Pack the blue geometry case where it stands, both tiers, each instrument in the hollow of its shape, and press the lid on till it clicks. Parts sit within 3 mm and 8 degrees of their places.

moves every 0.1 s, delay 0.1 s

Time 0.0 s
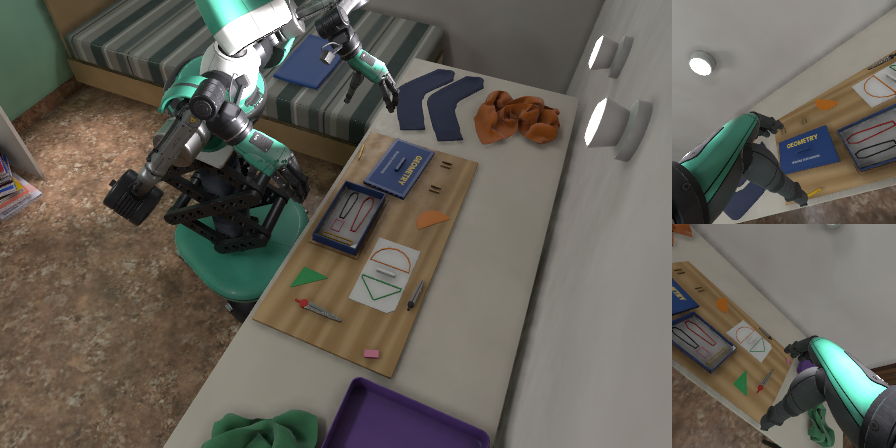C550 R470684427500600500596500471096t515488623i521606624m504606625r487607622l472604602e391699431 L521701515500600500404500528096t515512623i521394624m504394625r487393622l472396602e509671605

hold
B502497500
B507489500
B513477500
B519466500
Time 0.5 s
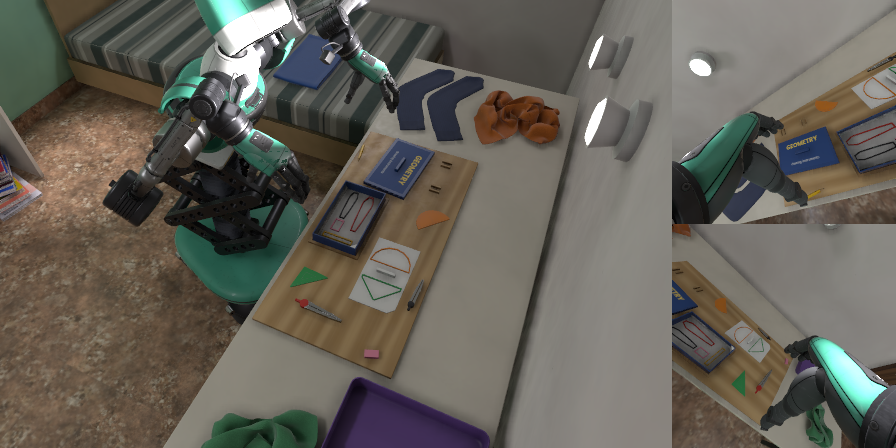C550 R472683423500600500596500471096t515488623i521606624m504606625r487607622l472604602e393698426 L522700511500600500404500528096t515512623i521394624m504394625r487393622l472396602e510671600

R501503494 B525457500
B530451500
B532446500
B533444500
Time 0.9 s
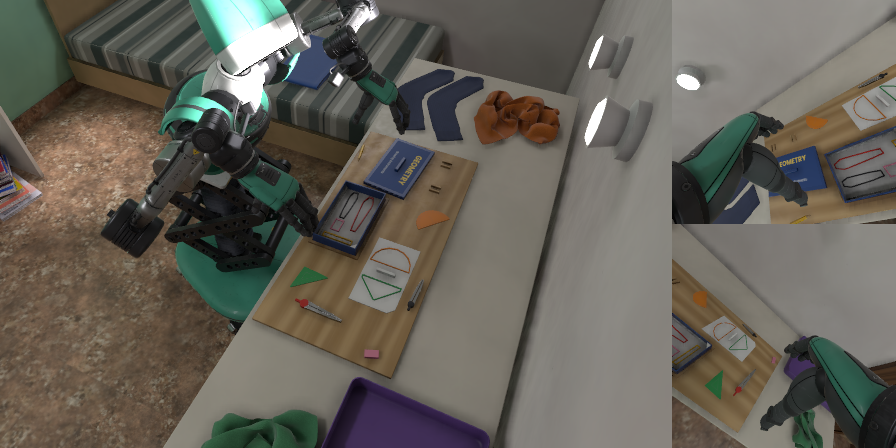C550 R478684396500600500596500471096t515488623i521606624m504606625r487607622l472604602e398699403 L529701484500600500404500528096t515512623i521394624m504394625r487393622l472396602e516671578

L499499500 B533444500
B531447500
B528452500
B524460500
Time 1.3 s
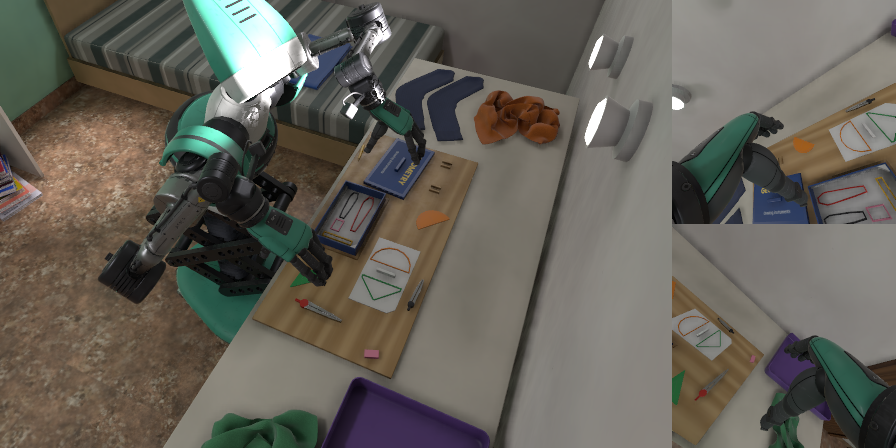C550 R484685371500600501596500471096t515488623i521606624m504606625r487607622l472604602e404699378 L535701459500600501404500528096t515512623i521394624m504394625r487393622l472396602e522671553

B518470500
B511481500
hold
hold
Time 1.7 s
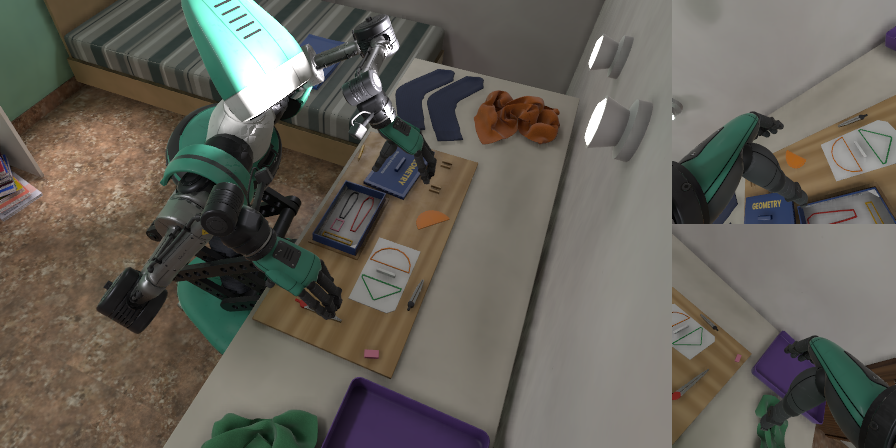C550 R486685364500600501596500471096t515488623i521606624m504606625r487607622l472604602e407698368 L537701451500600501404500528096t515512623i521394624m504394625r487393622l472396602e524671543

hold
hold
hold
hold
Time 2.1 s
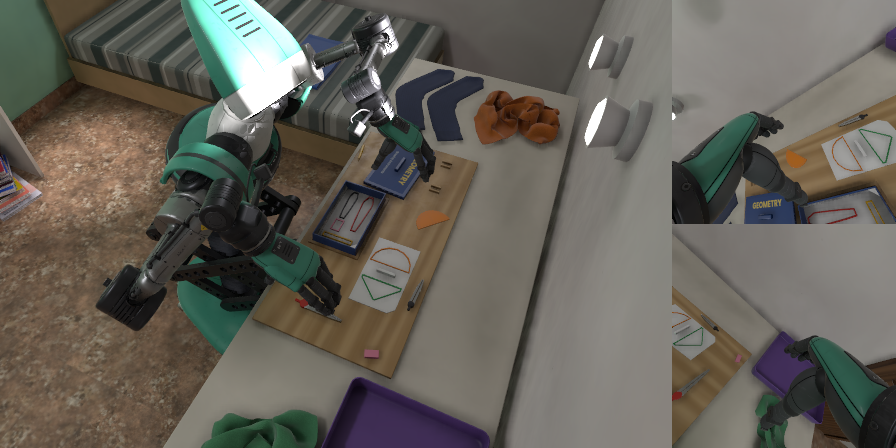C550 R486684364500600500596500471096t515488623i521606624m504606625r487607622l472604602e407698368 L536701452500600500404500528096t515512623i521394624m504394625r487393622l472396602e524671543

hold
hold
hold
hold
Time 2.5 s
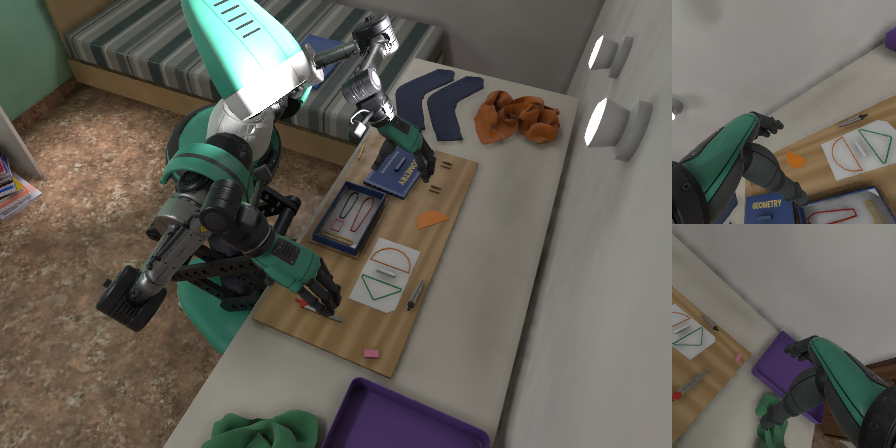C550 R486684365500600500596500471096t515488623i521606624m504606625r487607622l472604602e407698369 L536701452500600500404500528096t515512623i521394624m504394625r487393622l472396602e524671543

Rt504500500i500499500m500499500r500499500l500499500
Rt504511502m500485501r500491501l500490505
Rt503512501i501486503m500484501r499484503l497486506
Rt501511501i502484504m499487502r497484502l496486506
Ri503484503m499484499r497484501l497485504
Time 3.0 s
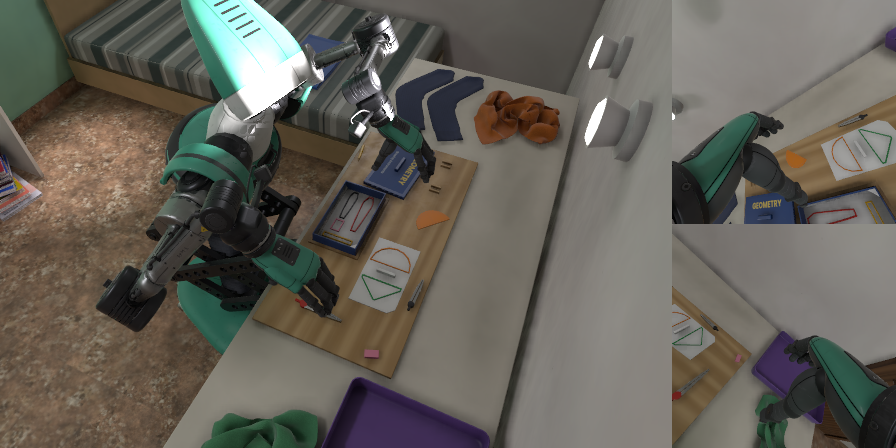C550 R486684365500600500596500471081t519499625i522597626m504592626r487594624l470592608e407698369 L536701452500600500404500528096t515512623i521394624m504394625r487393622l472396602e524671543

Ri501484501m500484498r499484500l498485503
Ri500484500m501485497r500484499l500485502
Ri499484499m501485496r501485498l502486501
Ri499484498m501486495r502485497l504487499
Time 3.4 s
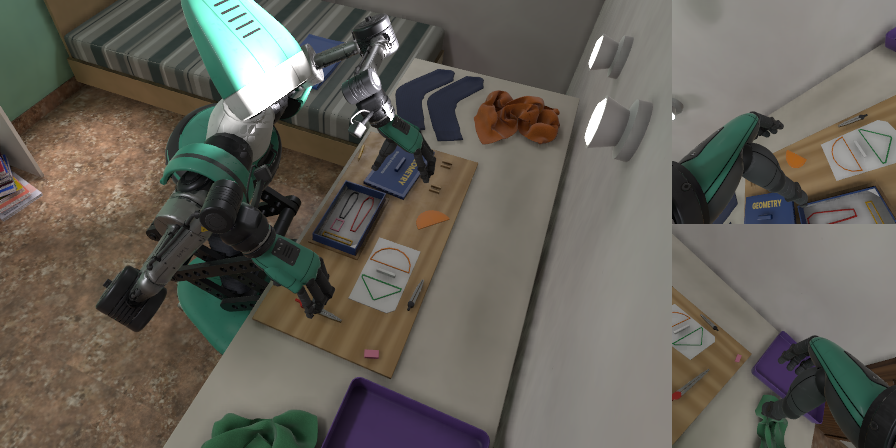C550 R486684365500600500596500471057t519502625i523575628m504573624r485573624l468573612e407698369 L536701452500600500404500528096t515512623i521394624m504394625r487393622l472396602e524671543

Ri498484497m501486494r502485496l505487499
Ri498485496m501487494r502486495l505488498
Ri498485495m500487493r502486494l505488497
Ri499488495m500488492r502487493l505488496
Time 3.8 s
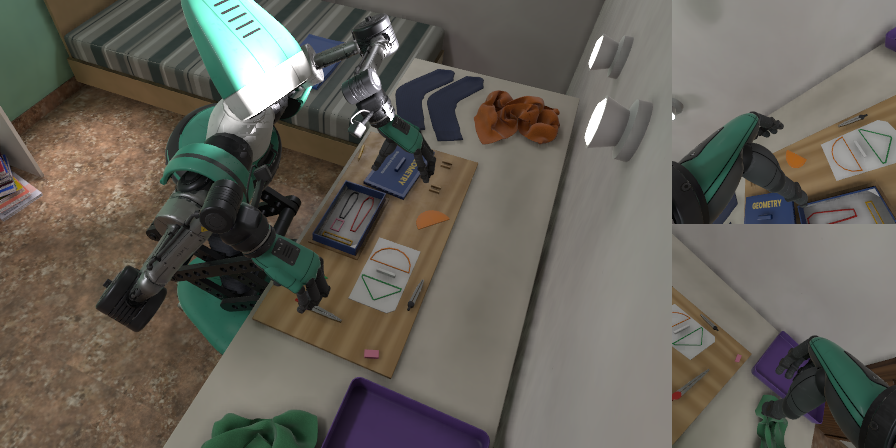C550 R486684365500600500596500471035t519502625i521552623m505552615r488552617l475554609e407698369 L536701452500600500404500528096t515512623i521394624m504394625r487393622l472396602e524671543

Ri500492496m500489491r502488492l505488495
Ri500495497m500490491r502488491l504489494
R499501499i500497497m500490490r501489491l504489493
R499502498500499501500i500497497m500491489r501490490l504490493
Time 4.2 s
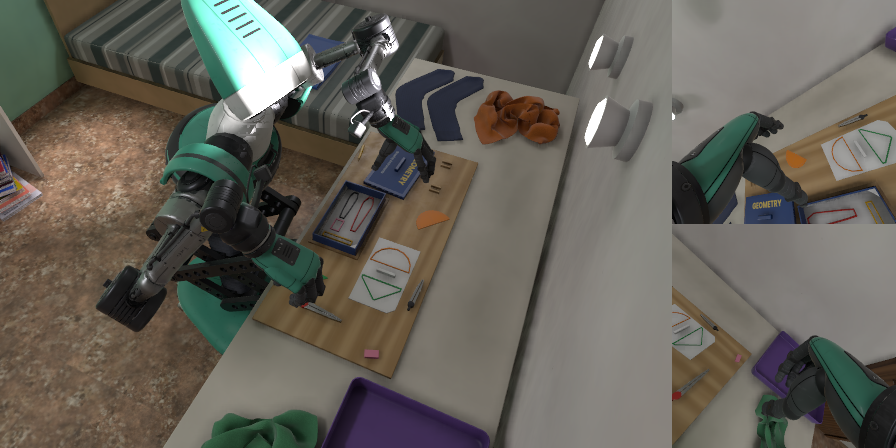C550 R486684364500600500596500471024t519502625i520543618m505538603r490536606l480539602e407699369 L536701452500600500404500528096t515512623i521394624m504394625r487393622l472396602e524671543

R499504497m500492489r501491489l504492493
R498505495500498502500i500499499m500493489r501492489l504495494
R497506494499497502500m500494489r501493489l503498496
R497508493499497502500m500497491r501495490l503499496
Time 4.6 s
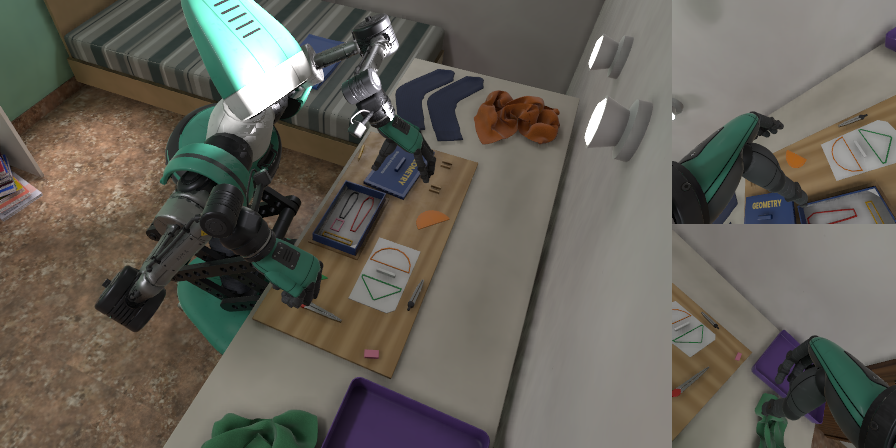C550 R485686363498600500596502474018t519502625i521541616m505529590r491526594l481531595e406699369 L536701452500600500404500528096t515512623i521394624m504394625r487393622l472396602e524671543

R497510492500497502500m500500494r501497492l503499496e498504500
R497511492500496503500m501501495r500499494l503499496e499506499
R497512491500495503500m501501496r500500494l503499496e500507500 Le501501500
R497514490500495503500m500502496r500500495l503500496e499507500 Le501499500
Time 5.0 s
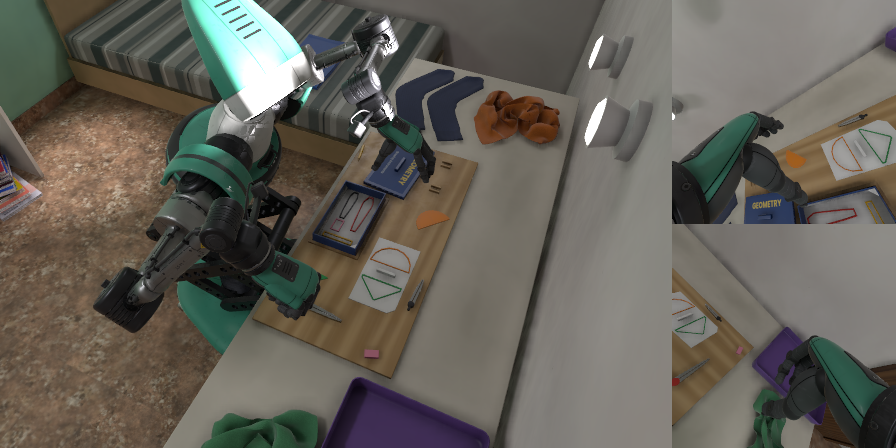C550 R484691360494600499598505479018t519502625i520541616m506528581r492523585l482528589e405701369 L536701452500600500404500528096t515512623i521394624m504394625r487393622l472396602e524672543

R497516490501494503500m500502496r500500495l503500496e497507500
R497518491501493503500m500502496r500501495l503500496e499508500 Le501500500
R498521491501492504500m500502496r499501495l502500496e500510501
R500521491501491503500m500502496r499501496l502500496e501511500 Le501501500
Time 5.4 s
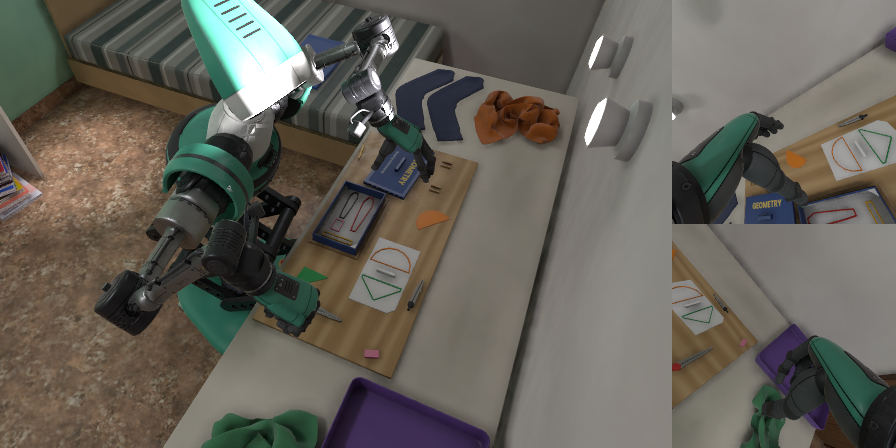C550 R482698356490599500599510488019t519502625i520541616m506531576r492524578l482527584e404705369 L536701452500600500404500528096t515512623i521394624m504394625r487393622l472396602e524672543

R501524492502490503500m500502496r499501496l502500496e502511501
R502524494502489502500m500502496r500502496l503500495e502513501
R503526496502488502500m500503497r500502496l503500495e505514500
R506527497502488502500m500503497r500502496l502500496e505514500
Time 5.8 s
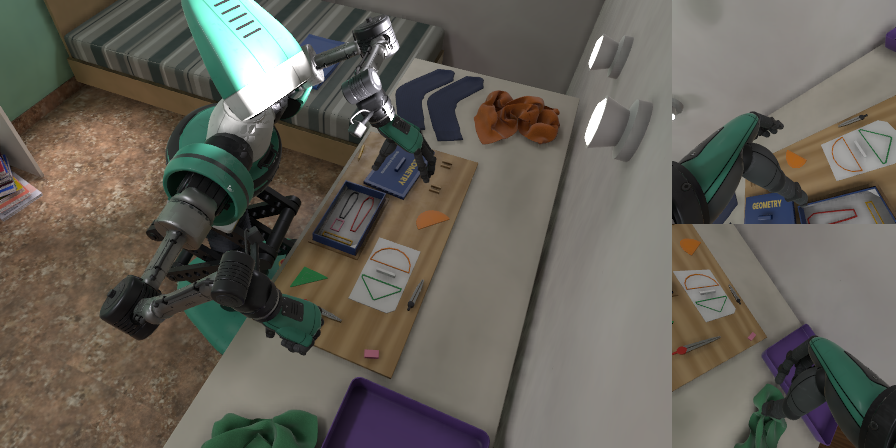C550 R483709352485599501599515506021t519502625i520541616m506534570r492527572l482527578e406710369 L536701452500600500404500528096t515512623i521394624m504394625r487393622l472396602e524671543

R508529499502487502500m500503497r499502496l502501496e509513499
R510529501502485502500m500503497r499502497l502501496e511514499
R512527504502484501500m500503497r499503497l502501496e512513499
R515527506502483500500m500503497r499503497l502501496e514513499
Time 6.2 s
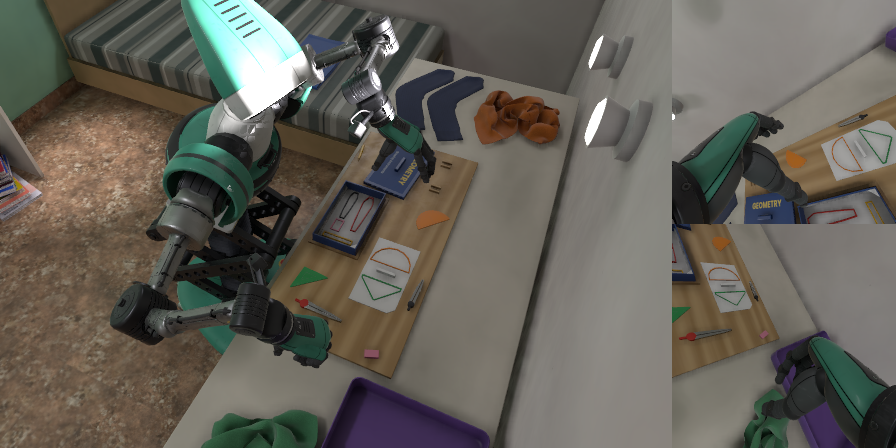C550 R486720352482598500596517524023t519502625i520541616m506538566r492529567l482527574e410716369 L536701452500600500404500528096t515512623i521394624m504394625r487393622l472396602e524672543

R517526509502483500500r499503497l502501496e515512499
R519525511501482500500r499503497l501501496e517510499
R520524513501481500500r499503497l501501496e519509499
R521521514501481499500r499503497l501501496e518509500
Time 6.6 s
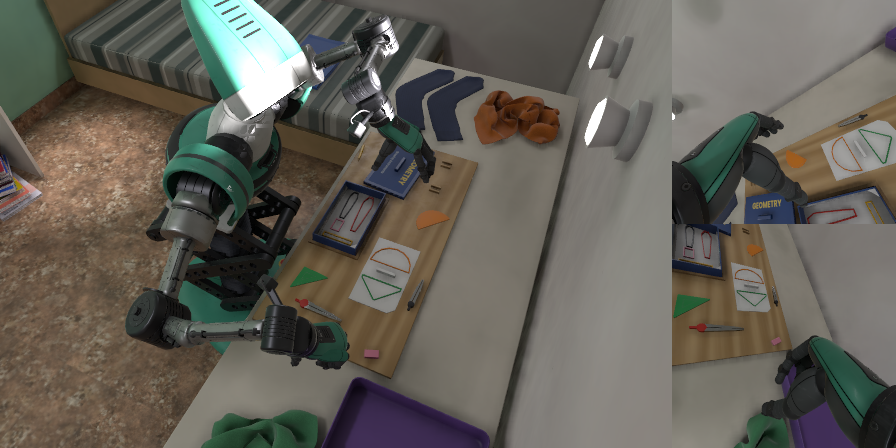C550 R494731356482598498586517548024t519502625i520541616m506540564r491533563l482528569e416720368 L536701452500600500404500528096t515512623i521394624m504394625r487393622l472396602e524672543

R521520516500481499500r500503497l501502496e520508500
R521518516499481499500r500503497l501502496e520505500
R521516517498481499500l501502496e519503500
R521513517498481499500l500502497e520501500
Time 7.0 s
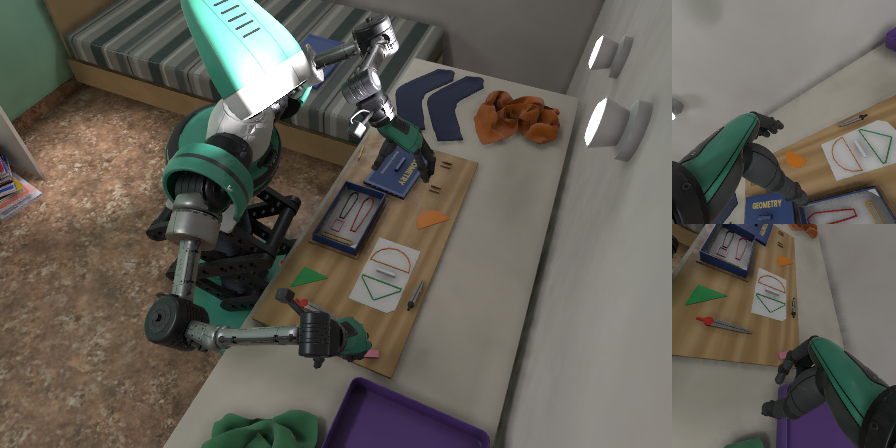C550 R503739362484598492569517570024t519502625i520541616m506540564r491537559l481530564e425722368 L536701452500600500404500528096t515512623i521394624m504394625r487393622l472396602e524672543

R520511516498481499500l500502497e520498500
R519510515498482499500l500502497e518495500
R517508515497483499500l500502497e517494500
R516507513496484499500l500502497e516494500
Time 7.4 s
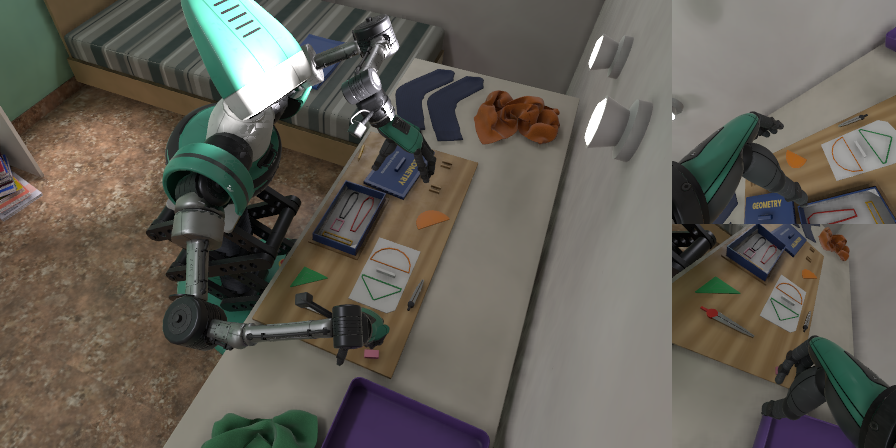C550 R511744369488598485548519585024t519502625i520541616m506540564r491538558l480533560e434720368 L536701452500600500404500528096t515512623i521394624m504394625r487393622l472396602e524671543

R514505512496485499500l500502497e515493500
R513504510496486500500l500502497e514492500
R511503509496487500500l500503497e513491500
R510502507497489500500e511492501
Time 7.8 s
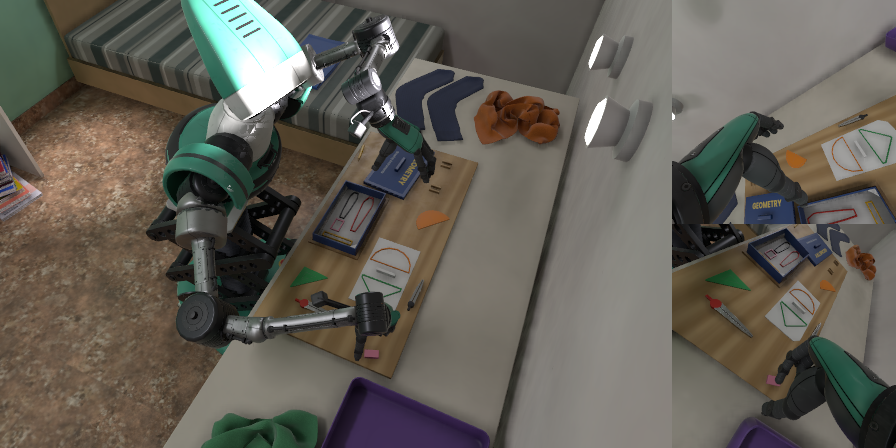C550 R517746373492597477529525593024t519502625i520541616m506540564r491538558l479536556e440717368 L536701452500600500404500528096t515512623i521394624m504394625r487393622l472396602e525672543

R508501506497490500500e510492501
R507501505496491500500e509492501
R506501504497492500500e507493500
R505500502497493500500e506494500
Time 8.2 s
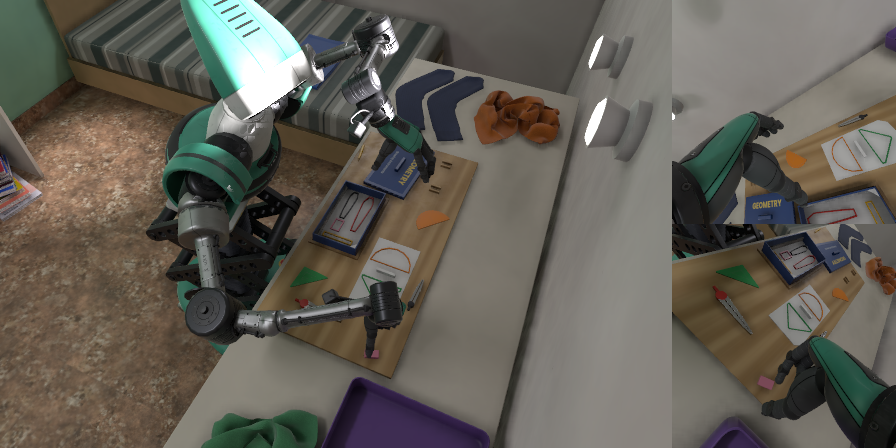C550 R521747375495596471515529594024t519502625i520541616m506540564r491538558l479537554e444714369 L536701452500600500404500528096t515512623i521394624m504394625r487393622l472396602e524672543

R503500501498495500500e505495500
R502499501498496500500
R501499501499497500500
R501500501
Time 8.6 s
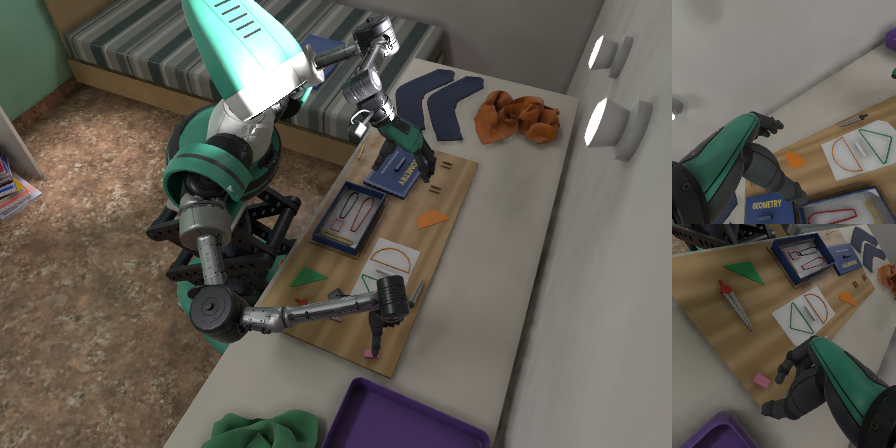C550 R522747375497595468508532594024t519502625i520541616m506540564r491538558l479537554e445713369 L536701452500600500404500528096t515512623i521394624m504394625r487393622l472396602e524672543

hold
hold
hold
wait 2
R500504500 L502502510500502501500
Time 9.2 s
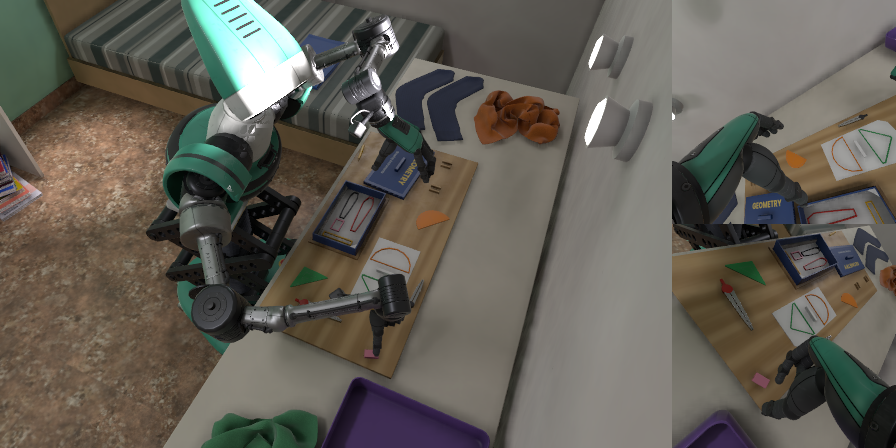C550 R522747376498595468507532594024t519502625i520541616m506540564r491538558l479537554e446713369 L536701452500600500404500528096t515512623i521394624m504394625r487393622l472396602e524672543

R500508501499499500500 L504506521500505501500e502505524
R499510501 L506510534501508502500e502510538
R499508501 L508512544501511503500e500516548
L509515552502513504500
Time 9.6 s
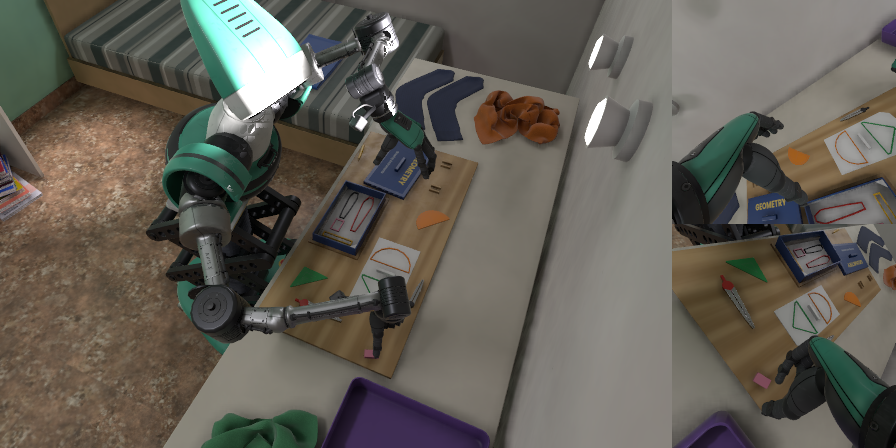C550 R522750375498594467507533594024t519502625i520541616m506540564r491538558l479537554e445713369 L538704463498600501407498536096t515512623i521394624m504394625r487393622l472396602e525676558

L511516556502513504500
R500500500 L511517558503514504500
L510517558503514504500
L510516557503514504500e473521552
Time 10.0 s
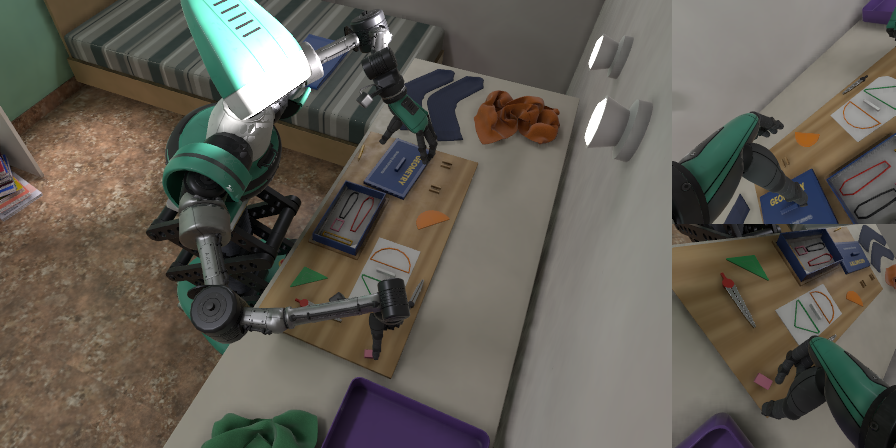C550 R522751375498594467507533594024t519502625i520541616m506540564r491538558l479537554e445713369 L543711486493600505416491554096t515512623i521394624m504394625r487393622l472396602e520688582

L510517556503514504500e470518545
L510517556504514504500e468517541
L510516557504514504500
L510516557504514504500
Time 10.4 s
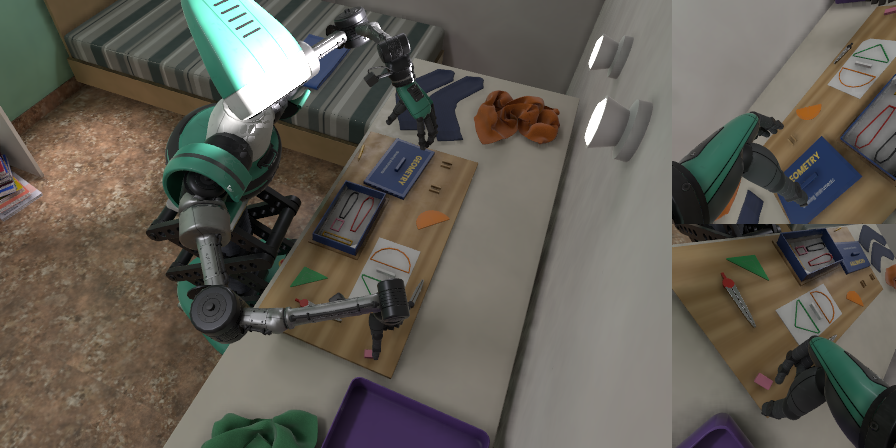C550 R522751375498594467507533594024t519502625i520541616m506540564r491538558l479537554e445714369 L547718510489599511430485569096t515512623i521394624m504394625r487393622l472396602e506695600

L510517557504514503500
L510517557504514503500
L510516556504514503500
L510516556505514502500
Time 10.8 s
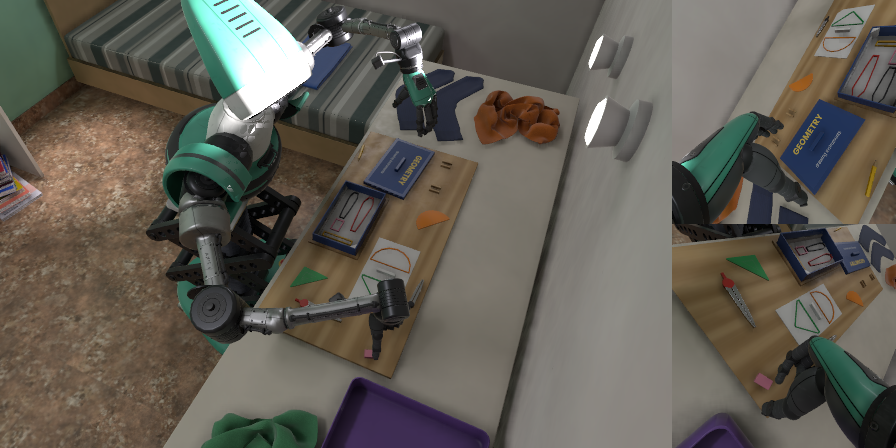C550 R522751375498594467507533594024t519502625i520541616m506540564r491538558l479537554e445714369 L551725535487598518446478581096t515512623i521394624m504394625r487393622l472396602e494699609

L510517556505514502500
L510517557505515502500
L510516556504515502500
L510515553504513501500
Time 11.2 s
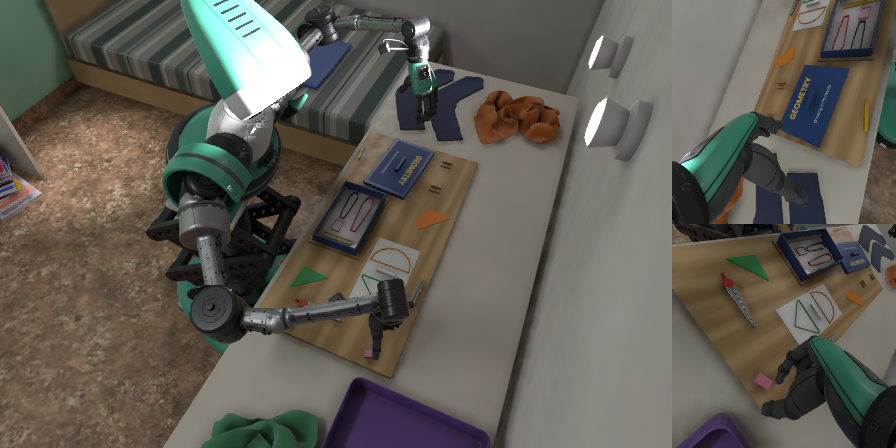C550 R522751375498594467507533594024t519502625i520541616m506540564r491538558l479537554e445714369 L556732559489596526464472589096t515512623i521394624m504394625r487393622l472396602e487701613

L508514548504512501500
L506511537504510501500
L504507526503507500500
L503503514
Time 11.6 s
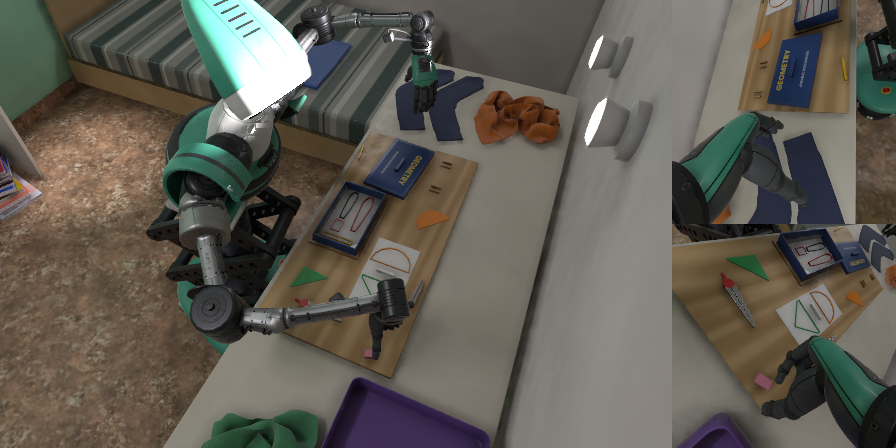C550 R522751376498594467507533594024t519502625i520541616m506540564r491538558l479537554e445714369 L559738577492594532479467592096t515512623i521394624m504394625r487393622l472396602e485701613

L501501505501501500500
hold
hold
hold
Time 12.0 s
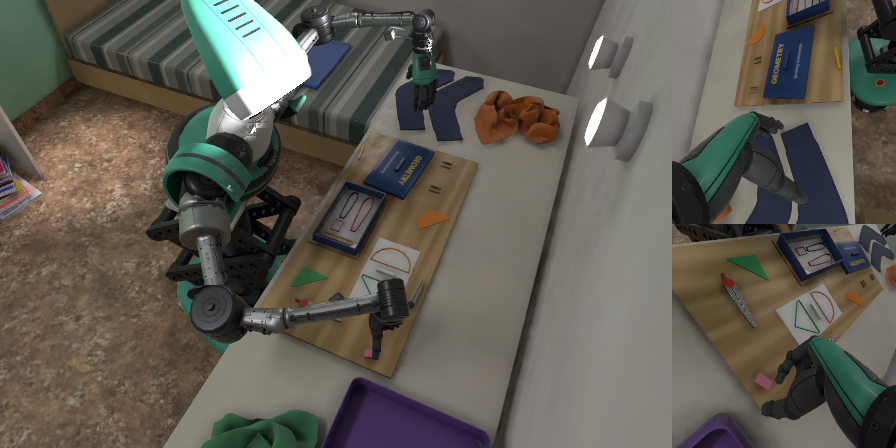C550 R522751375498594467507533594024t519502625i520541616m506540564r491538558l479537554e445714369 L559739580493594533481466592096t515512623i521394624m504394625r487393622l472396602e485701613

hold
hold
L500498500
hold
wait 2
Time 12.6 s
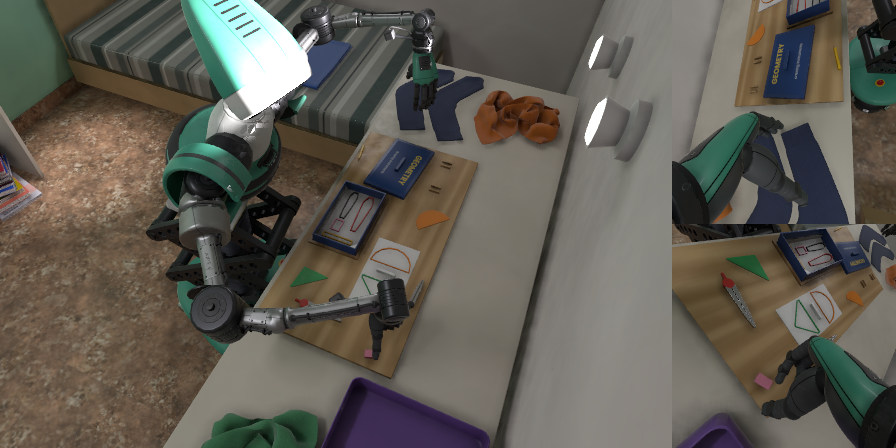C550 R522751375498594467507533594024t519502625i520541616m506540564r491538558l479537554e445714369 L560738579493594533481466592096t515512623i521394624m504394625r487393622l472396602e485701613

R499507502t500499500
R498516504
R497524504500501500500
R498526504
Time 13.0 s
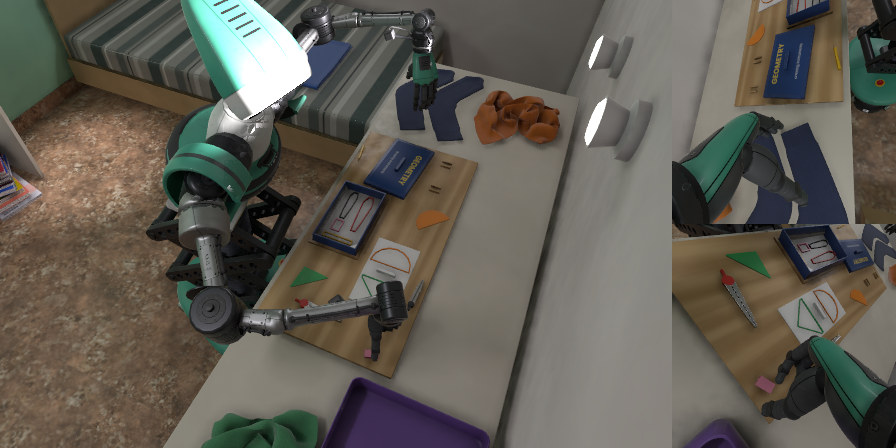C550 R522759377497594467507533594025t519501625i520541616m506540564r491538558l479537554e443715369 L560738579493594533481466592096t515512623i521394624m504394625r487393622l472396602e485701613

R499522502
R499515500
R499507500
hold
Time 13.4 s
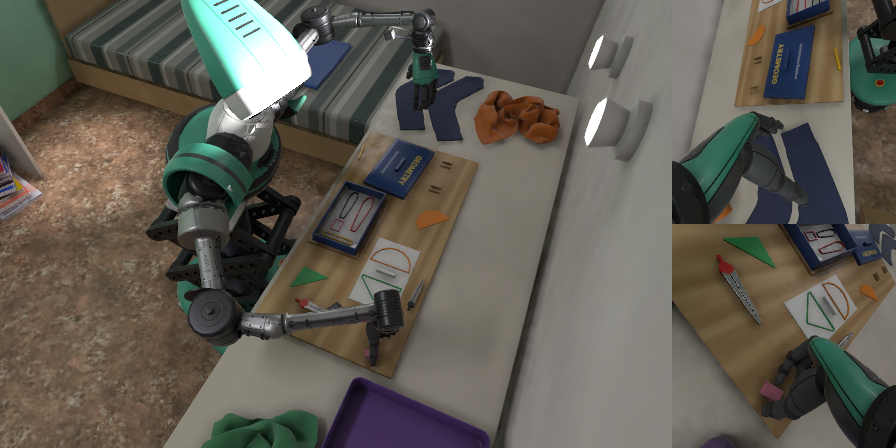C550 R521764378498594467507533594024t519501625i520539615m506540564r491538558l479537554e442717369 L559738580493594533481466592096t515512623i521394624m504394625r487393622l472396602e485701613

Ri500501501 L500500499
Ri500502501
hold
R500499499e500496499
R500498499
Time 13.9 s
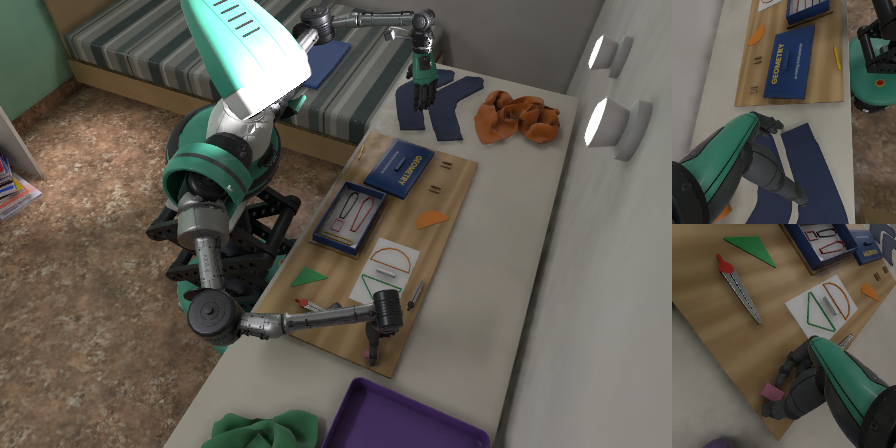C550 R521764378498594467507533594024t519501625i520539614m506540564r491538558l479537554e442716369 L559738579493594533481466592096t515512623i521394624m504394625r487393622l472396602e485701613

R500498499
hold
hold
R500499500
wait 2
Rt499512500
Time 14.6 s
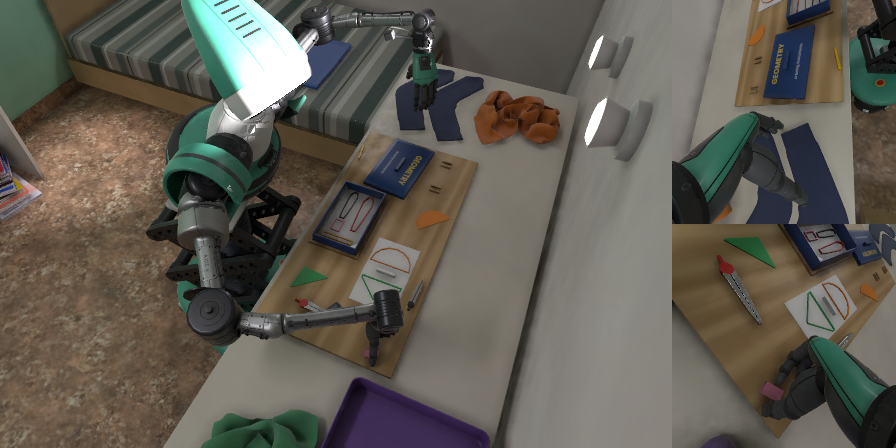C550 R521763377498594467507533594025t519501625i520541615m506540564r491538558l479537554e442716368 L560738579493594533481466592096t515512623i521394624m504394625r487393622l472396602e485701613

Rt498512500
Rt499512500
Rt500510500
Rt500511499i500501501
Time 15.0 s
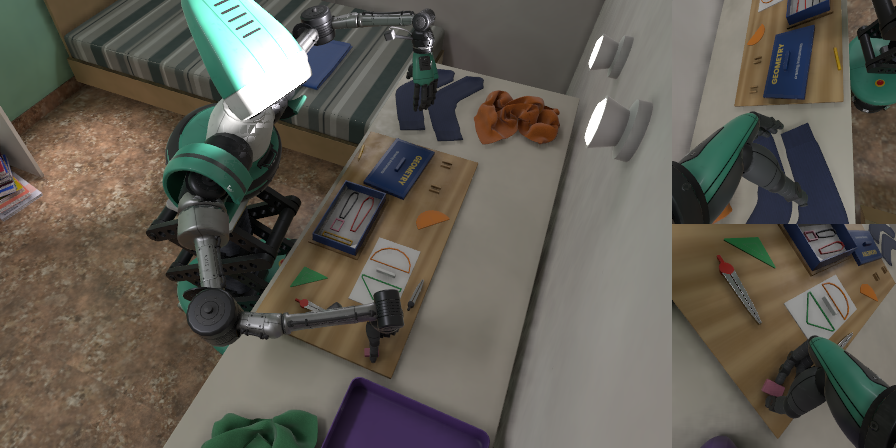C550 R521763377498594467507533594013t518513625i520542616m506540564r491538558l479537554e442716368 L559738579493594533481466592096t515512623i521394624m504394625r487393622l472396602e485701613

Rt500511499
Rt501510499
Rt502509499i500499500
Rt503509499i500497499
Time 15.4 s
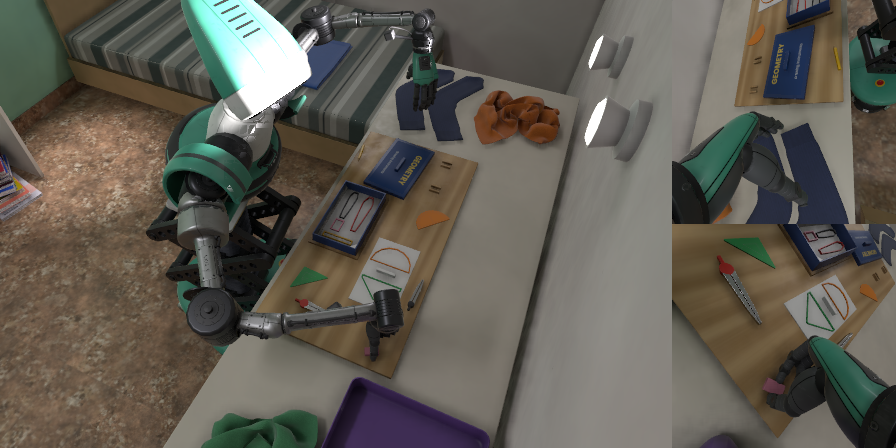C550 R521763377498594467507533594011t518515625i520542617m506540564r491538558l479537554e442716368 L559738579493594533481466592096t515512623i521394624m504394625r487393622l472396602e485701613

Ri500497498
hold
hold
R500495500
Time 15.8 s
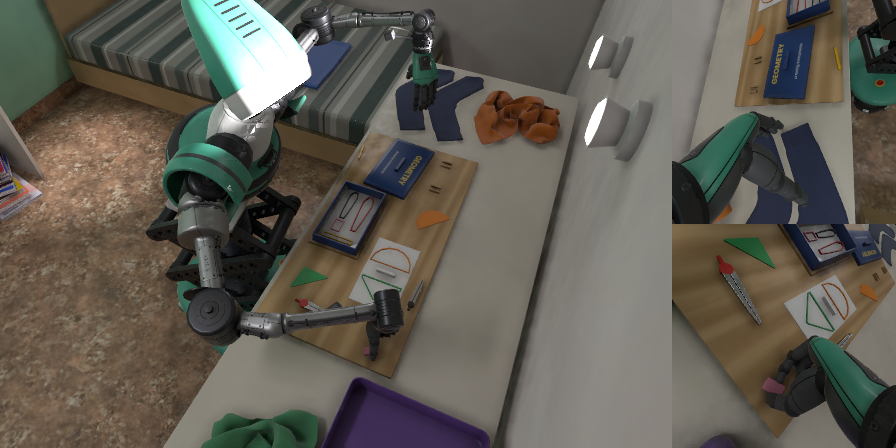C550 R521763377498594467507533594011t519515625i520542616m506540564r491538558l479537554e442716368 L559738579493594533481466592096t515512623i521394624m504394625r487393622l472396602e485701613

R500487500
R500478500
R499473500
R499475500
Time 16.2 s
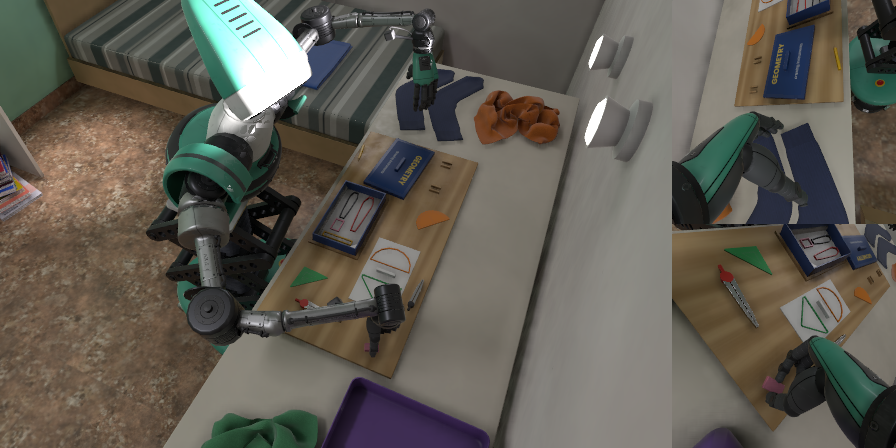C550 R521755377498594467507533594011t520516625i521543617m506540564r491538558l479537554e443714368 L560738579493594533481466592096t515512623i521394624m504394625r487393622l472396602e485701613

R500481500
R500490500
R500496500
hold
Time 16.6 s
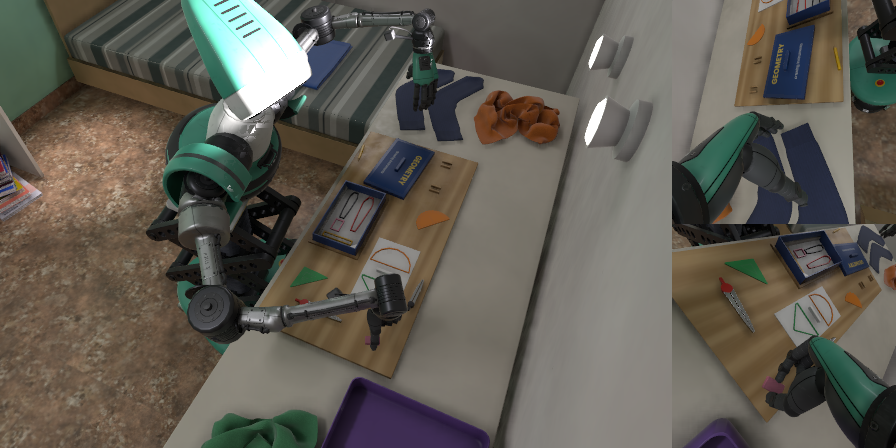C550 R521750377498594467507533594011t520516625i521543617m506540564r491538558l479537554e444713368 L560738579493594533481466592096t515512623i521394624m504394625r487393622l472396602e485701613

hold
R499500510500507500500
R497500521500515500500
R496500534500524499500
R495499545500531499500
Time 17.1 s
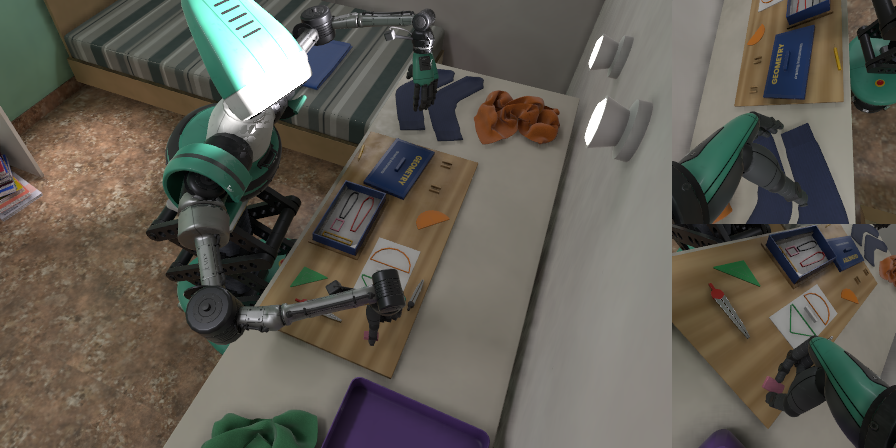C550 R520750383493594468521533592011t520516625i521543617m506540564r491538558l479537554e441713368 L560738579493594533481466592096t515512623i521394624m504394625r487393622l472396602e485701613

R494499553499537499500
R493500556499540499500e493497498
R493500556499541498500
R493499556499541498500
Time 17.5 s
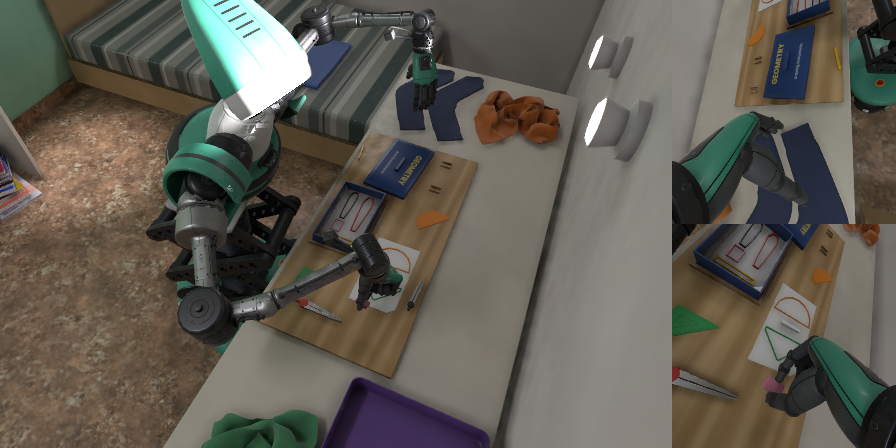C550 R518750405479594474565534568011t520516625i521543617m506540564r491538558l479537554e439713367 L560738579493594533481466592096t515512623i521394624m504394625r487393622l472396602e485701613

R493499557500541499500
R493499557500541499500
R493500556499541499500
R493500556499541500500
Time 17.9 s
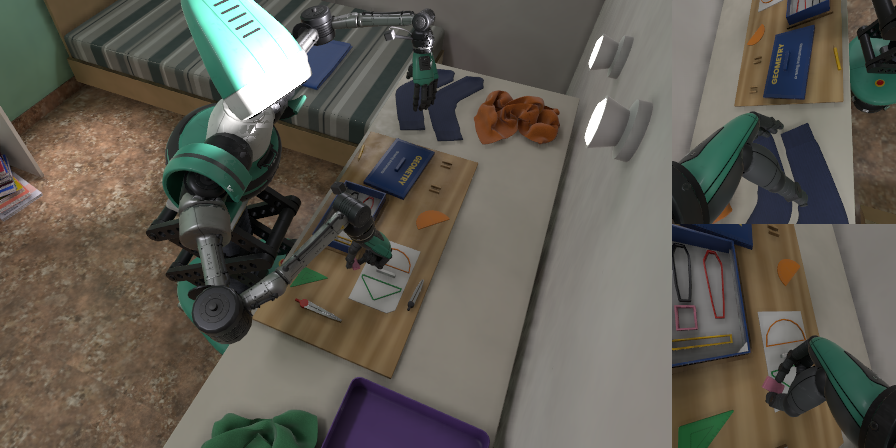C550 R514750430469594488592533520011t520516625i521543617m506540564r491538558l479537554e452716371 L559738579493594534481466592096t515512623i521394624m504394625r487393622l472396602e485701613

R493499554499539500500e553499526
R493498550499536500500e551486528
R494498539499529500500e540481525
R496499527499520500500e528484520
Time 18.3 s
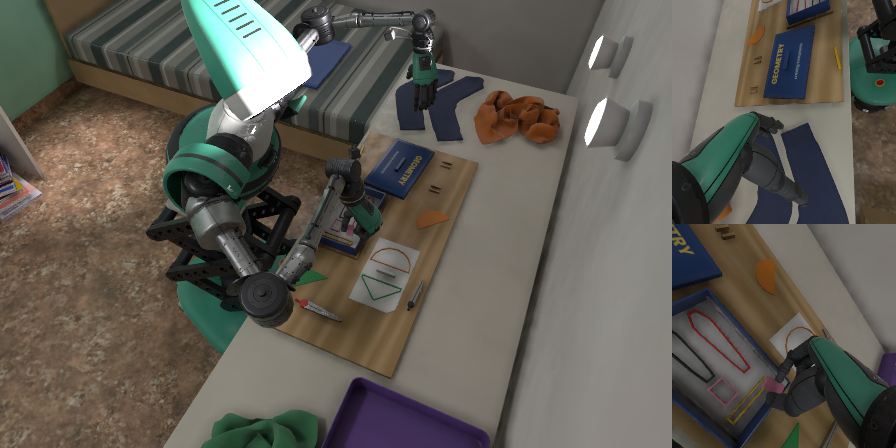C550 R511750452467594504590533470011t520516625i521543617m506540564r491538558l479537554e472713382 L560738579493594534481466592096t515512623i521394624m504394625r487393622l472396602e485701613

R498500514500511500500e514490511
hold
hold
hold
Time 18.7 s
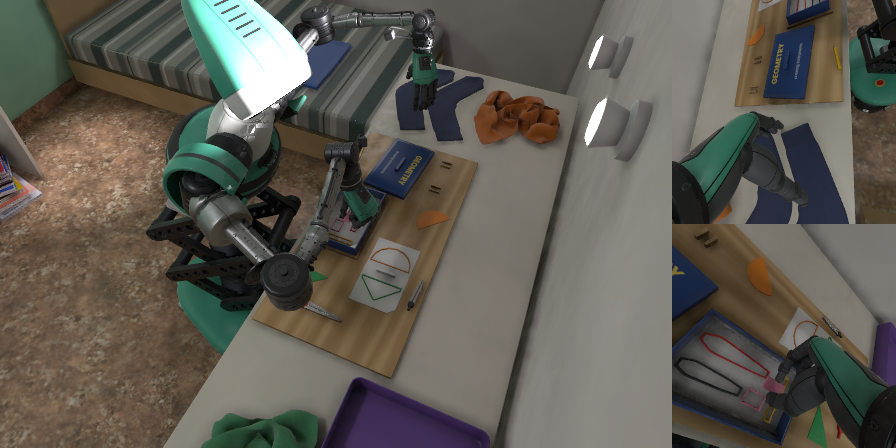C550 R510750457468594508584533457011t520516625i521543617m506540564r491538558l479537554e476710385 L560738579493594533481466592096t515512623i521394624m504394625r487393622l472396602e485701613

hold
hold
hold
R496503502497500502500
R492507505493500504500e512492511
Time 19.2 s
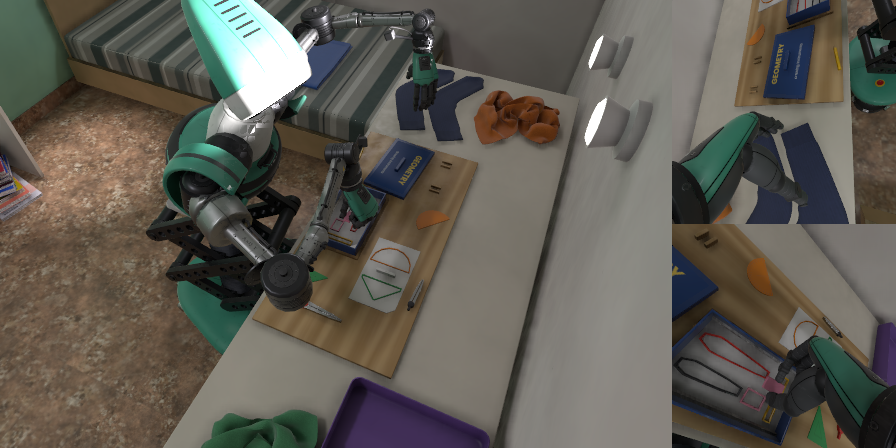C550 R510750457467594507584533457011t520516625i521543617m506540564r491538558l479537554e476710385 L559738579493594533481466592096t515512623i521394624m504394625r487393622l472396602e485701613

R487511509488499505500e519486518
R485513510486499506500e522484523
R487513508488499505500e518488520
R492512504492500503500e512492514
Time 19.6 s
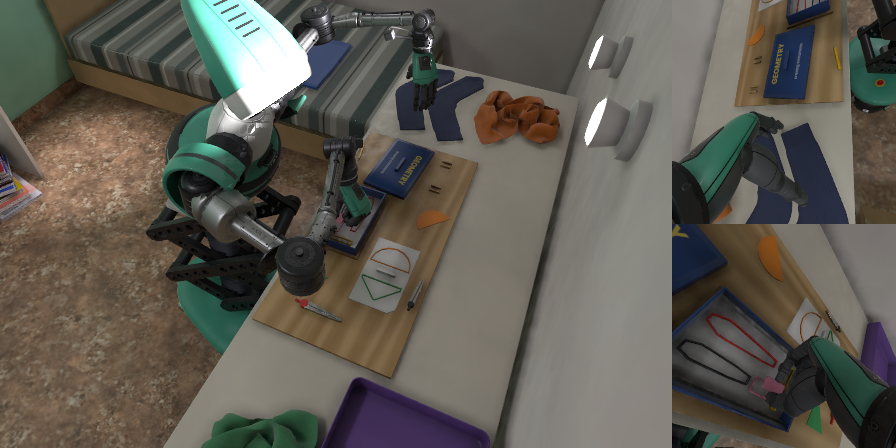C550 R504756460460591491582532452011t520516625i521543617m506540564r491538558l479537554e484705393 L560738580493594533481466592096t515512623i521394624m504394625r487393622l472396602e485701613

R496510502e506494508
R499507501e502494502
R500505500501500500500e499493499
R500504500502500500500e498494497
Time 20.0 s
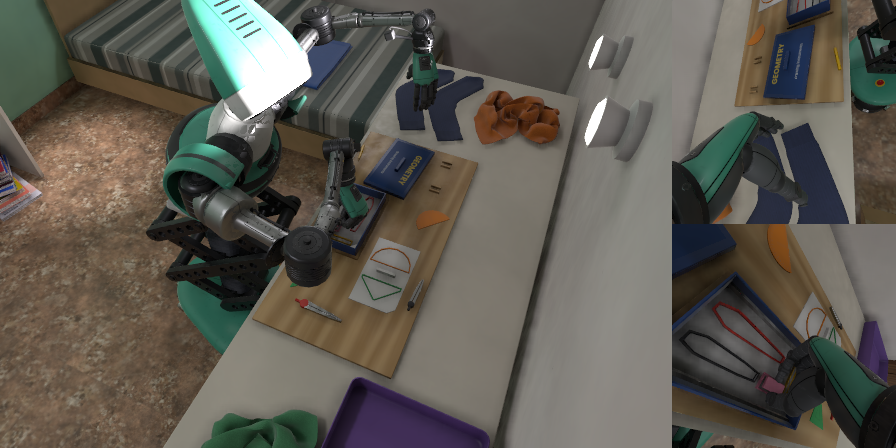C550 R503759461459590488582531451011t520516625i521543617m506540564r491538558l479537554e485702395 L560738579493594533481466592096t515512623i521394624m504394625r487393622l472396602e485701613

R499503500
hold
hold
hold
R501500501503500498500i500499499e497497497
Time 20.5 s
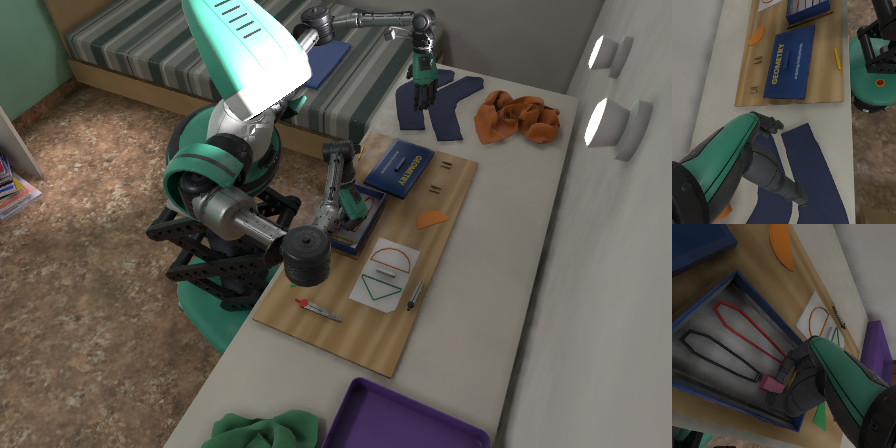C550 R503760461459590489582532452011t520516625i521543617m506540564r491538558l479537554e485701395 L560738579493594533481466592096t515512623i521394624m504394625r487393622l472396602e485702613

R501500502505500497500t500505500i500499500e494494493
R500501501506500497500e492493491
R500501500506500497500
R500501500504500498500e495497494
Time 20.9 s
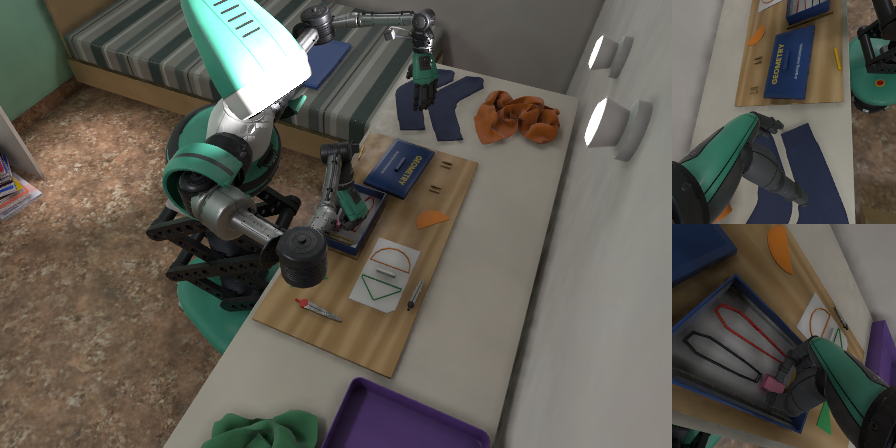C550 R504760461463593497583532454011t519516625i521543617m506540564r491538558l479537554e482699391 L559738579493594533481466592096t515512623i521394624m504394625r487393622l472396602e485701613

Rt501505499
hold
hold
Rt501497500
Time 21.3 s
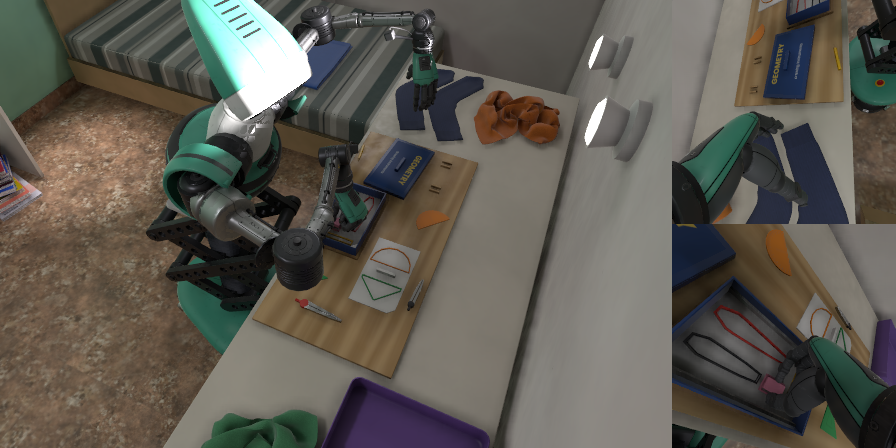C550 R504760461463593498583532455011t519515625i521543617m506540564r491538558l479537554e482698391 L560738579493594533481466592096t515512623i521394624m504394625r487393622l472396602e485701613

hold
hold
Rt501497500
R499500500i500501500
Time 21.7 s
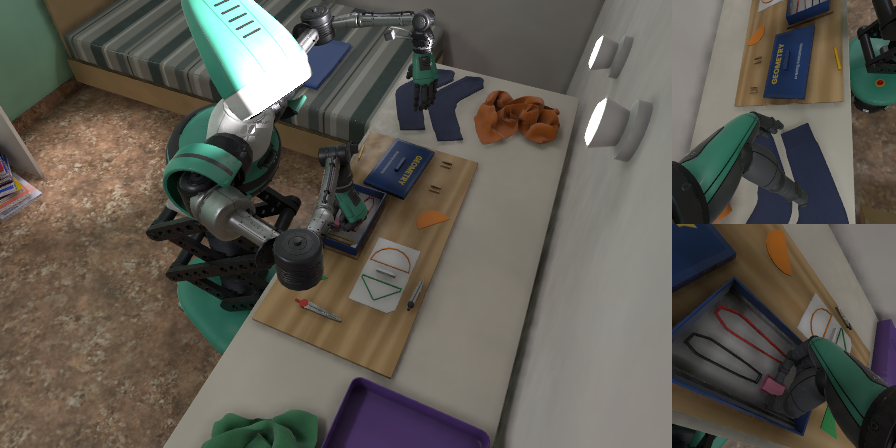C550 R504760461463593498583532454015t520512625i521542617m506540564r491538558l479537554e482698391 L560738579493594533481466592096t515512623i521394624m504394625r487393622l472396602e485701613

Rt501497500
hold
Rt500498500
Rt500498500
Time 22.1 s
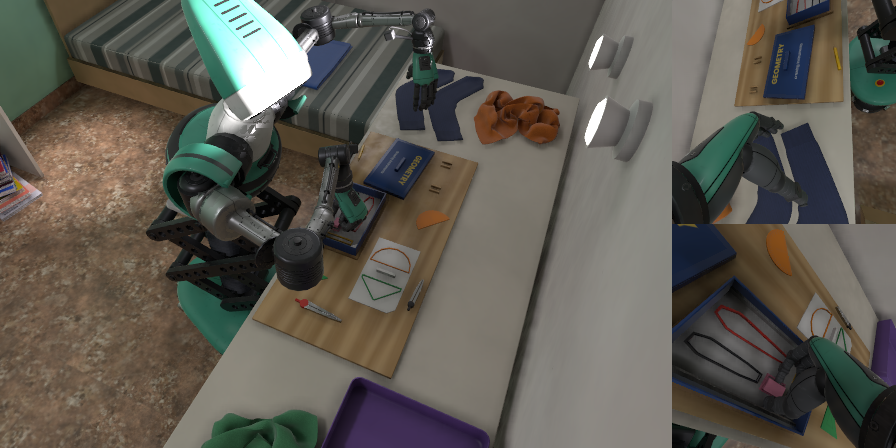C550 R503760461463593498583532455019t520507625i520543616m506540564r491538558l479537554e482698391 L560738579493594533481466592096t515512623i521394624m504394625r487393622l472396602e485701613

Rt500498500
Rt500498500
Rt500498500
hold
R501500499
R502499499
R504499498
R506499497
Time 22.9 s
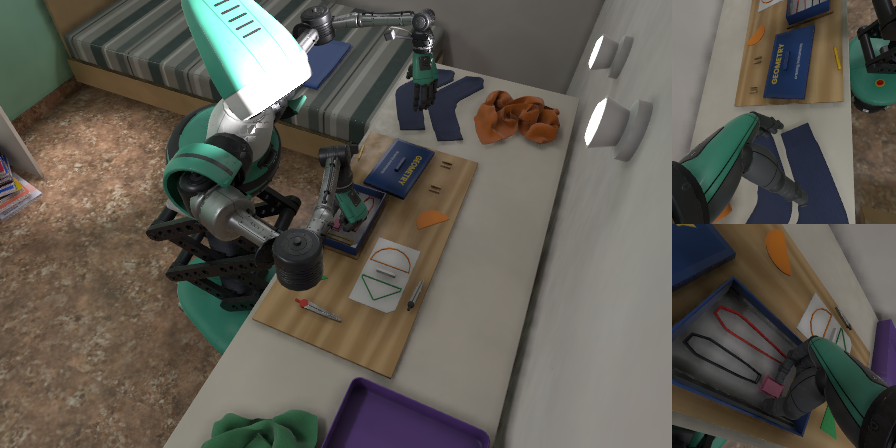C550 R504760461463593498583532455021t520506625i521543617m506540564r491538558l479537554e481698390 L559738579493594533481466592096t515512623i521394624m504394625r487393622l472396602e485701613

R507500497t499501500
R506498497t499502500
R503491498
R501481499
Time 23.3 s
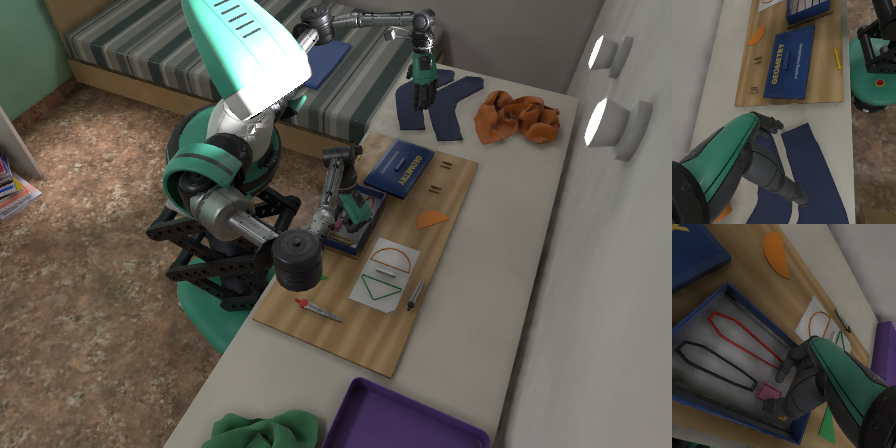C550 R507760460463593498583532455020t520507625i521543617m506540564r491538558l479537554e481698390 L560738579493594533481466592096t515512623i521394624m504394625r487393622l472396602e485701613

R499469500t500501500e496475500
R499462500e494466500
R499465500e493467501
R499475500t500501500e494475502
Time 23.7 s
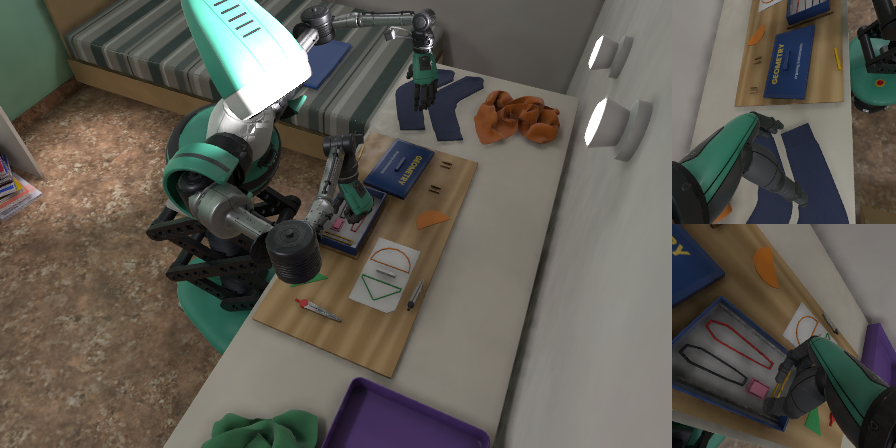C550 R507747460464593498583531454019t520508625i521543617m506540564r491538558l479537554e479687390 L559738579493594533481466592096t515512623i521394624m504394625r487393622l472396602e485701613

R500486500e496485501
Re499495501
hold
hold
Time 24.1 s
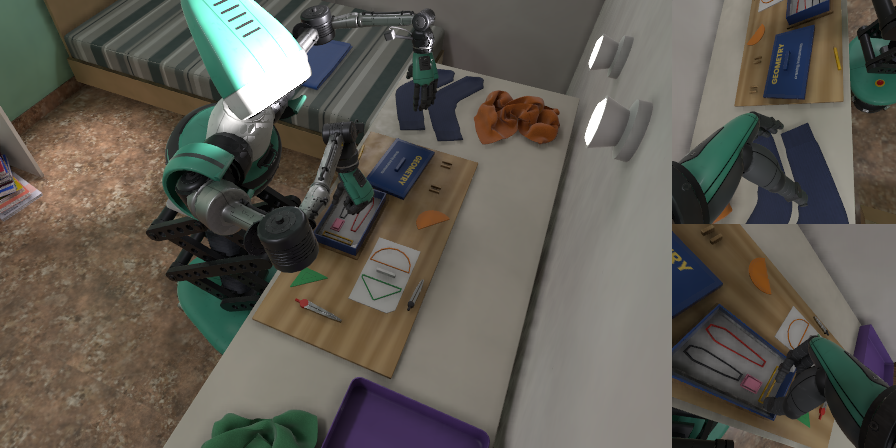C550 R507742460463593498583532454018t520509625i521543617m506540564r491538558l479537554e478683391 L559738579493594533481466592096t515512623i521394624m504394625r487393622l472396602e485701613

hold
Rt499498500i501508505m500500501
Rt498492500i501528511m500501503r500500502
Rt496484499i498546509m501501505l500500501
Rt497483498i497549501m501503508r500501505
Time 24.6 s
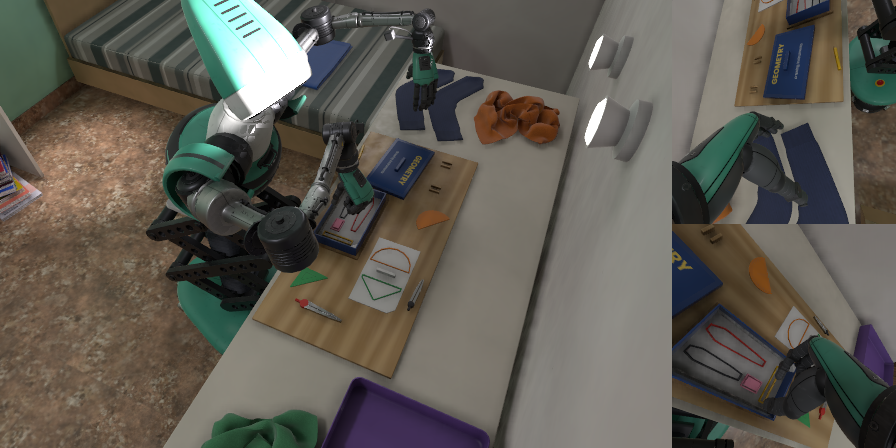C550 R507742460463593498583532454034t518503625i522563626m506541566r491538559l479537555e478683391 L559738579493594533481466592096t515512623i521394624m504394625r487393622l472396602e485701613

Rt497488498i495533496m500502507r499503507l500501504
Rt499494499i496516496m500502505l500501503
hold
Rl500501501
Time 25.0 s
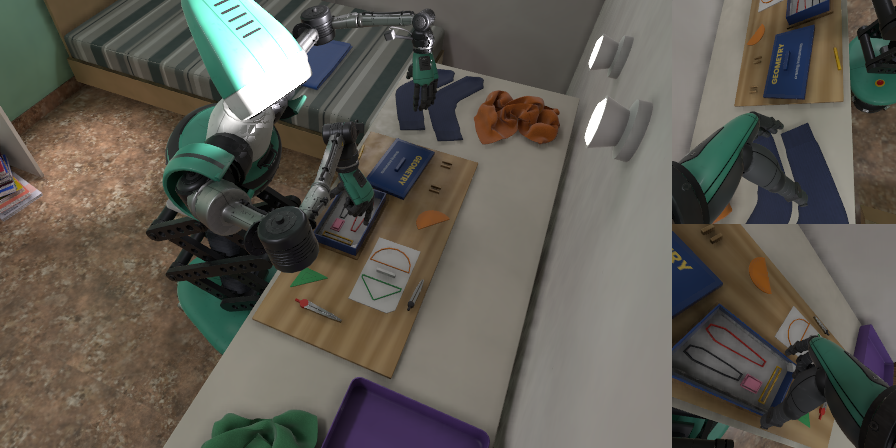C550 R507742460463593498583532454071t515488623i516605624m506543574r490540566l479538558e478683391 L560738579493594533481466592096t515512623i521394624m504394625r487393622l472396602e485701613

Ri499500500
hold
R500496500l501500501
R500489500
R500488500
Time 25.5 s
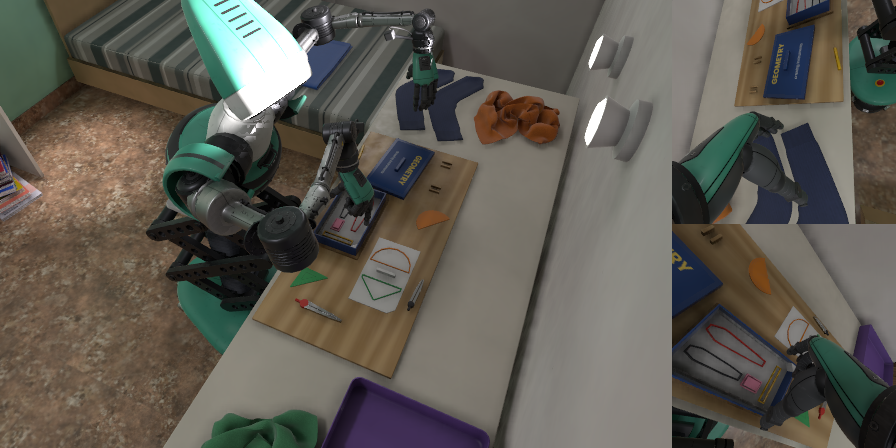C550 R507740460463593498583532454072t515488623i515606624m506544574r490541567l479539560e478682391 L560738579493594533481466592096t515512623i521394624m504394625r487393622l472396602e485701613

hold
hold
hold
R504501492501498499500
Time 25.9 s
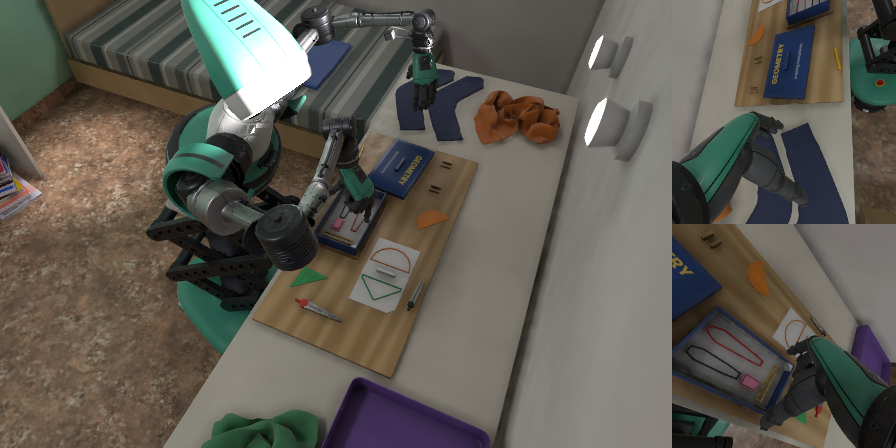C550 R507739460463593498583532454072t515488623i515606624m506544574r490541567l479539560e477682391 L560738579493594533481466592096t515512623i521394624m504394625r487393622l472396602e485701613

R510502482501496498500
R517505469502494496500
R522507459502493494500
R526508451503492492500e460514467
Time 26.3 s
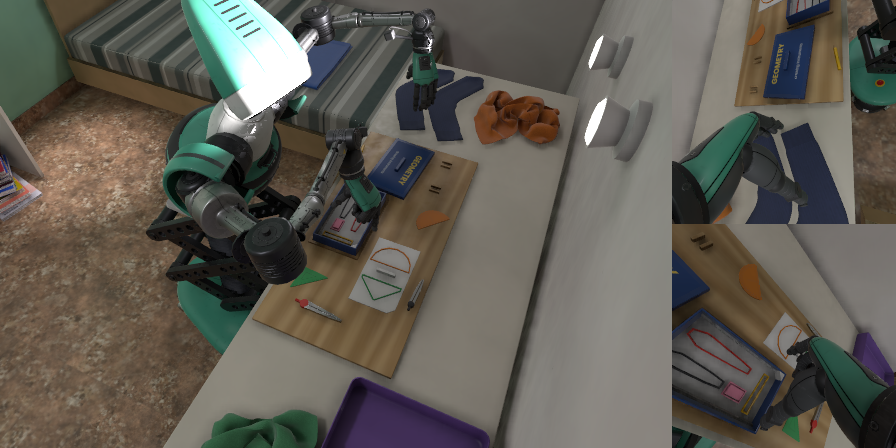C550 R515741446470595498589528463072t515488623i515606624m506544574r490541567l479539560e469686382 L560738579493594533481466592096t515512623i521394624m504394625r487393622l472396602e485701613

R528508448503491492500e458515470
R529507446503490492500e459517475
R529508447503490492500e462516480
R528508449504491492500e466514485
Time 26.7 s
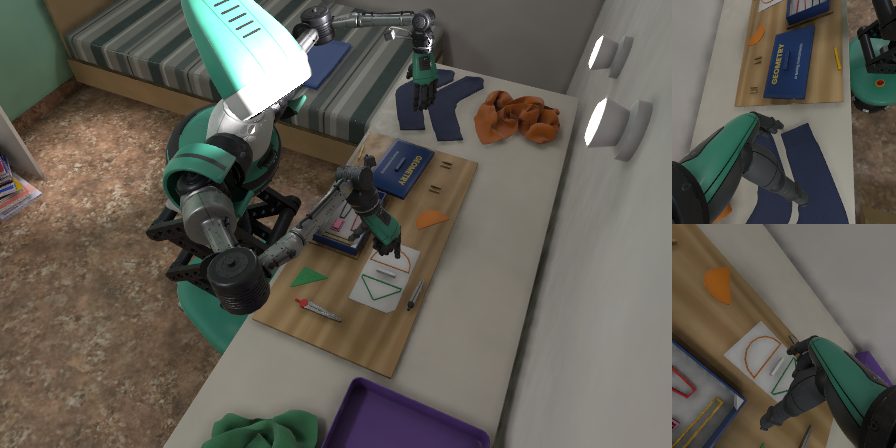C550 R526744426479598499595520476072t515488623i515606624m506544574r490541567l479539560e453692371 L559738579493594533481466592096t515512623i521394624m504394625r487393622l472396602e485701613

R526507453504492493500
R520505463503493494500
R514504474502495495500
R507502487
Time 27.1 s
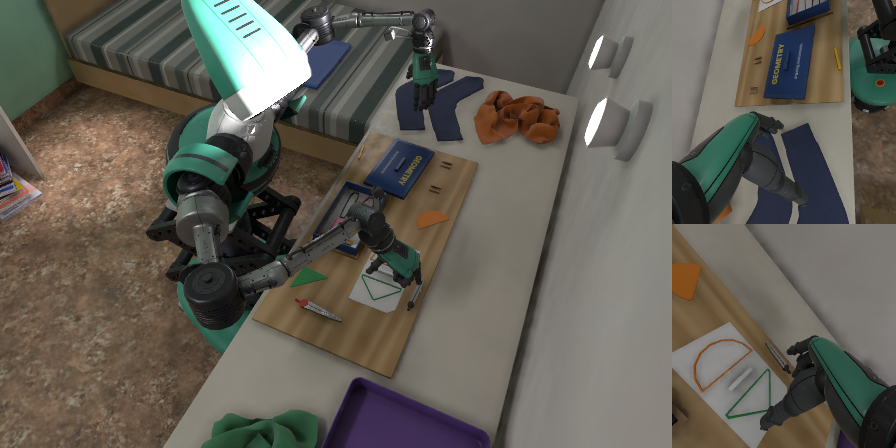C550 R535747410487599502598513486072t515488623i515606624m506544574r490541567l479539560e444696368 L559738579493594533481466592096t515512623i521394624m504394625r487393622l472396602e485701613

hold
R500499500
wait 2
R499505501
R498512503
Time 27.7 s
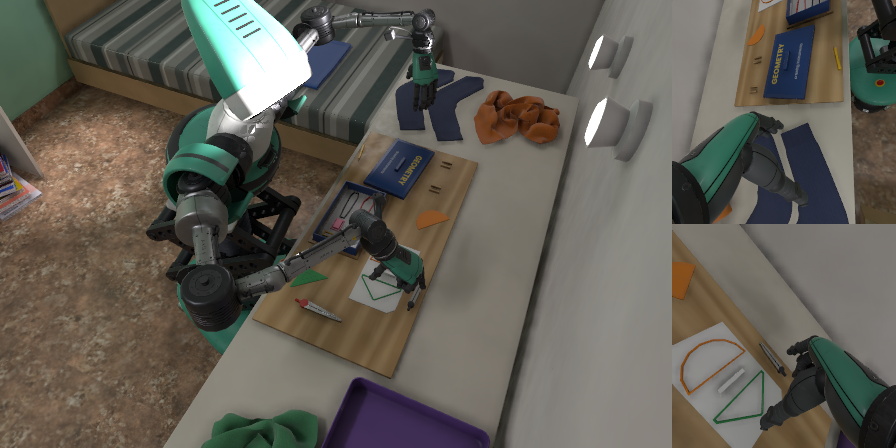C550 R536747409488599502598512486072t515488623i515606624m506544574r490541567l479539560e443697368 L560738579493594533481466592096t515512623i521394624m504394625r487393622l472396602e485701613

R496519503
R496522503
R498519502
R499514501
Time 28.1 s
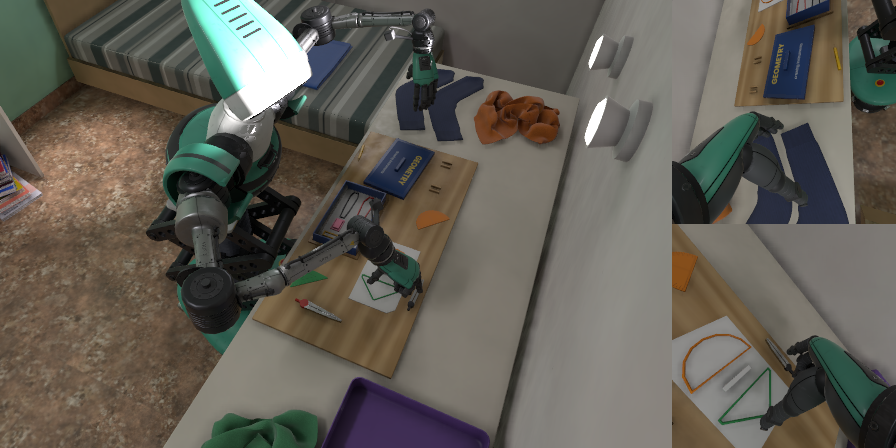C550 R534755411488599502598512486072t515488623i515606624m506544574r490541567l479539560e443700368 L560738579493594533481466592096t515512623i521394624m504394625r487393622l472396602e485701613

R500506500
hold
R500500500
hold
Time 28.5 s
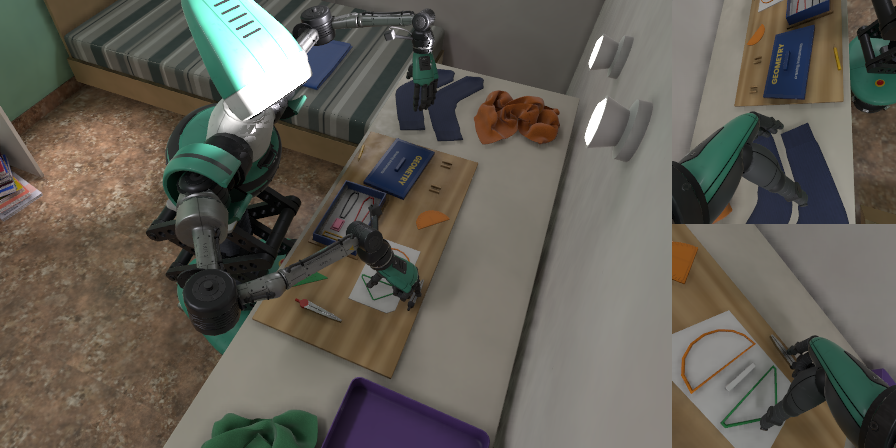C550 R534757411488599502598512487072t515488623i515606624m506544574r490541567l479539560e443700368 L559738579493594533481466592096t515512623i521394624m504394625r487393622l472396602e485701613

hold
R500501500
R500502500
hold
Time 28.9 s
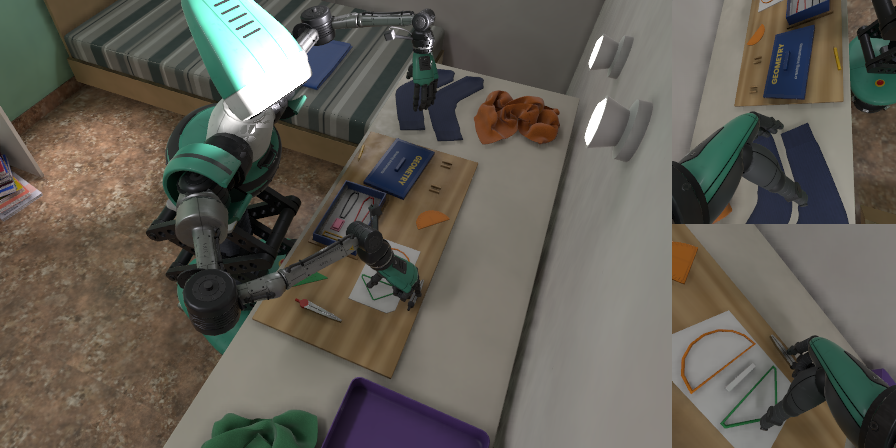C550 R534758411488599502598512487072t515488623i515606624m506544574r490541567l479539560e443700368 L559738579493594533481466592096t515512623i521394624m504394625r487393622l472396602e485701613

R499502500i501500500
hold
hold
hold
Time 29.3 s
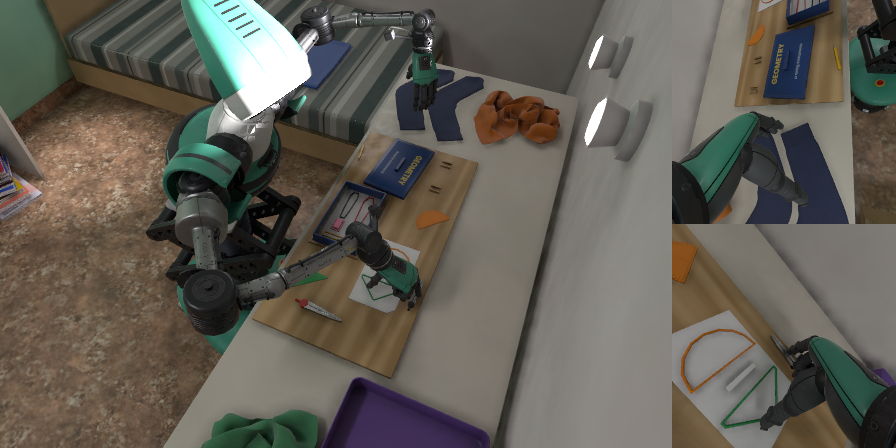C550 R534758411489599502598512486072t515488623i515607623m506544574r490541567l479539560e443700368 L559738579493594533481466592096t515512623i521394624m504394625r487393622l472396602e485701613

R504501497
R508501495i501498501
R511501494i500498501
R511500494
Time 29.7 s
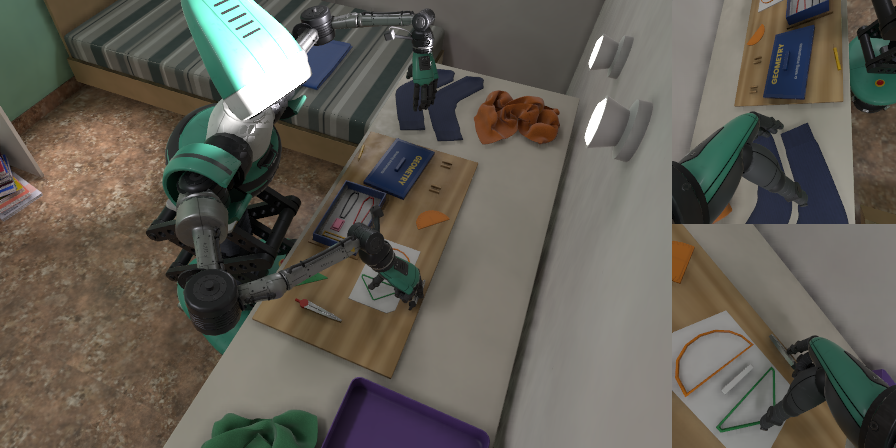C550 R537758409488599502598512487072t515488623i516606624m506544574r490541567l479539560e445700368 L560738579493594533481466592096t515512623i521394624m504394625r487393622l472396602e485701613

R510499494e506496502
R510499494i500501500
R510499494
R509501494
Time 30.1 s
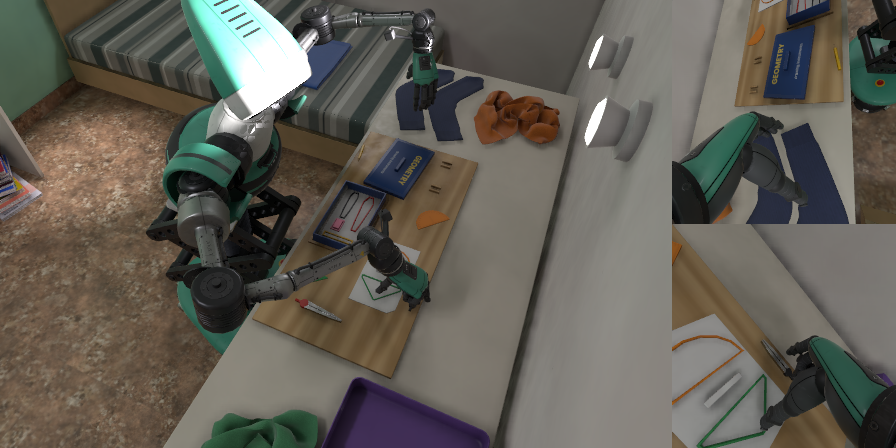C550 R541758407488599502598512486071t515488623i516605624m506544574r490541567l479539560e448699369 L559738579493594533481466592096t515512623i521394624m504394625r487393622l472396602e485701613

R506500496
R502498499
R500493500
R500487500
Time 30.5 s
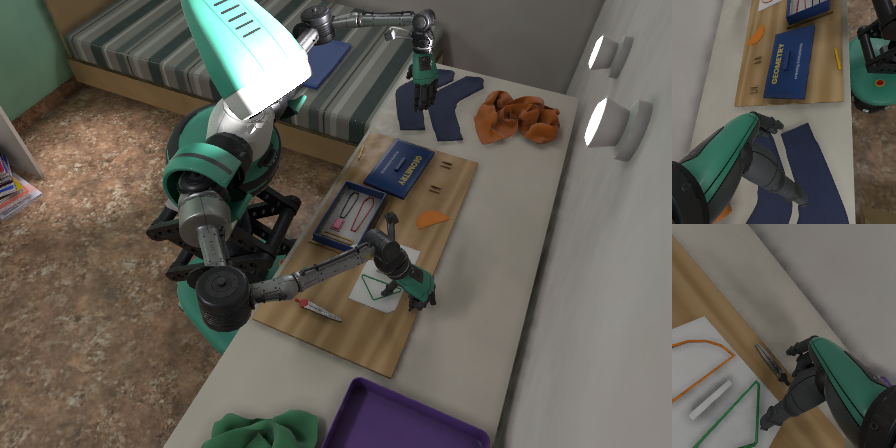C550 R543758406488599502598512487071t515488623i516604624m506544574r490541567l479539560e448699369 L560738579493594533481466592096t515512623i521394624m504394625r487393622l472396602e485701613

R500480500
R499476500
R499483500
hold
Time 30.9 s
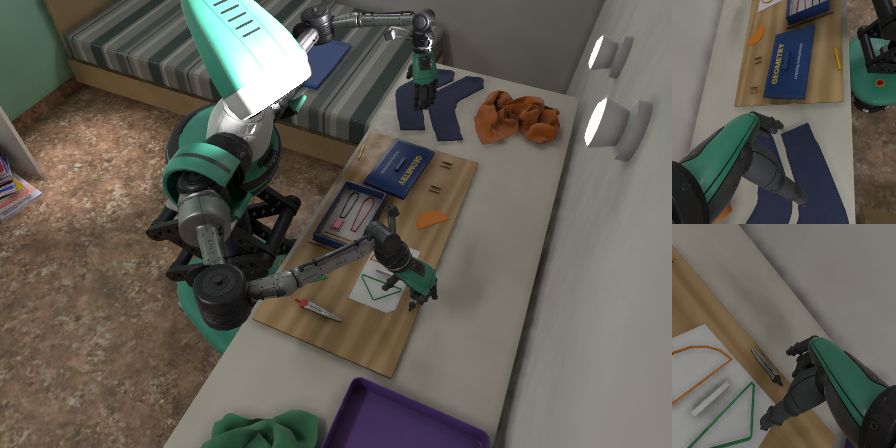C550 R543750405488599502598512486071t515488623i516604624m506544574r490541567l479539560e448697369 L560738579493594533481466592096t515512623i521394624m504394625r487393622l472396602e485701613

hold
hold
R500496500
R500491500
R500489500
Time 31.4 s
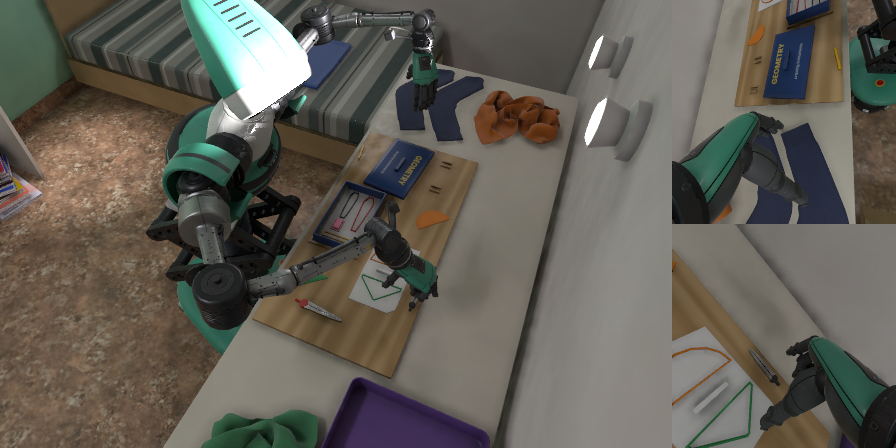C550 R543748405488599502598512486071t515488623i516604624m506544574r490541567l479539560e448697369 L560738579493594533481466592096t515512623i521394624m504394625r487393622l472396602e485701613

R499490500
R500493500
R500497500
hold
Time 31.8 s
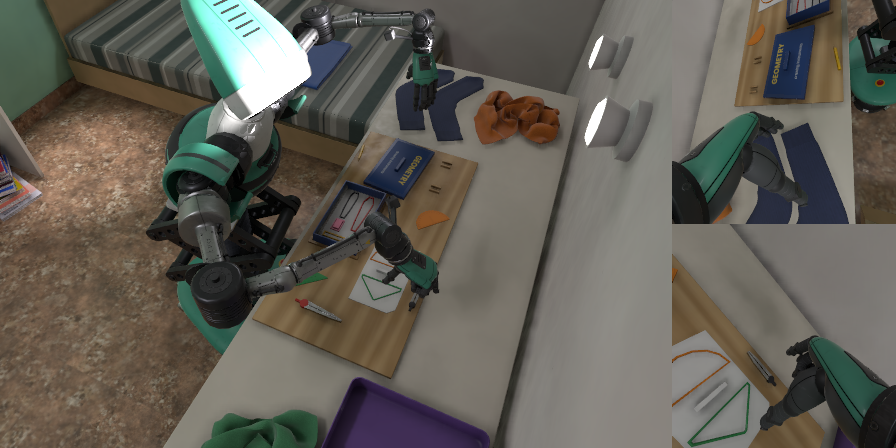C550 R543745405488599502598512486071t515488623i516604624m506544574r490541567l479539560e448696369 L559738579493594533481466592096t515512623i521394624m504394625r487393622l472396602e485701613

hold
Rt504511502i506502500m499498492r500498494l500499495
Rt503512502i506491503
Rt503513501i506484504m499498493r500498494
Rt501509500i504484504m500498496
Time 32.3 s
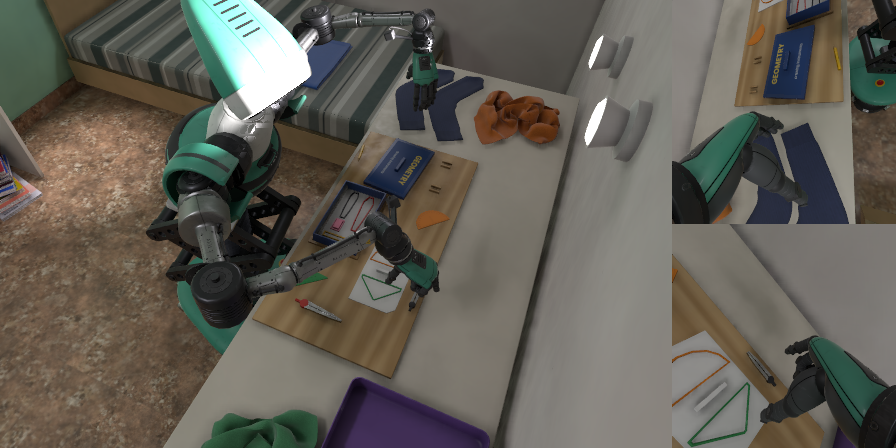C550 R543745405488599502598512486057t518499625i521599626m506542567r490539561l479538555e448696369 L560738579493594533481466592096t515512623i521394624m504394625r487393622l472396602e485701613

Rt501506499i502483502r500499498
Ri500484501
Ri499484500
Ri498484498
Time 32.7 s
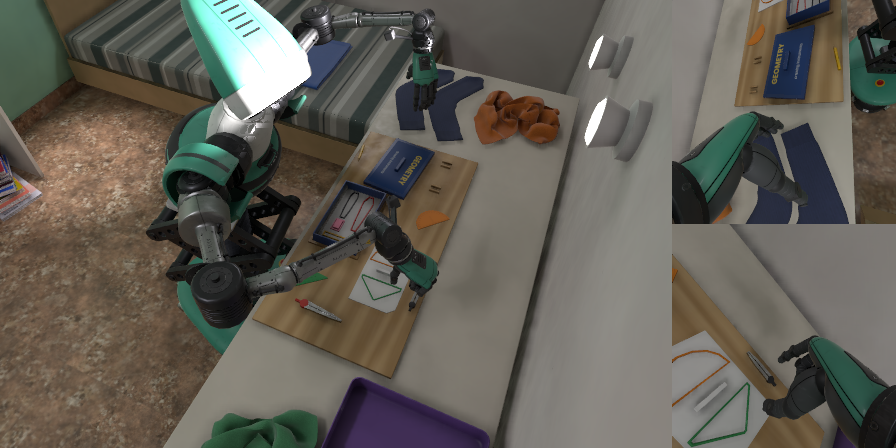C550 R543745405488599502598512486037t520506624i524577629m506540564r490538559l479538555e448696369 L560738579493594533481466592096t515512623i521394624m504394625r487393622l472396602e485701613

Ri498484497
Ri498484496
Ri499486495
Ri500490496
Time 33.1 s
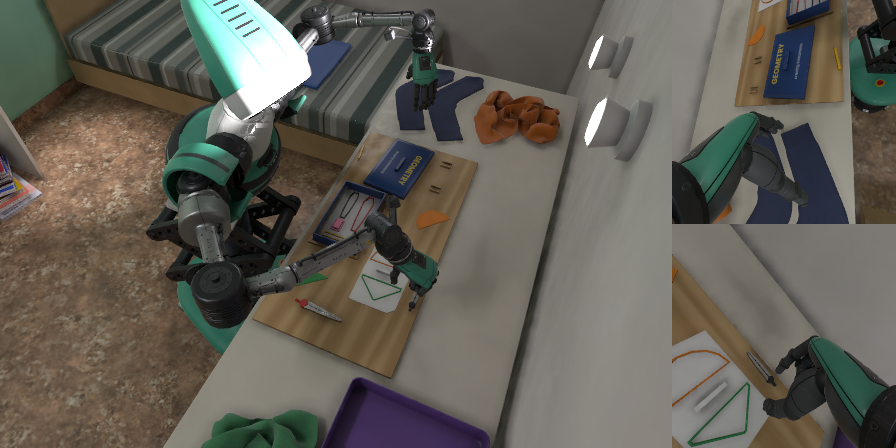C550 R543745405488599502598512486027t520506624i521556625m506540564r490538559l479538555e448696369 L560738579493594533481466592096t515512623i521394624m504394625r487393622l472396602e485701613

R500499500500499500500i500493496
R501500500500493501500i499495496
R502501501500486501500i499496497
R503502502500477502500i500496496e503499501
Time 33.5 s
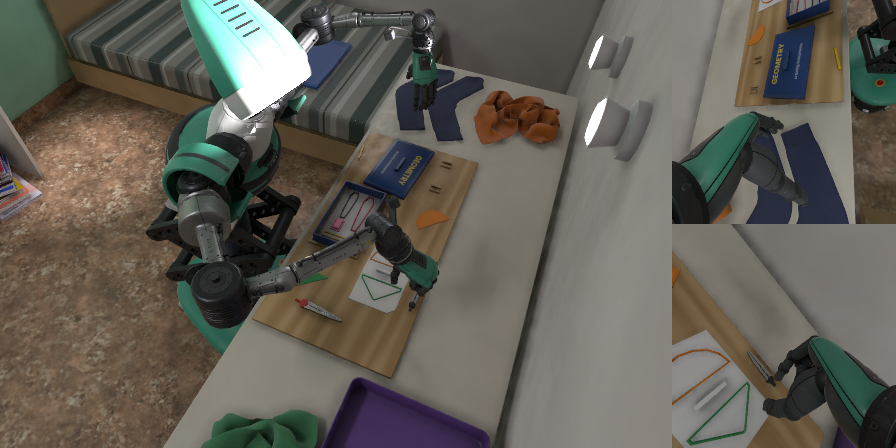C550 R543745405487599501599513493021t520506624i520546620m506540564r490538559l479538555e448697369 L559738579493594533481466592096t515512623i521394624m504394625r487393622l472396602e485701613

R503502502500469503500i500496496
R504502502500463504500
R504503502499460504500
R504504502498459503500
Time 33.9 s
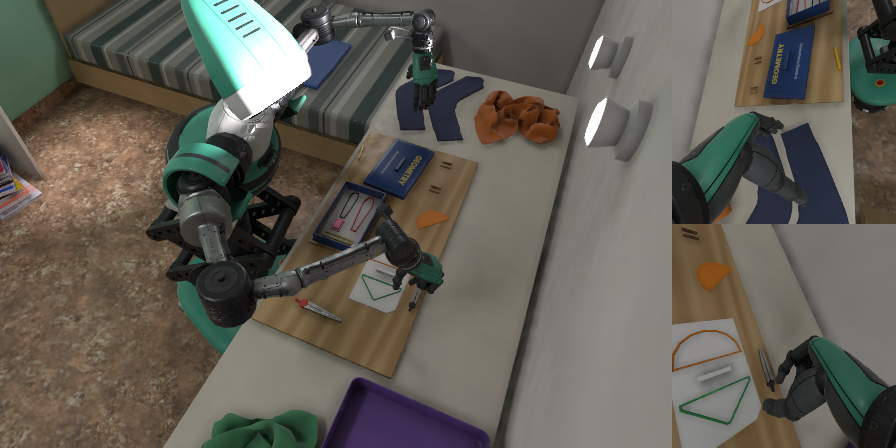C550 R545746406484598493591518537019t520506624i520541615m506540564r490538559l479538555e453698371 L559738579493594533481466592096t515512623i521394624m504394625r487393622l472396602e485701613

R504503502498460502500e521502509
R504503502498460502500e523501511
R504502502498460502500e525501513
R503503502497460502500
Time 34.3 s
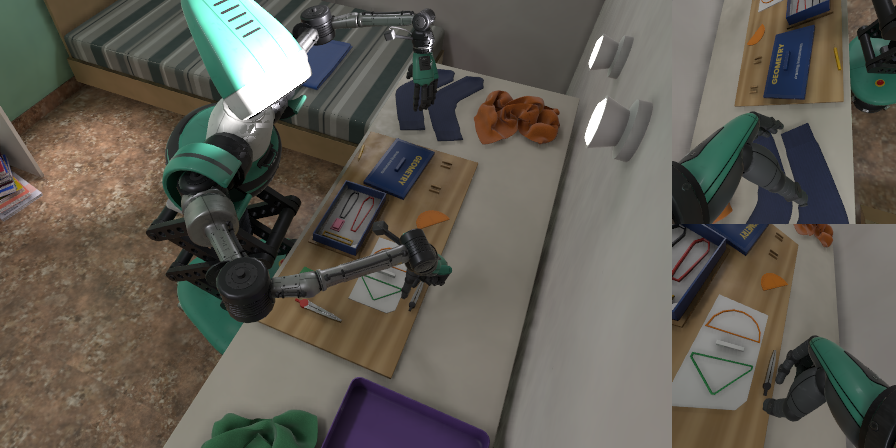C550 R547747406488597481555522580019t520506624i520541615m506540564r490538559l479538555e462699375 L559738579493594533481466592096t515512623i521394624m504394625r487393622l472396602e485701613

R503503502496460501500
R503503502496459500500
R503503502496460500500
R503504501496460500500e520498516
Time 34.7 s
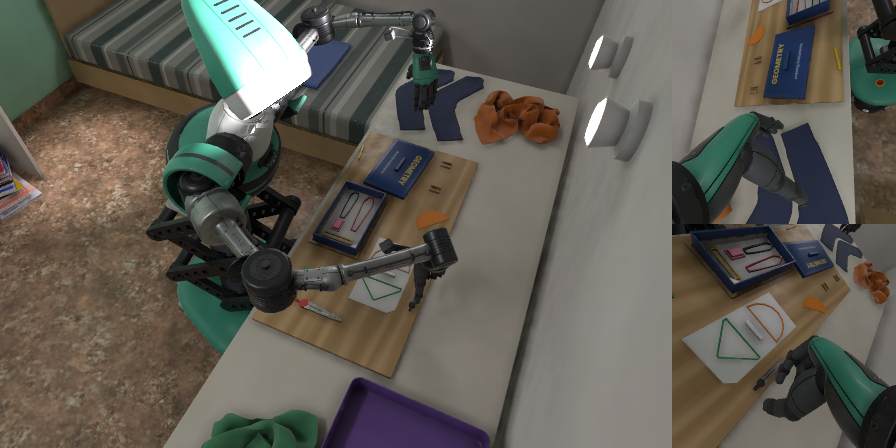C550 R548749407500596472501528596019t520506624i520541615m506540564r490538559l479538555e472700381 L560738579493594534481466592096t515512623i521394624m504394625r487393622l472396602e485701613

R503503501496460499500e517496514
R503503501496460498500
R502503500497460498500
R502503500497462498500
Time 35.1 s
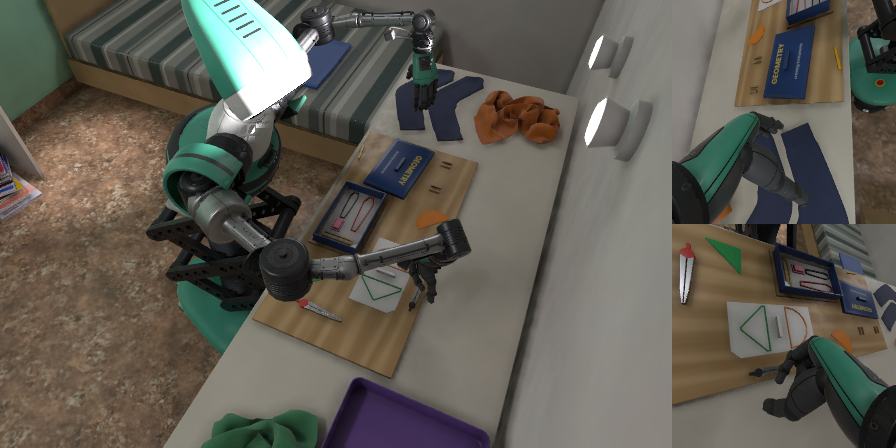C550 R550750407518594472449533580019t520506624i520541615m506540564r490538559l479538555e478699386 L560738579493594533481466592096t515512623i521394624m504394625r487393622l472396602e485701613

R502503500497465498500e505497506
R502502500498472498500
R501500500499481499500
R500501500499490499500
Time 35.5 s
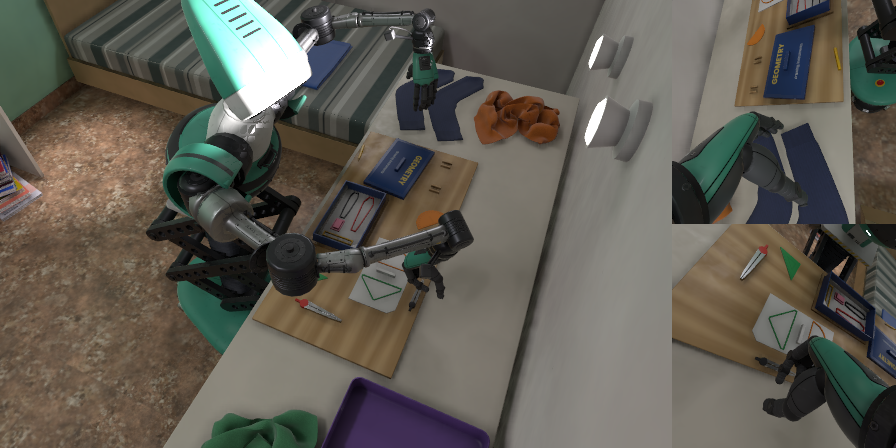C550 R552751407532593482419537546019t520506624i520541615m506540564r490538559l479538555e479699388 L559738579493594533481466592096t515512623i521394624m504394625r487393622l472396602e485701613

R500500500
R500500499500500500500
hold
hold
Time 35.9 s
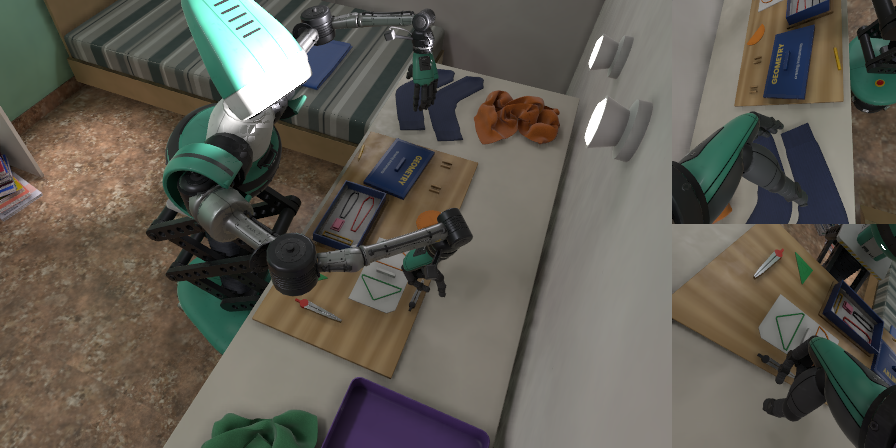C550 R552751407533593482418538543019t520506624i520541615m506540564r490538559l479538555e479699388 L560738579493594533481466592096t515512623i521394624m504394625r487393622l472396602e485701613

hold
R491499503
R483499506500499500500
R479499507
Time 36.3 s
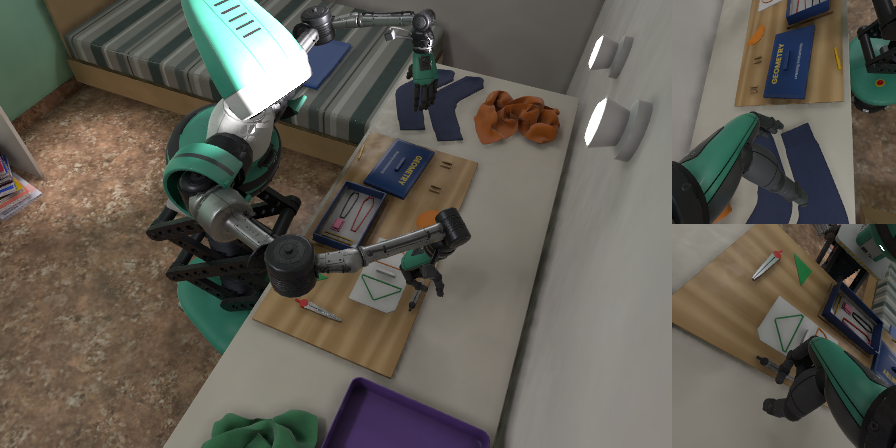C550 R549751408533593482418538543019t520506624i520541615m506540564r490538559l479538555e477699385 L560738579493594533481466592096t515512623i521394624m504394625r487393622l472396602e485701613

R480499506500499500500
R487500503
hold
hold
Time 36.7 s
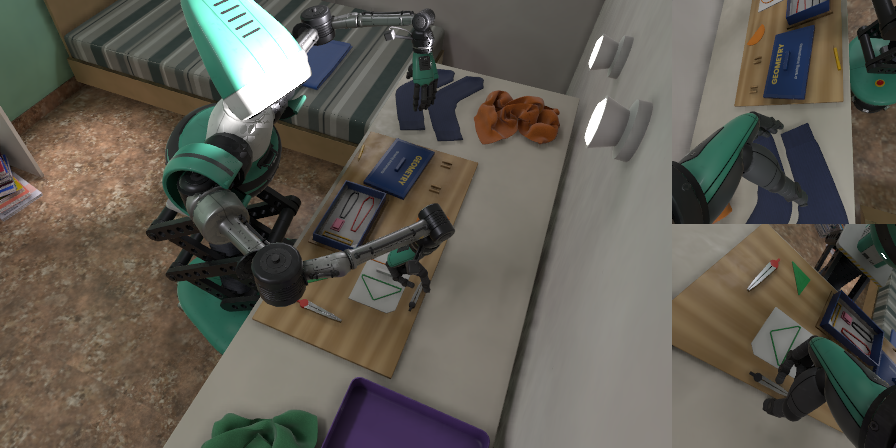C550 R543751410534593483418538542019t520506624i520541615m506540564r490538559l479538555e473699382 L559738579493594533481466592096t515512623i521394624m504394625r487393622l472396602e485701613

hold
hold
R500507501500499500500e500499500
R500515501
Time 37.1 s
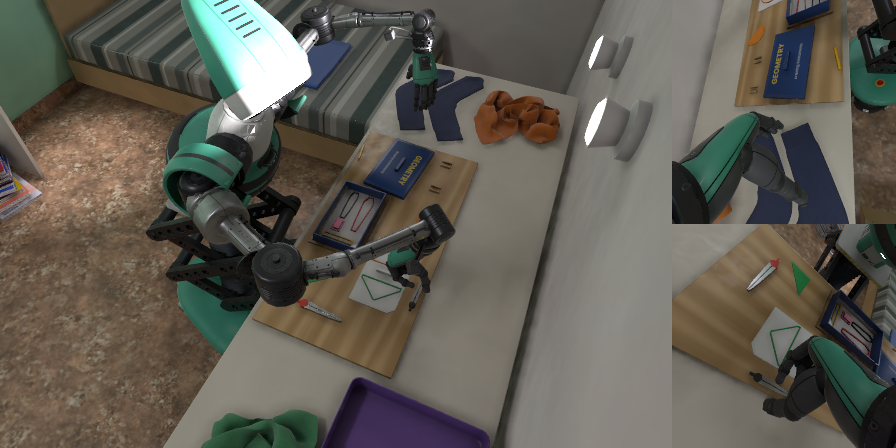C550 R543752410534593483417538542019t520506624i520541615m506540564r490538559l479538555e473699382 L559738579493594533481466592096t515512623i521394624m504394625r487393622l472396602e485701613

R500523501
R500526500
R499523500
R499515500
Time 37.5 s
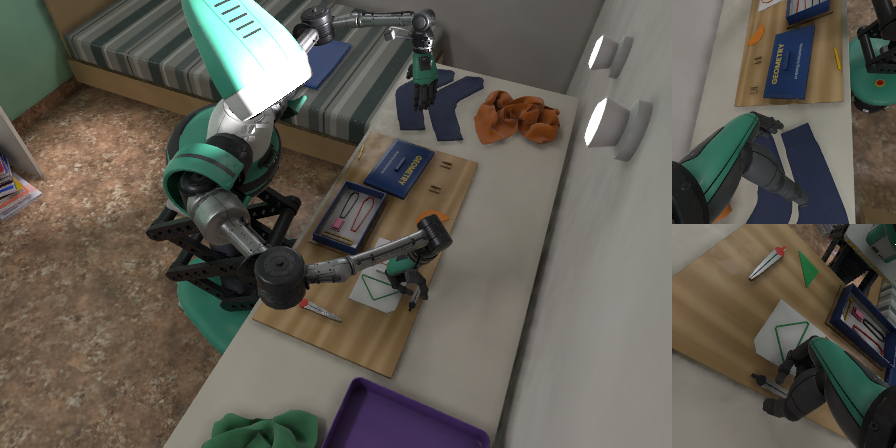C550 R543763410533593483417537541019t520506624i520541615m506540564r490538559l479538555e473703382 L560738579493594533481466592096t515512623i521394624m504394625r487393622l472396602e485701613

R500507501
R500503500i500501501
Ri501503502
Ri501505503
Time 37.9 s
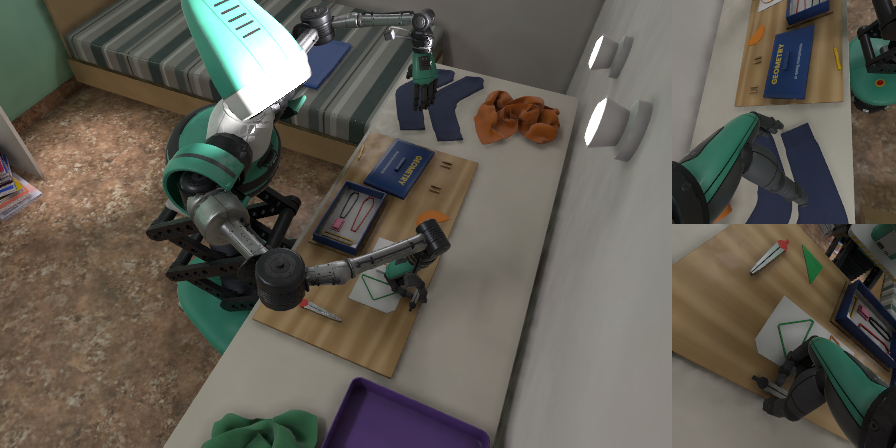C550 R543764410534593483417538541018t520506624i520538614m506540564r490538559l479538555e473704382 L559738579493594533481466592096t515512623i521394624m504394625r487393622l472396602e485701613

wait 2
R499500500
R499499500
R499499500
Ri501504503
hold
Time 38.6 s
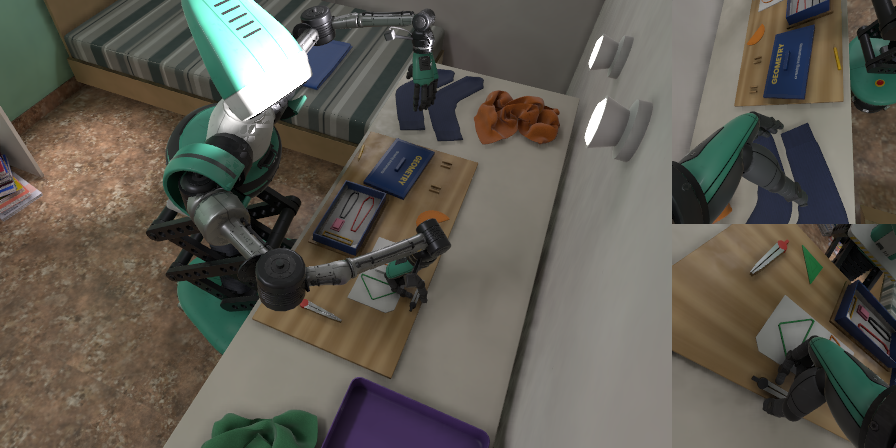C550 R543763410534593483417538541019t520507624i520541616m506540564r490538559l479538555e473704382 L560738579493594533481466592096t515512623i521394624m504394625r487393622l472396602e485701613

hold
Rt497508501i500504503
hold
R500500500t498508500
Rt500509500i500504501
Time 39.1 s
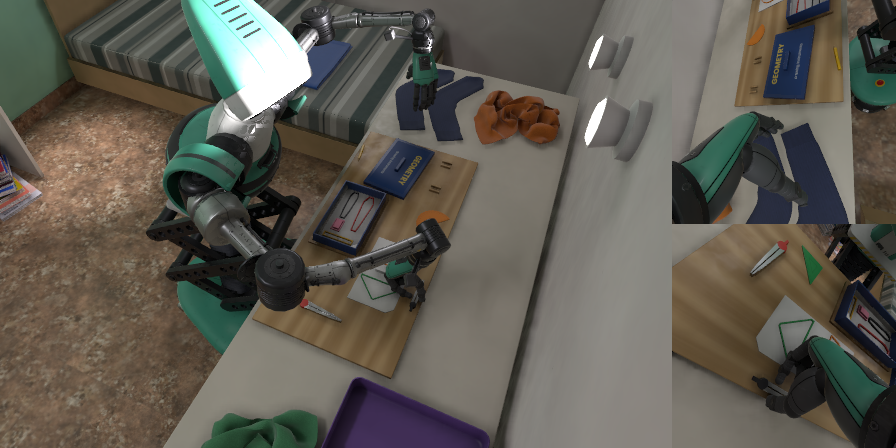C550 R543763410534593483417538541011t517515625i520541616m506540564r490538559l479538555e473704382 L559738579493594533481466592096t515512623i521394624m504394625r487393622l472396602e485701613

Rt501508500i500503501
Rt501507500i500502500
Rt501507500
Ri500500501
Rt502506500i500498500
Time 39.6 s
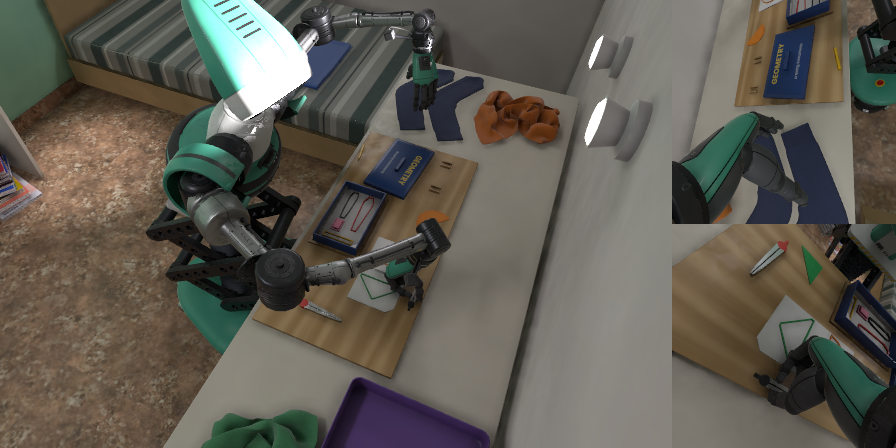C550 R543763410534593483417538541007t518519626i520542617m506540564r490538559l479538555e473704382 L559738579493594533481466592096t515512623i521394624m504394625r487393622l472396602e485701613

Rt503506500
Ri500497499
hold
R500500500
R500495499
R500488499
R500478500
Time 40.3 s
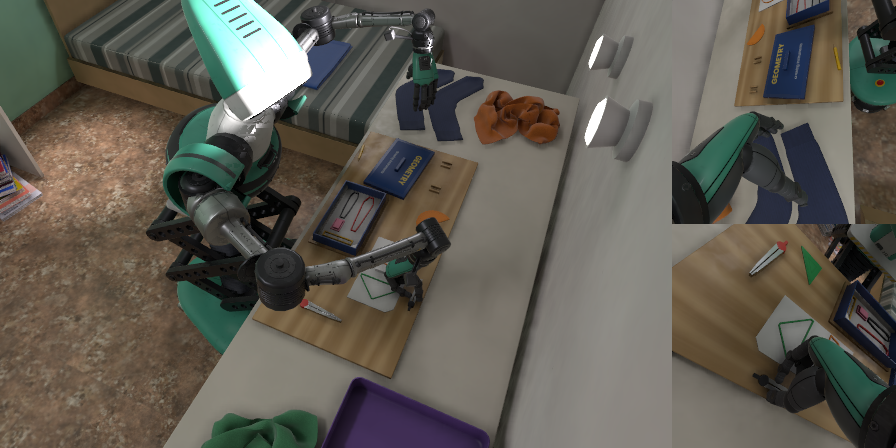C550 R543762410534593483417538541007t519519626i521542617m506540564r490538559l479538555e473703382 L560738579493594533481466592096t515512623i521394624m504394625r487393622l472396602e485702613

R499473500e501487501
R499475500e500487501
R500481500
R500490500
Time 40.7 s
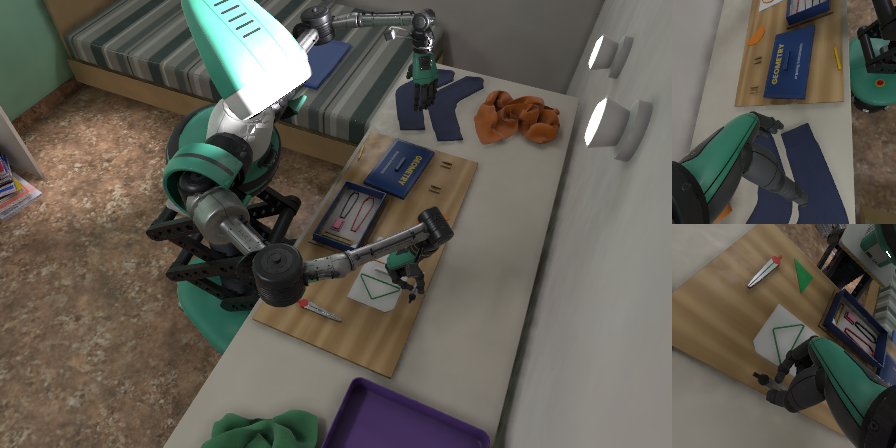C550 R543752410534593483417538541007t519519626i521543617m506540564r490538559l479538555e473699382 L559738579493594533481466592096t515512623i521394624m504394625r487393622l472396602e485701613

hold
hold
hold
R498499505500506500500
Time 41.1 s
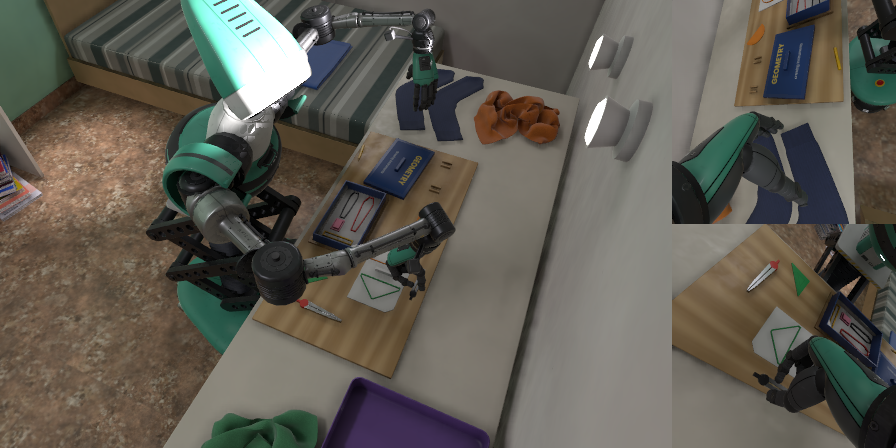C550 R543751410534593483417538541007t519519626i521543617m506540564r490538559l479538555e473698382 L560738579493594533481466592096t515512623i521394624m504394625r487393622l472396602e485701613

R496499511500513500500
R495500518500521500500
R493500522500528500500
R492500526500533500500e498499498
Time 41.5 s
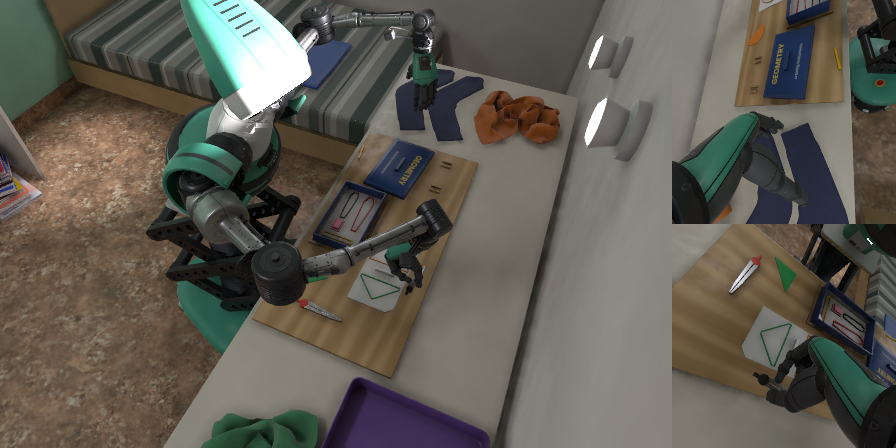C550 R542750415529593476429538559007t519519626i521543617m506540564r490538559l479538555e473699382 L560738579493594533481466592096t515512623i521394624m504394625r487393622l472396602e485701613

R492500528501536500500e496496497
R492500529501537500500
R491499529500537500500
R491499528500537499500
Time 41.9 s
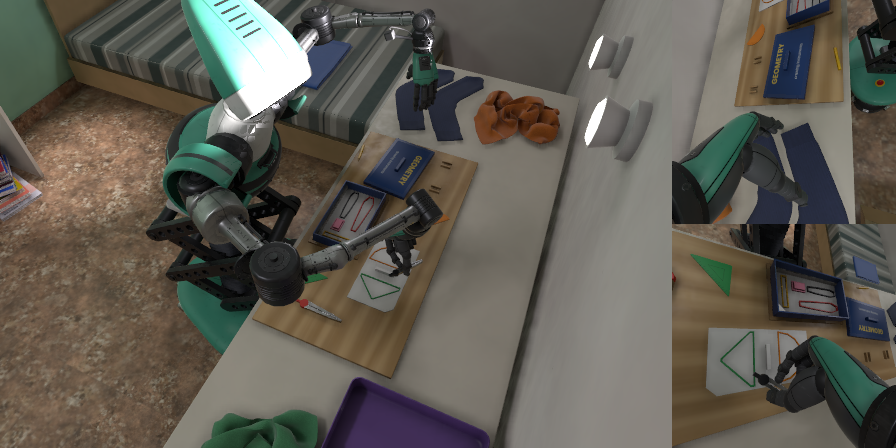C550 R538751427513593465467537587007t519519626i521543617m506540564r490538559l479538555e472698382 L560738579493594533481466592096t515512623i521394624m504394625r487393622l472396602e485701613

R492499528500537499500
R492500528501538499500e498494499
R492500528501538500500e499492500
R491499527500537500500e500492501
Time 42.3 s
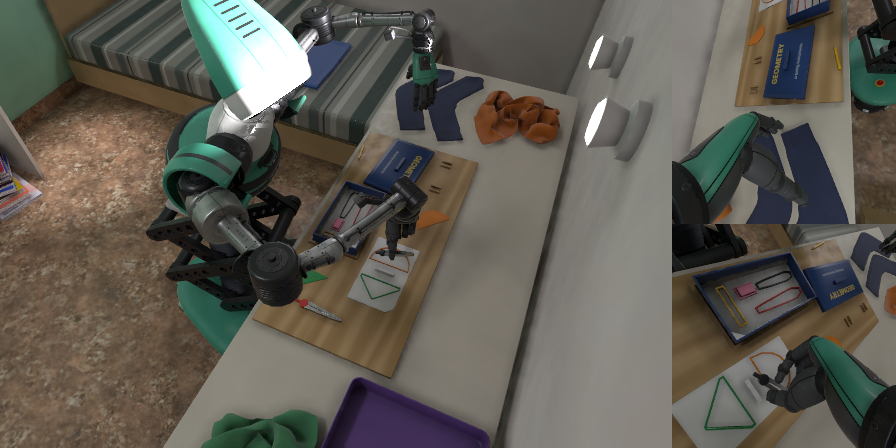C550 R533751440491593464523538590007t519519626i521543617m506540564r490538559l479538555e471696381 L560738579493594533481466592096t515512623i521394624m504394625r487393622l472396602e485701613

R491500527500537500500e502492503
R492500527500538499500
R492500526500538499500
R491500526500538500500
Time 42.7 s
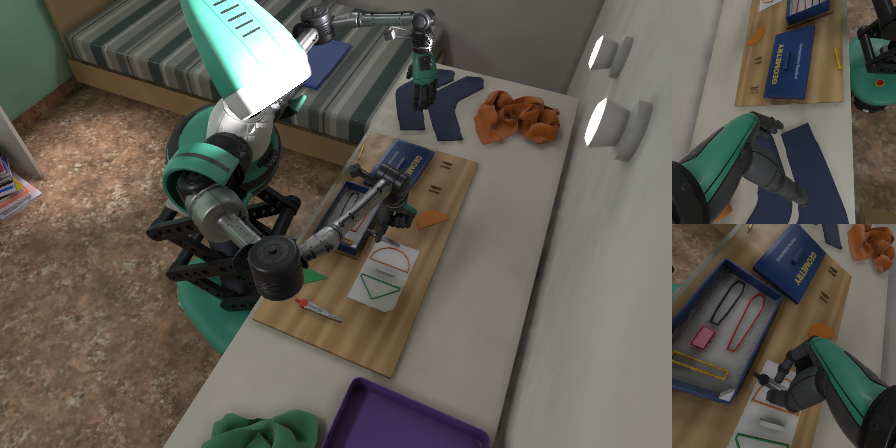C550 R529751450476593471562538569007t519519626i521543617m506540564r490538559l479538555e473693383 L559738579493594533481466592096t515512623i521394624m504394625r487393622l472396602e485701613

R491500526500537500500
R491499527500537499500e512487514
R491499527500538499500e513486516
R490499526500538500500e514488518
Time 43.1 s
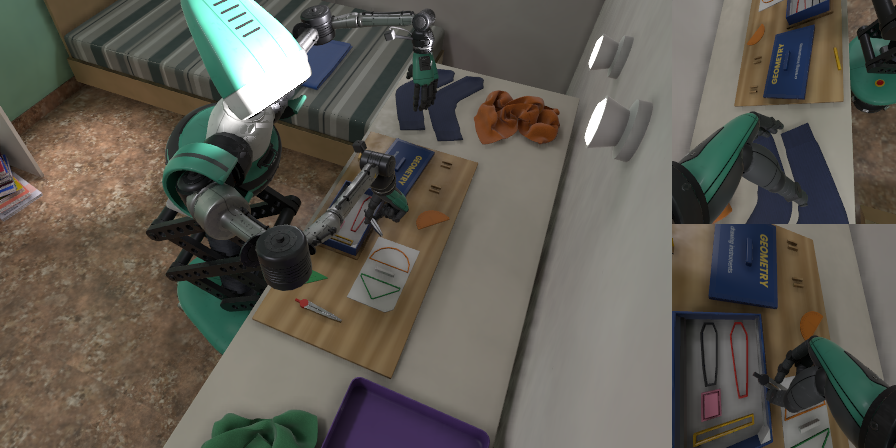C550 R525751463464593490590537522007t519519626i521543617m506540564r490538559l479538555e478688388 L559738579493594534481466592096t515512623i521394624m504394625r487393622l472396602e485702613

R490499526500537500500e515490520
R490500524500535500500e515490522
R491500522500531500500
R493500517500525500500
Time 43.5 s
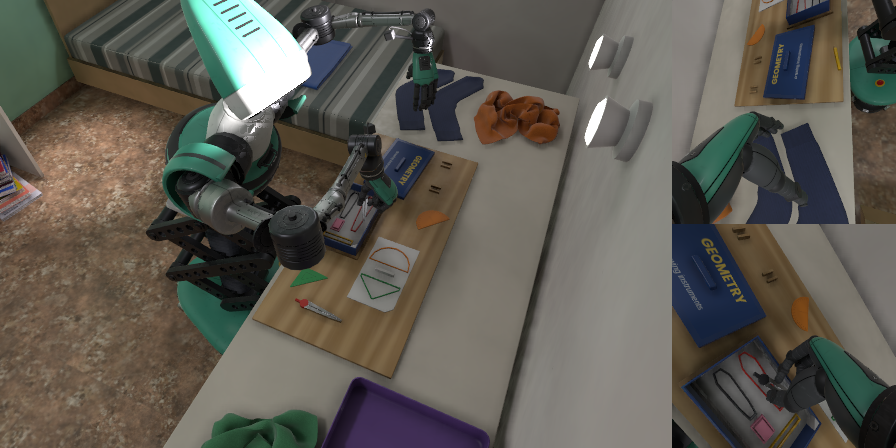C550 R521751473463593507591537480007t519519626i521543617m506540564r490538559l479538555e484684397 L559738579493594533481466592096t515512623i521394624m504394625r487393622l472396602e485701613

R495499512500518500500
R497499506500510501500
hold
hold
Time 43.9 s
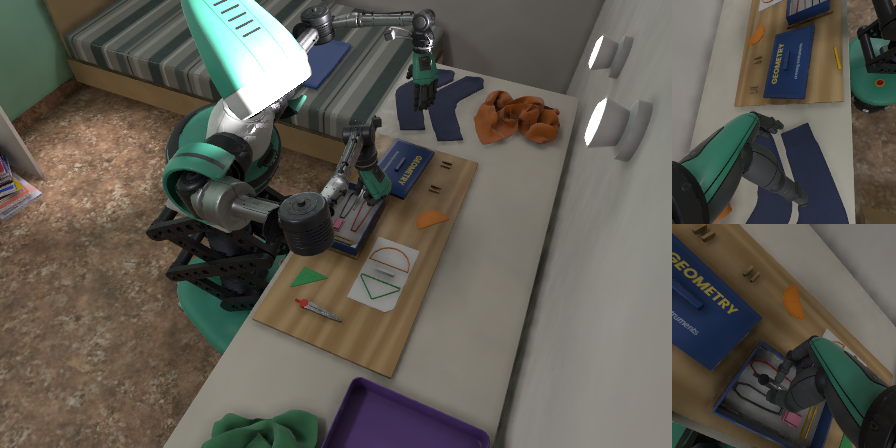C550 R519750478465593515584538461007t519519626i521543617m506540564r490538559l479538555e486684401 L560738579493594533481466592096t515512623i521394624m504394625r487393622l472396602e485701613

hold
hold
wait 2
R496502502504500498500
R492505504508501496500
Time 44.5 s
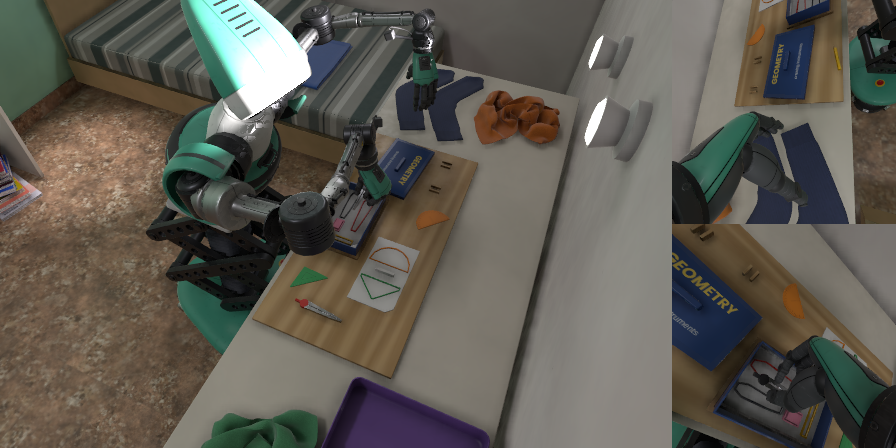C550 R519751478466593516584538462007t519519626i521543617m506540564r490538559l479538555e486684400 L560738579493594533481466592096t515512623i521394624m504394625r487393622l472396602e485701613

R487508505512502494500
R484510505515502493500
R487511504513501494500
R491511503509500496500
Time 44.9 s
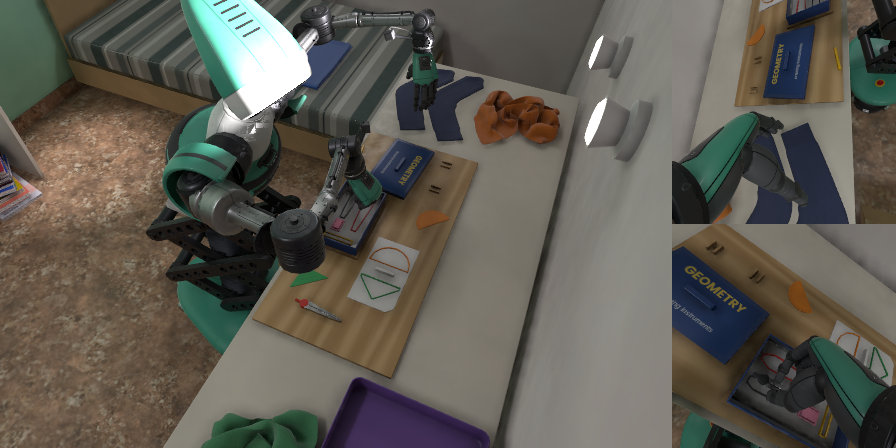C550 R514755481474591534587537467007t519519626i521543617m506540564r490538559l479538555e481689391 L559738579493594533481466592096t515512623i521394624m504394625r487393622l472396602e485701613

R496510502504500498500
R498509501
R500508501e502500502
R500508500499500501500
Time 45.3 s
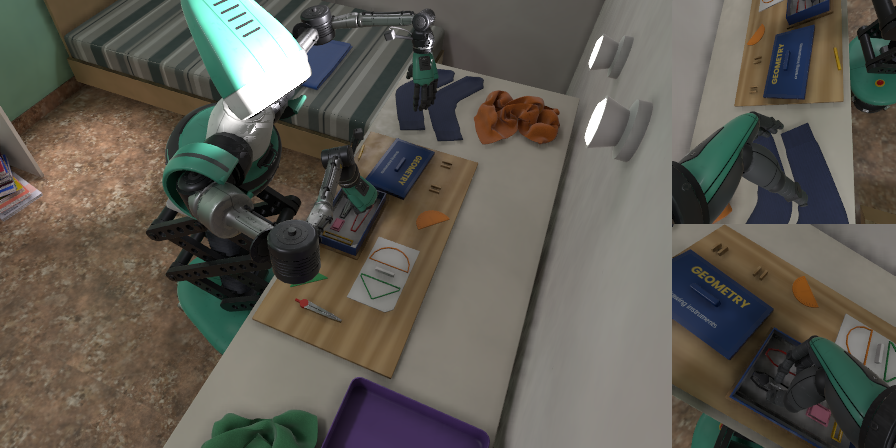C550 R513759482476590537587537468007t519519626i521543617m506540564r490538559l479538555e480692390 L560738579493594533481466592096t515512623i521394624m504394625r487393622l472396602e485701613

R500505500
R500502500499500500500
hold
hold
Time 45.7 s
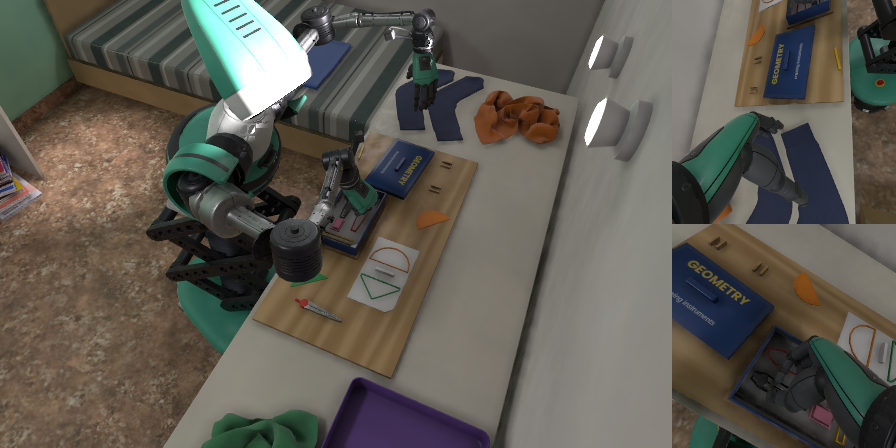C550 R513760482475590536587537468007t520519626i521543617m506540564r490538559l479538555e481692391 L560738579493594533481466592096t515512623i521394624m504394625r487393622l472396602e485701613

R499500498499500500500t500506499i500500499
R498501497498500501500t499504500
R498502497497500502500t499503500i500499500
R499502498496500502500
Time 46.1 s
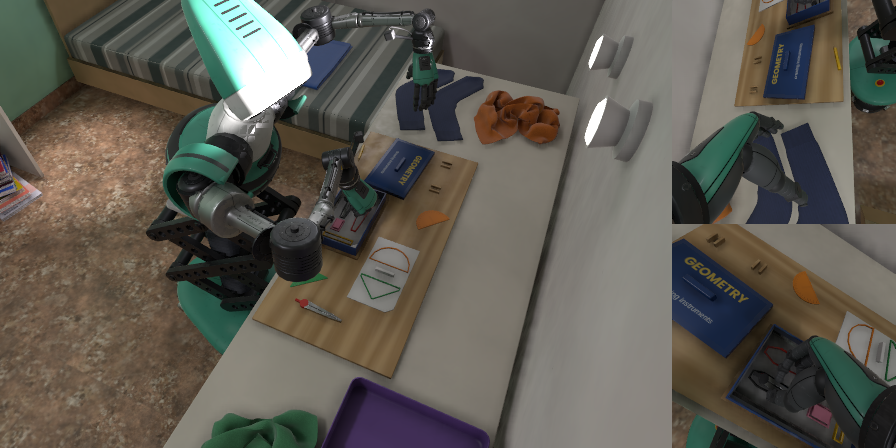C550 R512761481474591534587537467007t519519626i521543617m506540564r490538559l479538555e481691391 L559738579493594533481466592096t515512623i521394624m504394625r487393622l472396602e485701613

hold
hold
Rt500503499i500501500
R499502500
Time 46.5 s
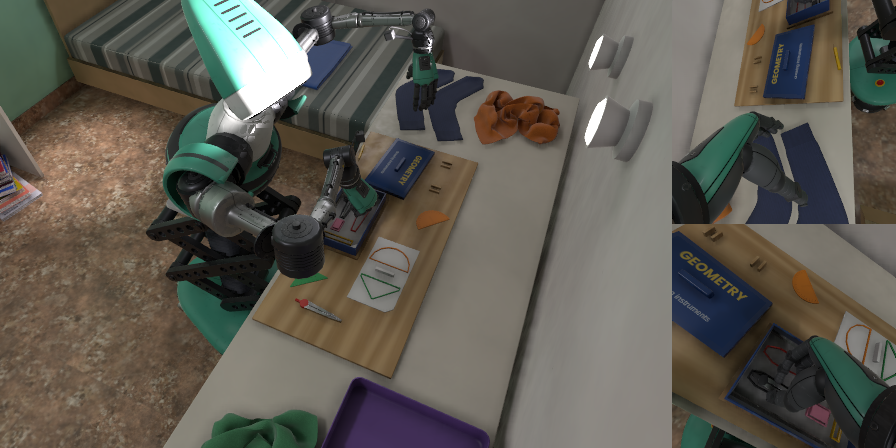C550 R512761481473591532586537466008t519518626i521542617m506540564r490538559l479538555e482691392 L559738579493594533481466592096t515512623i521394624m504394625r487393622l472396602e485701613

Rt501497500i500499500
Ri500500501
Rt502497500
Rt502497500i500501500
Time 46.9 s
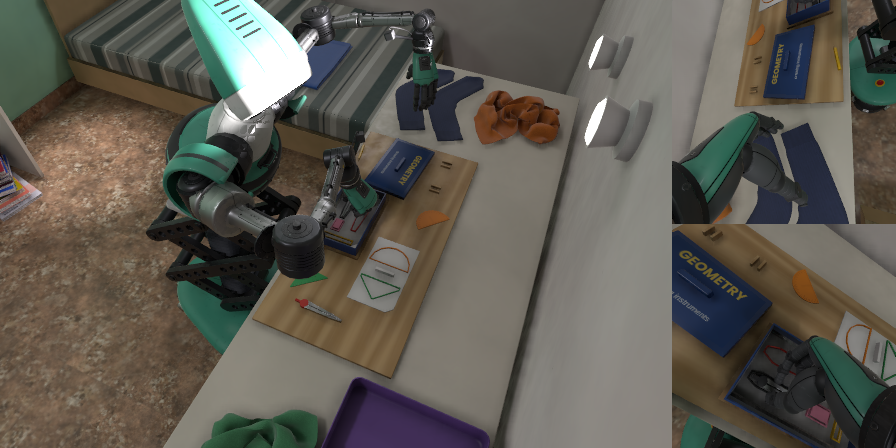C550 R512761480473591532586537466010t520515626i520541616m506540564r490538559l479538555e482691392 L560738579493594533481466592096t515512623i521394624m504394625r487393622l472396602e485701613

Rt501497500
Rt500497500
Rt499497500
Rt499497500
Rt499497500
Rt499497500
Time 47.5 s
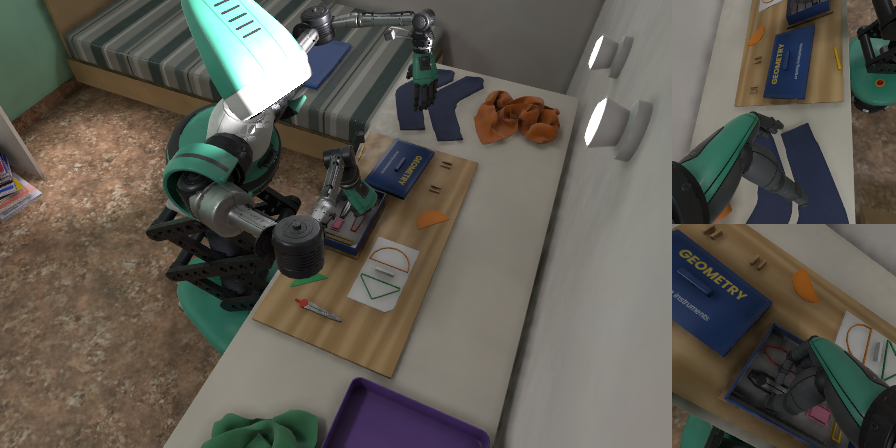C550 R512761481473591531586537466016t520510626i520541616m506540564r490538559l479538555e482691393 L560738579493594533481466592096t515512623i521394624m504394625r487393622l472396602e485701613

Rt499497500
Rt500497500
hold
Ri500500501 Lt504495501m500508500r500505500l500505503
Lt504489501i501504501m500516501r500514503l499512506
Lt503487501i501516504m499516501r498516503l496514506
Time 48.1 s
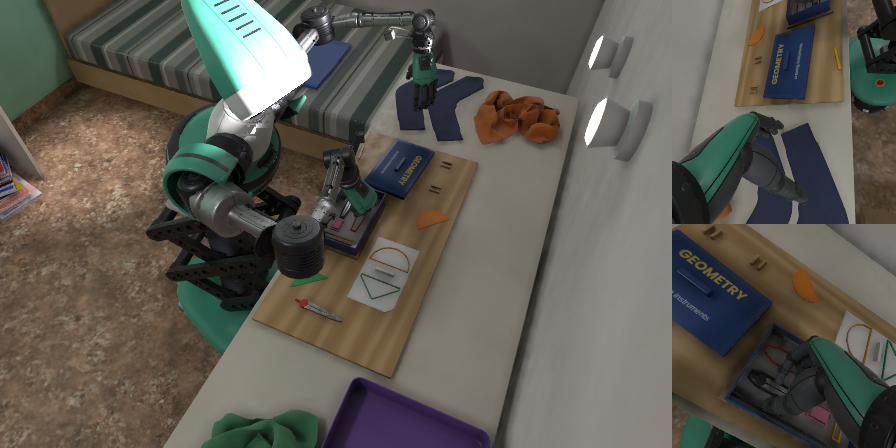C550 R512761481473591532586537466019t520507626i520540616m506540564r490538559l479538555e482691393 L560738579493594533481466592092t518506624i521396625m504402626r488400622l472401605e485701613

Ri500501500 Lt501490500i503516504m498511502r496516502l497514505
Li502516502m500516498r497516500l498515504
Li501516501m501516498r500516499l499515503
Li499516500m502515497r502516498l500515502
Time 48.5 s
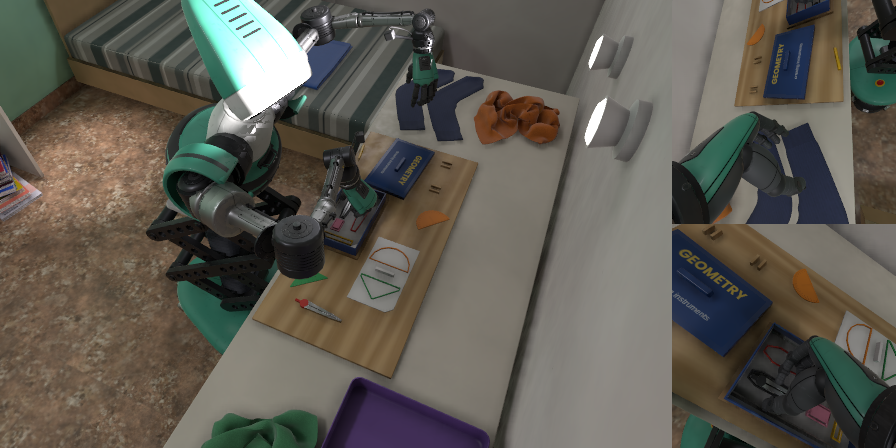C550 R512761481473591532586537466019t520507626i520540615m506540564r490538559l479538555e482691392 L560738579493594533481466592059t519496624i524420629m504425625r485424624l468424612e485701613

Li499516499m501515495r502515497l502514500
Li498516498m501514495r502515496l504513499
Rt499500500 Li498516497m500514494r502514495l505513498
Li498515496m500513493r502514494l505512497
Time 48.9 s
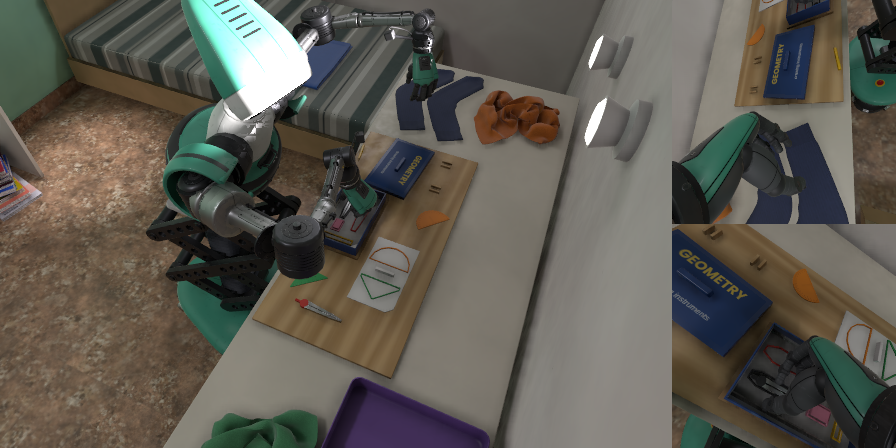C550 R512761481473591532586537466018t520507626i520540615m506540564r490538559l479538555e482691392 L560738579493594533481466592039t519496624i521442626m505443618r488444618l473441611e485701613

Li499513495m500512492r502513493l505512496
Li500509496m500512491r502513492l505512495
Rt500499500 L499500498i500506497m500511491r501512492l505511495
R501499499 L495500489500501500500i500505497m500510490r501511491l504511494
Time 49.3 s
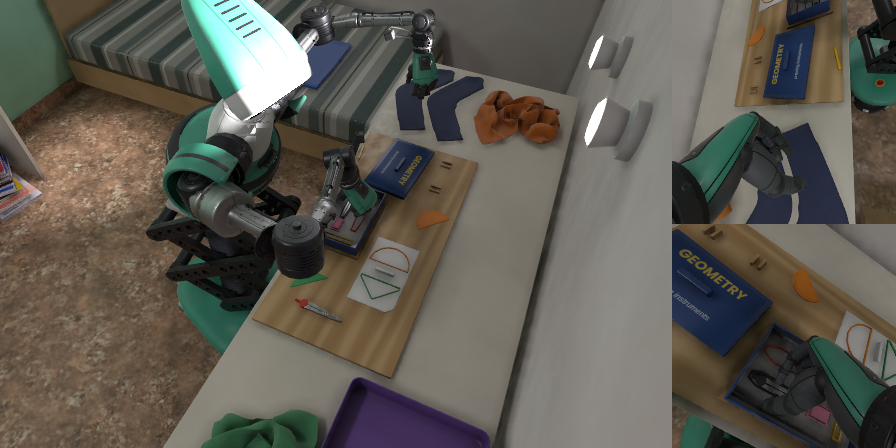C550 R512761481473591532586537466018t519507626i520540615m506540564r490538559l479538555e482691393 L559738579493594533481466592026t519496624i521453621m505457608r490459609l479455605e485701613

R502499498 L491501478500502500500i499503497m500509490r501510490l504511493
R505499497t501500500 L487502467500504500500i500503497m501508489r502509490l504509493
R507499497 L484503459500505500500i500503497m501507489r501509489l504506494
R508499497 L481503452500505500500m500506489r501508489l503504495
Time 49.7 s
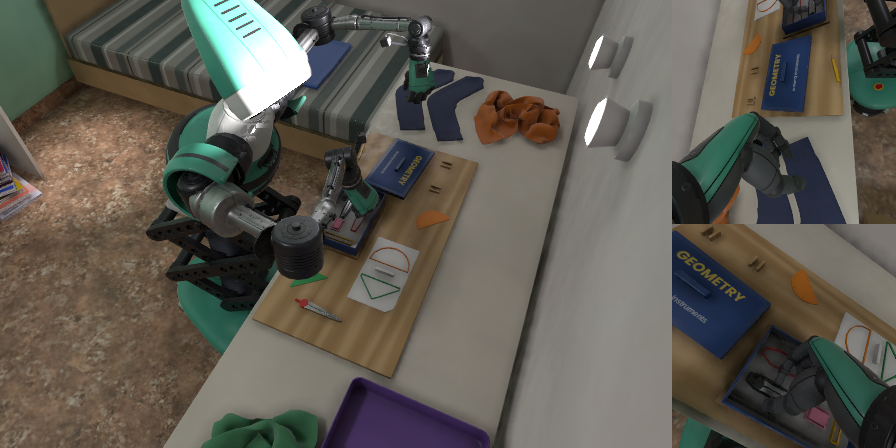C550 R514761480473591531586537466019t520506626i520541616m506540564r490538559l479538555e482691392 L554739567495594534486466593018t519496624i521458617m505468594r491471597l481468597e486701613

R507498497 L479504446500505500500m500504490r501506489l503502496
R504490498 L477504443499506500500m500502492r501504491l503501496
R500481496 L477504443499506500500m500500494r500502493l503501496e521498491
R495475485500498500500 L477504443499506500500m500499495r500501494l503501496e524495488
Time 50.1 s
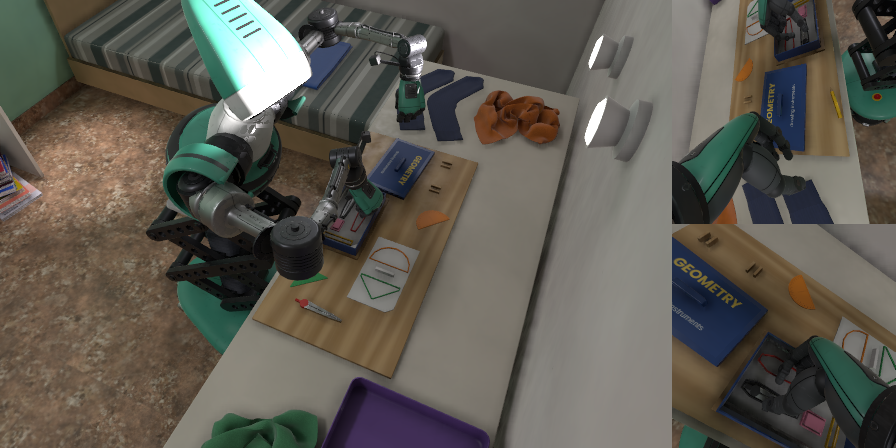C550 R516757478473591532586537466019t520506626i520541616m506540564r490538559l479538555e481690391 L545741543498594534493466594016t519496624i520459616m505472582r492477586l482471591e492702610

R490475472500496500500 L478503443500506500500m500499495r500500495l503500496e529496483
R485482457500494500500e458497464 L477504443500506501500m500498495r500500495l503500496
R482490447500492500500e446504460 L477503443499506501500m500498496r500499495l503500496
R481495442499492501500e439510461 L477503443499506500500m500498496r499499495l502500496
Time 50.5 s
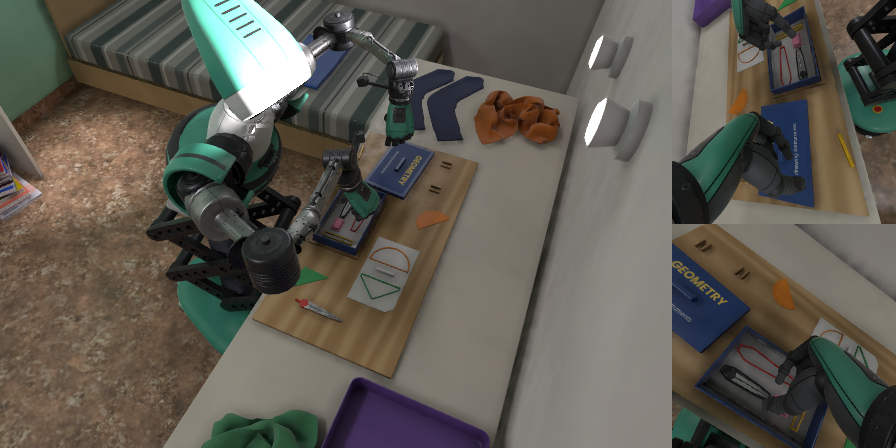C550 R509749459471591529589537474019t520506626i520541616m506540564r490538559l479538555e464689378 L535743516501594535503465594017t519496624i520459616m505469575r492476578l482473585e505700601

R480496442499492501500e435514467 L477504443499507500500m500498496r499499496l502500496
R480496443500492501500e432514475 L478504443499507500500m500497496r499499496l502500496
R480495443500491501500 L479503443499506500500m500497496r500498496l503500495
R480494442499491501500 L478503443499506500500m500497497r500498496l503500495
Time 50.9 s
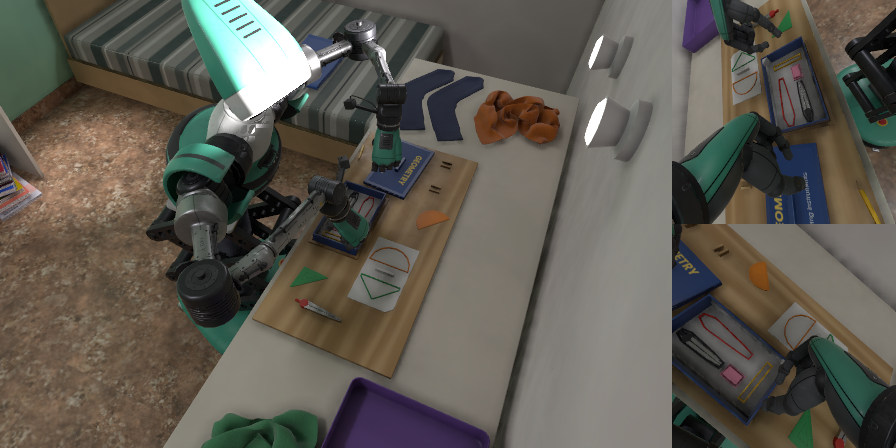C550 R501747435468591526592537485019t520506626i520541616m506540564r490538559l479538555e436695367 L526744492504594534512465593019t519496624i520459616m505466569r492474572l482473579e520698584

R479496443499492501500 L477504444499506500500m500497497r500498496l503500495
R480495443499492501500 L478503443499506500500m500497497r499498496l502499496
R480495443500491500500 L478503443499506500500m500497497r499498497l502499496
R480495443500491500500 L478504443499506500500m500497497r499497497l502499496
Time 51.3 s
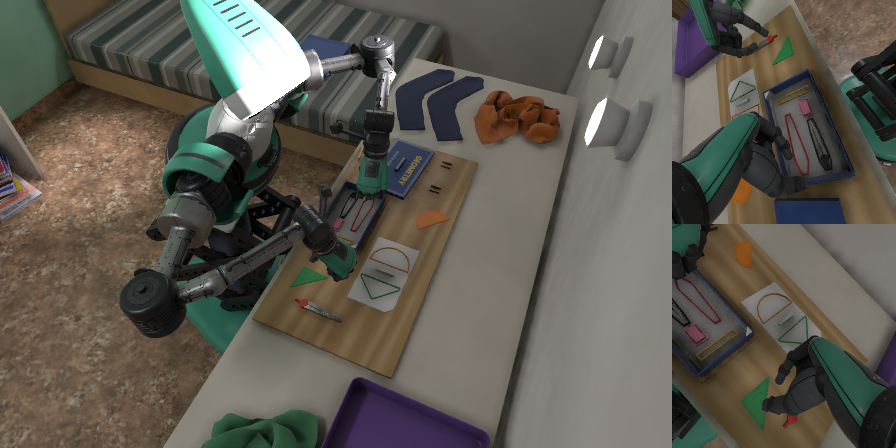C550 R494745414465591522593537494019t520506626i520541616m506540564r490538559l479538555e411702367 L517746471506594534519465592021t519496624i520459616m505462566r492471568l482473575e530699560

R480495443500491501500e466514510 L478504443499506500500r499497497l502499496e507498441
R480494444499492501500 L478504443499506500500r499497497l502499496e501496440
R481494444499492500500 L478503443499506499500r499497497l501499496
R481494443500491500500 L478502443499506499500r499497497l501499496
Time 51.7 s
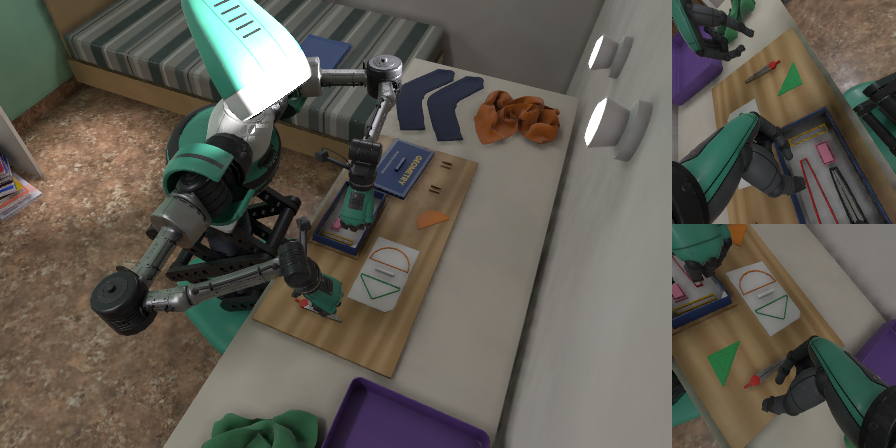C550 R485743390463591518593537505019t520506626i520541616m506540564r490538559l479538555e398707371 L508747447510594533527465590022t519496624i520459616m505460564r491467563l482472570e531698534

R480495443500491501500e491505505 L478504443499506500500r500497497l501499496
R480494443499491501500e495505502 L479504443499506500500r500497497l501499496e481502444
R481495444499492500500e499503501 L479504443499507500500r500497498l501498496e475501445
R481494444500492500500e503499499 L479503443499507500500r499498499l501498496e469501446
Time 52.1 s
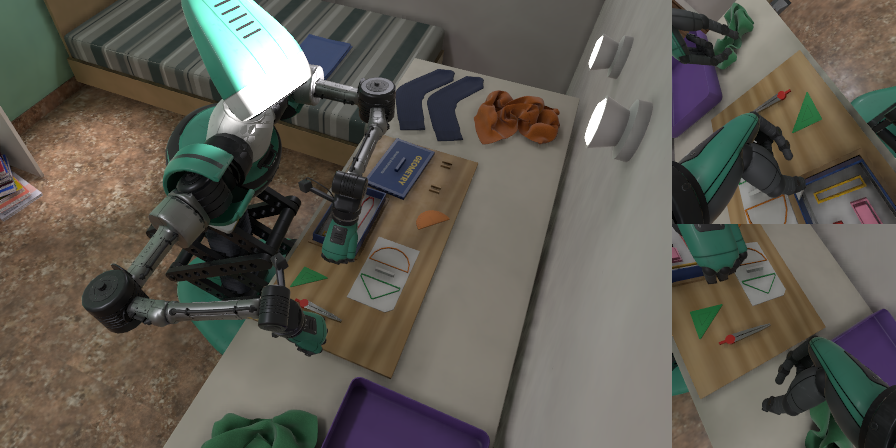C550 R477741366461591513592537516019t520506626i520541616m506540564r490538559l479538555e395708373 L498749423513594532535465587022t519496624i520459616m505460564r491463559l482470565e522699509

R480494445500491500500e507497497 L479504445499506500500l501498497e464503449
R482495448499492500500e510496495 L483503455499504500500l500498497e466500459
R485495455499493500500 L492501476l500498497e481497480
R491497473 L500500493499501499500l500498497
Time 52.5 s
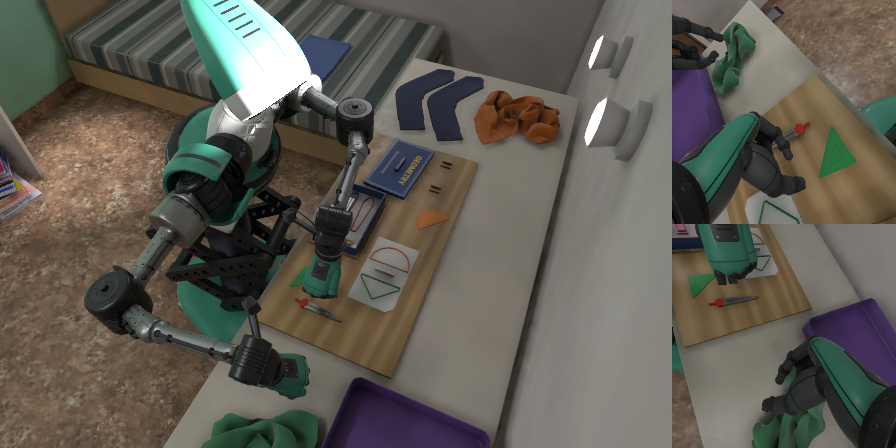C550 R469740343460591509590536526019t520506626i520541616m506540564r490538559l479538555e398707371 L490750405515594532541465584022t519496624i520459616m505460564r490462559l481468561e509699492

R498498491499498501500 Ll500498497
L502499501499500500500l500498497
Ll500498497
L500500500l500498497 B500499500
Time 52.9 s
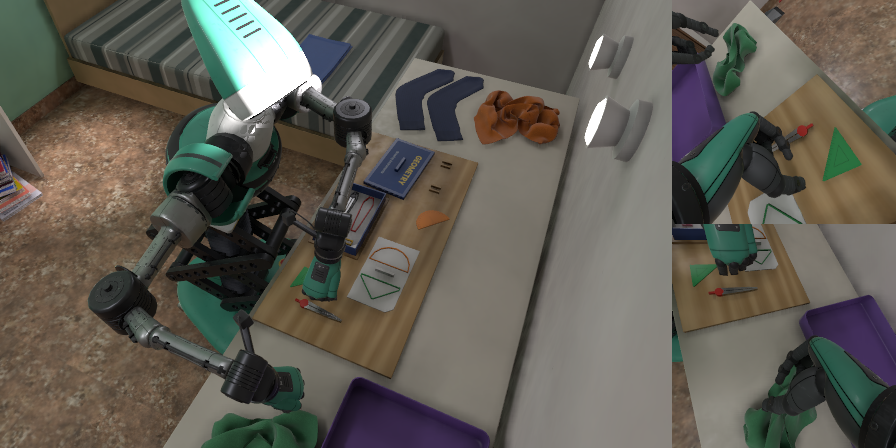C550 R468739341460591508589537527019t520506626i520541616m506540564r490538559l479538555e399707371 L491750405515594531541466585022t519496624i520459616m505460564r490462559l479465557e509699493

Ll500497497 B500492500
B500481500
B500469500
B500463500
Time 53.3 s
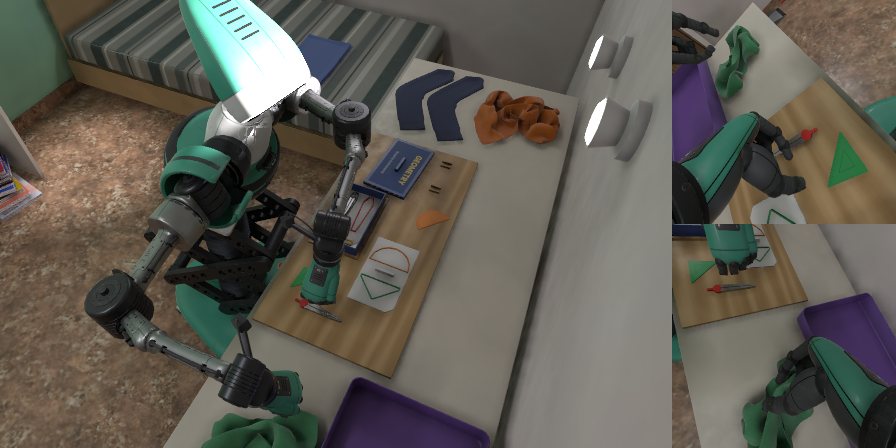C550 R466739335459591507589537527019t520506626i520541616m506540564r490538559l479538555e397707364 L489750399515594530541466585022t519496624i520459616m505460564r490462559l479462555e507699486

B500463500
B500471500
B500483500
hold
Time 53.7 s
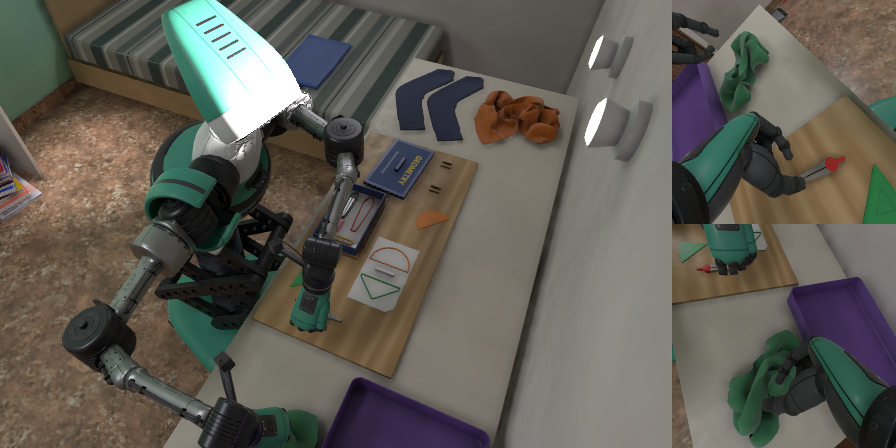C550 R462740322460591508589537527019t520506626i520541616m506540564r490538559l479538555e394707352 L486751386515594531541465584022t519496624i520459616m505460564r490462559l479462555e504699474

hold
hold
hold
L499500500
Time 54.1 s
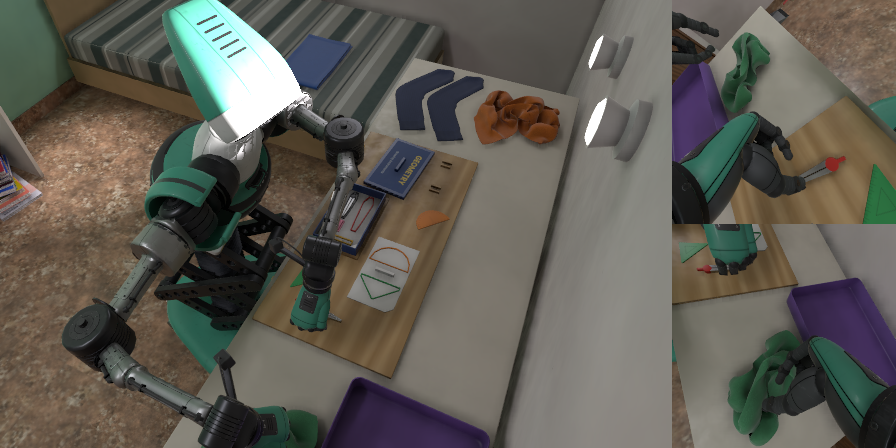C550 R463739322459591508589537527019t520506626i520541616m506540564r490538559l479538555e394707352 L486750387515594531541466585022t519496624i520459616m505460564r490462559l479462555e504699474

L500501508500501500500
L501501516500502500500
L502502520500503500500
L501502519500503500500
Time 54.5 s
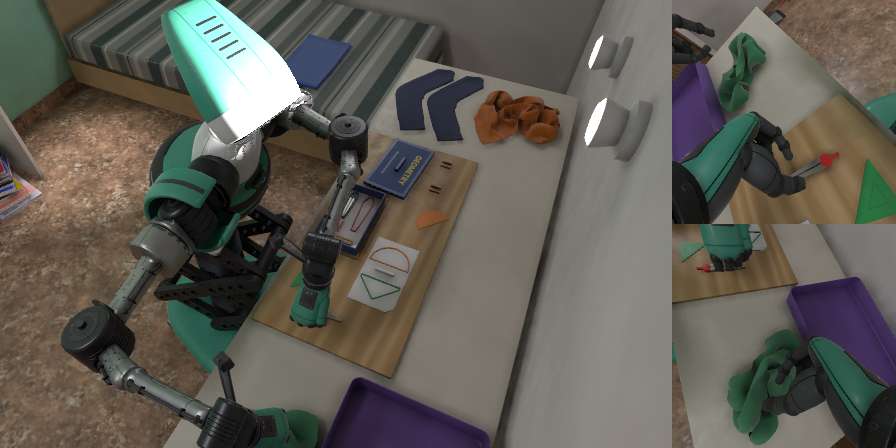C550 R462739322459591508589537527019t520506626i520541616m506540564r490538559l479538555e394707352 L486751392516594530543466584022t519496624i520459616m505460564r490462559l479462555e508699478

L500501512
hold
hold
hold
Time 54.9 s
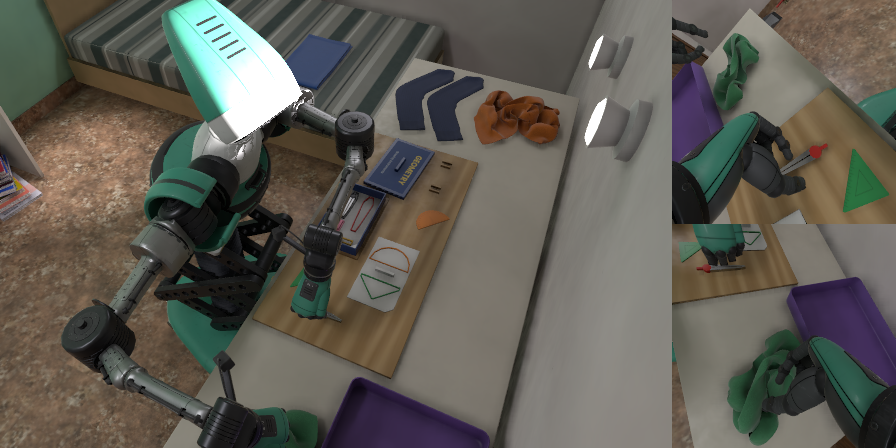C550 R462739322459591508589537527019t520506626i520541616m506540564r490538559l479538555e394707352 L486751395516594530544466583022t519496624i520459616m505460564r490462559l479462555e510699481

L500500500
hold
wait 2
L499507499
L499516498
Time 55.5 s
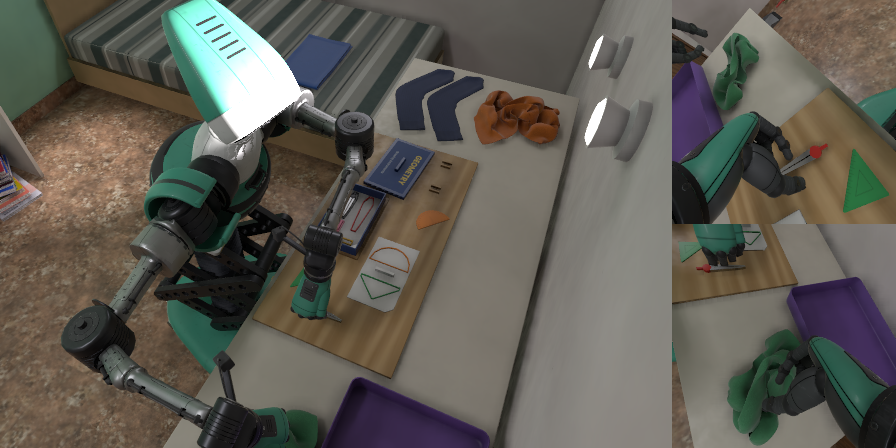C550 R462739322459591508589537527019t520506626i520541616m506540564r490538559l479538555e394707352 L486752395516594530544466583022t519496624i520459616m505460564r490462559l479462555e510700481

L499524498
L499527498500501500500
L499522499
L499515500500500500500
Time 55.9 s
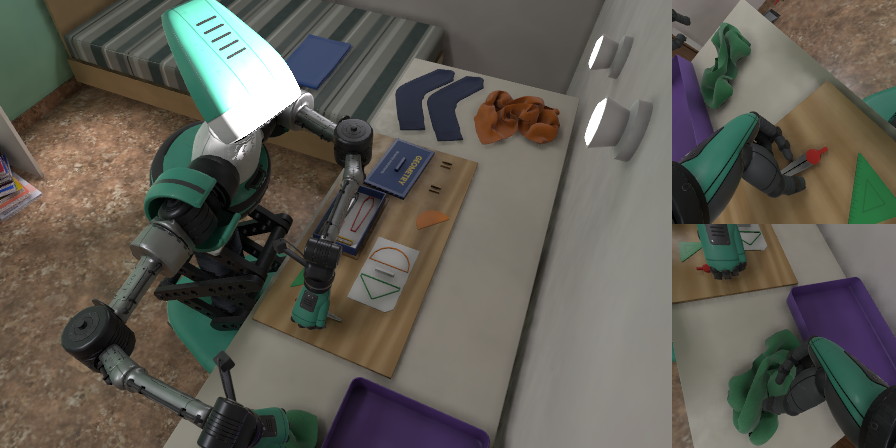C550 R462739322459591508589537527019t520506626i520541616m506540564r490538559l479538555e394707352 L486763394516594530545465582022t519496624i520459616m505460564r490462559l479462555e509705480

L500507500
Li500498501
Li501496502
Li500495503
hold
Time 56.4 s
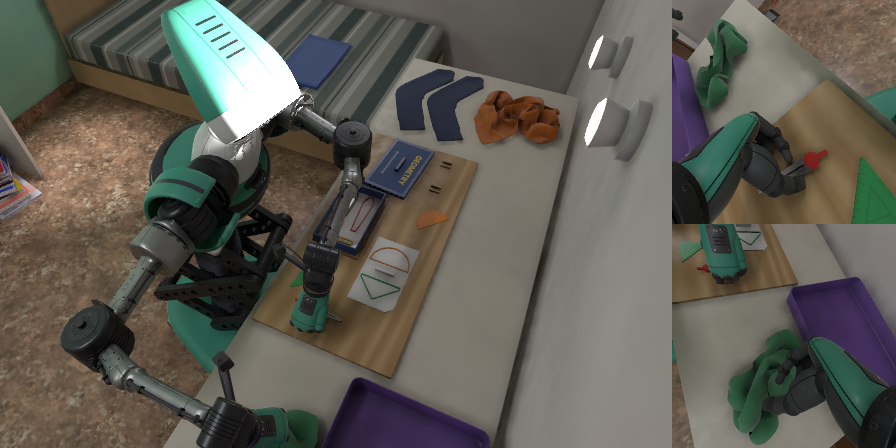C550 R462739322459591508589537527019t520506626i520541616m506540564r490538559l479538555e394707352 L485764393516594530545466583021t519496624i520461614m505460564r490462559l479462555e509706479

L502500502
L502498502
hold
Li500496503
L501500500
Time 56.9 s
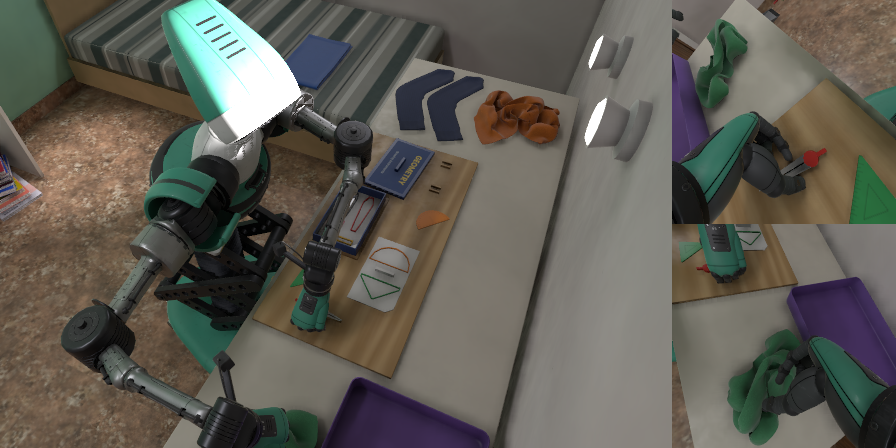C550 R462739322459591508589537527019t520506626i520541616m506540564r490538559l479538555e394707352 L485763394516594530545466583022t519496624i520459616m505460564r490462559l479462555e509706480

Li500496503
Lt499489500
Lt498489500
Lt498490501i500496502
Lt499492500i500497501
Lt499492500
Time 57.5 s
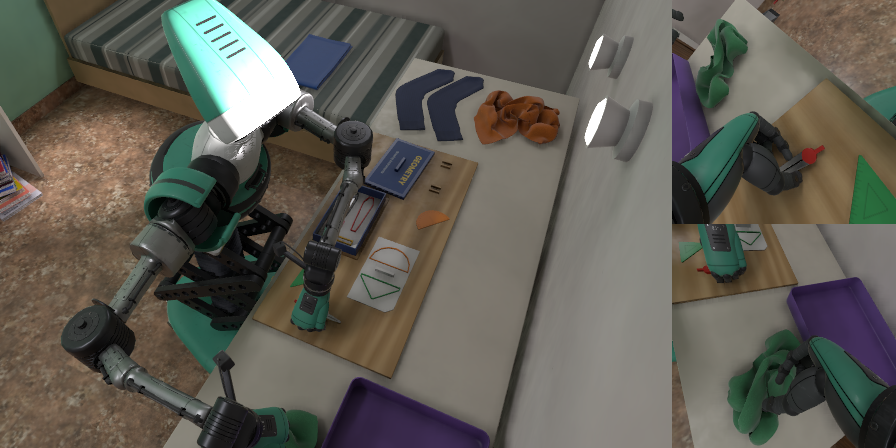C550 R462739322459591508589537527019t520506626i520541616m506540564r490538559l479538555e394707352 L485763394516594530545466583012t517487625i520459616m505460564r490462559l479462555e509706480

Lt499490499
Lt500491500i500498501
Lt502492500i500499501
Li500501500
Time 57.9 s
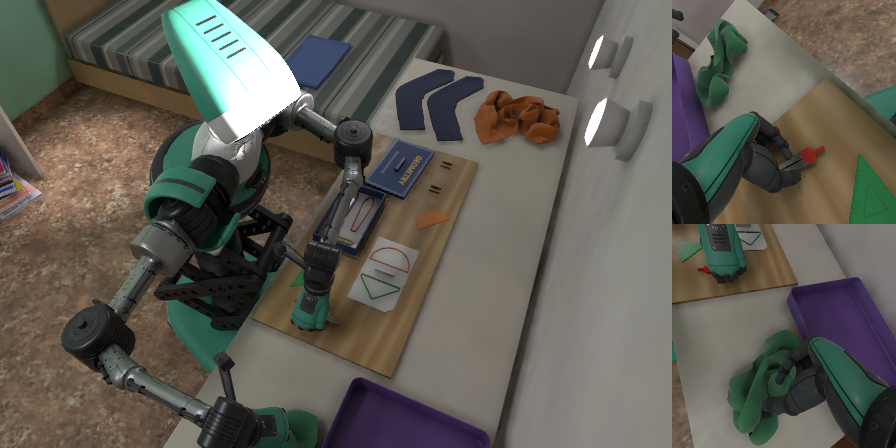C550 R462739322459591508589537527019t520506626i520541616m506540564r490538559l479538555e394707352 L485763394516594530545465583011t517485625i520458616m505460564r490462559l479462555e509705480

Li500502500
Lt503492499
Li500502499
hold
L500500500
L500495500
L500488500
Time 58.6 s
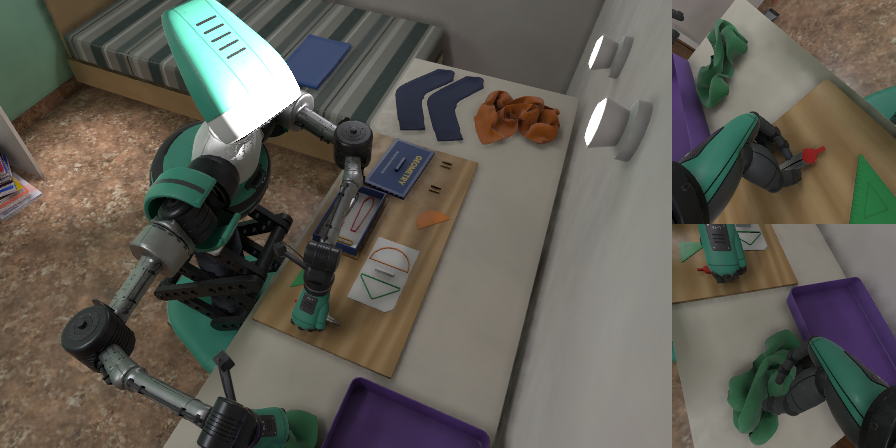C550 R462739322459591508589537527019t520506626i520541616m506540564r490538559l479538555e394707352 L485762394516594530545465582011t518484625i520457617m505460564r490462559l479462555e509705480

L500479500i500502499
L500473501i500504498
L500475501
L500482500
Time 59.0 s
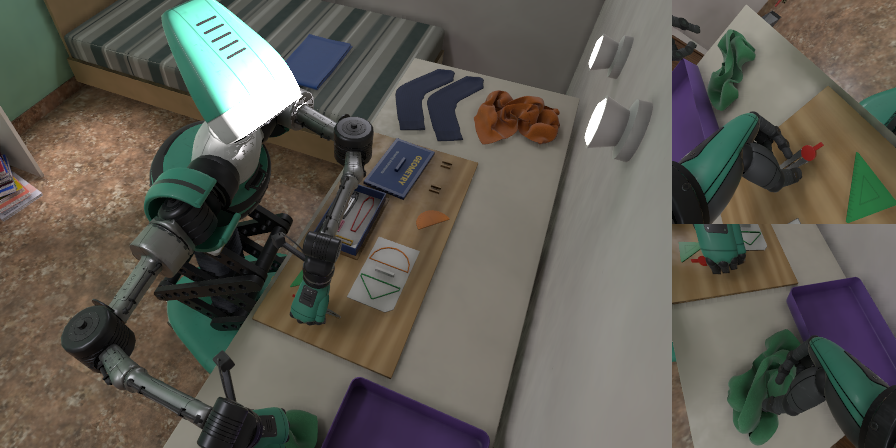C550 R462739322459591508589537527019t520506626i520541616m506540564r490538559l479538555e394707352 L485753394516594530545466583010t519483625i521456617m505460564r490462559l479462555e510701480

L500490500
hold
hold
hold
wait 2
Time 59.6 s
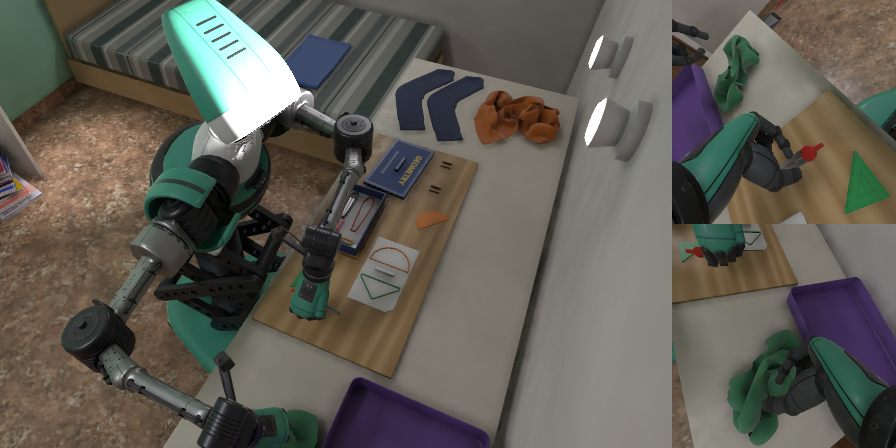C550 R462739322459591508589537527019t520506626i520541616m506540564r490538559l479538555e394707352 L485751394516594530545466583010t519483625i521456617m505460564r490462559l479462555e509700480

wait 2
L503500511500505500500
L506500523500511500500
L509500538500519500500e520502529
L512499549500525500500e523503539
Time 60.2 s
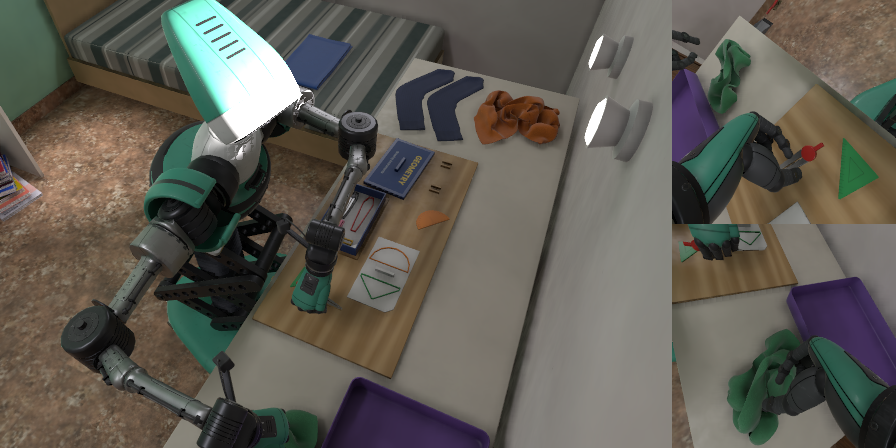C550 R462739322459591508589537527019t520506626i520541616m506540564r490538559l479538555e394707352 L488751402521594527557466575010t519483625i521456617m505460564r490462559l479462555e515701487

L514499558500529500500e524505546
L515499562500531500500e521507550
L516500564501532500500e517508551
L516499564501533500500e513506551
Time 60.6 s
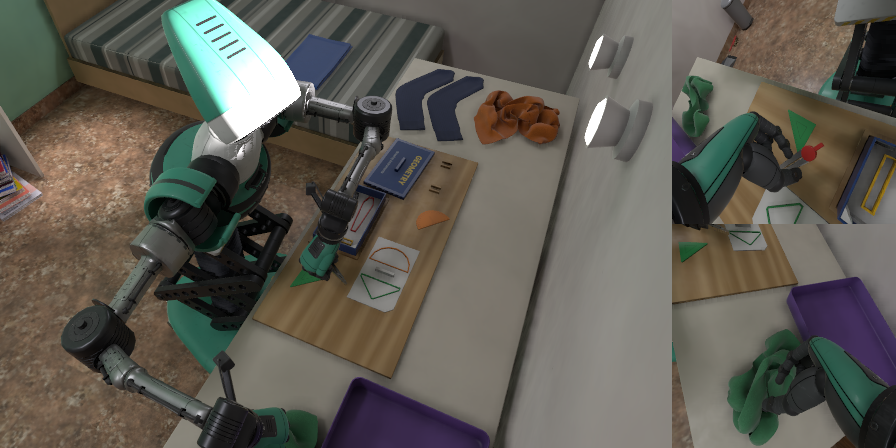C550 R463739322460591508589537527019t520506626i520541616m506540564r490538559l479538555e394706352 L495751427531594515583466544010t519483625i521456617m505460564r490462559l479462555e524704508

L516500564501533500500e509506552
L516500564501532500500e504505553
L517499564501532500500e500504553
L516499563501532500500e496503553
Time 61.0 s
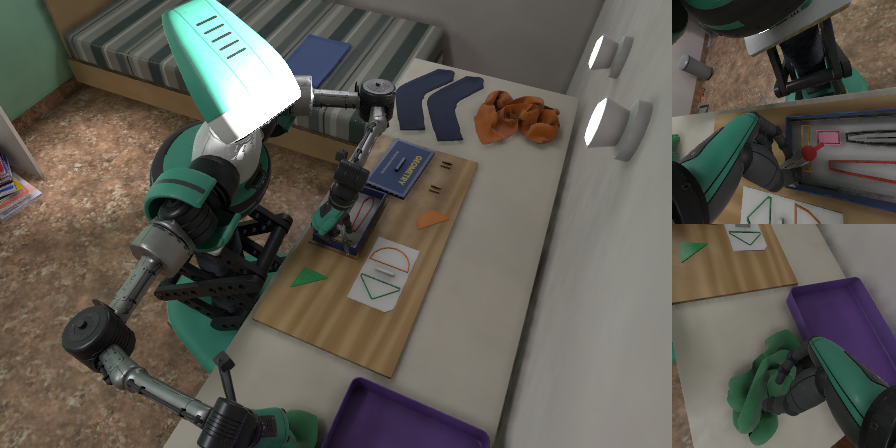C550 R463739322460591508589537527019t520506626i520541616m506540564r490538559l479538555e394706352 L502751453535594499594465502010t519483625i521456617m505460564r490462559l479462555e526706531

L516500561502530500500e492502551
L515500556502528500500e489500548
L512500544502522500500
L508500530501516500500
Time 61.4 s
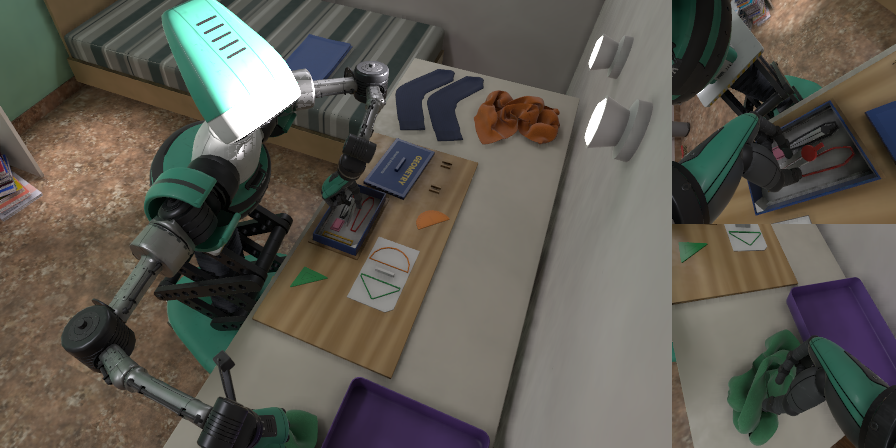C550 R462739323459591508589537527019t520506626i520541616m506540564r490538559l479538555e394707352 L508751475532594486587465466010t519483625i521456617m505460564r490462559l479462555e522707551

L504499515501508500500
hold
L500499501
L500500500501500500500
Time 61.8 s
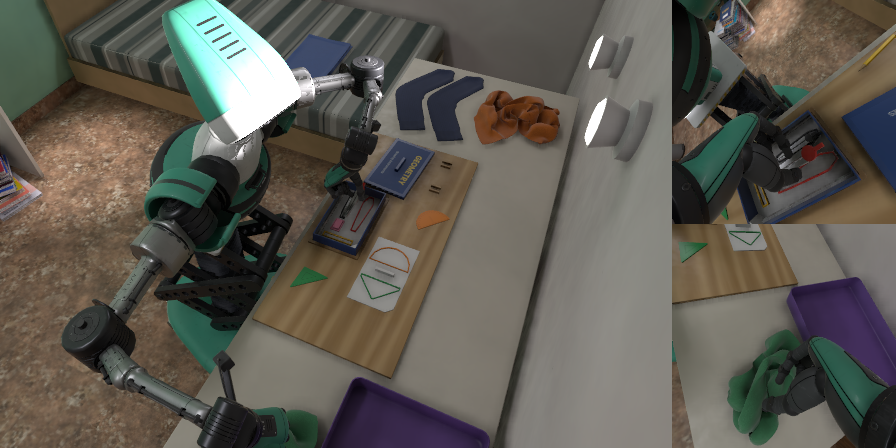C550 R462739322459591508589537527019t520506626i520541616m506540564r490538559l479538555e394707352 L509751479531594484585466459010t519483625i521456617m505460564r490462559l479462555e520707554

hold
hold
hold
L505504497505500497500
L511508494511500495500e509491477
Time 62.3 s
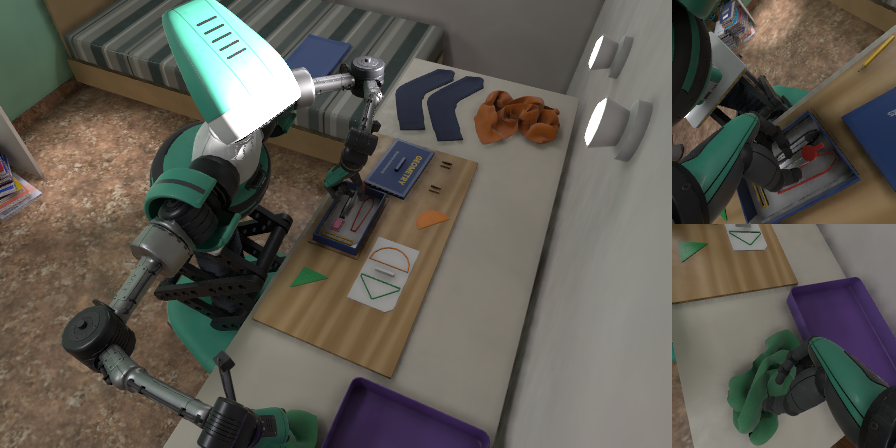C550 R462739322459591508589537527019t520506626i520541616m506540564r490538559l479538555e394707352 L509751479531594485585466459010t519483625i521456617m505460564r490462559l479462555e521707552

L512512492512499494500e509485473
L510513493510499495500e506485477
L506512496506500497500e504490486
L502510499e501494494
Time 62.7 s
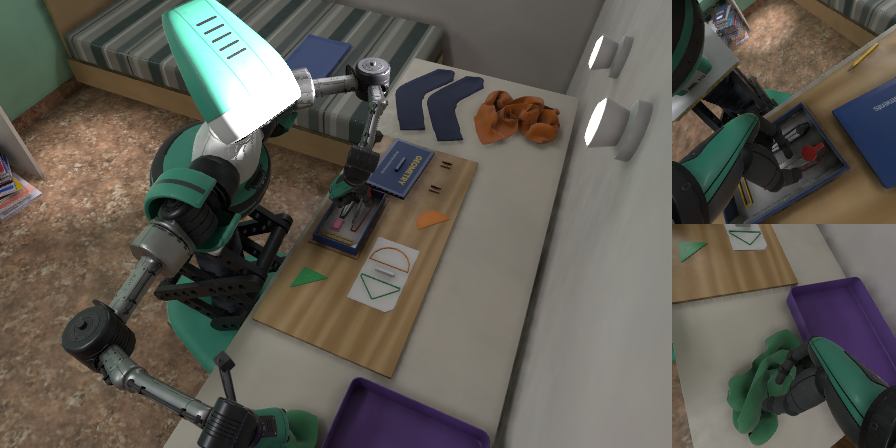C550 R463739322459591508589537527019t520506626i520541616m506540564r490538559l479538555e394706352 L514756476538592501582466454010t519483625i521456617m505460564r490462559l479462555e524702543

L500509501e500499500
L500508500499500500500
L499506500
L500502500
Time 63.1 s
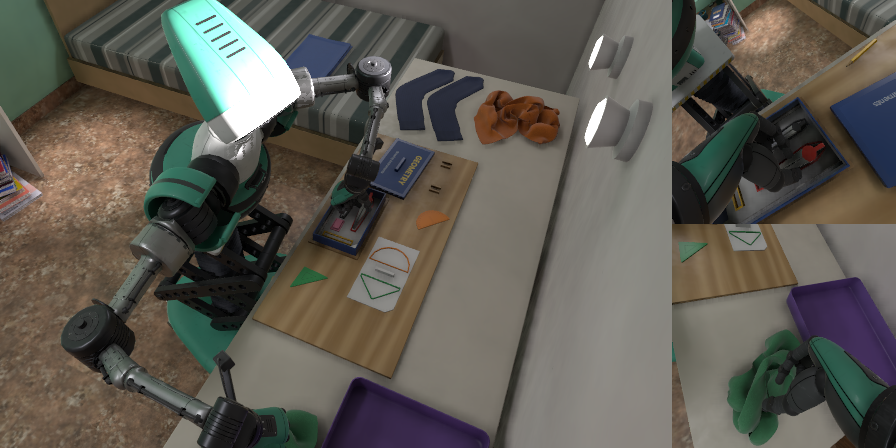C550 R462739322459591508589537527019t520506626i520541616m506540564r490538559l479538555e394706352 L514760477538592501582466454010t519483625i521456617m505460564r490462559l479462555e524702543

hold
hold
L499500499498500501500i500502499
L499501497497500501500t501496500
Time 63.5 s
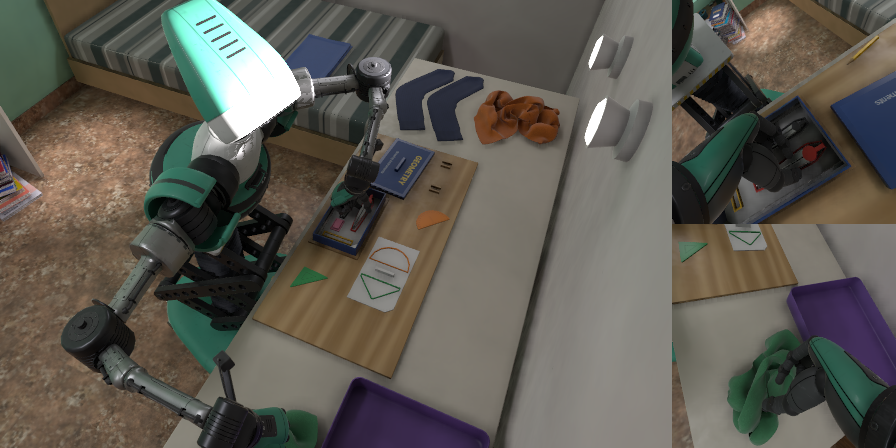C550 R462739322459591508589537527019t520506626i520541616m506540564r490538559l479538555e394706352 L514760477538592501582466454010t519483625i521456617m505460564r490462559l479462555e524702543

L499503497496500502500
L499503498496500502500i499501500
Lt500494499
Li500499501
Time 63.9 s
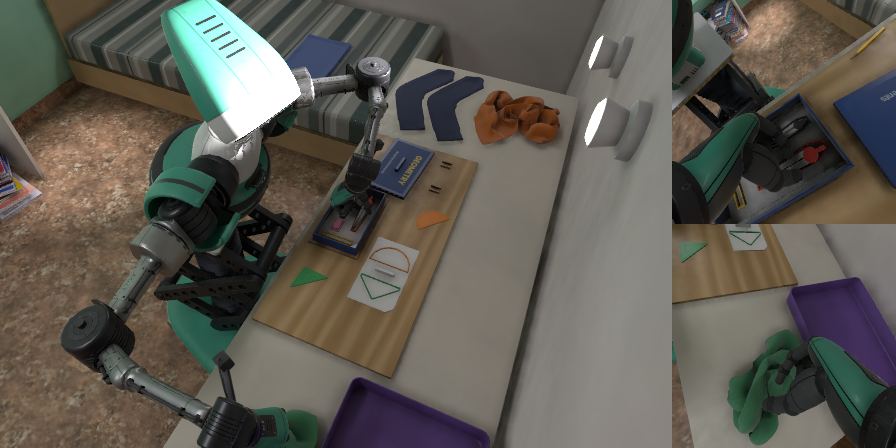C550 R462739322460591508589537527019t520506626i520541616m506540564r490538559l479538555e394706352 L514761476536593496583466456011t519485625i521458616m505460564r490462559l479462555e524703545

L500502499t499496500
hold
Lt499496500
Lt501504500i500500501
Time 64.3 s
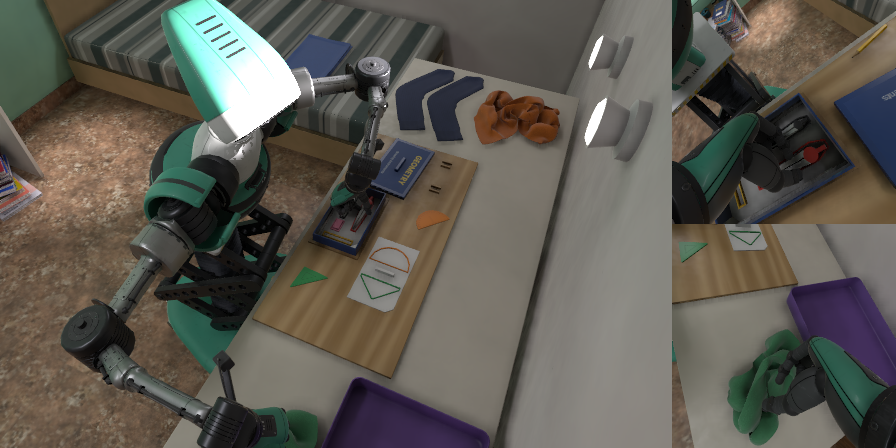C550 R462739322459591508589537527019t520506626i520541616m506540564r490538559l479538555e394706352 L514761476536593496583466456011t519486625i521458616m505460564r490462559l479462555e524703545

Lt502504500i500500501
Lt502504500i500499500
Lt501504500i500499500
L500501500
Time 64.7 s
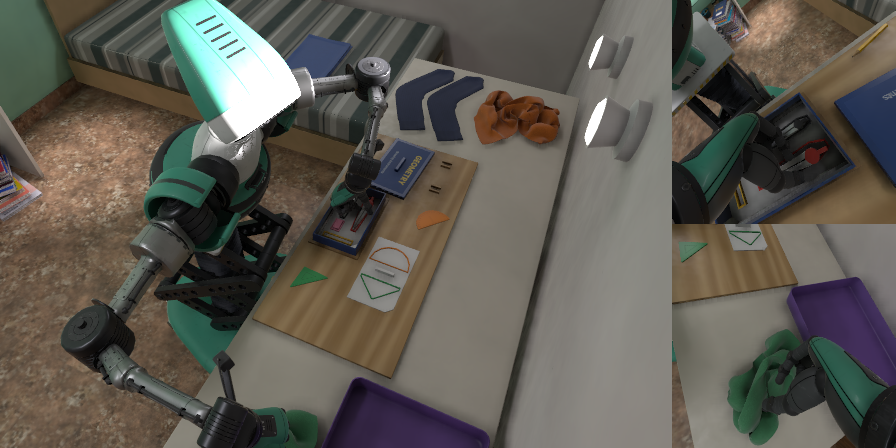C550 R462739322459591508589537527019t520506626i520541616m506540564r490538559l479538555e394706352 L514761475536593496583466456015t521490625i520460615m505460564r490462559l479462555e524703545

Lt500504500
Lt500503500
hold
Lt499502500
hold
Lt499501500
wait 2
L499500501t499503499
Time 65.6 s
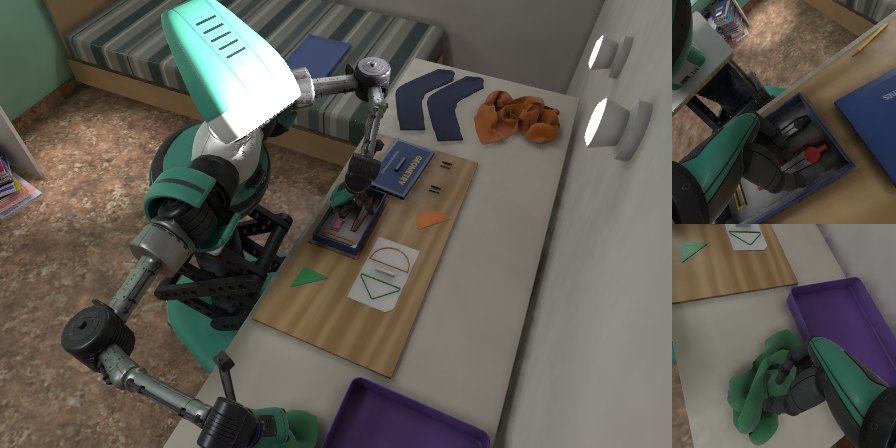C550 R462739322459591508589537527019t520506626i520541616m506540564r490538559l479538555e394706352 L514761475536593496583466456019t521494626i520460615m505460564r490462559l479462555e524703545

L498500501t499502499
L496499502
L493499503t500502500
L493500504t500501500
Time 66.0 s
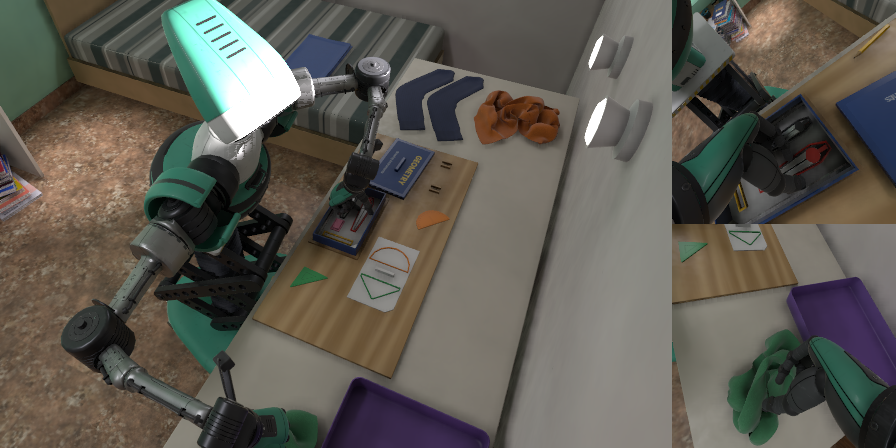C550 R462739322459591508589537527019t520506626i520541616m506540564r490538559l479538555e394706352 L512761476536593496583466456022t520496625i520459616m505460564r490462559l479462555e523703546

L493498503t500499500
L496492502
L499483501
L500472500t500498500
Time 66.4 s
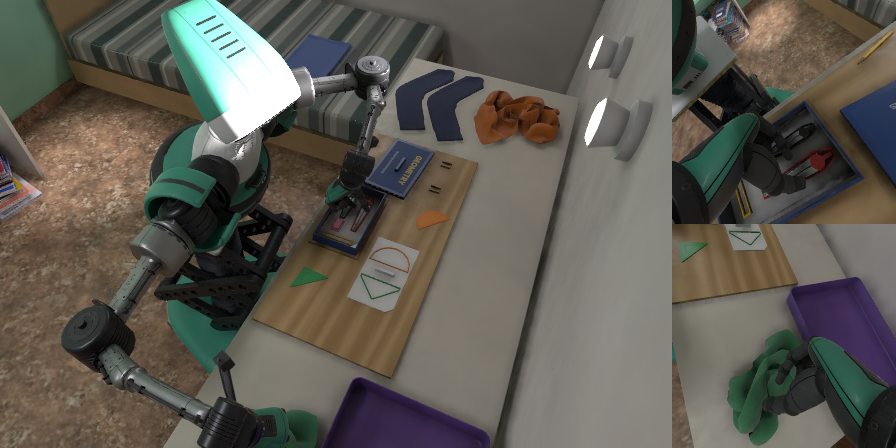C550 R462739322459591508589537527019t520506626i520541616m506540564r490538559l479538555e394706352 L510758477536593496583466456021t520496625i520459616m505460564r490462559l479462555e523702546

L500465500t500498500e499481500
L500468500t500498500e499483499
L500476500
L500488500
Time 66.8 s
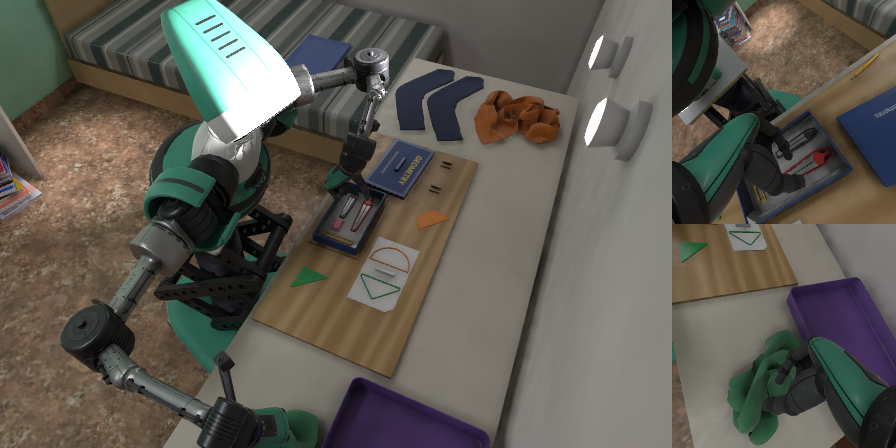C550 R462739322460591508589537527019t520506626i520541616m506540564r490538559l479538555e394706352 L510745477536593495583466456019t520494625i520459616m505460564r490462559l479462555e523696546

L500496500
Lt499499500
hold
B500501500
B500508500
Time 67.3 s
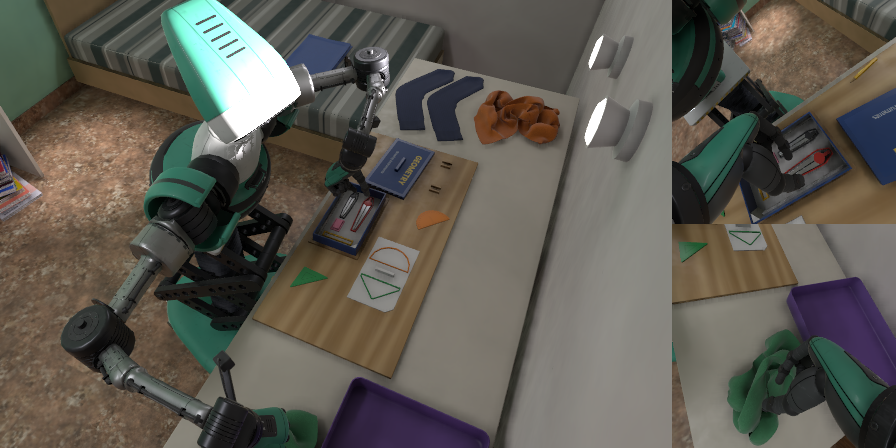C550 R462739322459591508589537527019t520506626i520541616m506540564r490538559l479538555e394706353 L510744477536593496583466456018t519493625i520459616m505460564r490462559l479462555e523696546

B499522500
B499537500
B498548500
B498554500
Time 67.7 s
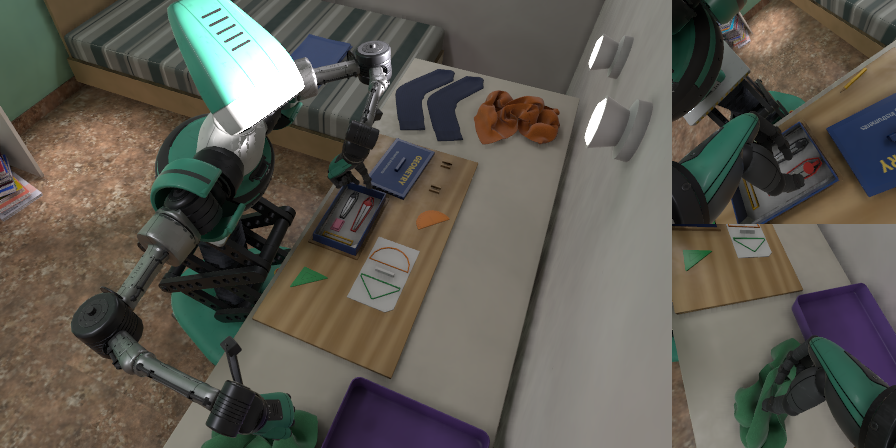C550 R467739339459591508589537527019t520506626i520541616m506540564r490538559l479538555e397706366 L514744493536593496583466456018t519493625i520459616m505460564r490462559l479462555e526696559

B498556500
B499552500
B499544499
B499532500
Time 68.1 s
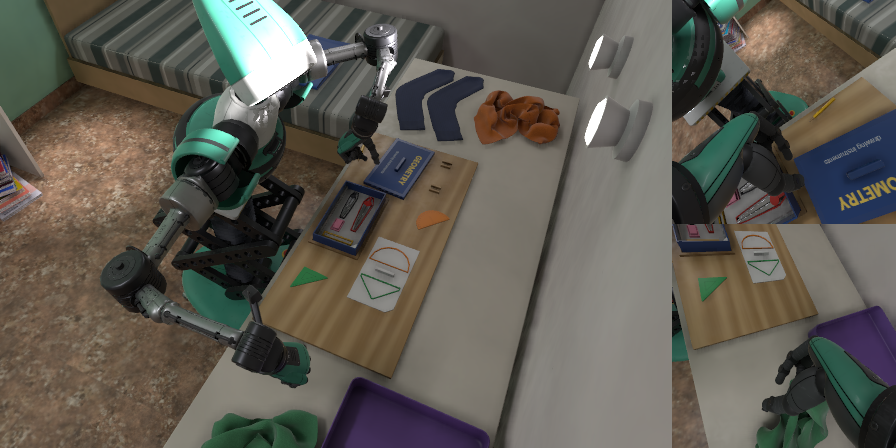C550 R472739357459591508589537527019t520506626i520541616m506540564r490538559l479538555e403706386 L519744511536593495583466456018t519493625i520459616m505460564r490462559l479462555e532696580

B499518500
hold
hold
hold
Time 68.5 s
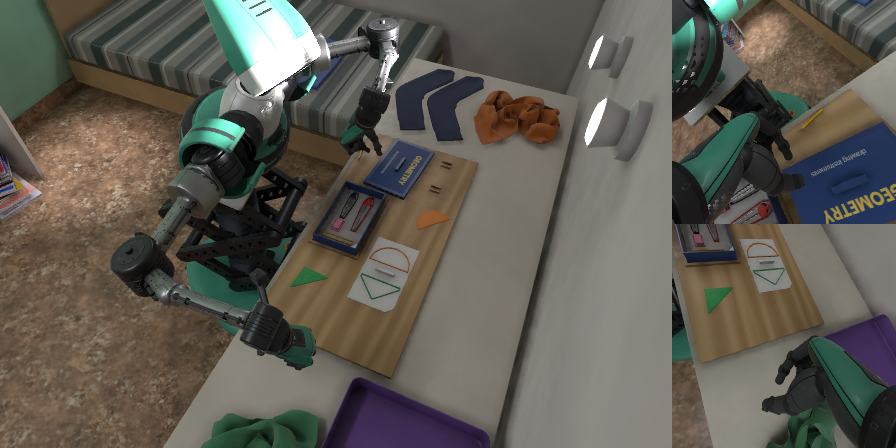C550 R472739360459591508589537527019t520506626i520541616m506540564r490538559l479538555e404706391 L520744515536593495583466456018t519493625i520459616m505460564r490462559l479462555e533696585

hold
hold
hold
hold
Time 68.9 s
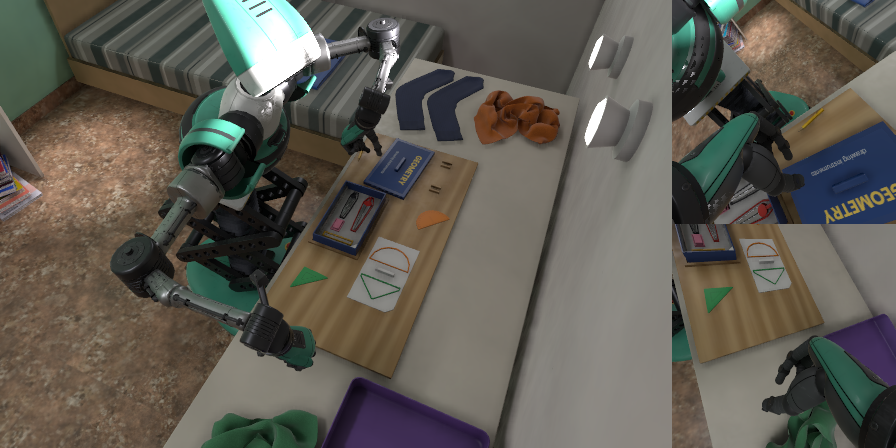C550 R472739361459591508589537527019t520506626i520541616m506540564r490538559l479538555e404706391 L520744516536593495583466456018t519493625i520459616m505460564r490462559l479462555e533696585

hold
hold
hold
R503500512500495500500 L502499510500497500500
R506501525499489500500 L505498522500494500500
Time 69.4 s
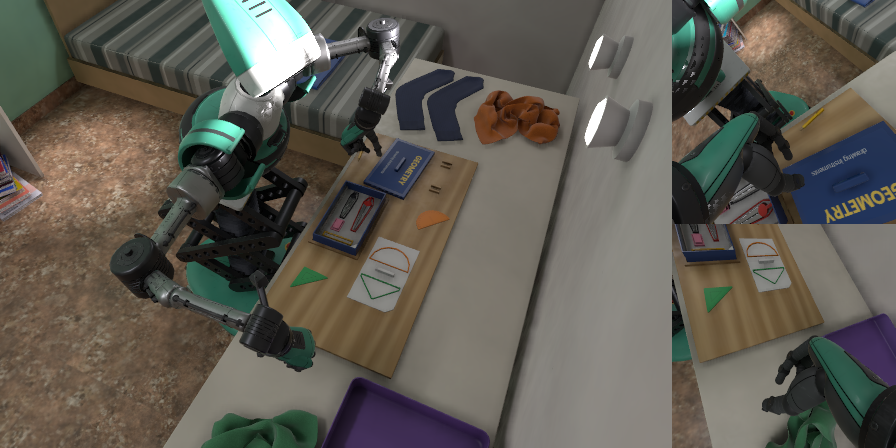C550 R473739361459591508589537528019t520506626i520541616m506540564r490538559l479538555e404706391 L520744515536593496583466456018t519493625i520459616m505460564r490462559l479462555e533696586

R509502539498484500500 L510497539500490500500
R511502549498480500500 L513496551500486500500
R513503557498477500500 L515496558500484500500e467503556
R515504561498474500500 L515496561501483500500e460502556
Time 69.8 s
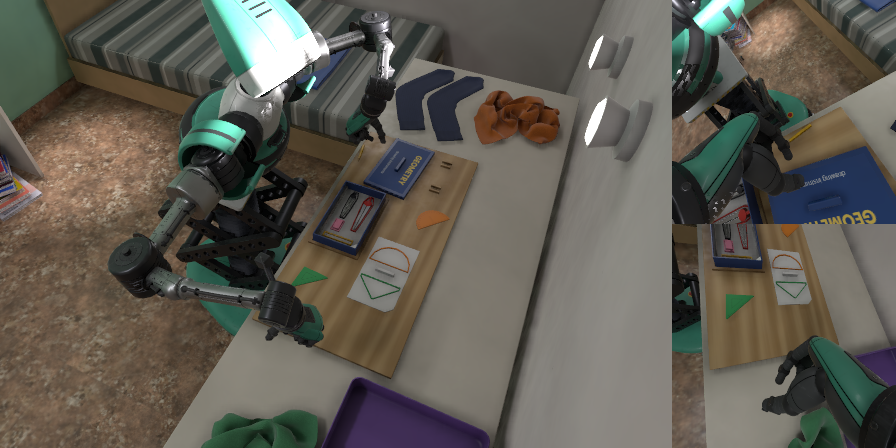C550 R477741381459591493577539551019t520506626i520541616m506540564r490538559l479538555e403706391 L526742536536593502590466473018t519493625i520459616m505460564r490462559l479462555e523698606

R515504563499473500500 L515495562501483500500e456503550
R515504564499473500500 L516495562501483500500e454505544
R515504564499473500500 L517495562501483500500e455506535
R515504565499473499500 L517495561501483500500
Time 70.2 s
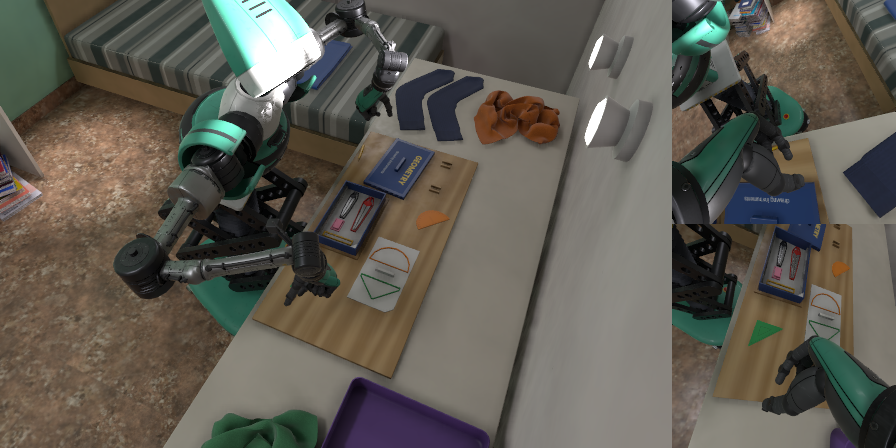C550 R483742404464591477555540573019t520506626i520541616m506540564r490538559l479538555e410704388 L532741559535593510594466493018t519493625i520459616m505460564r490462559l479462555e504700625

R514504564499474498500 L515495559501483500500
R514505564499474498500 L514496555501484500500
R515504564499473499500e554482495 L512496544501488500500
R515504564499473499500e560479500 L509497531501492500500
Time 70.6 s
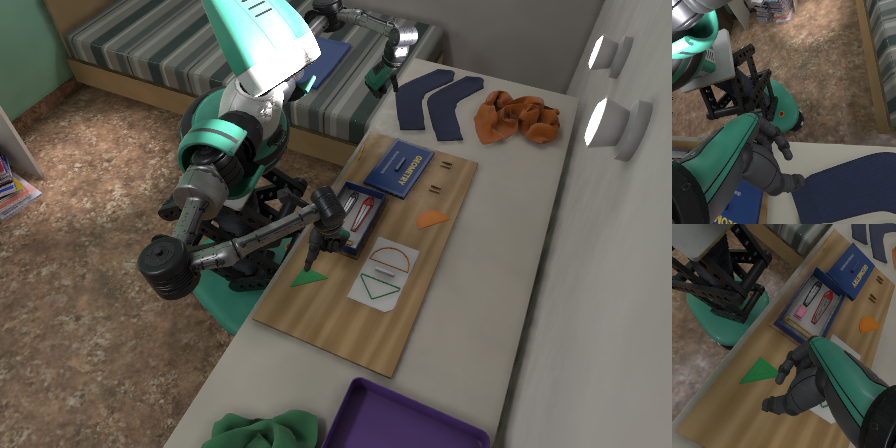C550 R489744430477590463524542588019t520506626i520541616m506540564r490538559l479538555e429698386 L537739583531593517593466515018t519493625i520459616m505460564r490462559l479462555e489701633

R515504563500473498500e563479507 L505498516501496499500
R514505564500473498500
R514504564500473498500
R514504563501473497500e568486532 L500500499500500500500
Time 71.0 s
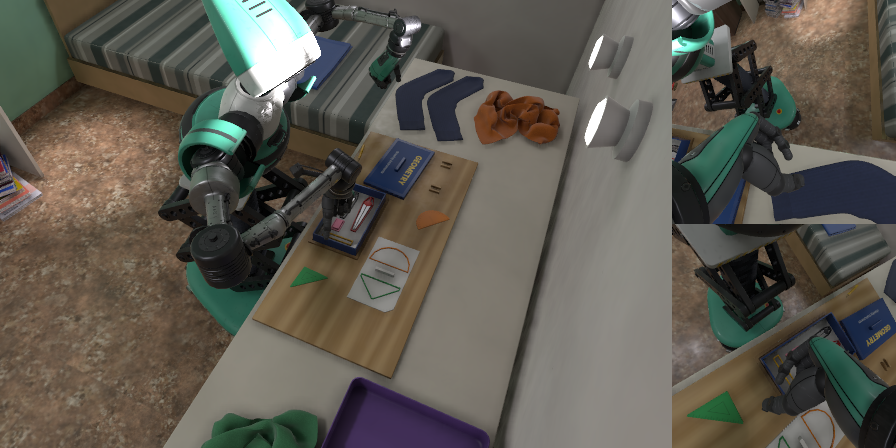C550 R496746456495590456489544589019t520506626i520541616m506540564r490538559l479538555e457690392 L539738589531593520592466520018t519493625i520459616m505460564r490462559l479462555e488701634

R514504563501473497500e564489538
R515504563501473498500e561492545 L500500500
R515503564501473498500e556495551
R514503563501473497500e549498556
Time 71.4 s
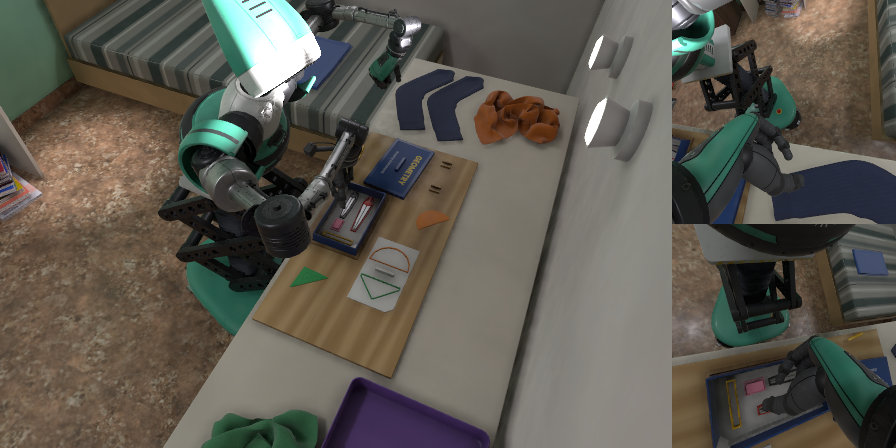C550 R503748482514589458457544579019t520506626i520541616m506540564r490538559l479538555e483686410 L539739589531593520592466520018t519493625i520459616m505460564r490462559l479462555e488702634

R514504563502473497500e541501556
R514504562502473498500e535504559
R514504562502472498500e529506561
R514504561502473498500e522506561
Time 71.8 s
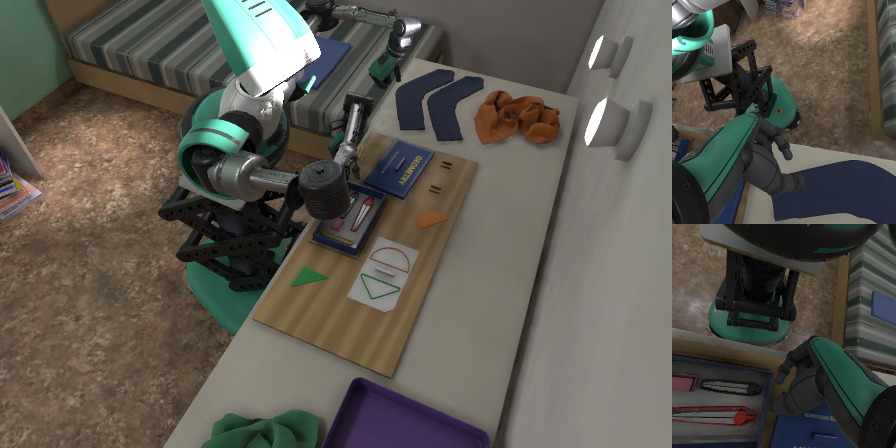C550 R509749508532589468432545557019t520506626i520541616m506540564r490538559l479538555e498687434 L539739589531593520592466520018t519493625i520459616m505460564r490462559l479462555e488702634

R513503558502475498500
R512502552502477497500
R510502541502481498500
R508502531502486499500
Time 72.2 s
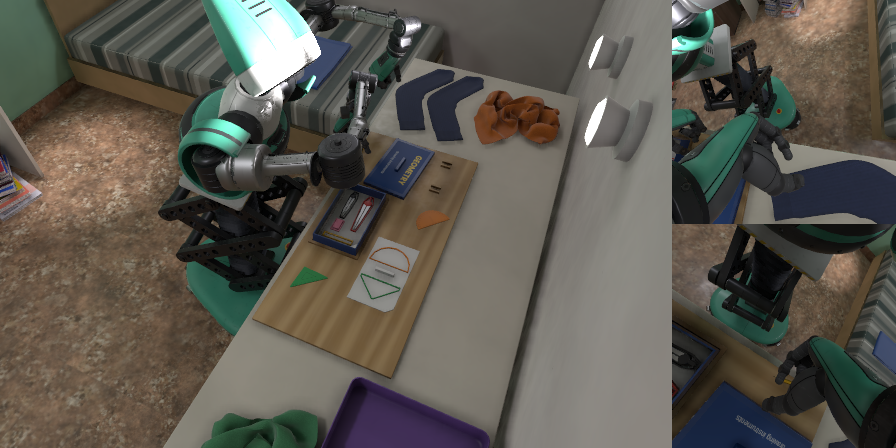C550 R515751531543589482417546531019t520506626i520541616m506540564r490538559l479538555e503690455 L539739589531593520592466520018t519493625i520459616m505460564r490462559l479462555e488701634

R505501517501492499500
hold
R500499501
hold
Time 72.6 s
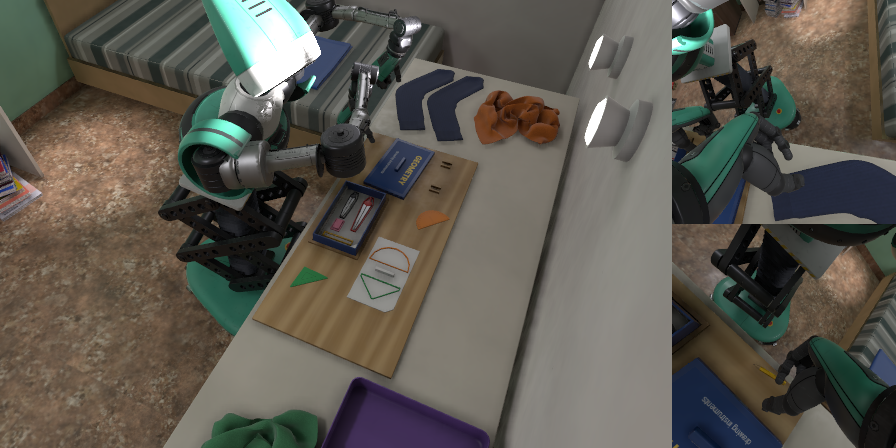C550 R516751537545588487415547523019t520506626i520541616m506540564r490538559l479538555e503691460 L539739589531593520592466520018t519493625i520459616m505460564r490462559l479462555e488701634

hold
hold
R499507501
R497515502e502516501
R495523503e503525501
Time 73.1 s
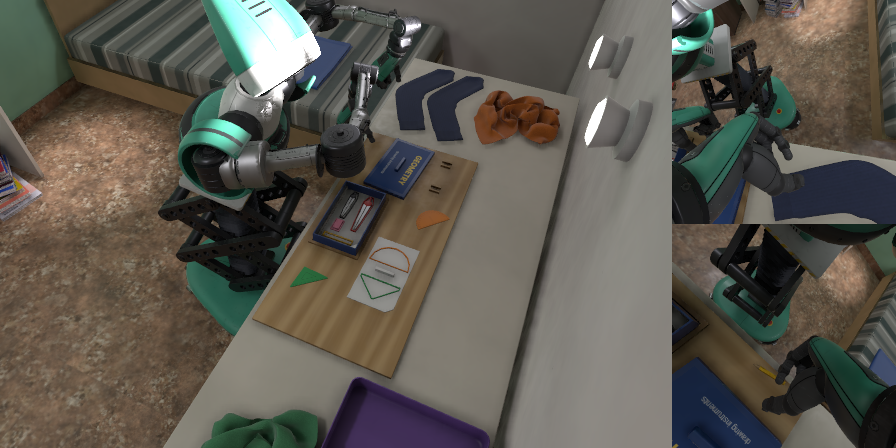C550 R516753537545588487415547524019t520506626i520541616m506540564r490538559l479538555e504694460 L539739589531593520592466520018t519493625i520459616m505460564r490462559l479462555e488701634

R496527503500501500500e502530501
R497523502e501526501
R499515501e500518500
R499508500
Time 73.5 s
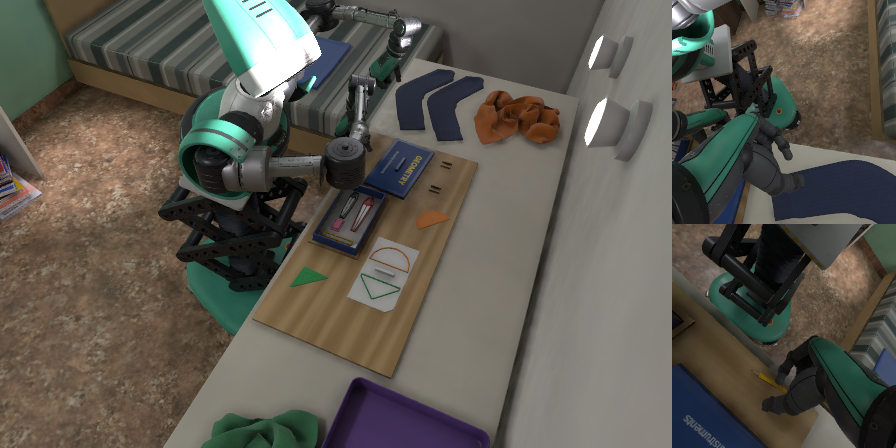C550 R515763539545588487415547524019t520506626i520541616m506540564r490538559l479538555e504704461 L539739589531593520592466520018t519493625i520459616m505460564r490462559l479462555e488702634

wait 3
R501500500
hold
hold
R501500500t500493499i500501502
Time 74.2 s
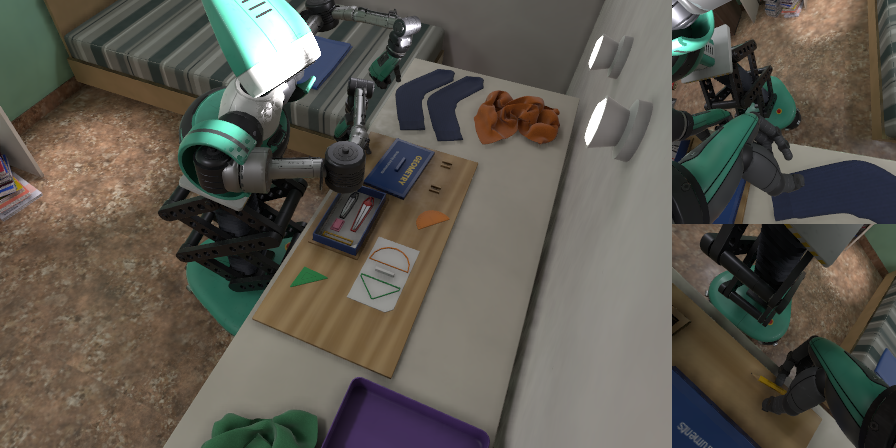C550 R514764539545588487415547524018t520506626i520539614m506540564r490538559l479538555e504705461 L539739589531593520592466520018t519493625i520459616m505460564r490462559l479462555e488702634

Rt500505499i500501501
Rt499513500i501502502
Rt499513500i501504503
Rt500512500
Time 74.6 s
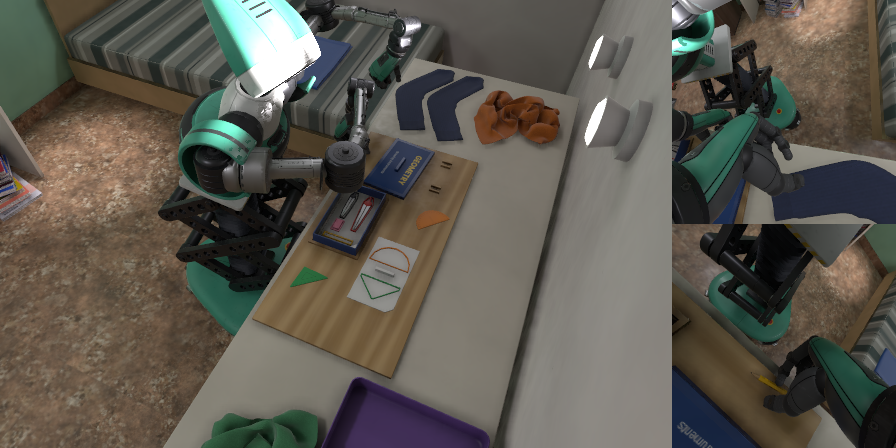C550 R515764539545588487415547524009t520515626i520538615m506540564r490538559l479538555e504705461 L539739589531593520592466520018t519493625i520459616m505460564r490462559l479462555e488702634

Rt501511499
Rt501511499
Rt500512498i501504503
R500501499t501512498
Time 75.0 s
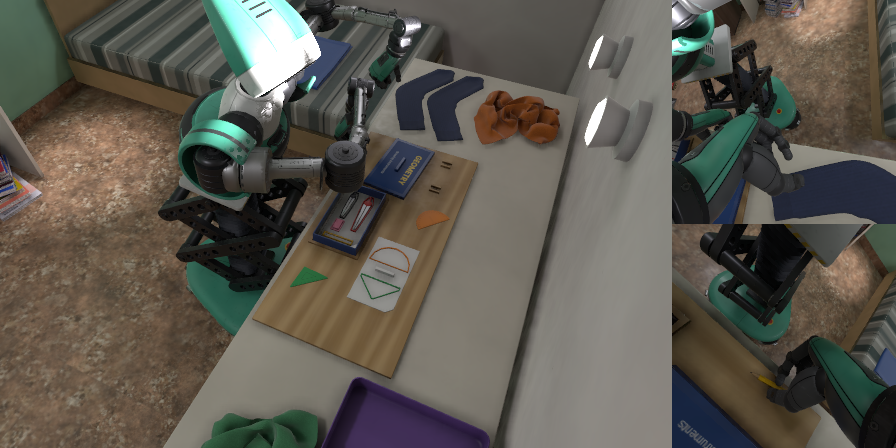C550 R515764539545588487415547524002t520523625i520539616m506540564r490538559l479538555e504705461 L539739589531593520592466520018t519493625i520459616m505460564r490462559l479462555e488702634

Rt502512498
R500502499500500500500t502511498
Rt502510498i500503501
R500501499
R500495499t502509499
R499488499t502508499
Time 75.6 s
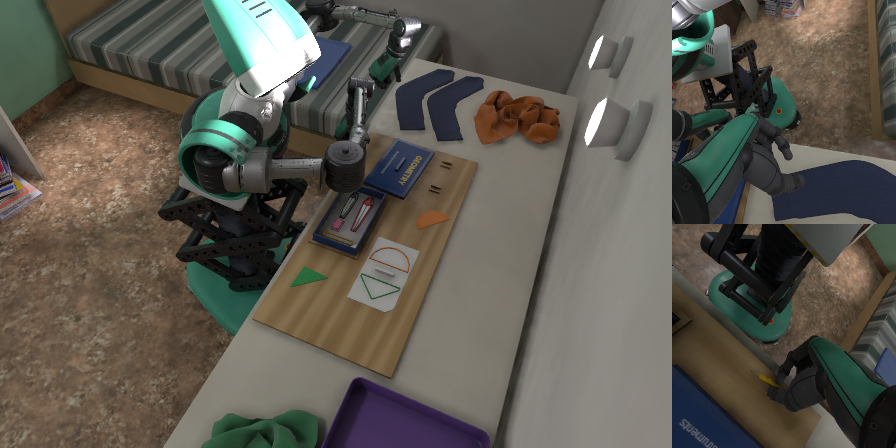C550 R515763539545588487415547524000t521526625i520542617m506540564r490538559l479538555e504704461 L539739589531593520592466520018t519493625i520459616m505460564r490462559l479462555e488702634

R499478500i500499500
R499471500t501503500
R499474500t501500500
R500480500t500498500i499496497
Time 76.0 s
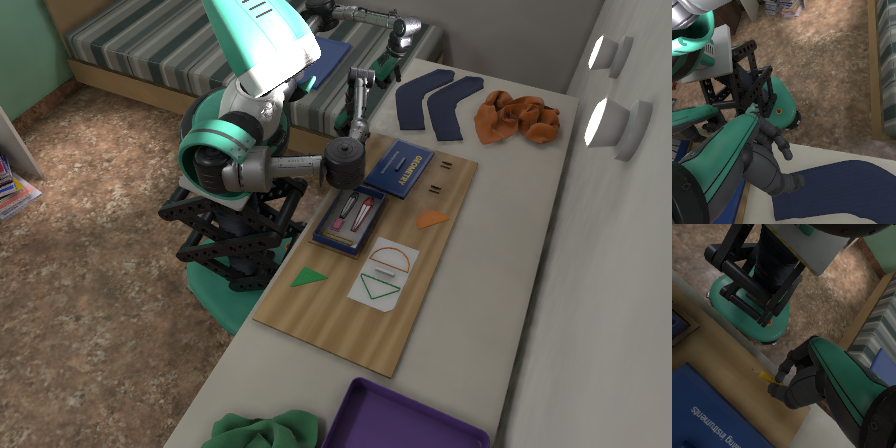C550 R515753538545588487415547524000t522528625i520544618m506540564r490538559l479538555e504701461 L539738589531593520592466520018t519493625i520459616m505460564r490462559l479462555e488702634

R500489500t500497500i500496497
hold
hold
hold
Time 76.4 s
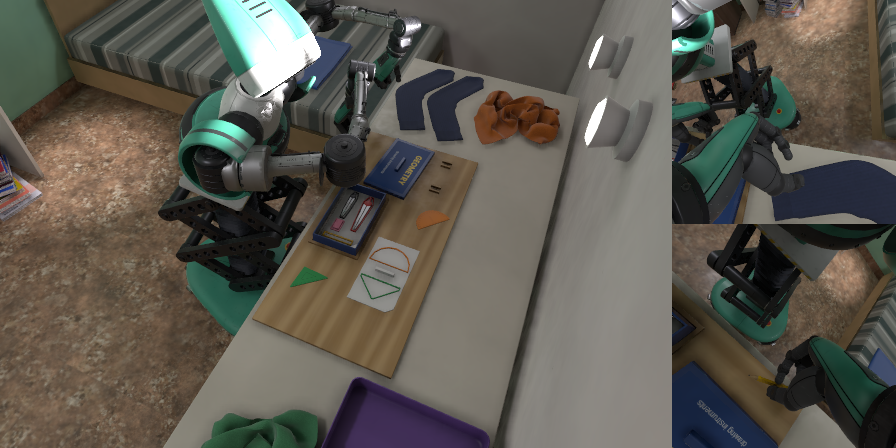C550 R515750538545588487415547524002t522524626i521541616m506540564r490538559l479538555e504700461 L539739589531593520592466520018t519493625i520459616m505460564r490462559l479462555e488702634

R499500491500506500500
R498500480500512500500
R497500466500520500500e498497464
R496500455500527500500e495496454
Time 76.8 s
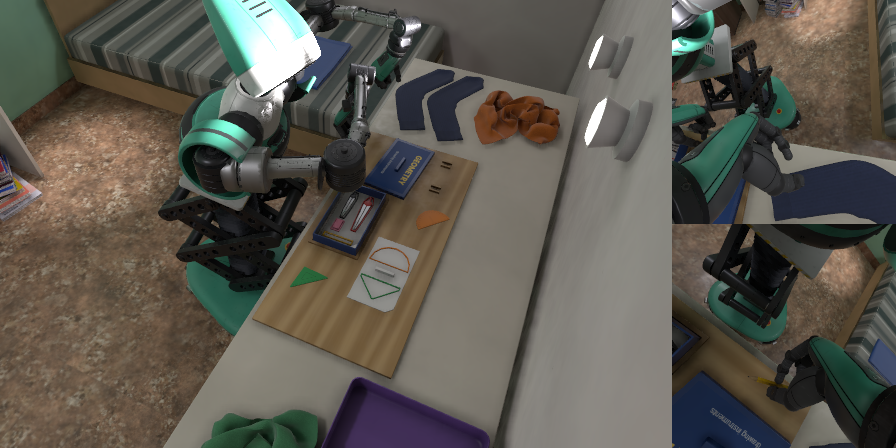C550 R514750531543588480420547538002t522524626i521541616m506540564r490538559l479538555e504699452 L539739589531593519592466520018t519493625i520459616m505460564r490462559l479462555e488702634

R496500447500533500500e490497445
R495500443500535500500e484499441
R495500442500536500500e478498441
R495500441500536500500e472499442
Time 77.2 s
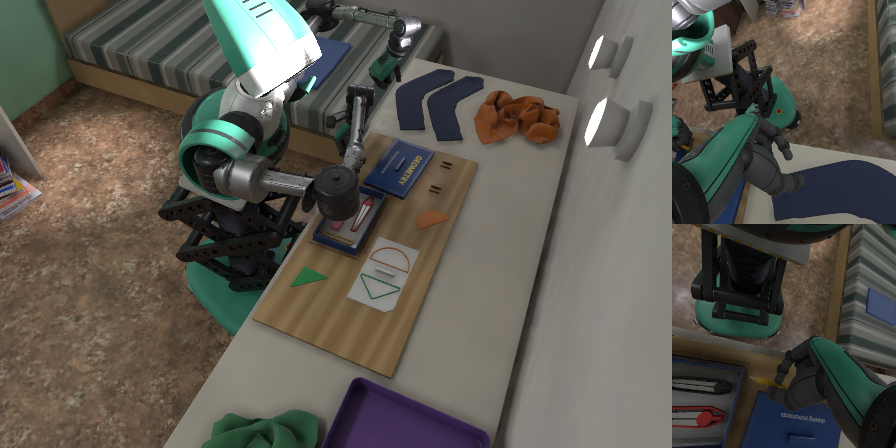C550 R511750507528588463448547571002t522524626i521541616m506540564r490538559l479538555e498698428 L539739589531593519592466520018t519493625i520459616m505460564r490462559l479462555e488701634

R495500441499536500500e466499443
R495500441499536500500e461499447
R496500441499536501500e456500451
R496500440500536501500e451501456
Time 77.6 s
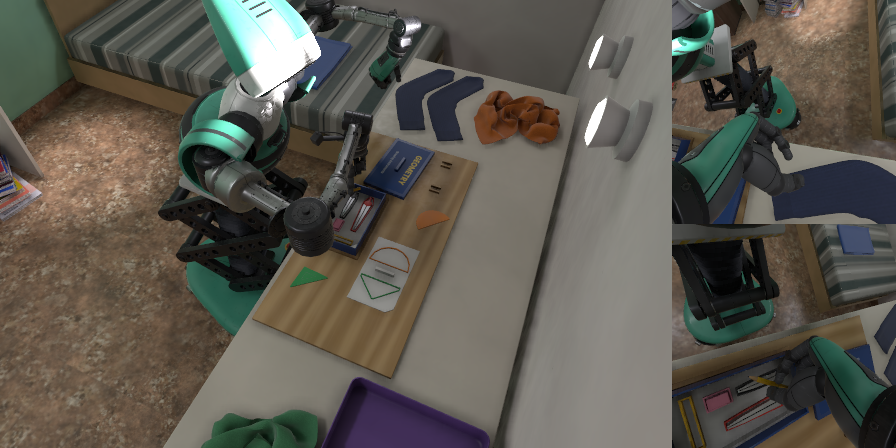C550 R508751479502588453496547588002t522524626i521541616m506540564r490538559l479538555e481698405 L539739589531593519592466520018t519493625i520459616m505460564r490462559l479462555e488702634

R496499443500534500500e449501462
R496500448499531500500e452500470
R497500460499524500500e463502480
R498500472499516500500e474501488
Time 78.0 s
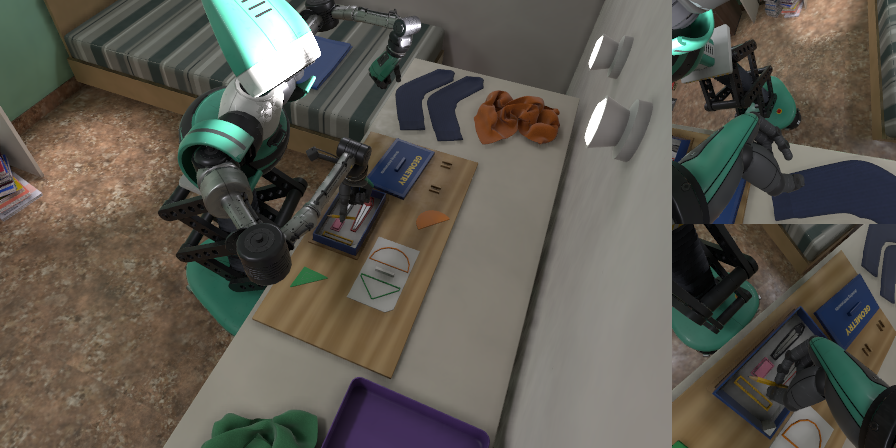C550 R506751460485589456529546584002t522524626i521541616m506540564r490538559l479538555e461699392 L539738589531593520592466520018t519493625i520459616m505460564r490462559l479462555e488701634

R499500486499508501500
hold
R500500500
hold
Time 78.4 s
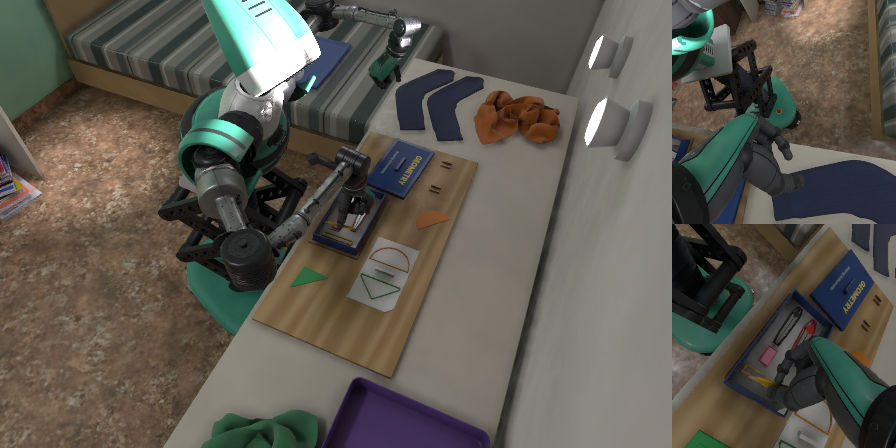C550 R505751457481588457535547581002t522524626i521541616m506540564r490538559l479538555e458699391 L539739589531593520592466520018t519493625i520459616m505460564r490462559l479462555e488701634

hold
hold
hold
R500504498500505497500
R500510496499511495500
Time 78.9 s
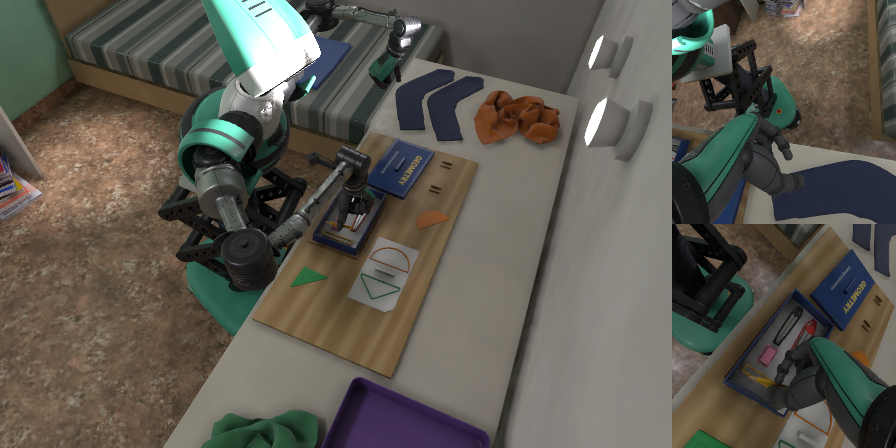C550 R505751457481588457537547580002t522524626i521541616m506540564r490538559l479538555e457699390 L539739589531593520592466520018t519493625i520459616m505460564r490462559l479462555e488701634

R499518494498515493500
R499522494498516493500
R499520496499511495500
R499515499
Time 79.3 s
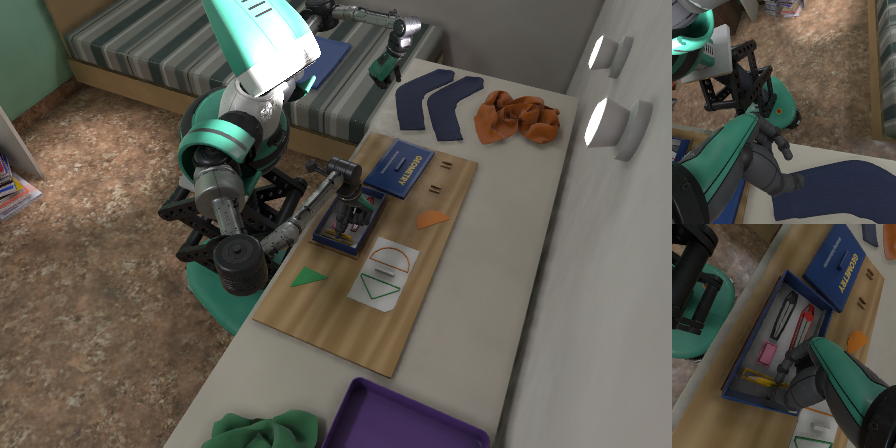C550 R505759454480589459556545570002t522524626i521541616m506540564r490538559l479538555e453702389 L539739589531593520592466520018t519493625i520459616m505460564r490462559l479462555e488701634

R500509500
hold
Rt498508499i500500501
Rt498509499
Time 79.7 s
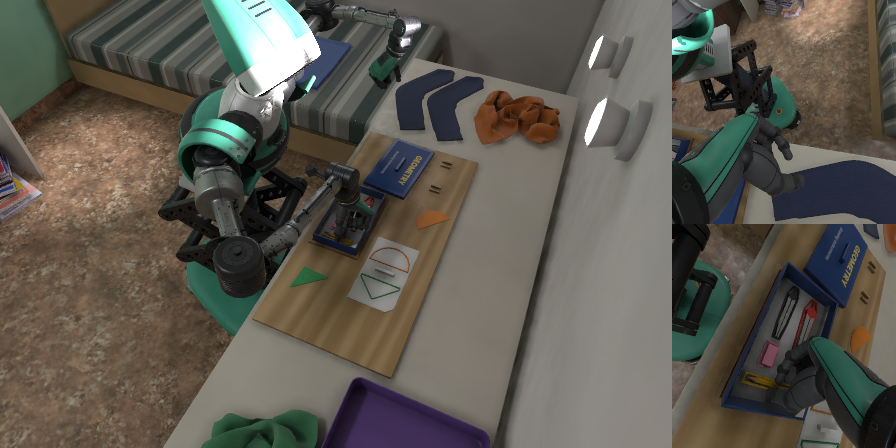C550 R505761455481589459557545569002t520523626i521540616m506540564r490538559l479538555e453703389 L539739589531593520592466520018t519493625i520459616m505460564r490462559l479462555e488701634

Rt499509499
Rt502494500
Rt503492500i500501500
Rt503491500
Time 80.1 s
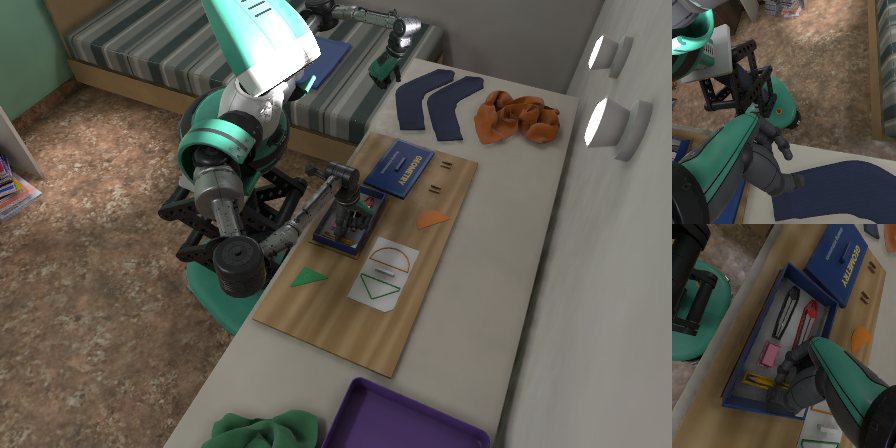C550 R505761455481589459557545569005t522519626i520539616m506540564r490538559l479538555e453703389 L539739589531593520592466520018t519493625i520459616m505460564r490462559l479462555e488701634

Rt503490500i501503501
Rt500493500i501504503
Rt499498500
Rt498502499i501503502
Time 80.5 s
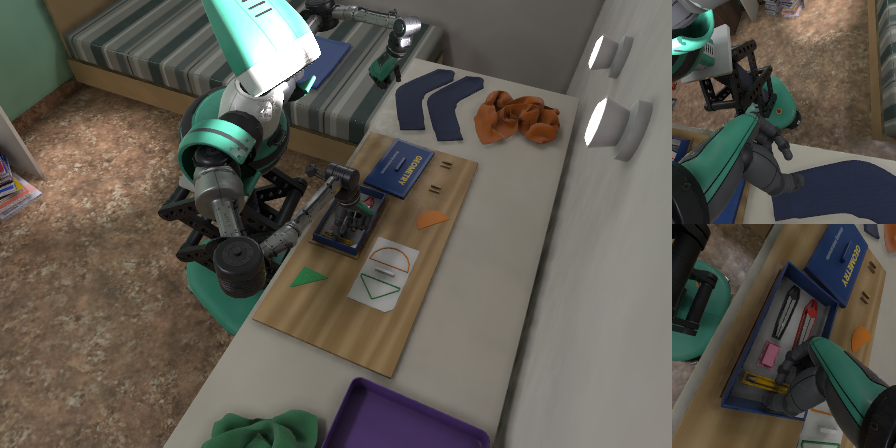C550 R505761454481589459557544569013t523512625i520539615m506540564r490538559l479538555e453703389 L539739589531593520592466520018t519493625i520459616m505460564r490462559l479462555e488701634

Rt499503500i501504503
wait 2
R499499499i500506504
R499498499
R499499498i500507504
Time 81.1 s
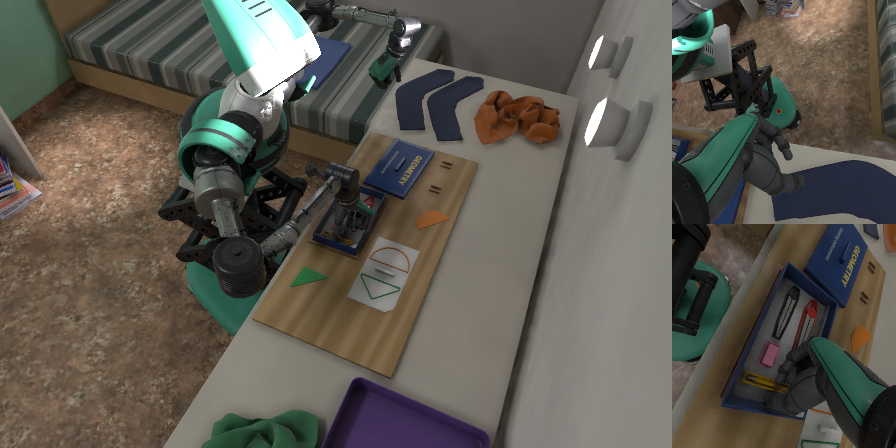C550 R505761454481589459557544569012t522514626i520541617m506540564r490538559l479538555e453703389 L539739589531593520592466520018t519493625i520459616m505460564r490462559l479462555e488701634

R499500497i500506503
R499500497i500505502
R499499497i501503501
R499491497i501500500
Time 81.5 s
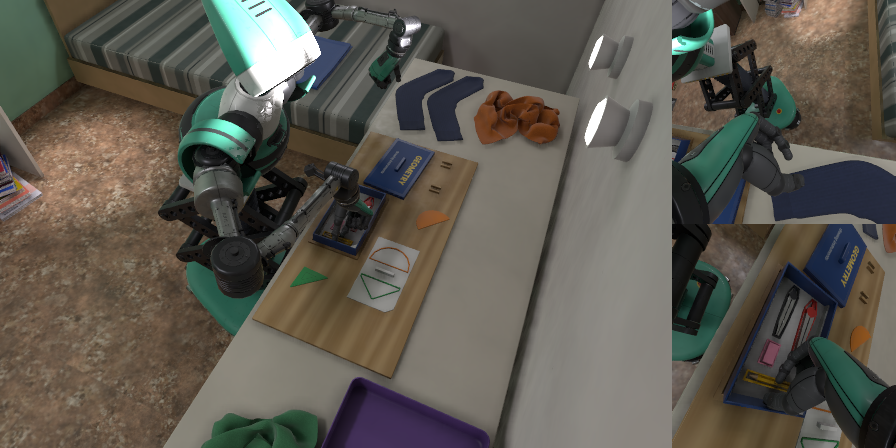C550 R504760453481589459557545569013t522514626i520544618m506540564r490538559l479538555e452703388 L539739589531593520592466520018t519493625i520459616m505460564r490462559l479462555e488701634

R499480498i500498499
R499466500t499499499i500496498
R499458501t498498499e501482501
R499461501t499501499i500499499
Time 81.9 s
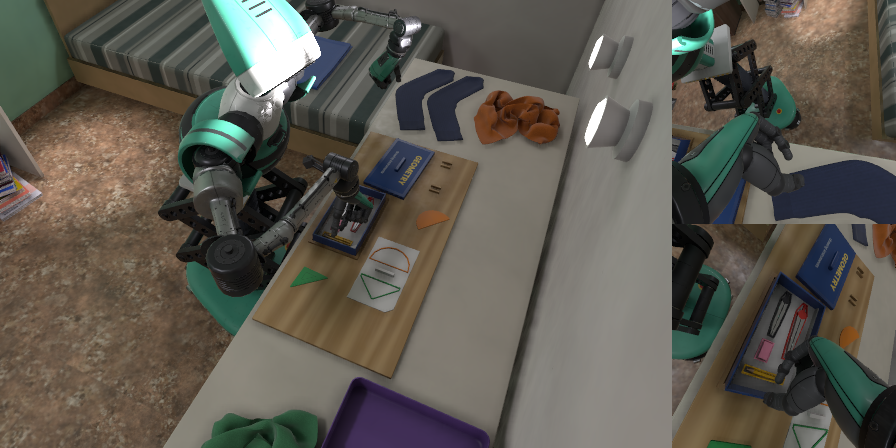C550 R504748453481589459557544569011t521514625i521540616m506540564r490538559l479538555e451698388 L539739589531593520592466520018t519493625i520459616m505460564r490462559l479462555e488701634

R500471500t500503500
R500485500t500503500i500501500
hold
hold
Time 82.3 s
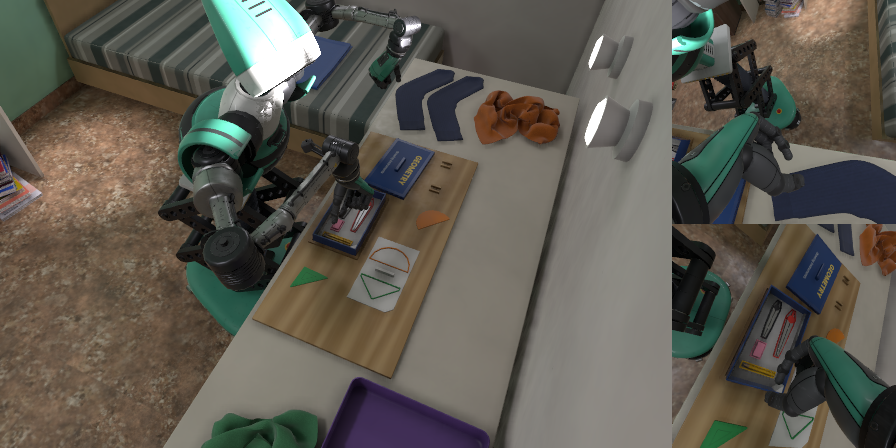C550 R504740453481589459557544569009t521517625i521541616m506540564r490537559l479538555e451695389 L539739589531593520592466520018t519493625i520459616m505460564r490462559l479462555e488701634

hold
Rt499500500i500503502
Rt498494501i502517509m500499512
Rt496483501i504537512m499510540r500501501l501500501
Rt496477499i503554506m500541556r500502505l501501503
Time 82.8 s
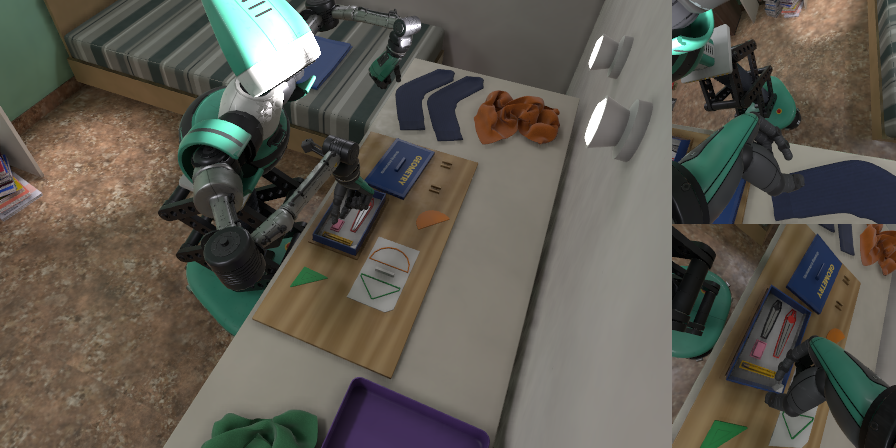C550 R504740453481589459557544569036t518505626i524570628m506542594r490538560l479538555e452695389 L539739589531593520592466520018t519493625i520459616m505460564r490462559l479462555e488701634

Rt496479498i500542500m500564544r500501504
Rt497487498i499526496m502554519l500500502
Rm501528502r500500502l500500502
Rm501509499
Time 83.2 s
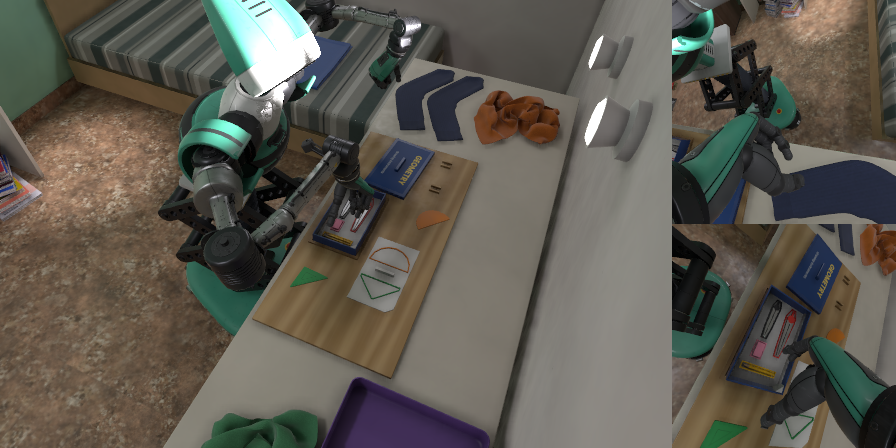C550 R504740453481589459557544569096t515489623i524604625m506603626r490539564l479538558e452695389 L539739589531593520592466520018t519493625i520459616m505460564r490462559l479462555e488701634

Rr500501501
R500500499t500505501i500495500m500494499r500501501l500501501
R502500497501499499500t500510501i500489500m500488500r500501501
R504501495502499499500t500515501i500490500m500488500
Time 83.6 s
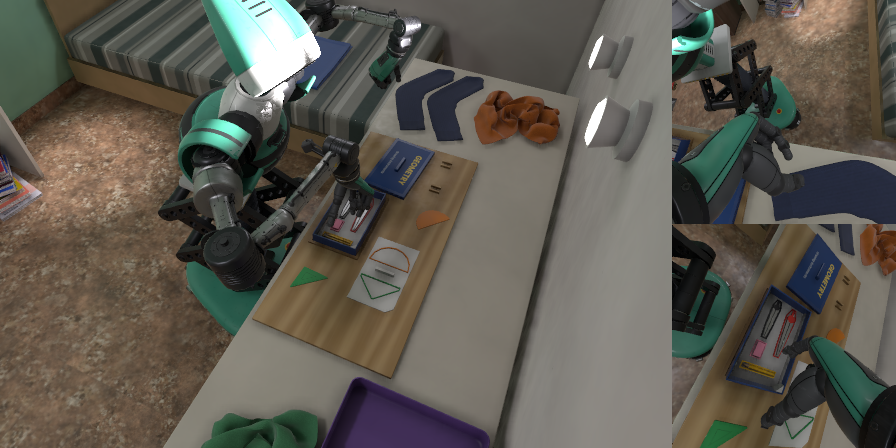C550 R505740453481589459557544570089t515494624i523597627m506599625r490540565l479539560e451695389 L539739589531593520592466520018t519493625i520459616m505460564r490462559l479462555e488701634

R505501494503499499500t500513500i500494498m500487500
R506501493503498499500t500511500i500493499m500488500
R508501491504498498500t500512500i500488500m500488500
R509502489505498498500t500513500i500487500m500488500
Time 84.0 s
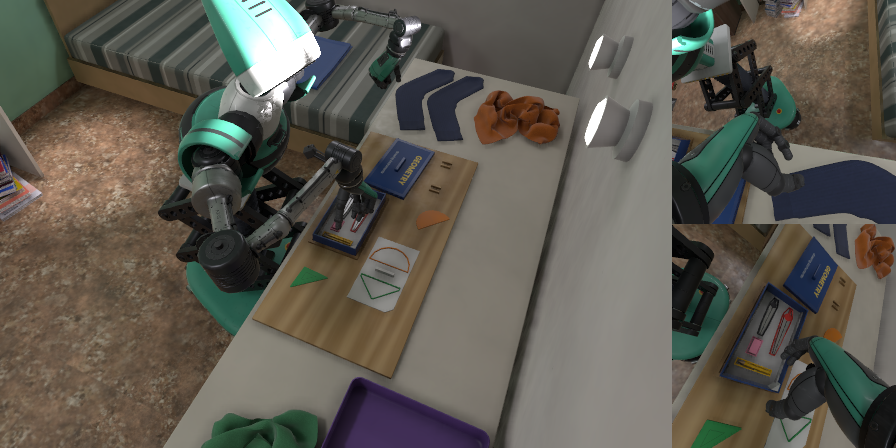C550 R508741449484592464556539574055t515512625i523583625m506581625r490540566l479539560e448697388 L539739589531593520592466520018t519493625i520459616m505460564r490462559l479462555e488701634

R510503487505498498500t500511500i500488500m500488500
R512503485506497497500t500509500i500488500m500488500
R514503484507496497500t500509500i500488500m500490500
R514503483507496497500t500508500i500495500m500495500
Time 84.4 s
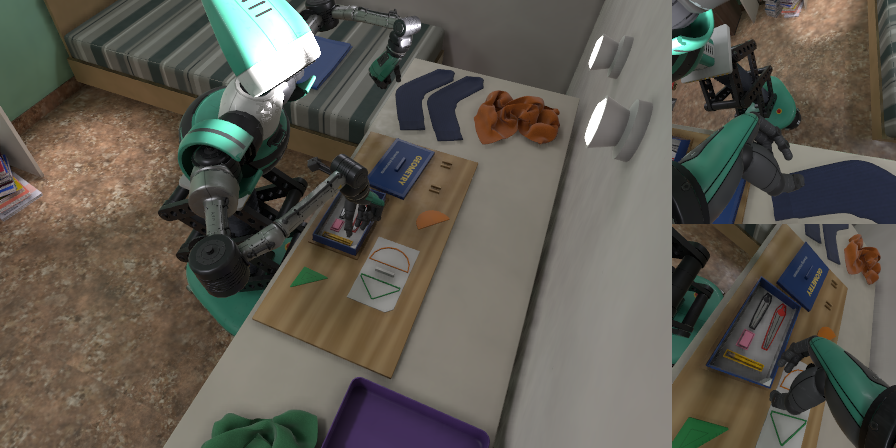C550 R514743443489595472553530579027t515525625i523567625m506566625r490540566l479539560e443699386 L539739589531593520592466520018t519493625i520459616m505460564r490462559l479462555e488701634

R514504483507496497500t500504500i500496500m500497500
R515504483508497497500t500500499i500499500m500499500
R515504482508497498500t501507498i500495499m500495499r500500499l500500499
R515504482508496498500t500502500i500499500m500499500r500500501l501500500
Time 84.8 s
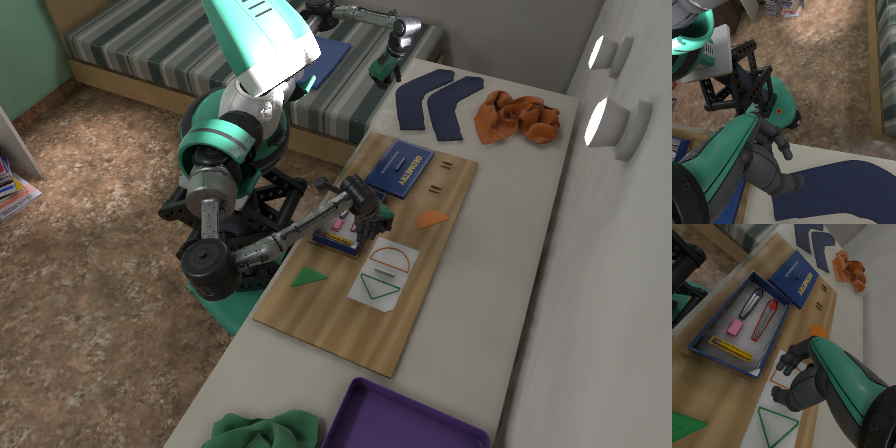C550 R519745437493598481551520584021t515528624i523565625m506564625r490540566l478539560e440701386 L539739589531593520592466520018t519493625i520459616m505460564r490462559l479462555e488701634

R515504483508496497500t500505499i500498499m500498499r500501500l500500499
R514504484507496497500t500498501i500501501m500502501r500500501l501500500
R513503485506497498500t500498501
R511503487506497498500l500500501
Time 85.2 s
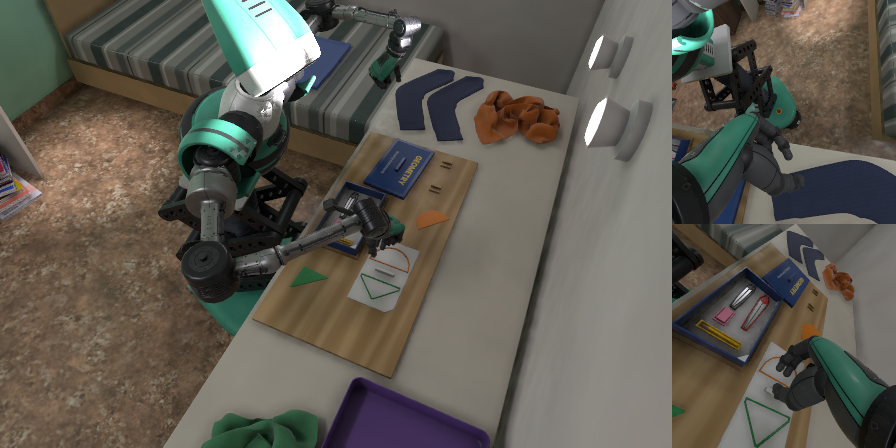C550 R526746430498600492546508588021t515529624i523565626m506564626r490540566l479539559e440703386 L539739589531593520592466520018t519493625i520459616m505460564r490462559l479462555e488701634

R510502488506498498500m500501500
R509502490505498499500
R507502492503498499500
R506501494502498499500
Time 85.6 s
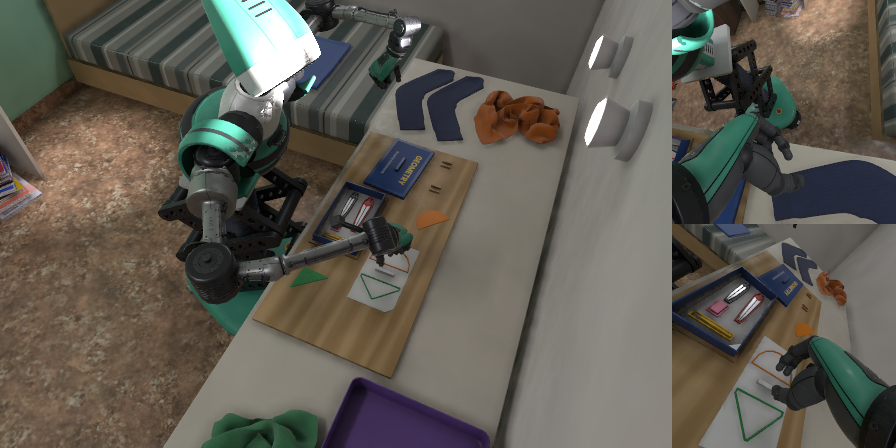C550 R529747427500600498544502590021t515528625i523565626m506565626r490540566l479539560e441704386 L539739589531593520592466520018t519493625i520459616m505460564r490462559l479462555e488701634

R504501495502499499500
R503500497502500500500
R501500498
hold
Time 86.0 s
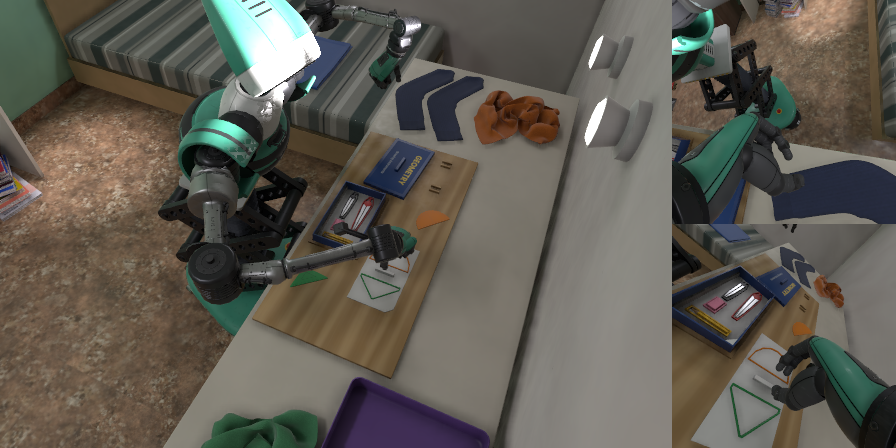C550 R531748425500600500543500590021t515528625i523565626m506565626r490540566l479539560e442705386 L539739589531593520592466520018t519493625i520459616m505460564r490462559l479462555e488701634

hold
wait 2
R499507501
R498515501e499500500
R498522502e499501500
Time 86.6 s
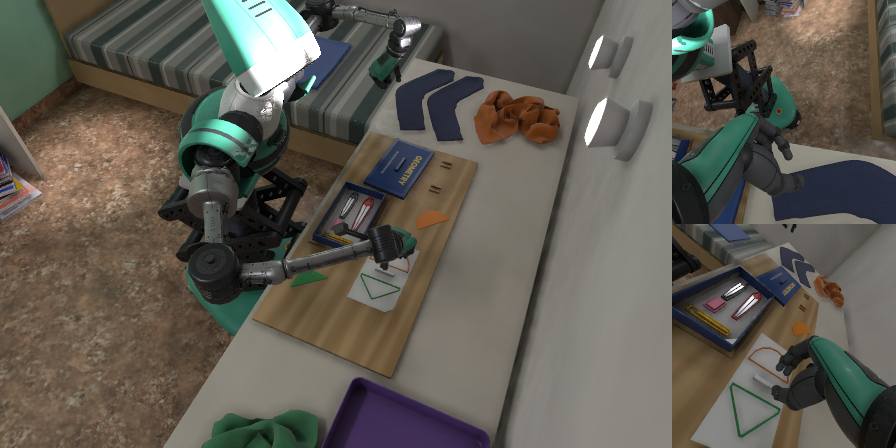C550 R530750425500600500543500590021t515528625i523565626m506565626r490540566l479539560e441705386 L539739589531593520592466520018t519493625i520459616m505460564r490462559l479462555e488701634

R499524502
R499522501
R499515500
R499507500
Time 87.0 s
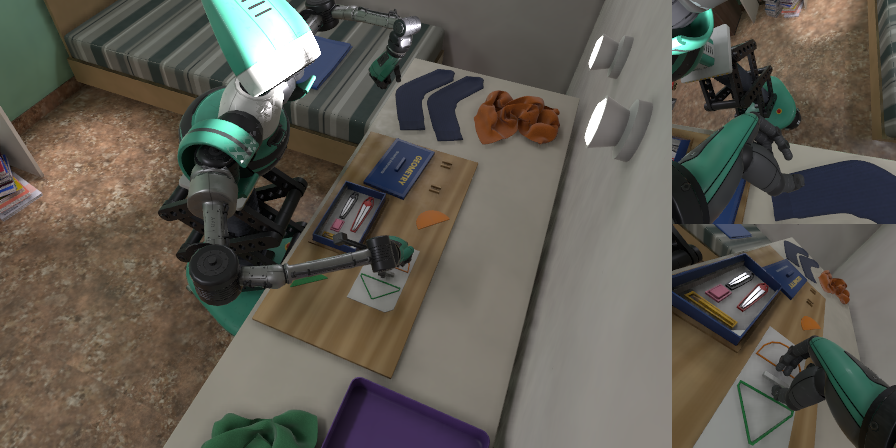C550 R530759426500600500543500590021t515528625i523565626m506565626r490540566l479539560e441706386 L539739589531593520592466520018t519493625i520459616m505460564r490462559l479462555e488701634

hold
hold
hold
R500500500t500506500i500494500m500495500
R500499500
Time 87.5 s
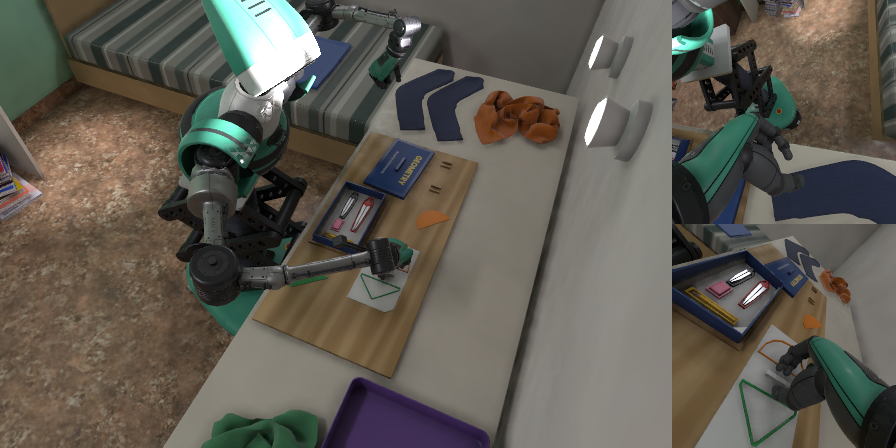C550 R530759426500600500543500590019t515529625i523564626m506564626r490540566l479539560e441706386 L539739589531593520592466520018t519493625i520459616m505460564r490462559l479462555e488701634

R500498500t500506500i500493500m500494500
Rt500506500i500493500m500494500
Rt500505500i500493500m500494500
Ri500493499m500494500
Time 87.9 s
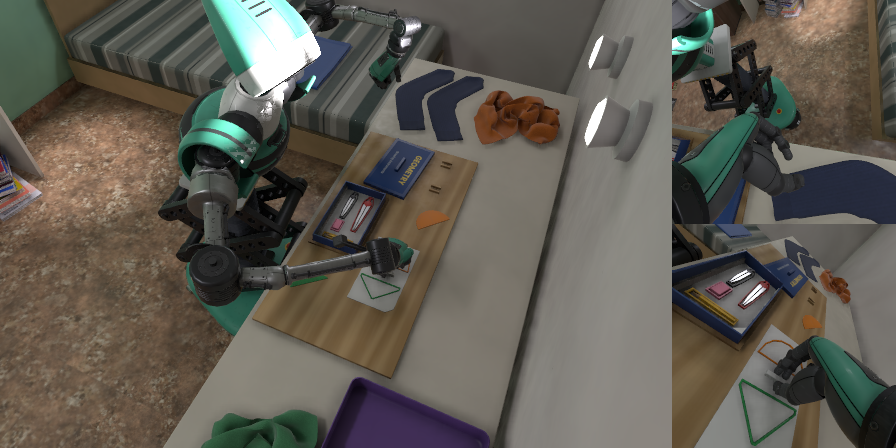C550 R530759426500600500543500590006t515536625i524556627m507556626r490540566l479539560e441706386 L539739589531593520592466520018t519493625i520459616m505460564r490462559l479462555e488701634

Rt500504498i500495498m500498499
R500495500t501510497i499494498m499497498r500500498l500500499
R499488500t501516495i498493497m499496497r500500497l501500497
R499479500t502517494m499494496r500500497
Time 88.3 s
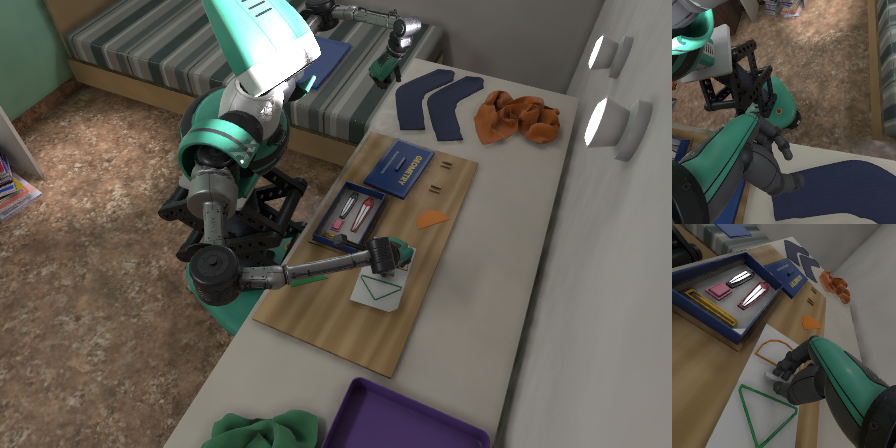C550 R530757426500600500543500590004t514536625i524554626m506556626r490540565l479539559e441706386 L539739589531593520592466520018t519493625i520459616m505460564r490462559l479462555e488701634

R499474500r500500497l501500497
R500477500t503515495i498492497m500493497r500500497
R500482500r500500497l500500498
R500491500r500500497l500500498
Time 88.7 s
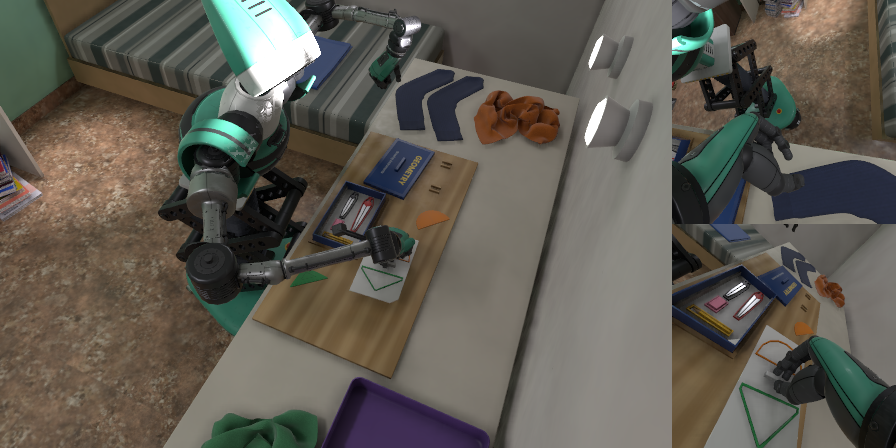C550 R530748426500600500543500590003t515537625i524554626m506556626r490540561l479539555e441704386 L539739589531593520592466520018t519493625i520459616m505460564r490462559l479462555e488701634

R500496500
Rr500501497l500501498
hold
R499500502
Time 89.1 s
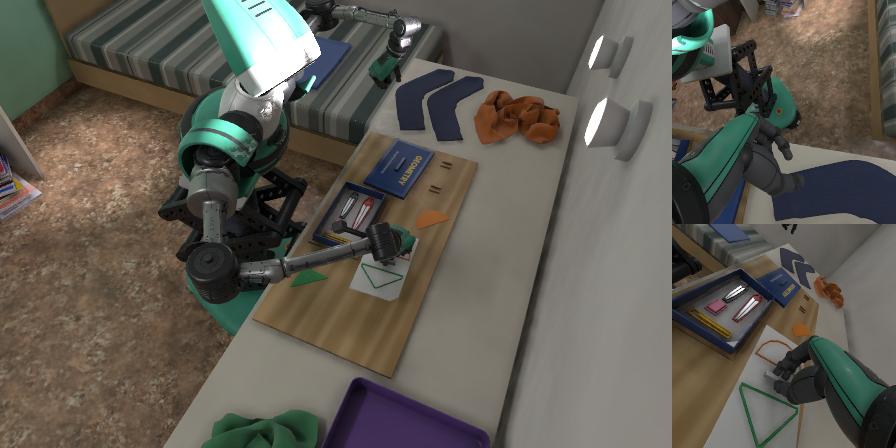C550 R530747426500600500543500590003t515537625i524554626m507556626r491540558l479540553e441704386 L539739589531593520592466520018t519493625i520459616m505460564r490462559l479462555e488701634

R497500511500501500500r499501499l500501498
R493500522501502499500
R489499536502503499500
R486499545502504498500r500501499
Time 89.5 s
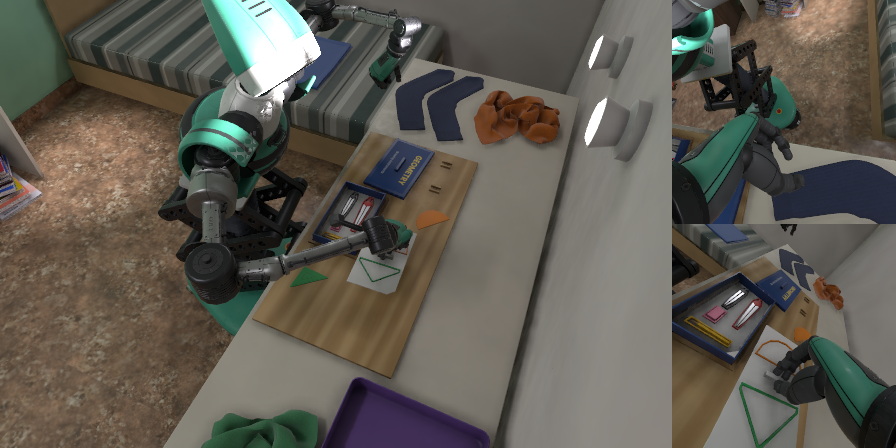C550 R527747434501600502545498589003t515537625i524554626m507556626r490541557l478541551e440704386 L539739589531593520592466520018t519493625i520459616m505460564r490462559l479462555e488701634

R487499541502504498500e497497500
R490500530e499496500
R495500516
hold
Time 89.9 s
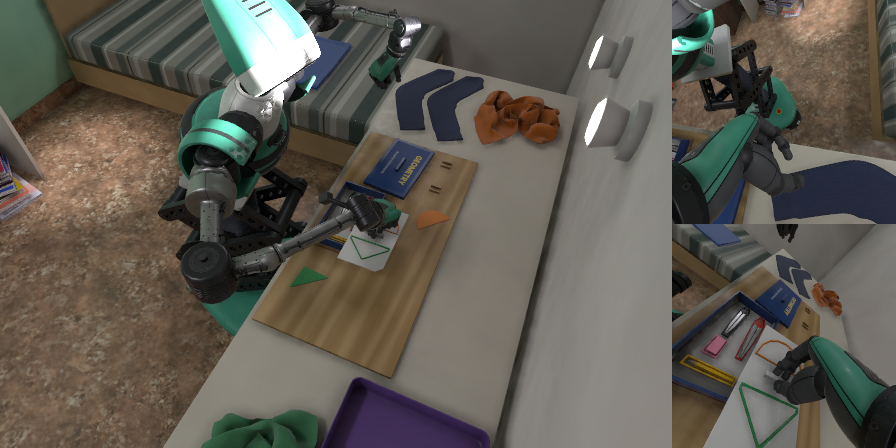C550 R523747448503600503548496587003t515537625i524554626m507556626r490542556l478541551e439703386 L539739589531593520592466520018t519493625i520459616m505460564r490462559l479462555e488701634

hold
hold
hold
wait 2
R495499506500501501500
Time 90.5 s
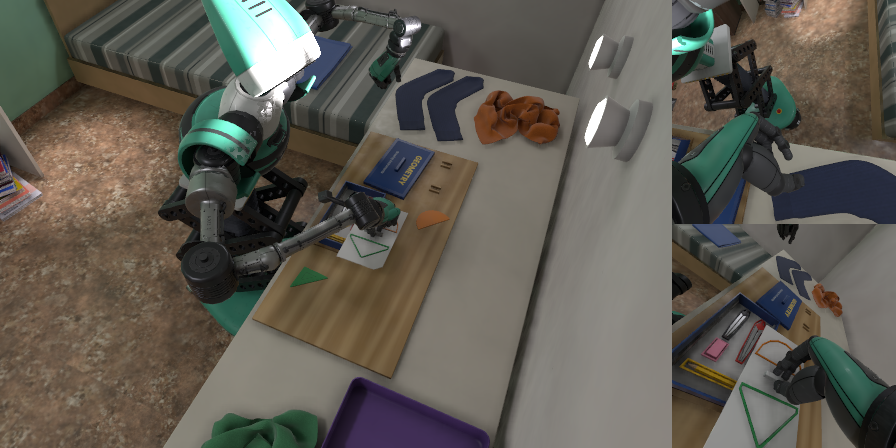C550 R523747448503600503549496587003t515537625i524554626m507556626r490542556l478541551e439703386 L539739589531593520592466520018t519493625i520459616m505460564r490462559l479462555e488701634

R490498514500501502500
R483497524500500504500
R478496532500500505500
R476496535500500506500
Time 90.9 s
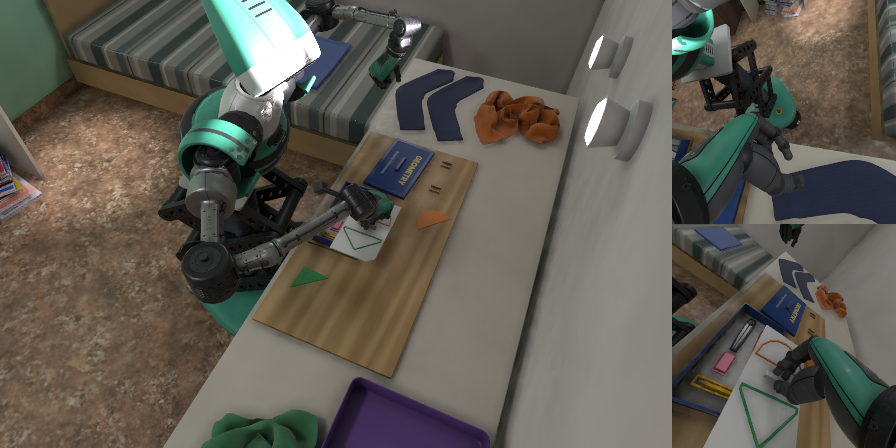C550 R516746459497600503549499587003t515537625i524554626m507556626r490542556l478541551e440703386 L539739589531593520592466520018t519493625i520459616m505460564r490462559l479462555e488701634

R477497534500500506500
R482500526500500504500
R488504517
R495507508501500501500
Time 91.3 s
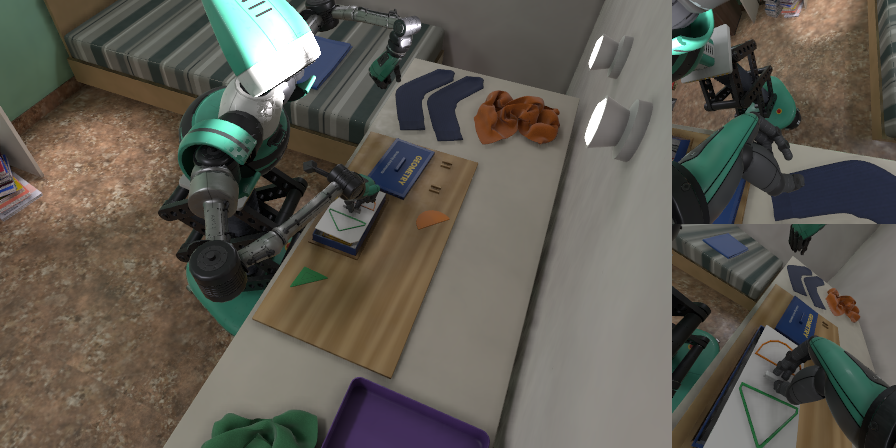C550 R509746468492600503549501587003t515537625i524554626m507556626r490542556l478541551e443703386 L539739589531593520592466520018t519493625i520459616m505460564r490462559l479462555e488701634

R498507502
R500506500
R501506500
R503504501
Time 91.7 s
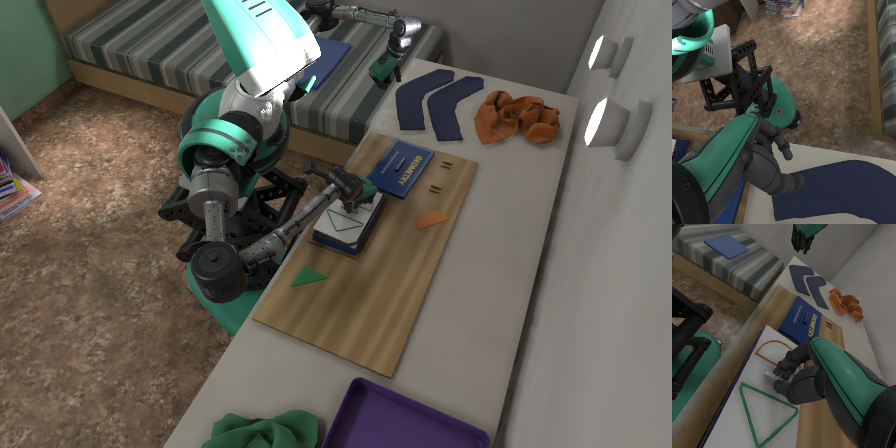C550 R509749469491600504549501587003t515537625i524554626m507556626r490542556l478541551e443704386 L539739589531593520592466520018t519493625i520459616m505460564r490462559l479462555e488701634

R505502502t504514495i497491496m499493496r500501499
R505500502
R504500502
R503502501500500498500
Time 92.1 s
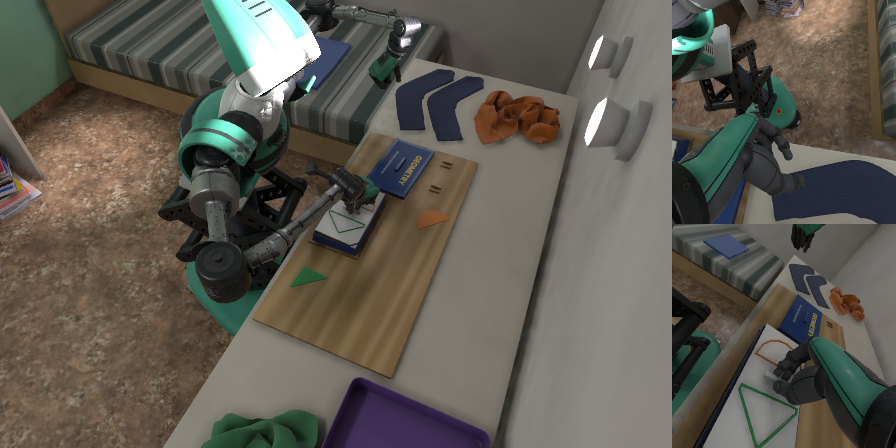C550 R510750470491600504549501587003t516536625i523553625m506555625r490543556l478541551e445704387 L539738589531593520592466520018t519493625i520459616m505460564r490462559l479462555e488701634

R501504500500501495500i499493498
R500505499500501493500
R499506499500500493500t501516495m500495498
R499507499501500494500
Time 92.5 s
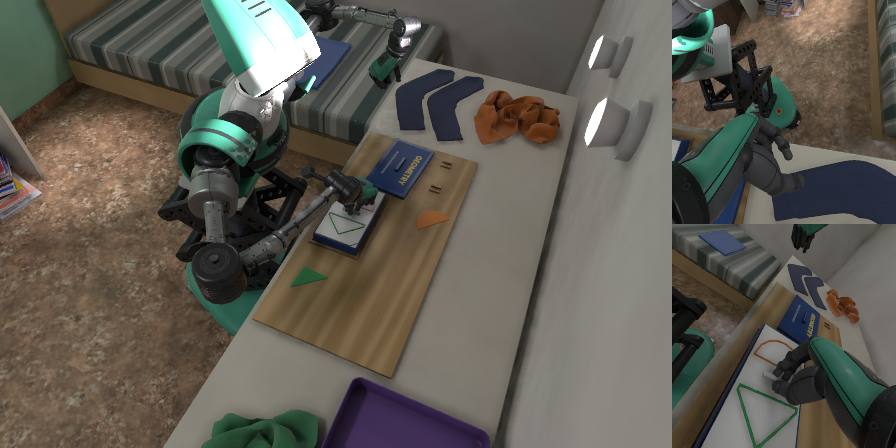C550 R510752470500600504549496587004t517535625i524553626m506555625r490543556l478541551e442705386 L539739589531593520592466520018t519493625i520459616m505460564r490462559l479462555e488701634

R499506499501500495500
R498505499
R498505499
R499504499
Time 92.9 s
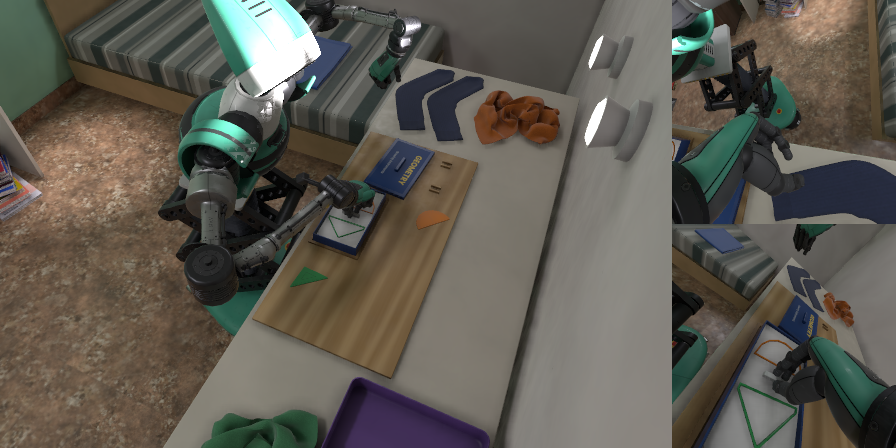C550 R510755469503600505549494587003t517536625i524554626m507555625r490543556l478541551e439706386 L539739589531593520592466520018t519493625i520459616m505460564r490462559l479462555e488701634

R499502500
R499500500t500515495i498492497
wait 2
Rt500508498i499496499m500497499
Rt501500500i499500500m500499500
Rt500499500i500501500m500501500
Rt500499500i500502500m500502500
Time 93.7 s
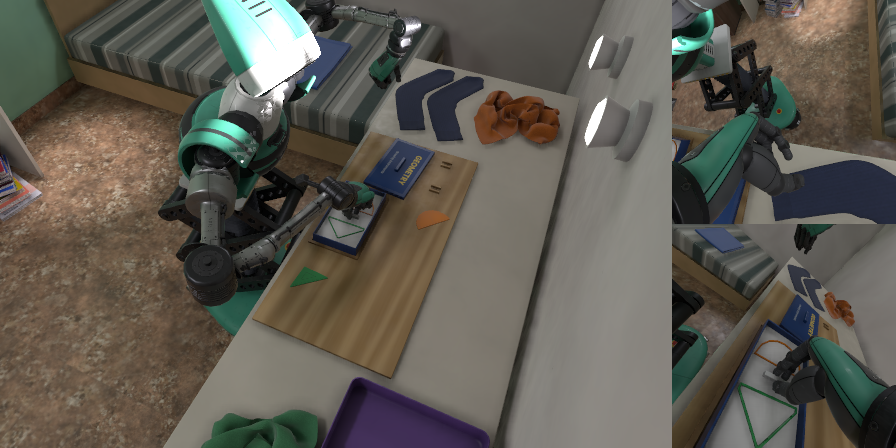C550 R510755469503600505549494587006t516535625i524555627m507556626r490543556l478541551e439706386 L539739589531593520592466520018t519493625i520459616m505460564r490462559l479462555e488701634

Rt500498500i500502500m500502500
Rt500497500i500503500m500503500
Rt500493499i500510499m500508499r500499504l500500502
Rt499492499m500506499l500499503
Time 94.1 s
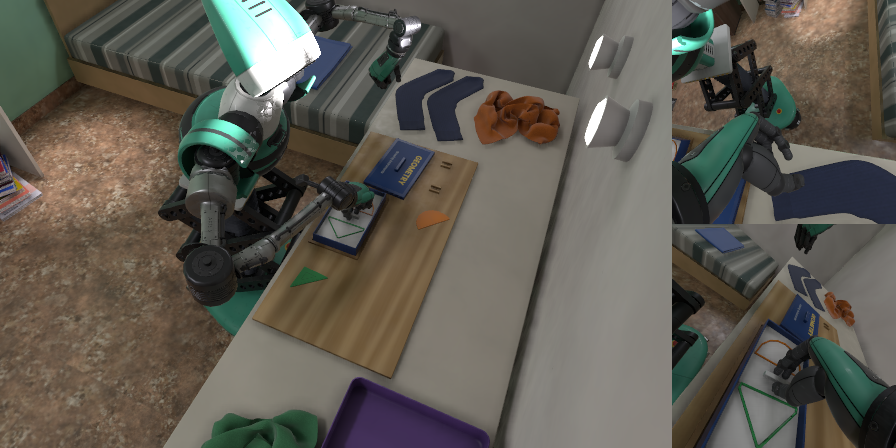C550 R509755469503600505549494587014t516531625i524559626m507561625r490542557l478541551e439706386 L539739589531593520592466520018t519493625i520459616m505460564r490462559l479462555e488701634

Rt499496499i500506499r500498506l501498506
Rt499500500r500499504
Rr500500504l500500503
Rr500500502l500500502
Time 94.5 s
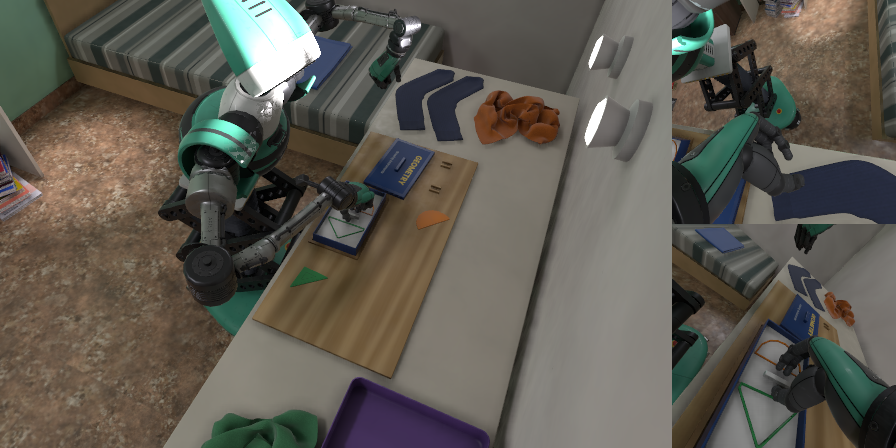C550 R509755469503600505549494587022t515528624i524565625m507564625r490541563l479539557e439706386 L539739589531593520592466520018t519493625i520459616m505460564r490462559l479462555e488701634

R500499500t500501500i499499500r500500502l500500502
R500498500r500500502
R500493500r500500502
R500487500e501493500
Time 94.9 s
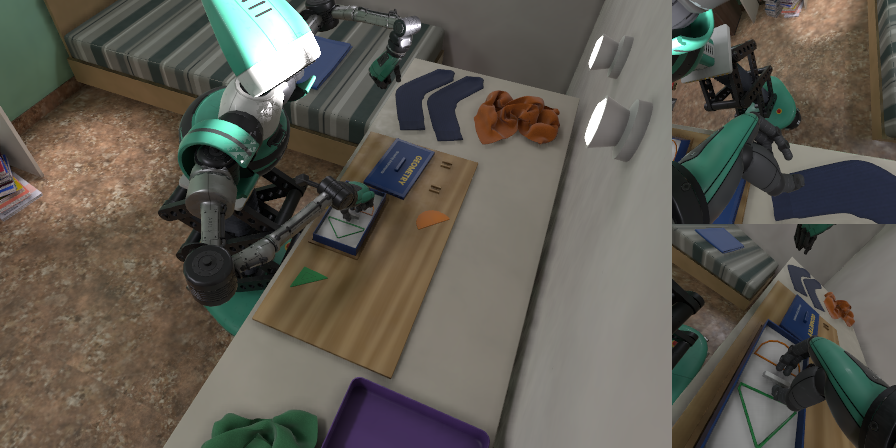C550 R510753469503600505549494587021t515528624i523564625m507564625r490541566l478539559e439706386 L539739589531593520592466520018t519493625i520459616m505460564r490462559l479462555e488701634

R499482500
R499480500
R499484500
R500492500
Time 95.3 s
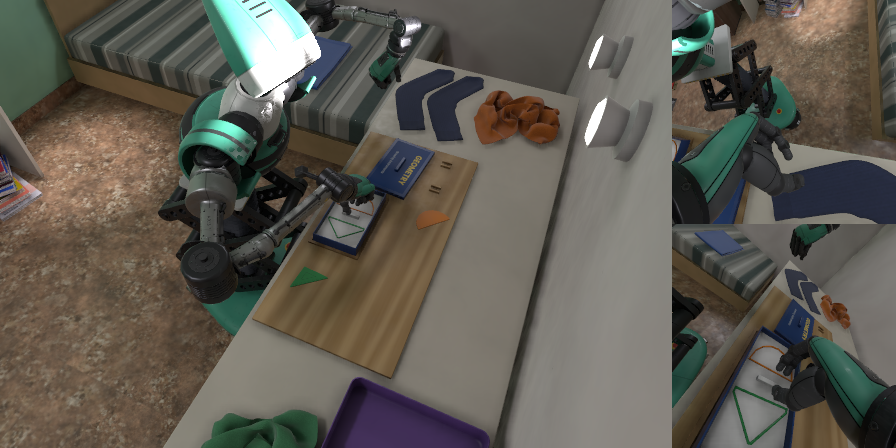C550 R509746469503600505549494587021t515528624i523564625m507565625r490541566l478539559e438703386 L539739589531593520592466520018t519493625i520459616m505460564r490462559l479462555e488702634

hold
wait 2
Rt500499500i501502501m499500500
Rt499491502i499512503m499493496
Rt499476502i497527502m498480476
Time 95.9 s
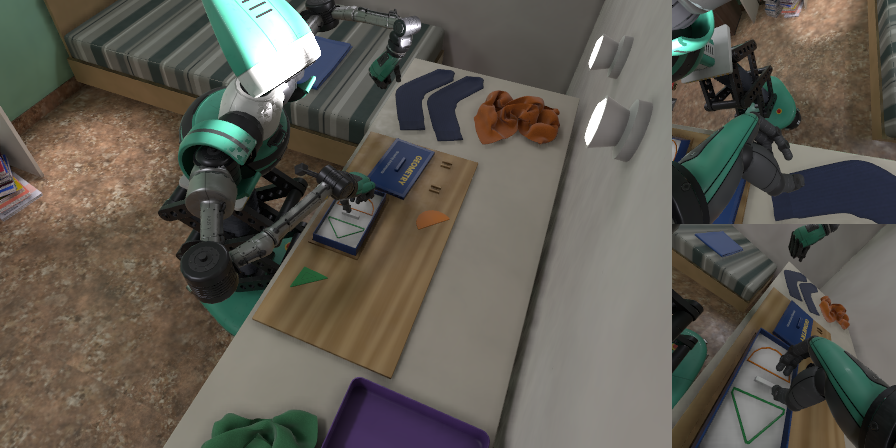C550 R510746469503600505549494587022t515528624i524566626m506564625r490541566l478539559e439703386 L539739589531593520592466520018t519493625i520459616m505460564r490462559l479462555e488702634

Rt500466499i496533498m500479459
Rt501470497i494527496m500490461
Ri494515496m501499477
Rm501501491
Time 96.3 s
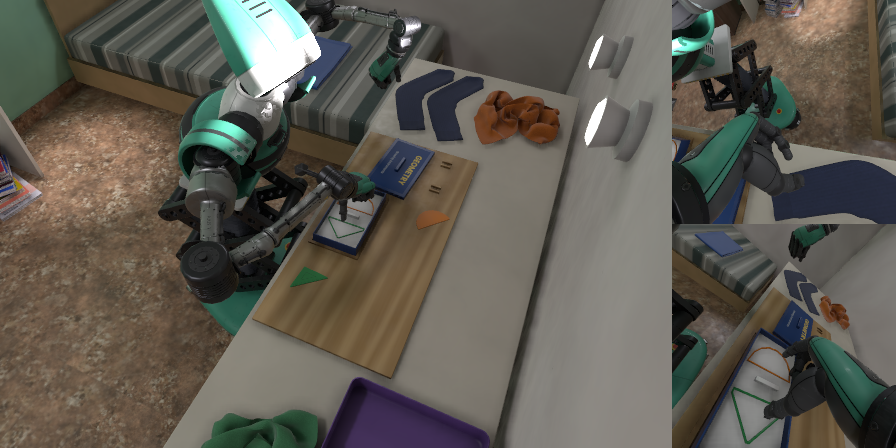C550 R510746469503600505549494587066t515492624i518603625m506543580r490541566l478539559e439703386 L539739589531593520592466520018t519493625i520459616m505460564r490462559l479462555e488702634

Rm500500496
Rm500500498
R504500501500498500500t500509501i500494502
R513501501499494500500t500515501i500489502
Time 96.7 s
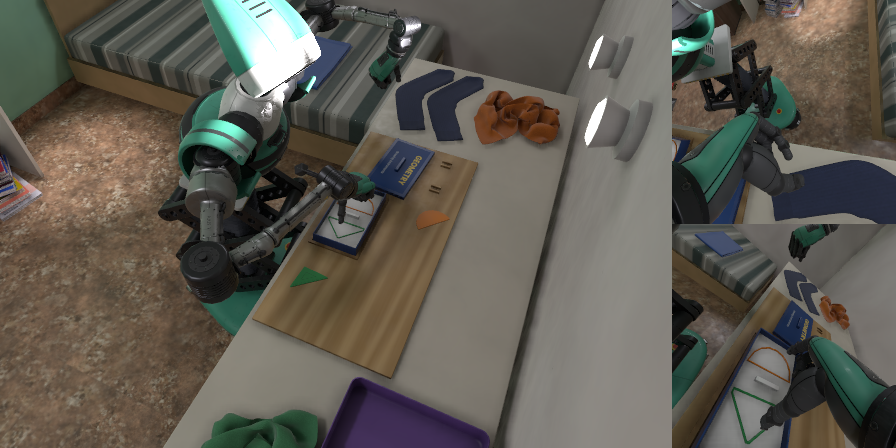C550 R510746469503600505549494587071t515489623i515606624m506543574r490541566l478539559e439703386 L539739589531593520592466520018t519493625i520459616m505460564r490462559l479462555e488702634

R526502501499488501500t500514498i500489501
R540503501499482501500t500511493i500489497
R551505501498477501500t500510487i500489491
R556505501498474500500t500506491i500489487e563504527
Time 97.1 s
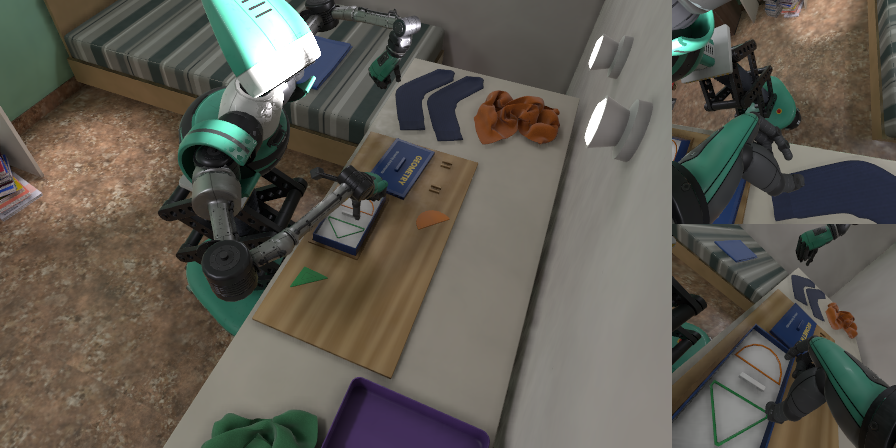C550 R522747469501600504530496595044t515508620i515589624m506543574r490541566l478539559e458705390 L539739589531593520592466520018t519493625i520459616m505460564r490462559l479462555e488702634

R558505502498472500500t500504492i500496492e563503535
R559505501497472500500i500498495e562502543
R557506501497474499500t500505497i500498501m500500499r500500499e558502550
R553506501498476499500t500500499i500498497m501500500r500499500e551500554
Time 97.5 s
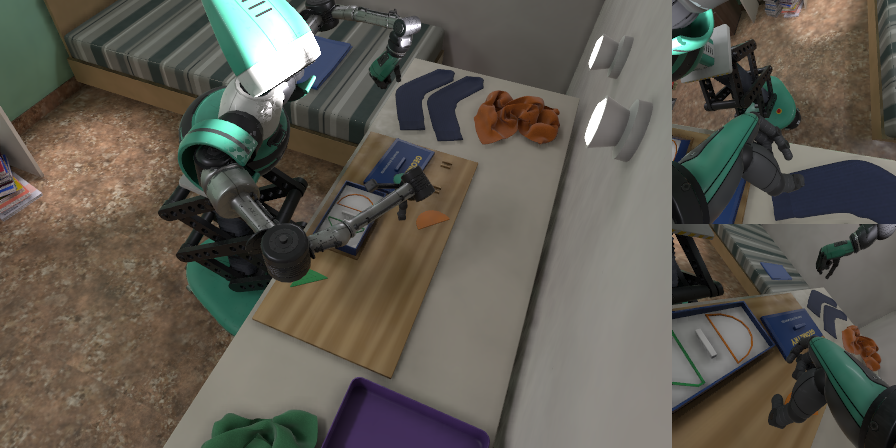C550 R547750470499600500491500600034t516513610i515581612m506543574r490541566l478539559e484706408 L539739589531593520592466520018t519493625i520459616m505460564r490462559l479462555e488701634

R544504501498480499500t500502500i500498500e541497554
R532504501498485499500t500505500i501495499m500500498r500500498l500500498
R521501500498490498500t500499500i500501499m499500500r500501500l500500501
Ri500502498r500500501
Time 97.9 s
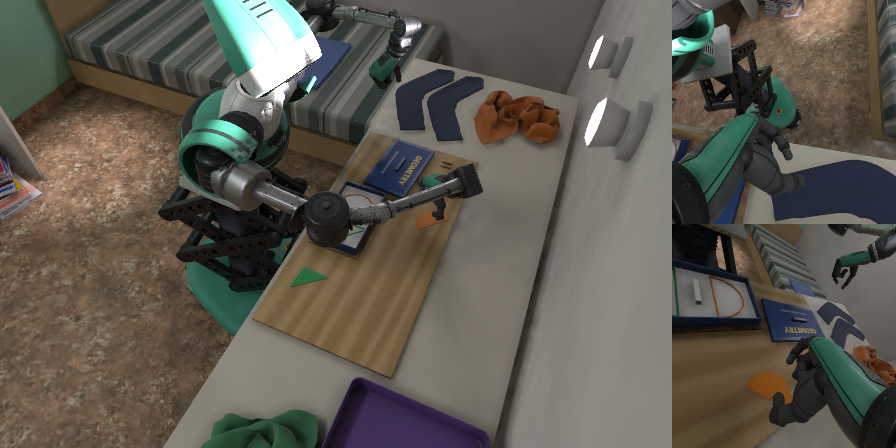C550 R563752470500600499465501594028t515518609i516577612m506543573r490540565l478539558e497706428 L540739589531593520592466520018t519493625i520459616m505460564r490462559l479462555e488701634

hold
hold
hold
hold
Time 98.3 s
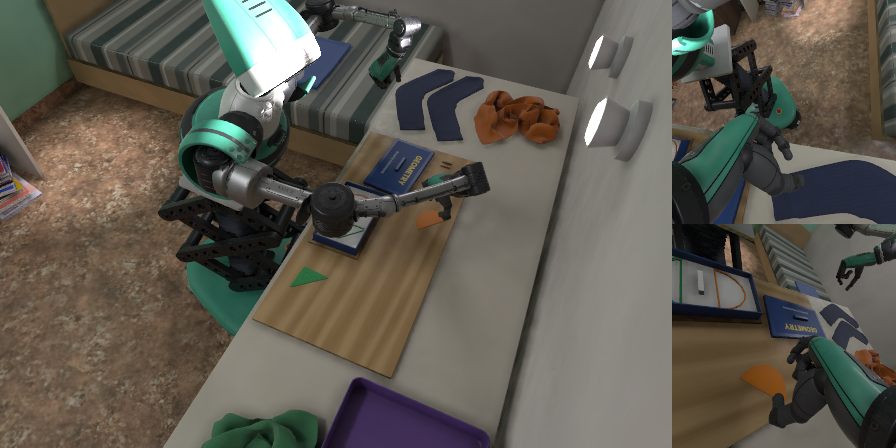C550 R565752470501600497463503593033t515514609i516580610m506543574r490540566l478539560e498705428 L539739589531593520592466520018t519493625i520459616m505460564r490462559l479462555e488701634

R499507501
R498515502
R497524502
R497527503500501500500
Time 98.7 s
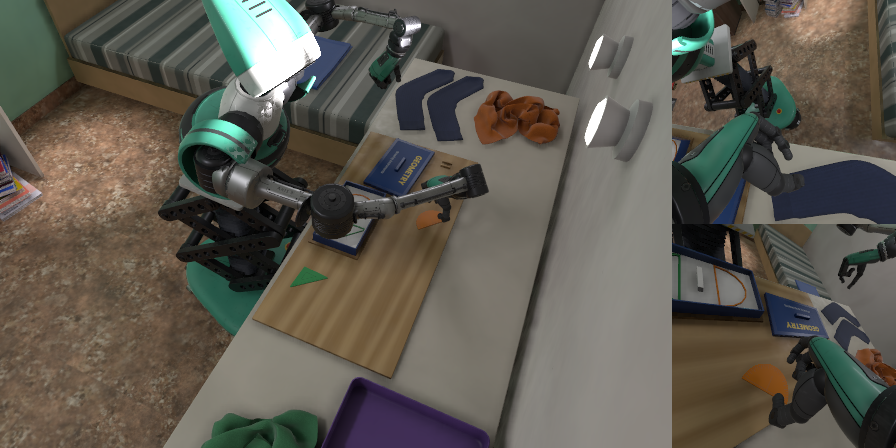C550 R564758470501600497463503593033t515514609i516580610m506543574r490540566l478539560e497708428 L539739589531593520592466520018t519493625i520459616m505460564r490462559l479462555e488701634

R498524502
R499516501
R499507500
hold
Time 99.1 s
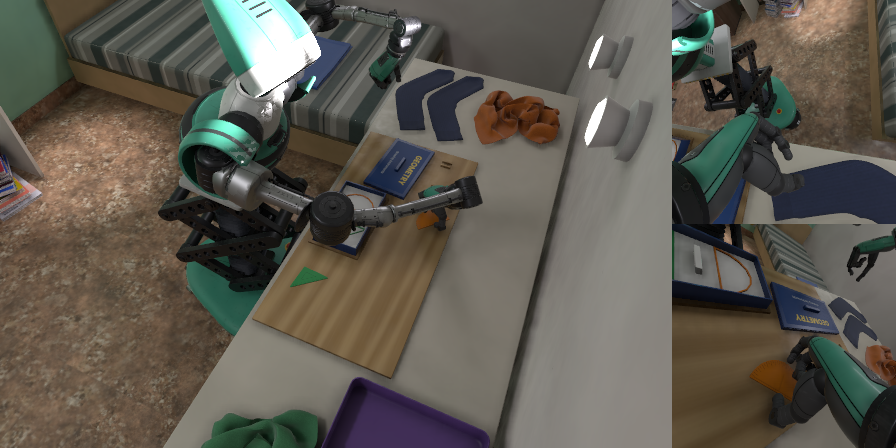C550 R564764471501600498464503593032t515514609i516579609m506543574r490540566l478539560e497712427 L539738589531593520592466520018t519493625i520459616m505460564r490462559l479462555e488701634

R500504499
hold
Ri500502502
Rt500503498i500498499
Rt501505498i501495499
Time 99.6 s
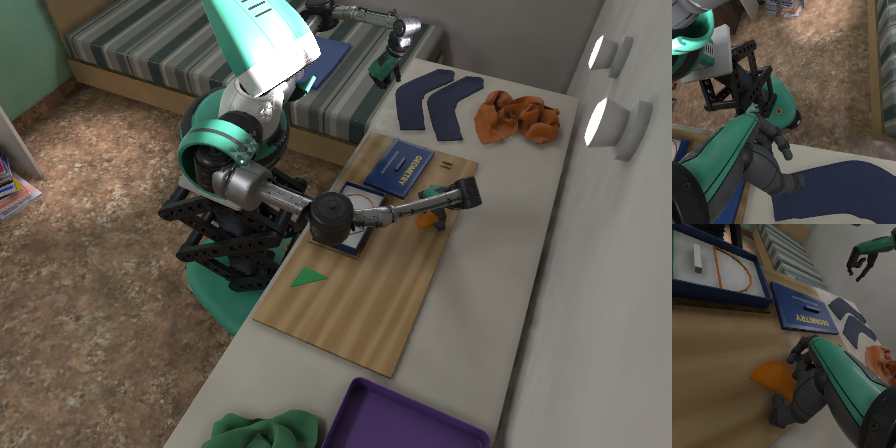C550 R564764471501600498464502593032t516514609i516579609m506543574r490540566l478539560e497712427 L539739589531593520592466520018t519493625i520459616m505460564r490462559l479462555e488701634

hold
R500502498t501503499i501495500
Rt500501499i500499500
Rt500503499i500497500m500500499r500500499l501500499
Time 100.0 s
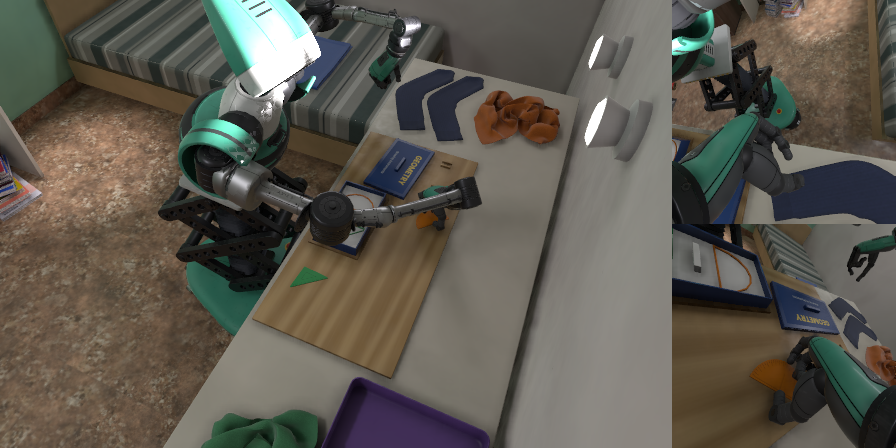C550 R564765471501600498464503593028t516518607i516577607m506543574r490540566l478539560e497712427 L539739589531593520592466520018t519493625i520459616m505460564r490462559l479462555e488701634

Rt500504499i501496499m501500497r500500497l501500497
R500502498
Rm500500497r500500497l500500497
Rm500500497r500500497
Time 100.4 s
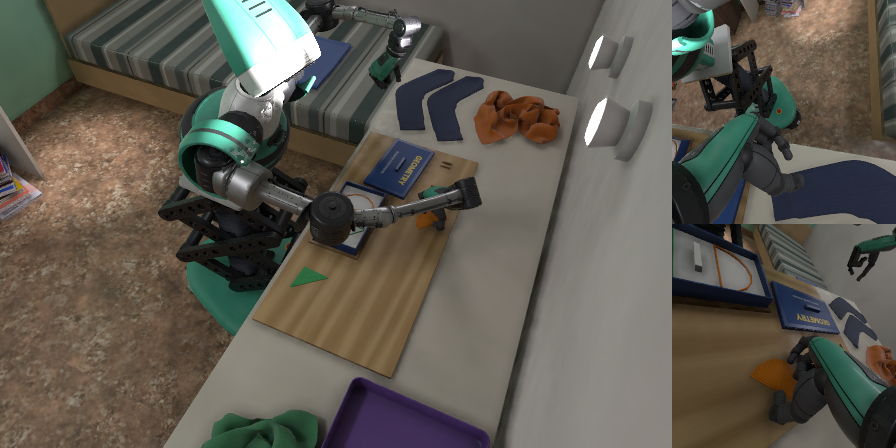C550 R564765471501600498464503593027t516518607i516577607m506543571r490540563l479540557e497712427 L539739589531593520592466520018t519493625i520459616m505460564r490462559l479462555e488701634

R499502499m500500497r500500497l500500498
Rm500500497r500500497l500501498
hold
Ri500496500m500500497r500501498l500501498
hold
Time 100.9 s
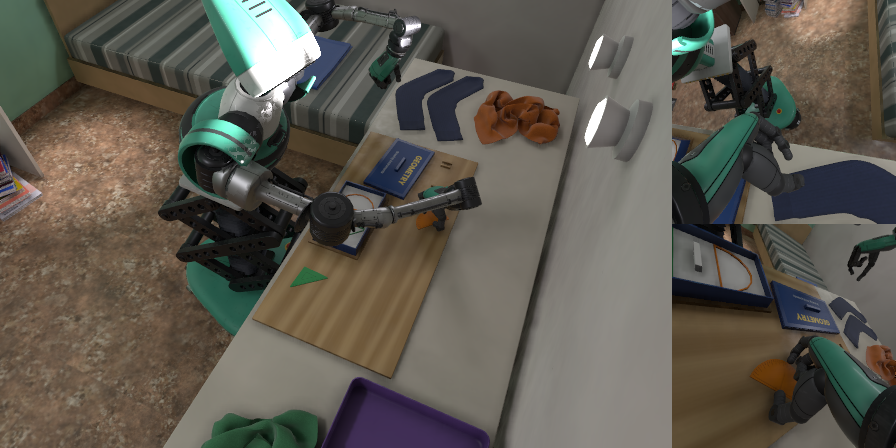C550 R564765471501600498464503593027t516518607i516577607m506543567r491540559l479540554e497712427 L539739589531593520592466520018t519493625i520459616m505460564r490462559l479462555e488701634

R500501499
R500496499m500501499r499501499l500500499
R500489499e500492498
R499479499e500487497
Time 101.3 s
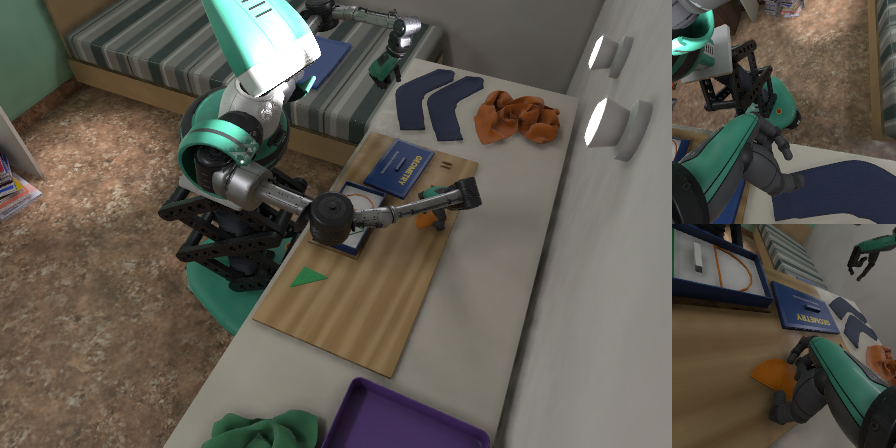C550 R564764471501600497464503593028t516518607i516577607m506544564r490541558l478541553e497711427 L539739589531593520592466520018t519493625i520459616m505460564r490462559l479462555e488702634

R499473500e500486498
R499475500
R500482500
R500490500
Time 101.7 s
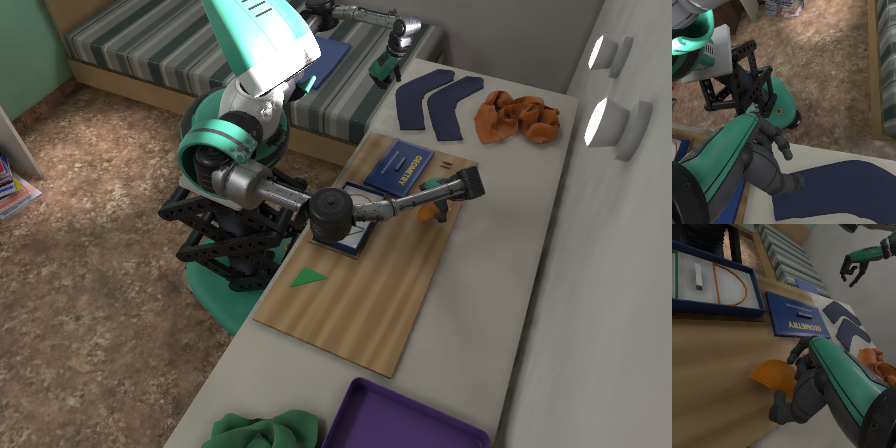C550 R563754471501600497464503593028t516518607i516577607m506544564r490541558l478541552e497706426 L539739589531593520592466520018t519493625i520459616m505460564r490462559l479462555e488701634

R500496500
hold
hold
R493499501500503501500
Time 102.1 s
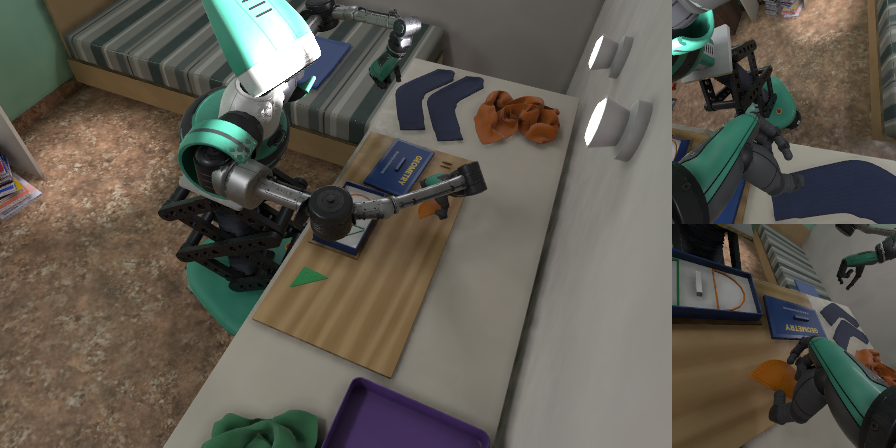C550 R563753471501600497464503593028t516518607i516577607m506544564r490541558l478541552e497706426 L539739589531593520592466520018t519493625i520459616m505460564r490462559l479462555e488701634

R484500503500508501500
R472500505501514502500
R462499507501519503500e470502457
R453499509501522503500e463499455
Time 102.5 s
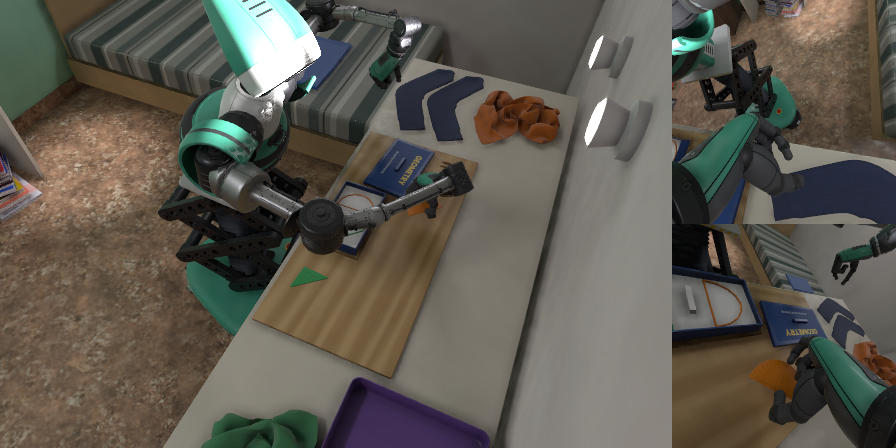C550 R553753473498600498481502598028t516518607i516577607m506544564r490541558l478541552e488707413 L539739589530593519592466520018t519493625i520459616m505460564r490462559l479462555e488701634

R448500510501525503500e458498457
R446500511502526504500e455498461
R446500511503526504500e455497466
R450500510503524503500e458496473
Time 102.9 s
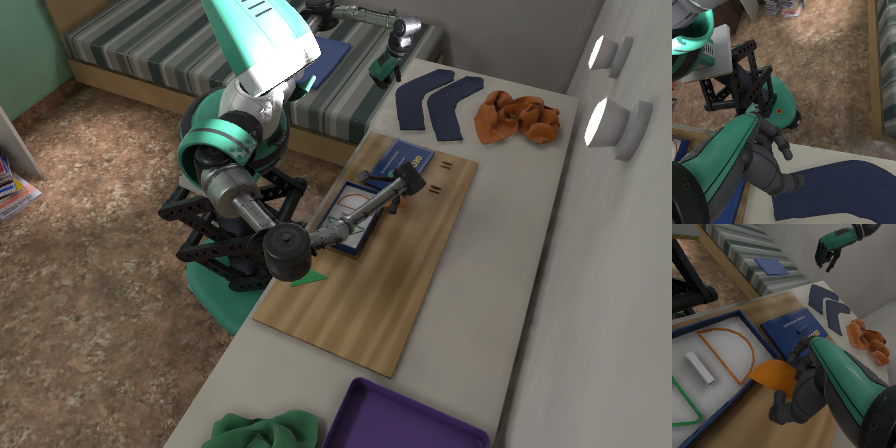C550 R531752478494600502518500598028t516518607i516577608m506544564r490541558l478541552e470706397 L539739589530593519592466520018t519493625i520459616m505460564r490462559l479462555e488701634

R456500509503521503500e463496479
R466499507503516502500e471496486
R477500505502511502500
R488500502501506501500
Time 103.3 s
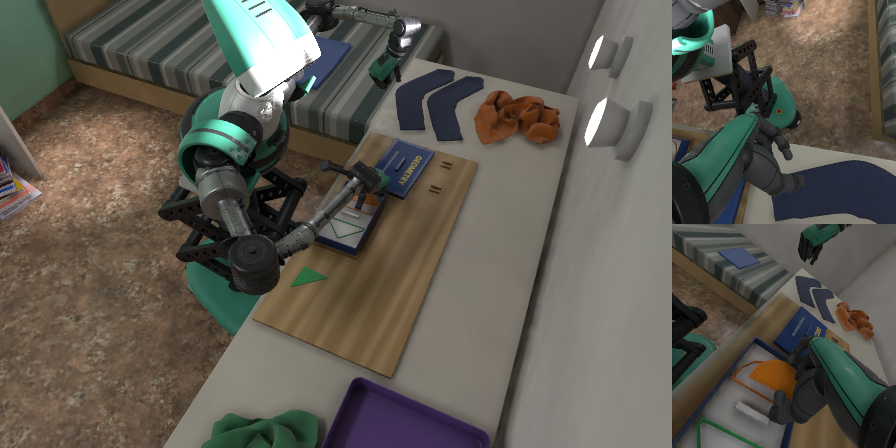C550 R516752481492599507541497591028t516518607i516577608m506544564r490541558l478541552e458704391 L539738589531593520592466520018t519493625i520459616m505460564r490462559l479462555e488701634

hold
hold
hold
hold
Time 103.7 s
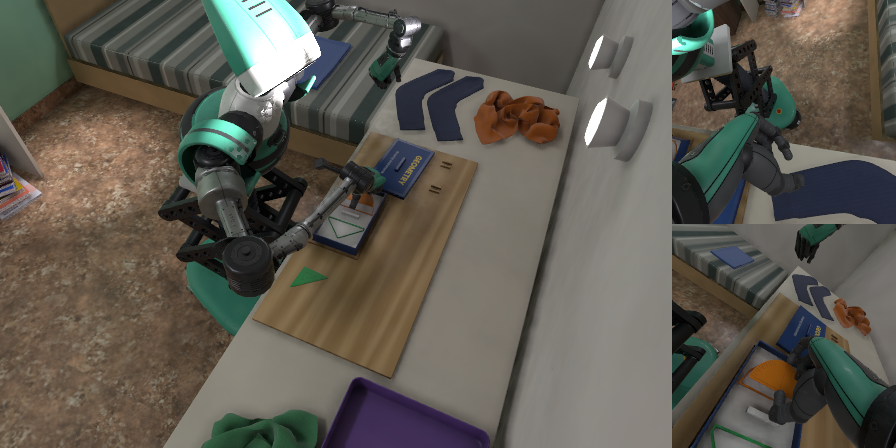C550 R515752481492599508543496590028t516518607i516577608m506544564r490541558l478541552e457704390 L539739589531593520592466520018t519493625i520459616m505460564r490462559l479462555e488701634

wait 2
R499507501501501498500
R498514501502502496500
R498516500502502496500
R499513500
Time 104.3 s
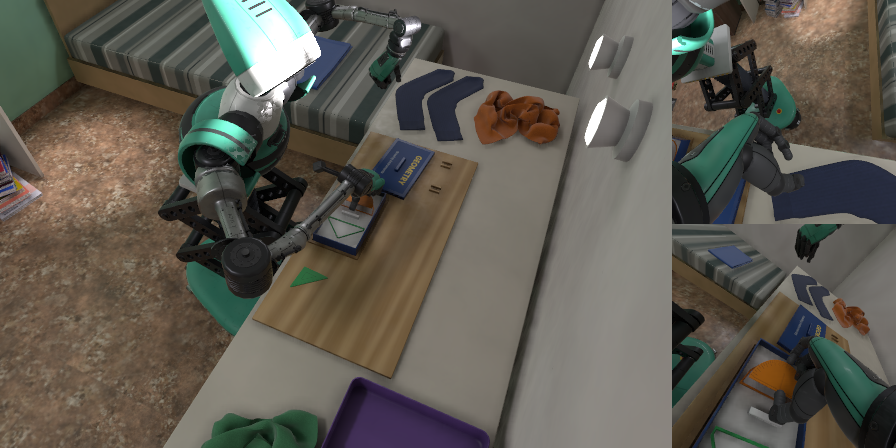C550 R515756482495599510544493590028t516518607i516577608m506544564r490541558l478541552e455706389 L539739589531593520592466520018t519493625i520459616m505460564r490462559l479462555e488701634

R500508500
hold
hold
hold
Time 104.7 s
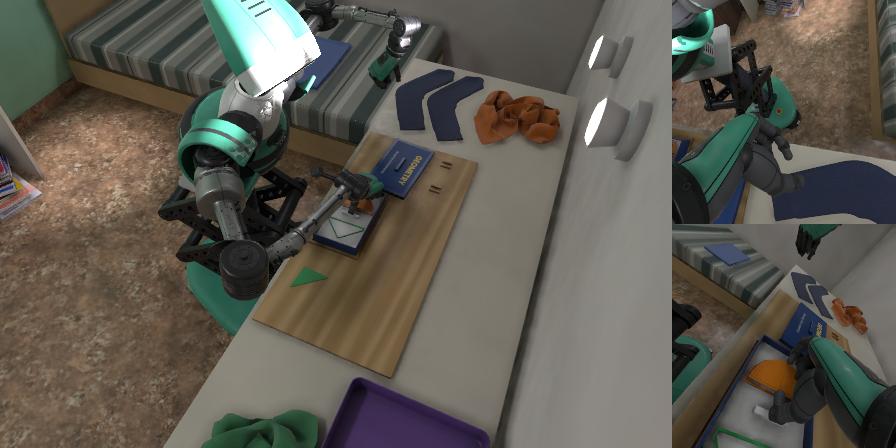C550 R515758481496600509544493589028t516518607i516577608m506544564r490541558l478541552e455707390 L539739589531593520592466520018t519493625i520459616m505460564r490462559l479462555e488701634

Rt500503500r500501500
Rt500501500i500499500
Rt500499500i500501500r500499500
Rt500499500i500502500r500499500
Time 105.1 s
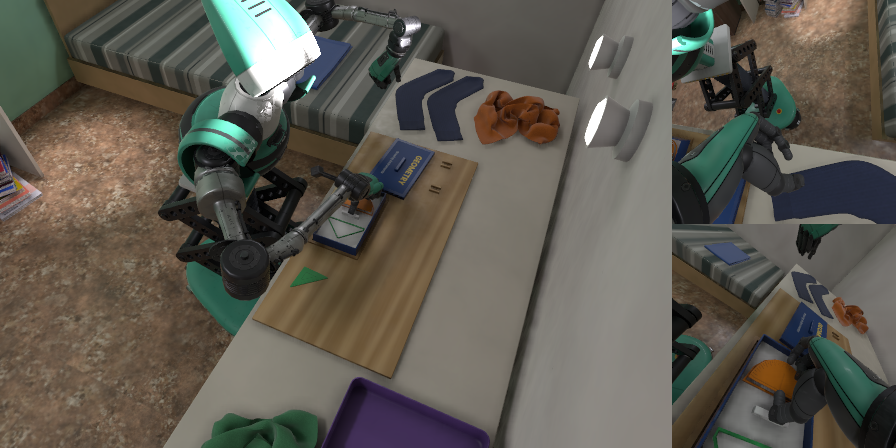C550 R515758482496600509544494589028t516518607i516577608m506544564r490542558l478541552e455707390 L539739589531593520592466520018t519493625i520459616m505460564r490462559l479462555e488701634

Rt500498501i500503502
Rt499497502i499503503
Rt499497502i499501502
Rt499497502
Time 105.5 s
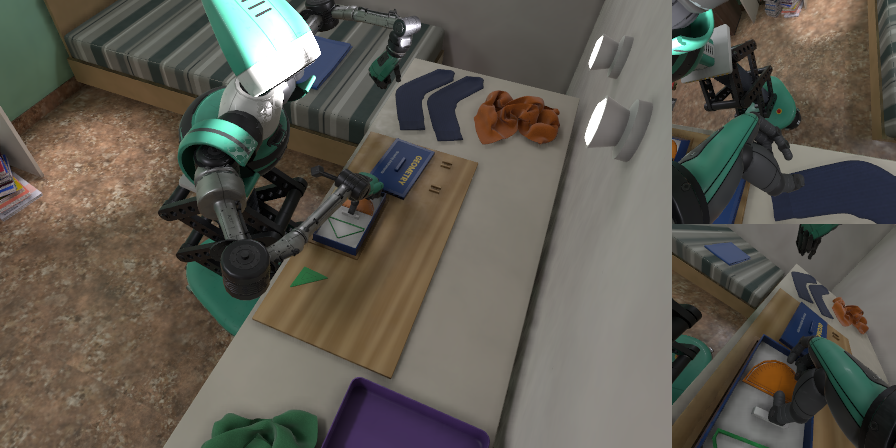C550 R515758482496600509545494589031t516516608i515580610m506544564r490541558l478541552e455707390 L539739589531593519592466520018t519493625i520459616m505460564r490462559l479462555e488701634

Rt499497502
Rt499496502
Rt499496501
R500502498
R500501498t499496500
R500495498
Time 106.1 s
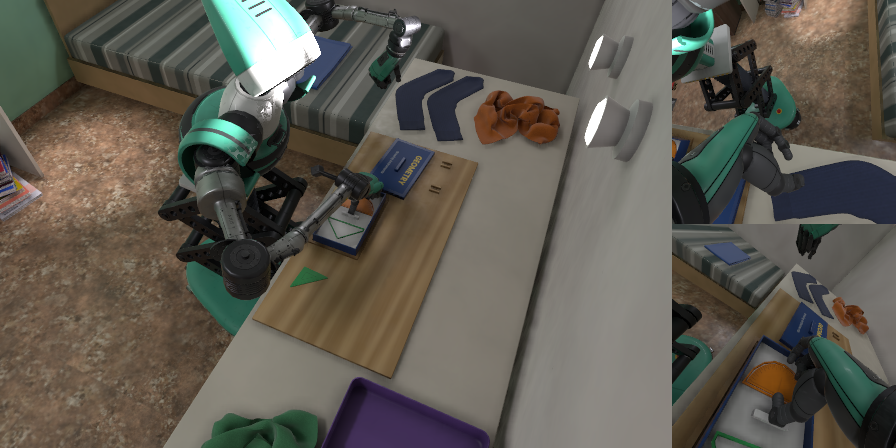C550 R515758482496600509545494589033t516514609i515580610m506544564r490541558l478541552e455707390 L539739589531593520592466520018t519493625i520459616m505460564r490462559l479462555e488701634

R499488499
R499478500t499499500m500500502r500500501l500500501
R499472501t500501500m500499505r500500502
R500474501t500502500m500500506r500501504l501497503
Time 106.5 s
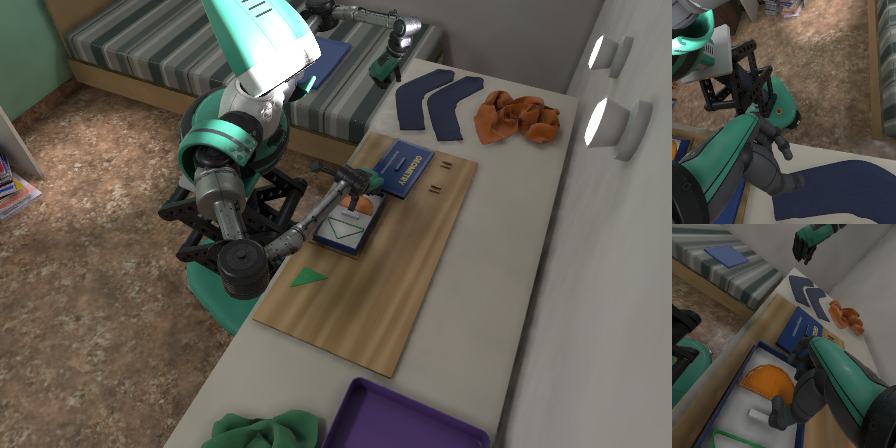C550 R515750481497599510545493589035t515512609i515580610m506544566r490541559l478541553e454704389 L539738589531593520592466520018t519493625i520459616m505460564r490462559l479462554e488701634

R500481500m500500506r500500504l501497504e501490500
R500490500m500500505r500500504
Rr500500502
Rr500500502l501500501
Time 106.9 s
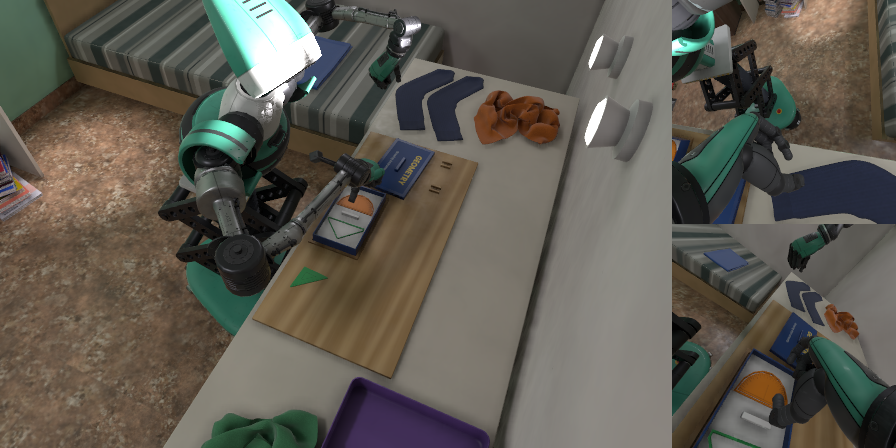C550 R515745482496599510544493589033t515514609i515580610m506544573r490541563l479538557e455702389 L539739589531593520592466520018t519493625i520459616m505460564r490462559l479462555e488702634

Rm500500501r500500502l501501501
B500499500
Rr500499501l500501501 B500492500
Rr500499501l500500501 B501480500
R499500497l500500501 B501465500
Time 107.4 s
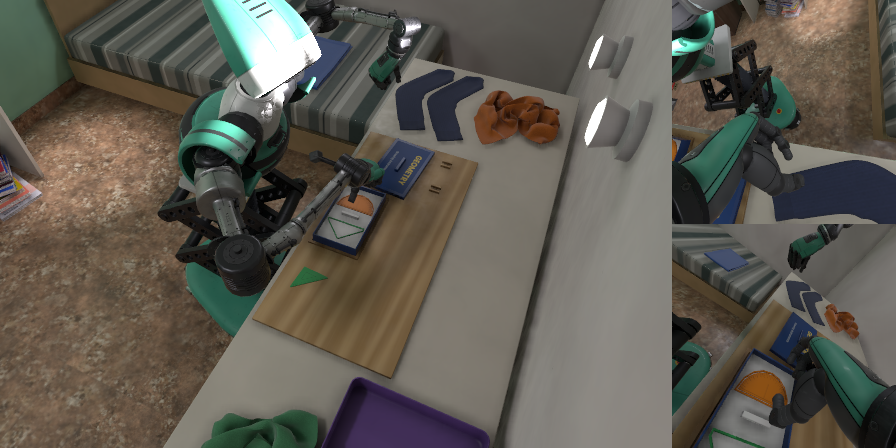C550 R514745479496599509544493589033t515514609i515580610m506544574r490540566l479539559e454702386 L539739587530593519592466520018t519493625i520459616m505460564r490462559l479462555e487702630

Rl500500501 B502453500
B502445500
B502441499
B502441499
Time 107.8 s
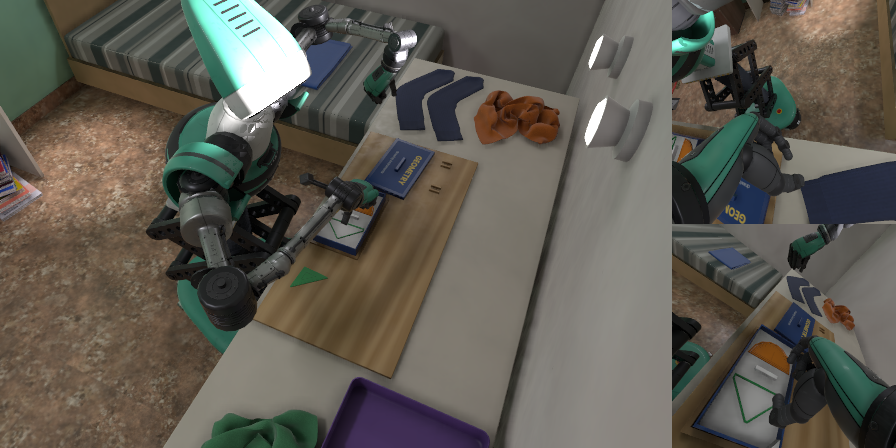C550 R507745454496599510545493589033t515514609i515580610m506544574r490540566l479539559e448702364 L532739561531593519592466520018t519493625i520459616m505460564r490462559l479462555e481702609

B502446500
B502455500
B502466500
B501480500
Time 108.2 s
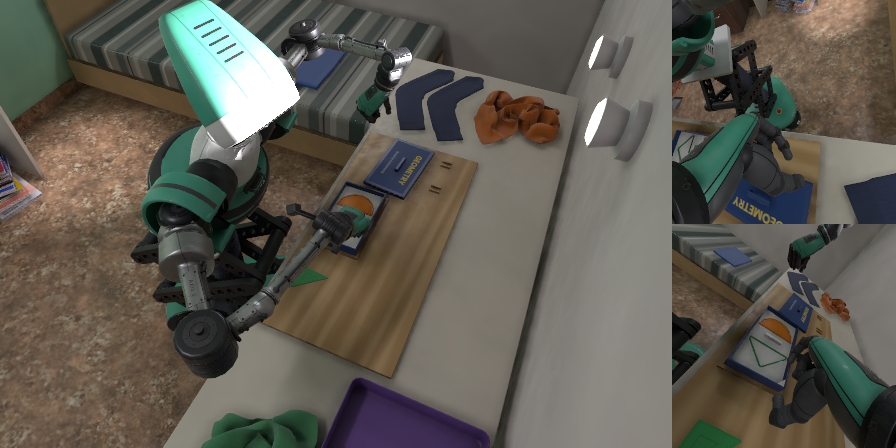C550 R503745437497599511545492589033t515514609i515580610m506544574r490540566l479539559e443702346 L528738545531593520592466519018t519493625i520459616m505460564r490462559l479462555e477702590

hold
hold
hold
hold
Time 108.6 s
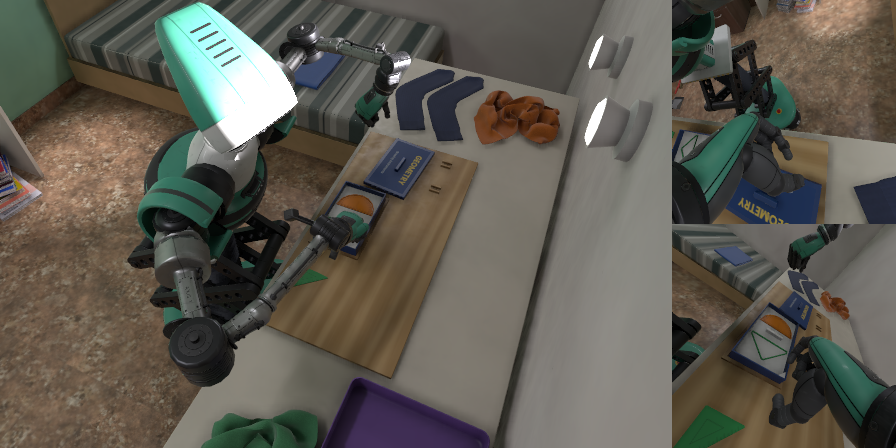C550 R503745437496599510545493589033t515514609i515580610m506544574r490540566l479539559e443702344 L528739544531593519592466520018t519493625i520459616m505460564r490462559l479462555e476702588

hold
hold
hold
hold
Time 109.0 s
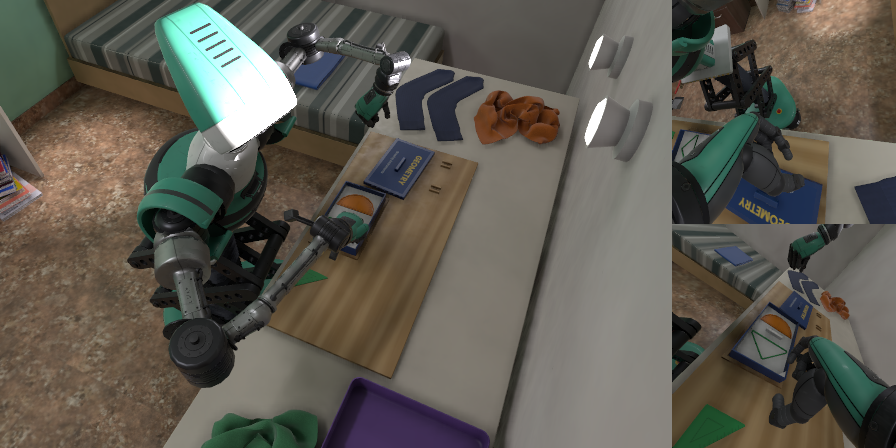C550 R503745436496599510545493589033t515514609i515580610m506544574r490540566l479539559e443702344 L528739544531593520592466520018t519493625i520459616m505460564r490462559l479462555e476702588

hold
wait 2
Lt500502500i501492505
Lt499508500i501473511m500499503r500500501
Lt497513500i498454511m501499505r500500502l500500501
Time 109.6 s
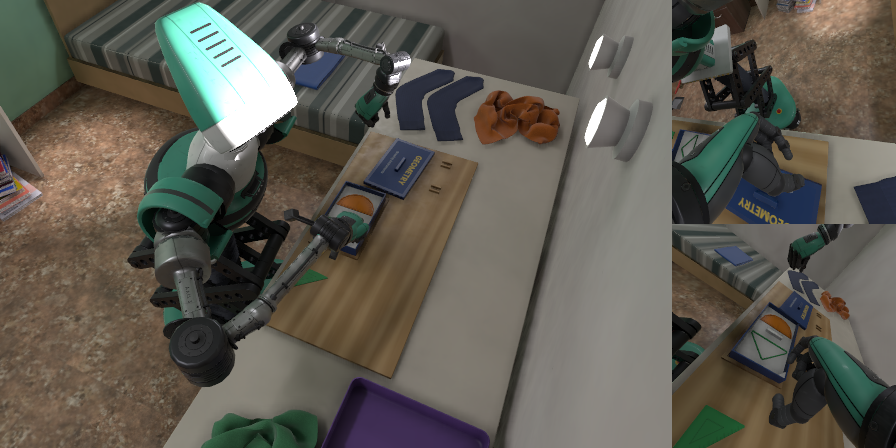C550 R503745436496599510545493589033t515514609i515580610m506544574r490540566l479539559e443702344 L528739544531593519592466520022t519494625i521453619m505460564r490462559l479462555e476702588

Lt497516499i497449503m501497508r500499505l500499503
Lt497512498i495465496m501498506l501500503
Li496483495m500498505
Ll500500501
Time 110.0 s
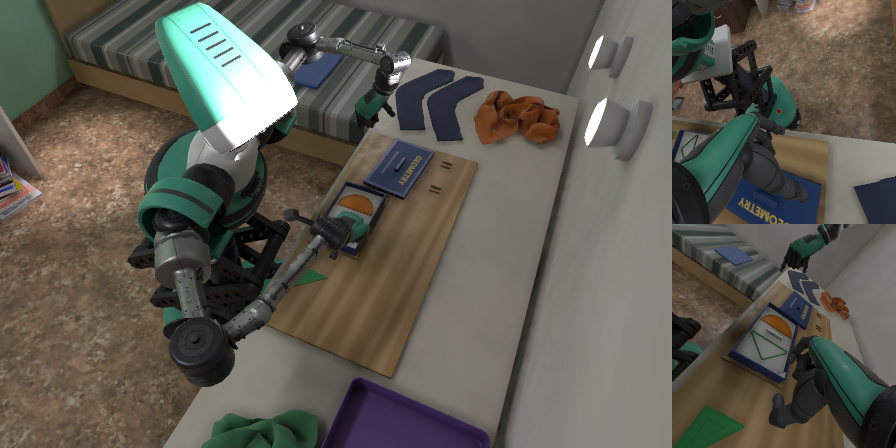C550 R503745436496599510545493589033t515514609i515580610m506544574r490540566l479539559e443702344 L528739544531593520592466520068t515512623i517399625m507458572r490461563l479462558e476702588

Lr500499501l500499501
R499499499 L499500498t500497501i499503501r500498502l500499502
R498499491500502500500 L496501491500503501500t500492502i499508501
R495498481500505500500 L492502480499508501500t501489501i500511500
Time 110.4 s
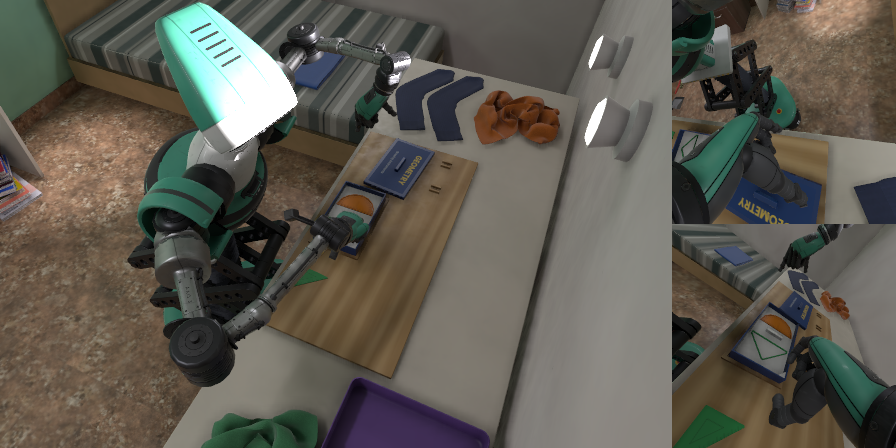C550 R503745436496599510545493589033t515514609i515580610m506544574r490540566l479539559e441702344 L528739543531593519592466519068t515511623i515400625m506457574r490460565l479461559e477702588

R491497467500509500500 L487503466498513502500t500488501i500510497
R489496455500511500500 L482504454498517504500t500491498i500509491
R487496447500513500500 L480505446499520505500t500491493i500509487
R486496444500514500500 L479506443498522505500t500489485i500503492
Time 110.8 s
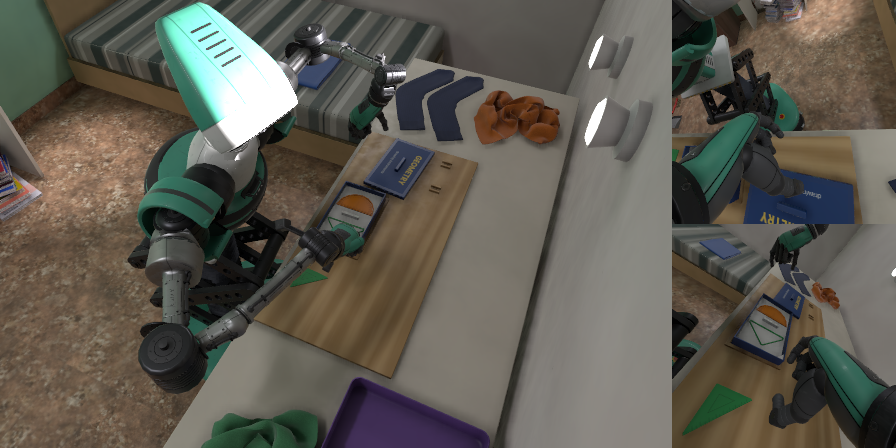C550 R499744421498599511556492582033t515514609i515580610m506544574r490540566l479539559e421702340 L521740527530595511595470501045t515496624i515416620m506457574r490460566l479461560e487701583

R486496443500515501500 L479507442498522505500t500494490i500502493e544496470
R485495442499515501500 L479507441498522505500t500497493
R485494442499514501500 L479506441499522505500t500498499i500503498l500500499
R486494442500514501500 L479506441499522505500t500499497i500500499l500499500
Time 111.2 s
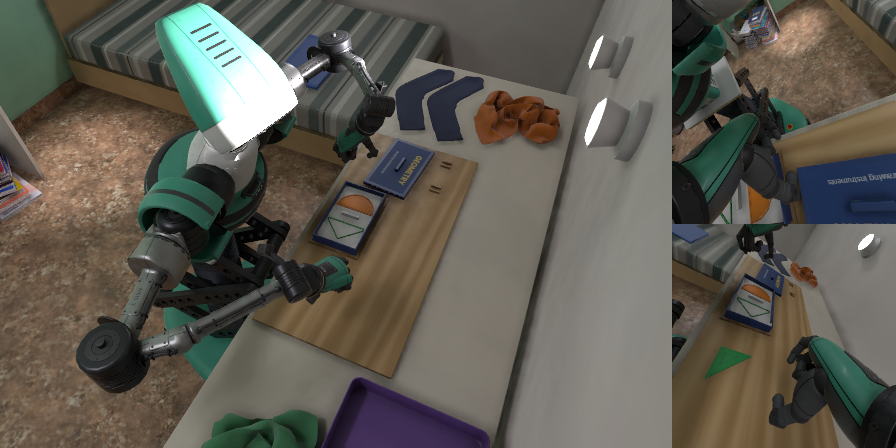C550 R493742397501599511573492568033t515514609i515580610m506544574r490540566l479539559e397702344 L512743502525597501593476471034t515487611i515420610m506457574r490460566l479461560e507700568

R486495442500515500500e463503515 L479506440499522505500e540494441
R486495443500515500500e468505515 L479506440500522506500e534488434
R487495446500514500500 L479505440501522506500e527482429
R488497451500512501500 L479506440501522505500l500501500e519484425
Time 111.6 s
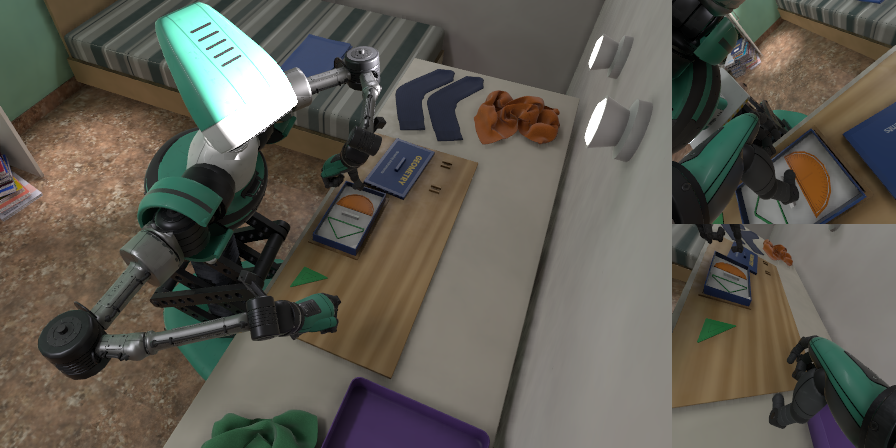C550 R487740373503599511586492551033t515514609i515580610m506544574r490540566l479539559e383704350 L503746477517598496580484442033t515486609i515420610m506457574r490459566l478460560e521696540

R491496462499509501500 L479506439501522505500e511488424
R493497474499507500500 L479506439501522505500e502488423
R496498487 L479507440501522504500e494494424
L480506440501522504500e487507425
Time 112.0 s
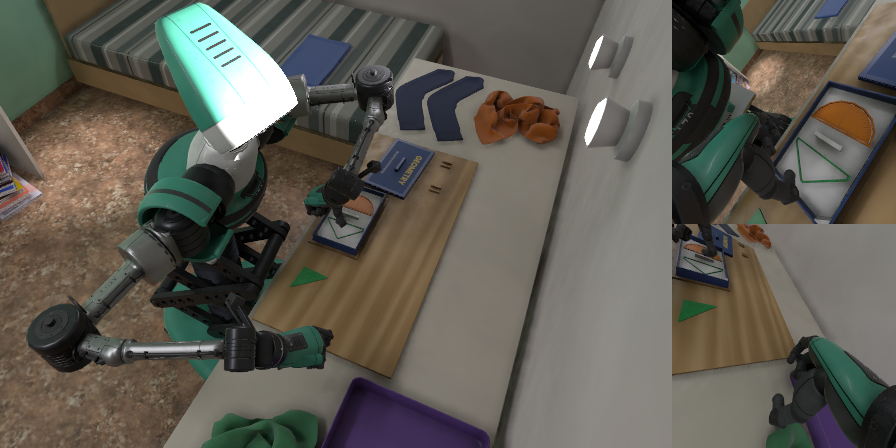C550 R484739358504599510592492539033t515514609i515580610m506544574r490540566l479539559e379704352 L492749449507600495556492417033t515486609i515420610m506457574r490459566l478461560e523692507

L480505442502521504500
L481506446502519503500
L485505458501515502500
L490503471501511501500
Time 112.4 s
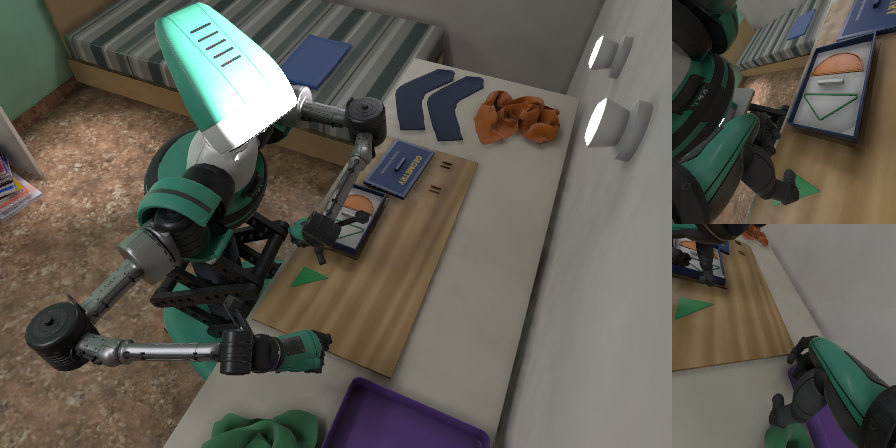C550 R484739358504599510592492540033t515514609i515580610m506544574r490540566l479539559e379704352 L484752428501600498532497405033t515486609i515420610m506457574r490459566l478461560e514697482

L496501485
L499500495499502500500
hold
L501500500
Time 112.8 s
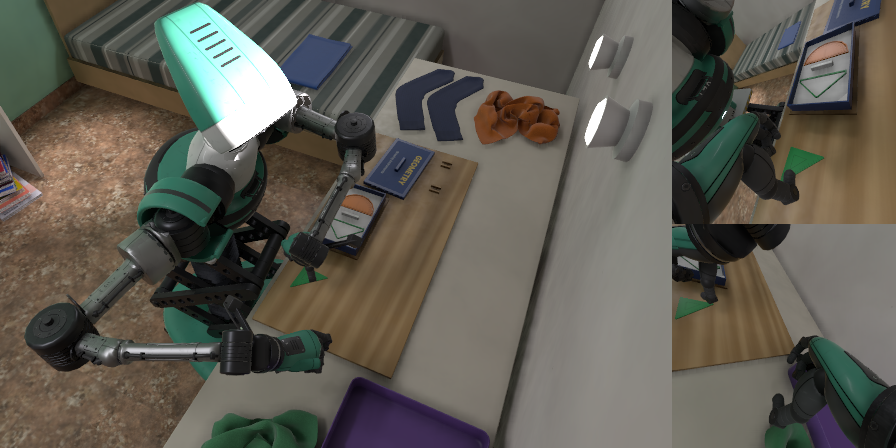C550 R484738358504599510591492540033t515514609i515580610m506544574r490540566l479539559e379704352 L483752424500600498527498404033t515486609i515420610m506457574r490459566l478461560e511697478

R500500500
hold
hold
L498507501e500500500
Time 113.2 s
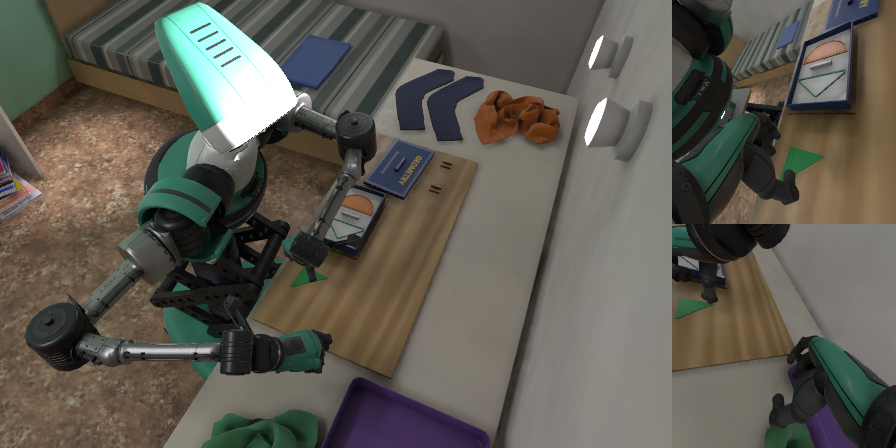C550 R484739358504599510592492540033t515514609i515580610m506544574r490540566l479539559e379704352 L483752424500600497527497404033t515486609i515420610m506457574r490459566l478461560e511697478

L497515501e500503500
L496523501
L496526501e500518499
L498522501e500520500
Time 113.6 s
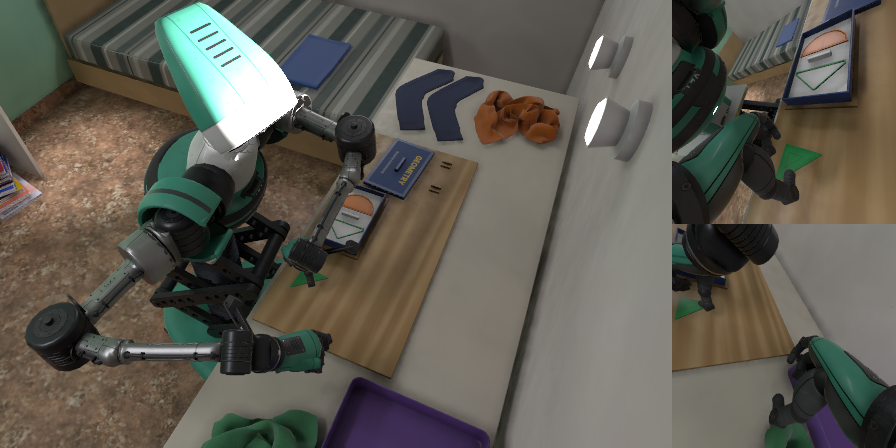C550 R484739358504599510592492540033t515514609i515580610m506544574r490540566l479539559e379704352 L482761424501600498527498404033t515486609i515420610m506457574r490459566l478461560e511701477

L499515500500499500500e500516500
L500507500e500509500
hold
Li500500502
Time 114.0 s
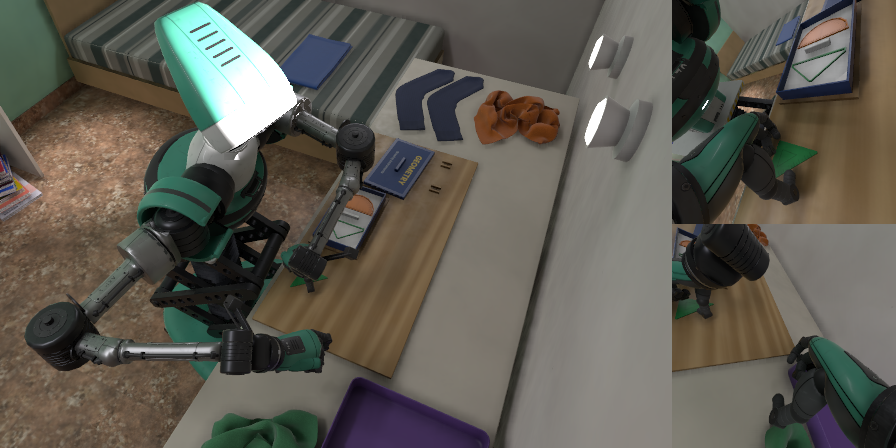C550 R484738358504599510591492540033t515514609i515580610m506544574r490540566l479539559e379704352 L481764424500600498527498404033t515487609i516420608m506457574r490459566l478461560e511706477

hold
L500503500t501496498i501504500
Lt501494498i501506499
L501504499
Lt501496499
L501503499t500499499i500501500
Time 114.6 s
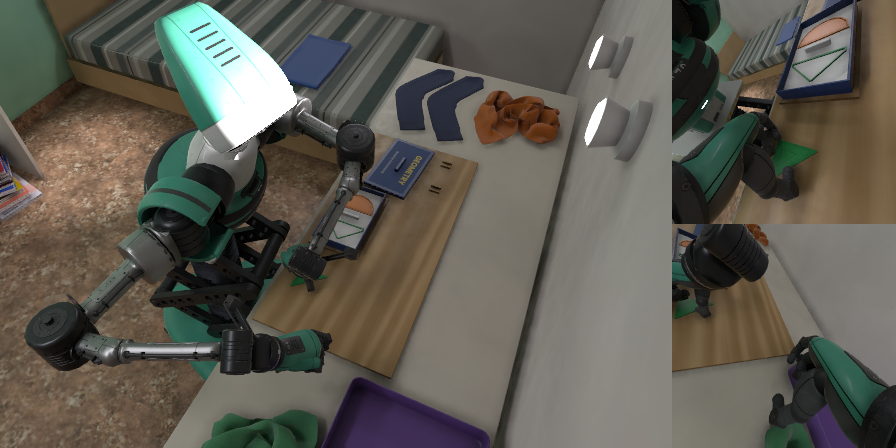C550 R484738358504599510591492540033t515514609i515580610m506544574r490540566l479539559e379704352 L481765424500600498528498404027t516482607i516423607m506457574r490459566l478461560e511706477

Lt500497499i500503500m500500498r500500498l501499498
Lt500496499i501504500m500500497r500500497
Lm500500497r500500497l501499497
Lm500500497r500500497
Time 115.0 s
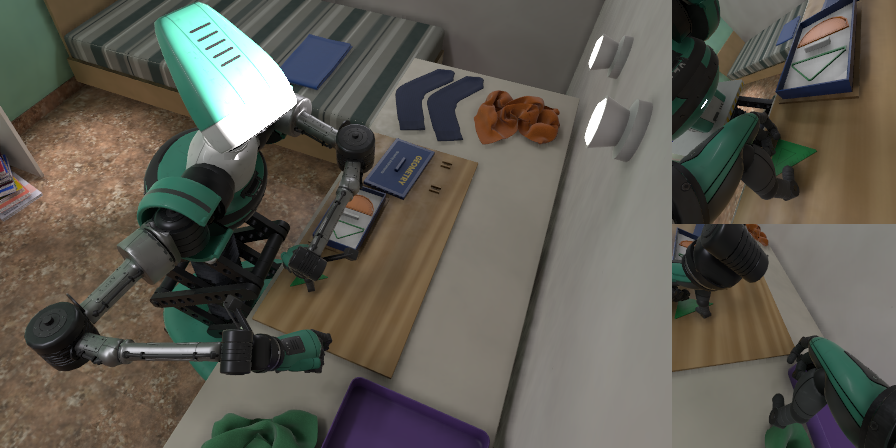C550 R484738358504599510591492540033t515514609i515580610m506544574r490540566l479539559e379704352 L481765424500600498528498404027t516482606i516422606m506457572r490459563l479460557e511706477

Lm500500497r500500497l500500498
Lm500500497r500500497l500500498
hold
L501497500m500500497r500499498l500499498
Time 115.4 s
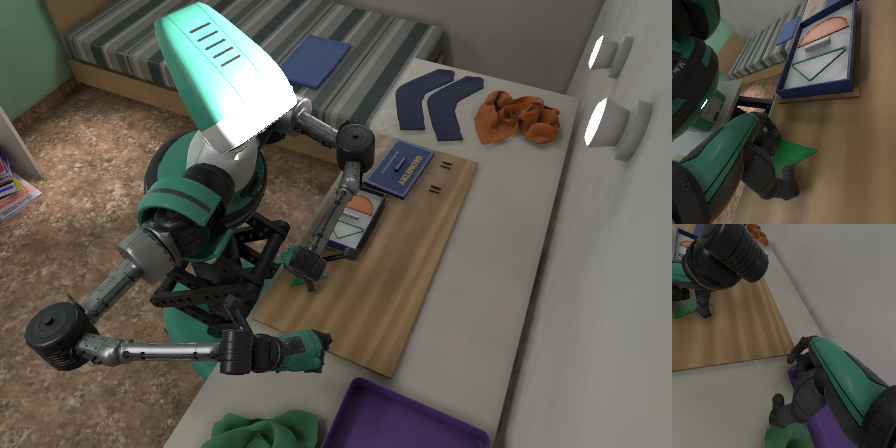C550 R484738358504599510591492540033t515514609i515580610m506544574r490540566l479539559e379704352 L481765424500600498528498404027t516482606i516422606m506457568r490459560l479460555e511706477

L501490500
L501480500
L500473500m500499498r499499498l500499498
L499475500e500486500
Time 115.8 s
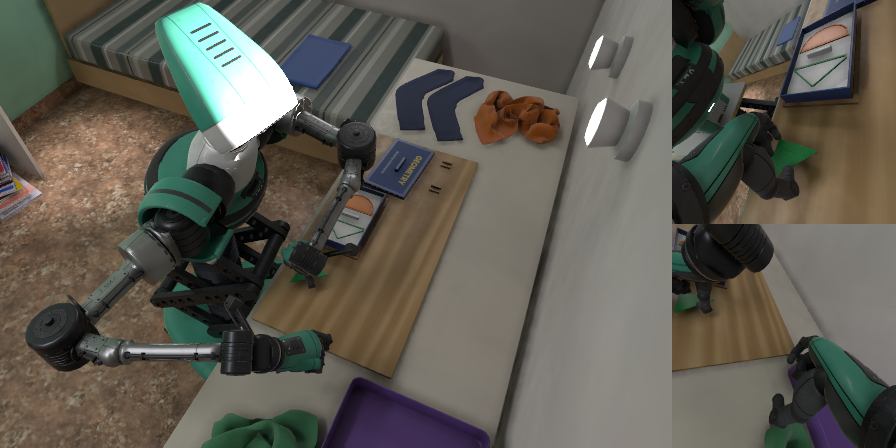C550 R484738358504599510591492540033t515514609i515580610m506544574r490540566l479539559e379704352 L481756424500600498528498404027t516482606i517422607m506456565r490458558l478459552e511703478

L499482500e499483500
L500490500
hold
hold
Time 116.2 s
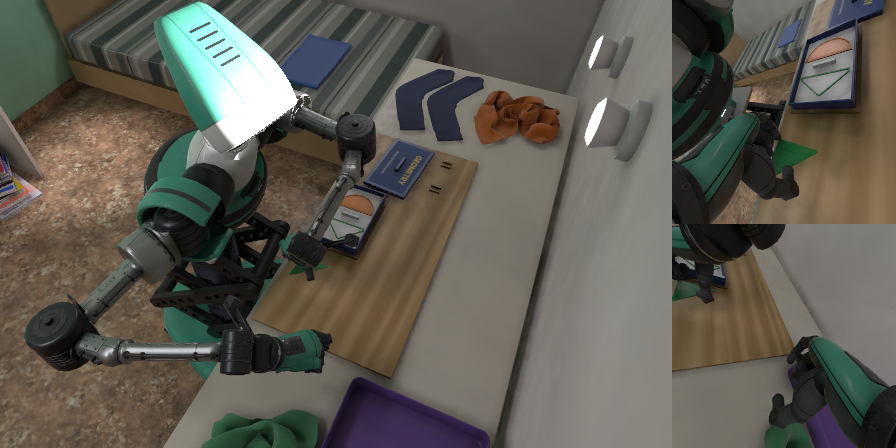C550 R484739358504599510592492540033t515514609i515580610m506544574r490540566l479539559e379704352 L481753424501600498528498404028t516482606i517422607m506456564r490458557l478458552e511699478

hold
L502500503500495500500
L504500505500489500500
L506499509501481500500
L508499512501474500500e513501521
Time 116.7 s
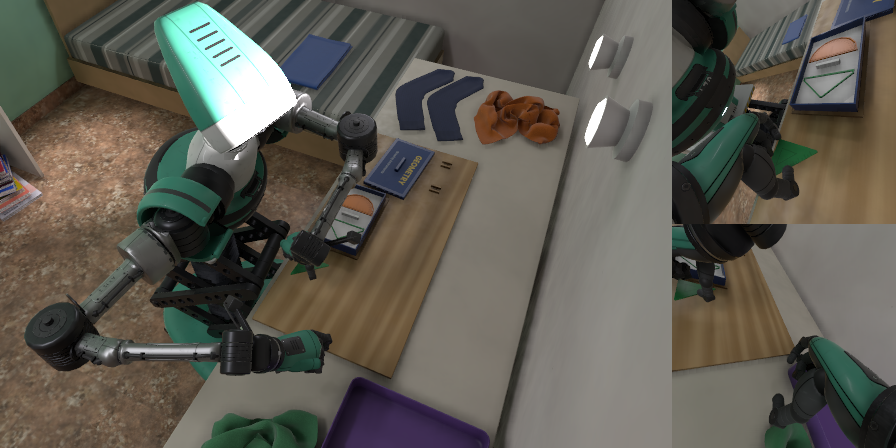C550 R484739358504599510591492540033t515514609i515580610m506544574r490540566l479539559e379704352 L483753426501600498542498409028t516482606i517422607m506456564r490458557l478458552e513700481

L511500514501468500500e516501529
L512500516501465501500e517502535
L512499517501464501500e516503539
L512499517501464501500e514503541
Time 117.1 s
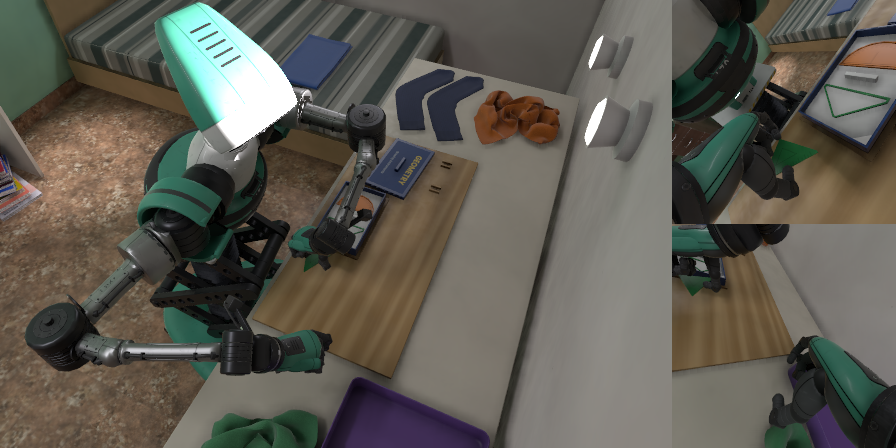C550 R484739358504599510591492540033t515514609i515580610m506544574r490540566l479539559e379704352 L487753432501600500576499435027t516481606i517422607m506456564r490458557l478458552e520700495

L512499516501465501500e512502543
L512500516501464502500e509502546
L512500517501464502500e506501548
L512499517501464502500e503500550
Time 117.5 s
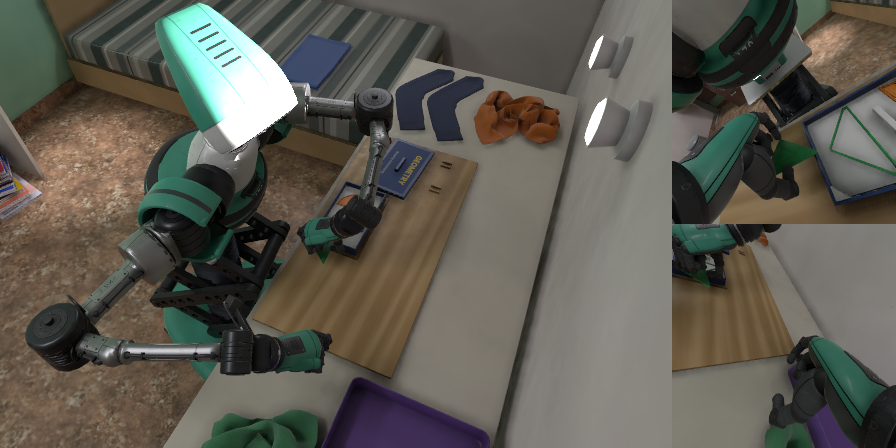C550 R484738358504599510591492540033t515514609i515580610m506544574r490540566l479539559e379704352 L492753438499600501598501481027t516481606i517422607m506456564r490458557l478458552e524701514

L512500517500464502500e499500550
L512499516500464501500e495499551
L512499516500465501500e492498549
L512500517500465502500e488498550
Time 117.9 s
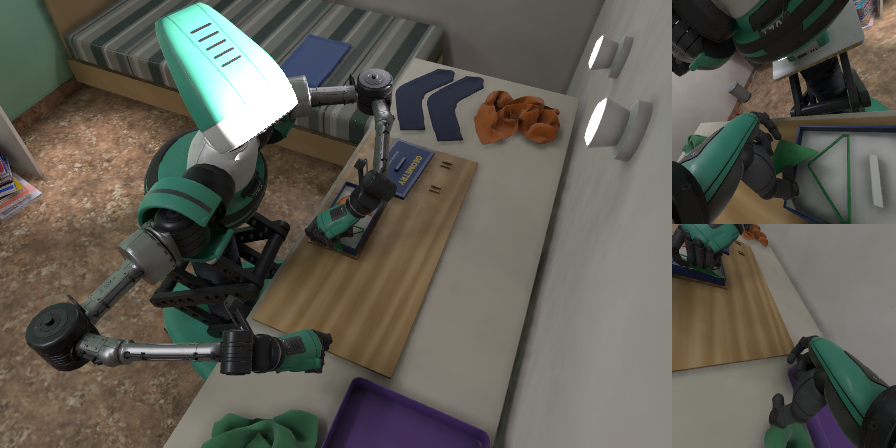C550 R484738358504599510591492540033t515514609i515580610m506544574r490540566l479539559e379704352 L497752445497600501594503533027t516481606i517422607m506456564r490458557l478458552e523700535

L512500517499464502500e484497549
L512499517499465501500e481495547
L510500516499467501500
L509499513499471501500
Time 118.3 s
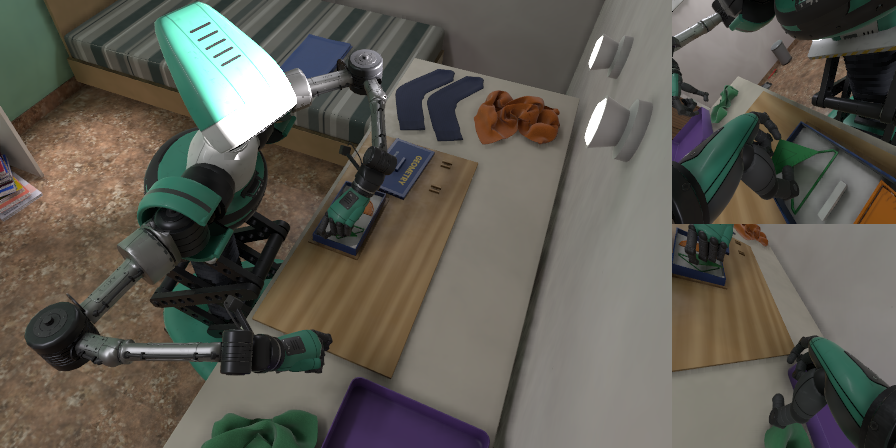C550 R484739358504599510591492540033t515514609i515580610m506544574r490540566l479539559e379704352 L502753452495600498566505575027t516481606i517422607m506456564r490458557l478458552e515699555

L507500510500478501500
L505500507500484500500
hold
L500499501500497500500
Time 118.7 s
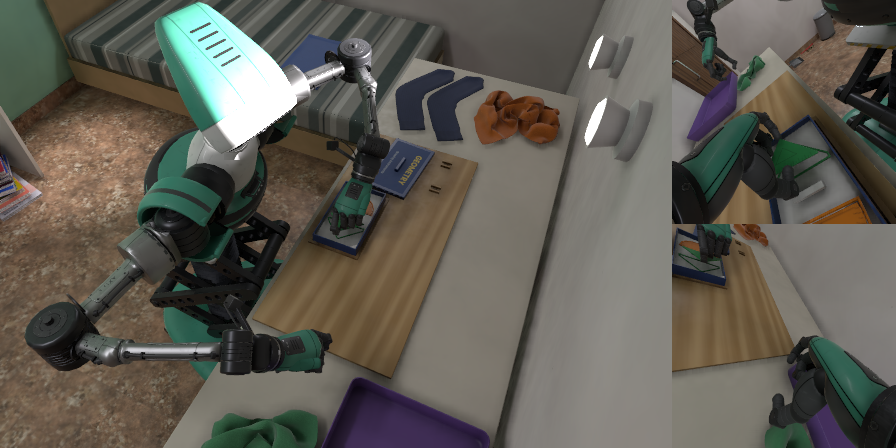C550 R484738358504599510591492540033t515514609i515580610m506544574r490540566l479539559e379704352 L505752456495600495540506591027t516481606i517422607m506456564r490458557l478458552e511699562

L500500500
hold
hold
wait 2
L498507501503501501500
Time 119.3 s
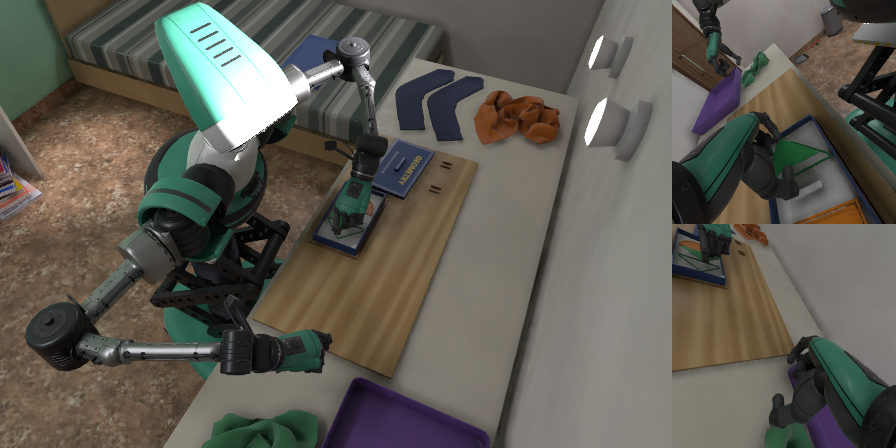C550 R484739358504599510591492540033t515514609i515580610m506544574r490540566l479539559e379704352 L505752456495600495539506592027t516481606i517422607m506456564r490458557l478458552e511699562

L496514502505501503500
L497516501e504501495
L499513500
L499507500
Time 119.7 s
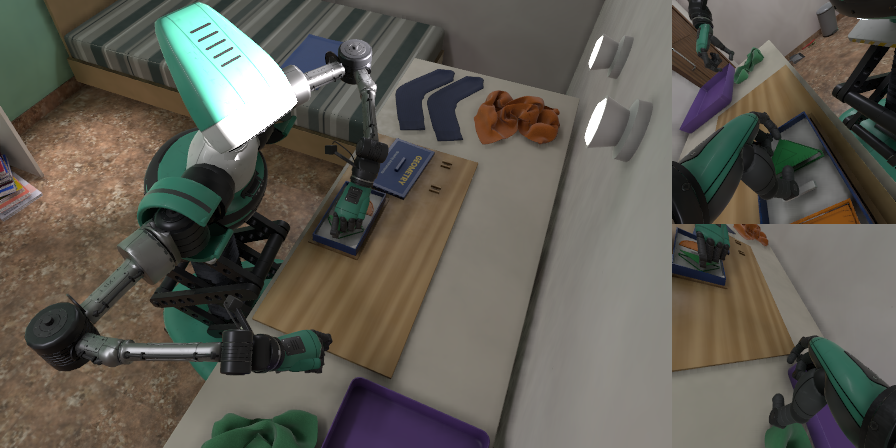C550 R484739358504599510592492540033t515514609i515580610m506544574r490540566l479539559e379704352 L504758457492600500540503592027t516481606i517422607m506456564r490458557l478458552e512699560

L499503501
hold
hold
Lt501498500i500502499
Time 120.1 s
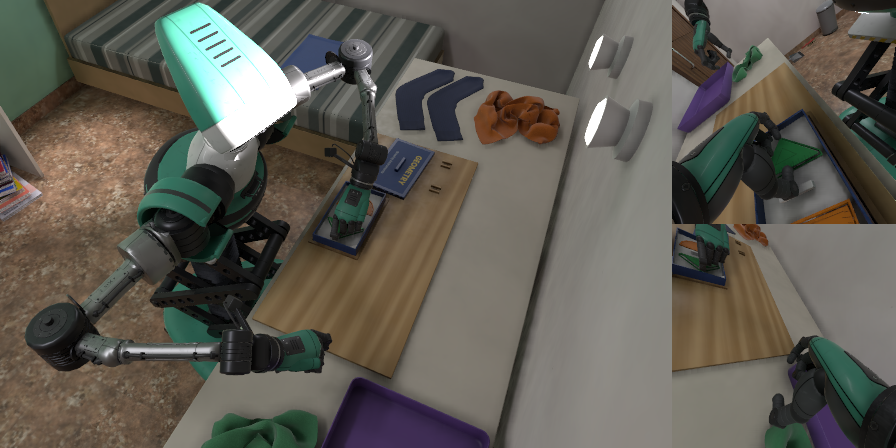C550 R484739358504599510592492540033t515514609i515580610m506544574r490540566l479539559e379704352 L504758456493600500540502592027t516481606i517422607m506456564r490458557l478458552e512699560

Lt499500500i500501500
Lt500501500i500499500
Lt500502500i500498502
Lt500503502i500497504
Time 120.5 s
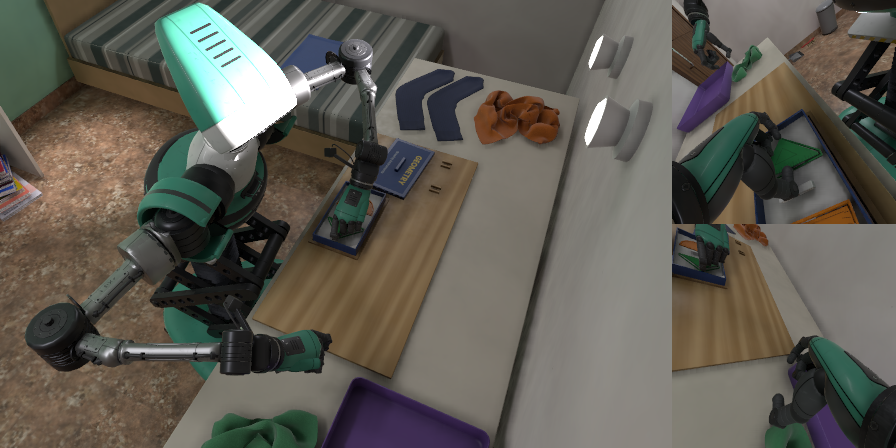C550 R484739358504599510591492540033t515514609i515580610m506544574r490540566l479539559e379704352 L504758456493600501540502592029t516483606i517421609m506456564r490458557l478458552e512699560

Li500498502
hold
Lt499502501
Lt499503501i499500500
hold
L501502501
L501501501
L501497501
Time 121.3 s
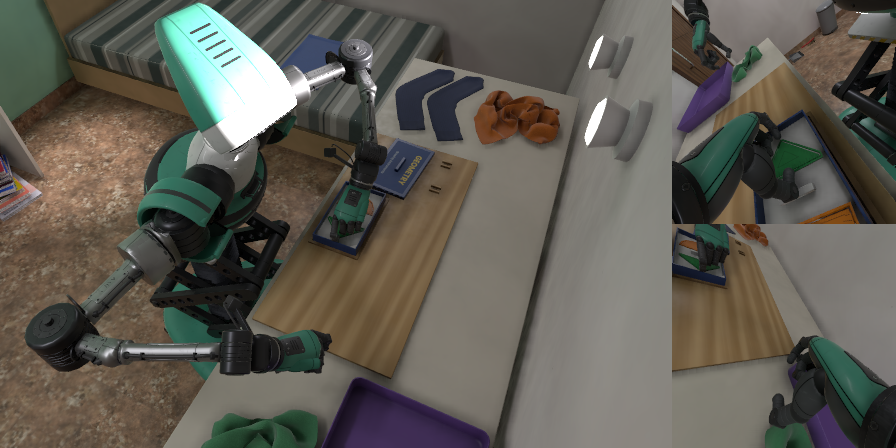C550 R484739358504599510591492540033t515514609i515580610m506544574r490540566l479539559e379704352 L504758456493600500540502592031t515484608i516420610m506456564r490458557l478458552e512699560

L501492501t499503500
L500484500t499502501m500500501r500500501l500500501
L499476500t500500501m500501505r500501504l500500503
L499475500m500501507l501502505
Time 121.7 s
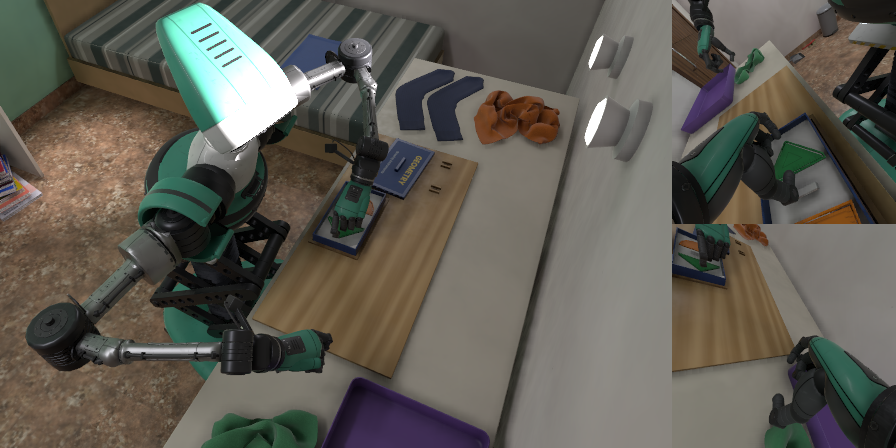C550 R484738358504599510591492540033t515514609i515580610m506544574r490540566l479539559e379704352 L504752457493600500540503592034t514487609i516420610m506456566r490458558l478458553e512698561

L500480500m500500506l501501503
L500487500m500500505r500500502
Lr500500502l500500502
hold
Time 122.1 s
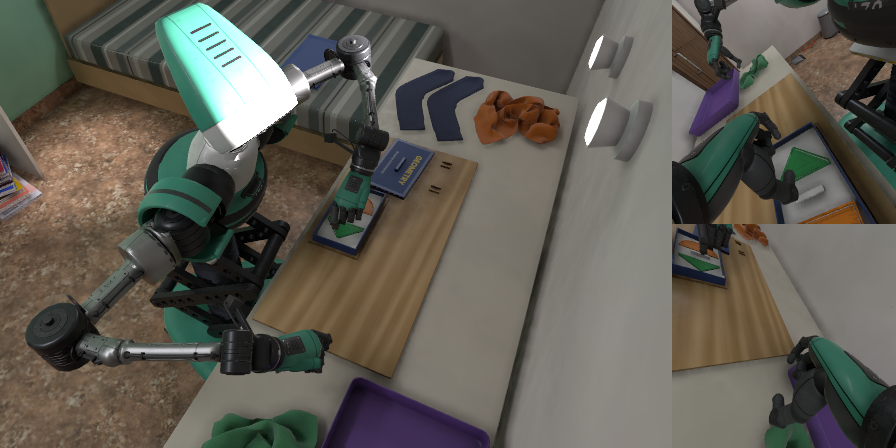C550 R484738358504599510592492540033t515514609i515580610m506544574r490540566l479539559e379704352 L504746456493600500540503592033t515486610i516420610m506457573r490459562l478460557e511696561

Lr500500502
Lr500500502l500500501
Lt501501501i500499502m500500501
Lt502504507i501493509m499499512
Lt503512512i503484513m499489532r500500501
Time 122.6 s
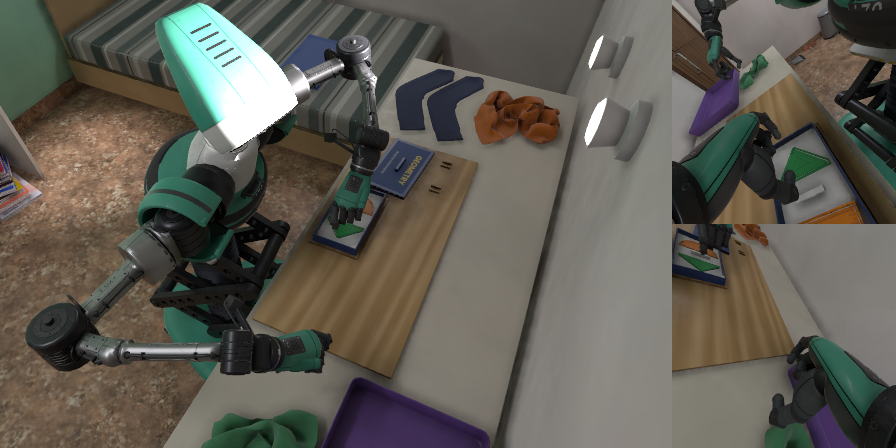C550 R484738358504599510591492540033t515514609i515580610m506544574r490540566l479539559e379704352 L504746456492600500540503592036t516488612i516417614m506457578r490459565l478460559e511696561

Lt498520512i507480511m499461546l501501501
Lt498520506i506484504m501441536r500501501
Lt501513501i502493500m501457516
Lt500505499i502498499m501475501
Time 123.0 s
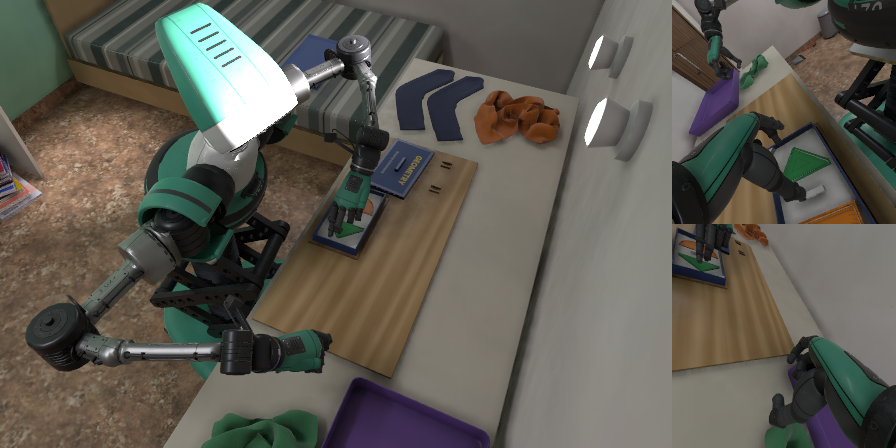C550 R484738358504599510591492540033t515514609i515580610m506544574r490540566l479539559e379704352 L504746456492600500540503592096t516511624i522396625m506404626r490460566l479461560e511696561

Lm500490499
hold
Li501497499m500498500
L502500503500502500500t500495501i501504500m500507500
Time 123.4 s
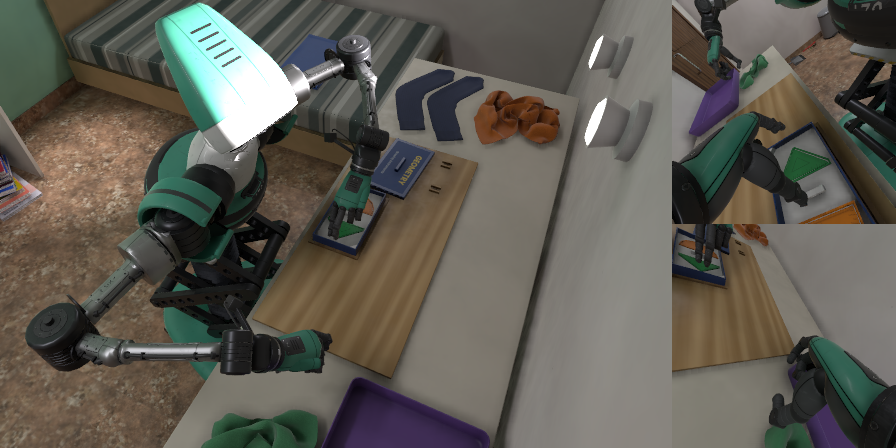C550 R484739358504599510591492540033t515514609i515580610m506544574r490540566l479539559e379704352 L504746456492600500540503592096t515512623i523398625m506394625r490460566l479461560e511696561

L506500508500505500500t500489501i500509500m500512500e498499502
L510500514500510499500t500488501i500509500m500512500
L514500520500516499500t500487500i500506498m500512500
L519500526500521499500t500488500i500507499m500512500
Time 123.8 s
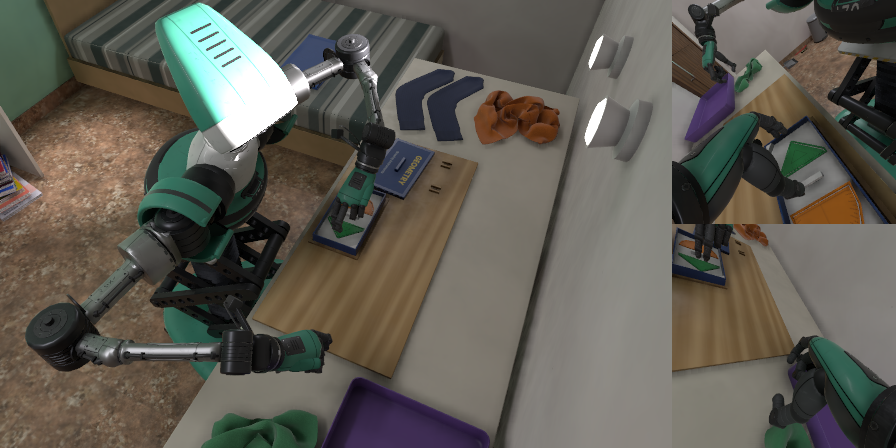C550 R484738358504599510591492540033t515514609i515580610m506544574r490540566l479539559e379704352 L508747462494600501553503585075t515498624i523408626m506408625r490460566l479461560e510697563

L524500532500525499500t500488500i500510500m500512500
L526500535500528499500t500488500i500512500m500512500
L526500536500530499500t500489500i500512500m500512500e502499497
L526501537500530499500t500490500i500512500m500511500
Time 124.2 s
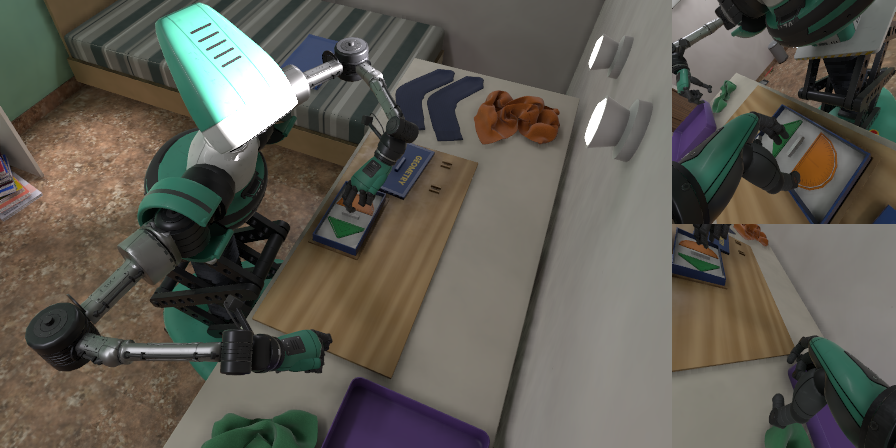C550 R484738358504599510592492540033t515514609i515580610m506544574r490540566l479539559e379704352 L518747476496600502581503559045t515483624i523422625m506425625r490460566l479461560e510699563

L526501537500529499500t500492500i500505500m500505500
L526501537500529499500t500498500i500505500m500503500
L527500536501529499500t500497500i500503500
L527500536501529499500t501493499i500505499m500505499l500500499
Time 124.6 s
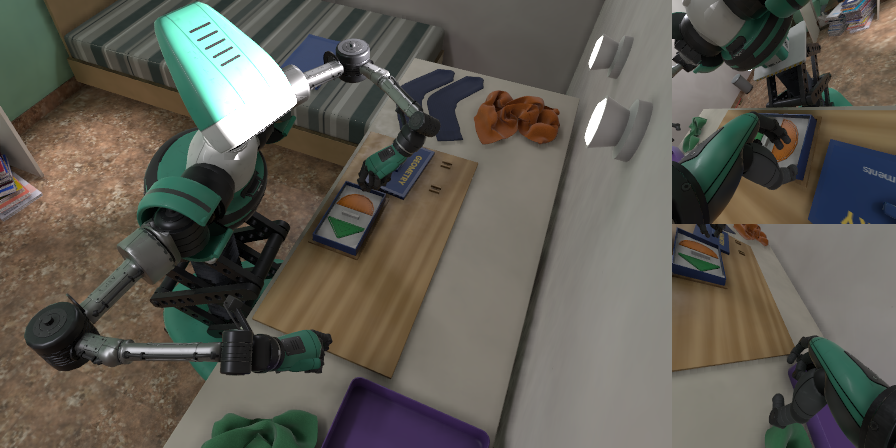C550 R484739358504599510591492540033t515514609i515580610m506544574r490540566l479539559e379704352 L529747491498600502598502521031t515477624i523430626m506431625r490460566l479461560e511700562

L526501537500530499500t500499500i500501500m500501500l501500500e503498496
L526501537500530499500t499500500e501492498
L527501536500529499500t499502500l500500501e501481496
L525500533500527499500e499473496
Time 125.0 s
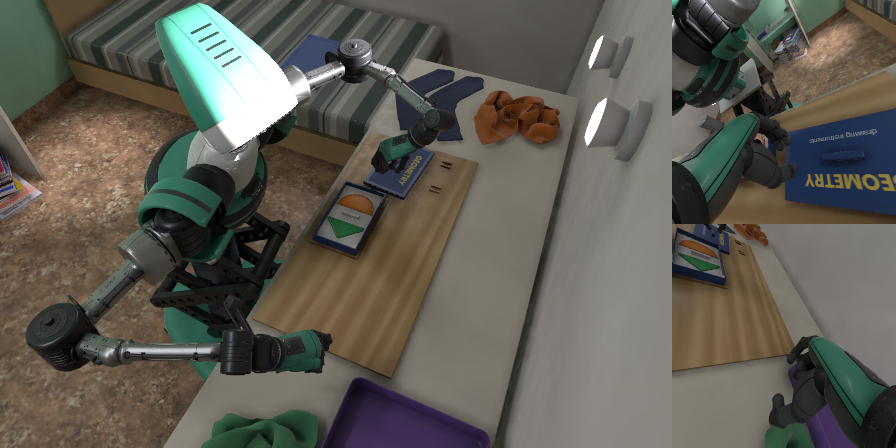C550 R484738358504599510591492540033t515514609i515580610m506544574r490540566l479539559e379704352 L540748507499600500598501479028t515474624i523431626m506432625r490460566l479461560e512696560

L522499530500524499500e498473496
L517499524500519499500e498477496
L513500518500514499500e498485498
L508501511500509499500e499492499
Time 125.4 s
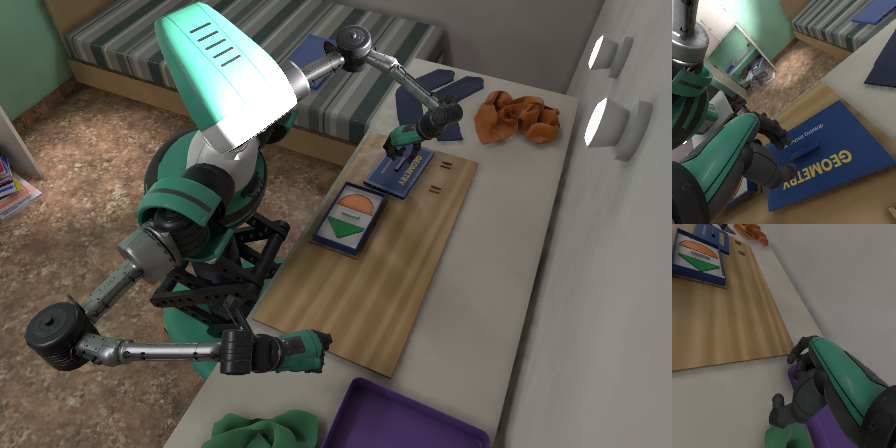C550 R484738358504599510591492540033t515514609i515580610m506544574r490540566l479539559e379704352 L548747517500600499588500452028t515475624i523431626m506432625r490460566l478461560e511687559

hold
hold
hold
L500499500
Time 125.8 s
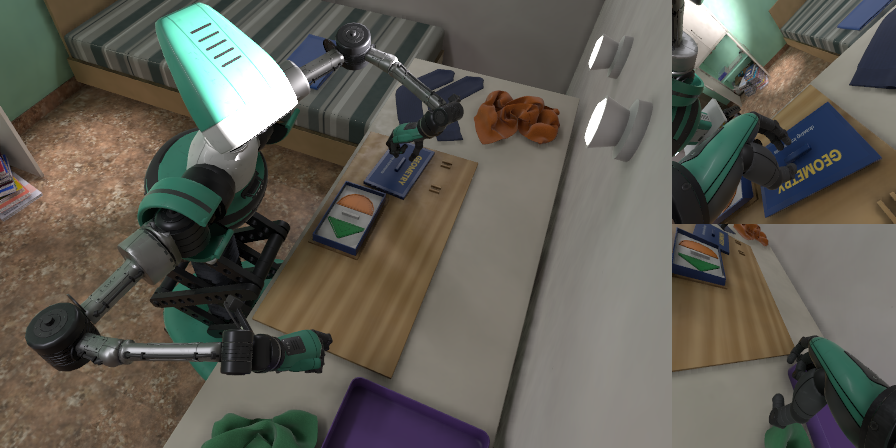C550 R484738358504599510591492540033t515514609i515580610m506544574r490540566l479539559e379704352 L549748518500600500586500449028t515475624i523431626m506432625r490460566l478461560e511687559

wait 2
L498505501
L495511503
L494518504
L495520503
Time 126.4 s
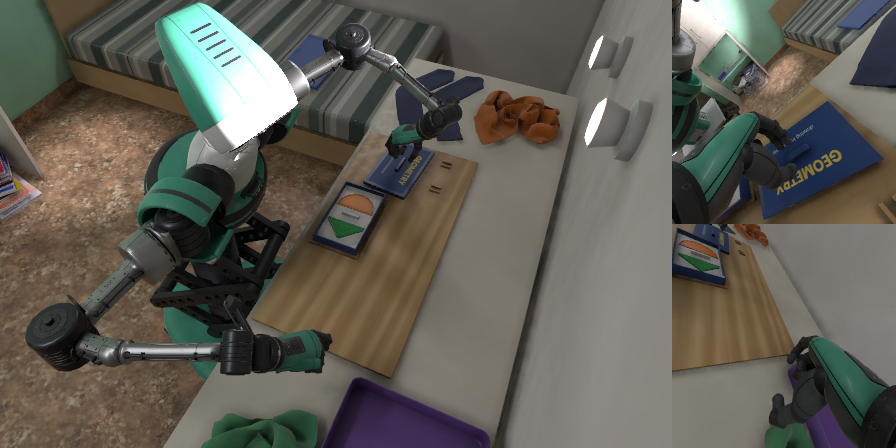C550 R484739358504599510591492540033t515514609i515580610m506544574r490540566l479539559e379704352 L548751519500600500586500449028t515475624i523431626m506432625r490460566l478461560e510688560

L497518502
L499512501
L500506500
hold
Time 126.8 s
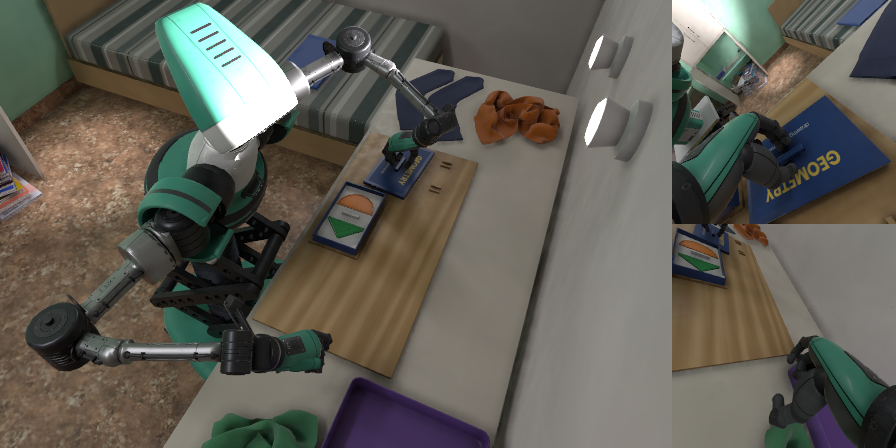C550 R484738358504599510591492540033t515514609i515580610m506544574r490540566l479539559e379704352 L547757520500600500586500449028t515475624i523431625m506432625r490460566l478461560e511690561

L500502500500500500500
hold
Lt500498500i500503500m500503500
L500500500t500496500i500505500m500505500
L500498500m500505500
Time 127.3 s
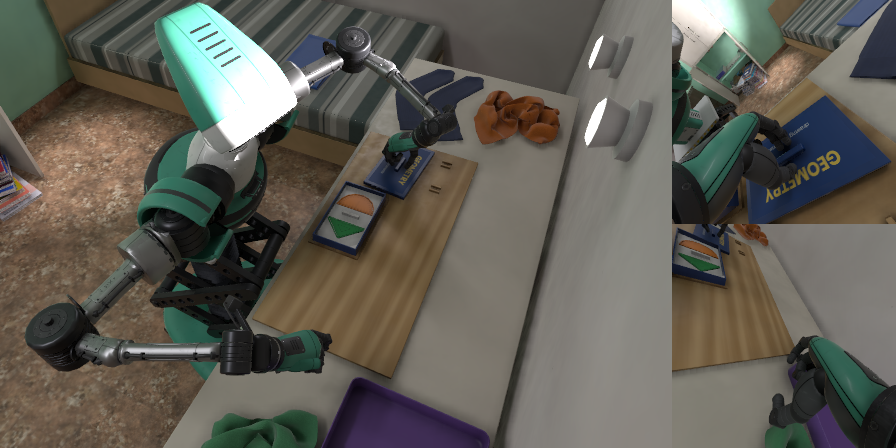C550 R484739358504599510591492540033t515514609i515580610m506544574r490540566l479539559e379704352 L546757520500600500586500449023t515472624i524434626m506436625r490460566l478461560e511690561

Lt500496500i500506500m500505500
Lt500497500i500505500m500505500
L500499500t500497500i500506500m500505500
Lt500497500i500506500m500505500
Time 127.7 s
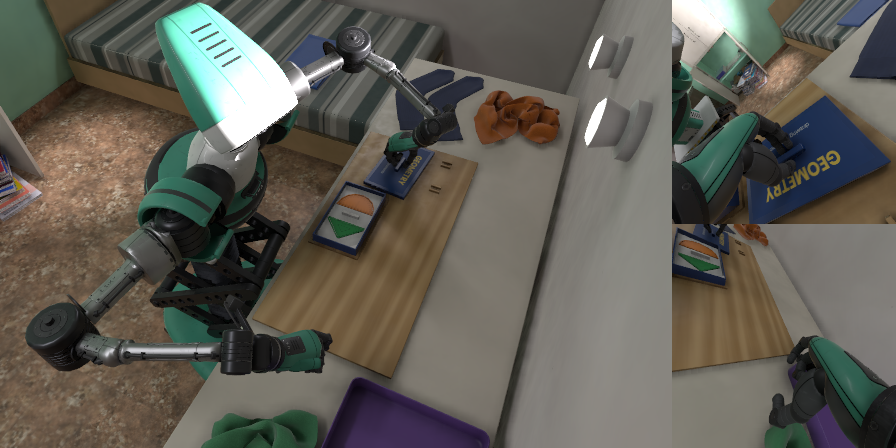C550 R484738358504599510591492540033t515514609i515580610m506544574r490540566l479539559e379704352 L547756520500600500586500449014t515469624i524440626m506441625r490460566l478461560e510690561

Lt500496500i500506500m500505500
Li500506500m500500499
Lt500497499i500502499m500502499l500500499
Lt501492498i499504498m500504498r500499498l501500498
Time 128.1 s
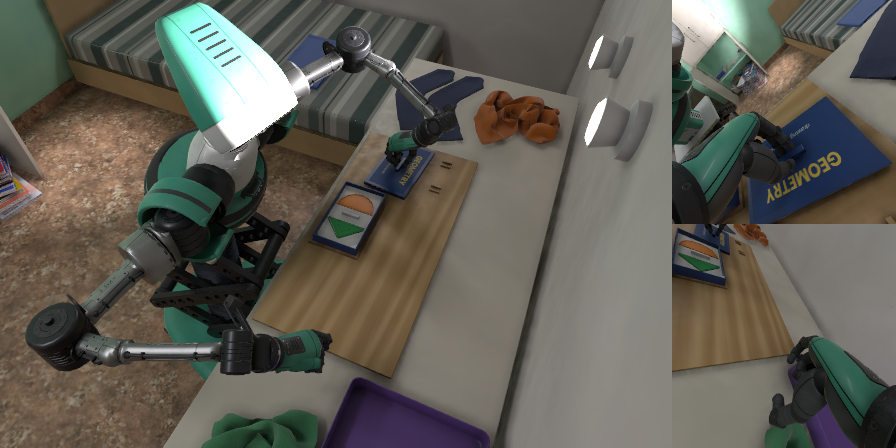C550 R484738358504599510591492540033t515514609i515580610m506544574r490540566l479539559e379704352 L547756520500600500586500449009t515468625i524444626m506443625r490460566l478461560e510690561

Lt501486495i498506496m500507497r500500497l501500497
Li498507497r500500497
Lt501486495i498508497m500507497r500500497l501500497
Lr500500497
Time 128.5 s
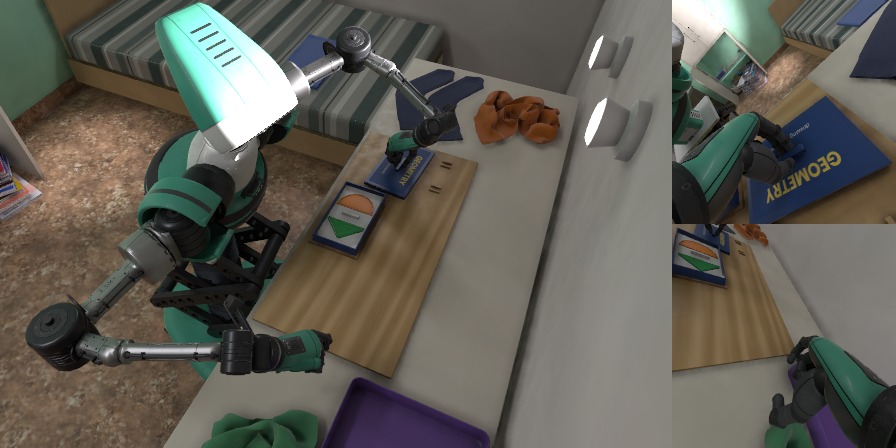C550 R484739358504599510592492540033t515514609i515580610m506544574r490540566l479539559e379704352 L547757520500600500586500449007t515466624i524444625m507444625r490460562l479461556e510690561

Lm499507497r500500497l500500498
Lr500499497l500500498
hold
L500499499t502486496r500499497l500499498
hold
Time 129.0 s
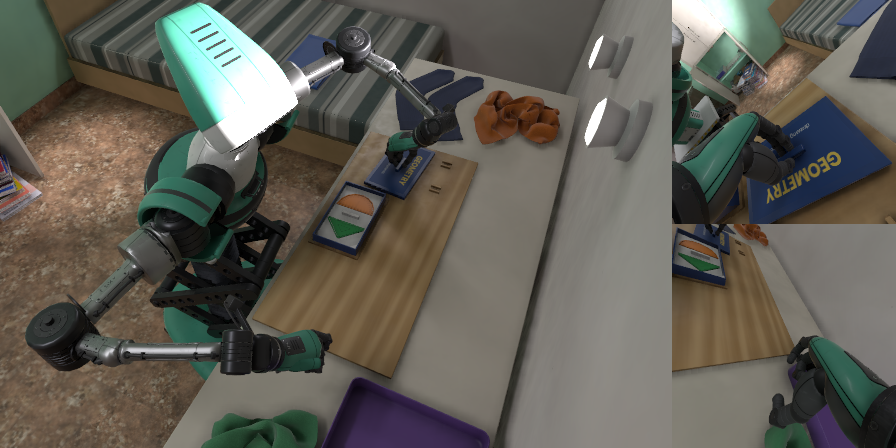C550 R484738358504599510591492540033t515514609i515580610m506544574r490540566l479539559e379704352 L547757520500600500586500449007t515467624i523444625m506444625r490459559l479461554e511690561

hold
Lr500499499l500499499
hold
L499496501
L499491501r500499499l500499499
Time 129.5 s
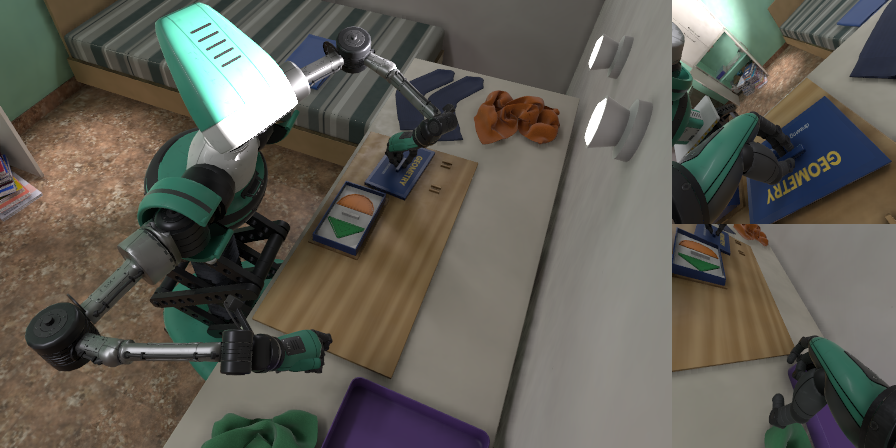C550 R484739358504599510591492540033t515514609i515580610m506544574r490540566l479539559e379704352 L547756519500600500586500449007t515467624i523444625m506444625r490458556l478459552e510690561

L500484500e498491500
L500477500
L499476500
L499481500e497491499
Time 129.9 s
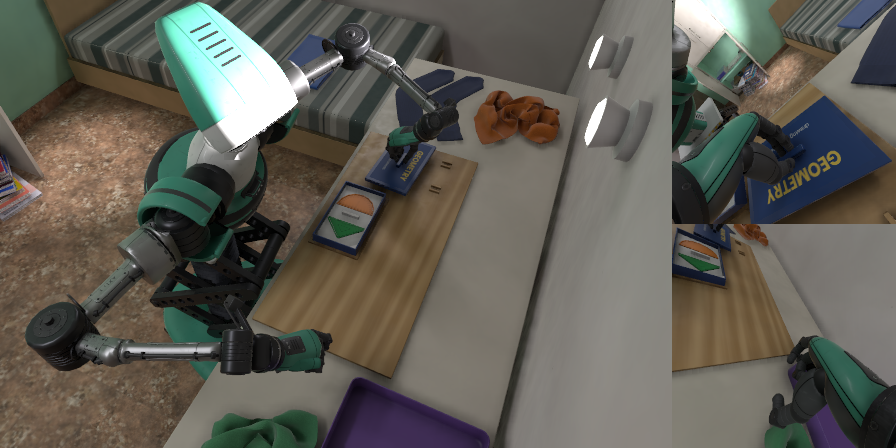C550 R484738358504599510591492540033t515514609i515580610m506544574r490540566l479539559e379704352 L547749520500600500586500449007t515467624i523444625m506444625r490457556l478458551e509687561

L500487500e498489498
hold
L500498500
hold
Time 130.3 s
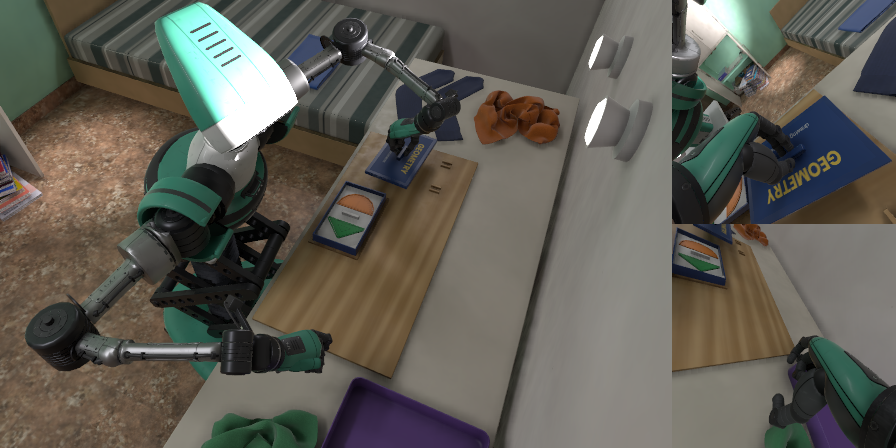C550 R484739358504599510592492540033t515514609i515580610m506544574r490540566l479539559e379704352 L547745520500600500586500450007t515467624i523444625m506444625r490457556l478458551e509684561

hold
L492499495
L482499490500499500500
L469499483
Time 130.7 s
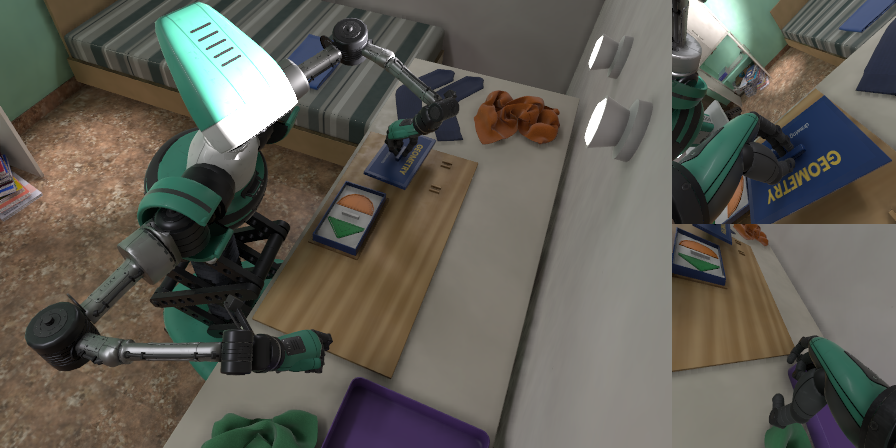C550 R484739358504599510592492540033t515514609i515580610m506544574r490540566l479539559e379704352 L543745518500600500587500450007t515467624i523444625m506444625r490457556l478458551e508684561

L459499477500498500500
L452499472500498500500e495496505
L448499470499498500500e497494501
L447499470499497501500e499493498
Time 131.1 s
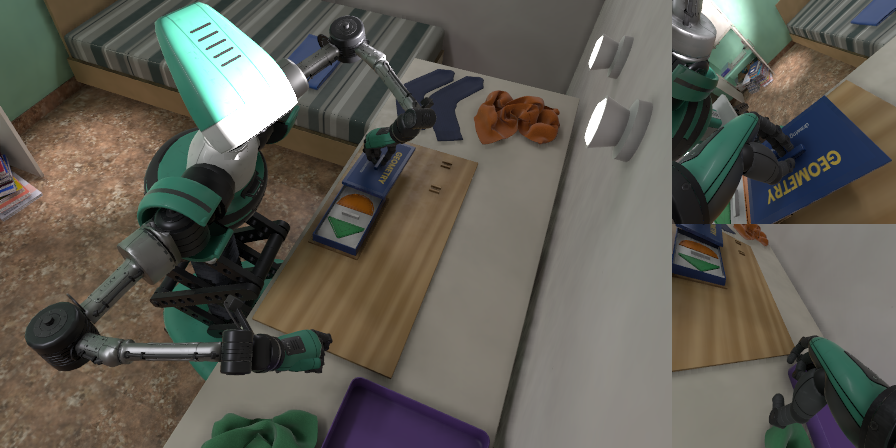C550 R484739358504599510592492540033t515514609i515580610m506544574r490540566l479539559e379704352 L524745507501600500588499452007t515467624i523444625m506445625r490457556l478458551e507683563

L447499470
L450500472499498501500
L454500474499498501500
L464499480499498501500
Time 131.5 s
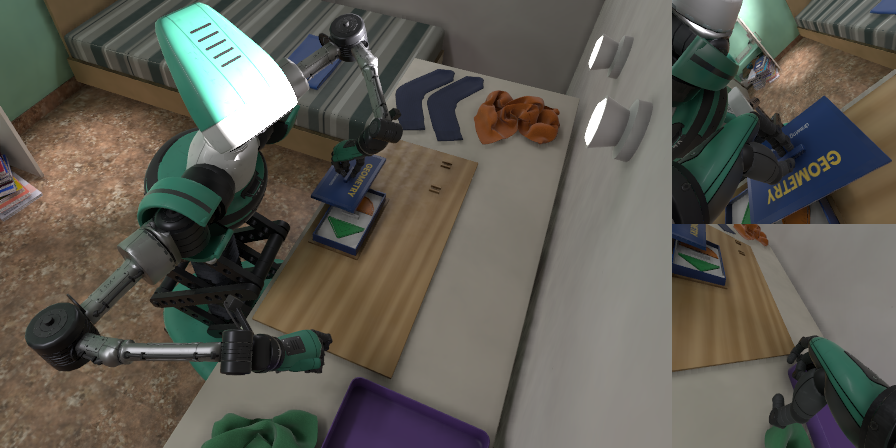C550 R484739358504599510591492540033t515514609i515580610m506544574r490540566l479539559e379704352 L504745495501600500589499455007t515467624i523444625m506445625r490457556l478458551e508681559

L475499486e503493492
L487500493499499501500
Lt500486496i499507498
hold
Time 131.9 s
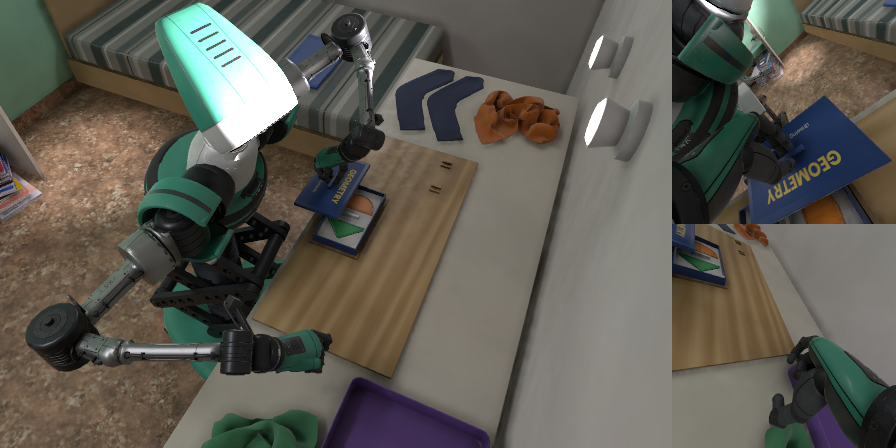C550 R484739358504599510591492540033t515514609i515580610m506544574r490540566l479539559e379704352 L497745491500600499590499456007t515467624i524444626m506444625r490457556l478458551e509679557

L500499500
hold
hold
hold
L502499493500500499500
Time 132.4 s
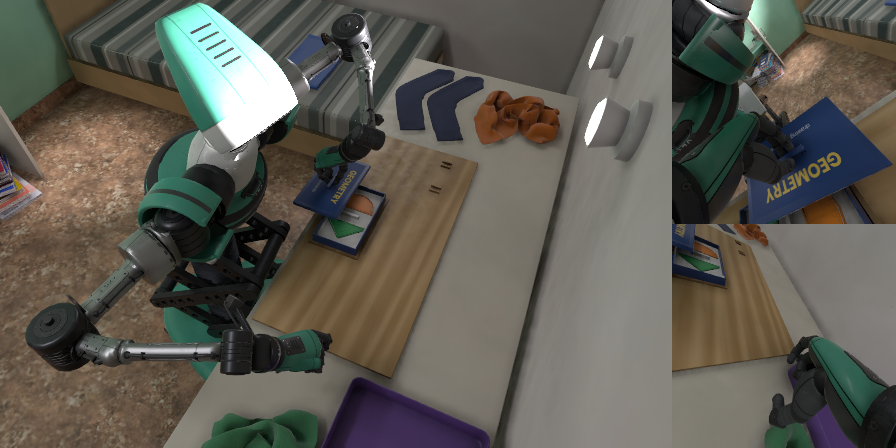C550 R484739358504599510591492540033t515514609i515580610m506544574r490540566l479539559e379704352 L497745491500600499590499456007t515467624i524444626m506444625r490457556l478458551e509679557

L505498485500499498500
L510497473501499497500
L513496464501499496500
L514495460501499496500e513490460
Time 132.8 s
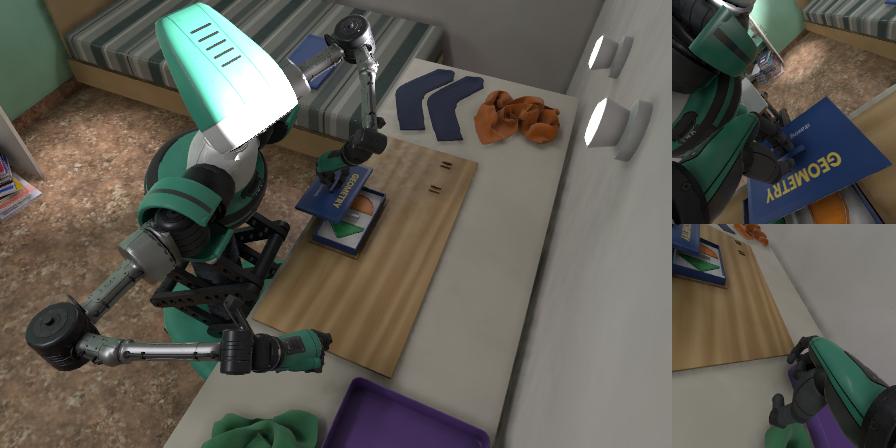C550 R484738358504599510592492540033t515514609i515580610m506544574r490540566l479539559e379704352 L500744483503600500590497457007t515467624i524444626m506444625r490457556l478458551e514677547

L513496462501498496500e509489461
L510499471
L506503482500499497500
L503506492
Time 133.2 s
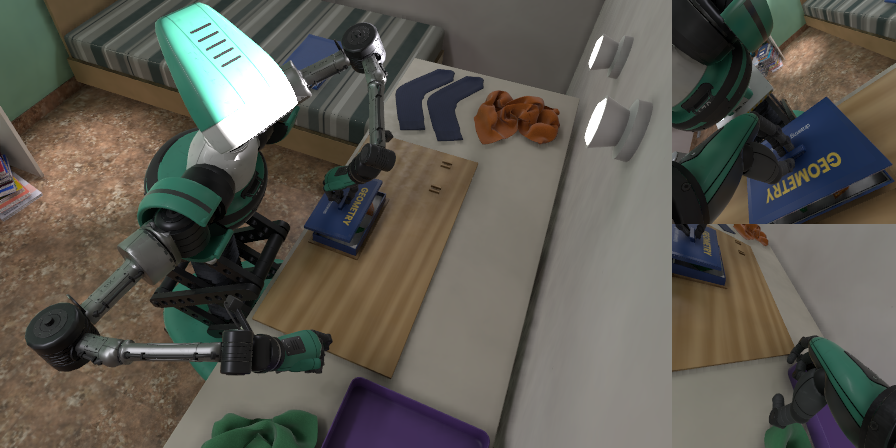C550 R484739358504599510592492540033t515514609i515580610m506544574r490540566l479539559e379704352 L505744468508600502591493459007t515467624i524444626m506444625r490457556l478458551e517674534

L501506498499500499500t502486495
L501506501
L501505501
L504503502
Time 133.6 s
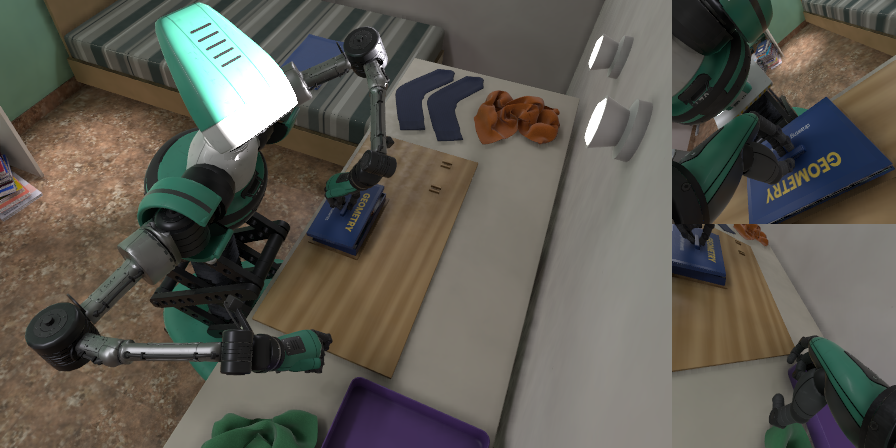C550 R484739358504599510591492540033t515514609i515580610m506544574r490540566l479539559e379704352 L506746468509600501591492459007t515466624i524444626m506444625r490457556l478458551e518676533

L506501503
L507500503
L506500502
L504501502500500502500
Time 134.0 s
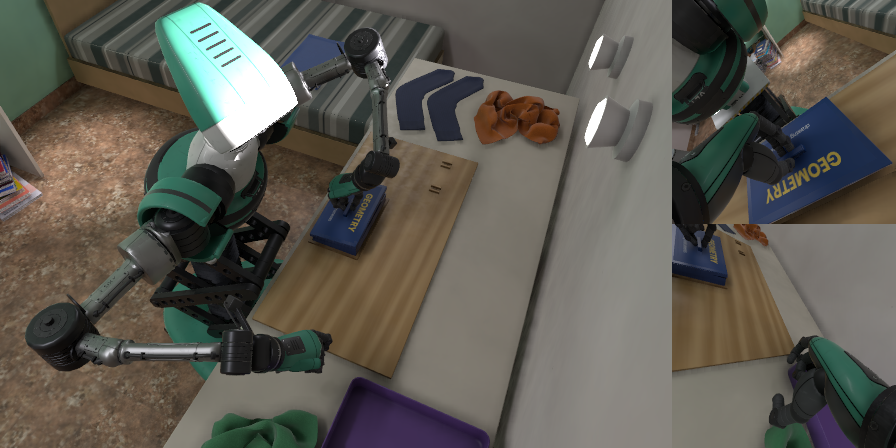C550 R484739358504599510591492540033t515514609i515580610m506544574r490540566l479539559e379704352 L508747469509600501591492459007t515466624i524444626m506444625r490457556l478458551e518676534

L503503501500500504500
L503504501499500505500
L503503500499500505500e501502499
L501503500500500504500
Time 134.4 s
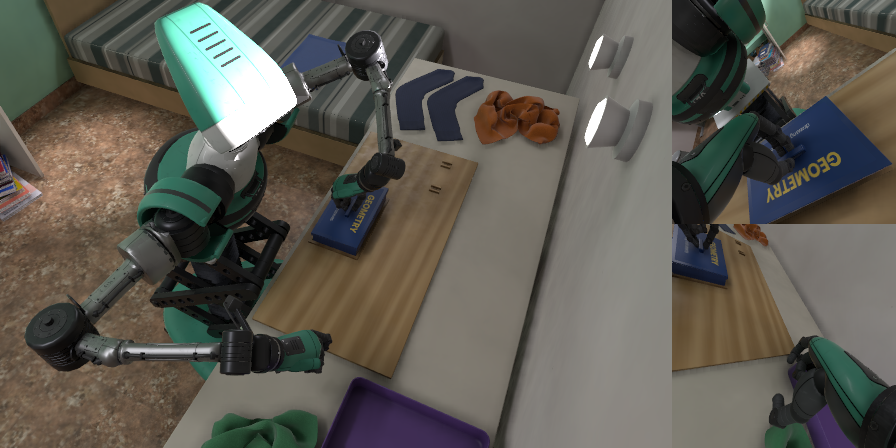C550 R484739358504599510592492540033t515514609i515580610m506544574r490540566l479539559e379704352 L509749469503600500591497459007t515466624i524444626m506444625r490457556l478458551e519679534

L500503500500500503500
L499505500
L498505499
hold
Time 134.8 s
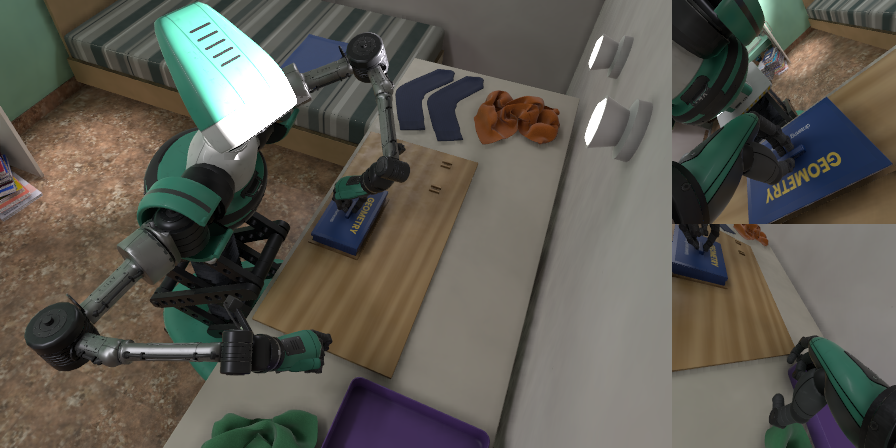C550 R484739358504599510592492540033t515514609i515580610m506544574r490540566l479539559e379704352 L509750469499600500591501459007t515466624i524444626m506444625r490457556l478458551e519680533

hold
hold
L499504500
L499507500
L499510500
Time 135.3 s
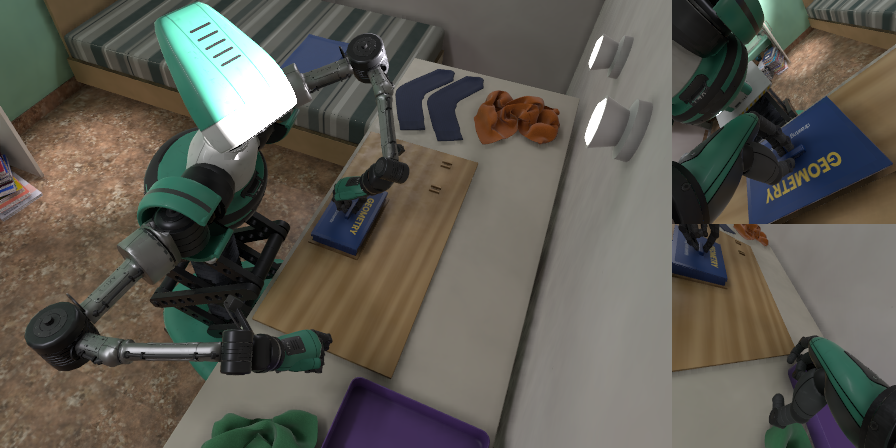C550 R484738358504599510591492540033t515514609i515580610m506544574r490540566l479539559e379704352 L509751469500600500591501459007t515467624i524445625m506445625r490457556l478458551e519680533

L500512499
L500513499
L500514499
hold
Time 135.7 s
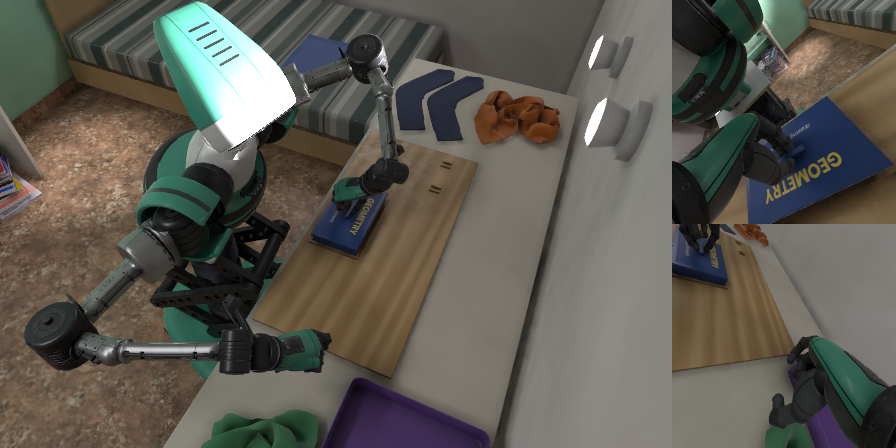C550 R483738358504599510591492540033t515514609i515580610m506544574r490540566l479539559e379704352 L509751469500600501591500459007t515467624i524446625m506445624r490457556l478458551e520680533

hold
L500506499
L498497500
L490487504e495491507
L479479509e492486512
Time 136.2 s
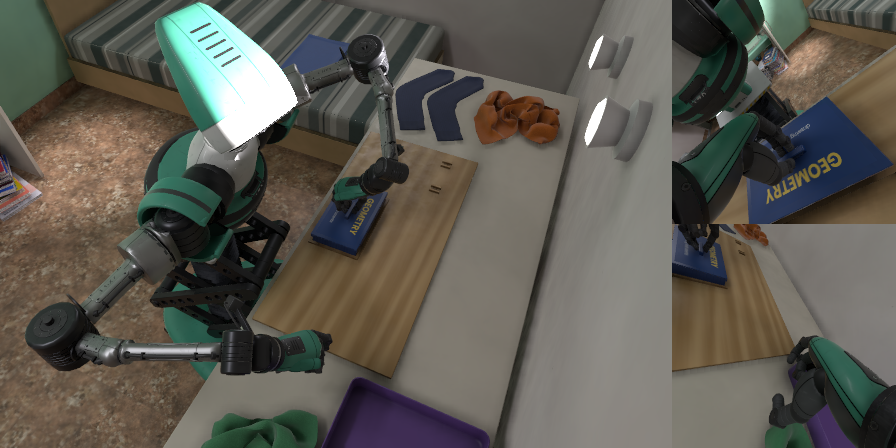C550 R484739358504599510592493540033t515514609i515580610m506544574r490540566l479539559e379704352 L507748470499600500591501459007t515467624i524445626m506445625r490457556l478458551e519679534

L467481515i498508497m500507497e491489519
L459492519e492495520
L462502518t501486497i500502499m500501500e494498516
L471509515t500485497i501497501m500497501r500500501l501501501
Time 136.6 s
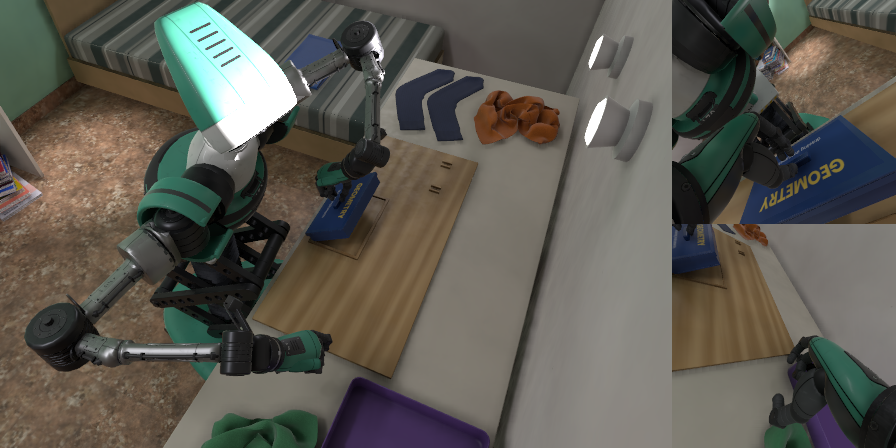C550 R484739358504599510592492540033t515514609i515580610m506544574r490540566l479539559e379704352 L495742475503600499591497460012t515478625i522452623m506451622r490457556l478458551e515674542

L482513509r500501503l501501502
L491515505m500498501r500501503l501501503
Lr500501503
Ll500501502
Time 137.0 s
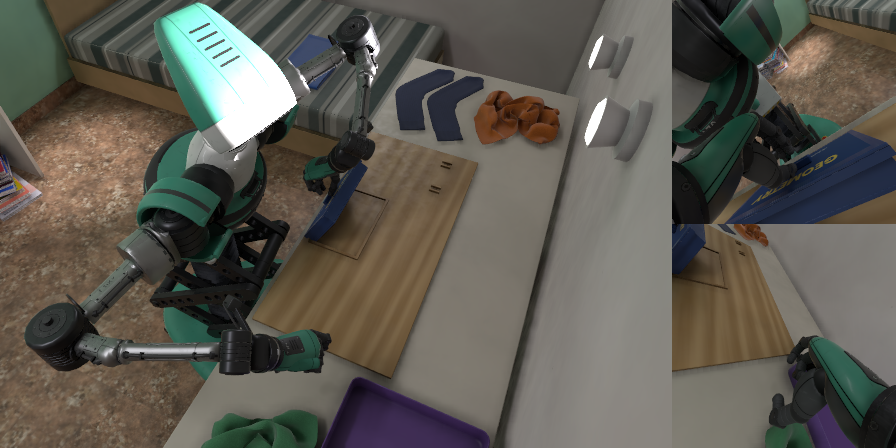C550 R484739358504599510591492540033t515514609i515580610m506544574r490540566l479539559e379704352 L491741477504600498591496460011t515475625i523449624m506448624r490459559l479459554e514674544

Lt501483497m500501500l500500501
Lt501485497m500501500
Lm500499500
Lm500499500
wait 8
Lt501484497m500501500
Lt501483497i500501500r499499499l500500499
Lt501482496m500502499
Lt502480496i499502499m500502499r500499498l500500498
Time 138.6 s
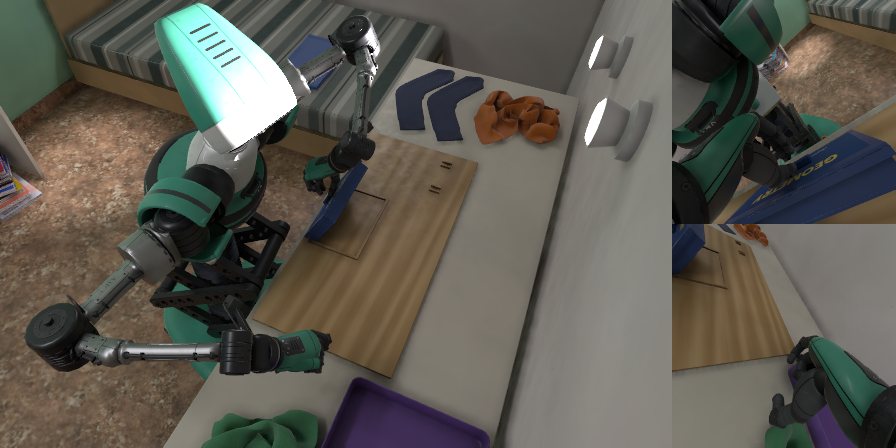C550 R484738358504599510591492540033t515514609i515580610m506544574r490540566l479539559e379704352 L491741477504600498592496460010t515474625i523449624m506449624r490458559l478459554e514674544

Lt502479495i499502499m500502499
Lt502478495i499502499m500502499r500499498l501499498
Lm500502499
Li500502500r500499498l500499499
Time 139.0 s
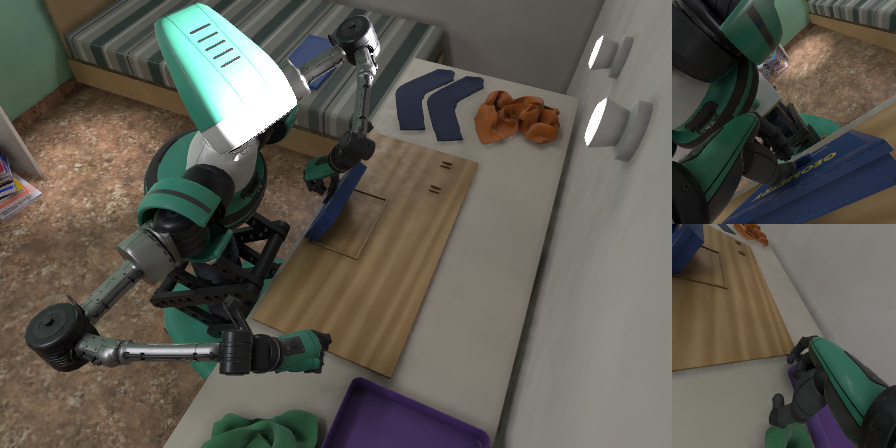C550 R484738358504599510591492540033t515514609i515580610m506544574r490540566l479539559e379704352 L491741476504600498591496460005t515472625i522452623m506451622r490457557l478459552e514674544

Lt501480494m500501500
Li500502500m500501500
Lt501484495m500502500
Lt499498499i500497500m500496501
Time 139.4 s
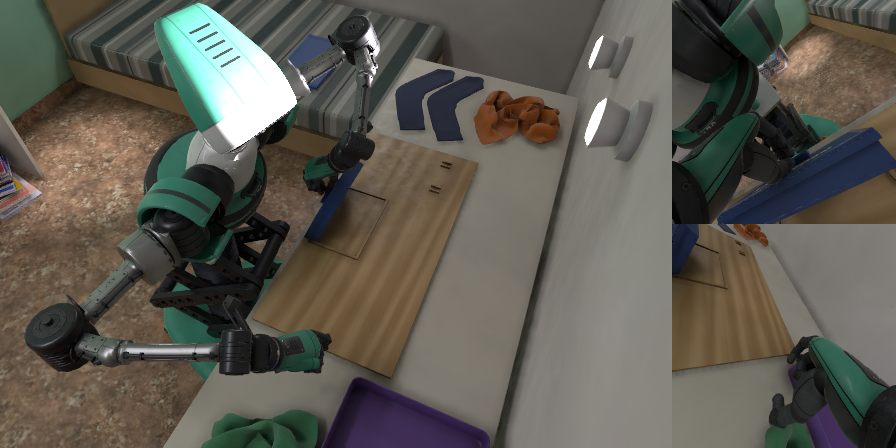C550 R483738358504599510591492540033t515514609i515580610m506544574r490540566l479539559e379704352 L491741477504600498591496460000t515466624i522454623m506453622r490457556l478458551e514674544

Lt499507500i500497501m500497500
L498516502m500497500
Lt499508500i500494502m499496501
Lt499507501i500493502m500495502
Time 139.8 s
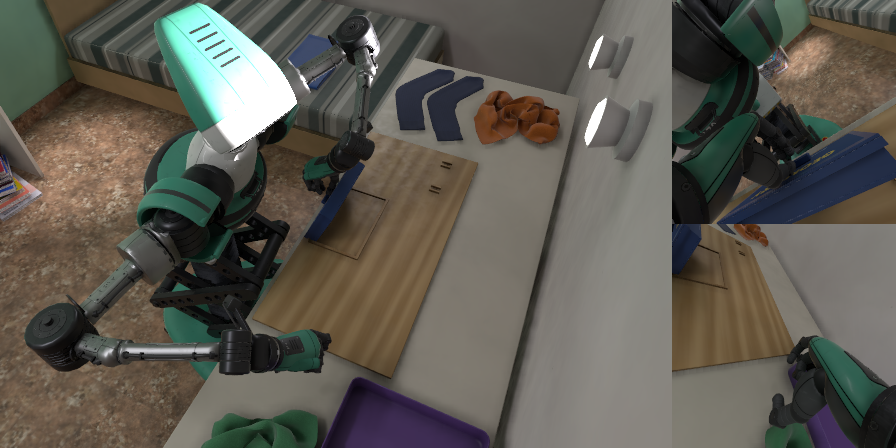C550 R483738358504599510591492540033t515514609i515580610m506544574r490540566l479539559e379704352 L491741477503600499591497459009t515474624i522450624m506449622r490457556l478458551e514674544

Lt499502500i500493502m499495502
Lt500499501i499493502m499495502
Li499493501m499495501
Lt500498501i499493502m500496501
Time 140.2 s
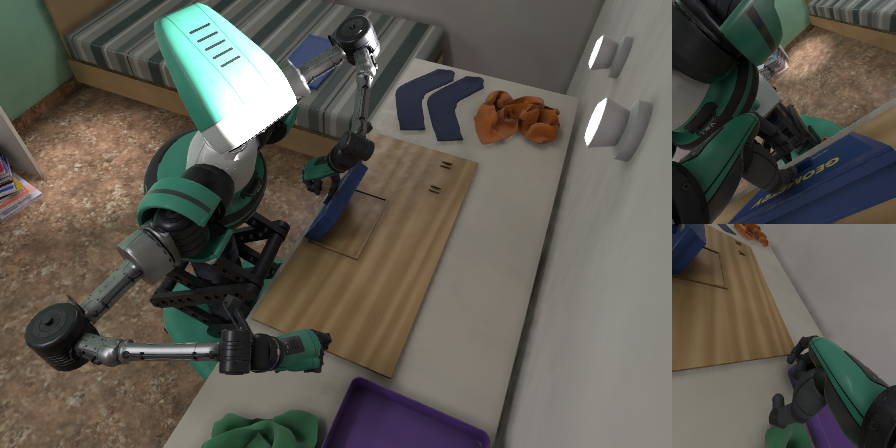C550 R483738358504599510591492540033t515514609i515580610m506544574r490540566l479539559e379704352 L490741477503600498591497460022t514479623i522441627m505443625r490457556l478458551e514674545

Li499493501m500495501
Lt500499500i499494501m500495501
Lm500495501
Li500495501m500495501
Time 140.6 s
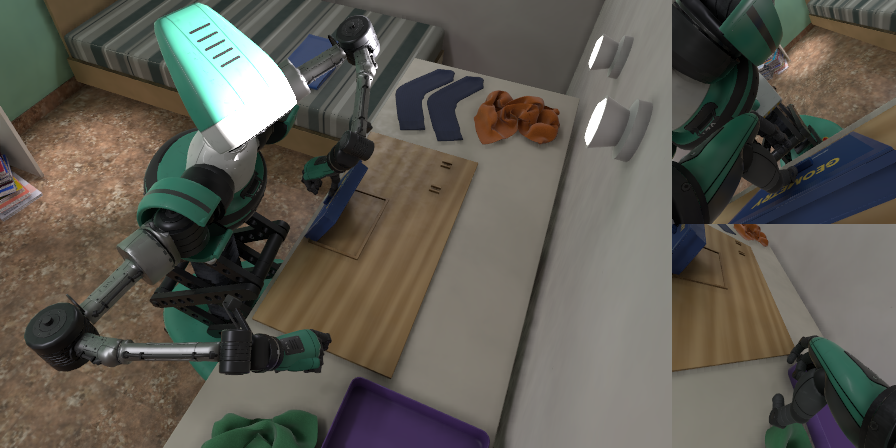C550 R483738358504599510591492540033t515514609i515580610m506544574r490540566l479539559e379704352 L490741477503600498591497460031t514480623i520432628m505436626r490457556l478458551e514674545

Li500496500m500495501
Li500494500m500491501
L501511500t500498501i500494500m500491501
L502508499i500492500m500491501
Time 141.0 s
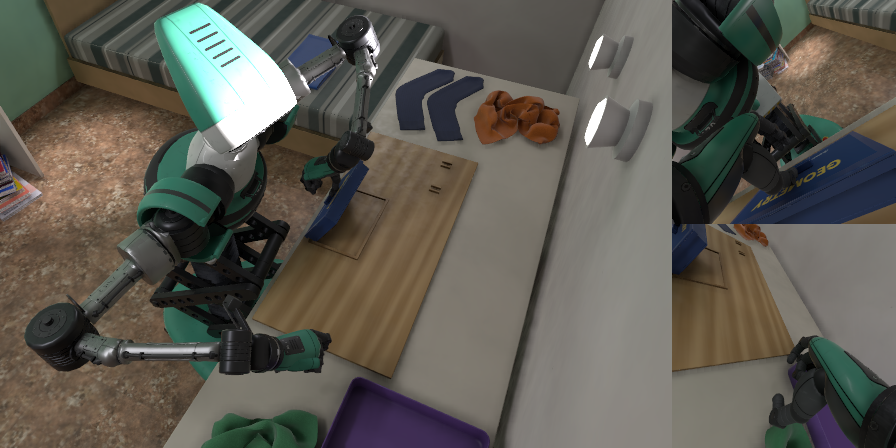C550 R483738358504599510591492540033t515514609i515580610m506544574r490540566l479539559e379704352 L491741477503600498591497460039t514481623i520426629m505428628r490457556l478458551e514674545

L502505499i500492499m500491500
L502502499t500498500i500493499m500492499
L502502499i500491499m499492499
L502502498i500489499m499491499
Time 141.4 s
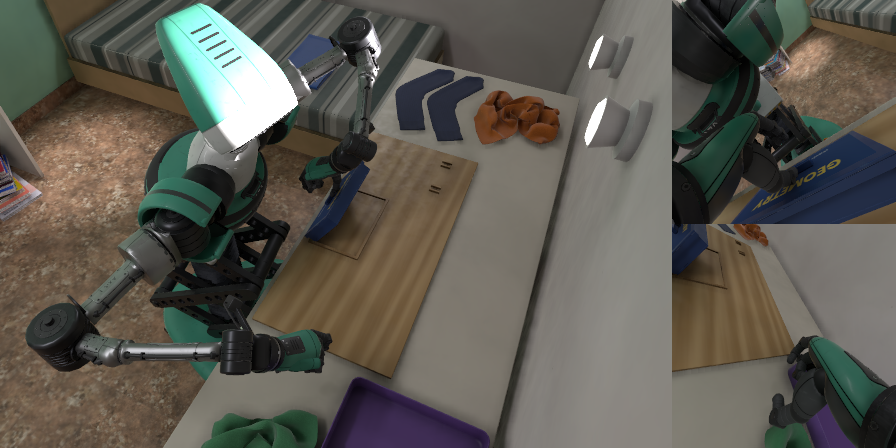C550 R484738358504599510591492540033t515514609i515580610m506544574r490540566l479539559e379705352 L491741477501600499591499459049t514480624i520416628m505417627r490457556l478458551e514675544

L503503498i501490498m500491499
L505503498i501491498m500491499
L506503497i500493498m500491498
L507504496m500493499
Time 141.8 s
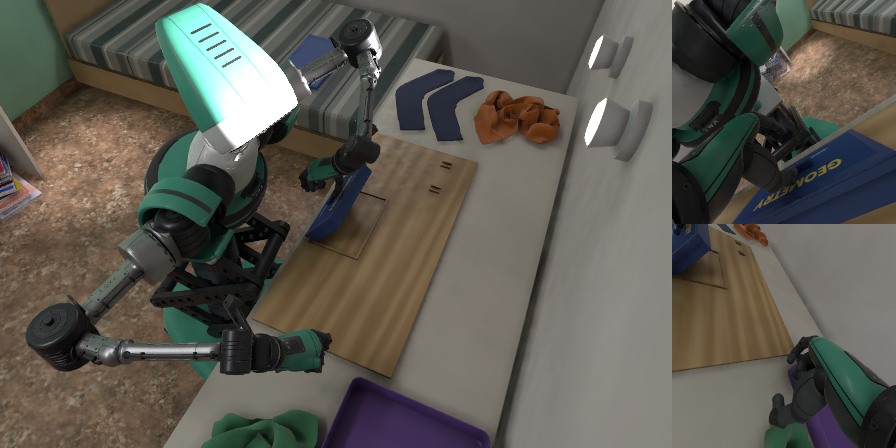C550 R484738358504599510591492540033t515514609i515580610m506544574r490540566l479539559e379704352 L493741476500600500591500459061t514480623i521403626m504405626r490457556l478458551e515675542

L509505496i500498500e502499493
L509505496e502499493
L509506496
L509507496
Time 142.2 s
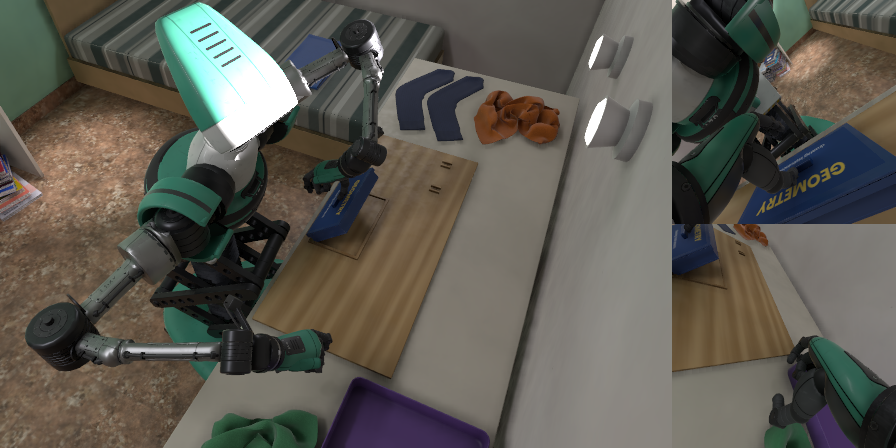C550 R484738358504599510591492540033t515514609i515580610m506544574r490540566l479539559e379704352 L497742474500600500591500459067t515482624i521400626m504400625r490457556l478458551e516675540

L510507496
L509507496t499496500
L508507496t499497500
L508508496
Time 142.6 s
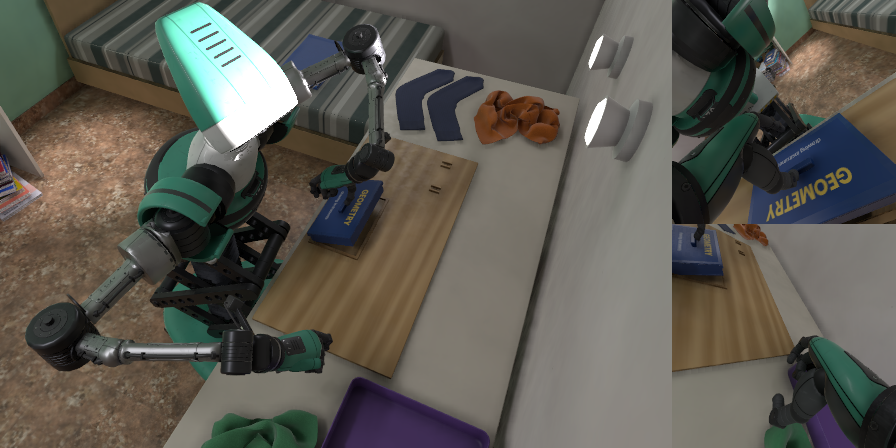C550 R484738358504599510591492540033t515514609i515580610m506544574r490540566l479539559e379704352 L501745472499600500591501459066t514481624i521400626m504400625r490457556l478458551e517677538

L508508496
L508508497
L507508497
L505507498
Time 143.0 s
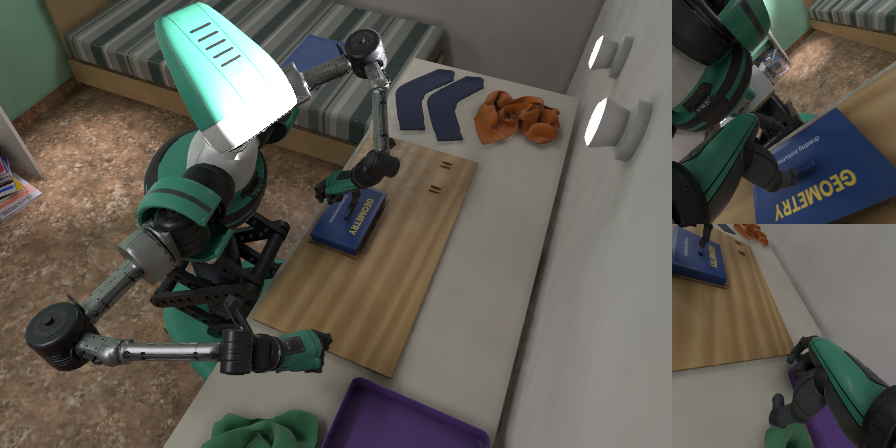C550 R484738358504599510591492540033t515514609i515580610m506544574r490540566l479539559e379704352 L504748471499600500591501459066t513481624i521400626m504400625r490457556l478458551e518679536

L504506498
L504507498t500500501e501501497
L503508498e501500497
L503505499
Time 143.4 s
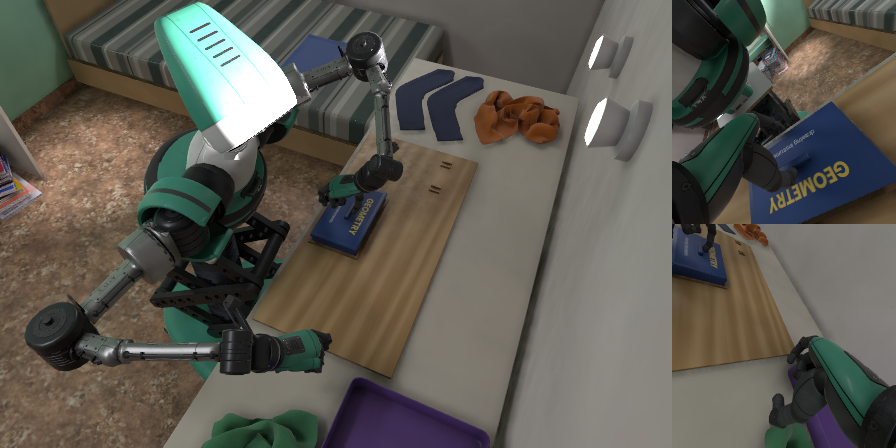C550 R484739358504599510592492540033t515514609i515580610m506544574r490540566l479539559e379704352 L506751470499600500591501459066t513481624i521400626m504400625r490457556l478458551e519680535

L502504500
L501505500t500500501
L501506500500500501500
Lt500499500
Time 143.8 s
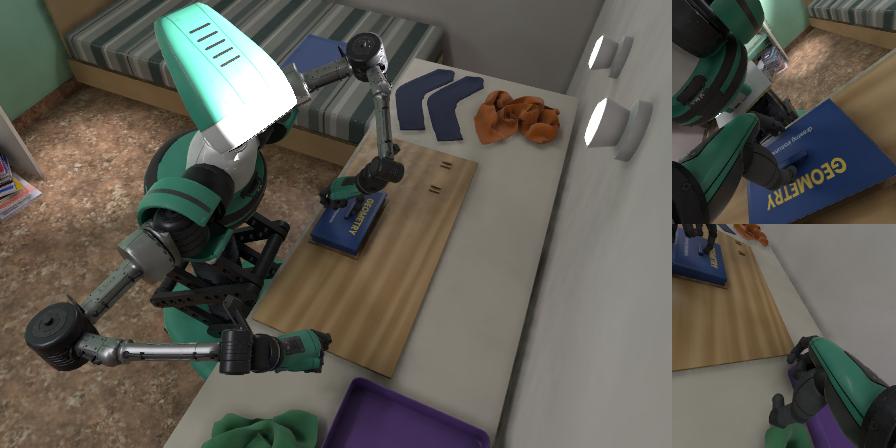C550 R484738358504599510591492540033t515514609i515580610m506544574r490540566l479539559e379704352 L507751469500600499591499459062t514477624i521400626m504400625r490457556l478458551e519680534

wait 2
L501501501500500500500
L503498501499500498500t500499501m500501500
L509497498498500496500
L515497494498500496500m500504500
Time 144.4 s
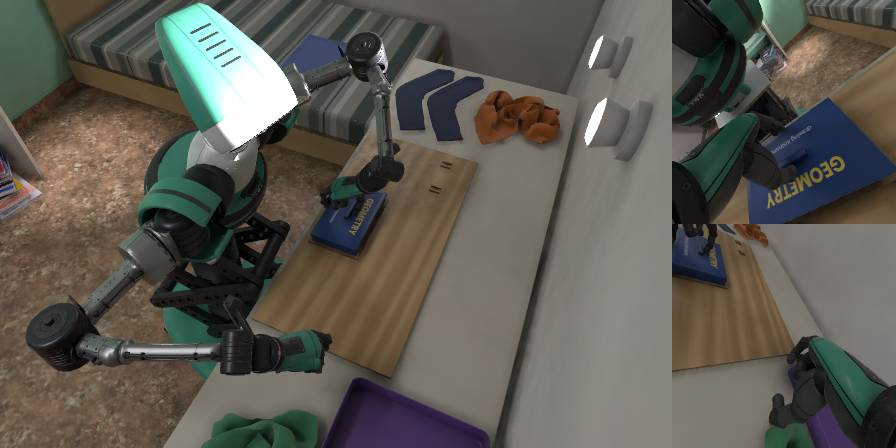C550 R484738358504599510591492540033t515514609i515580610m506544574r490540566l479539559e379704352 L509751469504600498591496459062t513476625i521400626m504400625r490457556l478458551e519679535

L517499492e501498493
L518502492m500501500e502499490
L516502493m500499500
L513503494m500498501
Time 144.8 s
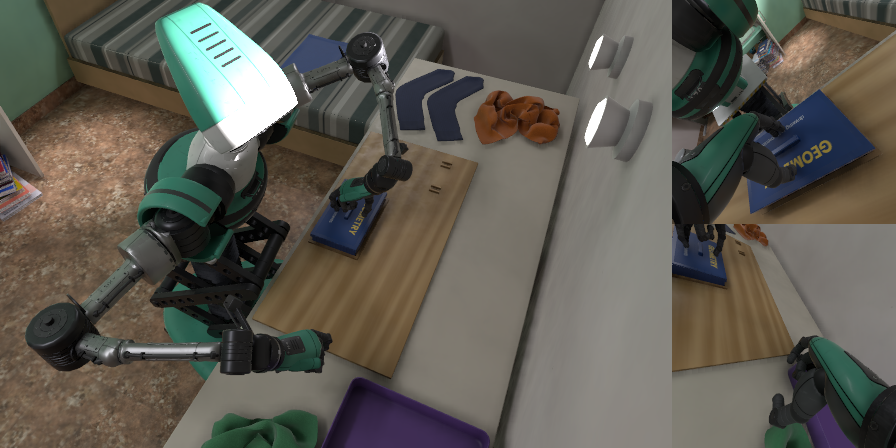C550 R484738358504599510592492540033t515514609i515580610m506544574r490540566l479539559e379704352 L515750466505600497591494459061t513476625i521400626m504400625r490457556l478458551e519679532

L510503495
L508503497m500504502
L506503497m500511502
L505503498m501515502
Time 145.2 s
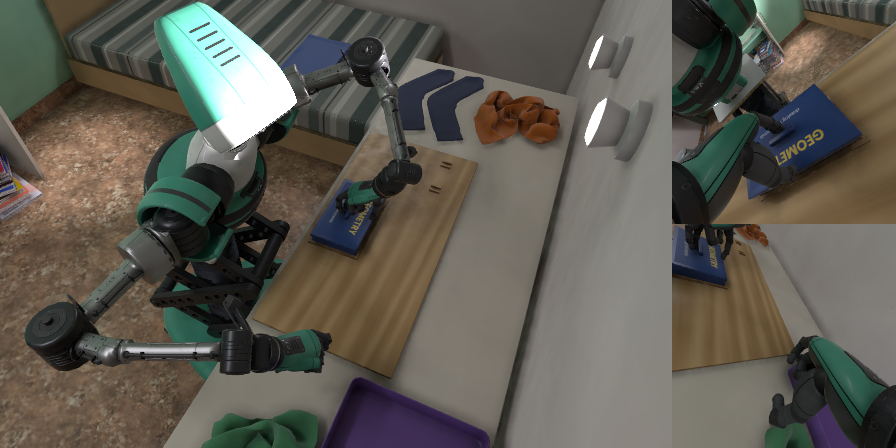C550 R484738358504599510591492540033t515514609i515580610m506544574r490540566l479539559e379704352 L519751465504600498591496459064t513476625i521399625m504394625r490457556l478458551e520680530

L504503498
L504502499i500500499
L504501499i500499499m500510501
L505499498i500501500
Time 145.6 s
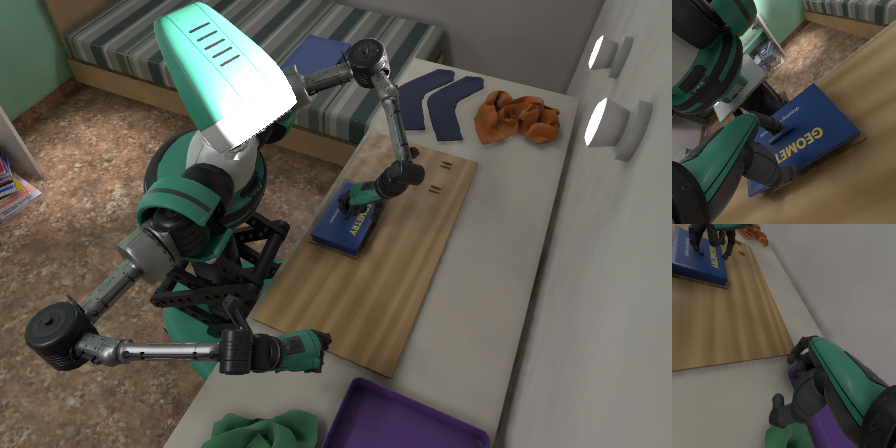C550 R484738358504599510591492540033t515514609i515580610m506544574r490540566l479539559e379704352 L519750464504600498591496459063t513476625i521398624m504398626r490457556l478458551e520681529

L505497498i499505501
L506494498i499509503
L508492497i499510503
L509492496i500511503
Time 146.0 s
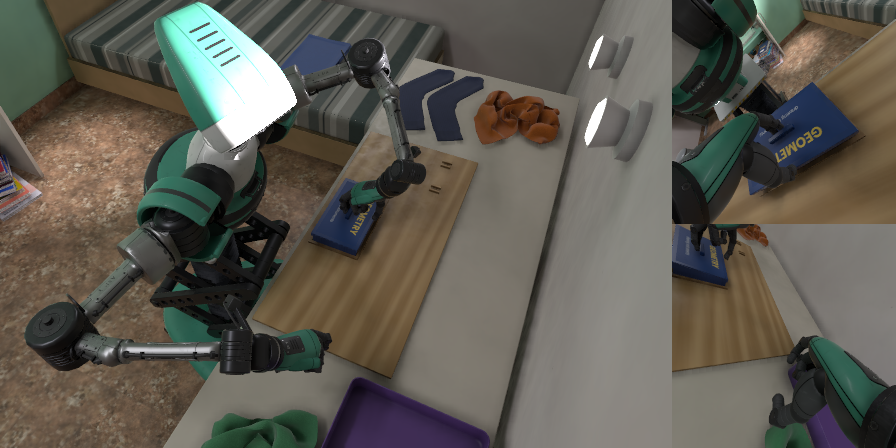C550 R484738358504599510591492540033t515514609i515580610m506544574r490540566l479539559e379704352 L520749464504600497591495459064t513476625i521397625m504397626r490457556l478458551e520680529

L510492496i500514503
L511492495i501513503e498495495
L513493494i501511502
L514494494i501507502
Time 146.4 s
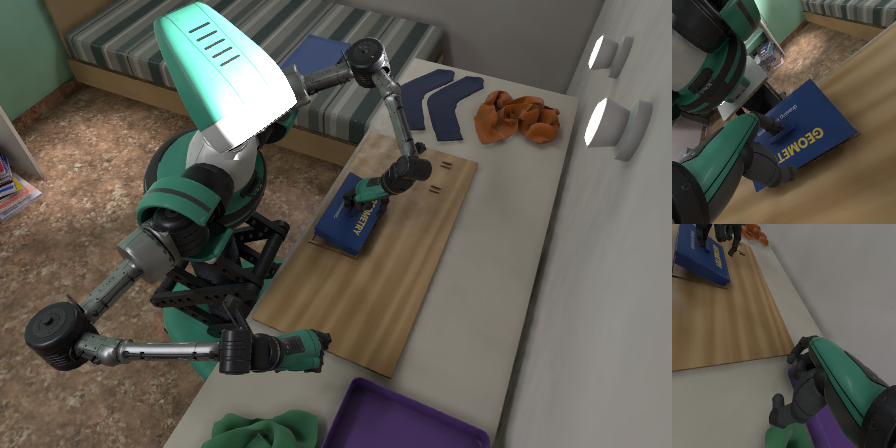C550 R483738358504599510591492540033t515514609i515580610m506544574r490540566l479539559e379704352 L523745462504600497591495459062t513476625i521400626m504399626r490457556l478458551e520679526

L514496494i500504501
L514497494i500501500
L514498494i499496498
L514499494i499495498m500510501
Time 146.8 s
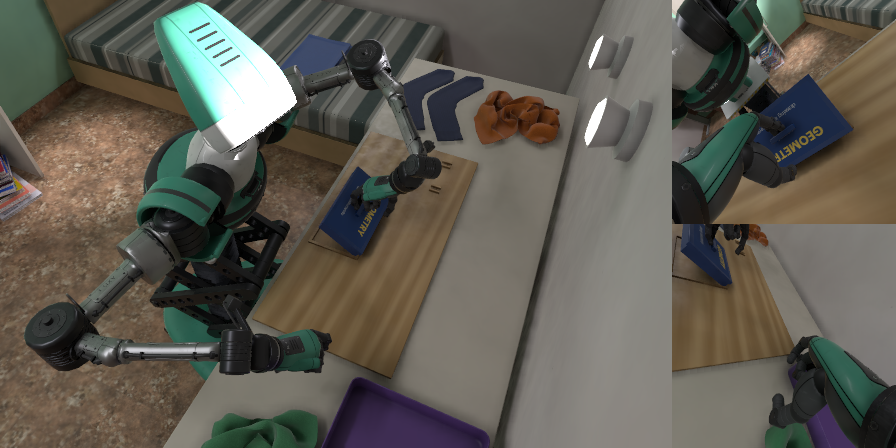C550 R484738358504599510591492540033t515514609i515580610m506544574r490540566l479539559e379704352 L528742460504600498591496459064t513476625i522397625m504398626r490457556l478458551e520679523

L513500495i498498499
L512500495i498504501m500512501e500498493
L510501496i499508502
L508502497i499511503
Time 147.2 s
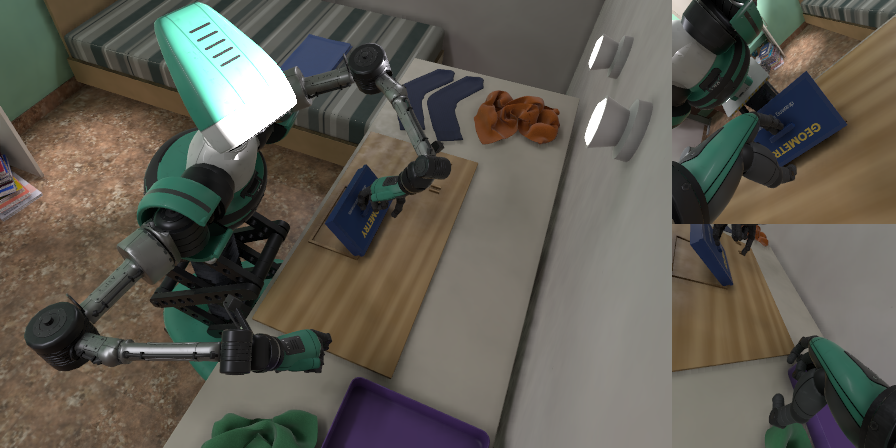C550 R484738358504599510591492540033t515514609i515580610m506544574r490540566l479539559e379704352 L532740458504600498591496459064t513476625i520397624m504397626r490457556l478458551e520679520

L506503497i501511502
L505503498i501511502m500508501
L504504498i502509501
Li502506501
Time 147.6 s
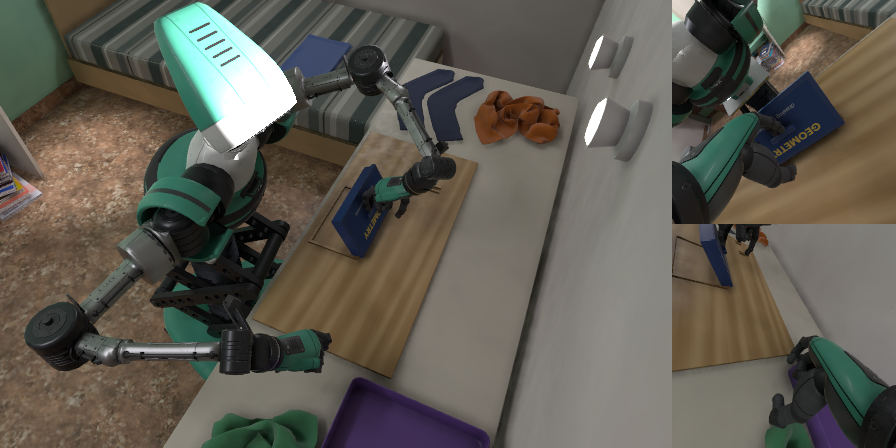C550 R484738358504599510591492540033t515514609i515580610m506544574r490540566l479539559e379704352 L534740458503600498591496459060t513476625i521403626m504400626r490457556l478458551e521679519

Li502503501
L502505500i501501500
Li500499500m500507500
Li499498500
Li498499500
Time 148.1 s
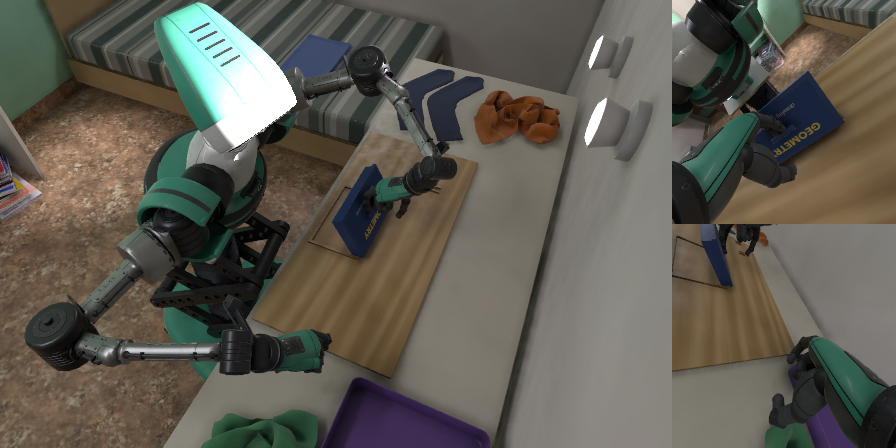C550 R484738358504599510591492540033t515514609i515580610m506544574r490540566l479539559e379704352 L534740457503600498591496459062t514476625i521400625m504399625r490457556l478458551e521679519

L501504500i498499500
L500504501
L498504502i500501500
L496504502i501500500
L495505503i502498499
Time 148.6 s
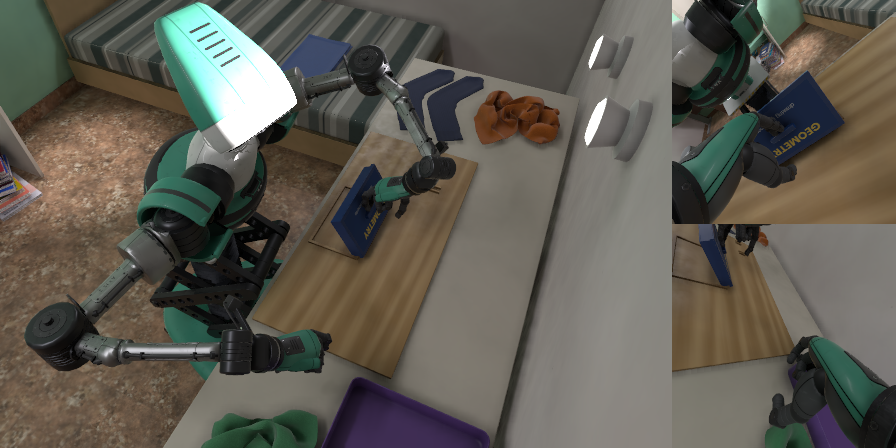C550 R484738358504599510591492540033t515514609i515580610m506544574r490540566l479539559e379704352 L533740458504600498591496459062t514476625i520400625m504399625r490457556l478458551e521679520

L494505503i503498499
L493506504
L492507505i503499500
L492508505i501501500e499498508
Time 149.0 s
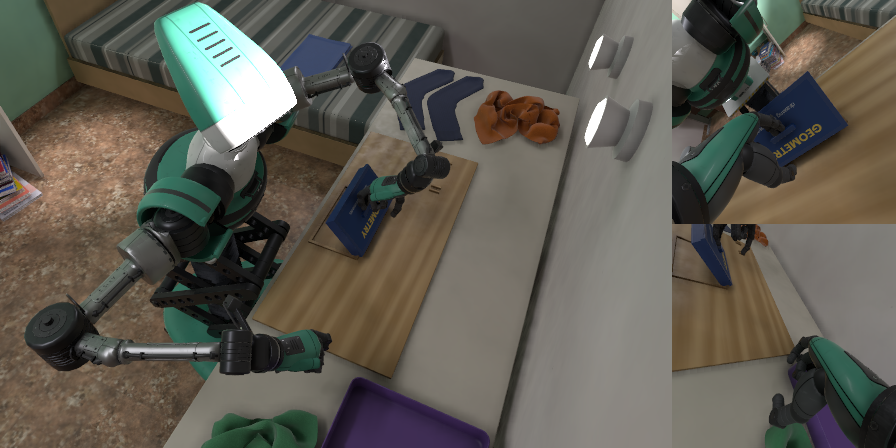C550 R484738358504599510591492540033t515514609i515580610m506544574r490540566l479539559e379704352 L530741459504600498591496459062t514476625i522399625m505400625r490457556l478458551e520679523

L492509504i500503501e499498508
L492509504i498505502m500508501e500499508
L492510505i497506502e498500509
L493510504i496508502
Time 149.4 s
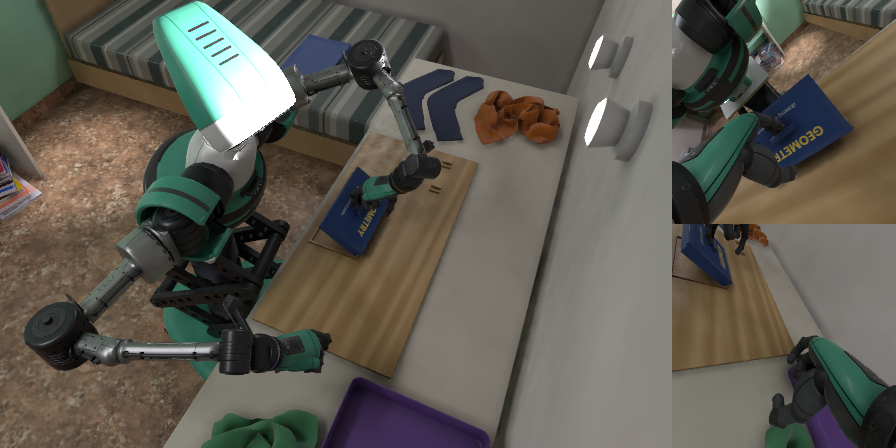C550 R483738358504599510591492540033t515514609i515580610m506544574r490540566l479539559e379704352 L525743461504600498591495459062t514476625i522398625m505399625r490457556l478458551e520678526

L494511503i497509502
L495510502
L496511502i499506501
L497511501i501503501
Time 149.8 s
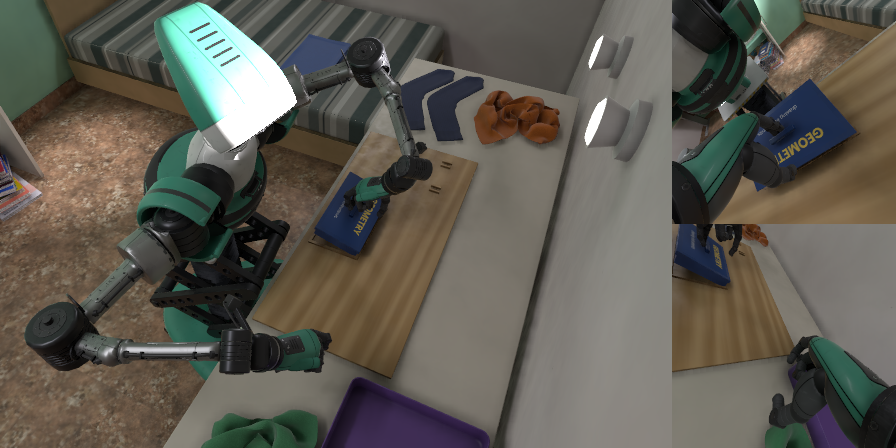C550 R484738358504599510591492540033t515514609i515580610m506544574r490540566l479539559e379704352 L522746463504600498591495459062t514476625i520399625m504399625r490457556l478458551e520679528

L498510501i502501500
L499509501i502501500
L499508501i502500500m500509501
L500507500i501503501
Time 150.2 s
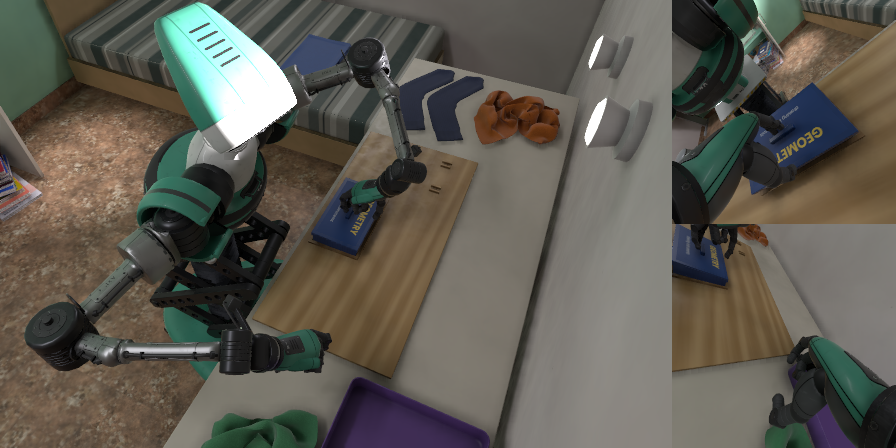C550 R484738358504599510591492540033t515514609i515580610m506544574r490540566l479539559e379704352 L520750464504600497591495459065t514476625i522396624m504397625r490457556l478458551e520680529

L500506500i500506502m500509501
L500506500i499507502
L501505500i497507502
L501505500i497505501
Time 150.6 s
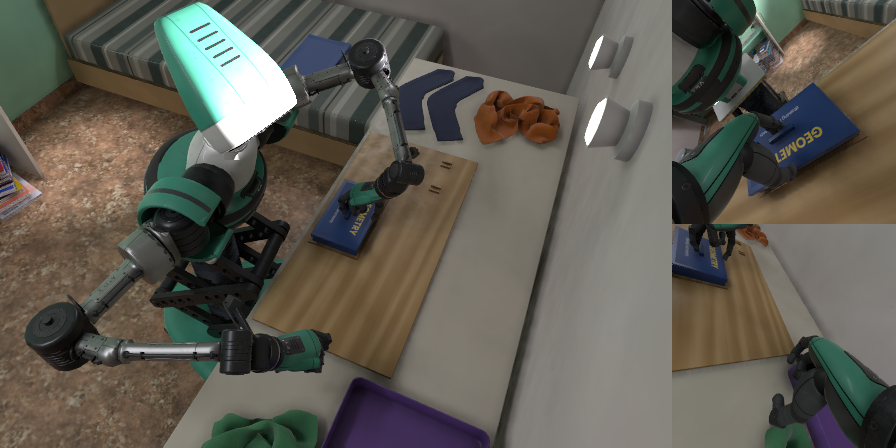C550 R484738358504599510591492540033t515514609i515580610m506544574r490540566l479539559e379704352 L519751464504600497591495459063t513476625i522398625m505399625r490457556l478458551e520681529

L501505500i496503500
L500504501i497500499
L499502501i499500499e499494502
L498500501i502502500m500504501e498494503
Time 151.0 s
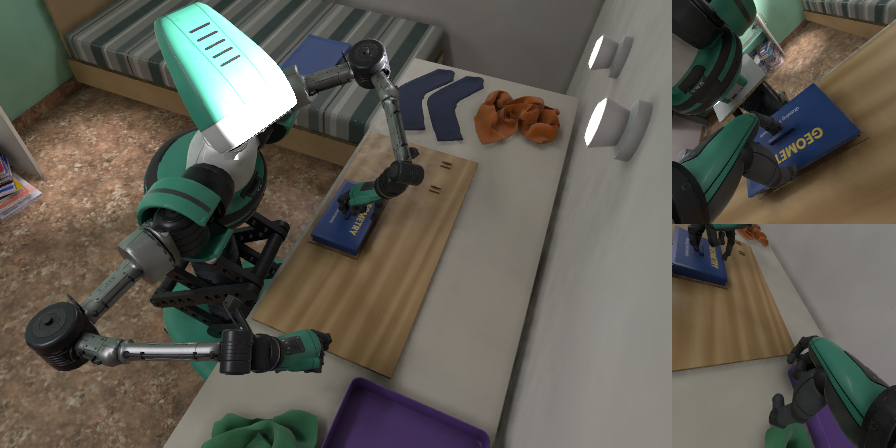C550 R484739358504599510591492540033t515514609i515580610m506544574r490540566l479539559e379704352 L519751465504600497591496459061t513476625i518399625m504401625r490457556l478458551e520680530

L497498502i503501501
hold
hold
hold
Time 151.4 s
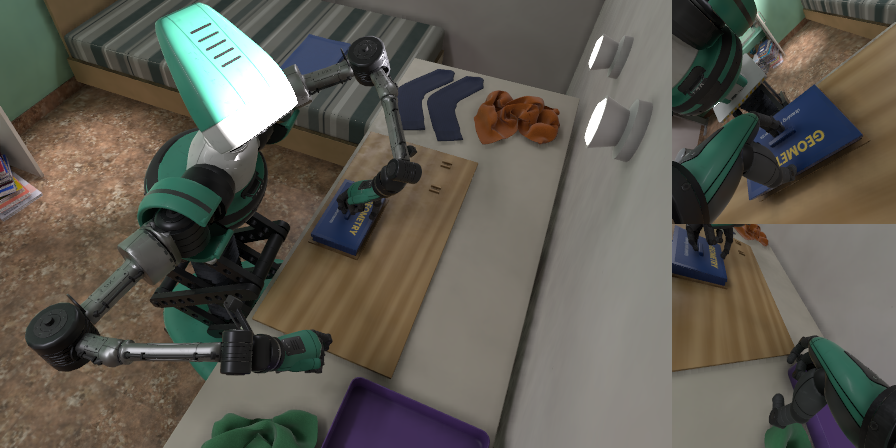C550 R484738358504599510591492540033t515514609i515580610m506544574r490540566l479539559e379704352 L518750465505600497591494459060t514476625i521400625m504403625r490457556l478458551e520680530

L498496501
L497491501
L497485501
L499480502
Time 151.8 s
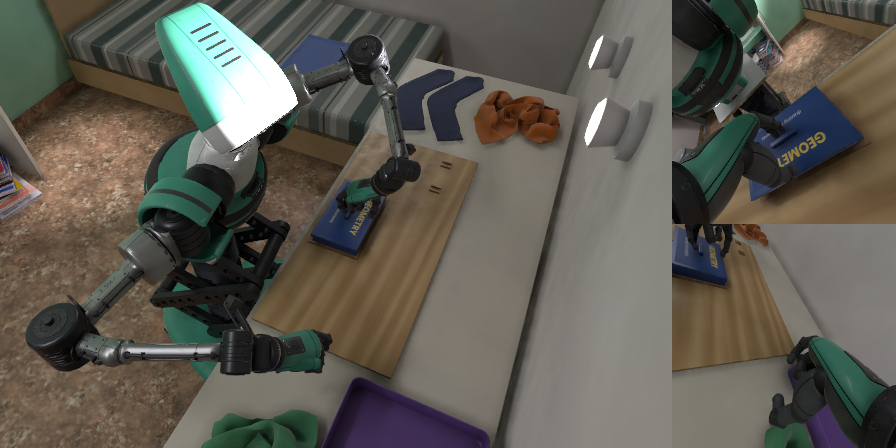C550 R484738358504599510591492540033t515514609i515580610m506544574r490540566l479539559e379704352 L517747465505600497591494459059t514476625i521400626m504404625r490457556l478458551e519678531

L502473510500497500500e493488511
L505471520500494500500
L510480536500489500500
L514494549500485500500e484505549
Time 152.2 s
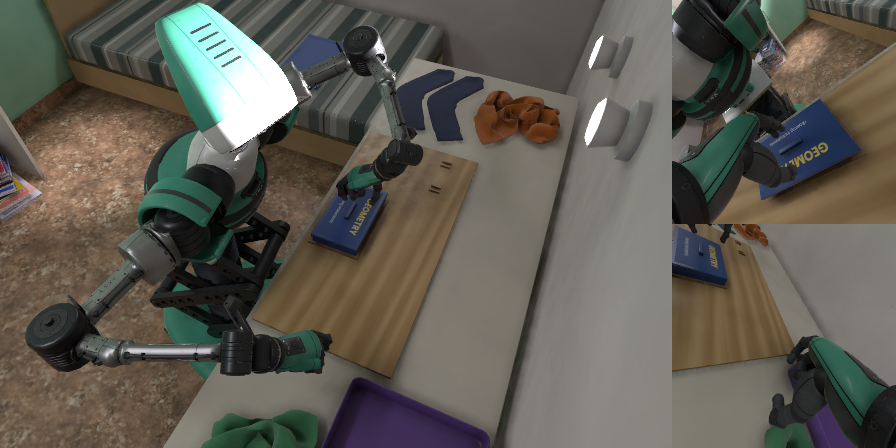C550 R484739358504599510591492540033t515514609i515580610m506544574r490540566l479539559e379704352 L519737473506600497594493467059t514476625i521400626m504404625r490457556l478458551e515675541

L516501556501483500500e480509552
L516502556501483500500e478513549
L516502556501483500500e476516545
L516502557501483500500e474517541
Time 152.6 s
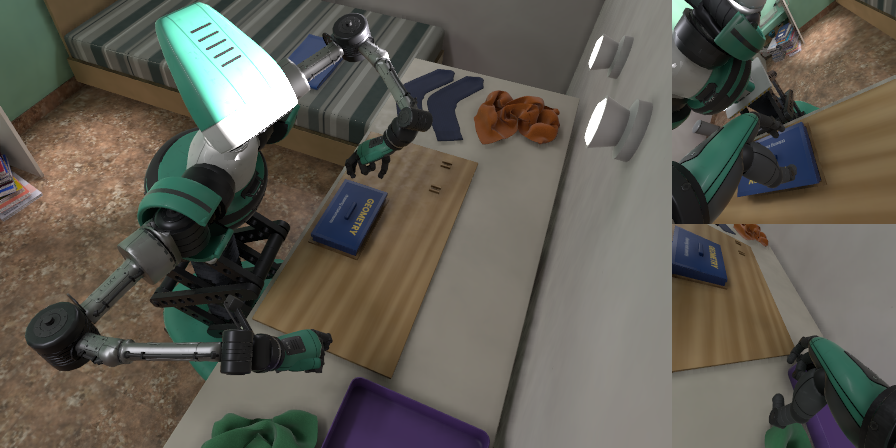C550 R484738358504599510591492540033t515514609i515580610m506544574r490540566l479539559e379704352 L525737494506600498599494488059t514476625i521400626m504404625r490457556l478458551e506680562

L517502556501483500500e473518537
L517502556501483500500e474520532
L515503553501484500500e476519526
L514502548501486500500e479516520
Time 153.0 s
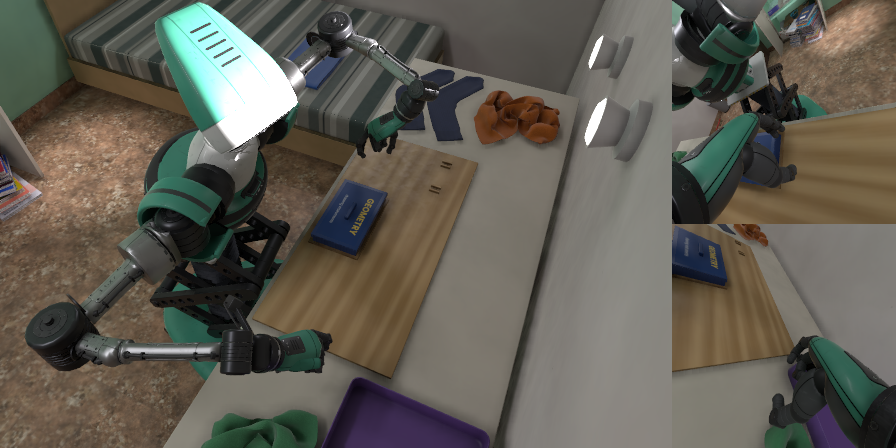C550 R484738358504599510591492540033t515514609i515580610m506544574r490540566l479539559e379704352 L533738520506600500599494516059t514476625i521400626m504404625r490457556l478458551e495689576

L511501537501489500500e485511513
L508501526501492500500
L504500513
L502500505
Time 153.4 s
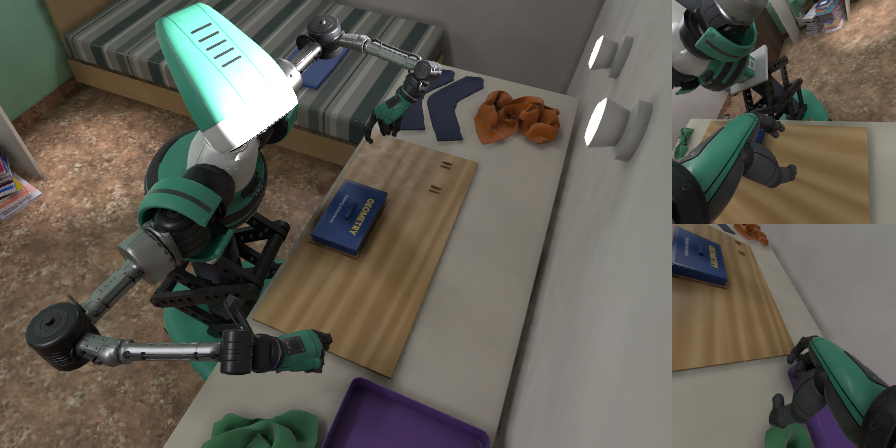C550 R484738358504599510591492540033t515514609i515580610m506544574r490540566l479539559e379704352 L536738532506600501596494527059t514476625i521400626m504404625r490457556l478458551e490692581

hold
hold
hold
hold
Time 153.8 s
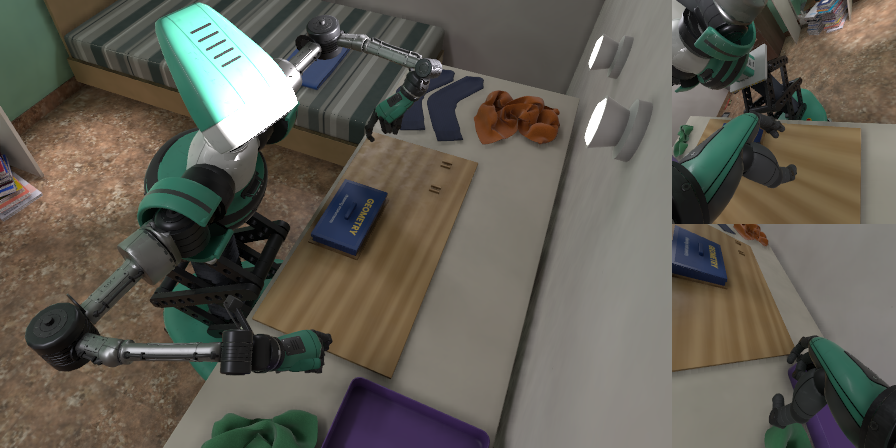C550 R484739358504599510592492540033t515514609i515580610m506544574r490540566l479539559e379704352 L536738532506600501596494527059t514476625i521400626m504404625r490457556l478458551e491692580

hold
hold
hold
hold
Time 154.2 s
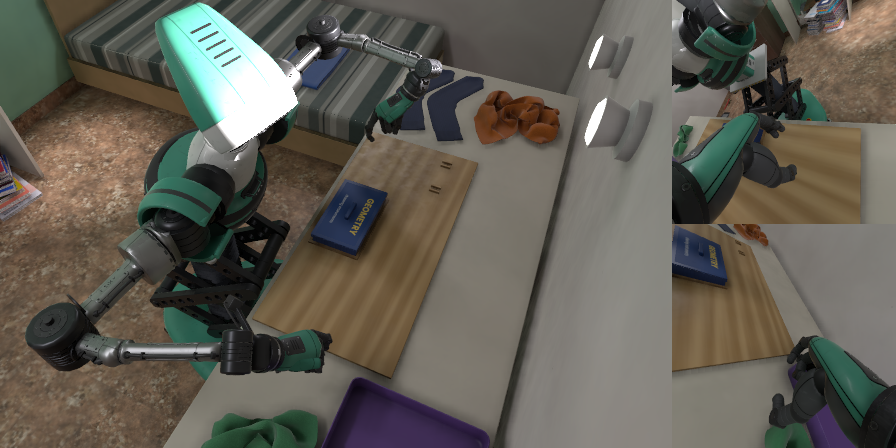C550 R484739358504599510591492540033t515514609i515580610m506544574r490540566l479539559e379704352 L536738532506600501596494527059t514476625i521400626m504404625r490457556l478458551e491692580

hold
hold
hold
hold
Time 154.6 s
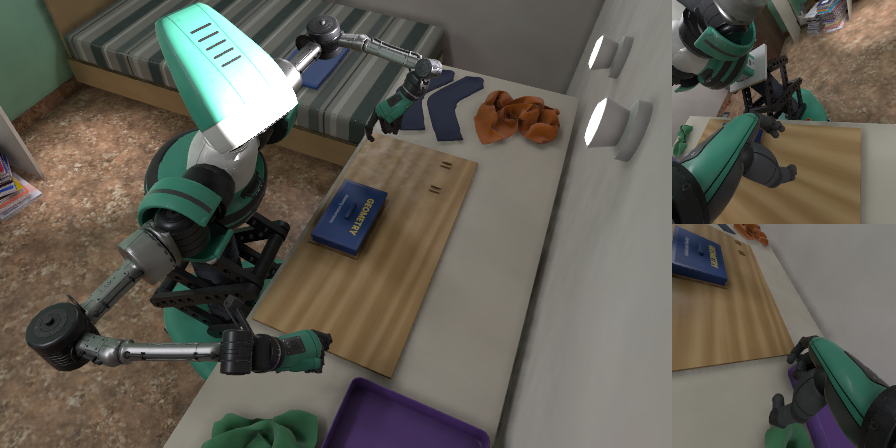C550 R484739358504599510591492540033t515514609i515580610m506544574r490540566l479539559e379704352 L536738532506600501596494527059t514476625i521400626m504404625r490457556l478458551e491692580

done
